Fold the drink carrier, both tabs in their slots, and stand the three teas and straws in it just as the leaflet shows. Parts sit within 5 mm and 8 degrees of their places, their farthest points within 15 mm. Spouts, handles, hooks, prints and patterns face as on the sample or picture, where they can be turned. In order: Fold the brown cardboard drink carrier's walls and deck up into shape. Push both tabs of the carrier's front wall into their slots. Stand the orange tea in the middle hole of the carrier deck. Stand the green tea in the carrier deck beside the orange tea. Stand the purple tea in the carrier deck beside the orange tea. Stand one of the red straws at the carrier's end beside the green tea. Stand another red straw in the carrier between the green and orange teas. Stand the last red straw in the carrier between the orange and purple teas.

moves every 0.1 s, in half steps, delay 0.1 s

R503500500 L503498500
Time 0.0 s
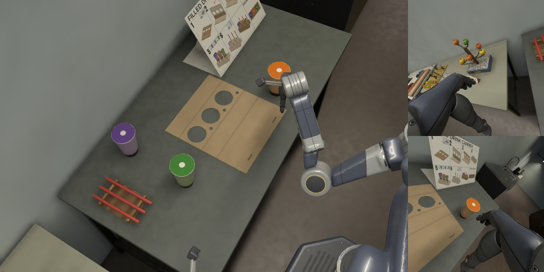C558 R550788465498600500518500598096t515488623i521606624m504606625r487607622l472604602e568788384 L456776291497600502600503509096t515512623i521394624m504394625r487393622l472396602e532762241

R503494500 L503494500
R503482500e500484500 L504482501e499484501
R504468501e500468500 L504466501e499468501
R504456501e499456501 L503452500e499458501
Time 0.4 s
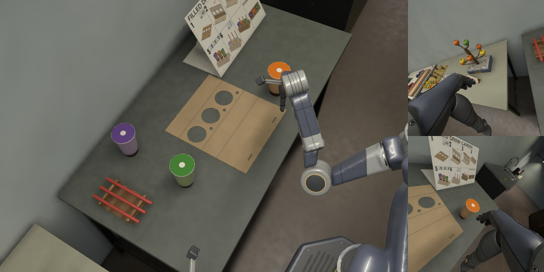C558 R550784465498600500518500598096t515488623i521606624m504606625r487607622l472604602e568784384 L456772292497600503600502509096t515512623i521394624m504394625r487393622l472396602e532758241

R503450500e497452503 L503448500e496454501
R503450500e497454503 L504450501e496454501
R503458500e499460501 L503456500e499460501
R503462500e500462500 L503460500e499462501
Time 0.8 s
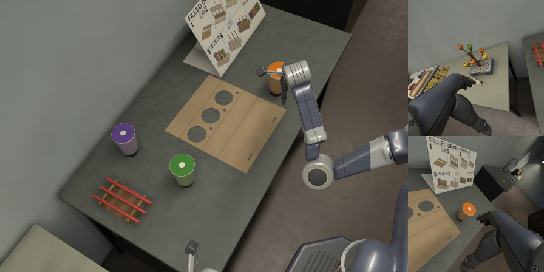C558 R550774465498600500518500598096t515488623i521606624m504606625r487607622l472604602e567774385 L456762291497600503600502509096t515512623i521394624m504394625r487393622l472396602e532748241

R503462500e500460500 L503460500e499462501
R504462501e500460500 L504460501e499462501
R504460501e500462500 L504460501e499462501
R503464500e501464501 L503464500e499464501
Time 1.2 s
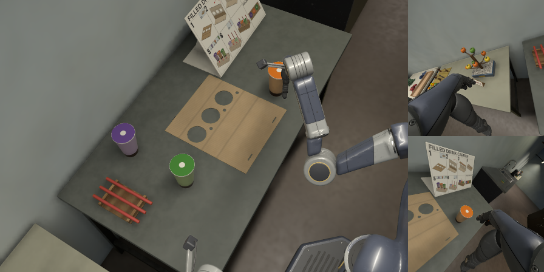C558 R550765465498600500518500598096t515488623i521606624m504606625r487607622l472604602e567766384 L456753292497600503600502509096t515512623i521394624m504394625r487393622l472396602e532740241

R503474500e506470497 L503474500e503470500
L503488500
hold
hold
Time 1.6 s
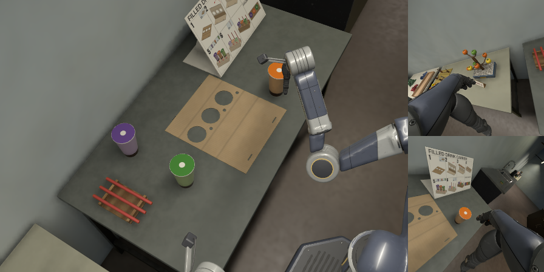C558 R550762464498600500518500598096t515488623i521606624m504606625r487607622l472604602e568762384 L456751291497600503600502509096t515512623i521394624m504394625r487393622l472396602e532736241

hold
hold
B501499500
B506496501
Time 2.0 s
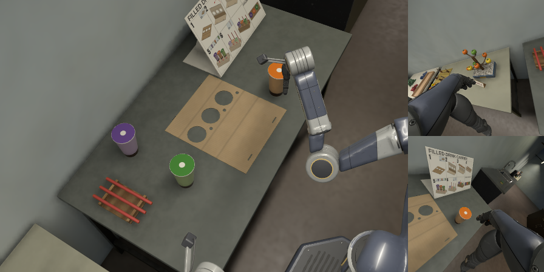C558 R550762465498600500518500598096t515488623i521606624m504606625r487607622l472604602e568762384 L456750291497600503600502509096t515512623i521394624m504394625r487393622l472396602e532736241

B514490502
B524483503
B533476503
B540470504
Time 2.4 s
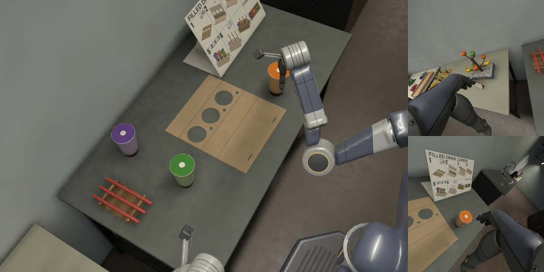C558 R545761474497600501517500599096t515488623i521606624m504606625r487607622l472604602e563762395 L453750300497600503600503509096t515512623i521394624m504394625r487393622l472396602e528736252

B546466505
B550464506
B552463506
B552463506
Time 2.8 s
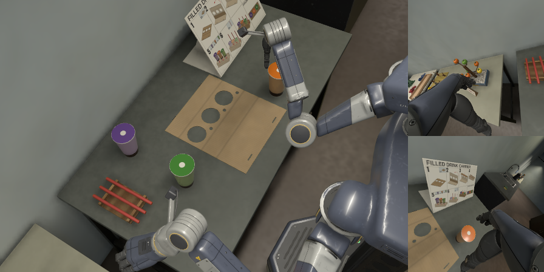C558 R534762499498600500515500599096t515488623i521606624m504606625r487607622l472604602e553762419 L444750324497600502599502511096t515512623i521394624m504394625r487393622l472396602e521736275

B551464505
B548466505
B542469505
B536474504
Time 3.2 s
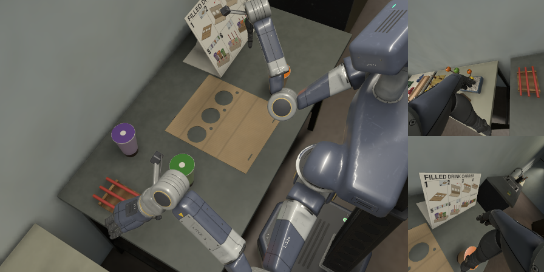C558 R521762522498600500514500599096t515488623i521606624m504606625r487607622l472604602e543762442 L435750345497600502599502513096t515512623i521394624m504394625r487393622l472396602e513736297

B528480503
B519486502
B509493501
hold
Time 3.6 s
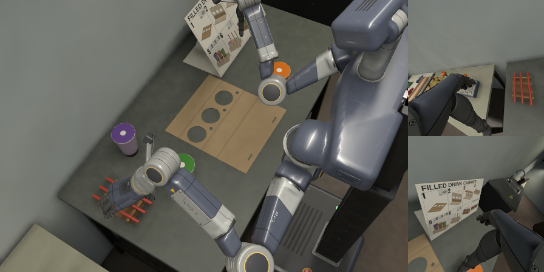C558 R517762532498600500513501599096t515488623i521606624m504606625r487607622l472604602e539762452 L431750355497600502599502513096t515512623i521394624m504394625r487393622l472396602e510736307

hold
L503498497
hold
hold
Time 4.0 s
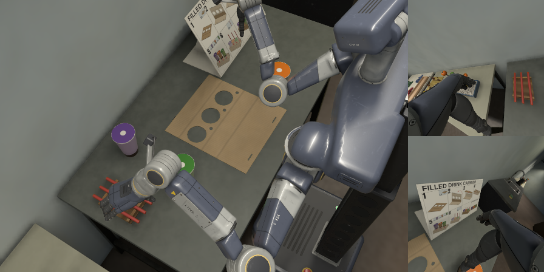C558 R517762530498600500513500599096t515488623i521606624m504606625r487607622l472604602e539762452 L432750353497600503599502513096t515512623i521394624m504394625r487393622l472396602e510736307

hold
hold
hold
hold
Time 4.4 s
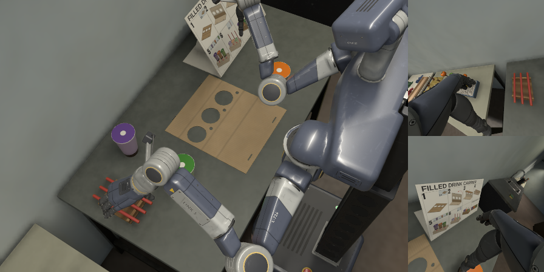C558 R517762531498600500513500599096t515488623i521606624m504606625r487607622l472604602e539762452 L431750354497600502599502513096t515512623i521394624m504394625r487393622l472396602e510736307

hold
Rt507504501i500503499m500501500
Rt537527501i501509496m500509499r500504499
Rt558557487i503525486m500522495r499513495l497504497
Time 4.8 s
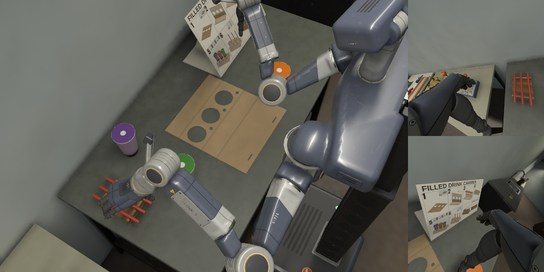C558 R517762531498600500513500599096t527494625i521609623m504609625r487608621l472604602e539762452 L431750354497600502599502513096t515512623i521394624m504394625r487393622l472396602e509736307

Rt550582467i505530479m500539482r497528485l494509493
Rt511588453i505530475m500535479r496531480l490516486
Rt486562464i503516485m501522484l491516485
Rt479531482i501505495m501507493r498509492l494508492
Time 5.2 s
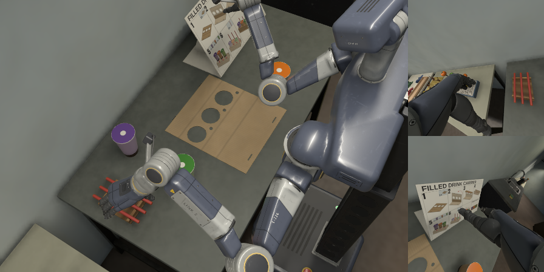C558 R517762531498600500513500599038t571592580i526640601m504650605r484640603l463617593e539762452 L431750354497600502599502513096t515512623i521394624m504394625r487393622l472396602e510736307

Rt487510496i500500499m500501499l497503497
Rt498501499i499480512m500488509r500495504l499500499
Rt501498501i497458511m500464516r501477513l501491505
Rt505495503i497448502m500445510r503453512l504471510
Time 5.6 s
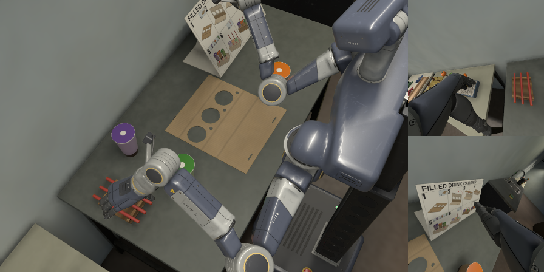C558 R517762531498600500513500599012t560601576i525619613m504637614r483634607l461616592e539762452 L431750354497600502599502513096t515512623i521394624m504394625r487393622l472396602e510736307

Rt505496502i498462492m500450497r503451503l506458503
Rm500470492r502463494l505464496
Ri500494496
Rt500499501i500498499m500496498r500493497
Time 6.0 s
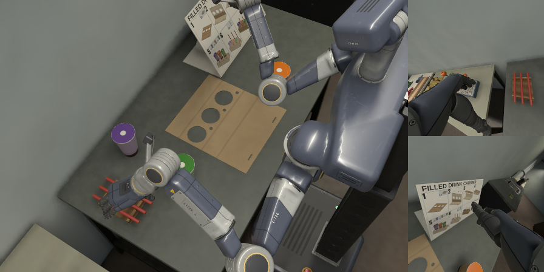C558 R517762531498600500513500599000t565597578i523581605m504586612r486582608l467572594e539762452 L431750354497600502599502513096t515512623i521394624m504394625r487393622l472396602e510736307

Rr500497497l501496497
Rm500499500 Lm500502500
Li498500500m500519499r500511501l500502501
Li496500500m500544485r500542494l502524507
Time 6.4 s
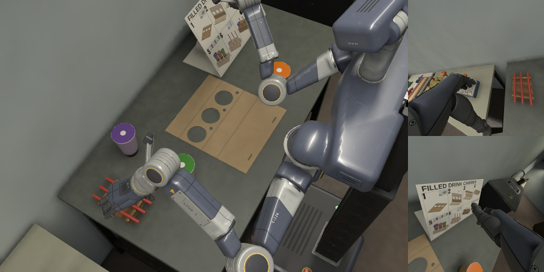C558 R517762531498600500513500599000t564596579i523580605m505584611r486579606l468568591e539762452 L431750354497600502599502513096t515512623i521394624m504399625r487396622l472396603e510736307

Li495500500m502555462r502563467l506554496
Lm502541456r503551448l507561468
Li498500500m502518469l505539455
Ll501511465
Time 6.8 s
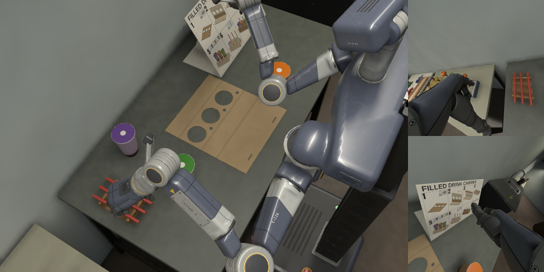C558 R517762531498600500513500599000t564596580i523580605m505584611r486579605l468568591e539762452 L431750354497600502599502513071t515512623i516396624m506456582r490460575l479462577e510736307

Lm500501493l500499483
Lr500500495
R501500502 Ll501500497
R495498504501496502500
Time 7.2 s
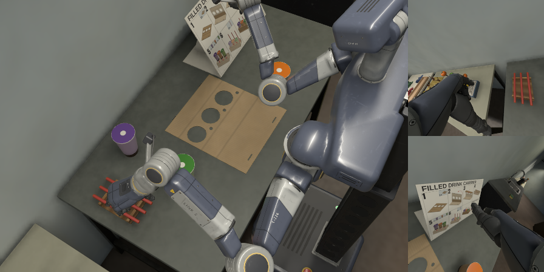C558 R517762531498600500513500599000t564596580i523580605m505584611r486579605l468568591e539762452 L431750354497600502599502513072t515512623i516395624m506457575r490460567l479461560e510736307

R484496509504488502500e502506511
R469496514505480503500e504512520
R458498519508472503500e505514527
R445498519508464503500e507516532
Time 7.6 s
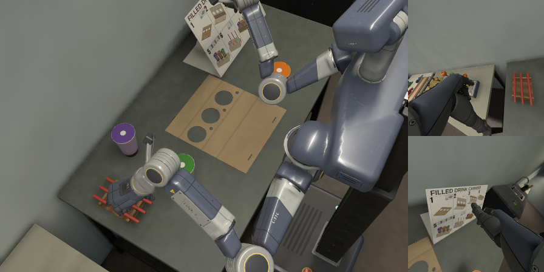C558 R510761534496600504498496600000t564596580i523580605m505584611r486579605l468568591e539764456 L431750354497600502599502513072t515512623i516395624m506457575r490460567l479461560e510736307

R437498516510458505500e510518539
R430502514511454504500e514522541
R426510510511450504500e519524542
R423518501510448505500e523528547
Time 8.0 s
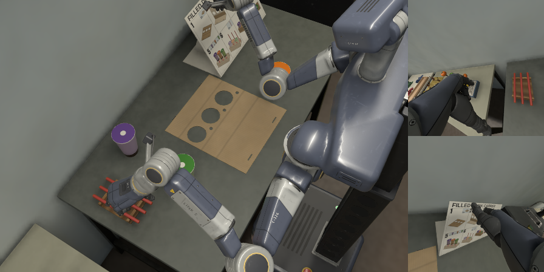C558 R494762537492599509465489593000t564596580i523580605m505584611r486579605l468568591e542768464 L431750354497600502599502513072t515512623i516395624m506457575r490460567l479461560e510736307

R425526494508446503500e525528547
R430536487505444503500e530528546
R435544480502446506500e531528544
R443550475500450506500e534526542
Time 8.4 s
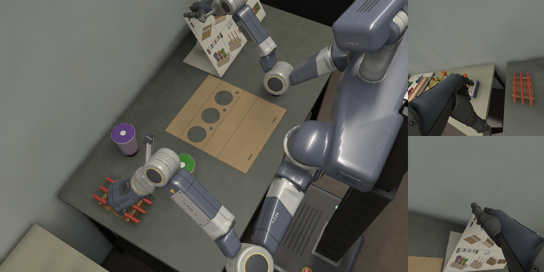C558 R477770535486599509431484571000t564596580i523580605m505584611r486579605l468568591e548774474 L431750354497600502599502513072t515512623i516395624m506457575r490460567l479461560e510736307

R456556472497454505500e534524539
R466558471494458505500e535522533
R474556470491462505500e532520530
R482550471490468506500e529516527
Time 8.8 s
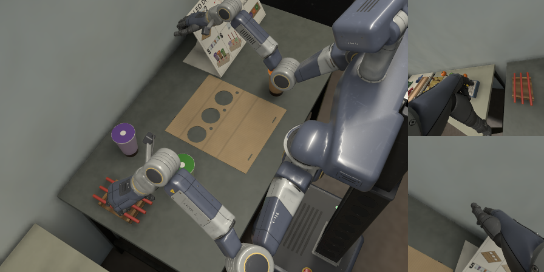C558 R468782528482598500413484546000t564596580i523580605m505584611r486579605l468568591e555779482 L431750354497600502599502513072t515512623i516395624m506457575r490460567l479461560e510736307

R489546475490474506500e528516520
R494538478490480506500e523512517
R498528483491486505500e519510513
R501518489495490504500e512506508
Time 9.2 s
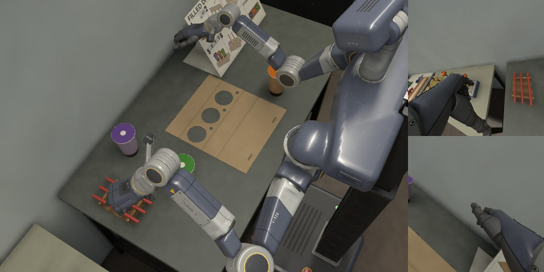C558 R466791523479597491407483533000t564596580i523580605m505584611r486579605l468568591e561782486 L431750354497600502599502513072t515512623i516395624m506457575r490460567l479461560e510736307

R502510496497494503500e507502505
hold
R503500500
hold
hold
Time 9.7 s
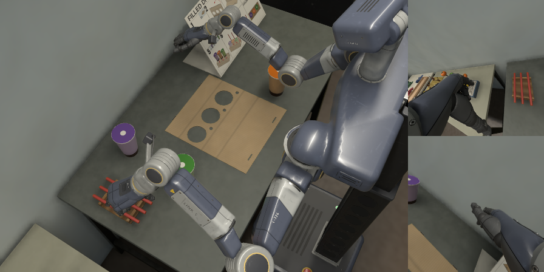C558 R466792522479597489406483531000t564596580i523580605m505584611r486579605l468568591e562782486 L431750354497600502599502513072t515512623i516395624m506457575r490460567l479461560e510736307

hold
hold
R504498502
R507496502
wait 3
R503520500 L510508523500510500500t500492501i500508501
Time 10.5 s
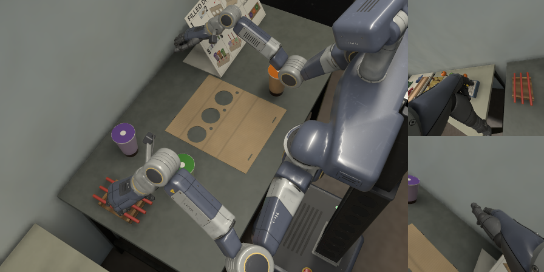C558 R466792522479597489406483531000t564596580i523580605m505584611r486579605l468568591e562782486 L431750354497600502599502513072t515512623i516395624m506457575r490460567l479461560e510736307

R503544500 L517522546500522500500t500488501i500511501
R503570500 L524534570498534501500t500488501i500512501
R501584502 L529540587498542501500t500490498i499513492e491526511
R503590500 L531544595500546500500t500489491i500514486
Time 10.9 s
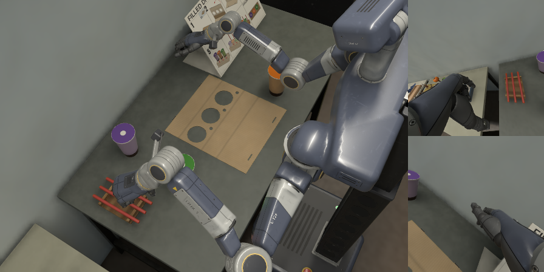C558 R466803522479597489406483531000t564596580i523580605m505584611r486579605l468568591e565786484 L435756365497600502600503494053t515500624i515407625m506457575r490460567l479461560e508741309

R503586500 L532546594500548500500t501487483i501512483
R503568500 L532546594500548500500t500490485i501509490
R503546500 L532544594500548500500t500492491i500503496e478526527
R503524500 L532546594498548501500t500496496i500503499e475522530
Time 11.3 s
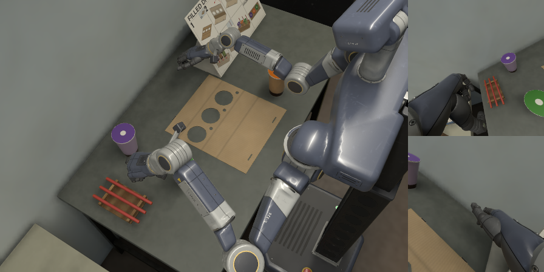C558 R466820522479597489406483530000t564596580i523580605m505584611r486579605l468568591e568788482 L441767386499600502591502459030t516485608i516424608m506457575r490460567l479461560e504748314

L532546594498546501500t500499500e472522532
L532546594500546500500t500497499i501506498m500500498r500499498l500500499e471524536
L533544591500546500500t500499500i500501500m500500499r500499500e471524539
L533546588500546500500i500499500e470524545
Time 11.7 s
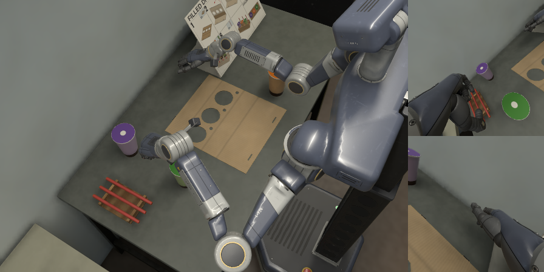C558 R466822522479597489406483531000t564596580i523580605m505584611r486579605l468568591e568788482 L448777407499600502571502429024t516481607i517428607m506457574r490460566l479461559e498753322

L534546587500546500500m500500501r500500501e470518545
L536544586501546502500l500500501
L536544583501546502500
L536546580500548500500
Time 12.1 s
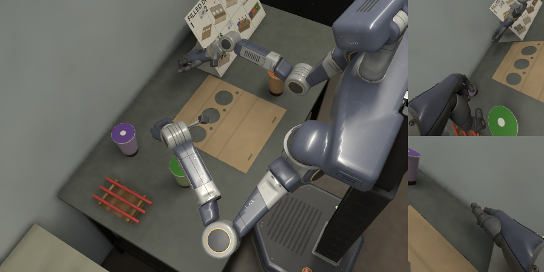C558 R466822522479597489406483531000t564596580i523580605m505584611r486579605l468568591e568788482 L455787426500600502542502409025t516481607i516426607m506457574r490460566l479461560e492757332

L538546579500548500500
L538546579500546500500e473510564
L539546578500546500500e473506569
L539546578500546503500e477508576
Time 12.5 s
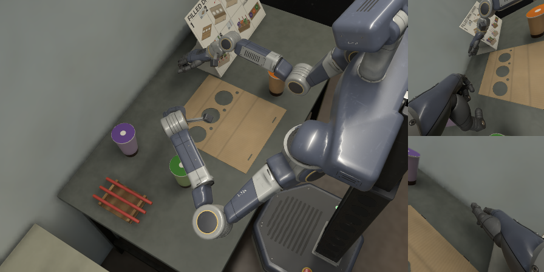C558 R466822522479597489406483531000t564596580i523580605m505584611r486579605l468568591e568788482 L462798443500600501507501400025t516481607i516426607m506457574r490460566l479461560e486759347

L539546578501546502500e482510582
L538546576500546500500
L536546575500546500500
L537550572501546502500
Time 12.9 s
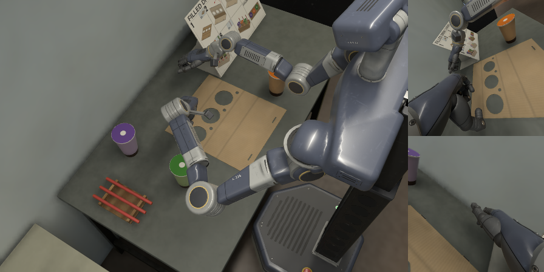C558 R466822522479597489406483531000t564596580i523580605m505584611r486579605l468568591e568788482 L470809461501600500472500404025t516481607i516426607m506457574r490460566l479461560e483761365

L534554566501542502500
L525558547500530503500
L517560528500518503500
L508562512e513516533
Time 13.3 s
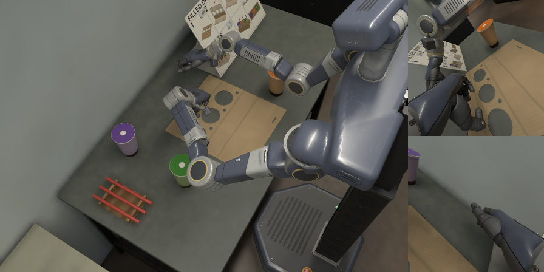C558 R466822522479597489406483531000t564596580i523580605m505584611r486579605l468568591e568788482 L476821473500600500447500415025t516481607i516426607m506457574r490460566l479461560e485764381

L504564502502502499500e514516522
L502558499
L502548499
R502498499 L502526499
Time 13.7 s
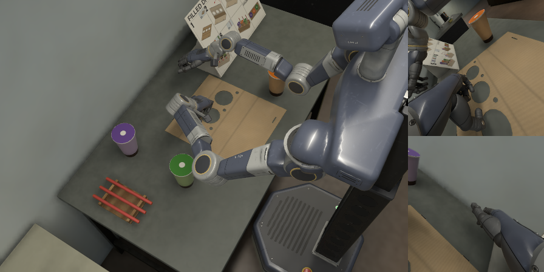C558 R466822522479597489406483531000t564596580i523580605m505584611r486579605l468568591e568788482 L477835474501600500445500416025t516481607i516426607m506457574r490460566l479461560e489768385

hold
hold
hold
hold
hold
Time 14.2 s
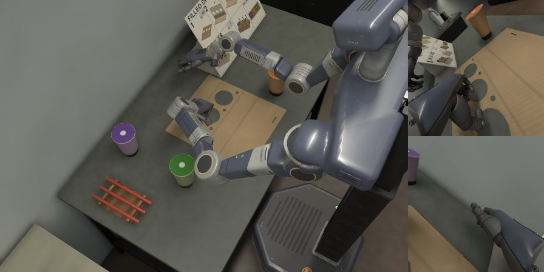C558 R466822522479597489406483531000t564596580i523580605m505584611r486579605l468568591e568788482 L477837474500600500445500416025t516481607i516426607m506457574r490460566l479461560e489768385

hold
R500498497 L503496497
hold
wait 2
E503509
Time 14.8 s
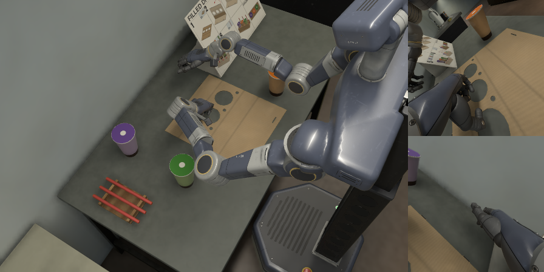C558 R466822522479597489406483531000t564596580i523580605m505584611r486579605l468568591e568788482 L477837474500600500445500416025t516481607i516426607m506457574r490460566l479461560e489768385

E511532
E521564
E529590
E532599
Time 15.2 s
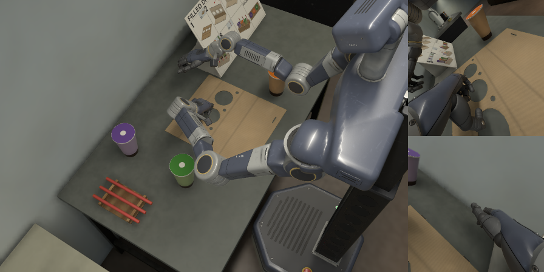C558 R466822522479597489406483531000t564596580i523580605m505584611r486579605l468568591e568788482 L477837474500600500445500416025t516481607i516426607m506457574r490460566l479461560e489768385

E528585
E518555
hold
hold
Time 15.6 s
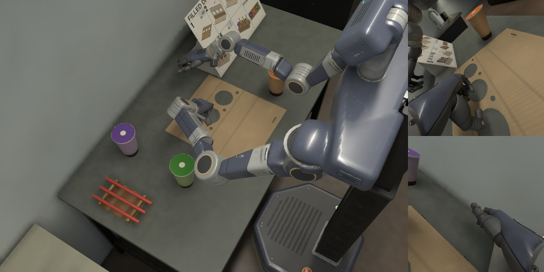C558 R466822522479597489406483531000t564596580i523580605m505584611r486579605l468568591e568788482 L477837474500600500445500416025t516481607i516426607m506457574r490460566l479461560e489768385

hold
hold
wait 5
R500512500 L500514500
R497524502 L497530502
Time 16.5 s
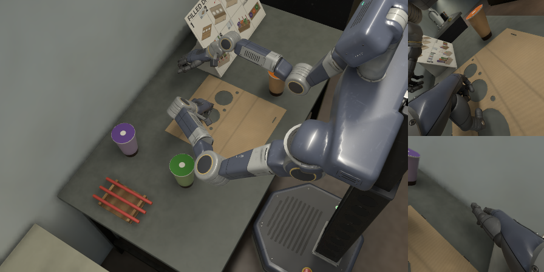C558 R466822522478597489406483531000t564596580i523580605m505584611r486579605l468568591e568788482 L477837474500600500445500416025t516481607i516426607m506457574r490460566l479461560e489769386

R495528503 L498534504
R497524502 L498532501
R500514500 L500526500
L502518499
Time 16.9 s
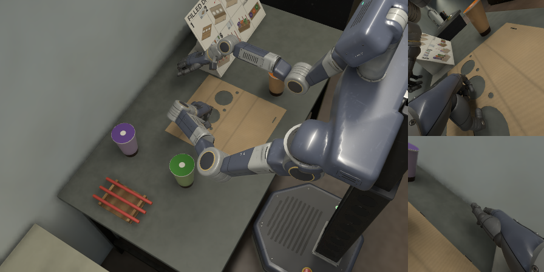C558 R465829523479597489406483530000t564596580i523580605m505584611r486579605l468568591e567788482 L476845475501600500445500416025t516481607i516426607m506457574r490460566l479461560e492770390

L502514499
L502514499
L503508498
hold
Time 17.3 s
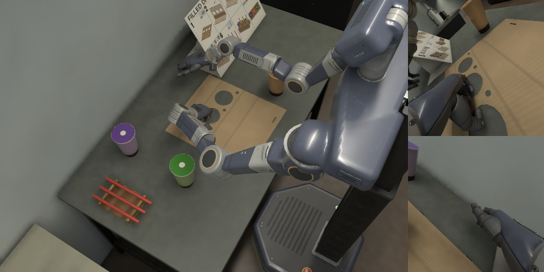C558 R465828523478597489406483530000t564596580i523580605m505584611r486579605l468568591e567788482 L476847475501600500445501416025t516481606i517426607m506457574r490460566l479461560e493771391

hold
Lt500499500i499500501
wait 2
L502502496i500499502
L502500496t501497501i500503502
Lt501496500i501504501
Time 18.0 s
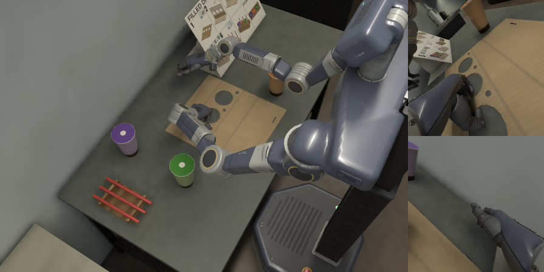C558 R465829523478597489406483531000t564596580i523580605m505584611r486579605l468568591e567788482 L476847475501600501445501416023t516480606i517427607m506457574r490460566l479461560e493771391

Li501505500
Lt500496500i500505500
Lt500497500i500505500
Li500504500
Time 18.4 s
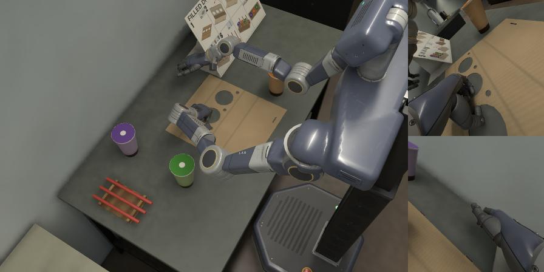C558 R465829523478597489406483531000t564596580i523580605m505584611r486579605l468568591e567788482 L476847475501600500445501416015t517475606i517433607m506457574r490460566l479461560e493771391

Lt501498500i501505500
Lt501497500
Li500504500
Lt500499499i500501499m500500499r500500499l500500499
Lt500497499i500503499m500500497r500500497l500500497
Ll501500497
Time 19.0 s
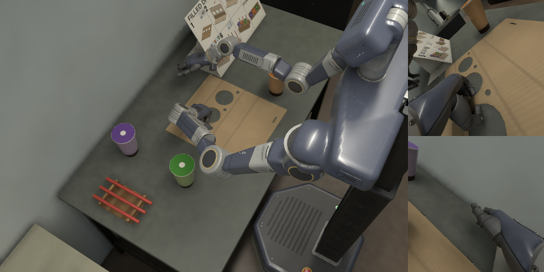C558 R465829523478597489406483530000t564596580i523580605m505584611r486579605l468568591e567788482 L476847475500600500445500416013t517474606i518435607m506457574r490460566l479461559e493771391

Lt500496499i500505499m500500497r500500497
Li501505499m500500497r500500497l501499497
hold
Li501505498m500500497r500500497
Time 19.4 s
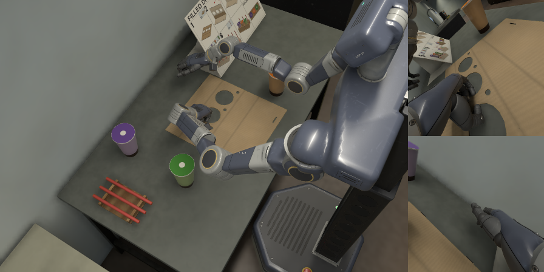C558 R465829523478597489406483530000t564596580i523580605m505584611r486579605l468568591e567788482 L476847475500600500445501416012t517473607i518435608m506457570r490460562l479460556e493771391

Lm500500497r500500497l500500498
hold
L503494498m500500497r499499498l500499498
L502486496
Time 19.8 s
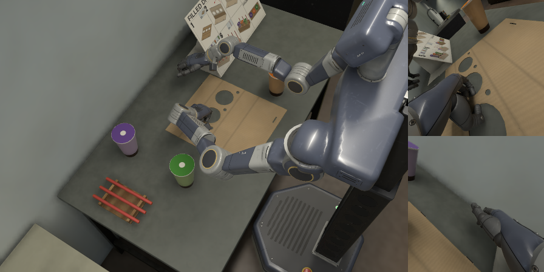C558 R465829523479597489406483531000t564596580i523580605m505584611r486579605l468568591e567788482 L476847475500600500445500416012t517473607i518435608m506457566r490460559l479460553e492771391

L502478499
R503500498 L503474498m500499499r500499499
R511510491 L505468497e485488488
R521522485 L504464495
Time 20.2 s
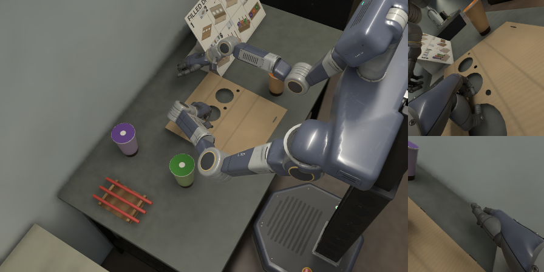C558 R466830522479597489406483531000t564596580i523580605m505584611r486579605l468568591e568789482 L476842475500600500445500416012t517473607i518435608m506456564r490458558l479459552e490770388

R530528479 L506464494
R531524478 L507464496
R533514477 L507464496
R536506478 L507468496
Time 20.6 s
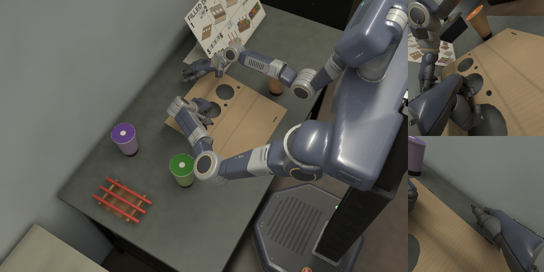C558 R472835518478597489406483531000t564596580i523580605m505584611r486579605l468568591e575793478 L477834474500600500445500416012t517473607i518435608m506456564r490458558l479459552e488768384

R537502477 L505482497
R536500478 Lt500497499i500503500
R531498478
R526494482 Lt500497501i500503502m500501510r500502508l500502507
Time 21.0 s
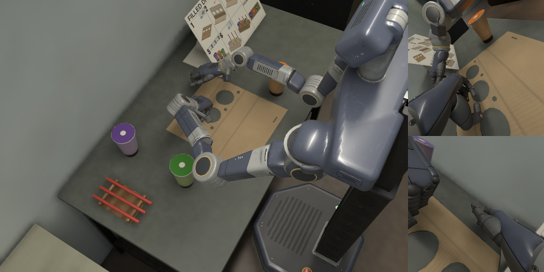C558 R479835513478597489406483531000t564596580i523580605m505584611r486579605l468568591e582797473 L478832474500600500445500416005t517468605i518441606m506456564r490458558l479459552e487767383

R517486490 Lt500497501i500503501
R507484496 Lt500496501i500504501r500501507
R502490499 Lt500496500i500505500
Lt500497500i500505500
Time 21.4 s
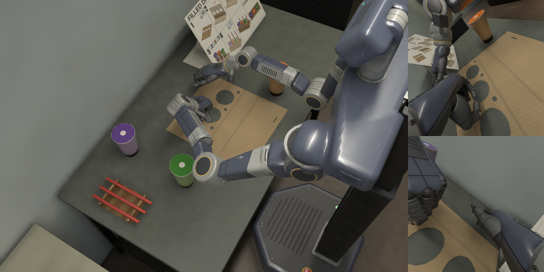C558 R481833512478597489406483531000t564596580i523580605m505584611r486579605l468568591e584798472 L478832474500600500445500416000t517464606i519445608m506457573r490460566l479461559e488767383

R502498499 Lt500497500
Lt500497500i500503499
R502496499 Lt500502500i499494500
R502482499 L498508501t500511500i498485499
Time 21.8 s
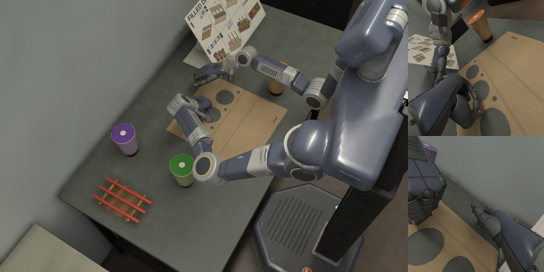C558 R481832512479597489406483531000t564596580i523580605m505584611r486579605l468568591e584798472 L478832474500600500445500416000t517462606i519447608m506457574r490460566l479461559e487767383

R500464500 L494516501t499518501i498481500
R480458513 L494520501t499514501i498484500
R458464528 L494518501t500510501
R446472538 L497512502t500504499
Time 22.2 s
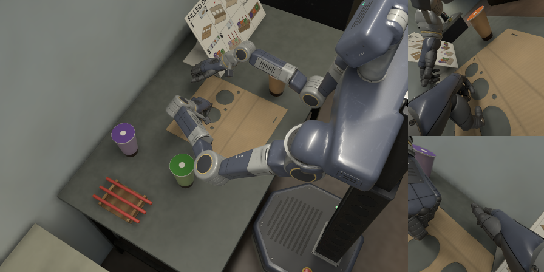C558 R477825515478597489406483531000t564596580i523580605m505584611r486579605l468568591e578795476 L476836475501600500445500416022t516479607i516427608m506457574r490460566l479461559e489768386

R442480540
R452486532
R466490521
R483494510
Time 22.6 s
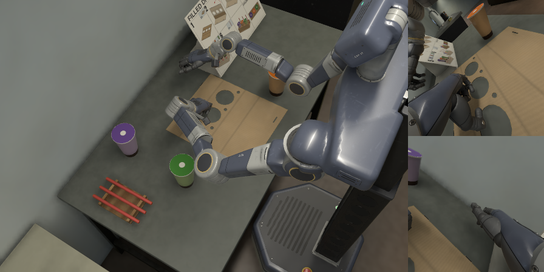C558 R466822522479597488406483530000t564596580i523580605m505584611r486579605l468568591e568788482 L476837475501600500445500416025t517481606i516426608m506457574r490460566l479461559e489768386

hold
hold
hold
R504512500 L504514500
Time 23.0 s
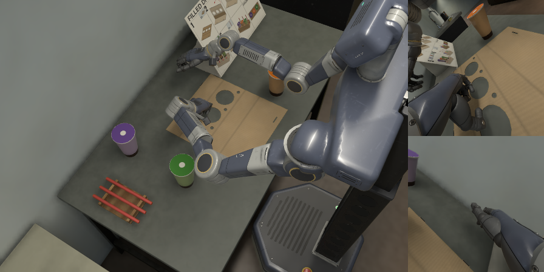C558 R465822523479597489406483531000t564596580i523580605m505584611r486579605l468568591e567788483 L476837475500600500445500416025t517481606i516426608m506457574r490460566l479461559e489768386

R507524500 L506528501
R508528502500502500500 L506534501
R507524503 L506532501
R506514501 L504526500
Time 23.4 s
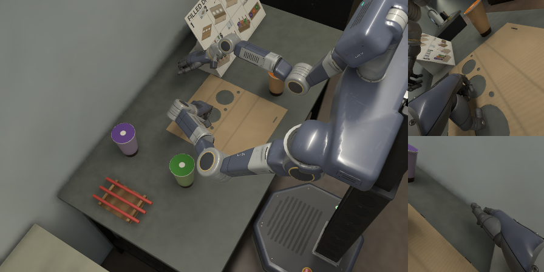C558 R466827523479597489407483531000t564596580i523580605m505584611r486579605l468568591e568789482 L476844475501600500445500416025t517481606i516426608m506457574r490460566l479461559e491770389

L504518500501502502500
L502514499
L502514499
hold
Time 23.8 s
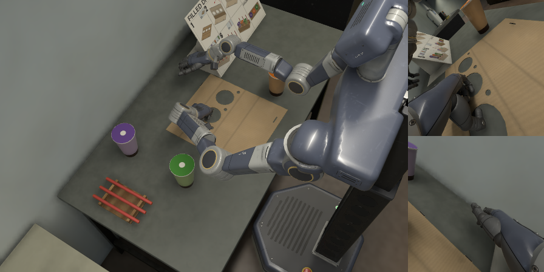C558 R466828524478597489407483531000t564596580i523580605m505584611r486579605l468568591e568789482 L477847476500600501445501417024t517481606i517426607m506457574r490460566l479461559e493771391

L502506496
hold
Li500499501
Li500498501
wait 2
Li499498502
hold
Lt500500501
R502500499
Li499497502
hold
Lt500496500i500504501
hold
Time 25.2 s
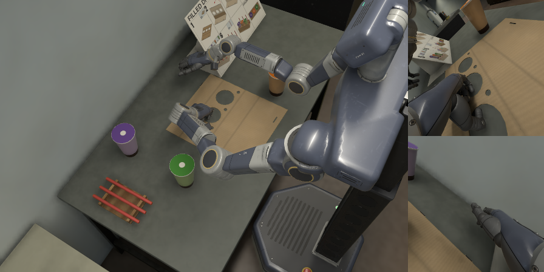C558 R466828523478597489407483531000t564596580i523580605m505584611r486579605l468568591e568789482 L476847476500600501444501417024t517480606i516426607m506457574r490460566l479461559e493771391

Li500505501
Lt501496500i501505500
hold
Li501504501
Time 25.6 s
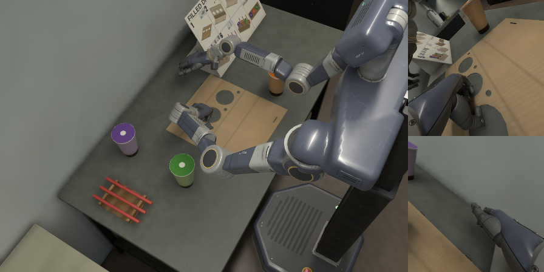C558 R466828524478597489407483531000t564596580i523580605m505584611r486579605l468568591e568789482 L477847476500600501445501417017t517476606i517432607m506457574r490460566l479461559e493771391

Lt500498501i500504501
Lt501497501i500504501
Lt501497501i500504501
Lt500501500i500502501
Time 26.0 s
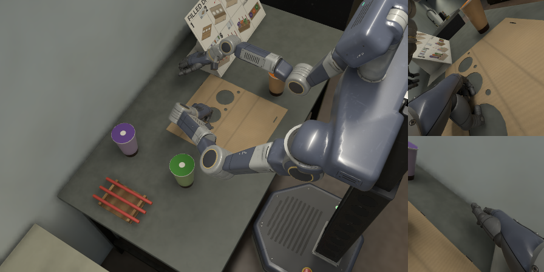C558 R466828523478597489407483531000t564596580i523580605m505584611r486579605l468568591e568789482 L476847476500600501445501417013t517474607i518436608m506457574r490460566l479461559e493771391

Lt500498499i500502499r500500499
Lt500496499i500503499m500500497r500500497l501500498
hold
Lm500500497r500500497l501500497
Lm500500497r500500497
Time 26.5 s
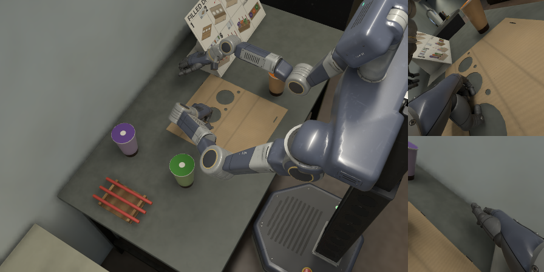C558 R466828523478597489407483531000t564596580i523580605m505584611r486579605l468568591e568789482 L476847476500600501445501417012t517473607i518435607m506457571r490460563l479461557e493771391

Lm500500497r500500497l500500498
Lm500500497r500500497l500500498
L502504496
L502498496m500500497r500499498l500499498
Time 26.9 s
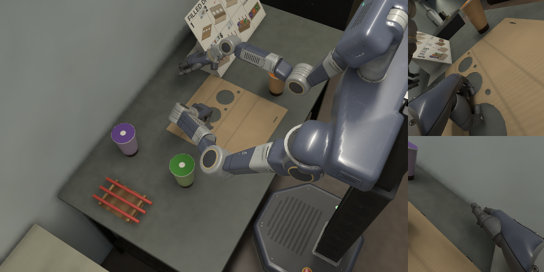C558 R466828523478597489407483531000t564596580i523580605m505584611r486579605l468568591e568789482 L476847476500600501444500417012t517473607i517435608m506457567r490460560l479461554e493771391

L502490496
L503484498
L503482498i501504498m500499499r499499499l500499499
L502482496
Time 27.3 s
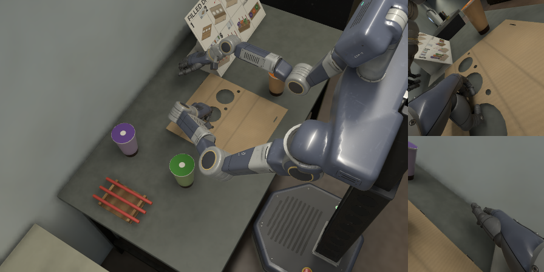C558 R466828524478597489407483531000t564596580i523580605m505584611r486579605l468568591e568789482 L477845476500600500444500417012t517473607i517435608m506456565r490459558l479460553e492771390

L501486497r500499499
L502492499t500498498r500499499
hold
R502498499
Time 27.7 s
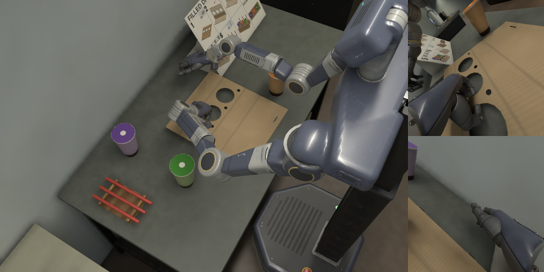C558 R466828524478597489407483531000t564596580i523580605m505584611r486579605l468568591e568789482 L477843476500600500445500417012t517473607i518435608m506456565r490458557l478459552e491771389

hold
L503492498501500502500e494492499
L503482498503500505500
R509506495 L504474495504500507500
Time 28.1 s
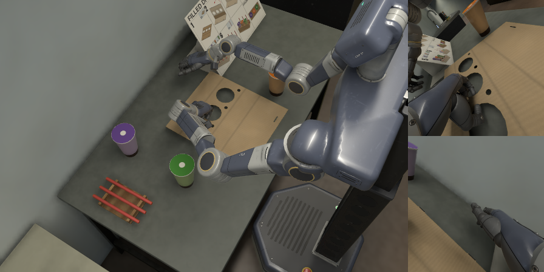C558 R466828524478597489407483531000t564596580i523580605m505584611r486579605l468568591e568788482 L477841476498600501444500417013t517473607i518435608m506456565r490458557l478459552e490770387

R516520488 L506474494505500509500
R525528483 L507474496505500509500
R530528479 L507474496505500509500
R534520479 L507474496504500507500
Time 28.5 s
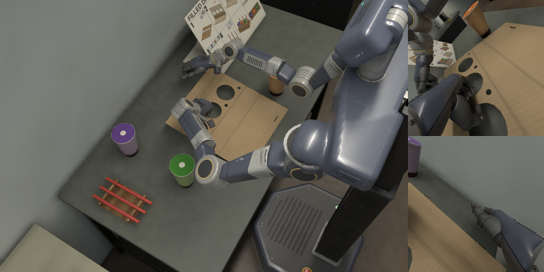C558 R471833520478597489407483531000t564596580i523580605m505584611r486579605l468568591e573792479 L477836475492600505444500417013t517473607i518435608m506456565r490458557l478459552e489770381

R535510476 L507474496504500507500
R535504476 L505480497503500505500
R535500476
R533498477
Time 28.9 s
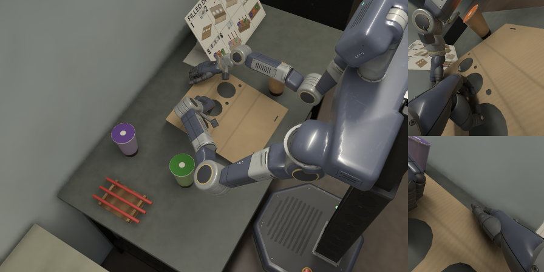C558 R478835516478597489407482531000t564596580i523580605m505584611r486579605l468568591e580796474 L478832475489599507444500417013t517473607i518435608m506456565r490458557l478459552e489770378

R531496481
R522492486
R513486490
R506484494 L500498500
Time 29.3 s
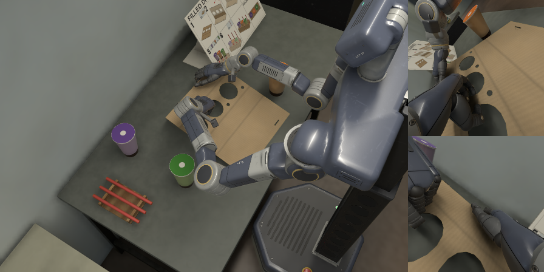C558 R483833513478597489407483532000t564596580i522581605m505584611r486579605l468568591e585798472 L478832474489599507444500417013t517473607i518435608m506456565r490458557l478459552e489770378

Ri501499500
L500498500501498502500
hold
hold
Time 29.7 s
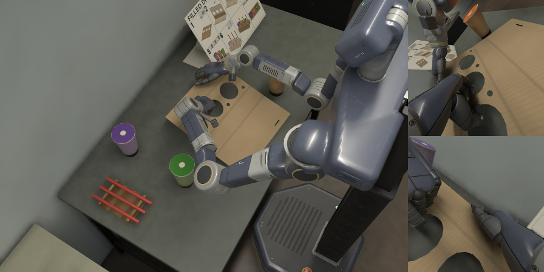C558 R483832513478597489407483532000t564596580i523581605m505584611r486579605l468568591e585798472 L478832474488599508445500417013t517473607i518435607m506456565r490458557l478459552e489770378

Ri501498500 Lt500499499i500502499
Lt501500500i500501500
Lt500502500i500498500
Lt499503500i500497500
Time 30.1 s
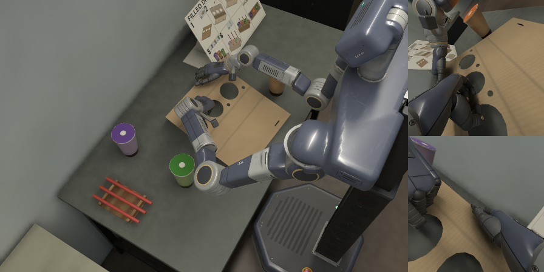C558 R483832513479597489407483532000t564596580i523580605m505584611r486579605l468568591e585798472 L478832475488599508445500417013t518474607i518435607m506456565r490458557l478459552e489770378

Lt499504500i500495500
Ri500501500 Lt499507500i499492500m500500502r500500502l500500502
Ri499501500 Li498492500m500501505l500500503
Lm500501507r500501506l500500503
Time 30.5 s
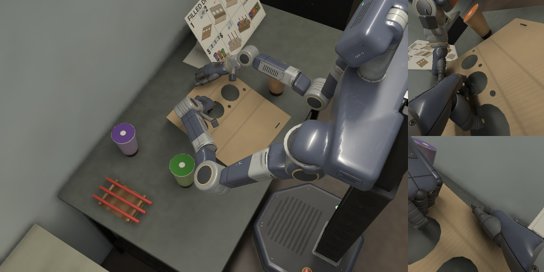C558 R483832513479597489407483531000t564596580i524580605m505584611r486579605l468568591e585798472 L478832475488599508445500416024t517481607i517427607m506456567r490458559l478459554e489770378

Lm500500506l501502505
Lm500500504r500500503l501502503
Lm500500503r500500502l501501503
Lr500500502
hold
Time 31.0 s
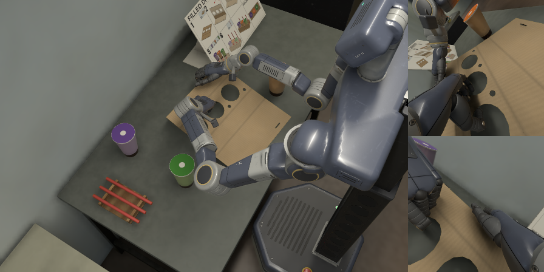C558 R483832513479597489407483531000t564596580i523580605m505584611r486579605l468568591e585798472 L478832475488599508445500416026t517482607i516424607m506457574r490459565l479461559e489770378

hold
L502490499r500501501
L502472499e489486497
L506464499502494499500e488486488
L517472497503486498500
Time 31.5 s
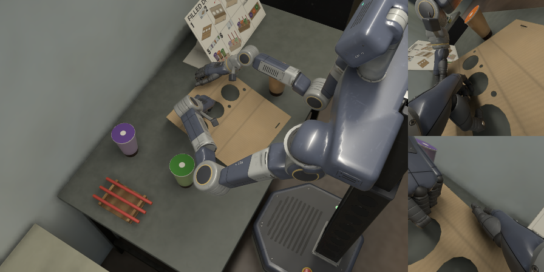C558 R483832513479597489407483531000t564596580i523580605m505584611r486579605l468568591e585798472 L478829475488599508445500416026t517482607i516424607m506457574r490460566l479461559e487768376

R497500495 L526486496505474497500
R493504488 L535502495507464496500
R492510484500502500500 L537510496509460495500
R493516485 L539512495509460495500
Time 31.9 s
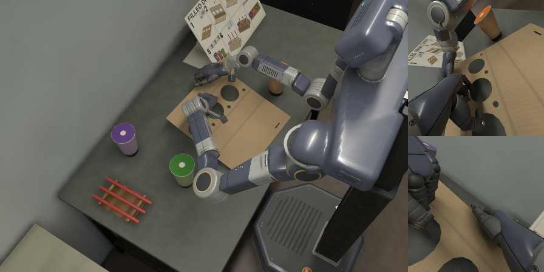C558 R482833511478597489407483531000t564596580i523580605m505584611r486579605l468568591e584798471 L484827474489599509465505407026t517482607i516424607m506457574r490460566l479461559e490773369

R496520490 L539512495507458493500
R501524494 L540510496509458492500
R503524498 L540510496509458495500
R503524498 L539512495509458495500
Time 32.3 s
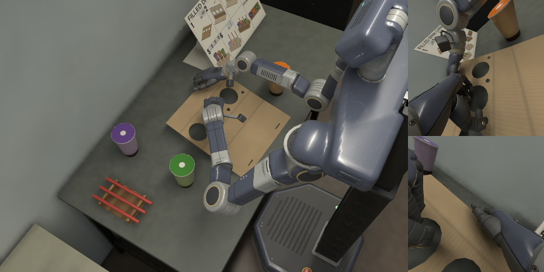C558 R481838509479597489407483532000t564596580i523580605m505584611r486579605l468568591e585798471 L492830473491599513496512401026t517482607i516424607m506457574r490460566l479461559e500783363

R504516500 L537512496509458495500
R502508499 L537512496507458496500
L537512496507460496500
R502498499 L537512496507460496500
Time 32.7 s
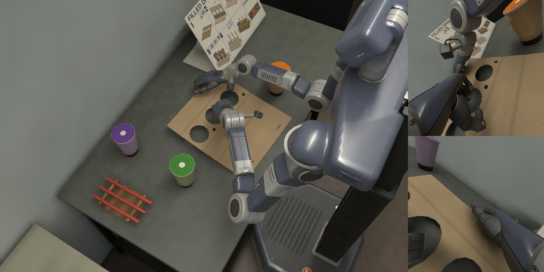C558 R481841509478597489407483532000t564596580i523580605m505584611r486579605l468568591e585798471 L500832473491598516527518405026t517482607i516424607m506457574r490460566l479461559e521796362

L530510496508464498500
L523506495506474499500
L514504496502484499500
hold
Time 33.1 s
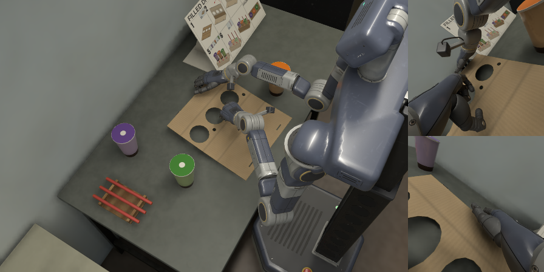C558 R481841509478597489407483532000t564596580i523580605m505584611r486579605l468568591e585798471 L506834472490598518549521415026t517482607i516424607m506457574r490460566l479461559e538801364

hold
hold
hold
hold
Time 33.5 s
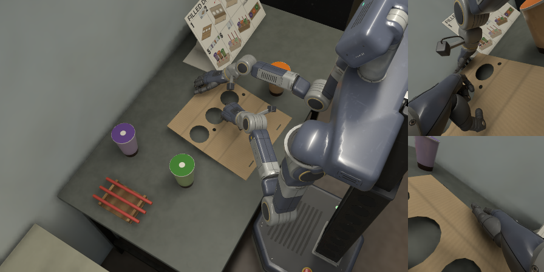C558 R481841509478597489407483532000t564596580i523580605m505584611r486579605l468568591e585798471 L506834472489598518550521416026t517482607i516424607m506457574r490460566l479461559e538801364

R502498499
Lt513493503i500492504m500500506r500500501
Lt538474501i501470508m499489531r499500517l500502505
Lt549454490i503447499m497446551r496473548l497494529
Lt538440474i507446487m498403529r493421546l488460544
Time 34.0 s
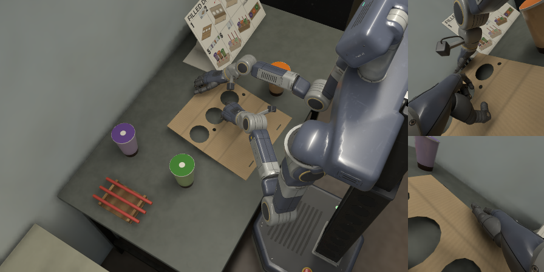C558 R481841509478597489407483532000t564596580i523580605m505584611r486579605l468568591e585798471 L506834472489598518550521416026t553460609i517394616m505445609r489459588l481462568e538801364

Lt509439465i508466485m500403494r493402516l477425525
Lt490457474i508485489r496423484l483428500
Lt486478487i505494494l495454482
Lt490491494m500495495r500489490l500483487
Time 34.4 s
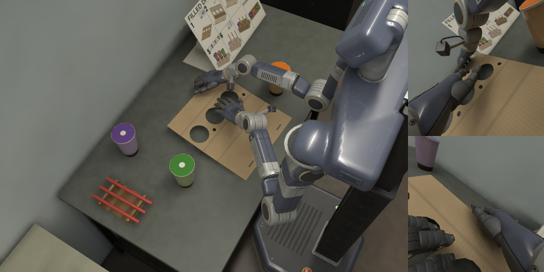C558 R481841509478597489407483532000t564596580i523580605m505584611r486579605l468568591e585798471 L506834472489598518550521416030t561399575i526358599m505349604r483359602l459384592e538801364

L503502501t494497500m500498498r500496496l501493493
L501514513500502500500l501497497
L501528528500504500500
L500536538500504500500
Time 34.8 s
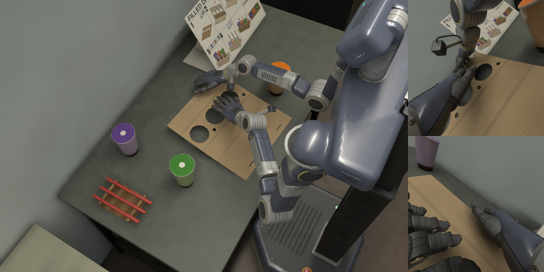C558 R481841509478597489407483532000t564596580i523580605m505584611r486579605l468568591e585798471 L506838475489598517549520415029t556396575i527357597m505347602r482355598l460377585e532800366

L499538540502504499500
R505498497 L500534531503504501500
R510498494500502500500 L502528518
R515498493500504500500 L501524506500502500500
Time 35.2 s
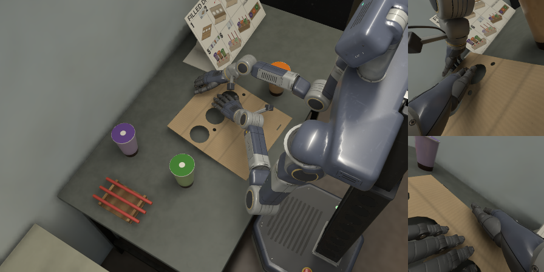C558 R482841509479597489407483533000t564596580i523580605m505584611r486579605l468568591e586799470 L506845483490598518547521414030t555396575i527357597m505346601r482355598l460377585e525798371

R515498493 L500524500
R514498492501502502500 L501526497500500500500
R512496493501502502500i501499499 L501528497m499501502
R512496493 L501530497m498502502e490496506
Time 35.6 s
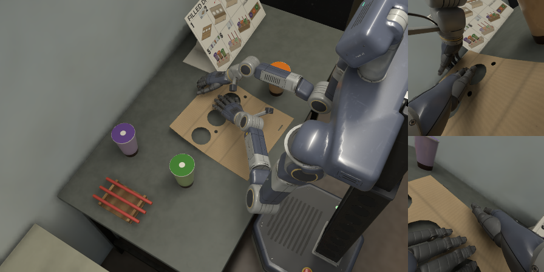C558 R485842508478597490408483535000t564596580i523582606m505584611r486579605l468569591e588800469 L506850483489597520545523414031t555396575i527357597m506344599r483354597l460377585e526798372

R514498492500502500500 L500532496m498503504r499501501
R515496491501504502500i501497499 L498532497m498504505
R514496492i501496499 L498530497m497504505
R510496494l500499500 L497522495m497505507r499503503
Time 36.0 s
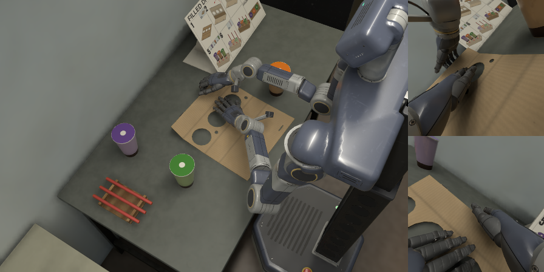C558 R487842507478597490408483537000t564596580i523583605m505584611r486579605l468569591e591800467 L506855483488597522545525414031t555396575i527357597m506343598r483353595l460377585e527798372

Lm497506508r499503504
Ri500495498 Lr498504504
Lm496506507r498504504
Ri500494498 Lm496506507r498504504
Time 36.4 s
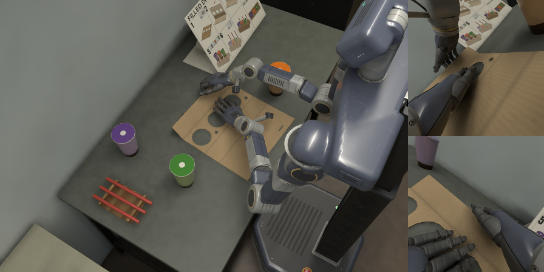C558 R487842507478597490408483537000t564596580i524582605m505584611r486579605l468569591e591800467 L506855483488597522545525414031t555396575i527357597m505344599r483354596l460377585e527798372

Rl501498500 Lm496507508r498504504
Lm496506506r499504505
Ri499495497 Lm496507507
R505492497i499495497l500499499 Lm496505505r499503504
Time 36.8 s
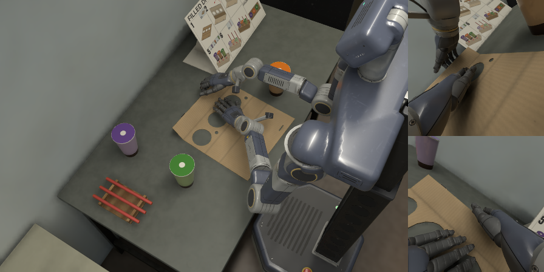C558 R487842507478597490408483537000t564596580i523581605m505584611r486579605l469568592e591800467 L506855484488597522544525414030t555396575i527357597m505346602r482356599l460377585e527798372

R517484494501502502500 Lm496506506r499502502
R529478489 Lm496506505r499501501
R534478486501502502500 Lm496505504
R536482482 L498514492m495504503r498500501
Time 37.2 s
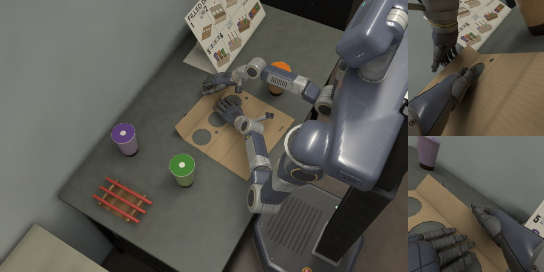C558 R492839505478597490409483537000t564596580i523582605m505584611r486579605l469568591e595801465 L507855484488597523544526414029t555396575i527357597m505347603r484356599l460377585e527798372

R537486480i500494497l499500500 Lm495503501
R535492476i500493497 Lm495502500r497500500
R534496475i500492497 Lm494503501r498504503
R525498480i500491497l500501500 Lm493503501r498504504
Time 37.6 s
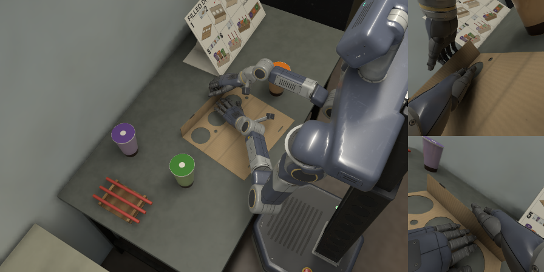C558 R498837501478597491409483538000t564596580i523583605m505584611r486579605l468568591e602802461 L507855483488597522544525414030t555396575i527357597m506346599r483355597l460377585e527798372

R502498496 Lm493505504r497502501
R481500512i500490497 Lm492504503r497501501
R471500522i500491497
R469498526i500493498 Lm493504504
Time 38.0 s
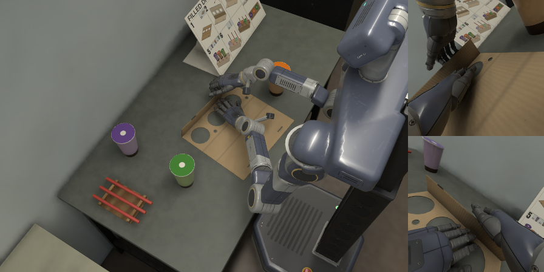C558 R495837503478597491409483538000t564596580i523578603m505584611r486579605l468569591e598801463 L507856483488597522544525414030t555396575i527357597m504346598r482354596l460377585e527798372

R464496529i500495499 Lm494504505
R462494530i500497500 L496502493
R466494528i500499500 L497486495m496504506r499503503
R470492521500502500500i501501501 L499470494m498505506r500503503
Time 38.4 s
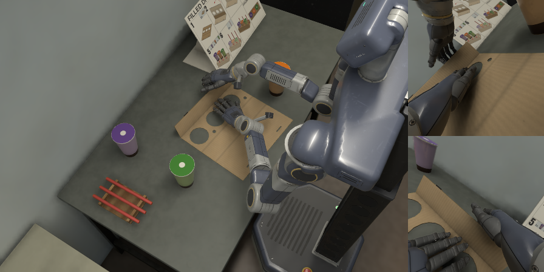C558 R487836509478597490409483538000t564596580i523574603m505584611r486579605l468569591e590800468 L506854483489597520545523414029t555396575i527357597m500347600r480356598l460377585e526798372

R474482507497506495500i501503501 L502458487m499504506r502501501
R475472494495510489500i500505502 L506460475m504501502r502499499
R475468490493510485500i500505501 L509478461m505498499r502498498
R475470490493510485500 L510494452m504497497
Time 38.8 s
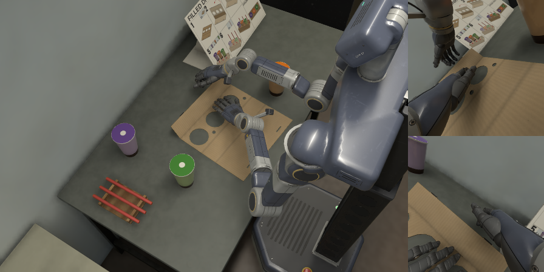C558 R482832510483598488410490543000t564596580i523578605m505584611r486579605l468569591e584798470 L507848480490598519546521414028t555396575i527357597m501350605r482356598l460377585e528799369

R474472492494510487500i500502500 L512498450m502497497e621516479
R476474491494508487500 L510494459500502500500e668508514
R480474494494508487500 L507494463e661492533
R481476495495508489500 L509502454e614482521
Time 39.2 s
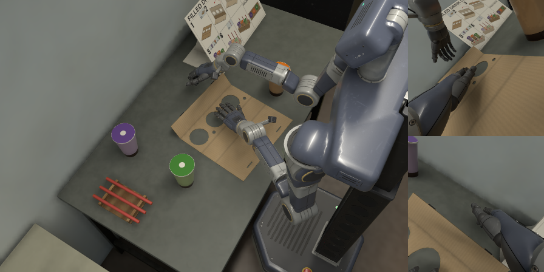C558 R477827508493598484413501549000t564596580i523580605m505584611r486579605l468569591e575794473 L508847470491598519546521414029t555396575i527357597m504347602r482355597l460377585e554801366

R477476493495508489500 L508500453
R470470490492510484500 L510500440
R462462488490514480500 L512500424
R466462490493514481500 L515500418
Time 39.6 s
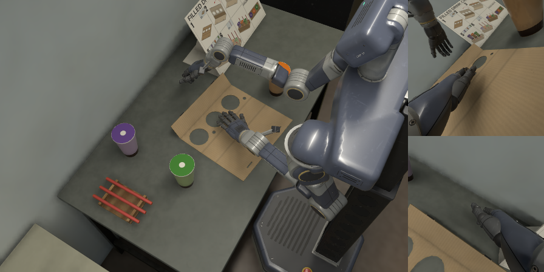C558 R470820506504597478419516556000t564596580i523580605m505584611r486579605l468569591e561785477 L511847456490598519545522414029t555396575i527357597m504347602r482355597l460377585e579796367

R476470491496510486500 L513500419
R488482496496504493500 L511506434
R497494499499502498500 L508514455
L504526476
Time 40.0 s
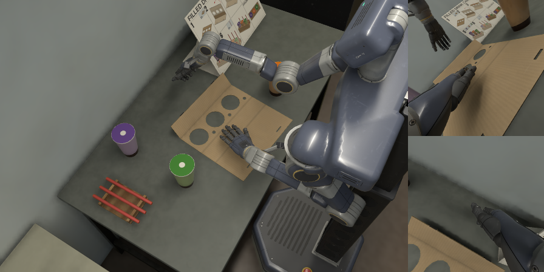C558 R467816505510596475423523560000t564596580i523580605m505584611r486579605l468569591e554779478 L514848442490598519545522414029t555396575i527357597m504347602r482355597l460377585e587791360

L502534492
R502498499 L502534499
L502532499
L502520499
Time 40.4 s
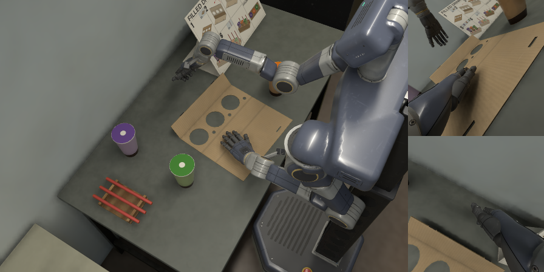C558 R467816505509596475423523560000t564596580i523580605m505584611r486579605l468569591e554780478 L513855441489598520545522414031t555396575i527356596m504344599r482354596l460377585e585792359

Lr500501501
L502508499496502498500
L502508499i499502503m500504504r500502502
Lm500504505
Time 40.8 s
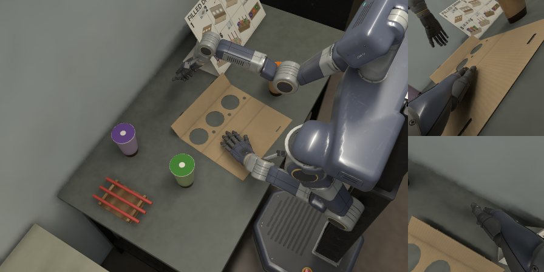C558 R467816505509596475423523560000t564596580i523580605m505584611r486579605l468569591e554780478 L513855442489597521545524414032t555396575i527355595m504344598r482354596l460377585e584792358

Li499503503r500502503
Rt502498501i500501502 Li499502502
Rt511481513i500505511m500502503r500496499l500499500 Li499502503m500505506r500502503
Rt508450532i500514518m501509508r501486495l502492497 Li500503503m500506507r500503503
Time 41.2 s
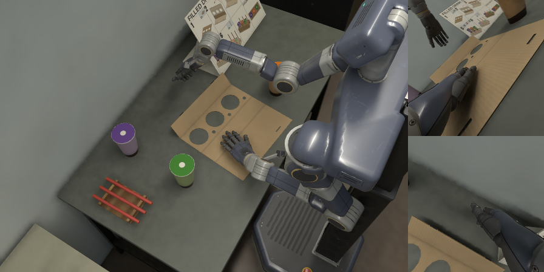C558 R467816505509596475423523560000t568592583i523583609m504585612r486578605l468569591e554780478 L513855442488597521545524414031t555396575i527355595m504344599r482354596l460377585e584792358

Rt482422542i500522516m501515511r502468478l505480489 Li500503504
Rt447413531m502515509r503468468l508474477 Li500501501m500507508r500503503
Rt445437514i500506502m501513506r502479471l507479475 Li499503503
Rt467467500i500502500l507491483 Lm500507508r500502503
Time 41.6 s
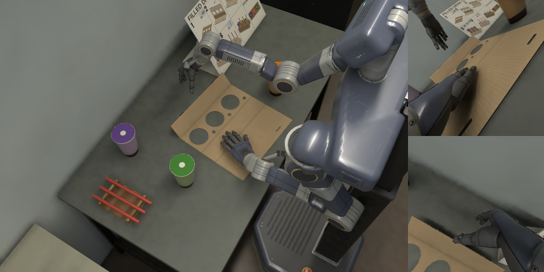C558 R467816505509596475423523560088t531500626i524605625m506603624r489543575l474541570e554780478 L513855442488597521545524414030t555396575i527356596m504345600r482355597l460377585e584792358

Rt490487497r501499494
Rt494496498r501499495l502500495 Lm500507508
R502508499t494510501i500493501m500492500
R503524498498502497500t495513501i500488501m500488500 Lm500508508
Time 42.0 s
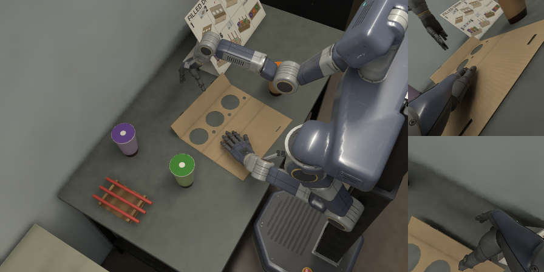C558 R467816505509596475423523560096t517491624i523602626m506605625r490541567l479540560e554780478 L513855442488597521545524414030t555396575i527357597m504345601r482355598l460377585e584792358

R505538497495502496500t498515501i500490500m500489500 Lr500501501
R505544497495502496500t500512500m500488500
R509544495498504497500t500511500i500494499m500488500 Lm501508509
R511536491499502498500t500513500i500490500m500488500 Li500502502
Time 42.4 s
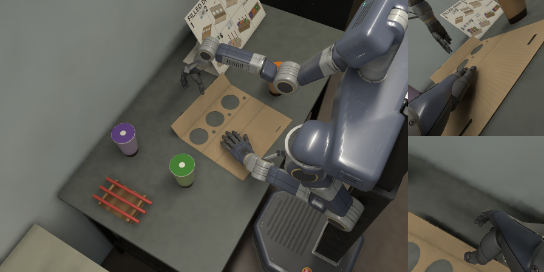C558 R468825504512595472425527561066t515508625i523591626m506588625r490541566l479539559e555781477 L513855442488597521545524414030t555396575i527357597m504346601r482355598l460377585e584792358

R514530489t500512500i500489500m500488500
R516524488500500500500t500510500i500489500m500488500
R517524485t500509500i500489500m500488500 Li500502503
R517524485t500502500i500489500m500495500
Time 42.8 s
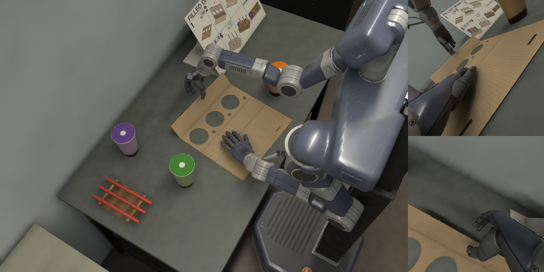C558 R471831502512595472425527561042t515520625i523578626m506575626r490541566l479539559e558783476 L513855442488597521545524414030t555396575i527357597m505346601r482355598l460377585e584792358

R516522488t500503500i500494500m500495500
R516522488t500502499i500498499m500497499 Li499502502m500509509
R513516490t501514497i500494498m500492498r500500498l500500499 Li499501501
Rt500502499i500497499m500499499r499500500l500499500
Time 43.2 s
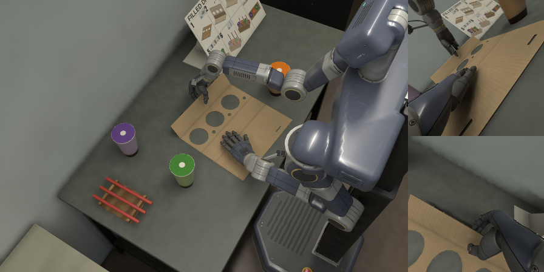C558 R474836499512595472425527561027t515526624i523569625m506567625r490541565l479539559e562787474 L513855442488597521545525414030t555396575i527357597m504346601r482355598l460377585e584792358

R502500499t501509498i500494499m500496499r500500499l500500499 Lm500509509
Rt500498501i500502501m500501501r500500501l500500501
Rt501510498i500497500m500495499r500500499l500500499 Lm500509510r499501500
Rt499499502i500498501m500497501r500500501l500500501
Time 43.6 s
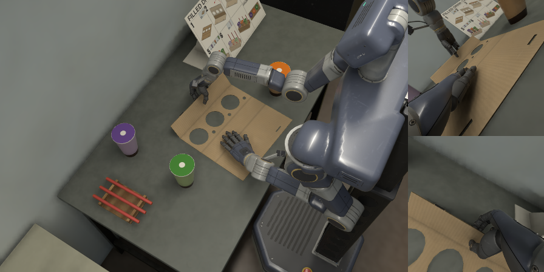C558 R474836499512595472425527561019t516532623i523566625m506565624r490541565l479539559e562787474 L513855442488597521545525414030t555396575i527357597m504346601r482355598l460377585e584792358

Rt499500502m500497501 Lm500510510
Rt499499502i500497501m500497501 Lm500509509
Rt500504500i500496500m500496500
Rt500506500i500495500m500495500 Lm500510510r500500501
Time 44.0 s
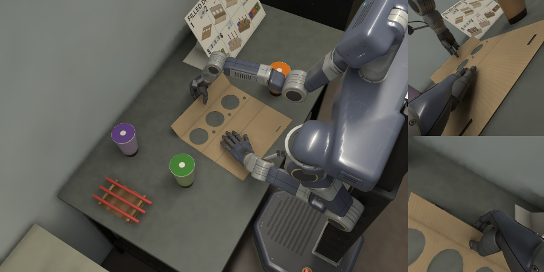C558 R474836499512595472425527561012t515534625i523562626m506560625r490541566l478539560e562787474 L513855442488597521544524414030t555396575i527357597m504346601r482356597l460377585e584792358

Rt500505500i500494500m500495500
Rt500505500i500495500m500495500 Lr501501501
Rt500506500i500494500m500495500 Lr501501501
Rt500501500i500497500m500495500
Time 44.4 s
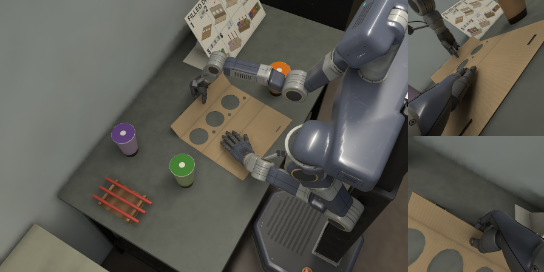C558 R474836499512595472425527561002t515538625i524556626m506555626r490541566l478539560e562787474 L513855442488597521545525414030t555396575i527357597m504346601r482356598l460377585e584792358

Rt501511496i499494498m500496498l501500499 Li500501501m500511511
Rt503526488i497488494m499491494r500500497l501500497
Rt505538479i496483491m499485490
Rt505537479i496483491r500500497
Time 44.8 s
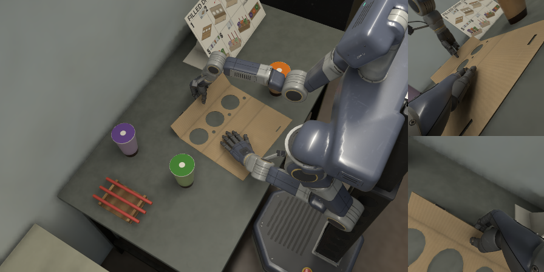C558 R475836499513595472425528560000t515540624i523554625m505553625r490540564l479539557e562787474 L513855442488597521545525414030t555396575i527357597m504346601r482356598l460377585e584792358

Rt505535480m500484490r500500497l501500497
hold
R500498500t505535481i495483492r500500497 Lr500500501
R506484494507500507500r500500497l500500498
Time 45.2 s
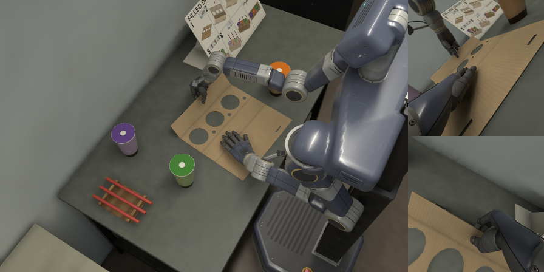C558 R475836499513595472426528561000t515541624i526553625m504553624r491540561l480539555e562787474 L513855442488597521545525414030t555396575i527357597m504346601r482355598l460377585e584792358

R516466488512500516500
R525452480516500523500 Lr501503503
R531446474520500525500m500485491r499501498l500501498 Lm501512511r501504504
R535446469523498526500 Lr501503503
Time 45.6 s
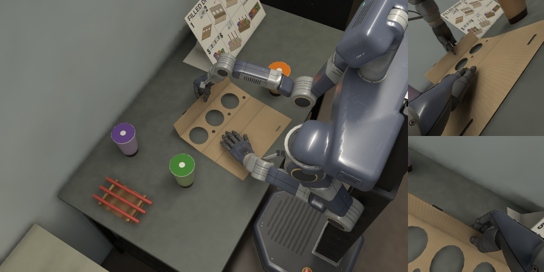C558 R479827495498599484423509563000t516540624i528552624m505552624r490540558l479540553e574795469 L513855442488597522545525414029t555396575i527357597m504346601r483356598l460377585e584792358

R538450467521498527500 Lm500512512r500499499
R542456465521500527500 Lm500512512
R544460461521500527500t503536480i491484492m497486492r500502499l500501499 Lr500499499
R548466459520498525500 Li499500500r500499498
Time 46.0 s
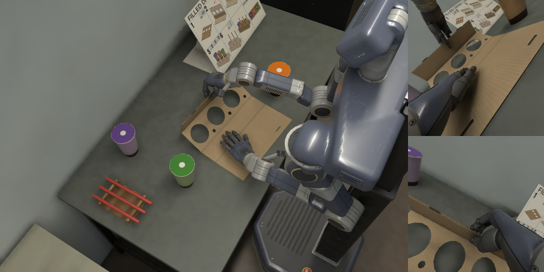C558 R487817489477597501424482563000t517540624i528551624m508552624r490541557l479541551e591800463 L513855442487597522544525414030t555396575i527357597m505346601r483354597l460377585e584792358

R548472456519498523500 Lr500499499
R552478454519498523500 Lm500513513r500501500
R554486450518498522500
R556492449516500518500t504537479m496487493 Lr500501501
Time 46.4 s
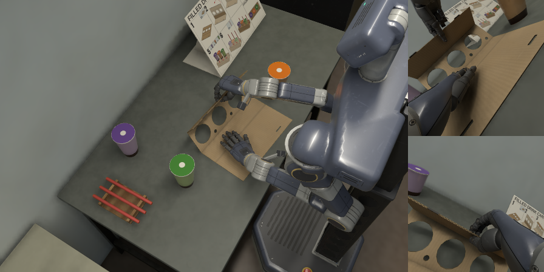C558 R497811481460590515430459558000t517540624i528551624m509552624r490543556l478541551e611801459 L513855442488597522545525414029t555396575i526357597m504347602r483355597l460377585e584792358

R554500450515500517500 Li501500500
R554510450512498516500
R554518450511498514500
R547522457511498510500
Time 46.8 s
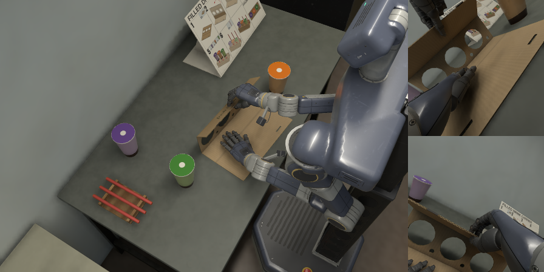C558 R508810472447581525437443553000t517540624i528551624m509553624r490543556l478541551e628798459 L513855442488597522545525414029t555396575i527357597m504347602r483355597l460377585e584792358

R534522467506498506500
R504514491498498497500
R471506518492498486500
R446502538486498478500i491484491
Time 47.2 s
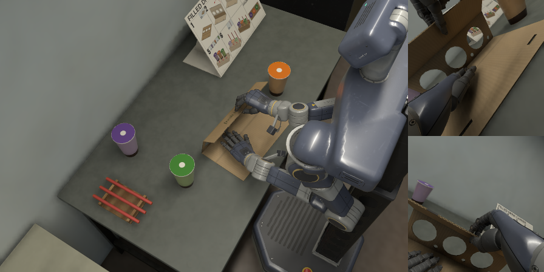C558 R510810471446580525438442552000t517540624i528551624m509553624r490543556l478541551e630797459 L513855442488597521545525414029t555396575i527357597m504347602r483355597l460377585e584792358

R435502547483500476500
R433508551480500472500
R434512550478498471500t506537479i494484492
R445514543479498473500 L505504497
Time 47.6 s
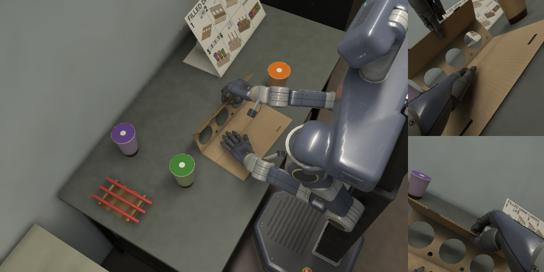C558 R498810479459590515430459558000t516540624i525552624m509553624r490543556l478541551e615801459 L513855442488597522545525414029t555396575i527357597m504347602r483355597l460377585e584792358

R455512534485498479500 L505496497m500512512
R475506520492500486500 L503488498e512498519
R491500508 L504480495m501509509
R486498508500498500500 L504476495m501509508
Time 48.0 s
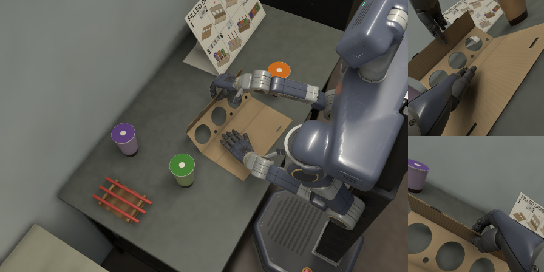C558 R491813485472596505425475561000t516541624i523552624m509552624r490543556l478541551e598802462 L513852442489597520545523413026t555396575i527357597m505353609r483355597l460377585e586791360

R474498516501496502500 L503474498
R461498524501494502500 L497478507499494498500m500503502
R452500529500492500500 L491484512499490498500m499493494
R450498533500492500500 L491490515500492500500m499490491
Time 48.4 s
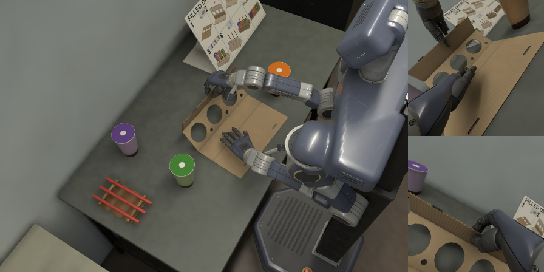C558 R483813490471596504422474557000t516541624i523553624m509553624r490543556l478541551e590800464 L513847443490598518548521415024t555396575i527357597m505358613r483355597l460377585e588791362

R452498532500494500500i496484492m496486492 L493496511500494500500m500491492
R461498524501494502500 L497512507500496500500m500494493
R470498516501494502500 L501528502
R485498509 L502538499
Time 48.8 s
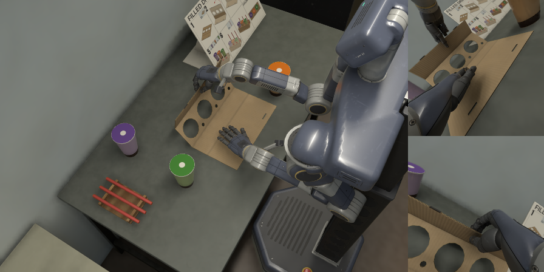C558 R473813496471596503420474554000t517541624i528551624m509553624r490543556l478541551e582798467 L512850445489598518551521416029t555396575i527357597m504348603r483355597l460377585e587792364

R495498503 L501538497
L502536499
L502534499
L505530497i499501502m500502503
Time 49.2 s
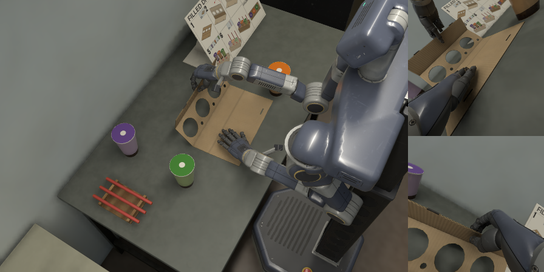C558 R473812496471596503420474553000t517541624i528551624m509553624r490543556l478541551e581798467 L511856445487597520550524417033t555396575i527354594m505343597r483353594l460377585e584793362

L505522497495500496500i499503504m500505506r499503503
Rt506537479i492484492 Li499503504m500506508r499504505
Lm500507509
Li499504504m500508510r499505505
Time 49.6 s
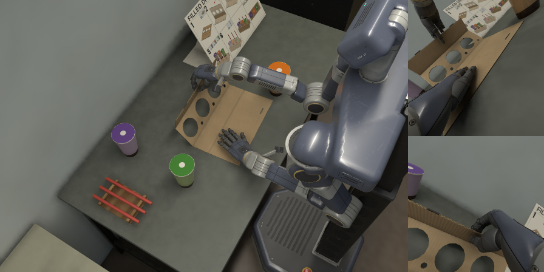C558 R472812496471596503419474553000t516541624i521552624m509553624r490543556l478541551e581798467 L511857445486597522550526418034t555396575i527353593m505342596r482352593l460377585e584793361

Ri499485493m496484491 Li499504505m500507508r499506507
Li499506507m500507509
Lm500508510r499505506
Re503500512 Li499507508m500509510r500506507
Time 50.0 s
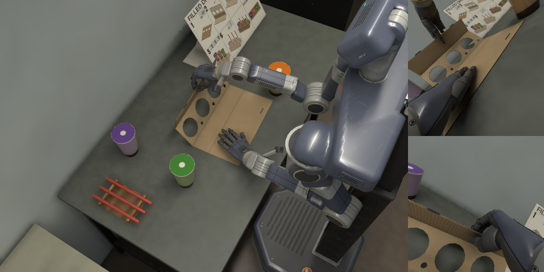C558 R473812496471596503420474553000t517541624i527551624m506553625r490543556l478541551e581798467 L511857445485596522550526418033t555396575i527354594m504343597r482353595l460377585e584793361

R502500499 Li499507508m500511512r500507508
R515494491503498505500i493485492e525506506 Li499508508
R532486480507494512500 Lr500507508
R549478472509490518500 Li499507507m499511512
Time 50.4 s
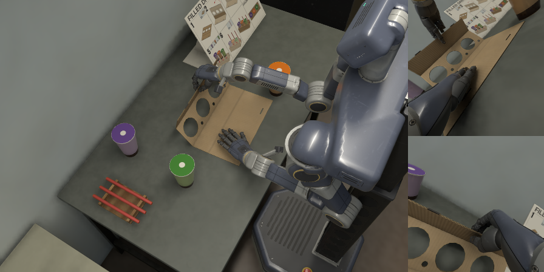C558 R476811494467594505420469551000t515541624i518552624m506554625r490543556l478541551e586799468 L511856445485596522550527418031t555396575i527356596m505345599r483355597l460377585e583793361

R559472471510488520500i502486494m499483490 Li499507508r499506507
R563472468512490519500 Li499506507m499511512
R560474468510492517500 Li498507508m499512512r499506506
R559474466508496516500 Li499507507r500507506
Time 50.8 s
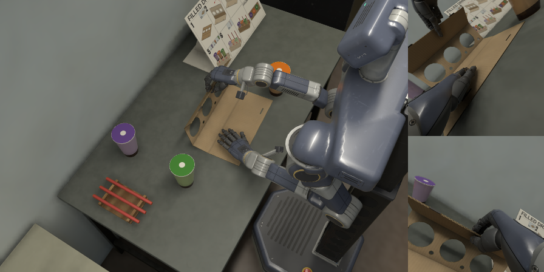C558 R488805488453588509422454541000t516541624i523553625m506553624r490543556l478541551e604802461 L511856446485596523550527418030t555396575i527357597m504345601r482355598l460377585e583793361

R561474465507498515500 Lr500506506
R561476462505498511500 Lr500505505
R562480464504500510500 Lm500511511r500505505
R562484464505500509500 Lr500505505
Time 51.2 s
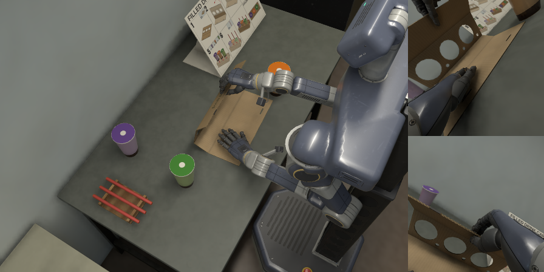C558 R502801481445582513426445539000t516541624i523552625m506553624r490543556l478541551e622799453 L510856446484596523550528418029t555396575i527357597m504346601r482356598l460377585e583793361

R562488464504500507500 Lm500512512
R562496464501500506500
R563502466501500506500t505537479i497485493m499485491 Lr500504505
R560508468505500509500 Lr500504504
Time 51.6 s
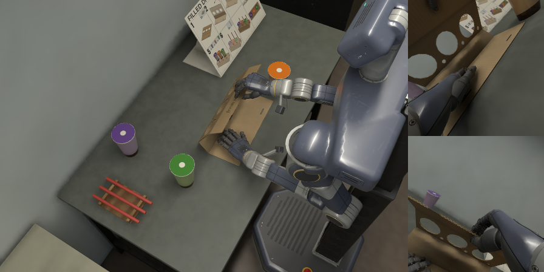C558 R513799475441579515429440537000t516541624i523552625m506553624r490543556l478541551e635794447 L511856446484596523550528418029t555396575i527357598m504346601r482356598l460377585e583793360

R555514471506500510500 Lm500512512r500504504
R550520471506500513500
R548524471508498516500 Lr500503504
R542524472508498516500 Li499505506
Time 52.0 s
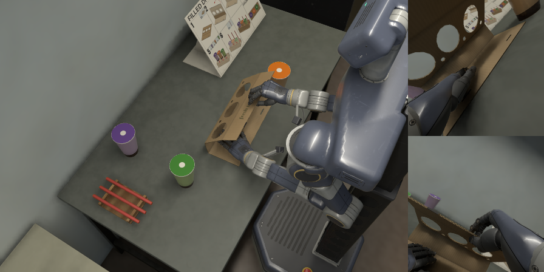C558 R526802468432570521437430533000t518540624i528551624m508552624r490543556l478541551e647774420 L511856445484596523550528418029t555396575i527357597m504346601r483356598l460377585e584793360

R535522476506498513500i492486493m497486492 Lr499503503
R512510493502498503500e505488492 Li499505506r498503503
R480496510495498491500 Lm500513512
R455488523491498482500 Li499504505r497502502
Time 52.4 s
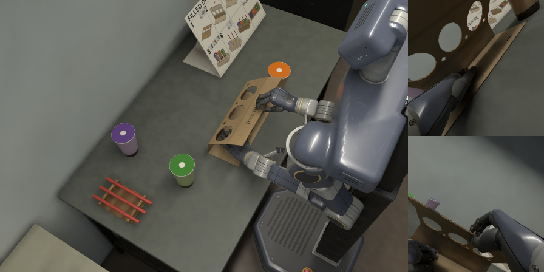C558 R528804467429567522440427532000t518540624i528551624m508552624r490543556l478541551e646770414 L511856445484596523550528418030t555396575i527357597m505346601r484356599l460377585e584793360

R442484531489498479500 Li499505506
R434488534491500482500 Li499506507m500513513r497502502
R431496533494500490500 Li499505505
R441506527i492485492m497487493 L500514496i499509508r498502502
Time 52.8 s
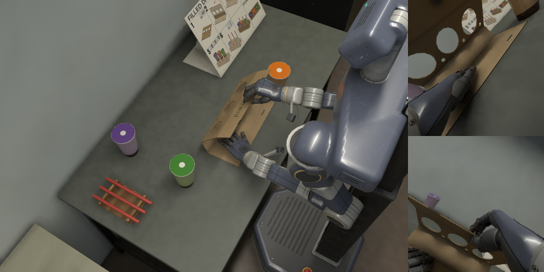C558 R516800474436575518433435535000t518540624i527551624m508552624r490543556l478541551e642789442 L511856445484596523550528418029t555396575i526357598m504346602r482356598l460377585e584793360

R453508519 L498504497i500504504
R470508509 L498504497i500504503r499501501
Rt502533483i496487494m496489495 L500508496i499502501r501499499
Rt501515495i499495498m498495498 L503494493i499501501m499510509r502498498
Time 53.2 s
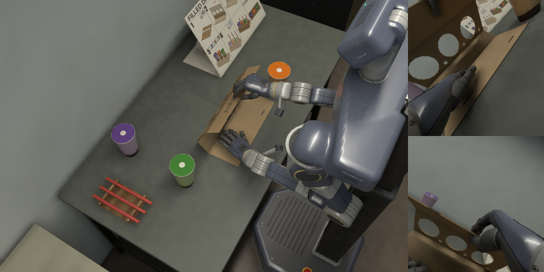C558 R510800476437575517433435535000t516540624i524552624m508553624r490543556l478541551e636794447 L510854445486597521550526417026t555396575i527360600m505349605r481357600l460377585e584793362

Rt501499500i501500500m501500500 L507476493i499501501
Rt501498500i501501500m503502500 L524470485494498494500i500497498
Rt501497500i501503500m501503500 L544472476495494496500i501496496m500507505r500499499
R514488496499500498500t500497500i500504500m501504500 L563482468497492499500m500493494
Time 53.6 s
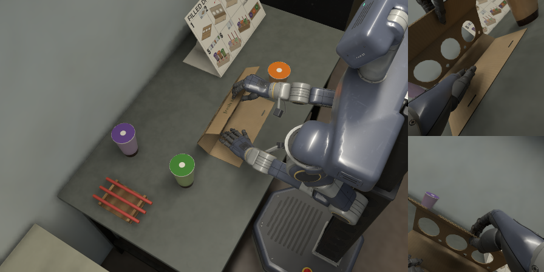C558 R509801476437576517432436536003t517537625i525554625m509555624r490543556l478541551e635794447 L516849442489598518552522418022t555396575i526358599m504359614r482355598l460377585e591789362

R528468492t499490499i501511500m501511500r500500503l500500502 L575494466500492500500m500491492
R531456490498500492500t498483499i500518500m500518500r500499504l500499503 L579500461500492500500i500499499m500489490e558438464
R527454490495500484500t498477500i501524501m500521501r500498507l501498506 L576502460499492498500m500494493e553436468
R508466490492502472500t499481500i499520500m497519501l500499504 L564502467497494499500e545442477
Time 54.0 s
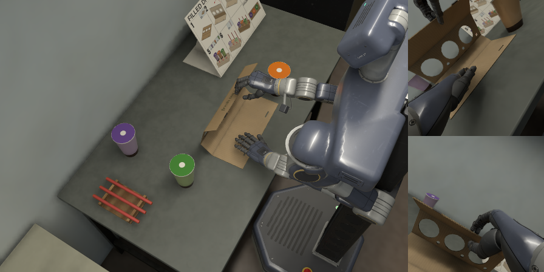C558 R516793474442580515428441537036t516521624i526573625m510573624r490541560l478540554e638793449 L532848434488598518558522421029t555396575i527356597m504348604r482355597l460377585e605775355

R489484493489502462500i498511500r500501503 L551502476498494501500
R478492495485502457500t500495500i498504500r500500502l500500502 L527502486
R477496493485502453500m499502500r500500502 L509502495
R477496493485502453500
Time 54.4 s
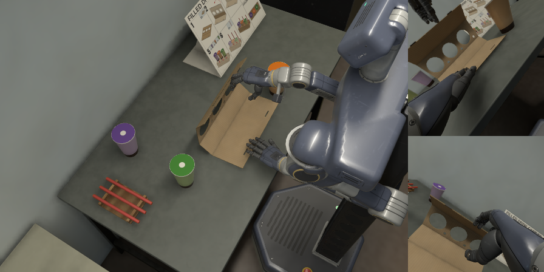C558 R513791473469595507415469543060t515509624i524584625m507584625r490541564l478540558e611801459 L539848431487598517559521422029t555396575i527356597m504347602r482355597l460377585e609769353

R478494495485502453500l501500502
R481494495486502455500r500499501
R481494495487502456500
R485496495489502462500
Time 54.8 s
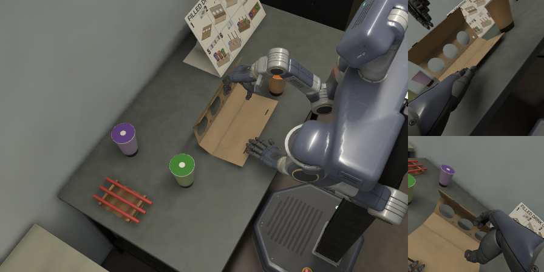C558 R509790471502600497411503545060t515509625i524584626m507584625r490540566l479539559e581797469 L539848431487598516559521422029t555396575i527356597m504347602r482355597l460377585e609769353

R489496497490502473500
R494496499493500485500
hold
R503500498
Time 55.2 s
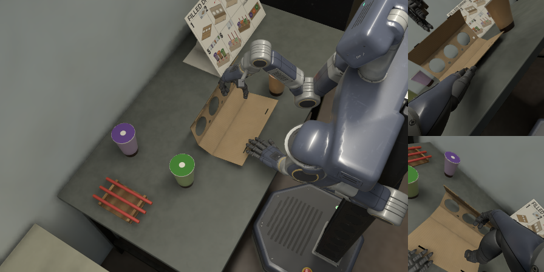C558 R508789471516598492413518545060t515509625i524584626m507584625r490540566l479539560e572793471 L539848431487598516559521422029t555396575i527356597m504347602r482355597l460377585e609769353

hold
hold
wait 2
L502502499
hold
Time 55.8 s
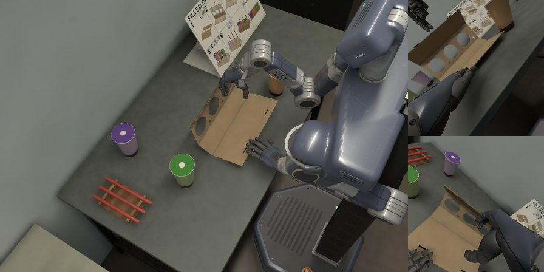C558 R508790471515598492412517545060t515509625i524584626m507584625r490540566l479539560e572794471 L539848431487598516559521422029t555396575i527356597m504347602r482355597l460377585e609769353

hold
hold
L506512487500504500500
R498498501 L510524478500506500500
R480498510501502497500 L507530481
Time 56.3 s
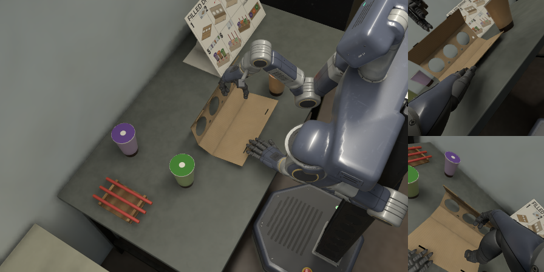C558 R508790471515598492412517545060t515509625i524584626m507584625r490540566l479539560e572794471 L540850429487598517558521421029t555396575i527356597m504347602r482355597l460377585e606770348

R460498520500502496500 L502532492
R449500527497502495500 L501534497
R442500531497502495500 L502532499m500501502
R440498532497502495500 L503526498i500500499m500504506r500501502
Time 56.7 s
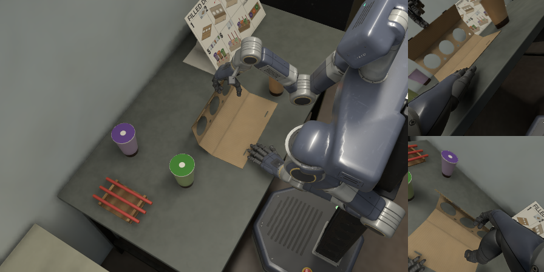C558 R499789475519598490414521546060t515509625i524584626m507584625r490540566l479539560e564789473 L540856428486597518557523421032t555396575i527355595m504342596r482352594l460377585e603773346

R439500531497502495500 Li500502502m500506508
R445508529498502497500 L503516498493502493500m500508510r500504505
R455518526499502498500 Lr500505506
R472534515 Lr500505506
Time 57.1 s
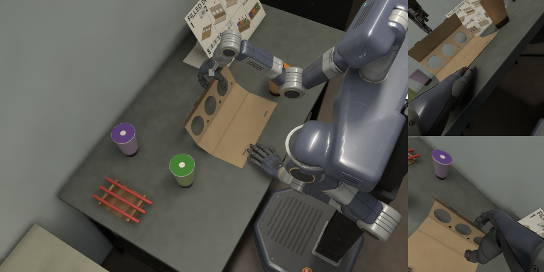C558 R487791482523597488415526547060t515509625i524584626m507584625r490540566l479539560e557783476 L540857428484597521556526422033t555396575i527354594m504341595r482351592l460377585e601774344

R495544503i500501500 Li499503504m500508510r500506507
R523538488 Li499504505r500507508
R542522477 Lm500509511r500508509
R550514471502500503500 Li499505506m500509511r500508509
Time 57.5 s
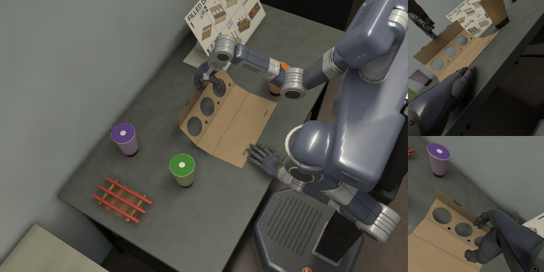C558 R488798481522597488416526547060t515509625i524584626m507584625r490540566l479539560e563787474 L540857428484596521556526422033t555396575i527355595m504342596r482352593l460377585e601774344

R551512473 Lm500510512r500508509
R550514471501500502500 Lm500511512r500508509
R549516472501500502500 Li499505505m501512513r500509509
R547522473501500502500 Lm501513514r500509510
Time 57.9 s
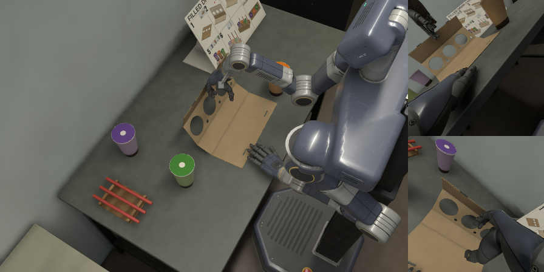C558 R499801475520597489415523548060t515509625i524585626m507584625r490540566l479539560e573794470 L539857428483596521556527422031t555396575i527356596m504343598r482353595l460377585e601774343

R545526474501500502500
R544530475501500502500 Lm501513514r500509509
R540536478502500503500 Li499504505m501514514r500509509
R537540480 Lm501514515r500509509
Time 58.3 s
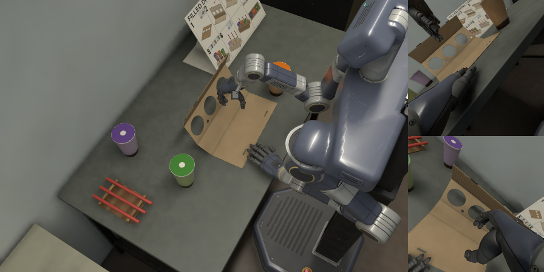C558 R508808470518598490415521548060t515509625i524585626m507584625r490540566l479539560e585799467 L539856428483596522556527422030t555396575i527357597m504344599r482355596l460377585e601774343

R533544482501500502500 Li499503504m500515515r500509510
R529548482502500503500
R526550484 Li500503503
R521552489 Lm501515515
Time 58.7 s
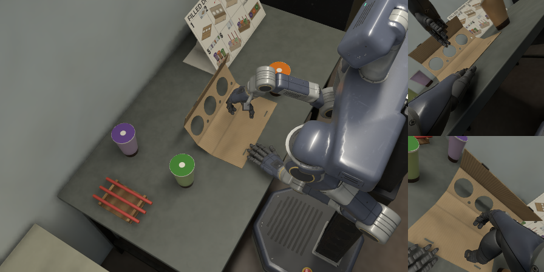C558 R516818466516598492414518548060t515509625i524585626m507584625r490540566l479539560e599801463 L539856429483596522556528422030t555396575i527358599m504345600r482355598l460377585e601774343

R516554492 Lr501508508
R512552493 Li499502501m501516515
R509544495 Li499501501m500515514
R503526498
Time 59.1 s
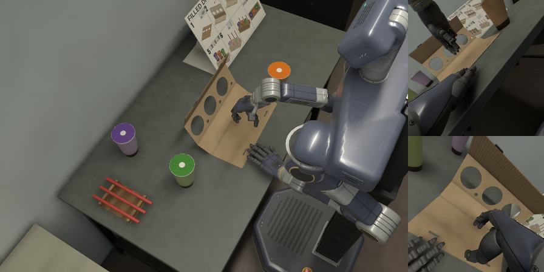C558 R519829464516598492414518548060t515509625i524585626m507584625r490540566l479539560e607802461 L539856429483596522556528422029t555396575i527358598m505346601r483355598l460377585e601774343

R500508500 Lm500516515
Li499501501
hold
Li499500500m500517516r500508507
hold
R498500501
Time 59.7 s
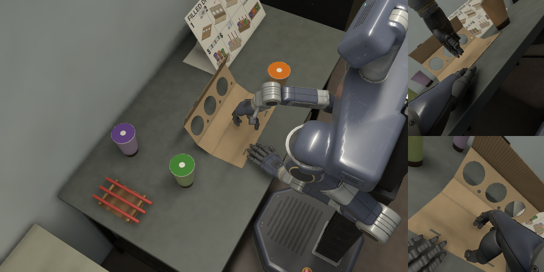C558 R519831464516598492414518548060t515509625i524585626m507584625r490540566l479539560e608802460 L539856429483596522556528422030t555396575i527358598m504346601r482356598l460377585e601774343

R497502502 Lm500518516r500509508
Lr500508508
Li500499500m500518517r500507508
Lm500518517
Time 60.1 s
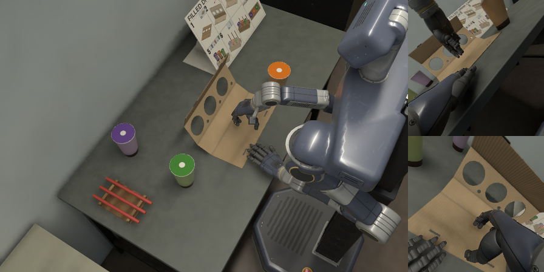C558 R519831464516598492414518548060t515509625i524585626m507584625r490540566l479539560e607802460 L539856429483596522556528422029t555396575i526357598m504346601r482356597l460377585e601774343

hold
R494488501501500502500 Li501500500m500519518r500508508
R484466508 Lm500520518
R472442515502500503500
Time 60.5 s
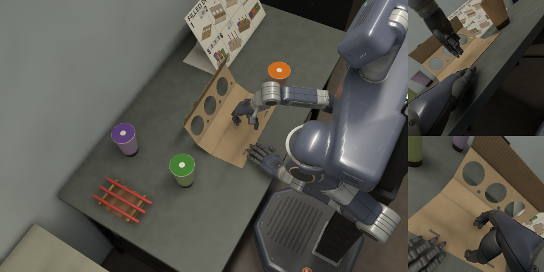C558 R518829464515599492414517548060t515509625i524585626m507584625r490540566l479539560e605802461 L539856429483596522556528422030t555396575i527356597m504345601r482355598l460377585e601774343

R461422521500500504500 Li500500499
R456410525500498504500 Lm500520518
R455404526503498505500
R455404526505500504500 Lm500520518r500507507
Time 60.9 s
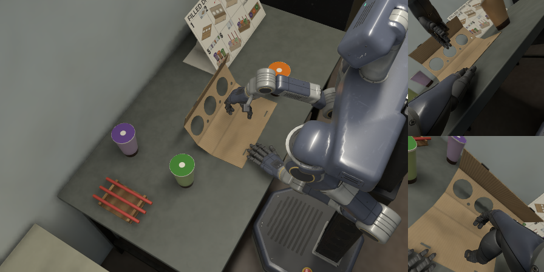C558 R510812469512599493413514548060t515509625i524585626m507584625r490540566l479539560e589800466 L539856429482596522556528422030t555396575i527357597m504346601r482356598l460377585e601774343

R455404526503500505500
R449414527 Lm500521518
R437430534
R425452542499498498500 Lr500506507
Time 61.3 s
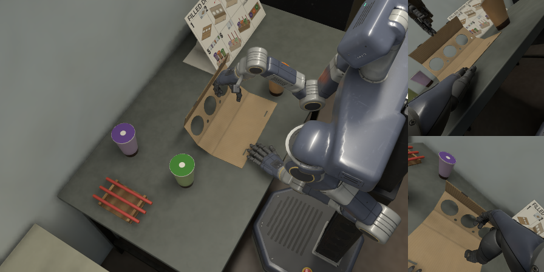C558 R499792475509599495413510548060t515509625i524585626m507584625r490540566l479539560e569792471 L539856429482596522556528422030t555396575i527356596m504346601r482356598l460377585e601774343

R416478547498500497500
R413494549497500495500 Lm500521518r500506506
R412500547497500495500 Lr500506506
R419510543496500493500
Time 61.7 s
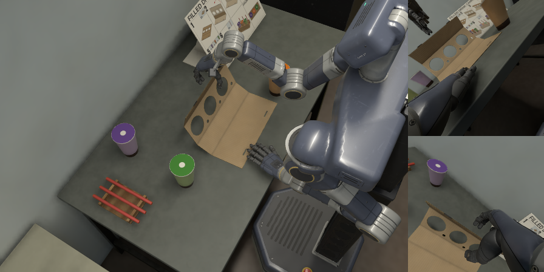C558 R481787485513599493413515547060t515509625i524585626m507584625r490540566l479539560e555780476 L539856429482596522556528422030t555396575i527356596m505346601r483356598l460377585e601774343

R433524536495500491500
R455540526494500490500
R477554512496500490500 Lr500506505
R500556500499502494500 Lm500522518r500505505
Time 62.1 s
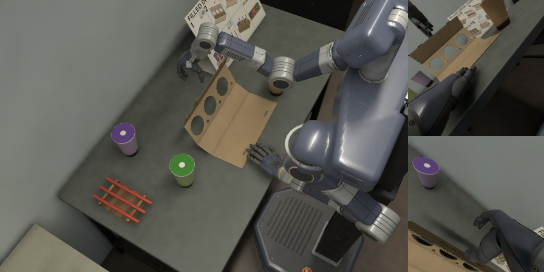C558 R468793492521597488415524546060t515509625i524585626m507584625r490540566l479539560e548773478 L539856429482596522556528422030t555396575i527356596m505346601r483356598l460377585e601774343

R517548490
R532528483 Lr500505506
R544506475 Lm499522519r499505505
R550492471
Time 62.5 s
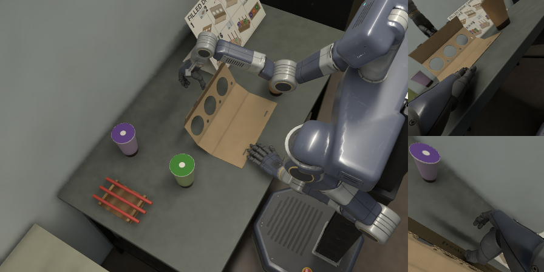C558 R473801490522597488415525547060t515509625i524585626m507584625r490540566l479539560e554780476 L539856429482596522556528422030t555396575i527356596m505346601r483356598l460377585e601774343

R554490469501498502500
R553494472
R553500472500500500500
R552504470500500500500 Lm500523520r500505505
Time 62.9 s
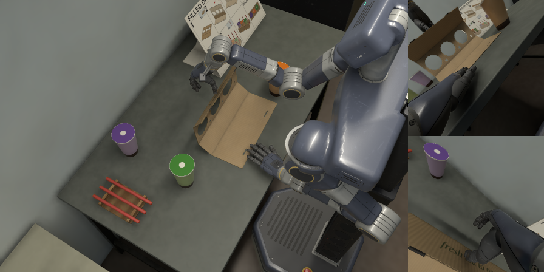C558 R484800483521597489415524546060t515509625i524585626m507584625r490540566l479539560e561787474 L539856429483596522556528422030t555396575i527356596m504346601r482356598l460377585e601774343

R552508470500500500500
R551510473501500502500
R551516473 Lr500505506
R549520472501500502500t499500500 Lm500524520
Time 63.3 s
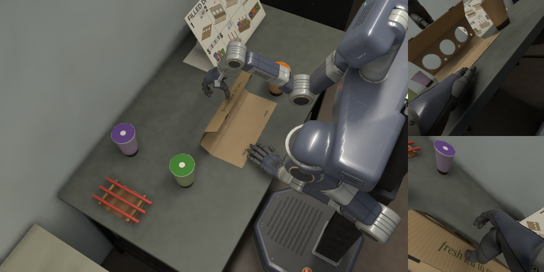C558 R495801477520597489414522547060t515509625i524585626m507584625r490540566l479539560e571793470 L539856429483596522556528422030t555396575i527356596m504346601r482356598l460377585e601774343

R547526473501500502500 Lr500505505
R544530475501500502500 Lr500505505
R542534477502500503500
R540538478 Lm500524521
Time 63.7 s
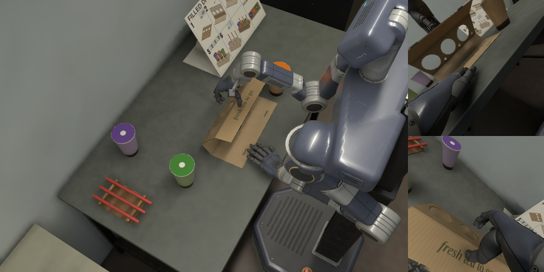C558 R505807472518598490414520547060t515509625i524585626m507584625r490540566l479539560e583798467 L539856429482596522556528422030t555396575i527356596m504346601r482356598l460377585e601774343

R537542480501500502500 Lr500504505
R533546482501500502500
R530550484501500502500t500500499 Lm500524520
R525552487501500502500 Lm500525520r500503504
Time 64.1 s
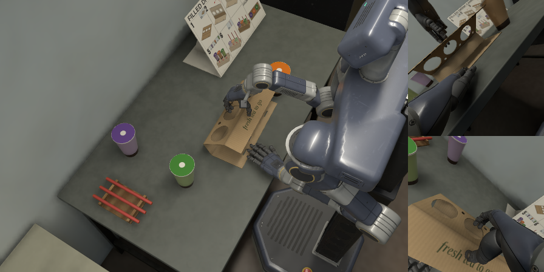C558 R513816467516598491414518547061t515509624i524585626m507584625r490540566l479539560e596801463 L539856429482596522556528422030t555396575i527356596m504346601r482355598l460377585e601774343

R520556490501500502500 Lr500505505
R516556492t500501500
R510550494t500502501 Lr500507506
R505536497 Lr500503503
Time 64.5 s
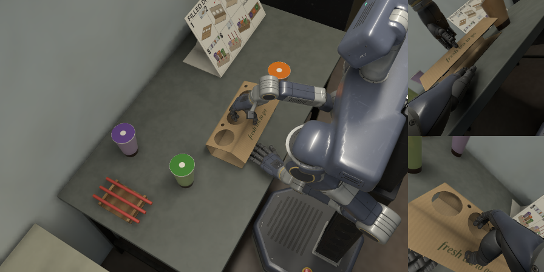C558 R518828465516598491414518547062t515507624i524585626m507584625r490540566l479539560e605802461 L539856429482596522556528422029t555396575i527356596m504347602r482356598l460377585e601774343

R502518499t501503501
Rt501504501
Rt501504501 Lm500525521
Rt501504500
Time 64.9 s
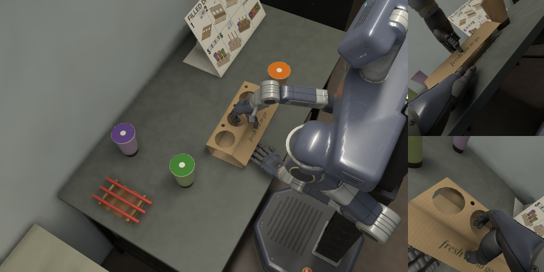C558 R518830465516598491414518547061t514508624i524585626m507584625r490540566l479539560e606802461 L539856429483596522556528422030t555396575i527356596m504346601r482355598l460377585e601774343

Rt501504500 Lm500526521r500503503
Rt501501500i500498500m500498500
Rt501499500i500495500m500495500 Lm500526522
hold
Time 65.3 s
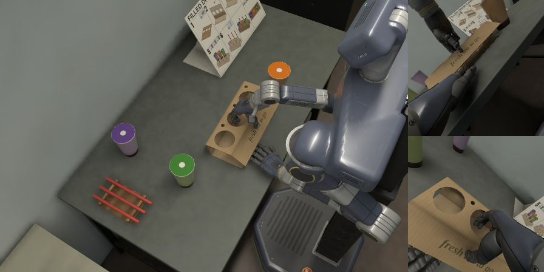C558 R518831465516598491414518547060t515509624i524584626m507583625r490540566l479539560e606802461 L539856429483596522556528422030t555396575i527356596m504346601r482355598l460377585e601774343

Rt500499500i500495500m500495500 Lm500527522
Ri500495500m500495500
Ri500495500m500495500
Ri500495500m500495500 Lm500528522
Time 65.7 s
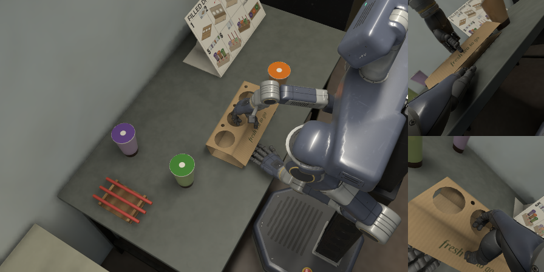C558 R518831465516598491414518547055t515507624i524577626m507577625r490540566l479539560e606802461 L539856429483596522556528422030t555396575i527356596m504346601r482355598l460377585e601774343

Ri500494500m500495500
Ri500494500m500495500
Ri500494500m500495500
Ri500494500m500495500 Lm500528522
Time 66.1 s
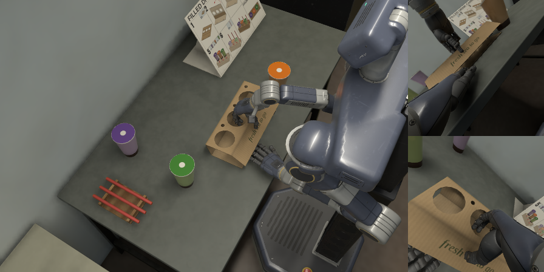C558 R518831465516598491414518547049t515507624i524570626m507571625r490540566l479539560e606802461 L539856429482596522556528422030t555396575i527356596m504346601r482356598l460377585e601774343

Ri500494500m500495500
Ri500494500m500495500
Ri500494499m500495500
Ri500494499m500495500 Lr499502502
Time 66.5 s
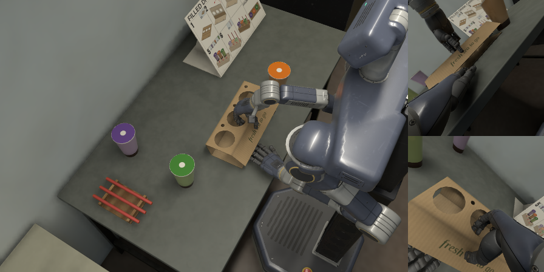C558 R518831465516598491414518547042t515507624i524563626m507564625r490540566l479539560e606802461 L539856429482596522556528422030t555396575i527356596m504346601r482356598l460377585e601774343

Ri500495500m500495500
Ri500496500m500495500
Ri500496500m500495500
Ri500495500m500495500
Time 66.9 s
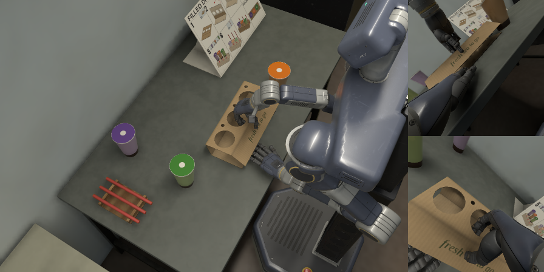C558 R518831465516598491414518547036t515507624i524556625m507558625r490540566l479539560e606802461 L539856429482596522556528422030t555396575i527356596m504346601r482356598l460377585e601774343

Ri500496500m500495500 Lm500529522
Ri500496500m500495500
Rt501512500i499498499m500498499
Rt501513500i499498499r500500498l500500499
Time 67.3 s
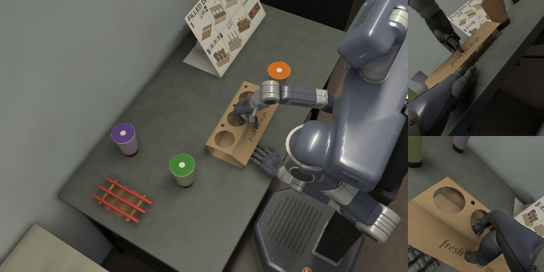C558 R518831465516598491414518547030t515507624i524552625m507552625r490540566l479539560e606802461 L539856429482596522556528422030t555396575i527356596m504346602r482356598l460377585e601774343

Rl500500498 Lr500501501
Rr500501498
Rt500507500i499498499
Rt500506500l500500499
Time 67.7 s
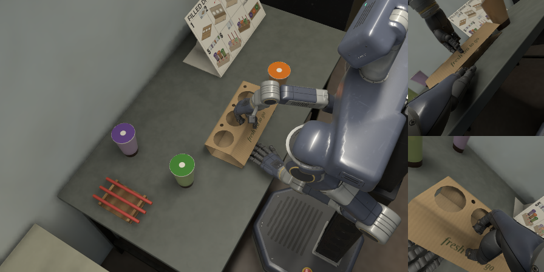C558 R518831465516598491414518547024t515512624i523551624m507552624r490541563l479540557e607802461 L539856429483596522556528422030t555396575i527356596m504346602r482356598l460377585e601774343

Rr500500499
Lm500528522
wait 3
R502502499
R505500497 Lr500500501
R507500496
R509500495t500510499i500496499m499497499
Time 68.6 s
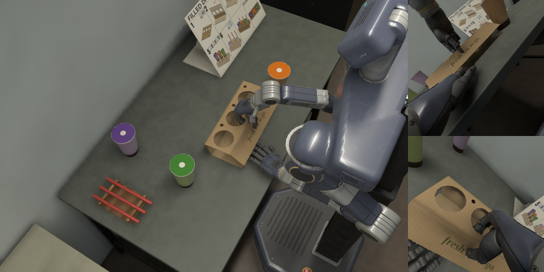C558 R519831464516598491414518547023t515514624i523552625m507552624r490541563l478540557e608802460 L539856429483596522556528422030t555396575i527356596m504346602r482355598l460377585e601774343

R509498495t500511499i499492499m499494499 Lr500503503
R507498496t500511499i499490498m499493499r500500499l500500499 Lr500504504
Rt500512499i497488496m500494499 Lr500503503
R502504496i496486495 Lr500501500
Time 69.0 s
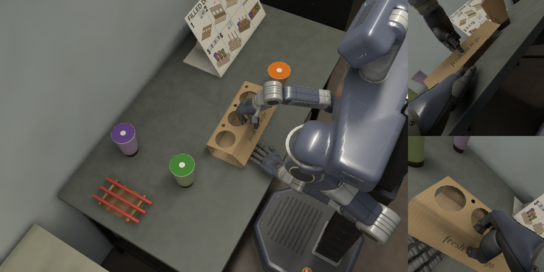C558 R520830464515598491414518548019t515516624i525553626m505546623r490541562l478540557e608802460 L539856429482596522556528422030t555396575i527356596m504346602r482356598l460377585e600774343

Rt500515498m500498499r500501499 Lr500500499
Rt501517497m500498498l501501499 Lm500528522
hold
Rt501520497i496487495m500498499r500500499
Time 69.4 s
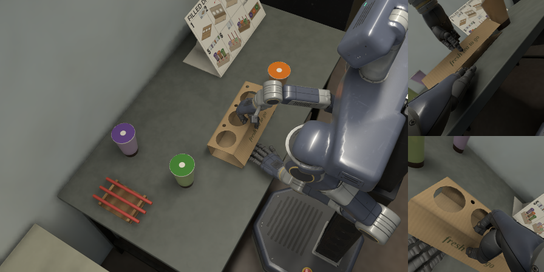C558 R520829463516598491414518548016t515516624i523551626m506542621r490541561l479540555e608802460 L539856429483596522556528422030t555396575i527356596m505346601r482355597l460377585e600775343

hold
Rt502521496i496486494l500500499
R502506499t502522496i497486494m500499499r499500499
R502500499t502523496i498485494m499498499
R500494500t502524495i499485493r500501499l500500499
R499492503
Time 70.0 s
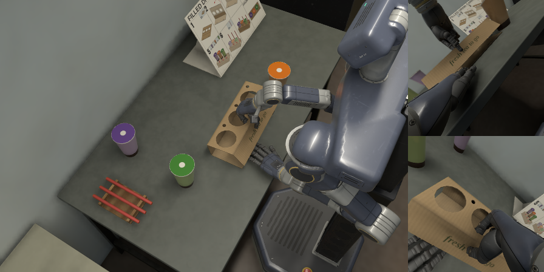C558 R521829463516598491414519547012t514518624i519550625m505540620r490541560l479540554e608802460 L539856429483596522556528422030t555396575i527356596m505346601r483355597l460377585e600775343

R497490502t502527494i498484493m500496499r500501499 Lr499501501
R492490502t501527493i495492497
R489492505t501527492m500496498r500500499l500500499 Lm499528523r500502502
R490496504t502528491i496490494m499496497r500500499
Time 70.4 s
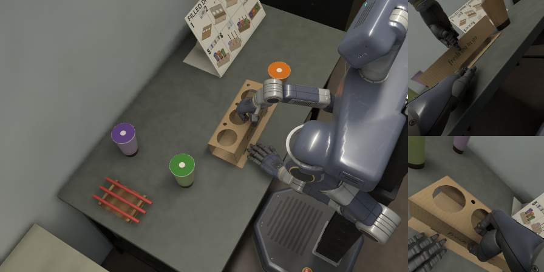C558 R520827464516598491414518547001t515524624i523543623m505538620r490542559l478540554e606802461 L539856429482596522556528422030t555396575i527356596m505346601r482355596l460377585e600774343

Lr500501502
Rt502529490i496491495m499494496r500500499l500501499
Lm500528522r500502503
Rt502530489i497490495m499492494 Lr500502502
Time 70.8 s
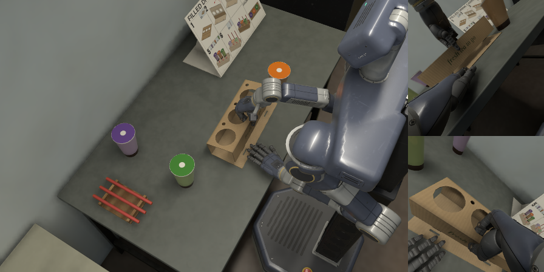C558 R519827464516598491414518547000t515526624i521542622m505539620r490542558l478541552e606802461 L539856429482596522556528422030t555396575i527356596m504346601r482355597l460377585e601774343

hold
Rt502532488i496488493m499491493r500501499 Lm500528522
hold
Rt503534487i496489494m498490493l501500499
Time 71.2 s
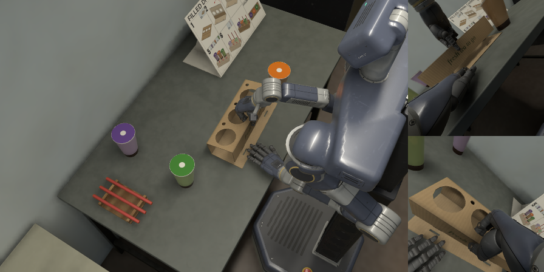C558 R519827464516598491414518547000t515526624i521541622m505538620r490543557l478541552e606802461 L539856429482596522556529422030t555396575i527356596m504346602r482355597l460377585e600774343

Rt503535486i497492496r499500499
hold
R500508500503500505500 Lm499527521
R502514499505500509500i496489494m498489492
R503516498505498509500
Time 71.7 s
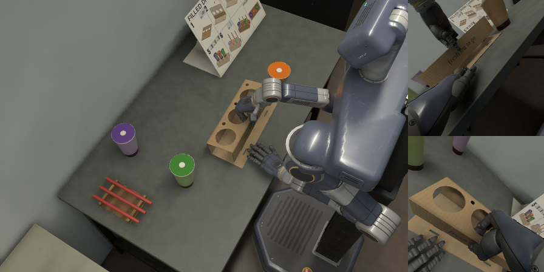C558 R519828464514599492414516548000t515527624i522542623m505539620r489543556l478541551e608802460 L539856429482596522556529422030t555396575i527356596m504346602r482355597l460377585e600774343

R503518498505498509500
R505516497506500513500
R507514496508500516500i497491496m498488491l500501500
R510512494512500523500
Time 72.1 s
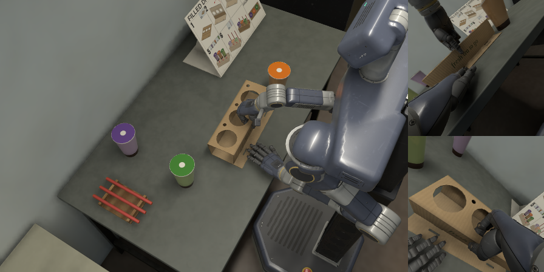C558 R520831464507600496413508548000t515527624i521541622m505538620r489543556l478541551e616801458 L539856429482596522556528422030t555396575i527356596m504346602r482355597l460377585e600774343

R514510492515500528500
R515512491516500526500t502534486i496488493 Lm500527521r500501501
R512512493513500520500
R509512495506500513500
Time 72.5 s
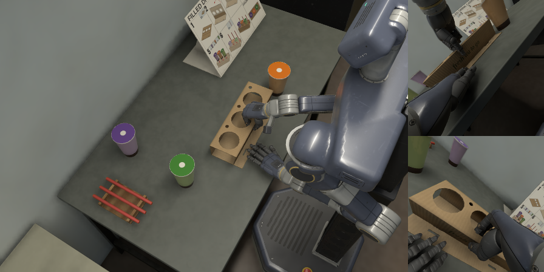C558 R522832463489599506413487548000t515527623i522543623m505538620r489543556l478542551e629798457 L539856429482596522556528422030t555396575i527356596m504346602r482355597l460377585e600774343

Ri497491495m498488490 Lr501501502
hold
hold
hold
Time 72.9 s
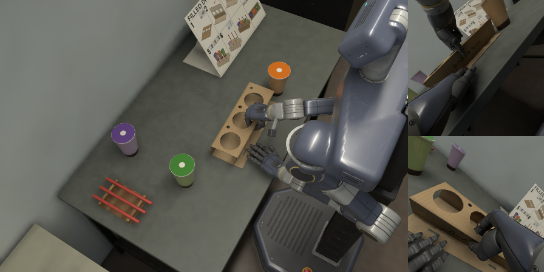C558 R523832462485599508414484547000t515528623i522543623m505540620r489543556l478542551e630797456 L539856429482596522556528422030t555396575i527356596m504346602r483355598l460377585e601774343

hold
Rt502532487m498486489 Lr500502502
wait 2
R499506498502500499500 Lr500500499
R501502497500500496500 Lr500501500
R500502500496500493500t501532487i497491496m498485489 Lr500500501
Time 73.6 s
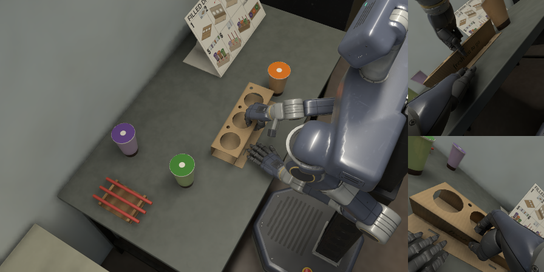C558 R523832462486599508413484547000t515528623i522543623m505540620r489543556l478542551e629797456 L539856429482596522556528422030t555396575i527356596m504346602r482355597l460377585e601774343

R500504500495500491500 Lr500501502
R499506498495500489500
R499506498495500489500 Lm500528522r500500499
R502506499494500490500 Lr500500499
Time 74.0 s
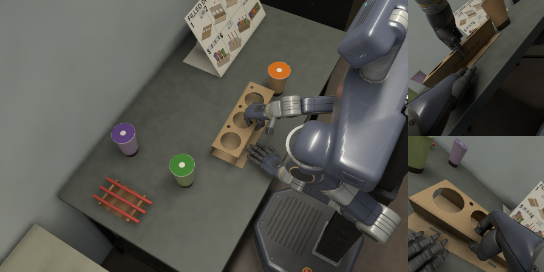C558 R523832462493600504413492548000t515528623i522543623m505540620r489543556l478542551e625799457 L539856429482596522556528422030t555396575i527356596m504346602r482355597l460377585e601774343

R503506498494500490500 Lr500501501
R502506496494500490500
R501506497494498490500i497492496m497484487 Lm499528522r500500501
R502506496495498491500
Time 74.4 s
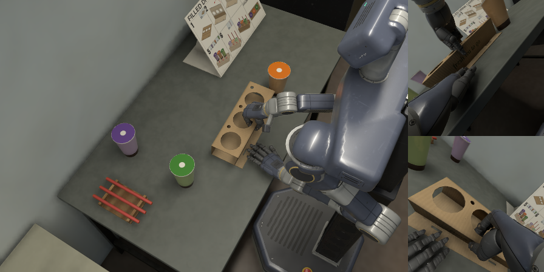C558 R523832462501600499412501548000t515528623i522543623m505540620r489543556l478542551e621800457 L539856429482596522556528422030t555396575i527356596m505346602r482355597l460377585e600774343

R502506496498500492500i498494497
R502506496496500490500i498496498 Lr500502502
R503508498495500491500i498497499 Lr500503503
R502508499496500493500 Lm500527522r500502502
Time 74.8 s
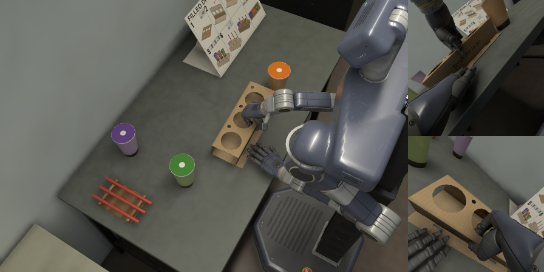C558 R524832462507600496412507548000t515527623i523542623m505540620r489543556l478542551e618800458 L539856429482596522556528422030t555396575i527356596m504346602r482355597l460377585e600774343

R503506498498500492500 Lr500500499
R502506496i497495498m497483487 Lr500501500
R502506496498500497500 Lr500501500
Lr500502502
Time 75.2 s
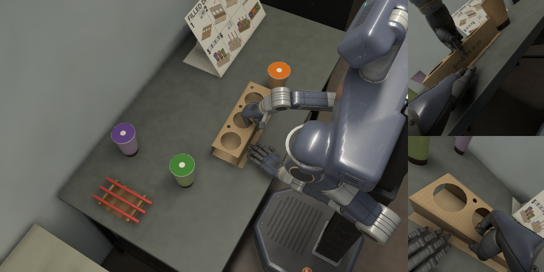C558 R524833462510599495413511548000t515528623i523543623m505540620r489543556l478542551e617801458 L539856429482596522556528422030t555396575i527356596m504346601r482355597l460377585e600774343

Ri498493497m497483486
Lm500528522
R500508500501500502500i498496498
R500512500i498499499
R502516499 Lm500528522
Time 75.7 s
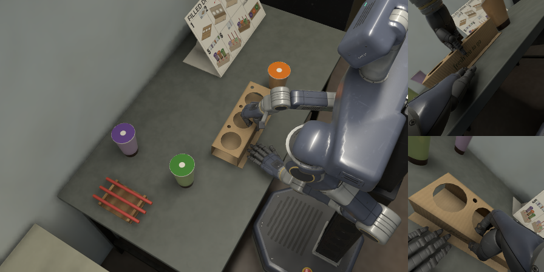C558 R524833462510599494413511548000t514527623i523542623m505540620r489543556l478542551e617801458 L539856429482596522556528422030t555396575i527356596m504346602r482355597l460377585e600774343

R503518498i498496498m497482485 Lr500502502
R505520497500500500500
R505524497 Lr500502502
R505524497502500499500t505535486i495488493m499491495
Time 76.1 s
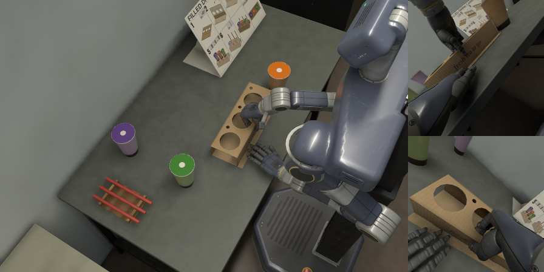C558 R523834462508600495412510547000t514528623i522543623m505539620r489543556l478542551e617800458 L539856429482596522556528422030t555396575i527356596m504346602r482356597l460377585e600774343

Lm499528522
Lr500501502
hold
L507522493r500501503
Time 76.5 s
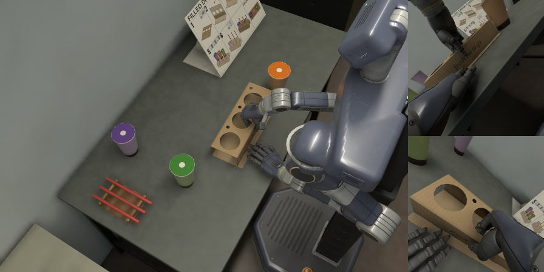C558 R523834462509600495413510547000t515528623i522541622m505539620r489543556l478542551e617800458 L539856429482596522556528422030t555396575i527356596m504346602r482356597l460377585e601774343

L507518496r500500501
R505522497 L503512498
R505516497 L500508500
R505510497 L500508500m500527520r500498498
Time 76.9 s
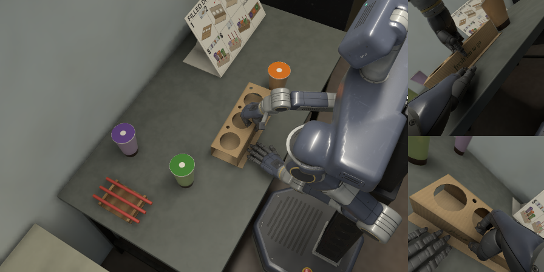C558 R523834462509599495413510548000t515528623i522541622m505540620r489543556l478542551e617801458 L539855429483596522556527422028t555396575i527356596m504349604r482356599l460377585e601774344

R505506497 L501510497i500500501m500525518r500498498
R503502498500500500500t503527491i497492495m499492495 Lr500498498
Rt501509498i499497499m500497498 Lm500523517
Rt500499500i500501500m500500499 L502516499m500522516r499498497
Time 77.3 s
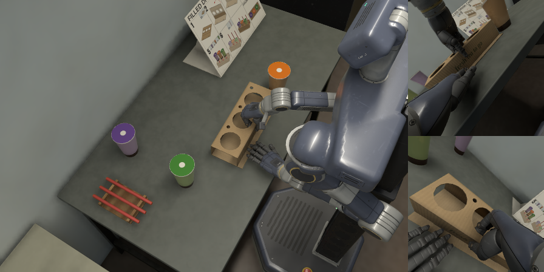C558 R524833462510599495413511548000t515529623i522542622m505541621r489543556l478542551e617801458 L539854429484596521556527422027t555396575i527356597m505351607r483357601l460377585e602774345

R501504497t500497500i500501500m500502500 Li500500499m500521516r499497496
Rt500497499i501503500m500503500 Lm500520515
Rt500497499i501505500m500505501 Li500500499r498496494
R502502499t500491500i503524500m501517502r500499502l501498502 Lm500519514r498496494
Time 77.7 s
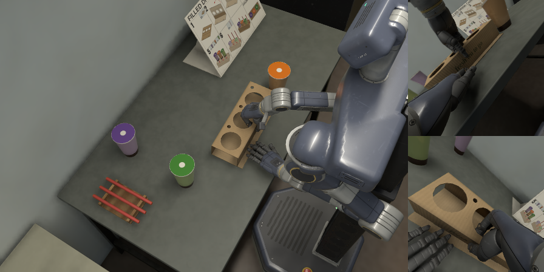C558 R524833462509599495413511548004t515524623i522544623m505543621r489543556l478542551e617801458 L539854429484596521556527422027t555396575i527357596m505351607r484358602l460377585e602773345

Rt500485501i503536498m501529504r501498507l500499503 Lm499518514r498495493
Rt500490501i502531499m501524503r500499505l500499504 Lm500517513r498495493
Rt500497500i499514501m500519502l500499503 Lm500516513r498495492
Rt500504500i498501502m500509501r500500502l501497504 L502516496m500515512r498494491
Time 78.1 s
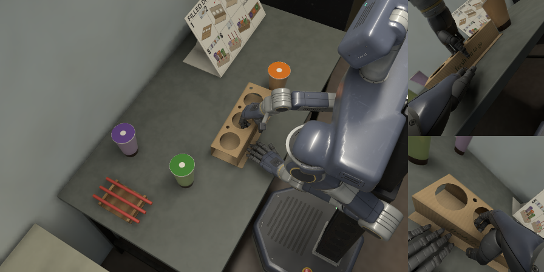C558 R524833461509599495413510548047t515512624i525578623m506570624r490541562l478541555e618800458 L539854429484597521556526422027t555396575i527357596m504351606r483358601l460377585e602774345

Rl501498503 Lm500515512r497494490
Rr500500502l501499503 Lm500514512r497493488
Rr500500502 Lm500513511r497493488
R498498501 Lm501513512r498493487
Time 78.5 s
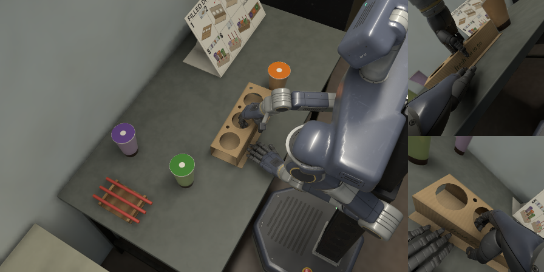C558 R524833461509599495413510548046t515516624i524577625m506577625r490541564l479538558e618800458 L539854429485597520556525421028t555396575i527357596m504349604r482355597l460377585e602774345

R498482501l500501501 Lm501513512r498496492
R498462501r500499501 L501508497m501513512r498496492
R496444500 L502490496
R496432500 L505470497m502513512r498497496
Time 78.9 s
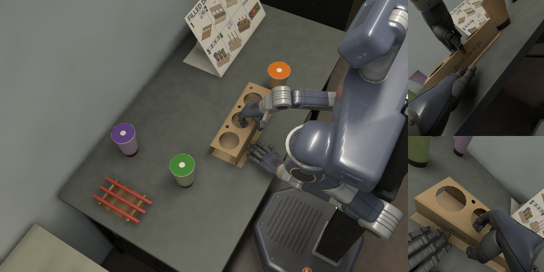C558 R524828462509599495413510548046t515516624i524577625m506577625r490540566l479539560e614801459 L539854429485597520557524421028t555396575i527357596m503348604r482352589l460377585e603773346

R498428501 L509446495r498498499
R498430501 L509426495m501508506r499499501
R500444500 L509416495m500494495r501503507
R500460500 L509420495m499490491r502504507
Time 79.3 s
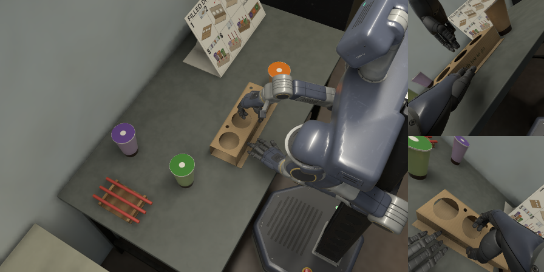C558 R523812462509599495413510548046t515516624i524577625m506577625r490540566l479539560e605802461 L540841428487598517557521421022t555396575i527357596m505362616r480349587l460377585e611763348

R500478500 L507438496m499490491r502503506
L503456498m499492491r501503504
L502478499r501503504
L502494499
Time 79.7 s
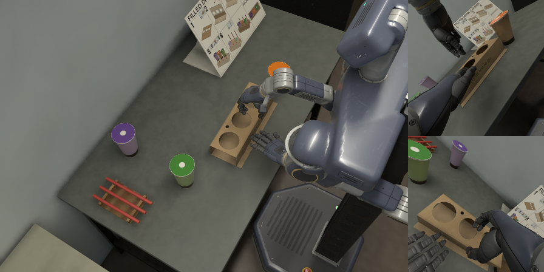C558 R523808462509599495413511548046t515516624i524577625m506577625r490540566l479539560e603802462 L542829427488598517557521421028t555396575i527357596m504349604r482353595l460377585e615756349

hold
Lr500500501
hold
hold
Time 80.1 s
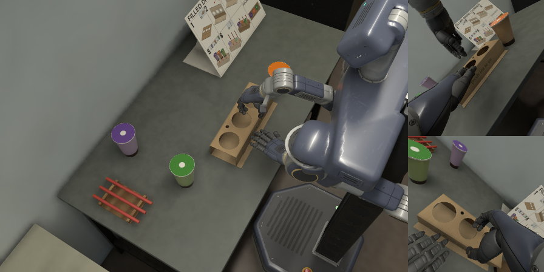C558 R523809462509599495413511548046t515516624i524577625m506577625r490540566l479539560e603802462 L542828427488598517557521421029t555396575i527357596m504347602r482355597l460377585e615756349

hold
R502500499
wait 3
Rt500497501i500505501m500502500r500500501
Rt500489502i499513502m500510501r500498512l501498505
Rt500479501i498523501m499520502r498512541l501500525
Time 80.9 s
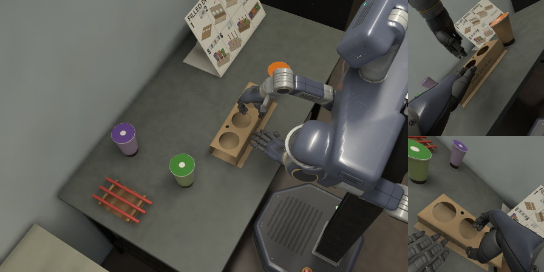C558 R523809462509599495413511548050t515514624i524580626m506578625r490540567l479539560e603802462 L542829427488598517557521421029t555396575i527357596m504347602r482355597l460377585e615756349

Rt500477498i498522498m498524500r495543553l497524545
Rt500483497m498520499r497568540l492558539
Ri499506498r500548517l492562517
Rr502528500l497538498
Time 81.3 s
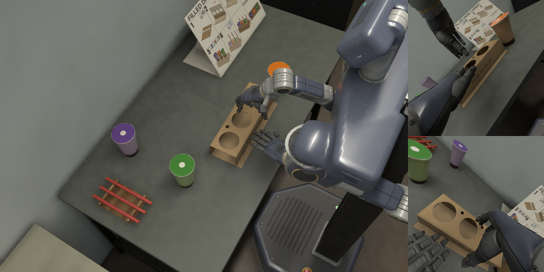C558 R523809462509599495413511548096t515490624i521601626m504604626r486590624l474577610e603802462 L542829427488598517557521421029t555396575i527357596m504347602r482355597l460377585e615756349

Rr501510498l500513495
Rl500507497
Lt502501500i500501502
Lt516514508i498507509m500504505r500502501
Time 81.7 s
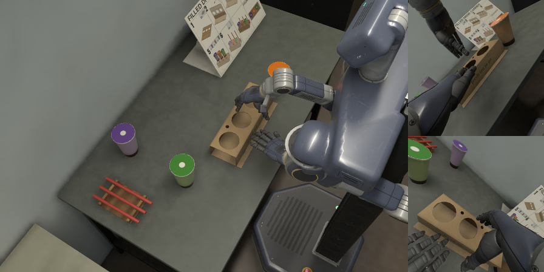C558 R523809462509599495413511548096t515488623i521606624m504607626r488607622l472603603e603802462 L542829427488598517557521421029t555396575i527357596m504347602r482355597l460377585e615756349

Lt523542526i497516517m500517515r501508508l501502503
Lt506571542i495531523m500530520r503517515l504505506
Lt466589543i496530519m500535516r504531520l508511512
Lt445577525m500529509r504525515l510516514
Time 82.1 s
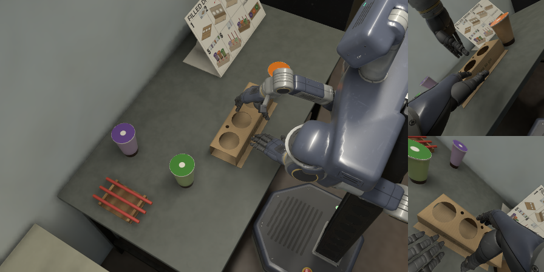C558 R523809462509599495413511548096t515488623i521606624m504607626r488607622l472603603e603802462 L542829427488598517557521421058t574448608i523379617m504370619r484367609l463380589e615756349

Lt453544508i499509504m500517503r502516508
Lt476524497r501509503
Lt488510497
Ll501501501
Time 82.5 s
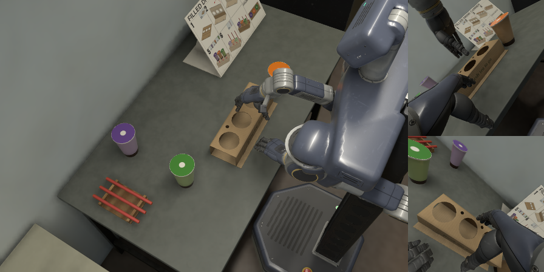C558 R523809462509599495413511548096t515488623i521606624m504607626r488607622l472603603e603802462 L542829427488598517557521421096t521509624i521394624m504393625r487391621l471395602e615756349

hold
Lt498500500
hold
hold
hold
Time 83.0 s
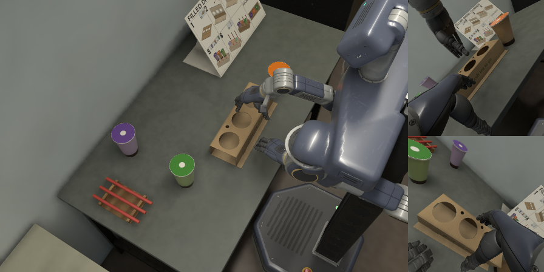C558 R523809462509599495413511548096t515488623i521606624m504607626r488607622l472603603e603802462 L542829427488598517557521421096t515512623i521394624m504393625r487393621l472396602e615756349

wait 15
R504490521495502503500 L479488496503496498500
R507478545489502509500 L455478495507492496500e489528505
R511468571481504514500 L429466492510490494500e476548507
R512460589477506519500 L414456490514488492500e465566512
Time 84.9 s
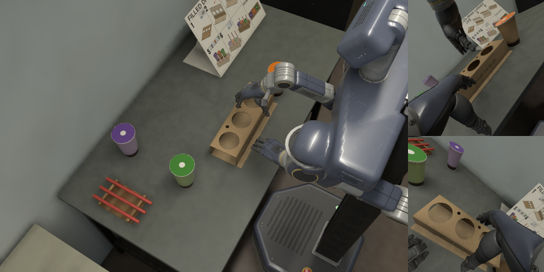C558 R524806468505599489413510548096t515488623i521606624m504607626r488607622l472603603e604802461 L535825427489597520561522424096t515512623i521394624m504393625r487393621l472396602e612762350

R514456599475506520500 L404450489515486491500e455578523
R516456603475506520500 L398450487515486491500e445584536
R523462606471506522500 L397450488515486491500
R532472605470508523500 L398450487515484491500
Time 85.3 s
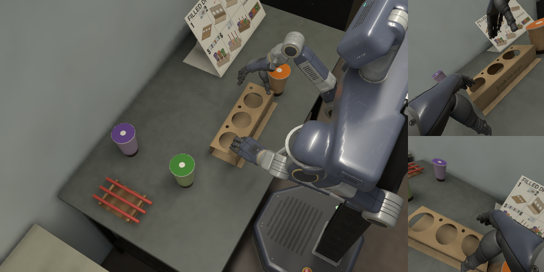C558 R527796490489595470414506551096t515488623i521606624m504607626r488607622l472603603e599801463 L514815425494595530570526433096t515512623i521394624m504393625r487393621l472396602e600781357

R546484601470508523500 L398450487515484491500
R561496596469508526500 L400450486515484491500
R574510586469508526500 L400450486515484491500
R581524575471506525500 L400450486516486492500
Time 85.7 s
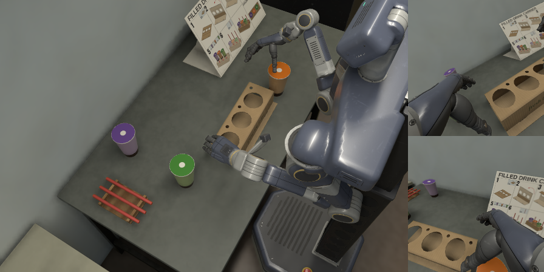C558 R537793511470581450416503555096t515488623i521606624m504607626r488607622l472603603e595801469 L491804423497591541579527445096t515512623i521394624m504393625r487393621l472396602e577796366

R586536564471506522500 L398452487518486491500
R589542558473506521500 L398454487517484490500
R584540552475506520500 L399464489517482490500
R573536547477506516500e517494539 L401474493520480490500
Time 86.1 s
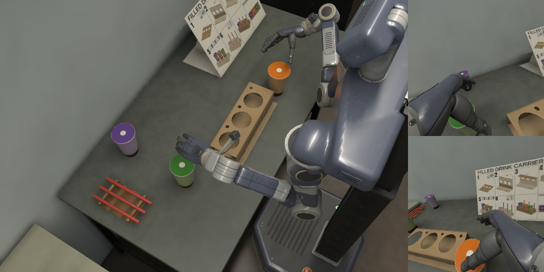C558 R555801525454562436419500559096t515488623i521606624m504607626r488607622l472603603e595799475 L469793421498586552587527458096t515512623i521394624m504393625r487393621l472396602e551802370

R560532536482504513500e534496533 L397486493523478488500
R546524526487504510500e535498523 L392498496524476485500
R527512514493502504500e522498512 L390514500526474484500
L392528503530472484500
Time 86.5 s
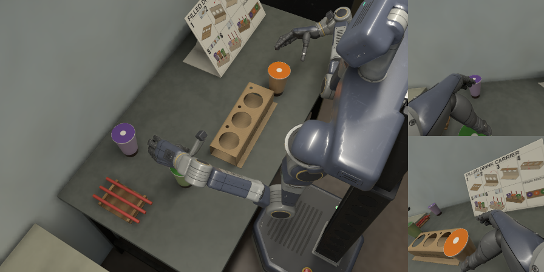C558 R566806532447549431421499561096t515488623i521606624m504607626r488607622l472603603e601799480 L448791420498577563594523475096t515512623i521394624m504393625r487393621l472396602e538801371

L395540506530470484500
L401546507529470482500
L406548508527472483500
L411548508527472483500
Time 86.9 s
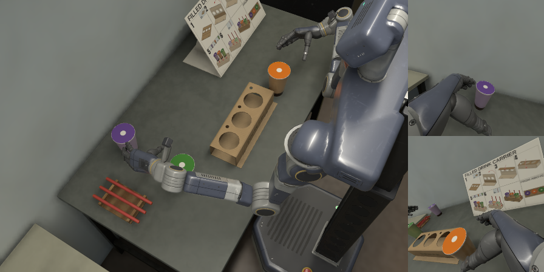C558 R567807533447549431421500561096t515488623i521606624m504607626r488607622l472603603e602799480 L422799423492560580599511502096t515512623i521394624m504393625r487393621l472396602e524797373

L429540506522476486500
L451528504515482491500
L476516503
L494506501503496501500
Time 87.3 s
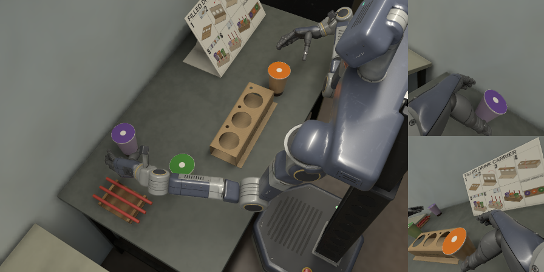C558 R567807533447549431421500561096t515488623i521606624m504607626r488607622l472603603e602799480 L407806424485549586599500517096t515512623i521394624m504393625r487393621l472396602e518795375

hold
hold
hold
hold
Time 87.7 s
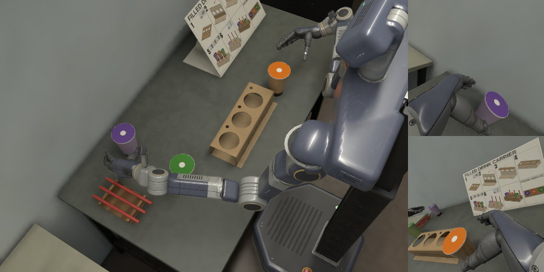C558 R567807533447549431421500561096t515488623i521606624m504607626r488607622l472603603e602799480 L407807425484548586598500518096t515512623i521394624m504393625r487393621l472396602e518795375

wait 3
R493508485
R482516471
R474522462
R470524460
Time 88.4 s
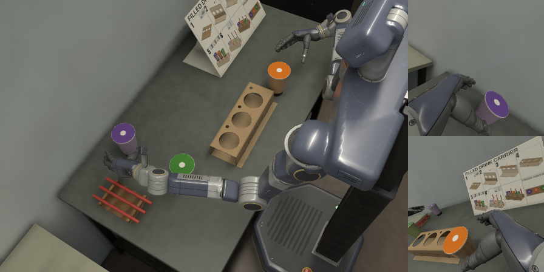C558 R564809529447549431421500561096t515488623i521606624m504607626r488607622l472603603e601800474 L407807425484548586598500518096t515512623i521394624m504393625r487393621l472396602e518795375

R470524460
R474524462
R476524465
R477522467
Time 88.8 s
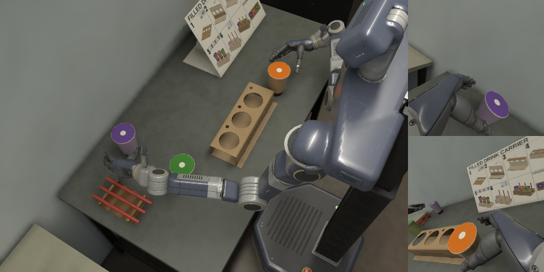C558 R558815521447549431421500561096t515488623i521606624m504607626r488607622l472603603e602802465 L407807425484548586598500518096t515512623i521394624m504393625r487393621l472396602e518795375

R478518469
R482516474
R491510485
hold
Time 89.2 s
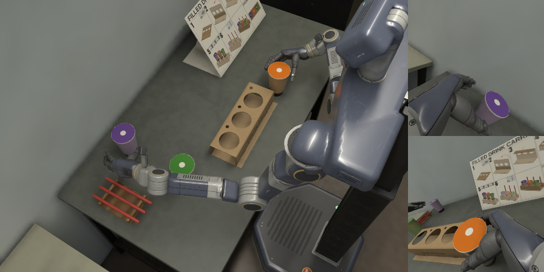C558 R553819515447549431421500561096t515488623i521606624m504607626r488607622l472603603e603802459 L407807425484548586598500518096t515512623i521394624m504393625r487393621l472396602e518795375

L502498499
Rt500509501i500499500m500496499r500496500l500496502
Rm500495499r500495500
Rt500508501m500495500l500495502
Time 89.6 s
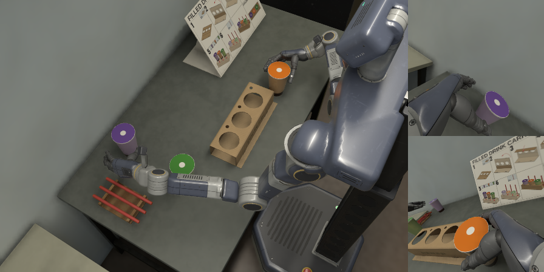C558 R553819515447549431421500561094t515495624i521605624m504603625r488603622l472598606e603802459 L407807425484548586598500518096t515512623i521394624m504393625r487393621l472396602e518795375

Rt500506500m500494500r500496500l500495502
Rt500506500m500494500r500496500l500495502
Rt500505500m500495500r500496500l500494502
Rt500501500m500494500r500496500l499495501
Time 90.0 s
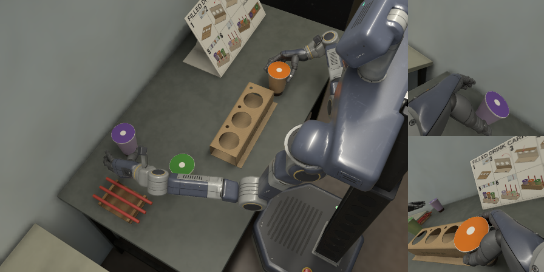C558 R553819514447549431421500561085t515501624i521605624m504596625r488599622l473589609e603802459 L407807424484548586598500518096t515512623i521394624m504393625r487393621l472396602e518795375

Rm500494500r500496500l499497500
Rm500495500r500496500l499500499
Rt500503500i500496501m500500501r500495500l499506498
Rt500510500i500491502m500499500l499510497
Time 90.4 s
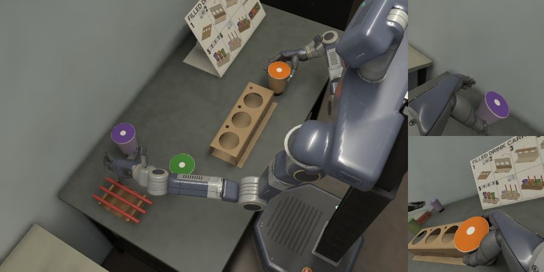C558 R553819515447549431421500561083t515500624i521605624m504592625r488593622l473583611e603802459 L407807425484548586598500518096t515512623i521394624m504393625r487393621l472396602e518795375

Rt501517501i500489503m500497500
Rt501520500i500490502m500494499
Rm500493500
Rt501519499i500492501m500492499r500499500l500502499
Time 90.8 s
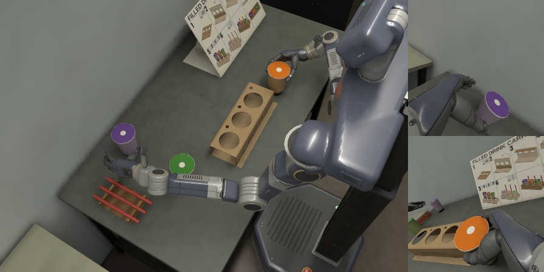C558 R553819515447549431421500561076t515504624i521597626m504593625r488592622l473590609e603802459 L407807425484548586598500518096t515512623i521394624m504393625r487393621l472396602e518795375

Ri500494501m500492500
Ri500495501r500498500
hold
hold
hold
R501498497
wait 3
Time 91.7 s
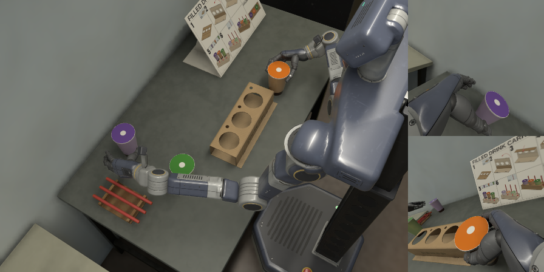C558 R553819514447549431421500561075t515504624i521597626m504593625r488591622l473588609e603802459 L407807425484548586598500518096t515512623i521394624m504393625r487393621l472396602e518795375

R502486499
R502470499
R502458499
R502454499
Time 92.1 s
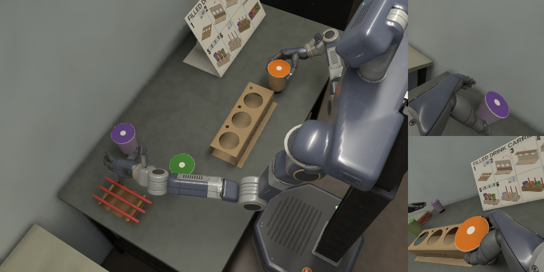C558 R553814514447549431421500561075t514504624i521596626m504593625r488591622l473588609e603802459 L407807425484548586598500518096t515512623i521394624m504393625r487393621l472396602e518795375

R502460499
R502468499
R502482499
hold
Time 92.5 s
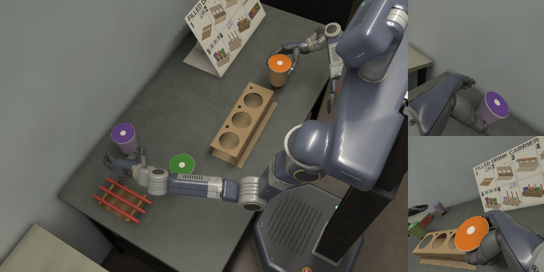C558 R553808514447549431421500561075t514504624i521596626m504593625r488591622l473588609e603802461 L407807425484548586598500518096t515512623i521394624m504393625r487393621l472396602e518795375

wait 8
Rt503518500i500496501
hold
hold
hold
hold
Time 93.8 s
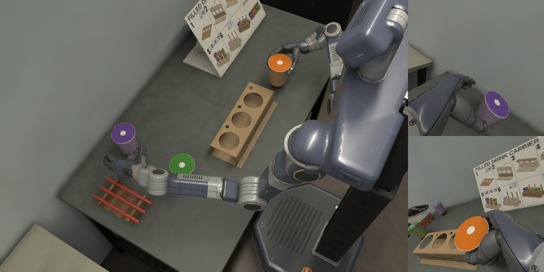C558 R553808514447549431421500561076t515504624i520597626m504593625r488591622l473589609e603802460 L407807425484548586598500518096t515512623i521394624m504393625r487393621l472396602e518795375

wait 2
R496478490
R488458481500498500500
R477440470 L502496496
R468430459500496500500
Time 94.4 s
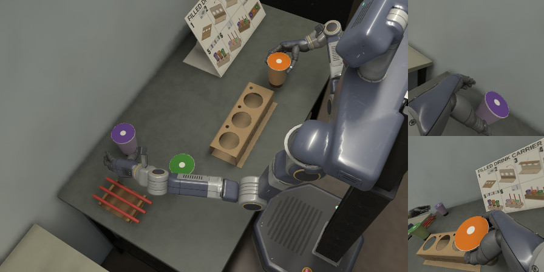C558 R551802512447549430420500560076t514504624i520597626m504593625r488591622l473589609e603802460 L407807425484548586598500518096t515512623i521394624m504393625r487393621l472396602e518795375

R458442444500494500500 L501498497
R446462432498494501500
R441480426498494501500
R440492422498494501500
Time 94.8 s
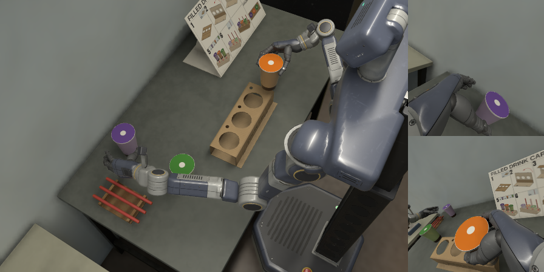C558 R539791497451549428417501556076t515504624i520597626m504593625r488591622l473590609e606801454 L407806424484548586598500518096t515512623i521394624m504393625r487393621l472396602e518795375

R440496422498494501500
R438498423498494501500
R438498423500494500500
R438500423500494500500
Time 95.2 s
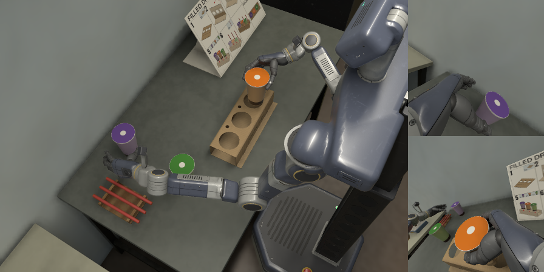C558 R525791480455548425415501552076t515504624i520597626m504593625r488591622l473590609e612800448 L407806424484548586598500518096t515512623i521394624m504393625r487393621l472396602e518795375

R442500428498496501500
R449504435498496501500
R470518460
R491530485
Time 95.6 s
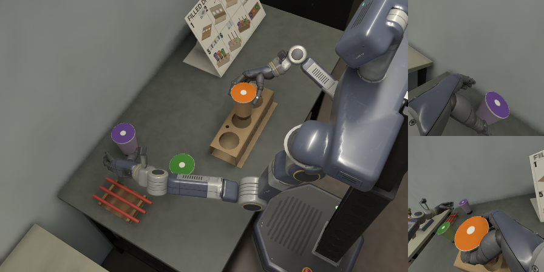C558 R514793466457547423413502549076t515504624i520597626m504593625r488591622l473590609e615800448 L407806424484548586598500518096t515512623i521394624m504393625r487393621l472396602e518795375

R500522500
hold
R504498502i501496501r499498500
hold
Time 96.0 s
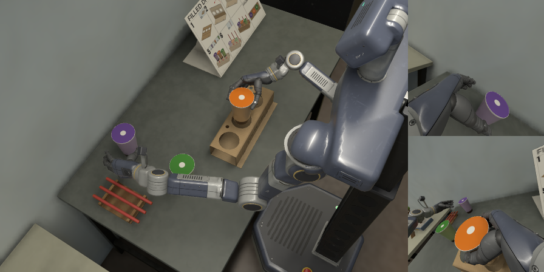C558 R514796466457547423413501549076t515504624i520597626m504593625r487591622l473590609e616800447 L407806424484548586598500518096t515512623i521394624m504393625r487393621l472396602e518795375

hold
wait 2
R504496502
hold
hold
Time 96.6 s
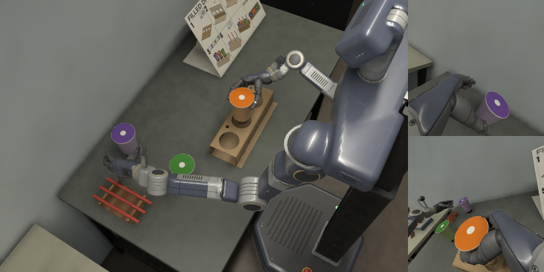C558 R514796466457547423413501549076t515504624i521598626m504593625r487591622l473590609e616800447 L407806424484548586598500518096t515512623i521394624m504393625r487393621l472396602e518795375

R503498501
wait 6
R502514499
R502530499499500503500
R503540501
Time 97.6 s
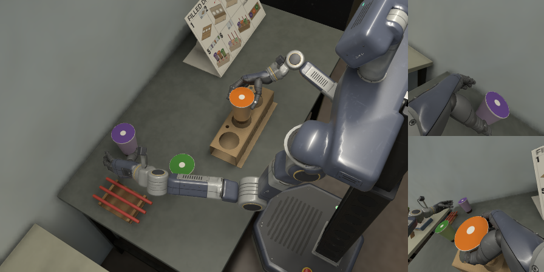C558 R514799466457547423413501549076t515504624i521598626m504593625r487591622l473590609e617799446 L407806424484548586598500518096t515512623i521394624m504393625r487393621l472396602e518795375

R503544501499500503500t501518499r501498500
R503548501
R503548501
R503540501
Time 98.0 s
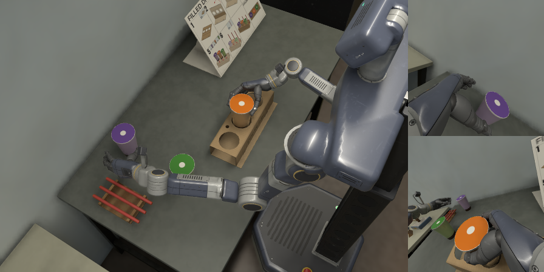C558 R514809466456546423413500549076t514504624i521598626m504593625r487591622l473590609e618799444 L407806424484548586598500518096t515512623i521394624m504393625r487393621l472396602e518795375

R503532501
R502524499
R502520499
R503516501
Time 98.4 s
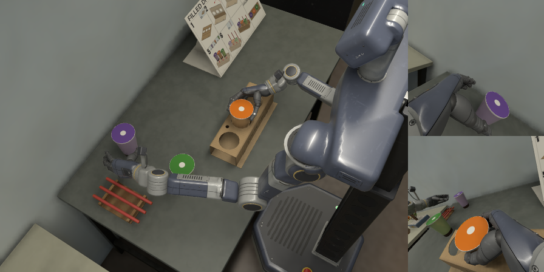C558 R513816466456546423413500549076t514504624i521597626m504593625r487591622l473590609e618799444 L407806424484548586598500518096t515512623i521394624m504393625r487393621l472396602e518795375

R503514501t502514500i500497500m500494500
R503510501t501505500i500499500m500498500r500499500l500501500
Rt499499500i500501500m500501500r500501500
R503504498t498498500i500502501m500502500r500503500l500502499
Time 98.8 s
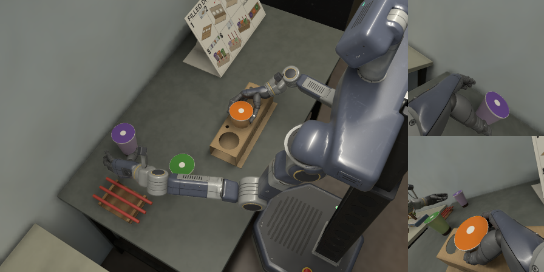C558 R513818466456546423413500549077t516504624i521597625m504593625r488591622l473591609e618799444 L407806424484548586598500518096t515512623i521394624m504393625r487393621l472396602e518795375

Rt498497500i500503500m500503500r500504500l499503499
Rt499496500i500503500m500504500r500505500l499503499
Rt500486498i500504499m500511500r500513500l499507497
Rt500485497i500506498m500510500l498514493
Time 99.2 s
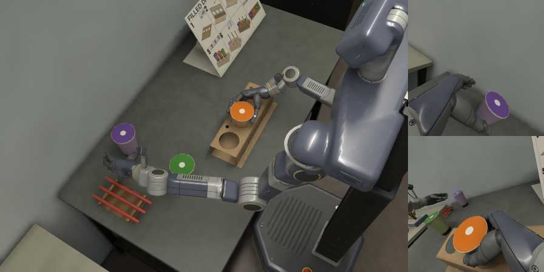C558 R513819466456546423413500550086t514498624i521601626m504597625r488596622l474593608e618799443 L407806424484548586598500518096t515512623i521394624m504393625r487393621l472396602e518795375

Rt501490498i500506498r500507500l498514492
Rt501498500r500502500l497512493
hold
Rt500502501l499500500
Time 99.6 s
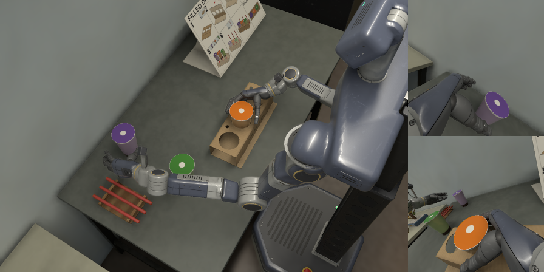C558 R514819466456546423413500549096t515486622i521608623m504606625r487606622l472607600e618799443 L407806424484548586598500518096t515512623i521394624m504393625r487393621l472396602e518795375

Ri500499500l500497502
hold
Ri500498501l500499501
hold
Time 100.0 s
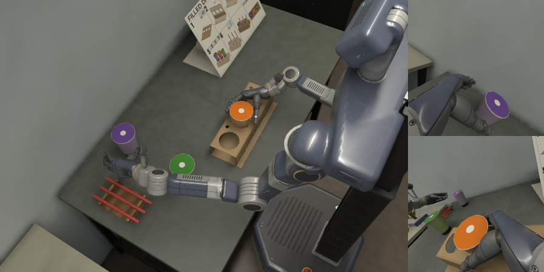C558 R514819466456546423413500549096t515488623i521607623m504606625r487607622l472605602e618799443 L407806424484548586598500518096t515512623i521394624m504393625r487393621l472396602e518795375

hold
Rl500499501
hold
hold
hold
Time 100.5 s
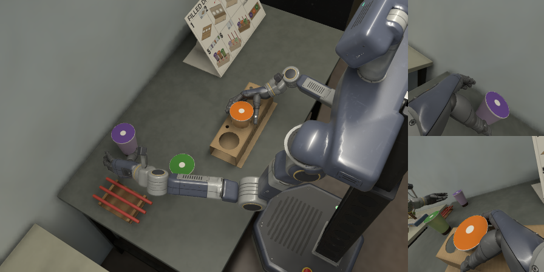C558 R514819466456546423413500549096t515488623i521606624m504606625r487607622l472604603e618799443 L407806424484548586598500518096t515512623i521394624m504393625r487393621l472396602e518795375

hold
Ri500499500
hold
Rl499501500
Ri500501500
hold
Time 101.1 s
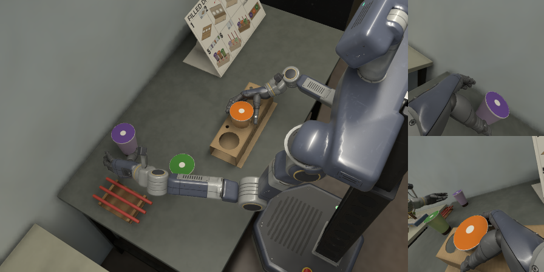C558 R514819466456546423413500549096t515488623i521605624m504606625r487607622l472604602e618799443 L407806424484548586598500518096t515512623i521394624m504393625r487393621l472396602e518795375

hold
hold
Rl499499501
hold
hold
Rl499500500
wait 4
Rl499501499
hold
hold
Rl499503499
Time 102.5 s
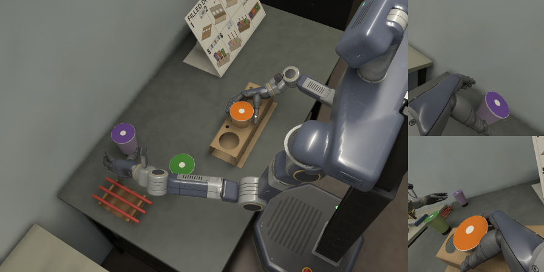C558 R514819466456546423413500549096t515488623i521606624m504606625r487607622l472603603e618799443 L407806424484548586598500518096t515512623i521394624m504393625r487393621l472396602e518795375

Rl499503498
hold
hold
hold
Rl499503498
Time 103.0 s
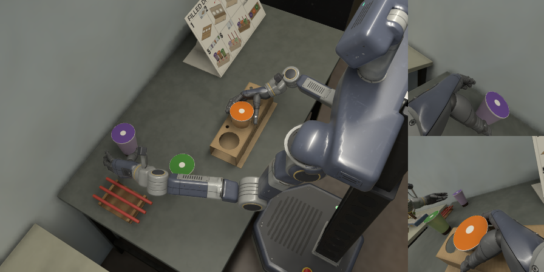C558 R514819466456546423413500549096t515488623i521606624m504606625r487607622l472606601e618799443 L407806424484548586598500518096t515512623i521394624m504393625r487393621l472396602e518795375

hold
Rl500498501
Rl501498502
hold
Rl501498501
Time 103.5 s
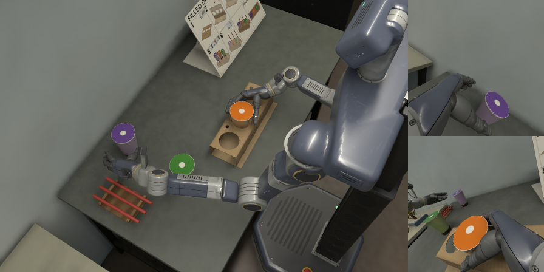C558 R514819466456546423413500549096t515488623i521606624m504606625r487607622l472606601e618799443 L407806424484548586598500518096t515512623i521394624m504393625r487393621l472396602e518795375

hold
Rl500499501
Rl500498501
Rl500499501
hold
Rl500499501
Rl499500500
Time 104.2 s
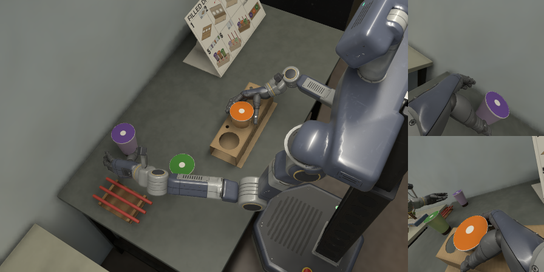C558 R514819466456546423413500549096t515488623i521606624m504606625r487607622l472604603e618799443 L407806424484548586598500518096t515512623i521394624m504393625r487393621l472396602e518795375

hold
hold
Rl499501499
Rl499502499
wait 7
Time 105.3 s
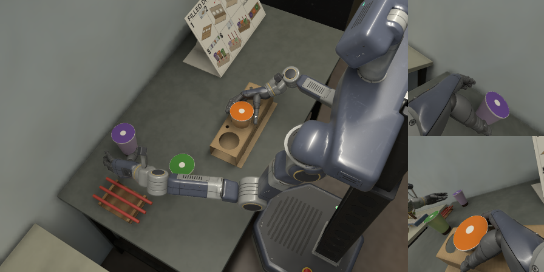C558 R514819466456546423413500549096t515488623i521606624m504606625r487607622l472605602e618799443 L407806424484548586598500518096t515512623i521394624m504393625r487393621l472396602e518795375

R510490517l499500500
R521478534
R527470547
R529466550l501499500
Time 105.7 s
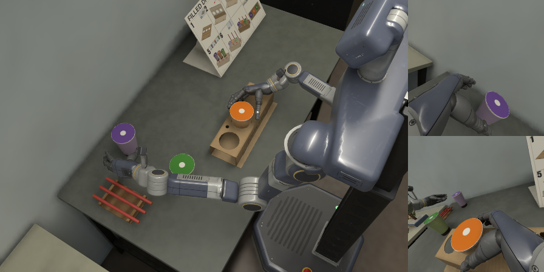C558 R517815472456546423413500550096t515488623i521606624m504606625r487607622l471605602e616799444 L407806424484548586598500518096t515512623i521394624m504393625r487393621l472396602e518795375

R529456548
R528444546
R522428540
R509420525
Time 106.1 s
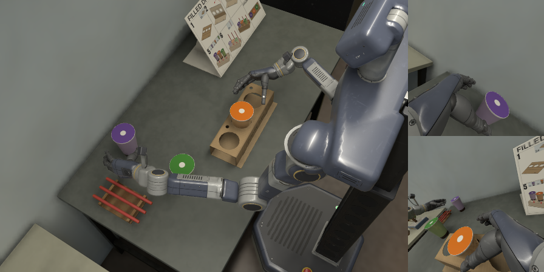C558 R523803482456546423413500550096t515488623i521606624m504606625r487607622l472604602e612801449 L407806424484548586598500518096t515512623i521394624m504393625r487393621l472396602e518795375

R476448484500500500500
R443482446500502500500
R430504424500504500500
R426512419502504499500
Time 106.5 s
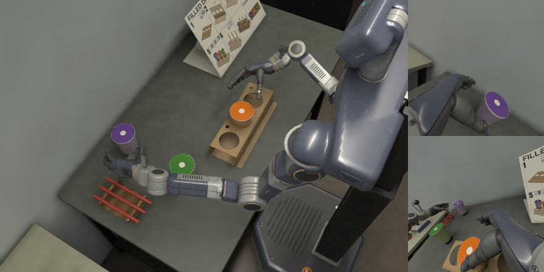C558 R512797474455546424414501551096t515488623i521606624m504606625r487607622l472604602e612801451 L407806424484548586598500518096t515512623i521394624m504393625r487393621l472396602e518795375

R426518419502504499500
R427518420501506502500
R427518420
R427518420502504499500
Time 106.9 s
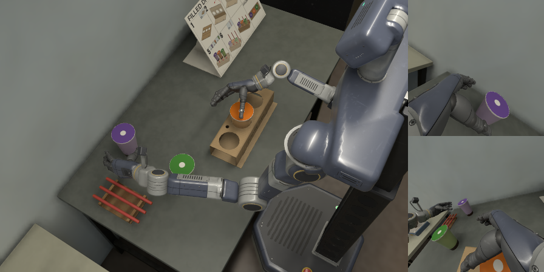C558 R496801457453547425415500553096t515488623i521606624m504606625r487607622l472604602e612801455 L407806424484548586598500518096t515512623i521394624m504393625r487393621l472396602e518795375

R427518420502504499500
R427518420503506501500
R431518423
R438516430500504500500
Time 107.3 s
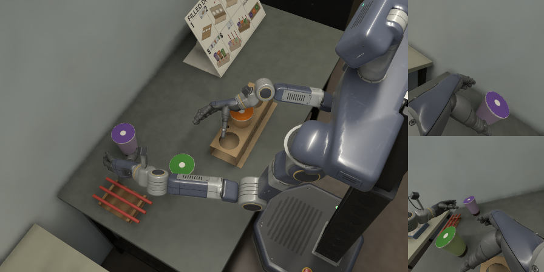C558 R480804440452548427417500555096t515488623i521606624m504606625r487607622l472604602e603802463 L407806424484548586598500518096t515512623i521394624m504393625r487393621l472396602e518795375

R452512445
R467508462e460494520
R484504482501502502500
R498500497
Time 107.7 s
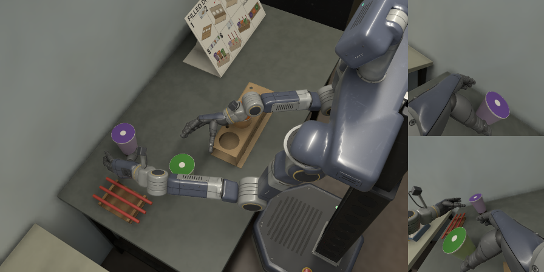C558 R471806431450548428418500557096t515488623i521606624m504606625r487607622l472604602e594801467 L407806424484548586598500518096t515512623i521394624m504393625r487393621l472396602e518795375

hold
hold
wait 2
R501500502 L503498501
hold
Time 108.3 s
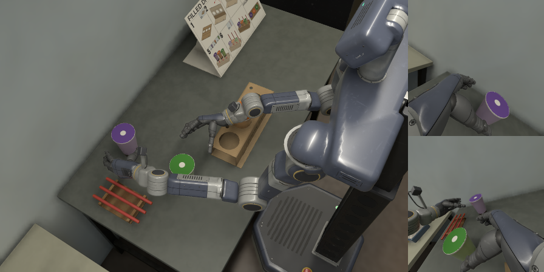C558 R471806431450548428418500557096t515488623i521606624m504606625r487607622l472604602e594801467 L407806424484548586598500518096t515512623i521394624m504393625r487393621l472396602e518795375

hold
R503500501
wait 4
R494506487
R485516472
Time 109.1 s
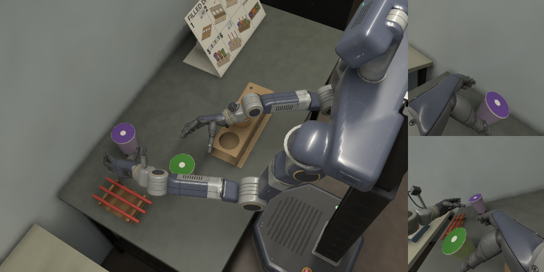C558 R471807431450548428418500557096t515488623i521606624m504606625r487607622l472604602e594801467 L407806424484548586598500518096t515512623i521394624m504393625r487393621l472396602e518795375

R477522463
R475524459
R476524461
R478522464
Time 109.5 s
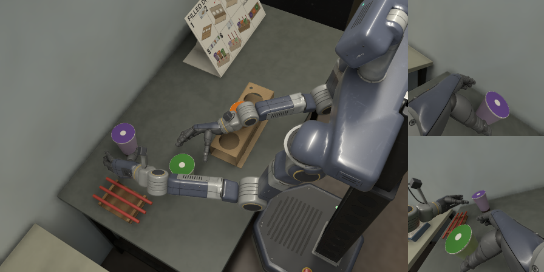C558 R466812423450548428418500557096t515488623i521606624m504606625r487607622l472604602e587799467 L407807424484548586598500518096t515512623i521394624m504393625r487393621l472396602e518795375

R479520466
R480522468
R482520471
R486514473
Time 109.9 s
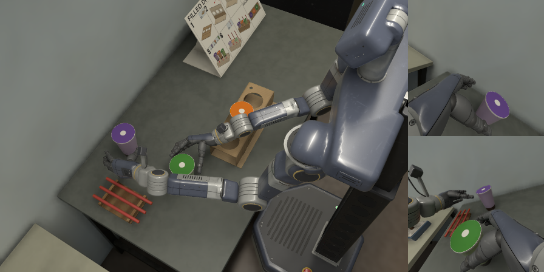C558 R460817415450548428418500557096t515488623i521606624m504606625r487607622l472604602e581798464 L407806424484548586598500518096t515512623i521394624m504393625r487393621l472396602e518795375

R493508485
R500500496500500500500
hold
Rt500504501m500496500r500496500l500498502
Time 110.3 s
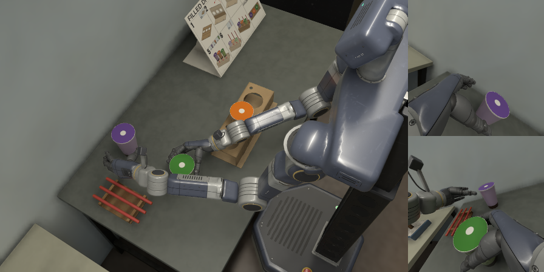C558 R459819412450548428418500557096t515488623i521606624m504606625r487607622l472604602e579797463 L407806424484548586598500518096t515512623i521394624m504393625r487393621l472396602e518795375

Rm500495500r500495500l500497502
Rt500505501m500495500
Rt500507500m500495500r500496500
Rt500506500m500495500r500496500
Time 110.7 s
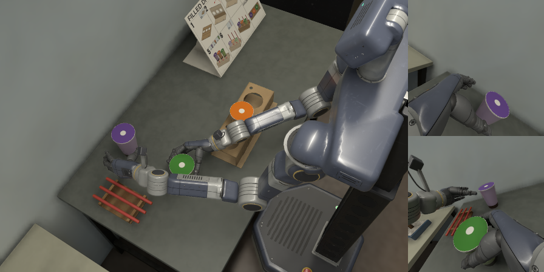C558 R459819412450548428418500557094t515494624i521606624m504600625r488601622l472601604e579797463 L407807424484548586598500518096t515512623i521394624m504393625r487393621l472396602e518795375

Rt500505500m500495500r500496500
Rt500506500m500495500r500496500l500503498
R503500501t500506500m500495500r500496500
Rt500506500m500495500r500496500
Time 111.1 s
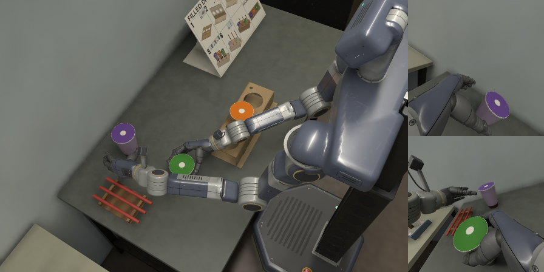C558 R459819412450548428418500557084t515501624i521606624m504594625r488596622l472603602e579797463 L407806424484548586598500518096t515512623i521394624m504393625r487393621l472396602e518795375

Rt500501500m500495500r500496500
Rt499505500i500497501m500499500r500499500
Rt500512500i500494502m500498500r500501500
Rt500520500i500491503m500497500l500500501
Rt500520500m500495500
Rt500521500i500491503m500492500r500499500
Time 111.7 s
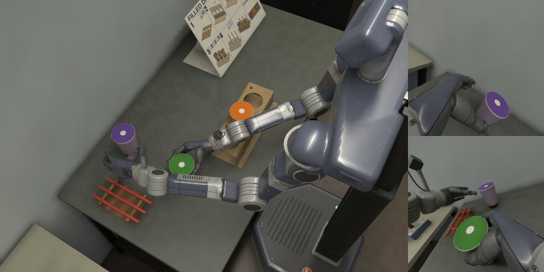C558 R459819412450548428418500557080t516504624i521604625m504593625r488594622l472604602e579797463 L407806424484548586598500518096t515512623i521394624m504393625r487393621l472396602e518795375

Rt500521499
Rt501521499
Ri500494502
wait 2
R503486501
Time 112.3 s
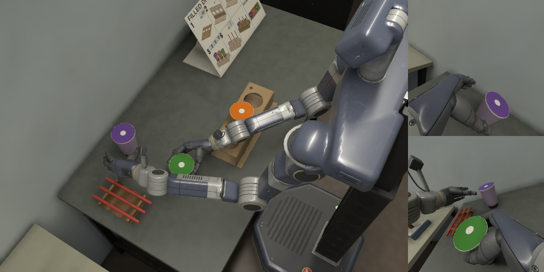C558 R459819412450548428418500557079t515504624i521604625m504592625r488593622l472604602e579797463 L407806424484548586598500518096t515512623i521394624m504393625r487393621l472396602e518795375

R503470501
R502456499
R502450499
R504454502t505521499i500496501
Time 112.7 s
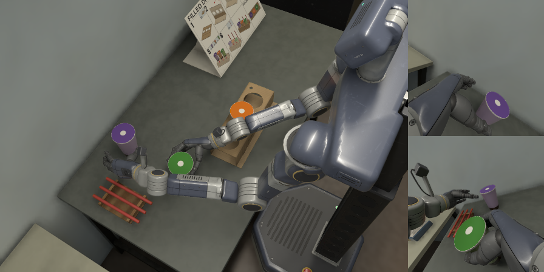C558 R459812412450549428418500557078t513504624i521601626m503593625r488593622l472604602e579797463 L407807424484548586598500518096t515512623i521394624m504393625r487393621l472396602e518795375

R504464502
R503480501
hold
hold
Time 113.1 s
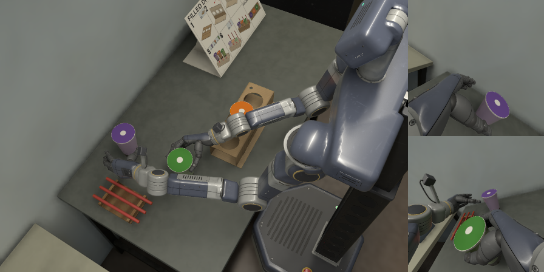C558 R459808412450548428418500557078t514504624i520602626m503593626r488593622l472604602e578797464 L407806424484548586598500518096t515512623i521394624m504393625r487393621l472396602e518795375

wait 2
R503494501
hold
R503494501t505521499i500496501
hold
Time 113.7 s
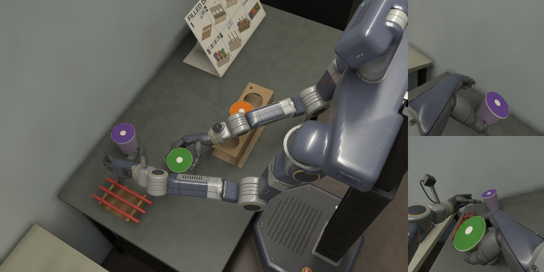C558 R459808412450548428418500557078t514504624i520602625m503593626r488593622l472604602e578797464 L407807424484548586598500518096t515512623i521394624m504393625r487393621l472396602e518795375

hold
hold
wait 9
R514478515
R527458533
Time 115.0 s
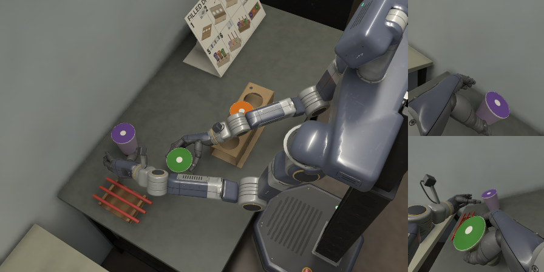C558 R459807412450548428418500557078t515504624i520602625m503593626r488593622l472604602e579797464 L407807424484548586598500518096t515512623i521394624m504393625r487393621l472396602e518795375

R538440550498498501500
R546430559
R550420566497498502500e528506523
R550418566497496502500
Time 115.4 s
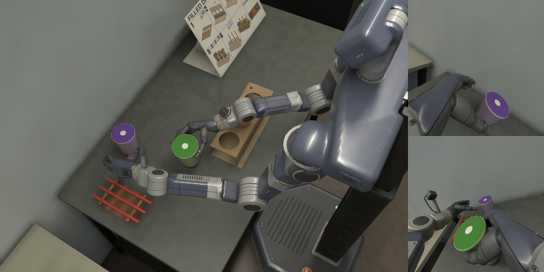C558 R467794424451547427417500556078t515504624i520602625m503593626r488593622l472604602e586799468 L407806424484548586598500518096t515512623i521394624m504393625r487393621l472396602e518795375

R551420567
R554422568498496501500
R557430570496496500500
R562438574i500497501
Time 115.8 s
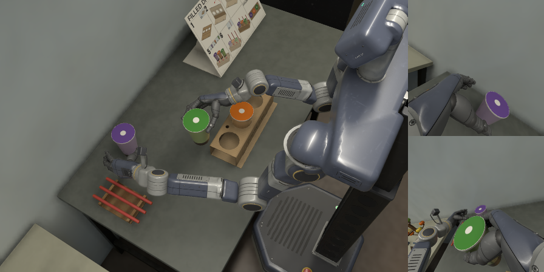C558 R478778438452545425416501554078t515504624i520602625m503593626r488593622l472604602e590800470 L407807424484548586598500518096t515512623i521394624m504393625r487393621l472396602e518795375

R568452580497498502500
R573468584497496502500
R577484584496496500500
R581498582496496500500
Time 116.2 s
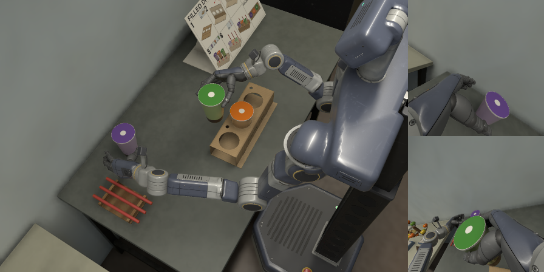C558 R492769456453543423415501553078t516505625i520603625m503593626r488593622l472604602e597801469 L407806424484548586598500518096t515512623i521394624m504393625r487393621l472396602e518795375

R580514580496496500500
R580526577
R579534576497498502500
R579538576497496502500t502520499i501496501m500491500
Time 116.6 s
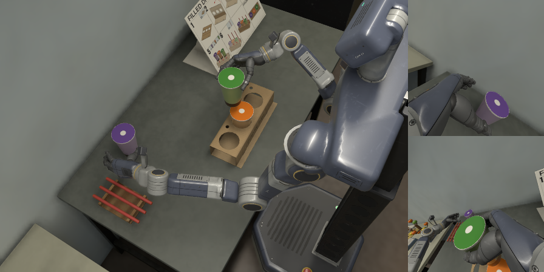C558 R507772471454541421414502551078t516505625i520603625m503593625r488593622l472604602e603802463 L407806424484548586598500518096t515512623i521394624m504393625r487393621l472396602e518795375

R578542574496496500500
R571546566
R550562547497498499500
R527574525
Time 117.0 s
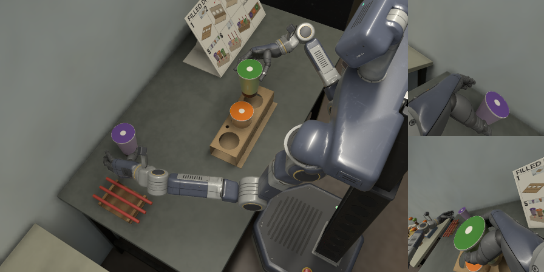C558 R525782487455539420413502550078t515505624i520603625m503593626r488593622l472604602e606802457 L407806424484548586598500518096t515512623i521394624m504393625r487393621l472396602e518795375

R512568509
R506552501
R504528500
R503508501
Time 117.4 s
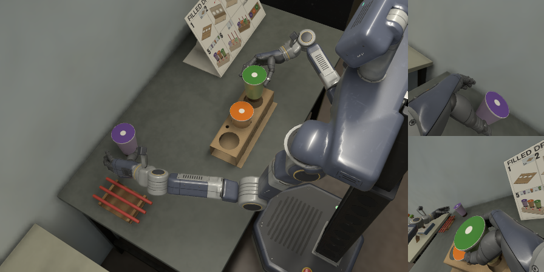C558 R527796489456538419413503549078t514505624i520602625m503593626r488593622l472604602e607801454 L407806424484548586598500518096t515512623i521394624m504393625r487393621l472396602e518795375

R503498501500500500500
hold
R502496499
hold
hold
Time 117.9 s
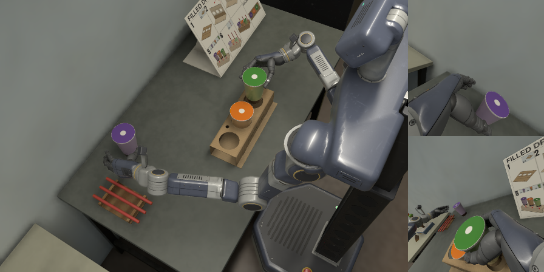C558 R527796490456538419413503549078t514505624i520602625m503593626r488593622l472604602e607801454 L407806424484548586598500518096t515512623i521394624m504393625r487393621l472396602e518795375

R501496497
hold
R502498499
hold
hold
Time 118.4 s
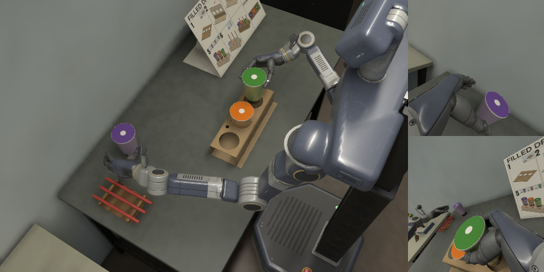C558 R527796489456538419413503549078t514505624i520602625m503593626r488593622l472604602e607801454 L407806424484548586598500518096t515512623i521394624m504393625r487393621l472396602e518795375

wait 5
R503512501498500504500t505520499i500497501m501491500
R503530501497500507500
R504540500
R504544500499500503500
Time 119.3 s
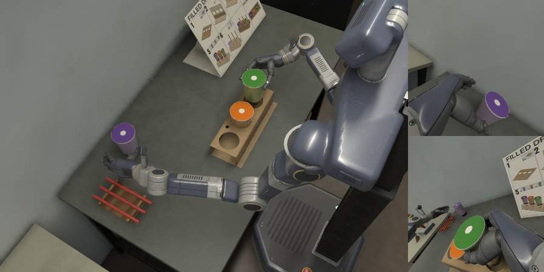C558 R527801489455536418413501549078t516505624i520603625m503593626r488593622l472604602e608801452 L407806424484548586598500518096t515512623i521394624m504393625r487393621l472396602e518795375

R503548501
R503548501t502519499
R502538499
R502528499500500500500
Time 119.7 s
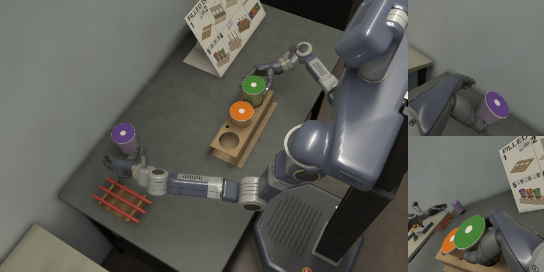C558 R527812490454535418413501549078t516505624i520603625m503594626r488593622l472604602e608801451 L407806424484548586598500518096t515512623i521394624m504393625r487393621l472396602e518795375

R502522499
R502518499
R502516499
R503516498t502515500m501493500
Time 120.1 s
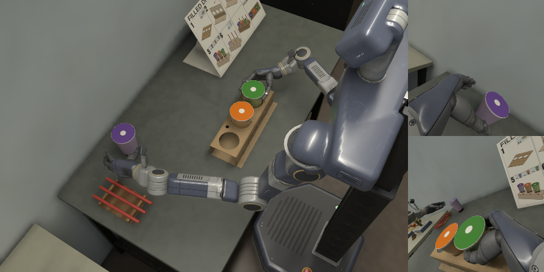C558 R527817490454535418413501549078t515505624i520603625m503594626r488593622l472604602e609801451 L407806424484548586598500518096t515512623i521394624m504393625r487393621l472396602e518795375

R503510498t501505500i500499500m500497500
Rt500499500i500501500m500501500r500501500
R502502499t500498500i500502499m500502500r500503500
Rt500498500m500504500r500504500
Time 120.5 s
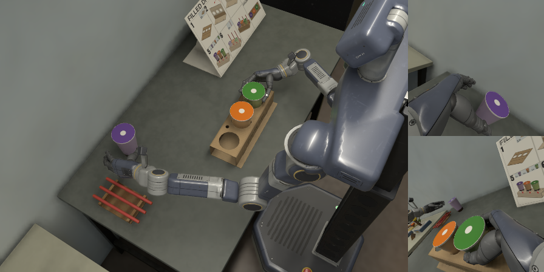C558 R527818490454535418413500549081t515503624i520603625m503594626r488594622l474604602e609801451 L407806424484548586598500518096t515512623i521394624m504393625r487393621l472396602e518795375

Rt500497500m500505500r500505500
Rt500483498i500503499m500510500r500511500
Rt500485498i501504499l498500500
Rt500490498i501505498m501506499
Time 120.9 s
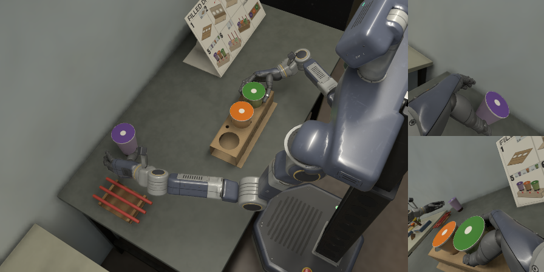C558 R527818490454535418413500549096t515492624i520603625m503602626r488603622l474604602e609801451 L407806424484548586598500518096t515512623i521394624m504393625r487393621l472396602e518795375

Rt500499500i501503499l497499501
Ri500501500l497498502
Ri500499500
Rl496500500
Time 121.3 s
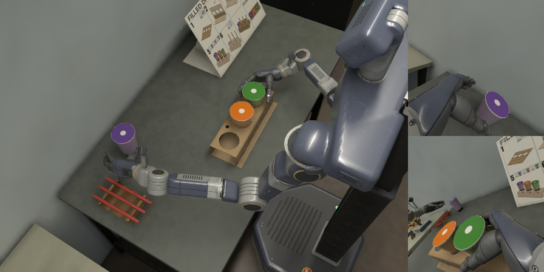C558 R527818490454536418413500549096t515487623i521607624m504606625r488606622l473604602e609801451 L407806424484548586598500518096t515512623i521394624m504393625r487393621l472396602e518795375

hold
Rl496500500
Ri500504499l496498501
Rl496499501
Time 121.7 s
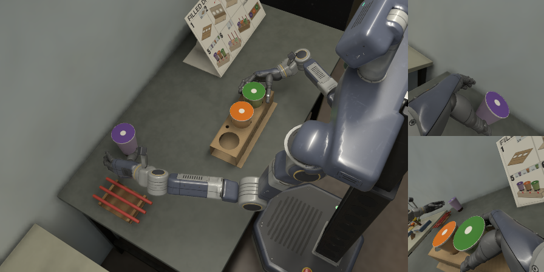C558 R527818490454535418413500549096t515487623i521603625m504606625r488606622l473604602e609801451 L407806424484548586598500518096t515512623i521394624m504393625r487393621l472396602e518795375

Ri501505498
Ri501503499
Ri500501499l496498501
Rl496499500
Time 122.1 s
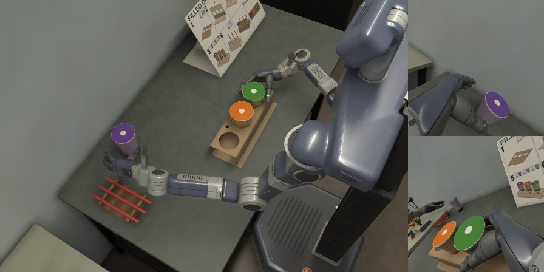C558 R527818490454536418413500549096t515487623i521606624m504606625r488606622l473604602e609801451 L407806424484548586598500518096t515512623i521394624m504393625r487393621l472396602e518795375

Rl496498501
Rl496499501
hold
Rl496497502
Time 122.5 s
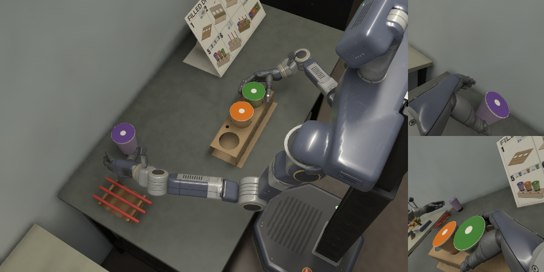C558 R527818490454536419413500549096t515487623i521606623m504606625r488606622l472604602e609801451 L407806424484548586598500518096t515512623i521394624m504393625r487393621l472396602e518795375

Ri500500501l496495503
Rl496494503
hold
hold
Rl496495502
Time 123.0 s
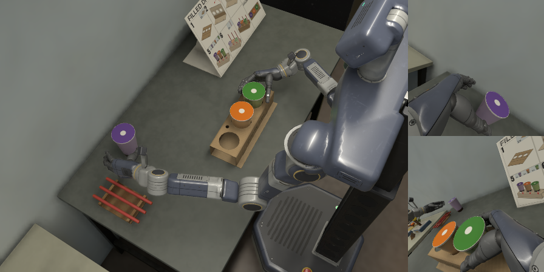C558 R527818490454536419413500549096t515487623i521606624m504606625r488606622l472602603e608801451 L407806424484548586598500518096t515512623i521394624m504393625r487393621l472396602e518795375

Rl496494503
hold
Rl497494503
Rl497493503
Rl497492503
hold
Rl496493503
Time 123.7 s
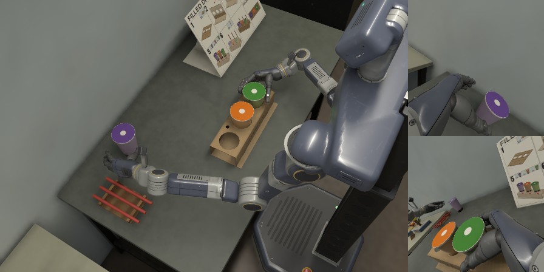C558 R527818490454536419413499549096t515487623i521606624m504606625r488606622l473597605e608801451 L407806424484548586598500518096t515512623i521394624m504393625r487393621l472396602e518795375

hold
Rl496494503
hold
Rl496493502
Rl496494502
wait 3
Rl496495502
hold
Rl497495502
hold
Rl498495502
hold
Rl498495501
Rl499495501
Rl499496501
hold
Rl499496502
hold
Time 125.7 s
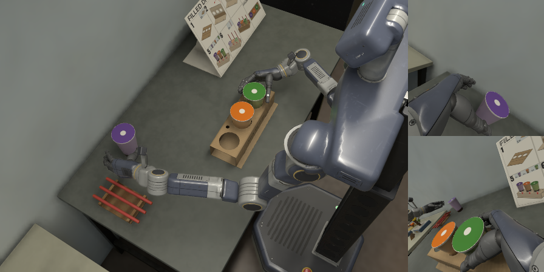C558 R527818490454536419413500549096t515487623i521606624m504606625r488606622l475595606e608801451 L407806424484548586598500518096t515512623i521394624m504393625r487393621l472396602e518795375

Rl499495502
hold
Rl498496501
Rl498498501
Rl498499500
R509496511l498500500 L499504510
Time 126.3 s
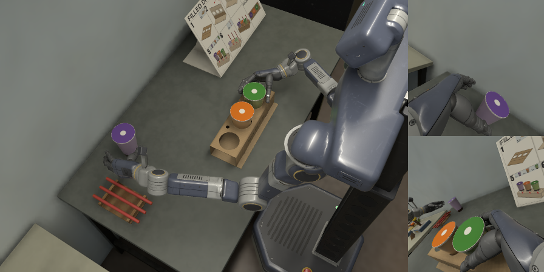C558 R527818490454536419413500549096t515487623i521606624m504606625r488606622l476593607e609801451 L407806424484548586598500518096t515512623i521394624m504393625r487393621l472396602e518795375

R518488529 L497512525
R526478545l498501500 L495520541
R531472554l499508498 L493524549
R534462555l498509497 L493524546
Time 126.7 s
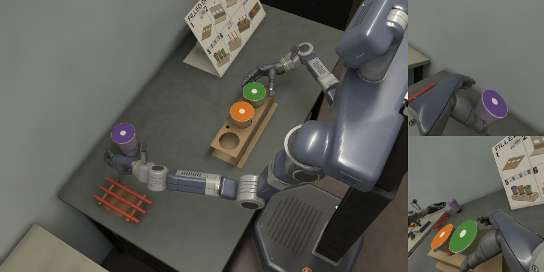C558 R532815498454535418413501549096t515487623i521606624m504606625r488606622l474595606e605802456 L405811432484548586598500518096t515512623i521394624m504393625r487393621l472396602e516794377

R532450553l499507497 L494522544
R531434554502502499500l499505497 L495522541
R527422556504508495500 L495522541
R519434554508518490500 L495522538
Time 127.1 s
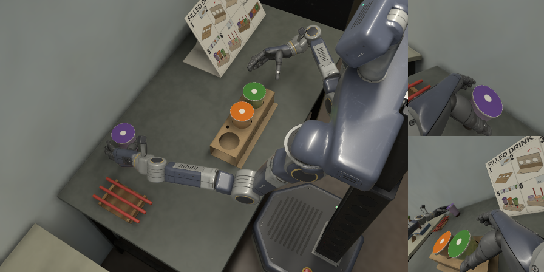C558 R538801511452537420414502552096t515487623i521606624m504606625r488606622l473601604e602801466 L404816442484548586598500518096t515512623i521394624m504393625r487393621l472396602e513792381

R509460549513528483500 L495516534t500498501i500502501m500502501r500501500
R501480544515534479500 L498510520t500491501i500509501m500506500r500506500l500503502
R499490540517536478500 L500502507m500506500
R497494537517536478500 Lt500497501i500501500m500505500r500505500l500503502
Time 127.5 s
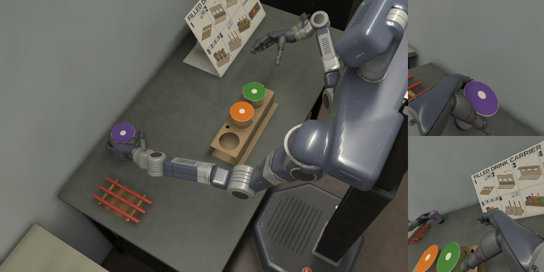C558 R538796522442553438430507571096t515487623i521606624m504606625r488606622l473602604e601801467 L403819447484548586598500518093t515508623i521401625m504398625r487398621l472398604e511790383

R496494535518536480500 Lt500501501m500506500r500506500l500504502
R494496536520536479500 Lm500506500r500506500
R494496536517536478500 Lm500506500r500506500l500504502
R497496537517536478500 Lm500506501r500506500l500505502
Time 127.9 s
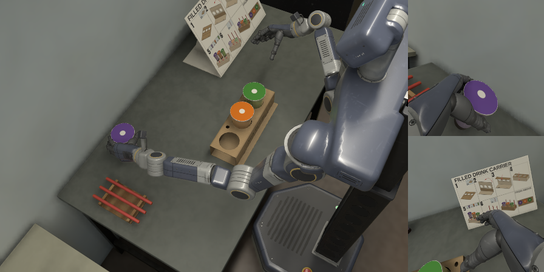C558 R537796531439570463453506588096t515487623i521606624m504606625r488606622l473602604e602802465 L403819447484548586598500518092t515508624i521397625m504405625r488405621l472404606e511790383

R496496535517534478500 Lm500506501r500506500l500505502
R496496531515530482500 Lt500499500i500502501m499500500r500502500l500502501
R496496524513522487500 L503500498t500492502i500506502m500501500
R499498514509514492500 Lt500485503i500509502m500503500
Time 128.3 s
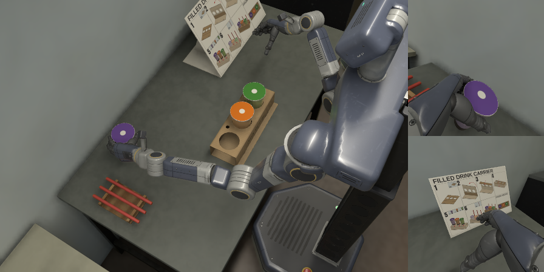C558 R536795539443581484474501597096t515487623i521606624m504606625r488606622l473602604e601801466 L403819447484548586598500518088t515507625i521399626m504407625r488409621l472407608e511790383

Lt500482503i500511502m500504500
Lm500504500
Lm500506499
hold
hold
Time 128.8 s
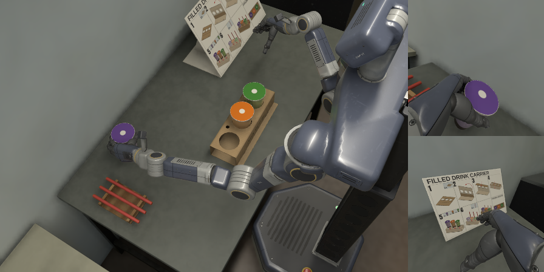C558 R536795540444582487477499597096t515487623i521606624m504606625r488606622l473602604e601801466 L403819447484548586598500518079t515500626i521404627m504408625r488409621l472407608e511790383

Lm500506500
R503502501
hold
hold
L503496501
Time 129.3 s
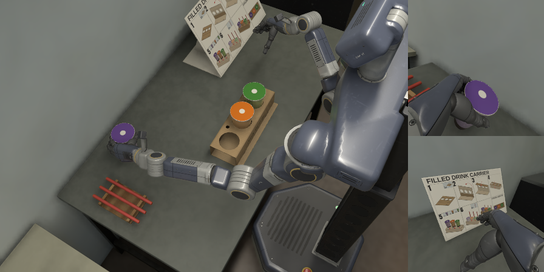C558 R536796540444582487477500597096t515487623i521606624m504606625r488606622l473602604e601801466 L403819447484548586598500518079t515500626i521404627m504408625r488409621l472407608e511790383

L503484501
L502470499
L499456498
R503498498 L501452497
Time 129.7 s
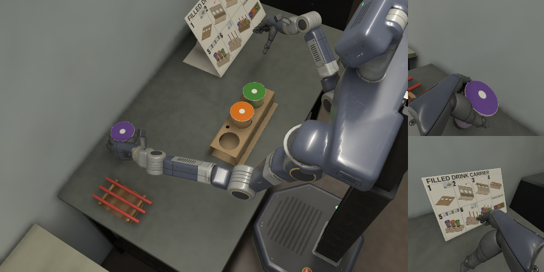C558 R536796540444582487477500597096t515487623i521606624m504606625r488606622l473602604e601801466 L403814447484548586598500518079t514500626i521404627m504408625r488409621l472407608e512790383

L502456499
L503466498
L502480499t503489501
L502492499
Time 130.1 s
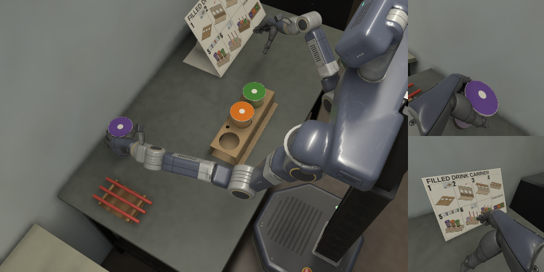C558 R536796540444582487477500597096t515487623i521606624m504606625r488606622l473602604e601801466 L403808447484548586598500518079t514500626i521404627m504408625r488409621l472407608e512790383

hold
hold
Lt502489501i500506501m500507500r500501500l500501500
R503488498e503490505 L503486498e497488495
R502474499e503474505 L502470499e495472496
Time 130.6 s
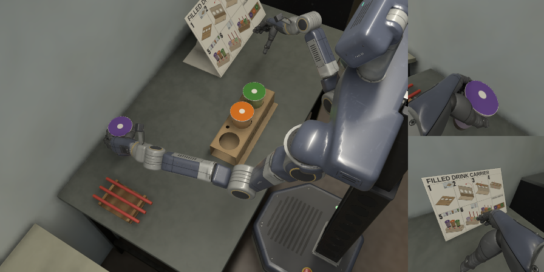C558 R536796540444582487477500597096t515487623i521606624m504606625r488606622l473602604e602801466 L403808447484548586598500518077t515499626i521405627m503409626r488409621l472408608e512790383

R502464499500500500500e499462503 L502458499e497460499
R503464498e498462501 L503462498e498460501
R503474498e501474502 L503474498e498472501
R502490499
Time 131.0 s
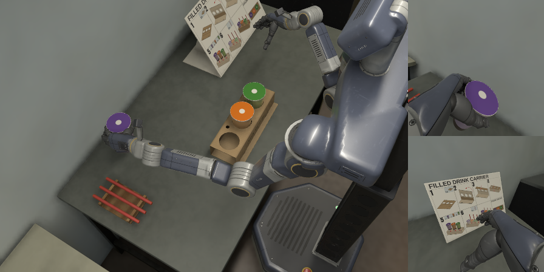C558 R536788540444582487477500597096t515487623i521606624m504606625r488606622l473602604e602793466 L403800447484548586598500518077t515499626i521406627m503409626r488409621l472408608e511782383

hold
hold
hold
hold
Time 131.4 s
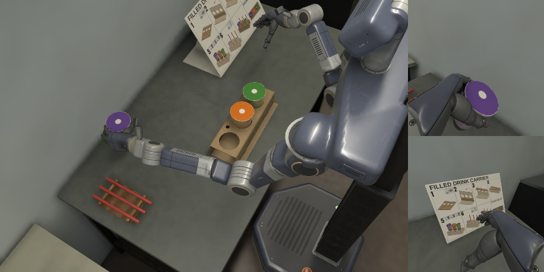C558 R536788540444582487477500597096t515487623i521606624m504606625r488606622l473602604e602793466 L403800447484548586598500518077t515499626i521406627m503409626r488409621l472408608e511782383

B498498500
B488492501
B475484502
B465477503
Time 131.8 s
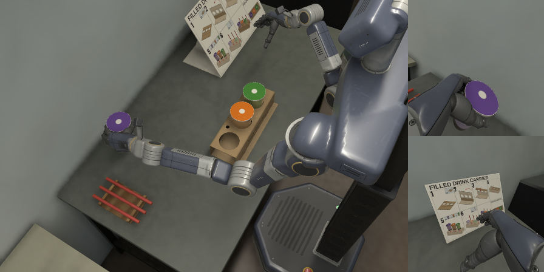C558 R538788540445582487476500597096t515487623i521606624m504606625r488606622l473602604e608794466 L405801447484548586598499518077t515499626i521406627m503409626r488409621l472408608e518783383

B463475504
B468478503
Lt500488501i500505500m501506500 B480487502
hold
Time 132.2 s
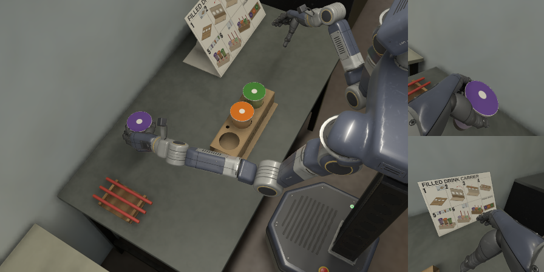C558 R559787540444581486476500597096t515487623i521606624m504606625r488606622l473602604e624793467 L426798445483548586598501519077t515500626i521406627m503409626r488409621l472408608e534782383

hold
Lt501488501m501508500r500501500l500501501
hold
hold
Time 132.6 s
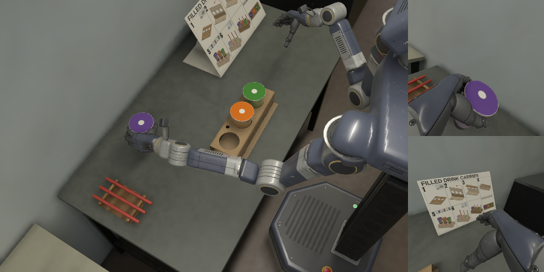C558 R554788540445582486475500597096t515487623i521606624m504606625r488606622l473602604e623793467 L422801445483548586598500520076t514499626i521407626m504408626r488409621l472408608e533782382

hold
hold
hold
hold
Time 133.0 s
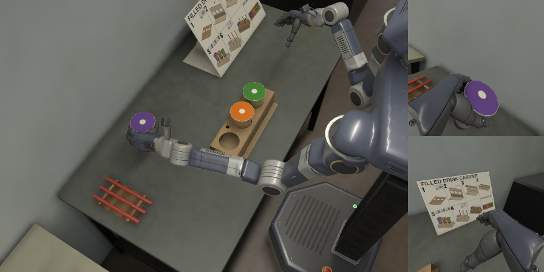C558 R557788540444582486476500597096t515487623i521606624m504606625r488606622l473602604e623793467 L425799445483548586598500519076t514499626i521407626m504408626r488410621l472409609e534782383

Lt503488500m500508499r500501500
L514492496500502500500
L536486497500508500500
L559482497500516500500t501487500i500505500m500509499r500502500l501501500
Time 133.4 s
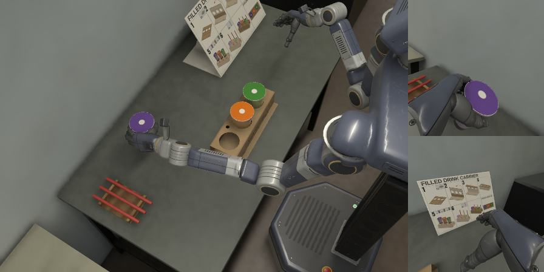C558 R556788540444582486476500597096t515487623i521606624m504606625r488606622l473602604e623793467 L426799445484548586598500518075t515498625i521407626m504409626r488410621l472409609e536784382

L580478497502522499500
L593474496502526499500
L601472498502528499500
L603470497503528498500t501486501r500503500l500501500
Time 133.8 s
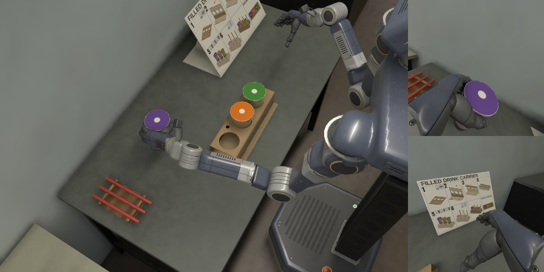C558 R556788540444582486476500597096t515487623i521606624m504606625r488606622l473602604e623793467 L444795445499548588600499502074t515498625i520408626m503410625r488411621l473410609e546789377

L603470497503530498500
L602472499502530499500
L602472499502530499500
L603472497502530499500
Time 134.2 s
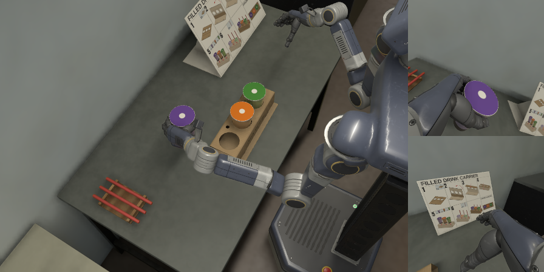C558 R556788540444582486476500597096t515487623i521606624m504606625r488606622l473602604e623793467 L467789444518546587598499481075t515499625i520408626m503410625r487412621l473411609e556792374

L603472497503530498500
L604474498503530498500
L602478499502528499500
L588498499502524499500
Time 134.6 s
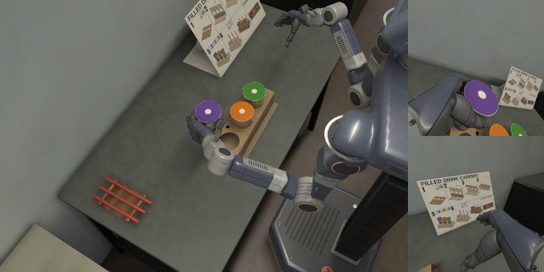C558 R556788540444582486476500597096t515487623i521606624m504606625r488606622l473602604e623793467 L489784444536545582592498461075t515499625i520408626m503410625r487412621l473411609e565793372

L557536498502518499500
L529558499502510499500
L511556498t499486501
L502538499
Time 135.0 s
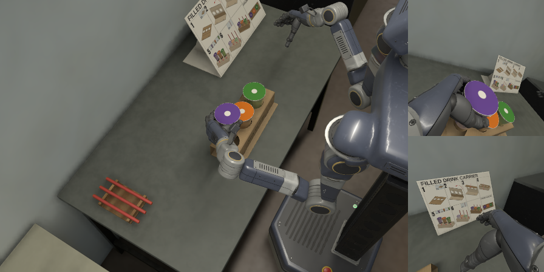C558 R556788540444582486476500597096t515487623i521606624m504606625r488606622l473602604e623793467 L501792444545544578587498451075t515499625i520408626m503410625r487412621l473411609e572794370

L501518497
hold
hold
L502496499
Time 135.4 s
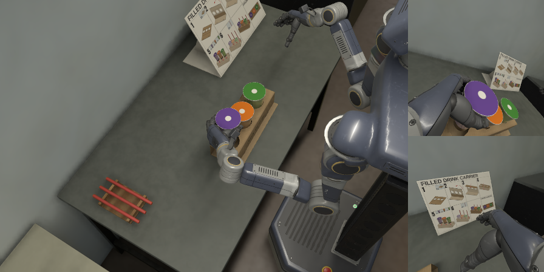C558 R556788540444582486476500597096t515487623i521606624m504606625r488606622l473602604e623793467 L500796444545544578587498451075t514499625i520408626m503410625r487412621l473411609e573794370

L503504501
L503518501499500503500
L503534501498500504500
L503542501
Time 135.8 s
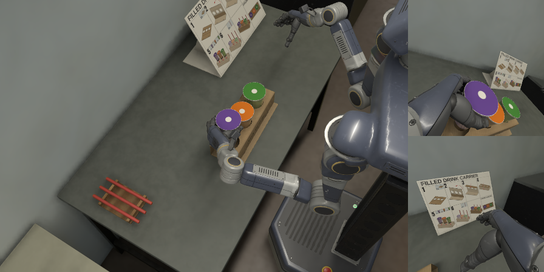C558 R556788540444582486476500597096t515487623i521606624m504606625r488606622l473602604e623793467 L501800444544545578587499451075t514499625i520408626m503410625r487412621l473411609e574794370

L503546501
L503548498
L503546498t502486501
L501536497
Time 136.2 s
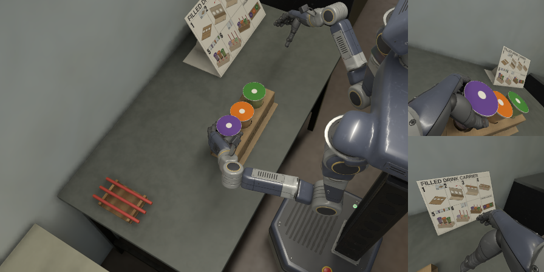C558 R556788540444582486476500597096t515487623i521606624m504606625r488606622l473602604e623793467 L501811444544546577587499451075t514499625i520408626m503410625r487412621l473411609e575794370

L502526499
L502522499
L502520499
L501516497
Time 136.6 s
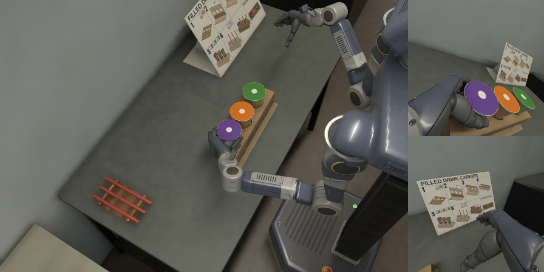C558 R556788540444582486476500597096t515487623i521606624m504606625r488606622l473602604e623793467 L501817444544546577587499451075t515499625i520408626m503410625r487412621l473411609e575794370

L501512497t500492500i500502500m501505500r500501500
Lt500499500i500501500m500501500r500501500
Lt500501500i500499500m500499500r500499500l499498500
Lt500502500i500497500m500497500r500497500l499497500
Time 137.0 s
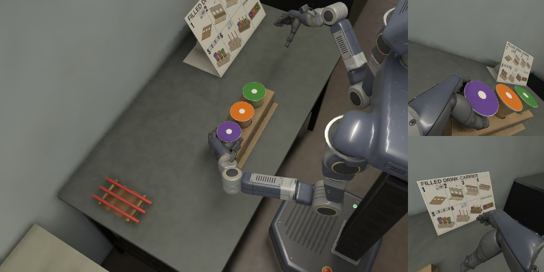C558 R557788540444582486476500597096t515487623i521606624m504606625r488606622l473602604e623793467 L501818444544546578587499451077t515501625i520408626m503409625r487412621l473411609e575794370

Lt500503500i500495500m500496500r500495500l500499500
Lt500507500i500492500m500490500r500489500l499491496
Lt500509499i500492500m500487500r500485500l499485493
Li500493499l499484492
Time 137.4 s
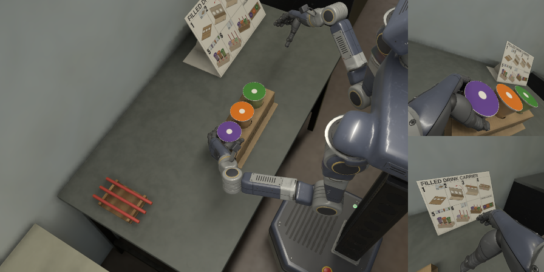C558 R556788540444582486476500597096t515487623i521606624m504606625r488606622l473602604e623793467 L501818444544546577587499451094t515508624i521399626m503399626r487400622l473403606e575794370

Lt500504499i500496499l499491495
Li501496499r500498500l499498499
hold
Li500499500
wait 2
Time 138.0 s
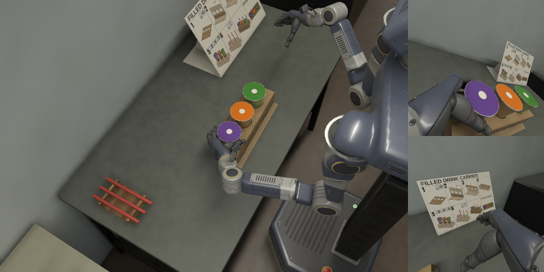C558 R556788540444582486476500597096t515487623i521606624m504606625r488606622l473602604e623793467 L501818444544546577587499451096t515512623i521394624m503394625r487393621l472395602e575794370

L492490484
L482478466
L475470454
L472466449
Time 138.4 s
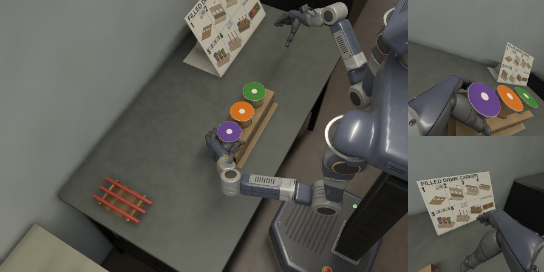C558 R556788540444582486476500597096t515487623i521606624m504606625r488606622l473602604e623793467 L498815440544546577587499451096t515512623i521396625m503394625r487393621l472395602e573794370

L473458451
L476448452
L478434455
L478426460
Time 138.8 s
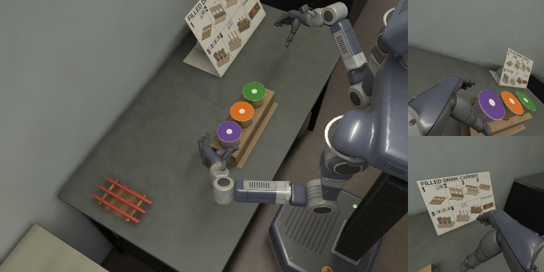C558 R556788540444582486476500597096t515487623i521606624m504606625r488606622l473602604e623793467 L492805429544546578587499451096t515512623i521396625m503394625r487393621l472395602e568794371

L483438468
L489456478
L496476489
hold
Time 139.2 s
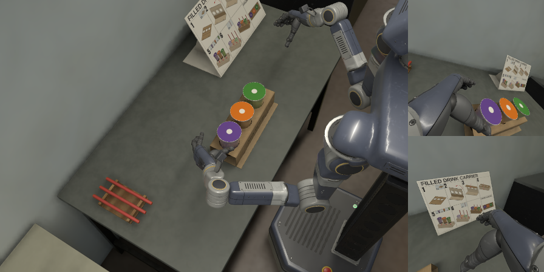C558 R556788540444582486476500597096t515487623i521606624m504606625r488606622l473602604e623793467 L489794423544546577587499451096t515512623i521396625m503394625r487393621l472395602e563793372

hold
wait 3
L503500501
hold
hold
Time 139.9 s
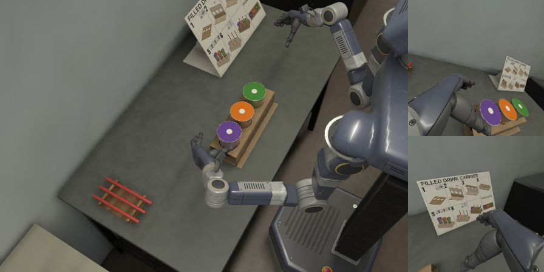C558 R556788540444582486476500597096t515487623i521606624m504606625r488606622l473602604e623793467 L489793423544546577587499451096t515512623i521396625m503394625r487393621l472395602e563793372

hold
Lm501501500
Li498499499m500515500r500508501l500502501
Li496499499m501541488r500537497l501520507
Li495498499m501555465r502562471l505552499
Lm502544452r503555452l507562472
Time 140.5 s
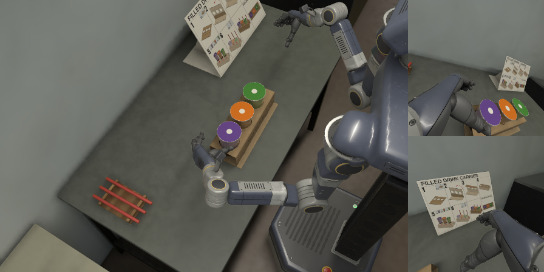C558 R556788540444582486476500597096t515487623i521606624m504606625r488606622l473602604e623793467 L489793423544546577587499451086t515512623i518398625m504424620r487418621l473408607e563793372

Lm501521463r502528454l505542452
Lr501506475l502515463
Lm501501494l500501484
Ll501500498
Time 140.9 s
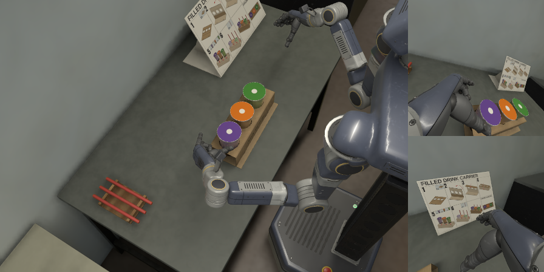C558 R556788540444582486476500597096t515487623i521606624m504606625r488606622l473602604e623793467 L489793423544546577587499451071t515512623i515394624m506456576r490461571l478462564e563793372

L497502490498494501500t500492502i499508502r500499495l501499496
L484508477497486499500t500489502i499512502
L469516460495474499500t500488501i500511501r500499497l500499497
L454522443492460498500t500489500i500511500
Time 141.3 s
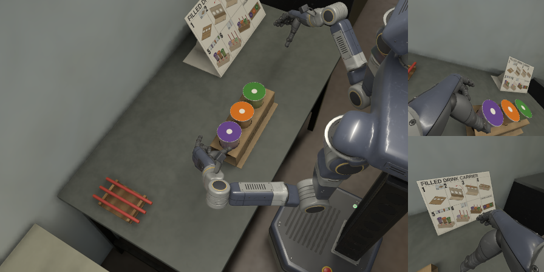C558 R556788540444582486476500597096t515487623i521606624m504606625r488606622l473602604e623793467 L486795420538547580591498458058t515503625i515404626m507457574r490460566l479461560e564793371

L446526432489452497500t500491499i500510499
L441528426489446497500t500491500i500511500
L438530423487444498500t500489500i500512500
L436532424487444498500t500489500i500513500
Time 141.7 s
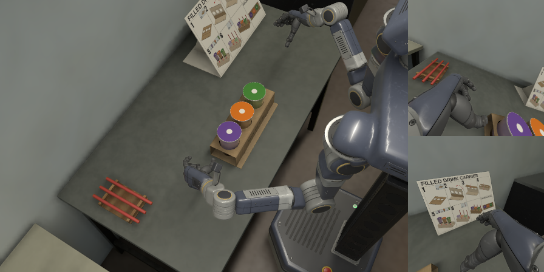C558 R556788540444582486476500597096t515487623i521606624m504606625r488606622l473602604e623793467 L472801405508553585600494494040t515492625i515417625m507457574r490460566l479461560e569794371

L435530427487444498500t500490500i500512500
L435530427488442496500t500491500i500505500
L435532427488442496500t500491500i500505500
L436532429487444498500t501498499i501505499r500500499
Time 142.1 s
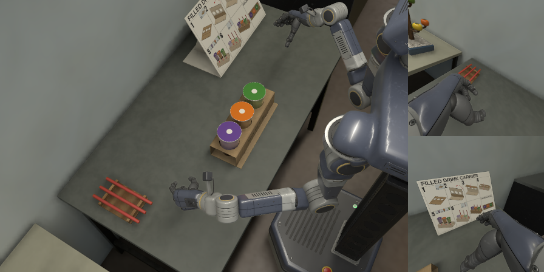C558 R556788540444582486476500597096t515487623i521606624m504606625r488606622l473602604e623793467 L456809389475561576593492536021t515479625i515429625m507457574r490460566l479461560e569794372

L435532430487444498500t500498500i500503500r500500499
L433530431486442497500t500497499i500503499
L432530433486444497500t501490498i501508498m500500498r500500498l500500498
L435532441487448498500t500499500i500501500m499500500r500500501l501500500
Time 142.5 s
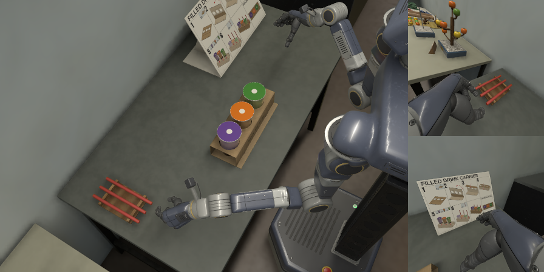C558 R556788540444582486476500597096t515487623i521606624m504606625r488606622l473602604e623793467 L441816372449568553570496572015t515475624i515433625m507457574r490460566l479461559e561793373

L438538463490460499500t500495499i500505499m500500499r500500499l500500499
L444544492496476500500t499504501i499495501m500500502r500500501l500500501
L455544511m500500501
L466538518e461488505
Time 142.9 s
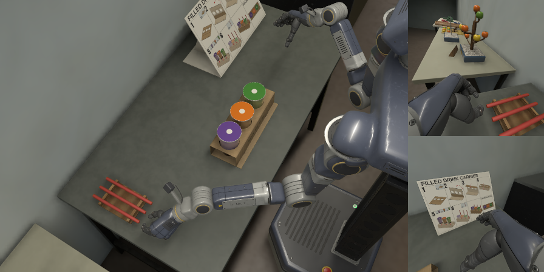C558 R556788540444582486476500597096t515487623i521606624m504606625r488606622l473602604e623793467 L427825365439570536550499586011t515472624i515435624m506457574r490460565l479461559e550790376

L479524512
L491510505
hold
hold
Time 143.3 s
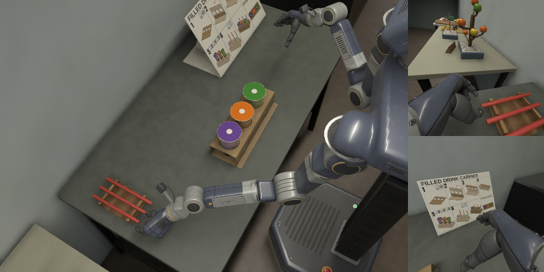C558 R556788540444582486476500597096t515487623i521606624m504606625r488606622l473602604e623793467 L423830368439570536550500587015t515474624i515432625m506457574r490460566l479461559e546789377

hold
hold
L491514505
L482528509500502500500
L478530511
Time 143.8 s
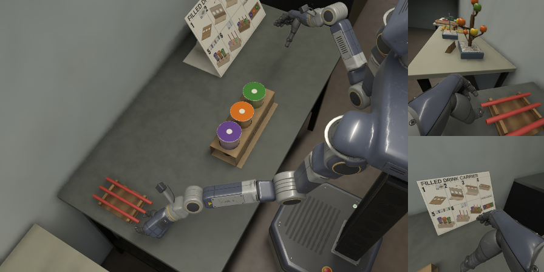C558 R556788540444582486476500597096t515487623i521606624m504606625r488606622l473602604e623793467 L422832368439571536550500586015t515475624i515432625m506457574r490460566l479461559e544788377

L480526510
L481522511
L485518509
L492510507
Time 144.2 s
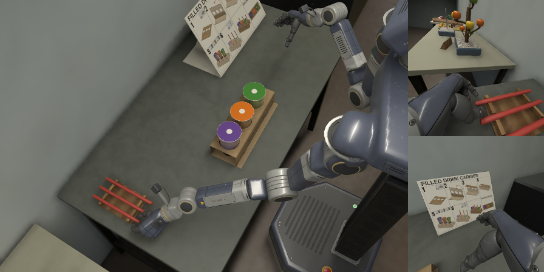C558 R556788540444582486476500597096t515487623i521606624m504606625r488606622l473602604e623793467 L417838371439571536551500586015t515475624i515432625m506457574r490460566l479461559e537785379

hold
hold
Lt500496500i500502500
Lt500495500i500503500
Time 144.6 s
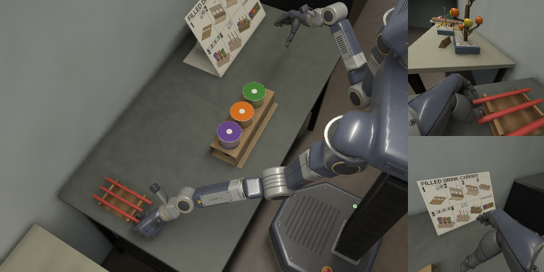C558 R556788540444582486476500597096t515487623i521606624m504606625r488606622l473602604e623793467 L416839372439571536551500586014t515474624i515433625m506457574r490460566l479461559e537785379

hold
Lt500496500i500503500
Lt500497500i500503500
L502498499t500497500i500503500
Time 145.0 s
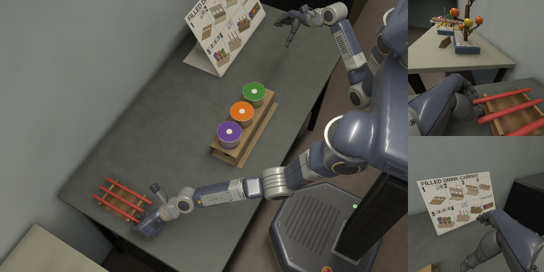C558 R556788540444582486476500597096t515487623i521606624m504606625r488606622l473602604e623793467 L416839372439571536551500586007t515468624i515436625m506457574r490460566l479461559e537785379

Lt500496500i500503500
Li500503500
Lt500496500i500504500
Lt500496500i500504500
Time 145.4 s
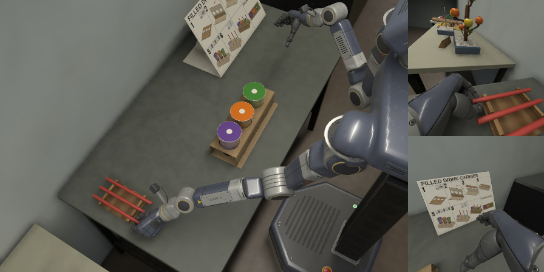C558 R556788540444582486476500597096t515487623i521606624m504606625r488606622l473602604e623793467 L416839371439571536551500586002t515465624i515439625m506457574r490460566l479461559e537785379

Lt500501500i500501500
Lt500496499i500503499m500500499r500500499
Lt501493498i501506498m500500497r500500497l501500497
hold
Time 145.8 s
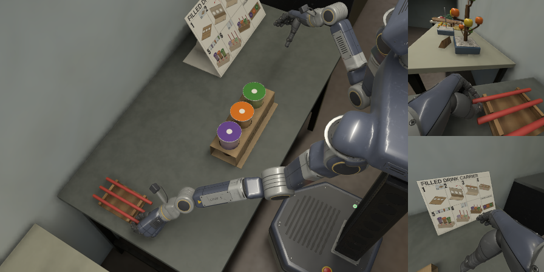C558 R556788540444582486476500597096t515487623i521606624m504606625r488606622l473602604e623793467 L416839371439571536551500586000t515464624i516441625m506457573r490460565l479461559e537785379

Lt501493498i501507498m500500497r500500497
Lm500500497r500500497l500500498
Lm500500497l500500498
Lm500500497r500500497l500500498
Lm500500497r500499498l500499498
hold
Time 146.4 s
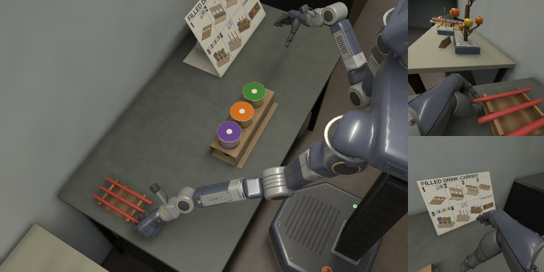C558 R556788540444582486476500597096t515487623i521606624m504606625r488606622l473602604e623793467 L416839371439571536551500586000t515463624i516441625m506456567r490460559l479460554e537785379

L502496499m500500497r500499499l500499498
hold
Lm500499498r500499499l500499499
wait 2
L502482499r499499499
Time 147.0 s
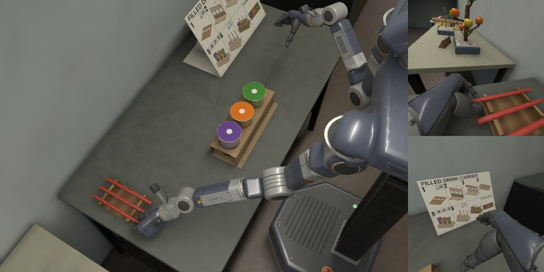C558 R556788540444582486476500597096t515487623i521606624m504606625r488606622l473602604e623793467 L416839371439571536551500586000t515463624i516441625m506455564r490459558l478459552e537785379

L503466501
L503456501
L502454499
L502458499
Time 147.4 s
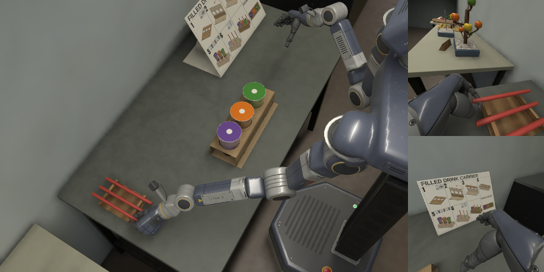C558 R556788540444582486476500597096t515487623i521606624m504606625r488606622l473602604e623793467 L416832372439571536551500586000t515463624i516441625m506455564r490458557l478459552e539786379

L502468499
L502482499
hold
hold
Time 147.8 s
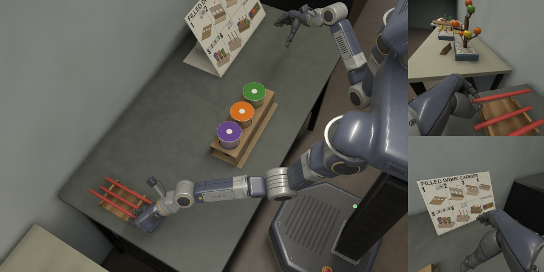C558 R556788540444582486476500597096t515487623i521606624m504606625r488606622l473602604e623793467 L416827372439571536551500586000t515463624i516441625m506455564r490458557l478459552e539786379

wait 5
R504498500
hold
hold
hold
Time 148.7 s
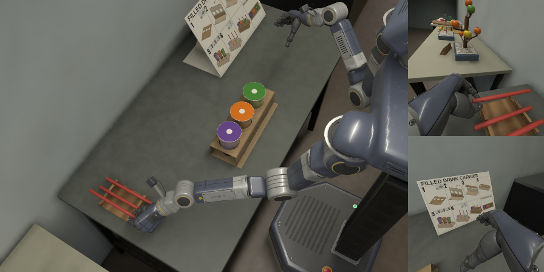C558 R557788540444582486476500597096t515487623i521606624m504606625r488606622l473602604e623793467 L416827371439571536551500586000t515463624i516441625m506455564r490458557l478459552e539786379

L515486517492508502500
L529472536484516505500
L544458558476524507500
L554448575471532510500
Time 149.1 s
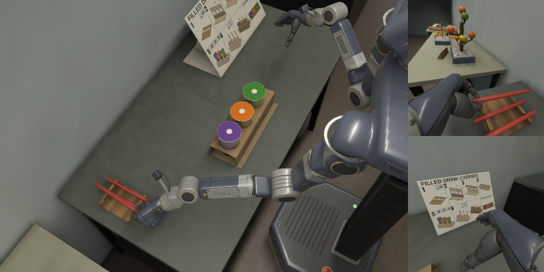C558 R557788540444582486476500597096t515487623i521606624m504606625r488606622l473602604e623793467 L421821379441573535560510580000t515463624i516441625m506455564r490458557l478459552e547789378

L560444585468536512500
L561442587467536511500
L561440587467538511500
L560442585467538511500
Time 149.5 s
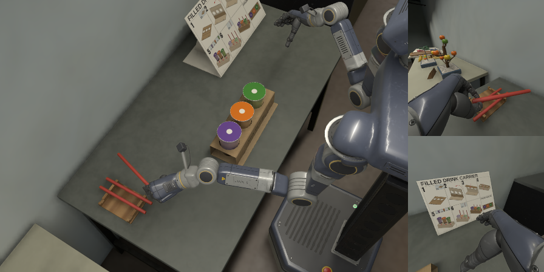C558 R557788540444582486476500597096t515487623i521606624m504606625r488606622l473602604e623793467 L435809398444576532577533555000t515463624i516441625m506455564r490458557l478459552e559793376

L560442585467536511500
L561442587468536512500
L561440587468538512500
L563442586467538511500
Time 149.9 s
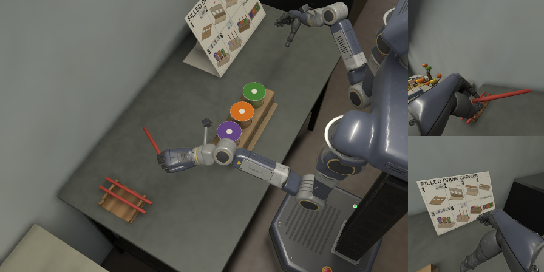C558 R557788540444582486476500597096t515487623i521606624m504606625r488606622l473602604e623793467 L448796416445579527584551521000t515463624i516441625m506455564r490458557l478459552e565793374

L564444588465538512500
L566448587465538512500
L569450587467538511500
L569452587467536511500
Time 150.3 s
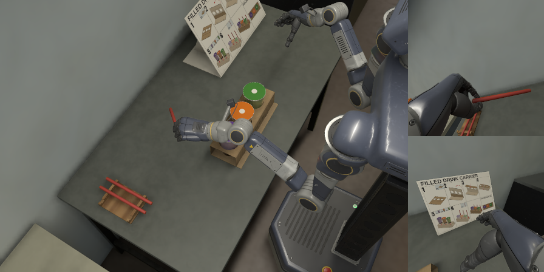C558 R557788540444582486476500597096t515487623i521606624m504606625r488606622l473602604e623793467 L462785436445581522580558483000t515463624i516441625m506455564r490458557l478459552e565793374

L570454586465536512500
L573456587465538512500
L575460586467538511500
L576462585467538511500
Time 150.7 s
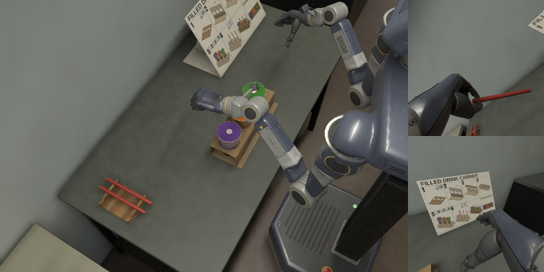C558 R557788540444582486476500597096t515487623i521606624m504606625r488606622l473602604e623793467 L478775455443581515565555448000t515463624i516441625m506455564r490458557l478459552e559792379

L577466587467538511500e453484538
L579466585465538512500
L578468584465536512500
L579466585467538511500
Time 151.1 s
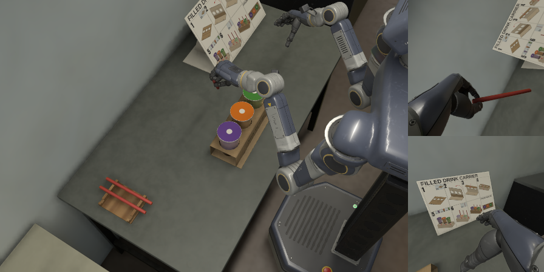C558 R557788540444582486476500597096t515487623i521606624m504606625r488606622l473602604e623793467 L495768474440579510541542419000t515463624i516441625m506455564r490458557l478459552e549788389

L579466585467538511500
L578466584467538511500
R501498497 L578468584467536511500
L577470582467536511500
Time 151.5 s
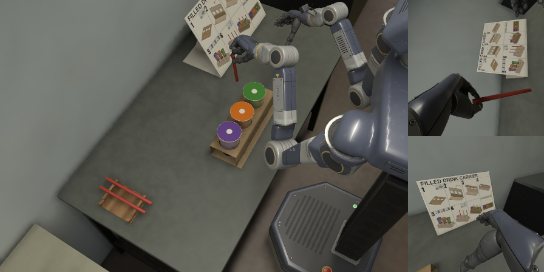C558 R557788540444582486476500597096t515487623i521606624m504606625r488606622l473602604e623793467 L512761493436576507513520403000t515463624i516441625m506455564r490458557l478459552e541777406

L572480573471534510500
L561496559476528507500
L541526534486516504500
L523552512496506500500
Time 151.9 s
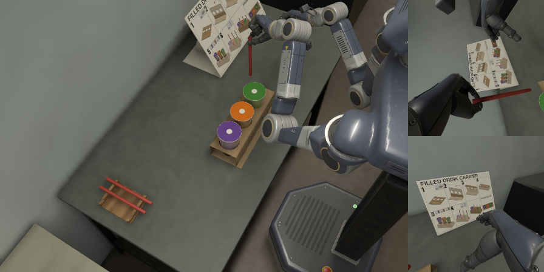C558 R557788540444582486476500597096t515487623i521606624m504606625r488606622l473602604e623793467 L524759506433574507493503400000t515463624i516441625m506455564r490458557l478459552e540768417

L513560502500502500500
L508548498
L505526497
hold
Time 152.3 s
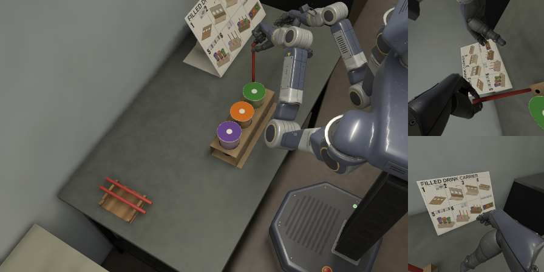C558 R557788540444582486476500597096t515487623i521606624m504606625r488606622l473602604e623793467 L526771507432573507492502400000t515463624i516441625m506455564r490458557l478459552e543773414

hold
hold
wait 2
L500498496
L499500494
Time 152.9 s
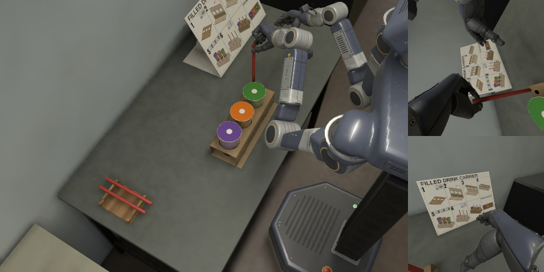C558 R557788540444582486476500597096t515487623i521606624m504606625r488606622l473602604e623793467 L526771507433574507492502400000t515463624i516441625m506455564r490458557l478459552e543773414

hold
hold
hold
L498510492
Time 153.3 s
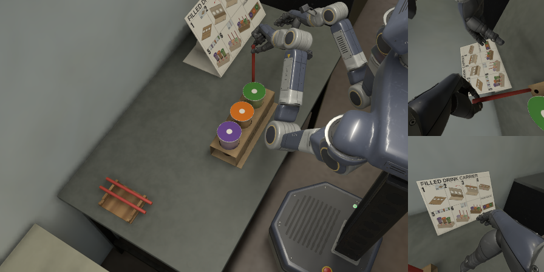C558 R557788540444582486476500597096t515487623i521606624m504606625r488606622l473602604e623793467 L526771507433574507492502400000t515463624i516441625m506455564r490458557l478459552e543773414

L496520489
L496524486
L496522486
L497512490
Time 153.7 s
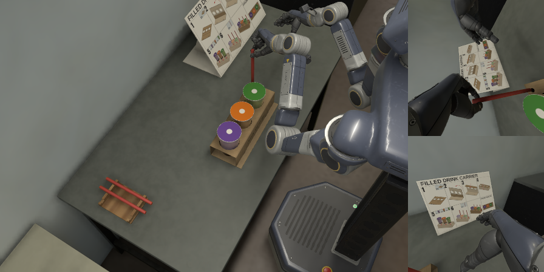C558 R557788540444582486476500597096t515487623i521606624m504606625r488606622l473602604e623793467 L525776505433574507492502400000t515463624i516441625m506455564r490458557l478459552e544776410

L499504494
L501504497
L501508497
L501512497
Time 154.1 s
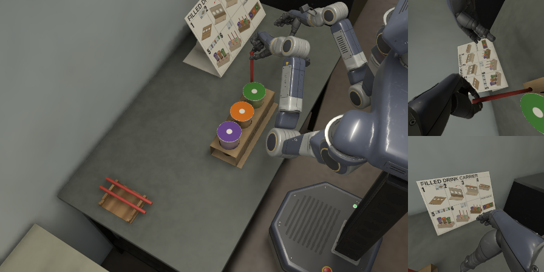C558 R557788540444582486476500597096t515487623i521606624m504606625r488606622l473602604e623793467 L525778505433574507492502400000t515463624i516441625m506455564r490458557l478459552e544777409

L501510497
L501506497
hold
hold
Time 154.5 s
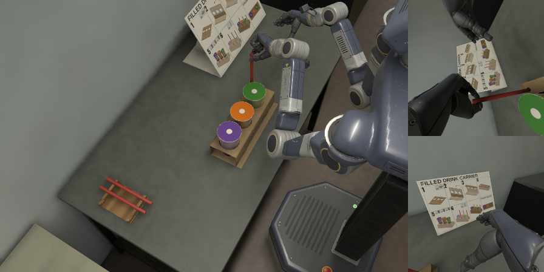C558 R557788540444582486476500597096t515487623i521606624m504606625r488606622l473602604e623793467 L525780505433574507492502400000t515463624i516441625m506455564r490458557l478459552e544777408

hold
L502516496
L505536497
L505548497
L504548495
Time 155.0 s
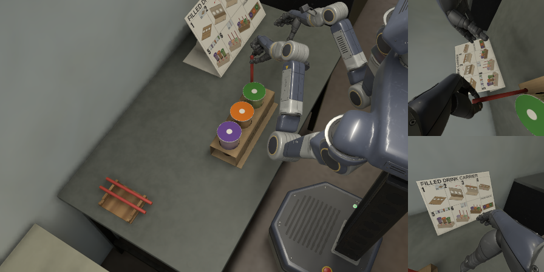C558 R557788540444582486476500597096t515487623i521606624m504606625r488606622l473602604e623793467 L525785505433574507492502400000t515463624i516441625m506455564r490458557l478459552e546780406

L502540496
L502530496
L501524497
L501518497t500495499i501505499
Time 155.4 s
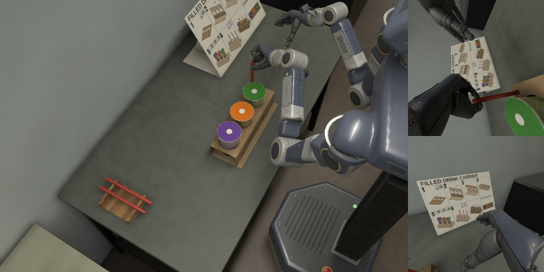C558 R557788540444582486476500597096t515487623i521606624m504606625r488606622l473602604e623793467 L526793504433574507492502400000t515463624i516441625m506455564r490458557l478459552e547782403

L501508497t500498500i500502500
Lt500501500i500499500
Lt500502500i500498500
Lt500503499i499497499
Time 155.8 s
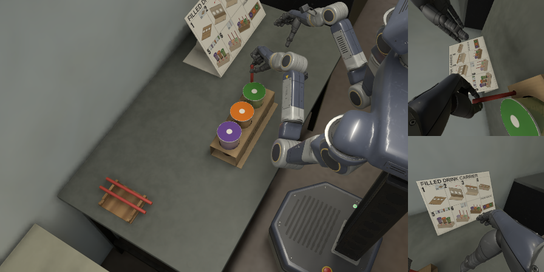C558 R557788540444582486476500597096t515487623i521606624m504606625r488606622l473602604e623793467 L526795504433573507492502400002t515465625i516440626m506455564r490458557l478459552e547782402

Lt500504500i499496500
Lt500508500i499493500m500499503r500502503l500501502
Lt500507500i500495500m500501507r501503504l501503503
Lr500501506l500501503
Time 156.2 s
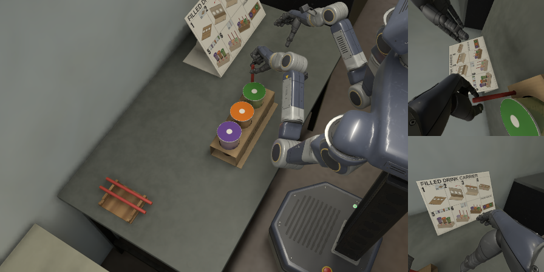C558 R557788540444582486476500597096t515487623i521606624m504606625r488606622l473602604e623793467 L526795504433574507492502400011t515471625i515434625m507455566r490459559l478459553e547782402

Lm500500503
Lt500501500m500500502r500499503l500500502
Lm500500502r500500502
Lr500500502
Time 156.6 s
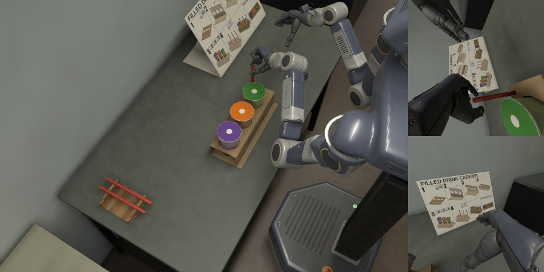C558 R557788540444582486476500597096t515487623i521606624m504606625r488606622l473602604e623793467 L526795504433574507492502400015t515474624i515432625m507456572r490460565l478461557e547782403

Lm500500502l501500502
hold
L503496498m500500502
L516482495l500500501
L529466490502500499500l500500501
L527460475508492498500
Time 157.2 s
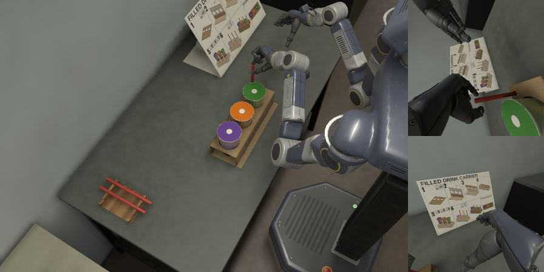C558 R557788540444582486476500597096t515487623i521606624m504606625r488606622l473602604e623793467 L529792504433574507492502400015t515474624i515432625m507456574r490460566l479461559e548782403

L510462454516482495500
L478480432525472492500
L446498414533464489500
L432508406535462488500
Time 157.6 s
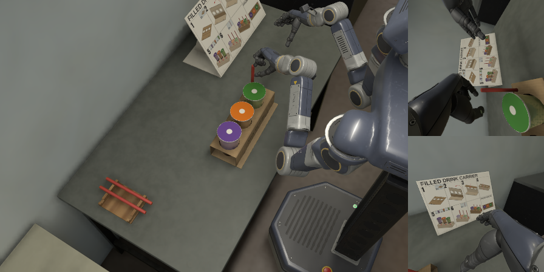C558 R557788540444582486476500597096t515487623i521606624m504606625r488606622l473602604e623793467 L525787491436576508512520403015t515474624i515432625m507456574r490460566l479461559e553788392

L432508406537460487500
L435508406537460487500
L435508406536460490500
L435508406536460490500
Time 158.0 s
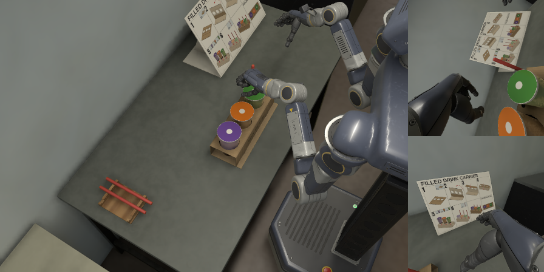C558 R557788540444582486476500597096t515487623i521606624m504606625r488606622l473602604e623793467 L510789470440580512542543420015t515474624i515432625m507456574r490460566l479461559e565793374

L434510405535460488500
L434512405535460488500
L435512406538460489500
L436514408538460489500
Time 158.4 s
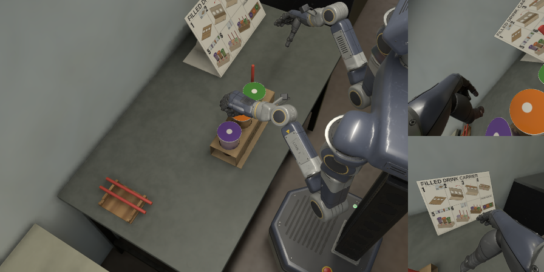C558 R557788540444582486476500597096t515487623i521606624m504606625r488606622l473602604e623793467 L496792450444581517566556451015t515474624i515432625m507456574r490460566l479461559e578793364

L436516408535460488500
L436520408535462488500
L436524408537462487500
L437528407537460487500
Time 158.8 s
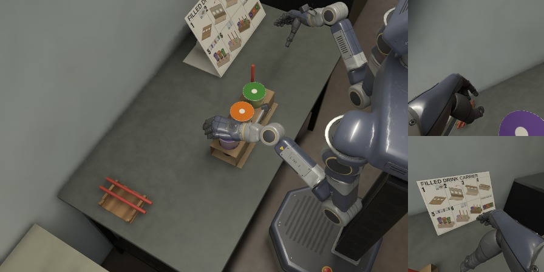C558 R557788540444582486476500597096t515487623i521606624m504606625r488606622l473602604e623793467 L481797430446581523581558488015t515474624i515432625m507456574r490460566l479461559e585792362

L437528407535460488500
L438532409533462489500
L438532411535462488500
L438532411535462488500
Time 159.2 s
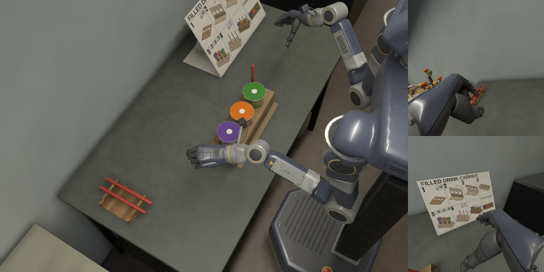C558 R557788540444582486476500597096t515487623i521606624m504606625r488606622l473602604e623793467 L467804411446579529584548527015t515474624i515432625m507456574r490460566l479461559e584792365

L438534409535462488500
L439534410533462489500
L439534410533462489500
L439534410535462488500
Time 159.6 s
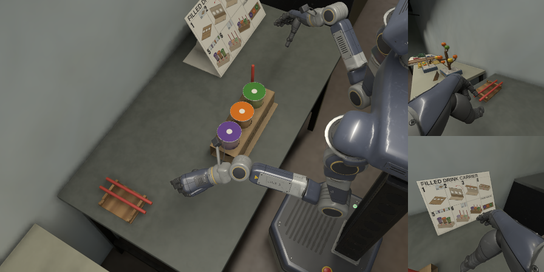C558 R557788540444582486476500597096t515487623i521606624m504606625r488606622l473602604e623793467 L453811391443575533574529561015t515474624i515432625m507456574r490460566l479461559e577794369

L440534412535462488500
L441536417533464489500
L440538427529466490500
L443544459519476493500
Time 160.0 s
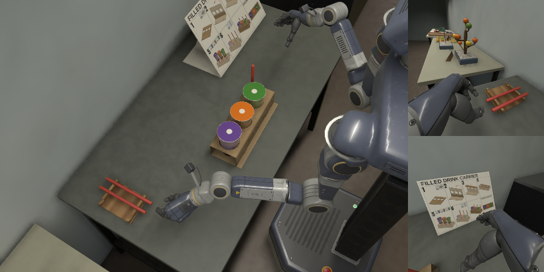C558 R557788540444582486476500597096t515487623i521606624m504606625r488606622l473602604e623793467 L439820374440571536556505583015t515474624i515432625m507456574r490460566l479461559e563793372

L449548493510488497500
L462542511503496498500
L473532516e468492501
L487518510
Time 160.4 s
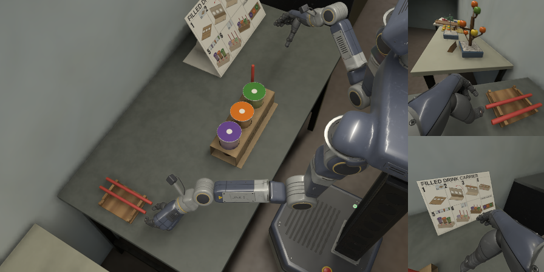C558 R556788540444582486476500597096t515487623i521606624m504606625r488606622l473602604e623793467 L430829374440571536551499586015t515474624i515432625m507456574r490460566l479461559e553791374

hold
hold
hold
hold
hold
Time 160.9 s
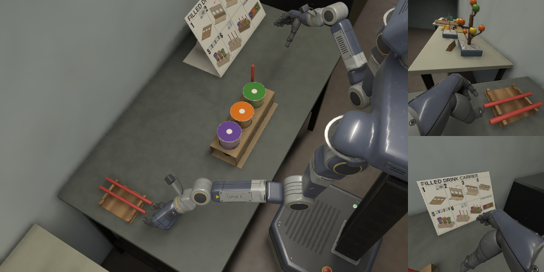C558 R557788540444582486476500597096t515487623i521606624m504606625r488606622l473602604e623793467 L429830375439571536551500586015t515474624i515432625m507456574r490460566l479461559e553791373

L501498502
hold
L503500501
hold
hold
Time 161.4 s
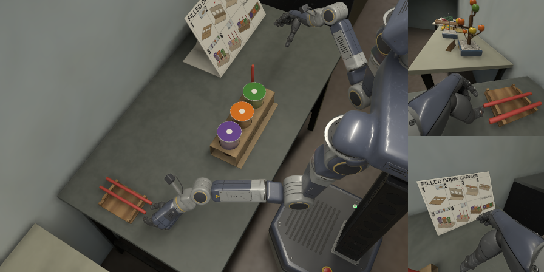C558 R557788540444582486476500597096t515487623i521606624m504606625r488606622l473602604e623793467 L430830375440571536551500586015t515474624i515432625m507456574r490460566l479461559e553791374

L502498499
L495506503
L484518512
L475526517
L475528517
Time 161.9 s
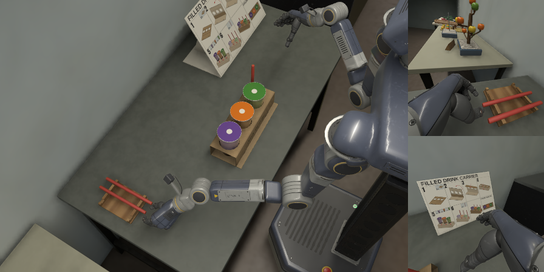C558 R557788540444582486476500597096t515487623i521606624m504606625r488606622l473602604e623793467 L427833377440571536551500586015t515474624i515432625m507456574r490460566l479461559e549790375

L479526515
L481522511
L486514508
L496506505
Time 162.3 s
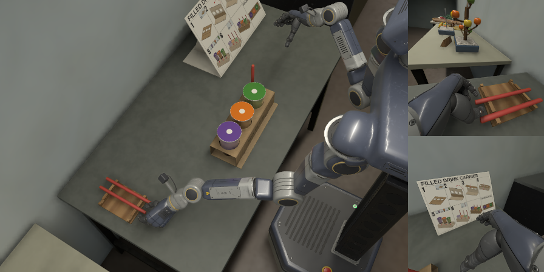C558 R557788540444582486476500597096t515487623i521606624m504606625r488606622l473602604e623793467 L422839380440571536551500586015t515474624i515432625m507456574r490460566l479461559e543788376

hold
hold
Lt500495500i500504500
L502498499
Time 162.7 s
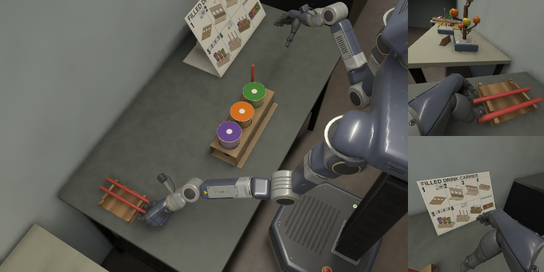C558 R557788540444582486476500597096t515487623i521606624m504606625r488606622l473602604e623793467 L422839380439571536551500586013t515473624i515433625m507456574r490460566l479461559e543788376

Li500504500
Lt500496500i500504500
Lt500496500i500504500
Lt500496500i500504500
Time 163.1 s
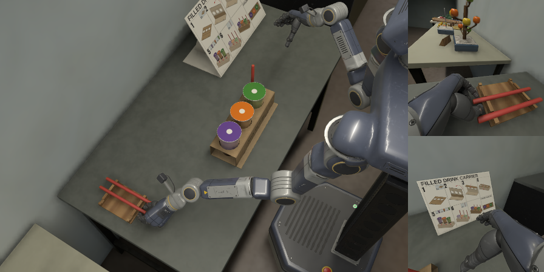C558 R557788540444582486476500597096t515487623i521606624m504606625r488606622l473602604e623793467 L422839380440571536551500586005t515467624i515438625m507456574r490460566l479461559e543788376

Lt500496500i500504500
Lt500496500i501504500
Lt500499500i500501500
Lt501496498i501505498m500500499r500500499l500500499
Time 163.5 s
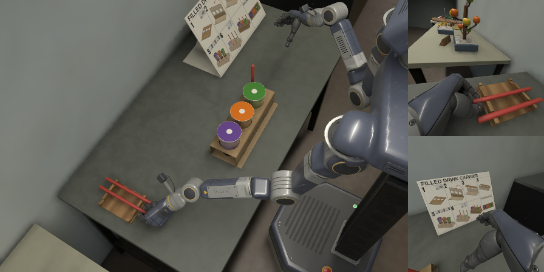C558 R557788540444582486476500597096t515487623i521606624m504606625r488606622l473602604e623793467 L422839380440571536551500586001t515465625i516441626m507456574r490460566l479461559e543788376

Lt501493497i501507497m500500497r500500497l501500497
hold
Lt500493498m500500497r500500497
Lm500500497r500500497l500500498
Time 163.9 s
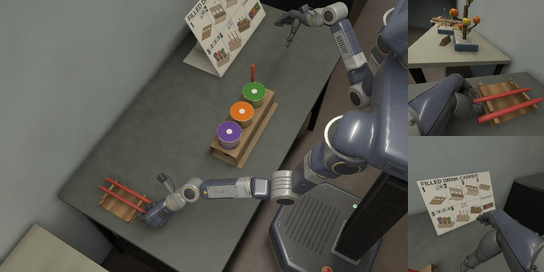C558 R557788540444582486476500597096t515487623i521606624m504606625r488606622l473602604e623793467 L422839380440571536551500586000t515464624i516442625m507456571r490460563l479461556e543788376

Lm500500497l500500498
Lm500500497r500500497l500500498
Lm500500497r500499497l500499498
L502490499
L502476499m500500497l500499499
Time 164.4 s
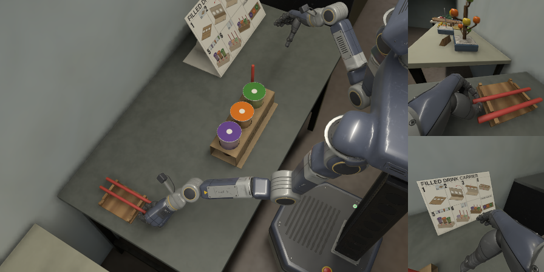C558 R557788540444582486476500597096t515487623i521606624m504606625r488606622l473602604e623793467 L422839380440571536551500586000t515464624i516442625m507456567r490459559l478460553e543788376

L502462499
L502454499r500499499l500499499
L502454499
L502462499
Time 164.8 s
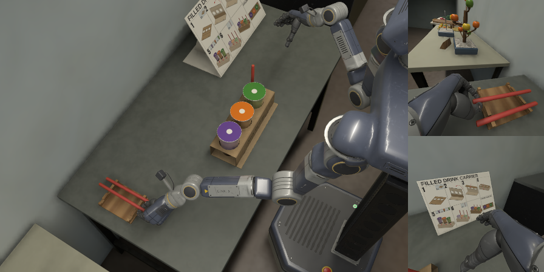C558 R557788540444582486476500597096t515487623i521606624m504606625r488606622l473602604e623793467 L422831380439571536551500586000t515464624i516442625m507456565r490458558l478459552e544788376

L502474499
hold
hold
hold
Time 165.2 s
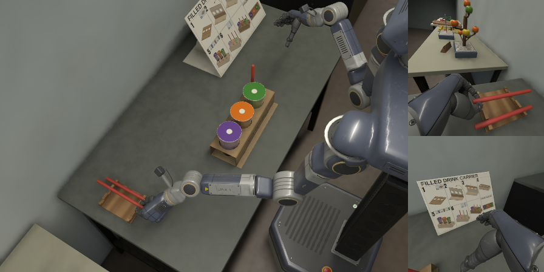C558 R557788540444582486476500597096t515487623i521606624m504606625r488606622l473602604e623793467 L422827380440571536551500586000t515464624i516442625m507456565r490458558l478459552e545788376

L513488513493506504500
L527478530485516507500
L542466547475526508500
L555456560467534511500
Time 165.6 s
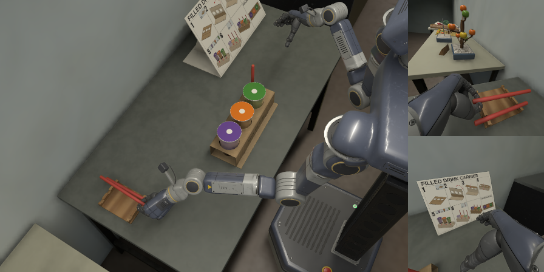C558 R556788540444582486476500597096t515487623i521606624m504606625r488606622l473602604e623793467 L425824384440572535558508581000t515464624i516442625m507456565r490458558l478459552e551791375

L562448572463538513500
L567446577462542514500
L568444578460544515500
L569444580460544515500
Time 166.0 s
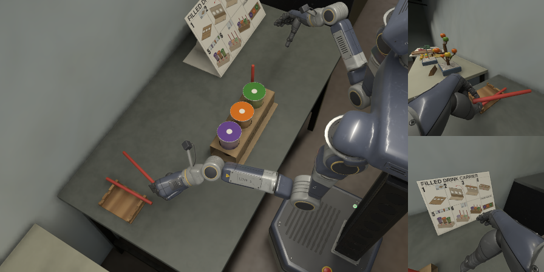C558 R557788540444582486476500597096t515487623i521606624m504606625r488606622l473602604e623793467 L439813400443576531576534555000t515464624i516442625m507456565r490458558l478459552e564793372

L569446580459544513500
L569446580459544513500
L568446578460544515500
L568446578459544513500
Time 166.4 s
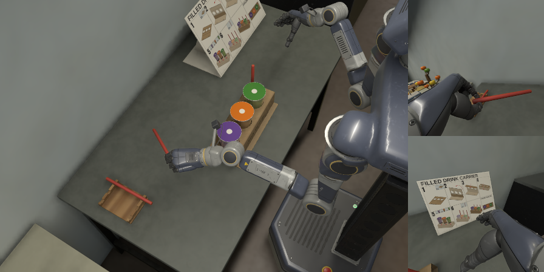C558 R557788540444582486476500597096t515487623i521606624m504606625r488606622l473602604e623793467 L454801418445579525583554513000t515464624i516442625m507456565r490458558l478459552e571794370

L568446578459544513500
L569446580459544513500
L568446578459544513500t502493499
L568444578459544513500
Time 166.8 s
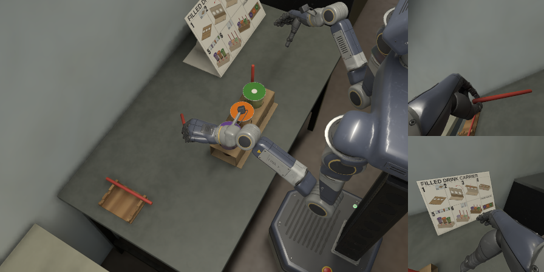C558 R557788540444582486476500597096t515487623i521606624m504606625r488606622l473602604e623793467 L469789435444581518574559469000t515464624i516442625m507456565r490458558l478459552e571794370

L571446579459546513500
L571446579460546515500
L570444577460544515500
L570444577459544513500e416482543
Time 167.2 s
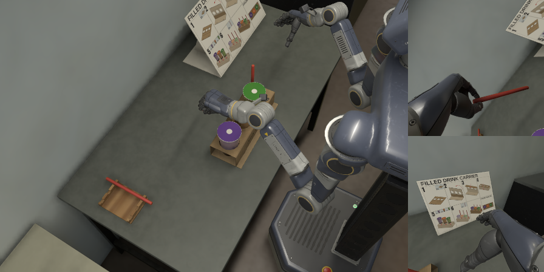C558 R557788540444582486476500597096t515487623i521606624m504606625r488606622l473602604e623793467 L484777453440579513551550430000t516464625i516441625m507456565r490458558l478459552e560793375

L570446577459544513500
L569448576459542513500
L570446577459544513500
L567448574461542512500
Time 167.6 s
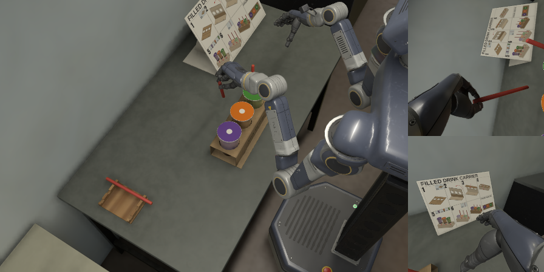C558 R557788540444582486476500597096t515487623i521606624m504606625r488606622l473602604e623793467 L499765470436576508519527406000t516464625i516441625m507456565r490458558l478459552e541784389

L560464562467536511500
L552486548473530509500
L534522526484518505500
L517550506
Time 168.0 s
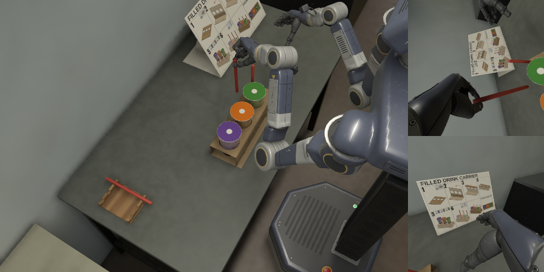C558 R557788540444582486476500597096t515487623i521606624m504606625r488606622l473602604e623793467 L511760483431572507493503400000t516464625i516441625m507456565r490458558l478459552e534777400

L508558493500502500500
L505546492
L504524495
hold
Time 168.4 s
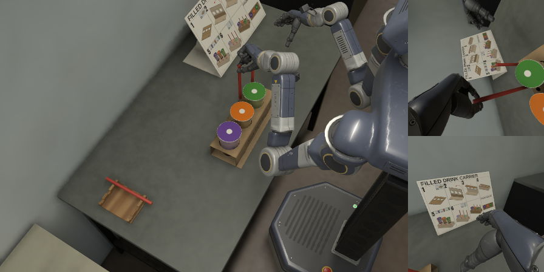C558 R557788540444582486476500597096t515487623i521606624m504606625r488606622l473602604e623793467 L513771483431572507491502400000t516464625i516441625m507456565r490458558l478459552e539782395

L501500497t500493498
hold
hold
hold
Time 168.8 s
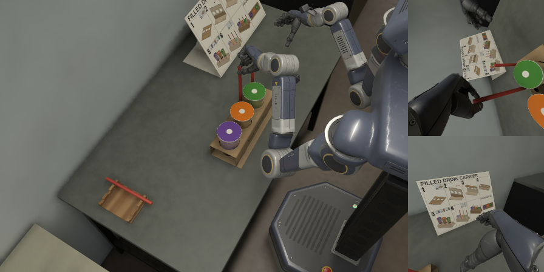C558 R557788540444582486476500597096t515487623i521606624m504606625r488606622l473602604e623793467 L513771483431572507492502400000t515464625i516441625m507456565r490458558l478459552e539782395

hold
L500498496
hold
hold
hold
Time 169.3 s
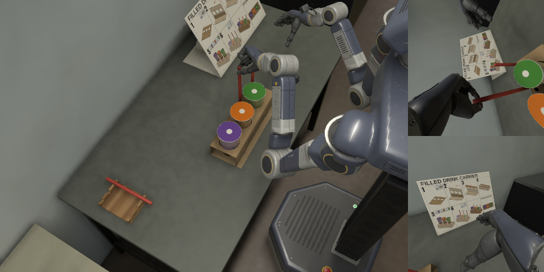C558 R557788540444582486476500597096t515487623i521606624m504606625r488606622l473602604e623793467 L512771483432572507492502400000t515464625i516441625m507456565r490458558l478459552e539782395

L505500497493500500500
L508502498488500500500
L507502500491500501500
hold
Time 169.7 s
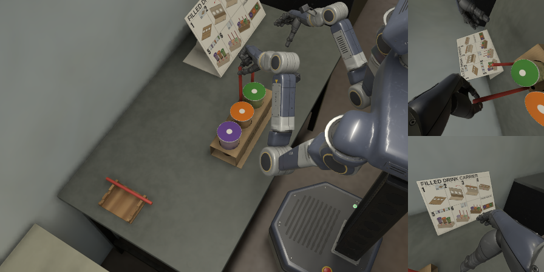C558 R557788540444582486476500597096t515487623i521606624m504606625r488606622l473602604e623793467 L513772483431573503492496400000t515464624i516441625m507456565r490458558l478459552e538780397

L501498497
hold
L500500496
L498510497
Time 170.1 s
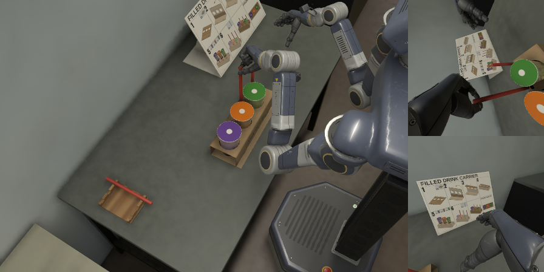C558 R557788540444582486476500597096t515487623i521606624m504606625r488606622l473602604e623793467 L513772483431573503492496400000t515464625i516441625m507456565r490458558l478459552e538780397

L496520498
L493522497
L493520497
L498512497
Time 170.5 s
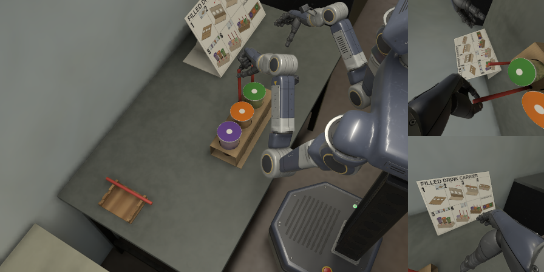C558 R557788540444582486476500597096t515487623i521606624m504606625r488606622l473602604e623793467 L512776483431573503492496400000t515464624i516441625m507456565r490458558l478459552e539782394

L501504497
L501504497
L501508497
L501510497
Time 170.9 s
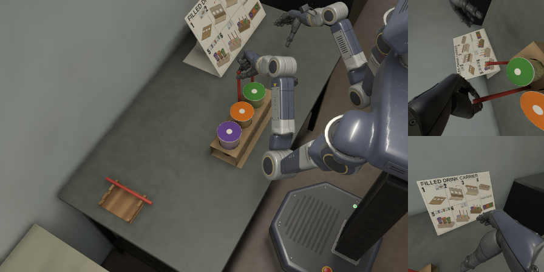C558 R557788540444582486476500597096t515487623i521606624m504606625r488606622l473602604e623793467 L512778483431573503492496400000t515464624i516441625m507456565r490458558l478459552e540783393

L501510497
L501506497
hold
hold
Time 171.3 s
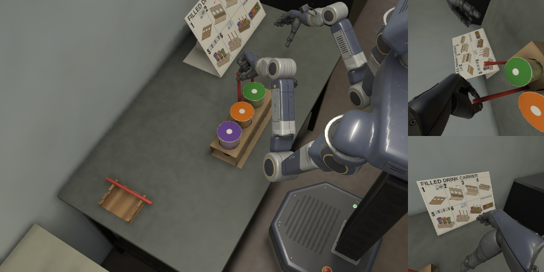C558 R557788540444582486476500597096t515487623i521606624m504606625r488606622l473602604e623793467 L512779483431573503492496400000t515464624i516441625m507456565r490458558l478459552e541783393

L503518498
L505536497
L506546494
L506548494
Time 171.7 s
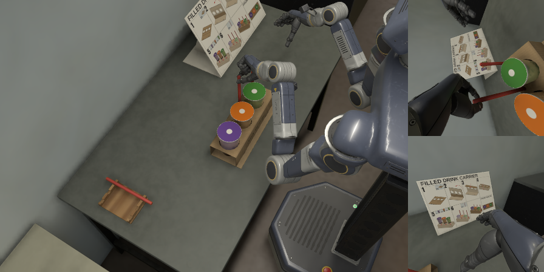C558 R557788540444582486476500597096t515487623i521606624m504606625r488606622l473602604e623793467 L512786482431573503492496400000t515464624i516441625m507456565r490458558l478459552e544786389

L504542495
L502532496
L503524498
L501518497t500494498i500504499
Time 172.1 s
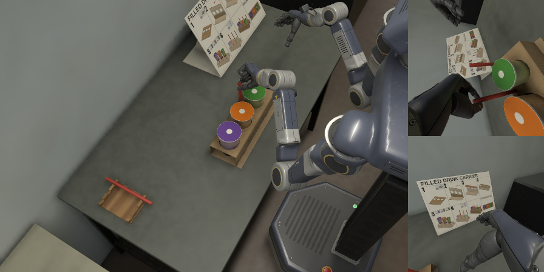C558 R557788540444582486476500597096t515487623i521606624m504606625r488606622l473602604e623793467 L513794482431573503492496400000t515464624i516441625m507456565r490458558l478459552e547788386

L501510497t500498500i500502500
Lt500501500i500499500
Lt500503500i500498500
Lt501504500i500497500
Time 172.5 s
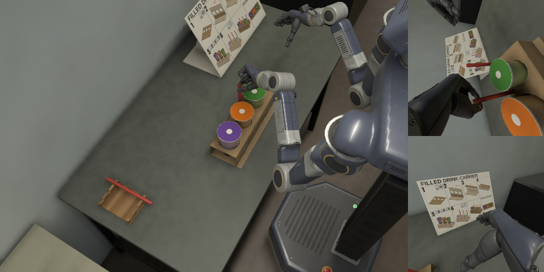C558 R557788540444582486476500597096t515487623i521606624m504606625r488606622l473602604e623793467 L513795482431573503492496400002t515465625i516440625m507456565r490458558l478459552e548788385

Lt501504500i500496500
Lt500508500i499494500m500501503r500500502l500501502
Lm500502504l501503503
Lm499500507r500501506l500501503
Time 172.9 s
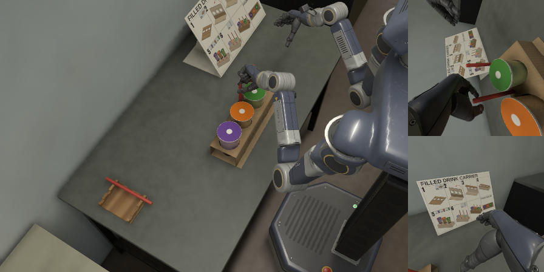C558 R557788540444582486476500597096t515487623i521606624m504606625r488606622l473602604e623793467 L513795482431573503492496400012t515472625i515434625m507457567r490458559l478460554e548788385

hold
Lr500501505l500500502
Lm500500502r500501503
Lm500500502r500500502
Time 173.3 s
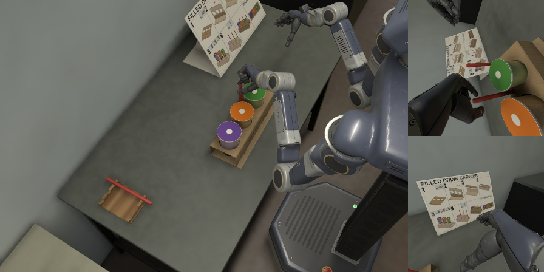C558 R557788540444582486476500597096t515487623i521606624m504606625r488606622l473602604e623793467 L513795482431573503492496400015t515474625i515432625m506457573r490460566l478461557e548788385

Lm500500502r500500501l501500502
hold
L503496498
L517480497l500500502
L531464493502498499500
L528458481508490498500l500500501
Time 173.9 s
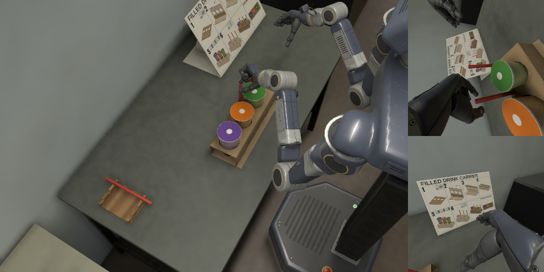C558 R557788540444582486476500597096t515487623i521606624m504606625r488606622l473602604e623793467 L516791482432573503492497400015t515474625i515432625m506457574r490460566l479461560e547788387

L512458462517482494500
L481472441530470491500
L452486424538460489500
L440494415541454487500
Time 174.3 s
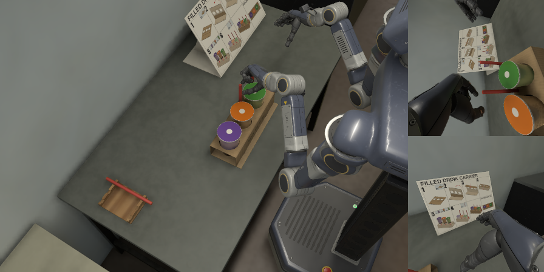C558 R557788540444582486476500597096t515487623i521606624m504606625r488606622l473602604e623793467 L513785471436576504514517402015t515474625i515432625m506457574r490460566l479461560e556792378

L437494414544454488500
L437494414544454488500
L437494414542452489500
L438494416542452489500
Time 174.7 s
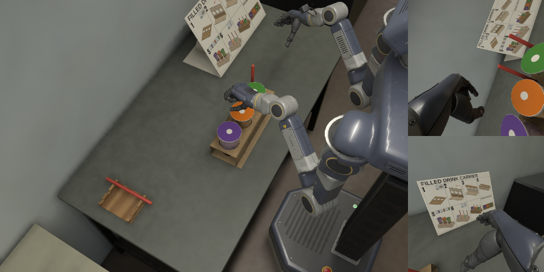C558 R557788540444582486476500597096t515487623i521606624m504606625r488606622l473602604e623793467 L499784452441581509548543424015t515474625i515432625m506457574r490460566l479461560e572794368

L438498416544454488500
L438504416544454488500
L438512416544454488500
L438520416544454488500
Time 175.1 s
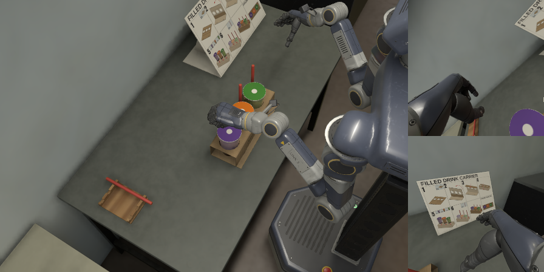C558 R557788540444582486476500597096t515487623i521606624m504606625r488606622l473602604e623793467 L486785434445582516574557463015t515474625i515432625m506457574r490460566l479461560e581793365

L440528415543454486500
L440536415543452486500
L440544415544452488500
L440550415544454488500
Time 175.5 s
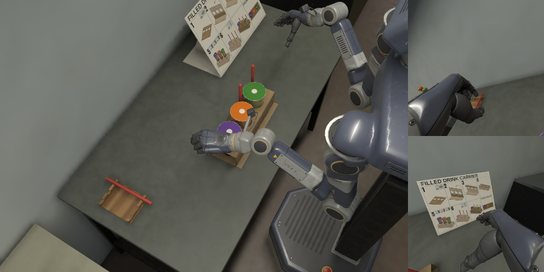C558 R557788540444582486476500597096t515487623i521606624m504606625r488606622l473602604e623793467 L472793416446581524584553510015t515474625i515432625m506457574r490460566l479461560e584793366

L440554415544454488500
L440556415544454488500
L441558417543454486500
L441558417543454486500
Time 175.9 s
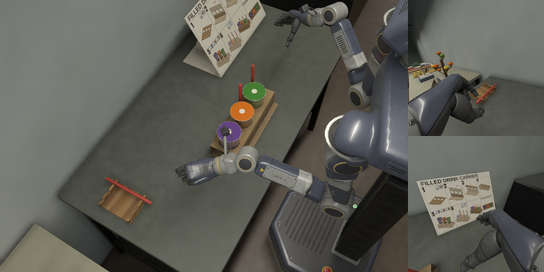C558 R557788540444582486476500597096t515487623i521606624m504606625r488606622l473602604e623793467 L458806398445577532578534553015t515474625i515432625m506457574r490460566l479461560e579793369

L441558417542454489500
L444556422539456488500
L447554434537460487500
L448554464525472492500
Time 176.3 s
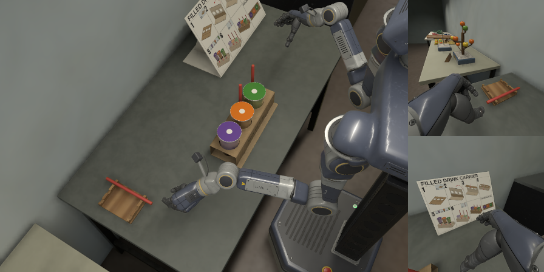C558 R557788540444582486476500597096t515487623i521606624m504606625r488606622l473602604e623793467 L445819382441572536557506582015t515474625i515432625m506457574r490460566l479461560e568794370

L450554495512484497500
L459546513504494500500e450494498
L470534516
L486518508
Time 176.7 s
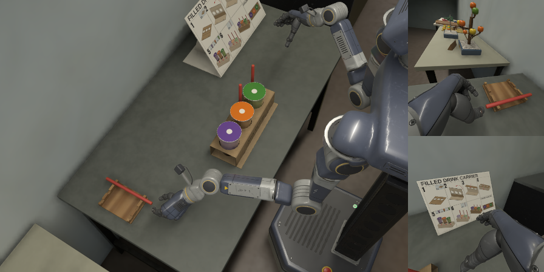C558 R556788540444582486476500597096t515487623i521606624m504606625r488606622l473602604e623793467 L435829382439571536551500586015t515474625i515432625m506457574r490460566l479461560e557792370

L499504505
hold
hold
hold
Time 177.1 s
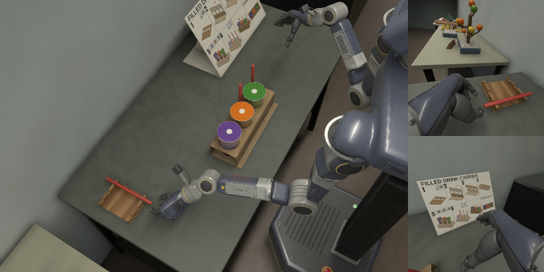C558 R557788540444582486476500597096t515487623i521606624m504606625r488606622l473602604e623793467 L435830383439571536551500586015t515474625i515432625m506457574r490460566l479461560e557792370

hold
hold
L501500502
hold
L502498499
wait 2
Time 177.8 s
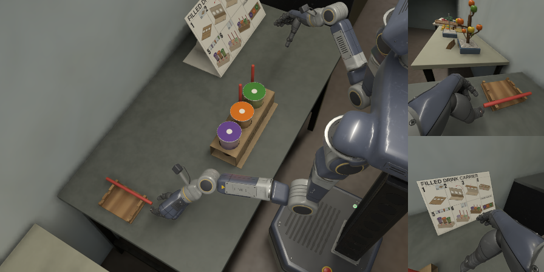C558 R557788540444582486476500597096t515487623i521606624m504606625r488606622l473602604e623793467 L435830383439571536551500586015t515474625i515432625m506457574r490460566l479461560e557792370

L491510505
L481520511
L479522515
L480522514
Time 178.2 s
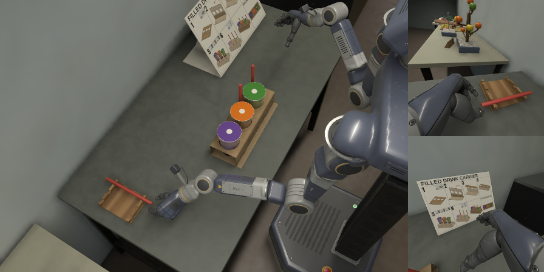C558 R557788540444582486476500597096t515487623i521606624m504606625r488606622l473602604e623793467 L431833386439571536551500586015t515474625i515432625m506457574r490460566l479461560e552791371

L482522513
L485518509
L486516508
L488514507
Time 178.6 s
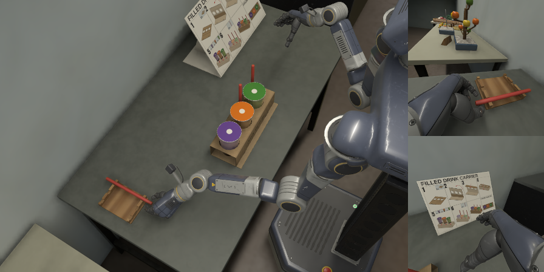C558 R557788540444582486476500597096t515487623i521606624m504606625r488606622l473602604e623793467 L428838388439571536551500586015t515474625i515432625m506457574r490460566l479461560e547790372

L493508504
hold
hold
Lt500495500i500504500
Lt500494500i500505500
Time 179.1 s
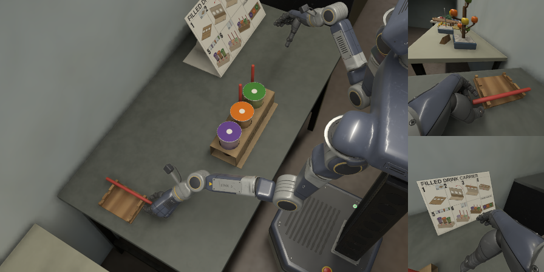C558 R557788540444582486476500597096t515487623i521606624m504606625r488606622l473602604e623793467 L426839389439571536551500586015t515474625i515432625m506457574r490460566l479461560e546789373

Li501505500
Lt500495500i501506500
Lt500495500i501505500
Lt500495500i500505500
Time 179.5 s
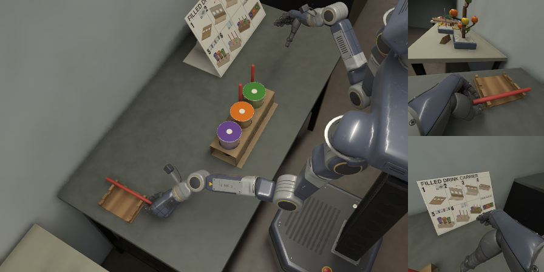C558 R557788540444582486476500597096t515487623i521606624m504606625r488606622l473602604e623793467 L426839389439571536551500586004t515467625i516439626m506457574r490460566l479461560e546789373

Lt500495500i500505500
Lt500498499i500503499
Lt500494497i501507497m500500498r500500498l500500498
Lt500493497i501507497m500500497r500500497
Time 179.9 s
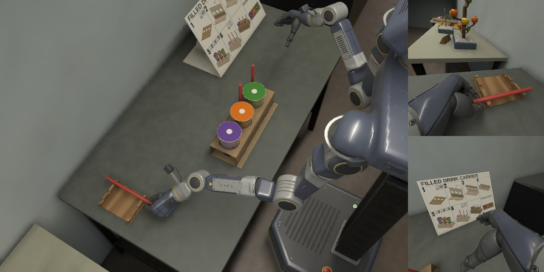C558 R557788540444582486476500597096t515487623i521606624m504606625r488606622l473602604e623793467 L426839389439571536551500586001t515465625i516442626m506457574r490460566l479461560e546789373

Lt500491498i501507498l501500497
Lt501492498m500500497r500500497
Lm500500497r500500497l501499498
Lm500500497r500500497l500500498
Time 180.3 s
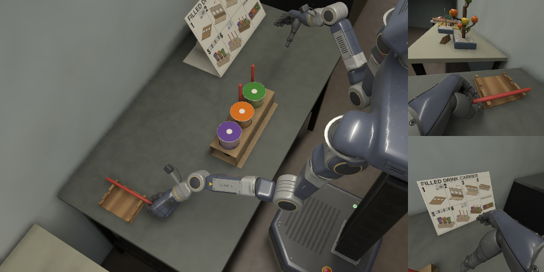C558 R557788540444582486476500597096t515487623i521606624m504606625r488606622l473602604e623793467 L426839389439571536551500586000t515464624i516442626m506456570r490460562l479461557e546789373

hold
L502496499m500500497r500499497l500500498
L502484499
L502470499
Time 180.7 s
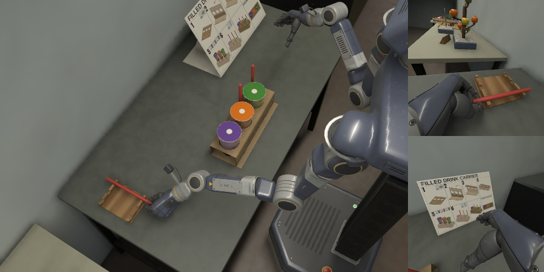C558 R557788540444582486476500597096t515487623i521606624m504606625r488606622l473602604e623793467 L426839389439571536551500586000t515464624i516442626m506456568r490460560l479460555e546789373

L502456499m500499498r499499499l500499499
L502452499
L502458499
L502468499
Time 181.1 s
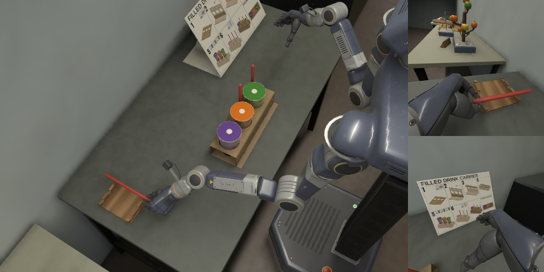C558 R557788540444582486476500597096t515487623i521606624m504606625r488606622l473602604e623793467 L426830389439571536551500586001t515464624i516442626m506455565r490458558l478459553e547790372

L500482500
hold
hold
hold
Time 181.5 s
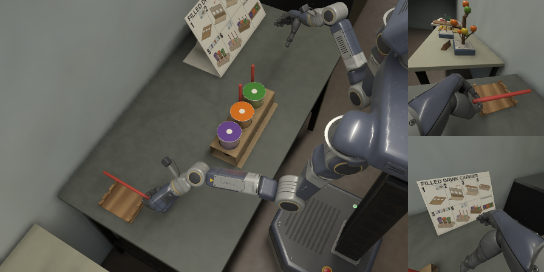C558 R557788540444582486476500597096t515487623i521606624m504606625r488606622l473602604e623793467 L426827389439571536551500586001t515464624i516442626m506455565r490458558l478459553e547790372

L512488509494506501500
L523478519484516505500
L533466532476526510500
L542456540469532511500
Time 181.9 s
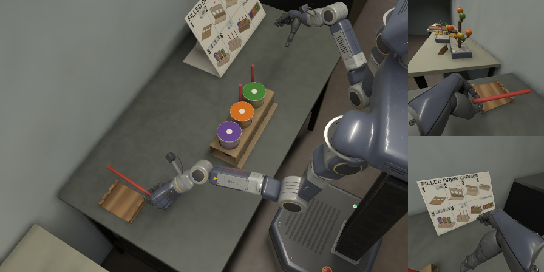C558 R557788540444582486476500597096t515487623i521606624m504606625r488606622l473602604e623793467 L430823393441572535560511579001t515464624i516442626m506455565r490458558l478459553e552791371

L549450550465538512500
L553446554462544514500
L554444556459544513500
L554444556459544513500
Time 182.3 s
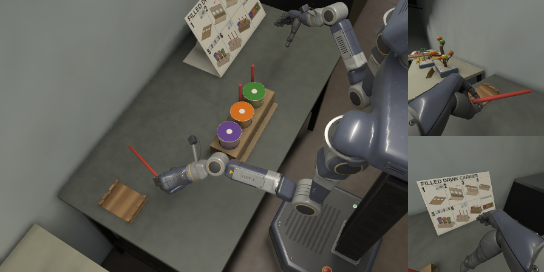C558 R557788540444582486476500597096t515487623i521606624m504606625r488606622l473602604e623793467 L442811404444577531578537550001t515464624i516442626m506455565r490458558l478459553e563793370

L554446556460544515500
L554446556460544515500
L554444556459544513500
L555444553457546514500
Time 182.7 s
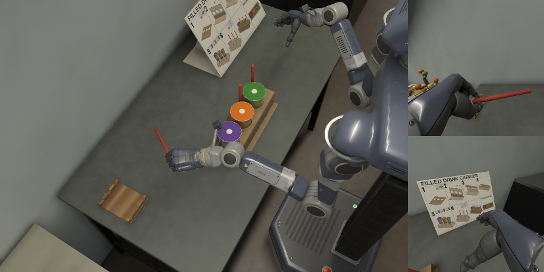C558 R557788540444582486476500597096t515487623i521606624m504606625r488606622l473602604e623793467 L454799417445580525583554509001t515464624i516442626m506455565r490458558l478459553e570794369

L555446553457546514500
L554446556460544515500
L556446558460544515500
L556446555459546513500
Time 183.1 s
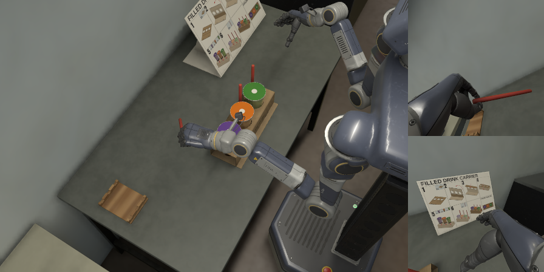C558 R557788540444582486476500597096t515487623i521606624m504606625r488606622l473602604e623793467 L465787429444581518572559464001t515464624i516442626m506455565r490458558l478459553e571794368

L556446555459546513500
L556446555457544514500
L556446555457544514500e431492502
L556446555459544513500
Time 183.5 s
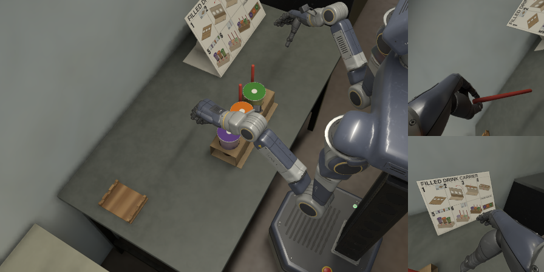C558 R557788540444582486476500597096t515487623i521606624m504606625r488606622l473602604e623793467 L476777440441580513552549430001t515464624i516442626m506455565r490458558l478459553e565793369

L554446552459544513500
L555446553459544513500
L555446553461544512500
L555450553461542512500
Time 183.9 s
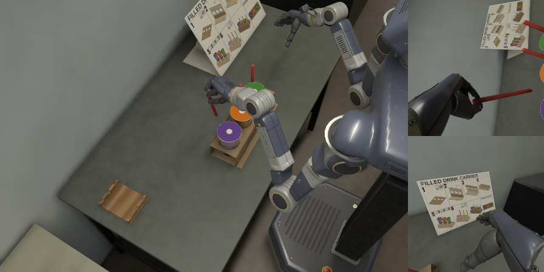C558 R557788540444582486476500597096t515487623i521606624m504606625r488606622l473602604e623793467 L489764453436576508515523404001t515464624i516442626m506455565r490458558l478459553e539786374

L550464545465536512500
L541486534473530509500
L528522516484518505500
L517552501
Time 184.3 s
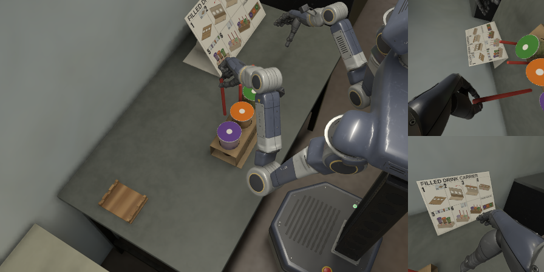C558 R557788540444582486476500597096t515487623i521606624m504606625r488606622l473602604e623793467 L498761461432573507492502400001t515464624i516442626m506455565r490458558l478459553e528779380

L510556494
L506544494
L504526495
Lt500493498i502508497r500499499l500500499
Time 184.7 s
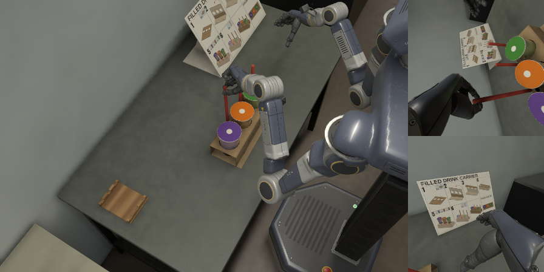C558 R557788540444582486476500597096t515487623i521606624m504606625r488606622l473602604e623793467 L499771460432573507492502400001t515464624i516442626m506455565r490458558l478459553e537785376

L502500499500502500500
hold
L501498497
hold
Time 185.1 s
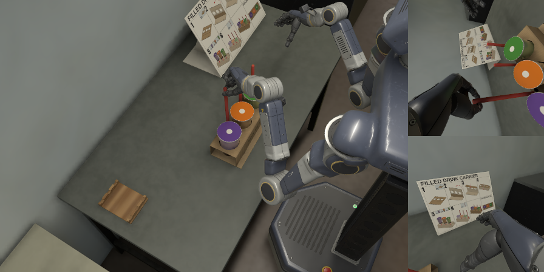C558 R557788540444582486476500597096t515487623i521606624m504606625r488606622l473602604e623793467 L499771460432573507491502400001t514464624i517443625m506455565r490457557l478459552e537785376

Lt501495499i500505499r500500501l501500501
Lt501496499i499504499m500501501r500501502
L501498497i500504499m500501502l501500502
Lr500501502
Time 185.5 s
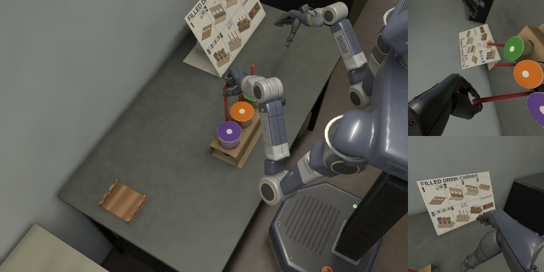C558 R557788540444582486476500597096t515487623i521606624m504606625r488606622l473602604e623793467 L499771460432573507491502400001t514465624i516442625m506456566r490458559l479459553e537785376

Lm500500502
hold
hold
L503512501
L504524502
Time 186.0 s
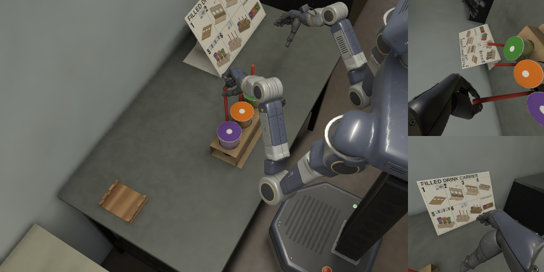C558 R557788540444582486476500597096t515487623i521606624m504606625r488606622l473602604e623793467 L499771460432573507491502400001t514465624i516442626m506456568r490459560l479459554e537785375

L502526503
L501522502
L502512499
L502504499t502495499l500501501
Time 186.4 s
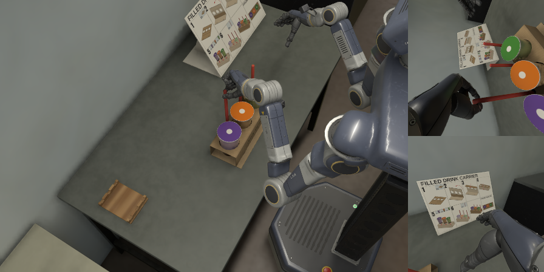C558 R557788540444582486476500597096t515487623i521606624m504606625r488606622l473602604e623793467 L499777461432573507491502400001t514465624i516442626m506456568r490459560l479459554e541787374

L502504499
L501510497
L501512497
L501512497
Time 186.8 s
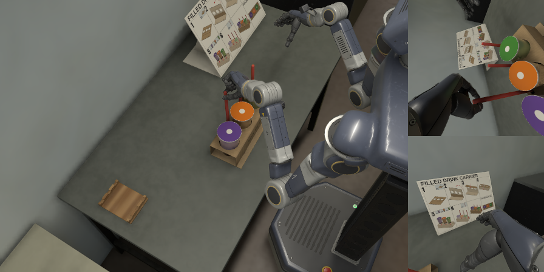C558 R557788540444582486476500597096t515487623i521606624m504606625r488606622l473602604e623793467 L499778461432573508491502400001t515465625i516442626m506456568r490459560l478460555e542788373

hold
Lt500497499
L502498499t500498499i500502499
Lt499498501i500501501m500500507r500501506l501501505
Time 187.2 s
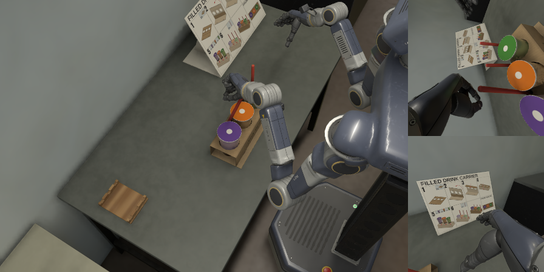C558 R557788540444582486476500597096t515487623i521606624m504606625r488606622l473602604e623793467 L499780461432573507491502400000t516460623i517446624m506456568r490459560l478460555e543788373

Lt499499501
Lt499498501i500501501m500500505
Lt500499500i500502500
Lt500495499i500504499m500500499r500500499l500500499
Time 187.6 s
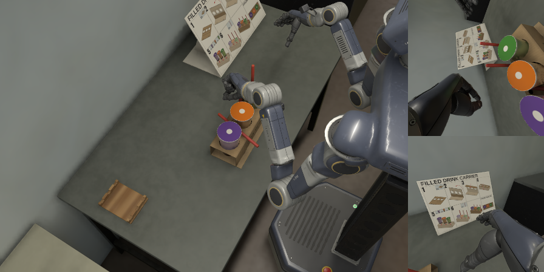C558 R557788540444582486476500597096t515487623i521606624m504606625r488606622l473602604e623793467 L499780461432573507491502400000t515459625i516446626m506456574r490460566l479461560e543788373

Lt500499499i500501499
Lt500508500i499492500m500501500r500499500
Lt500515500i499485500m500500501r500500501l500500501
Lt500515500i499485500
Lt500510500
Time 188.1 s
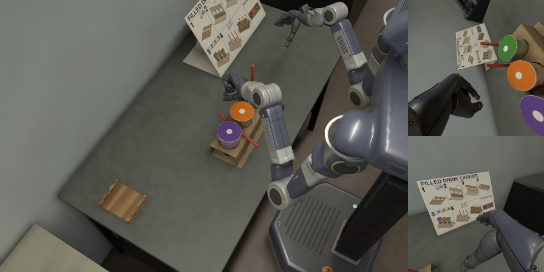C558 R557788540444582486476500597096t515487623i521606624m504606625r488606622l473602604e623793467 L499780461432573507491502400007t515469625i516437626m506456574r490460566l479461559e543788373

hold
hold
hold
hold
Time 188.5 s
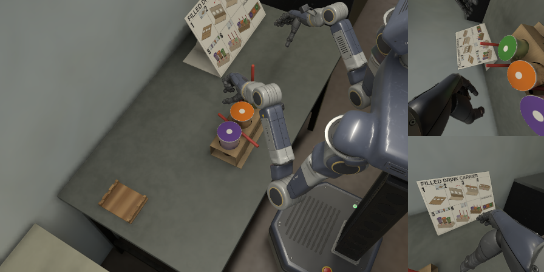C558 R557788540444582486476500597096t515487623i521606624m504606625r488606622l473602604e623793467 L499780461432573507491502400017t515475625i515431625m506456574r490460566l478461560e543788373

hold
B495498499
B484495496
B472491493
B460487490
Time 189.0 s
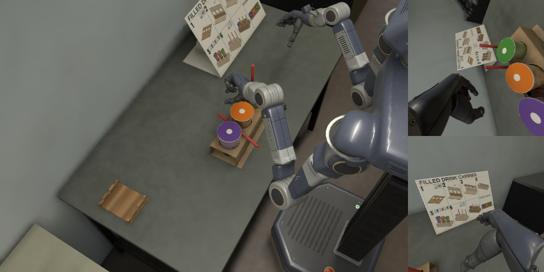C558 R563788540445582487477500597096t515487623i521606624m504606625r488606622l473602604e630793466 L505780461433574508490502401017t515475625i515431625m506456574r490460566l478461560e549788372

B451483488
B445481486
B442481485
B442481485
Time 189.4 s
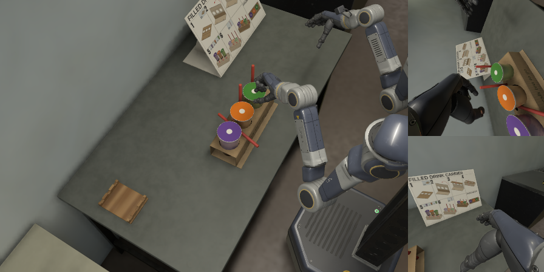C558 R595788536444582489481500598096t515487623i521606624m504606625r488606622l473602604e657793459 L533779460433573511486502401017t515475625i515431625m506456574r490460566l478461560e572788370

B445482486
B451484488
B460487490
B470490492
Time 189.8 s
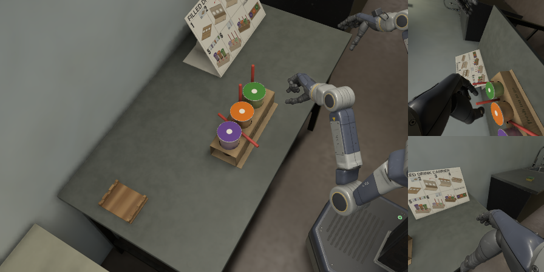C558 R622788531443582491484500599096t515487623i521606624m504606625r488606622l473602604e681793453 L558779458433573513482502402017t515475625i515431625m506456574r490460566l478461560e593788366

B482494495
hold
hold
B500500500
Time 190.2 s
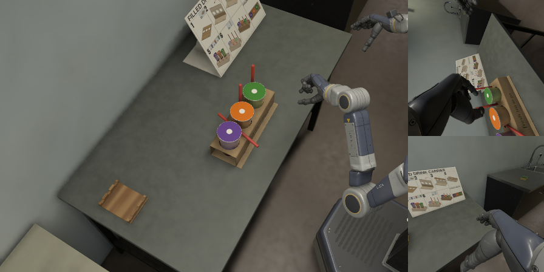C558 R628788530443582492485500599096t515487623i521606624m504606625r488606622l473602604e686793451 L563780457433573514482502402017t515475625i515431625m506456574r490460566l478461560e597788365

hold
hold
hold
hold
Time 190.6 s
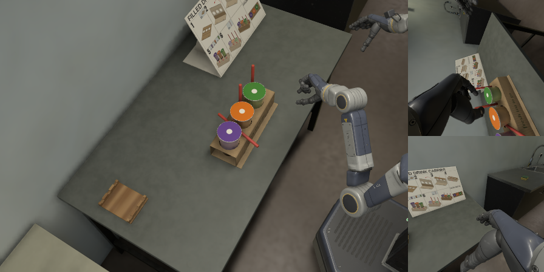C558 R628788530443582492485500599096t515487623i521606624m504606625r488606622l473602604e686793451 L563779457433573514481502402017t515475625i515431625m506456574r490460566l478461560e598788365

hold
hold
hold
R500498497
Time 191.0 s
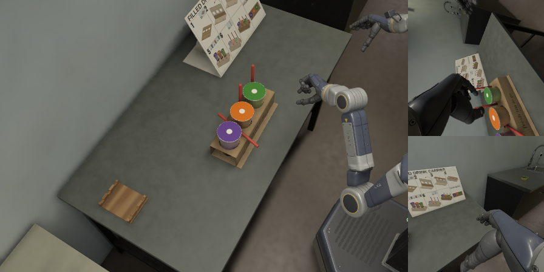C558 R627788530443582492485500599096t515487623i521606624m504606625r488606622l473602604e686793451 L562780458433573514481502402017t515475625i515431625m506456574r490460566l478461560e598788365

hold
R500498497
hold
hold
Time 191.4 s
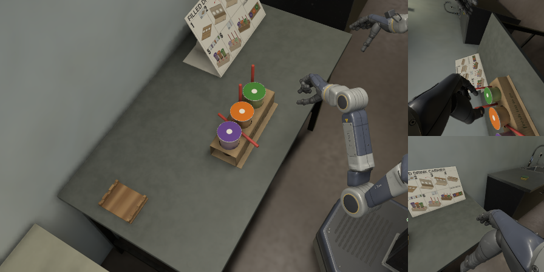C558 R627788530443582492485500599096t515487623i521606624m504606625r488606622l473602604e686793451 L563780457433573514481502402017t515475625i515431625m506456574r490460566l478461560e598788365

L496502495508492497500
L490506490516482491500
L485510484523474488500
L481512482530466483500
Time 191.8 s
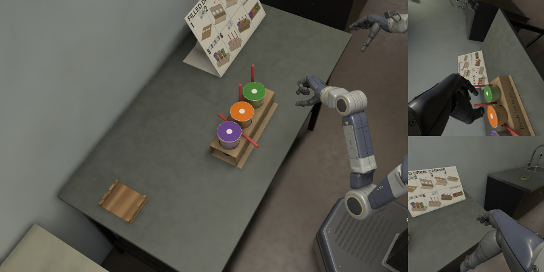C558 R627788530443582492485500599096t515487623i521606624m504606625r488606622l473602604e686793451 L561781456436576514494513401017t515475625i515431625m506456574r490460566l478461560e604790363

L479514478533462481500
L476514478536460481500
L476516478536460481500
L476516478536460481500
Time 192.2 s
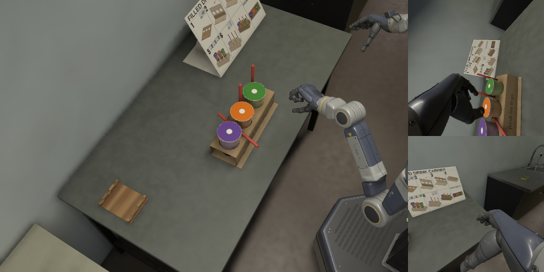C558 R627788530443582492485500599096t515487623i521606624m504606625r488606622l473602604e686793451 L556785452444581517526537411017t515475625i515431625m506456574r490460566l478461560e617793359

L476516478536460481500
L478516477536460481500
L478516477536460481500
L479516478536460481500
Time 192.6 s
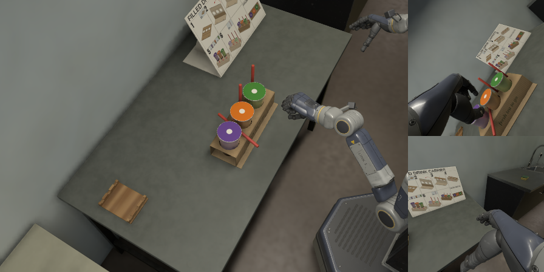C558 R627788530443582492485500599096t515487623i521606624m504606625r488606622l473602604e686793451 L551789447450583523556552435017t515475625i515431625m506456574r490460566l478461560e625794357

L477516479535458479500
L476516478535458479500
L478516477537460480500
L478516477537460480500
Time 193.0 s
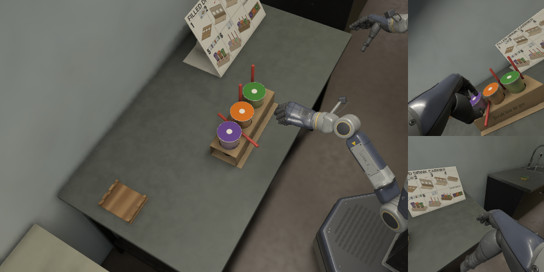C558 R627788530443582492485500599096t515487623i521606624m504606625r488606622l473602604e686793451 L546793443455584531579554471017t515475625i515431625m506456574r490460566l478461560e627794356

L478516477536458481500
L478516477536460481500
L478516477537460480500
L479516478536460478500
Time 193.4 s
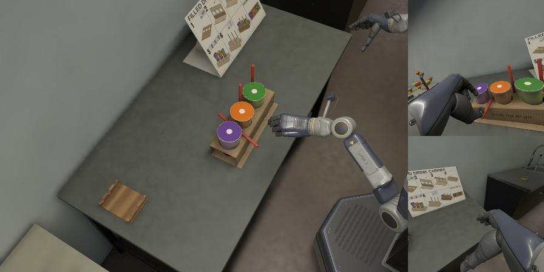C558 R627788530443582492485500599096t515487623i521606624m504606625r488606622l473602604e686793451 L540796439456581540589543511017t515475625i515431625m506456574r490460566l478461560e625794357

L479518478535460479500
L478518477535460479500
L478516477536460481500
L479516478536460481500
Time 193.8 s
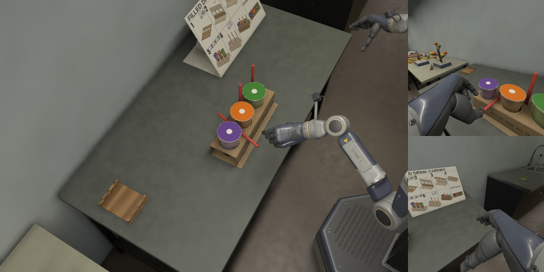C558 R627788530443582492485500599096t515487623i521606624m504606625r488606622l473602604e686793451 L535800434455576547586522547017t515475625i515431625m506456574r490460566l478461560e621794359

L481524482531464482500
L484530485527468483500
L488544491517480490500
L492558499509490496500
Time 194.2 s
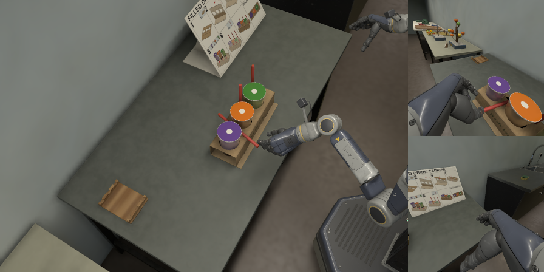C558 R627788530443582492485500599096t515487623i521606624m504606625r488606622l473602604e686793451 L531807432452571551574501567017t515475625i515431625m506456574r490460566l478461560e618793361

L496558501
L498546501
L500526500
L500508500
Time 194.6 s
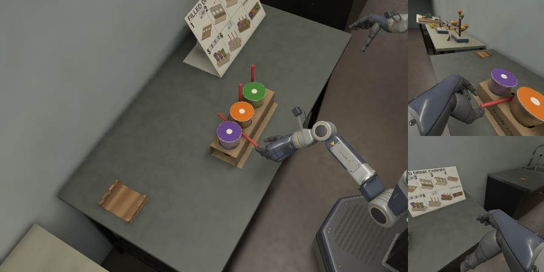C558 R627788530443582492485500599096t515487623i521606624m504606625r488606622l473602604e686793451 L530817432452571552573500569017t515475625i515431625m506456574r490460566l478461560e619793360

hold
hold
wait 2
L494510505
L487524512500502500500
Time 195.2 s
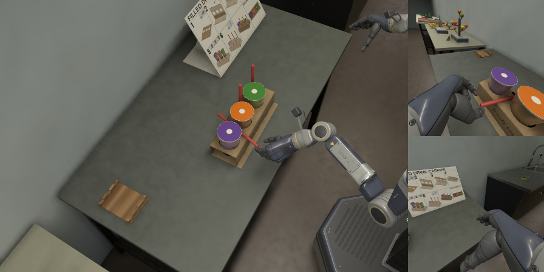C558 R627788530443582492485500599096t515487623i521606624m504606625r488606622l473602604e686793451 L530818433452571552573500569017t515475625i515431625m506456574r490460566l478461560e618793361

L485528514
L485524514
L487520512
L491516512
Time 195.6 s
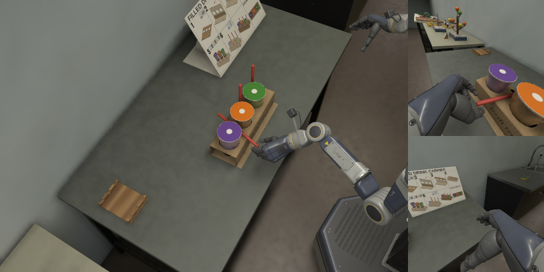C558 R627788530443582492485500599096t515487623i521606624m504606625r488606622l473602604e686793451 L527824436452571552573500568017t515475625i515431625m506456574r490460566l478461560e614793363

L496508505
L500502500e489498498
hold
Lt500494500i500504500
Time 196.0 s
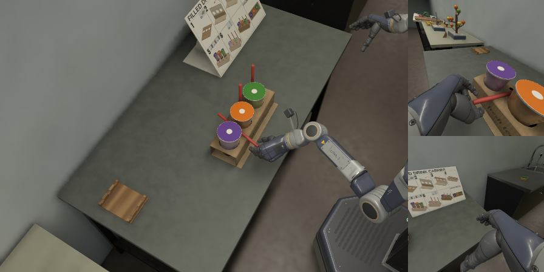C558 R627788530443582492485500599096t515487623i521606624m504606625r488606622l473602604e686793451 L526825437452571552573500568017t515475625i515431625m506456574r490460566l478461560e612792363

Lt500493500
Li500505500
Lt500495500i500505500
Lt500495500i500505500
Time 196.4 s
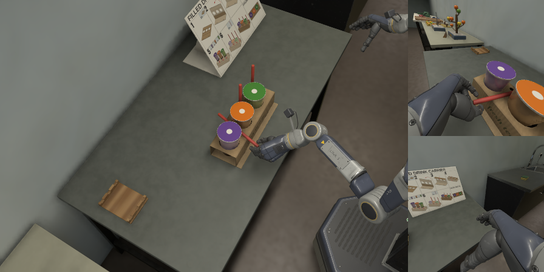C558 R627788530443582492485500599096t515487623i521606624m504606625r488606622l473602604e686793451 L526825437452571552573500568009t515469625i515434625m506456574r490460566l478461560e612792363

Lt500495500i500505500
Lt500495500i500505500
Lt500495500i501505500
Lt500497499i500503499
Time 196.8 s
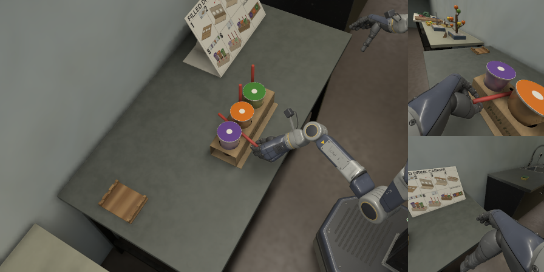C558 R627788530443582492485500599096t515487623i521606624m504606625r488606622l473602604e686793451 L526825437452571552573500568001t515464625i515440626m506456574r490460566l478461560e612792363

Lt500493497i501507497m500500497r500500498l501499498
Lr500500497
Lt501491497i501508498m500500497l501500497
Lm500500497r500500497l500500497
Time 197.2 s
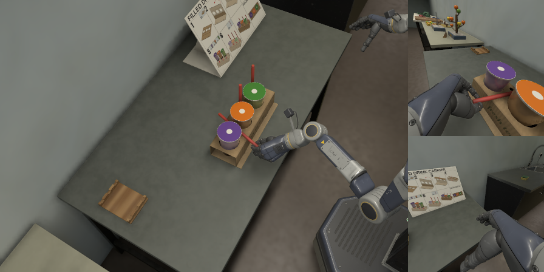C558 R627788530443582492485500599096t515487623i521606624m504606625r488606622l473602604e686793451 L526825437452571552573500568000t515464624i516441625m507456572r490460564l479461558e612792363

Lm500500497r500500497
Lm500500497r500500497l500500498
L500498497m500500497r500500497l501499498
L495492496499500498500
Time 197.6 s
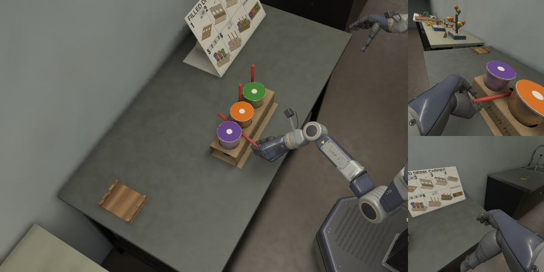C558 R627788530443582492485500599096t515487623i521606624m504606625r488606622l473602604e686793451 L526825437452571552573500568000t515463624i516441626m507456568r490460560l479460555e612792363

L491486492498500497500m500500497r500499498l500499498
L499482486496500495500
L513482480494498495500
L523480478492498493500t501492498m500500499r499499499l500499499
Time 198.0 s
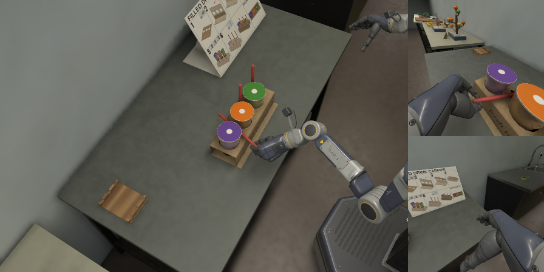C558 R627788530443582492485500599096t515487623i521606624m504606625r488606622l473602604e686793451 L526822435454574549573499568000t515463624i516441626m507456565r490459558l479459553e612792363

L527478475492498493500
L530478473494496492500
L534480472496494491500
L536480471494494489500
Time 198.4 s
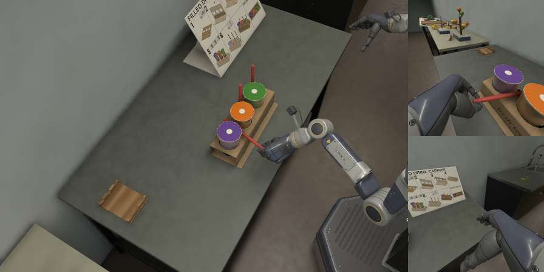C558 R627788530443582492485500599096t515487623i521606624m504606625r488606622l473602604e686793451 L532818429458579545571498570000t515463624i516441626m507456565r490458558l478458552e616793361

L538480467496496488500
L539482466500496490500
L543484463504494489500
L544486462507494490500
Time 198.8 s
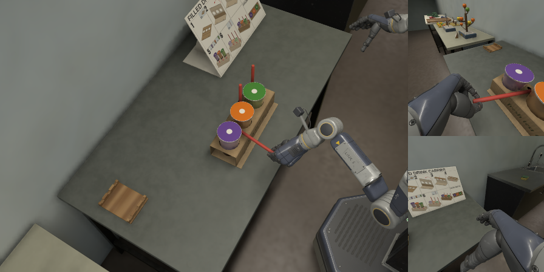C558 R627788530443582492485500599096t515487623i521606624m504606625r488606622l473602604e686793451 L541814422463582543568492573000t515463624i516441626m507456565r490458558l478458552e622794358

L541484462512496489500
L532476469520496490500
L522468476527496490500
L512462483530496490500
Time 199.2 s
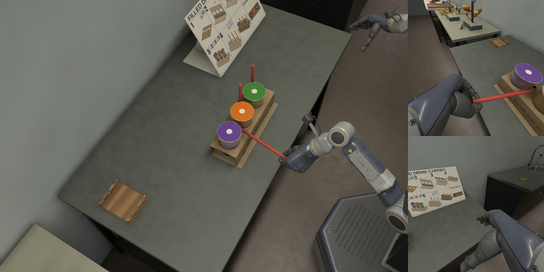C558 R627788530443582492485500599096t515487623i521606624m504606625r488606622l473602604e686793451 L548809416468578553564477573000t515463625i516441626m507456565r490458558l478458552e632793355

L506460488531496492500
L503466490527496493500
L504474492521498495500
L504484495513500498500
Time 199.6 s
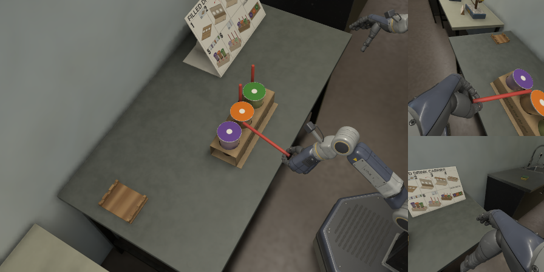C558 R627788530443582492485500599096t515487623i521606624m504606625r488606622l473602604e686793451 L549801414471568567561459568000t515463624i516441626m507456565r490458558l478458552e635793355

hold
hold
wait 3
L500502500
hold
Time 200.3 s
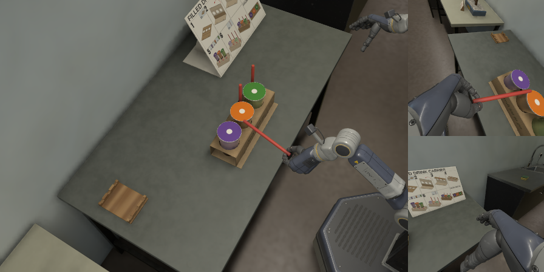C558 R627788530443582492485500599096t515487623i521606624m504606625r488606622l473602604e686793451 L550800414471566569561457567000t515463625i516441626m507456565r490458558l478458552e636793355

L502500499
hold
hold
L485486504494508505500
L467474512486516511500
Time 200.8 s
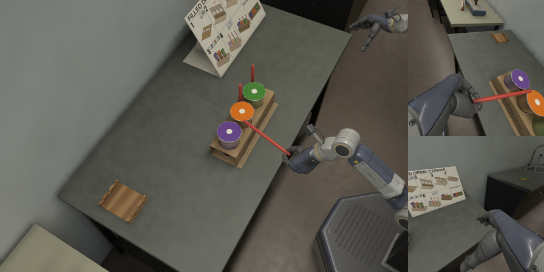C558 R627788530443582492485500599096t515487623i521606624m504606625r488606622l473602604e686793451 L548800415472567568563459566000t515463625i516441626m507456565r490458558l478458552e634793356

L444460522479528515500
L427448529473536520500
L417438532469542525500
L413434534466546528500
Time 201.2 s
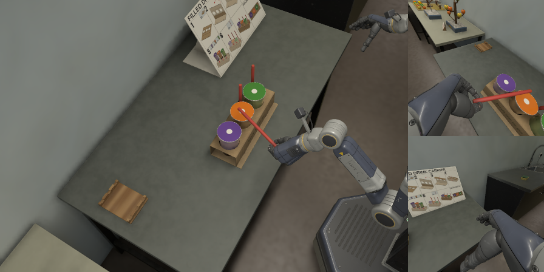C558 R627788530443582492485500599096t515487623i521606624m504606625r488606622l473602604e686793451 L536791420477575562580478556000t515463625i516441626m507456565r490458558l478458552e620793359

L411432534466546528500e388470516
L412432536466546528500e388460511
L412434536464546529500
L413434537464548529500
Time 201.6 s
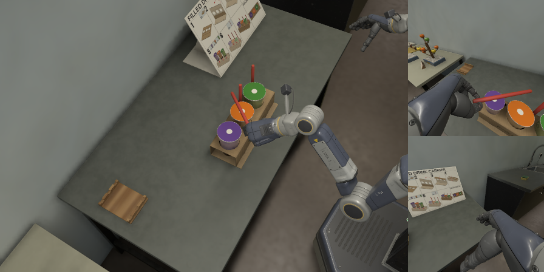C558 R627788530443582492485500599096t515487623i521606624m504606625r488606622l473602604e686793451 L514776428480587546597512521000t515463624i516441626m507456565r490458558l478458552e590785364

L420438537466548528500
L430444537467546529500
L443452537467546529500
L456460538466548528500
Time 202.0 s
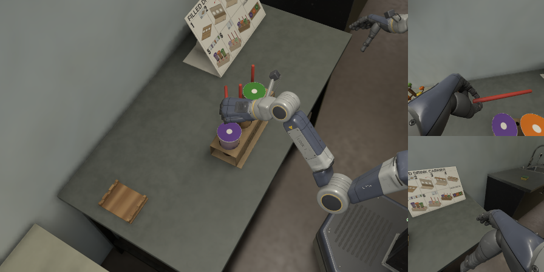C558 R627788530443582492485500599096t515487623i521606624m504606625r488606622l473602604e686793451 L497764436474592530593532481000t515463624i516441626m507456565r490458558l478458552e574772366

L470468537466548528500e455452493
L482476536466546528500
L495486536466546528500
L507492537466548528500
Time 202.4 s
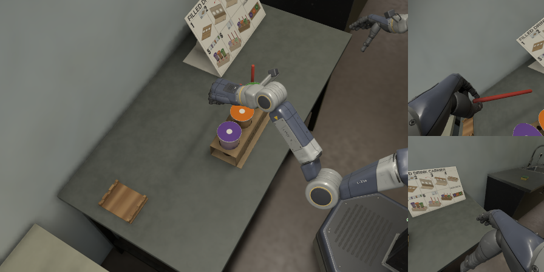C558 R627788530443582492485500599096t515487623i521606624m504606625r488606622l473602604e686793451 L492758444463592515571538441000t515463624i516441626m507456565r490458558l478458552e565763365

L515496536466548528500
L516498535466548528500
L516498535466548528500
L516496535466546528500
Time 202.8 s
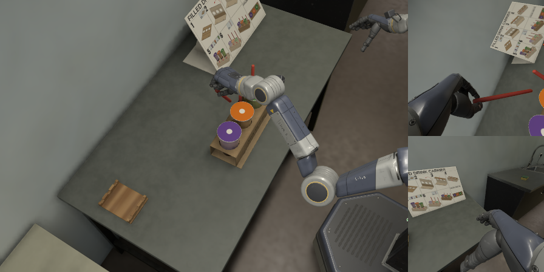C558 R627788530443582492485500599096t515487623i521606624m504606625r488606622l473602604e686793451 L494757452449585508537530412000t515463624i516441626m507456565r490458558l478458552e562757365

L516496535466546528500
L517498532467546527500
L515508526471540521500
L513520520476532518500e492482503
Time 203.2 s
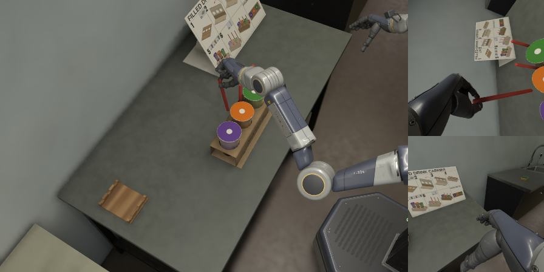C558 R627788530443582492485500599096t515487623i521606624m504606625r488606622l473602604e686793451 L496758459435576507501510400000t515463624i516441626m507456565r490458558l478458552e558751366

L513540510487520512500
L512558499494508505500
L510560493498502501500
L508548494
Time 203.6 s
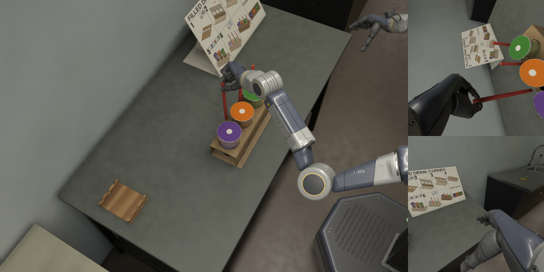C558 R627788530443582492485500599096t515487623i521606624m504606625r488606622l473602604e687793451 L498768461432573508491503400000t515463624i516441626m507456565r490458558l478458552e560755365

L505526496
hold
hold
hold
hold
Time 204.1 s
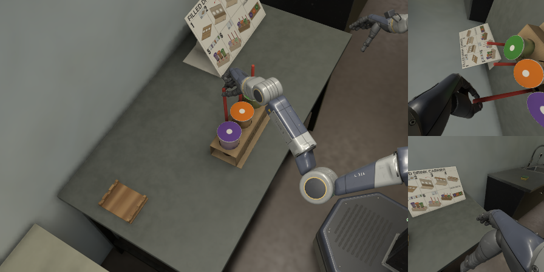C558 R627788530443582492485500599096t515487623i521606624m504606625r488606622l473602604e687793451 L499772460432573508492503400000t515463624i516441626m507456565r490458558l478458552e562757364

hold
hold
Lt502492498r500499500
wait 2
L503506498
L505516496
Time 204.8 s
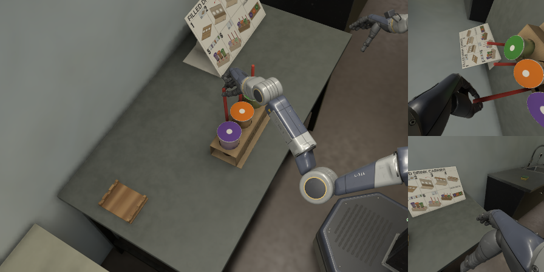C558 R627788530443582492485500599096t515487623i521606624m504606625r488606622l473602604e687793451 L499772460432573508492503400000t516463625i516441626m507456565r490458558l478458552e562757364

L506520495
L504518495
L503510498
L503502498
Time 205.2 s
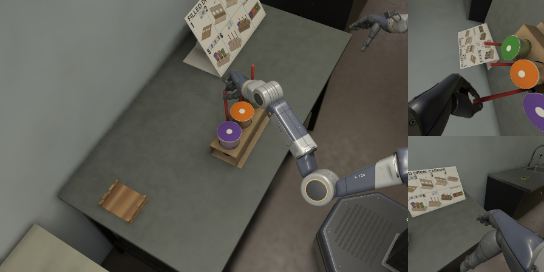C558 R627788530443582492485500599096t515487623i521606624m504606625r488606622l473602604e687793451 L499776460432573508492503400000t516463625i516441626m507456565r490458558l478458552e563760364

hold
hold
L501500492
L501502484
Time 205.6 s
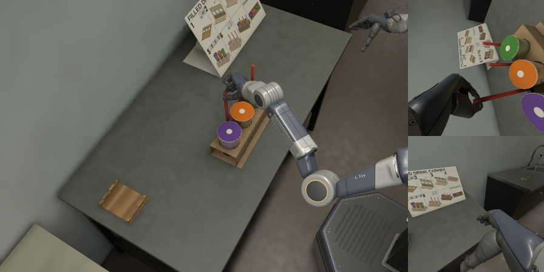C558 R627788530443582492485500599096t515487623i521606624m504606625r488606622l473602604e687793451 L499777459432573508492503400000t516463625i516441626m507456565r490458558l478458552e563760363

hold
hold
L502502499
L502506499
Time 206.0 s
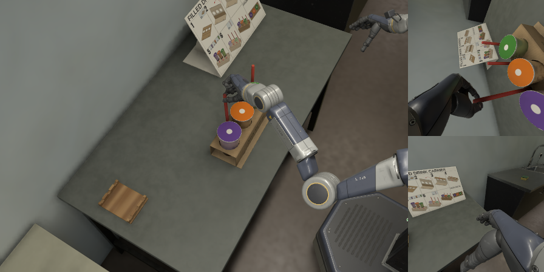C558 R627788530443582492485500599096t515487623i521606624m504606625r488606622l473602604e687793451 L499777458432573508492503400000t516463625i516441626m507456565r490458558l478458552e564761362

L503508498
L503508498
hold
hold
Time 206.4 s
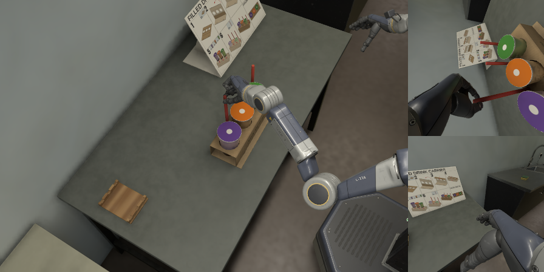C558 R627788530443582492485500599096t515487623i521606624m504606625r488606622l473602604e687793451 L499779458432573508492503400000t516463625i516441626m507456565r490458558l478458552e564761362

hold
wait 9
R504498499 L503518500
L505538504
L508546504
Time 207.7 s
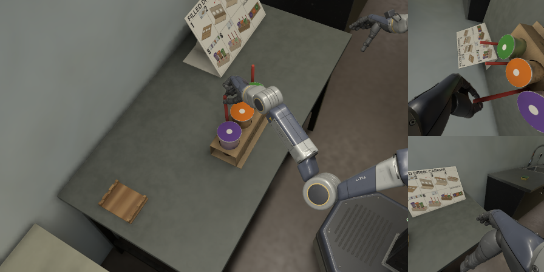C558 R628788530443582492485500599096t515487623i521606624m504606625r488606622l473602604e687793451 L500782458432573508492503400000t516463625i516441626m507456565r490458558l478458552e565763362

L507546502t500493498i501508497
L504542502
L504534502
L503526500
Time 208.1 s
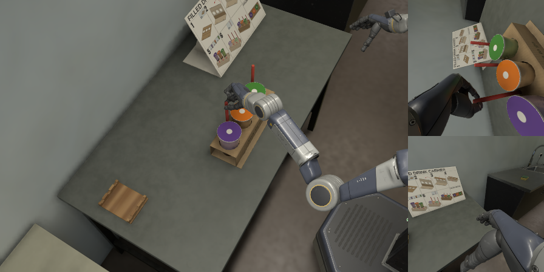C558 R628788530443582492485500599096t515487623i521606624m504606625r488606622l473602604e687793451 L500791459432573508492503400000t515464625i516441625m507456565r490458558l478458552e568767363

L503520498t501494498i501506498
Lt500498500i500502500
Lt500501500i500499500
L502500499t500502500i500498500
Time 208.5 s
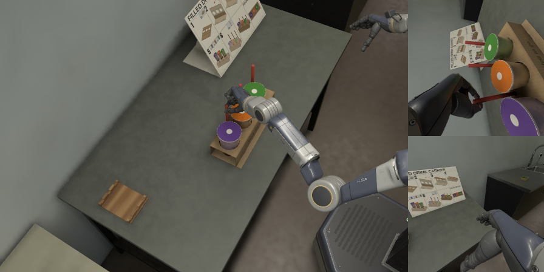C558 R628788530443582492485500599096t515487623i521606624m504606625r488606622l473602604e687793451 L501795459432573508492503400001t515464625i516441625m507456565r490458558l478458552e569768363

Lt500503500i499497500
Lt500504500i499496500
Lt500509500i499492500m500501503r500502503l500501502
Li500494500m500502504r500502504l501503503
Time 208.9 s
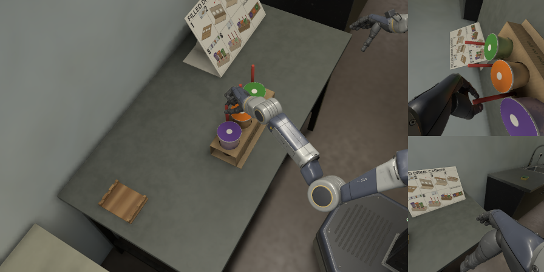C558 R628788530443582492485500599096t515487623i521606624m504606625r488606622l473602604e687793451 L501795459432573508492503400007t515468625i515437626m507456565r490458558l478458552e569768363

Lt500505499m500501507r500502504l500501503
Lr500502503
Lm499499504r500500502l500500502
Lr500500502
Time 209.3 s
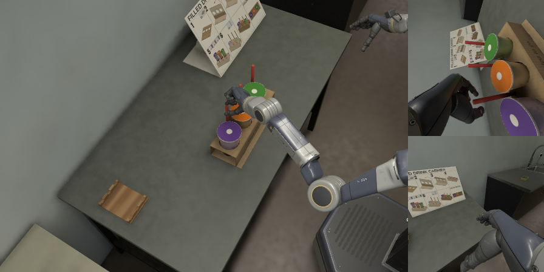C558 R628788530443582492485500599096t515487623i521606624m504606625r488606622l473602604e687793451 L501795459432573508492503400015t515474624i515432626m507457571r490460562l478460555e569768363

Lm500499502r500500502
Lr500500502l501500502
Lm500500501
Lr500499501
Lr500499501l500500501
L503496498
L515484496e495496494
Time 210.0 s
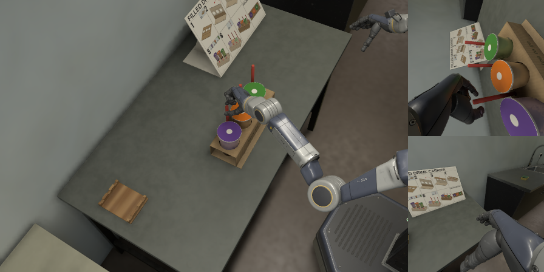C558 R628788530443582492485500599096t515487623i521606624m504606625r488606622l473602604e687793451 L501795459432573508492503400015t515474624i515432626m506457574r490460566l479461559e569768363

L528470494
L537458490
L545452484
L547450470
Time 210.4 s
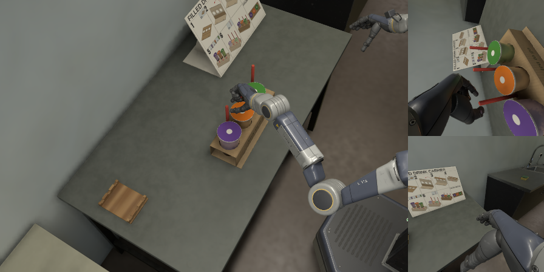C558 R628788530443582492485500599096t515487623i521606624m504606625r488606622l473602604e686793451 L508787457432573508492503400015t515474624i515432626m506457574r490460566l478461559e570768359

L547450455
R500500497 L544452445
L539456446
L531466457
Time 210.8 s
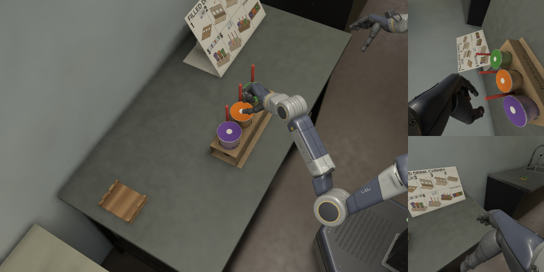C558 R627788530443582492485500599096t515487623i521606624m504606625r488606622l473602604e687793451 L517777447432572508492503400015t515474624i515432626m506457574r490460566l478461559e573771352

L523476471
L514488485
hold
L502498499
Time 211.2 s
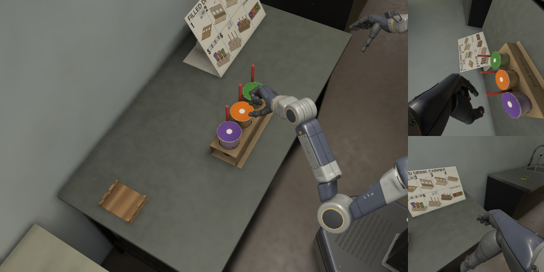C558 R627788530443582492485500599096t515487623i521606624m504606625r488606622l473602604e686793451 L520774443432573508492503400015t515474624i515432626m506457574r490460566l478461559e574772349

hold
hold
hold
hold
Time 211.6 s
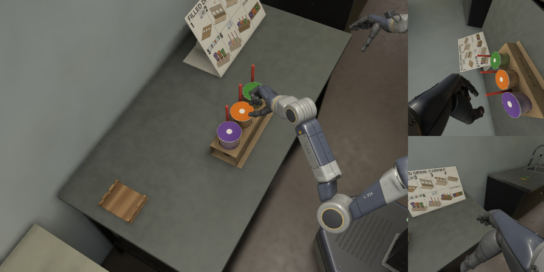C558 R627788530443582492485500599096t515487623i521606624m504606625r488606622l473602604e686793451 L520773443432573508492503400015t515474624i515432626m506457574r490460566l478461559e574772349

hold
hold
hold
hold
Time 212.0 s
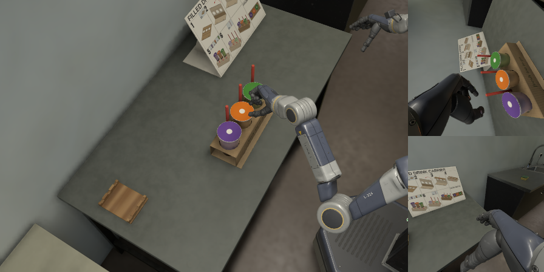C558 R627788530443582492485500599096t515487623i521606624m504606625r488606622l473602604e687793451 L520773443432573508492503400015t515474624i515432626m506457574r490460566l478461559e574772349

done
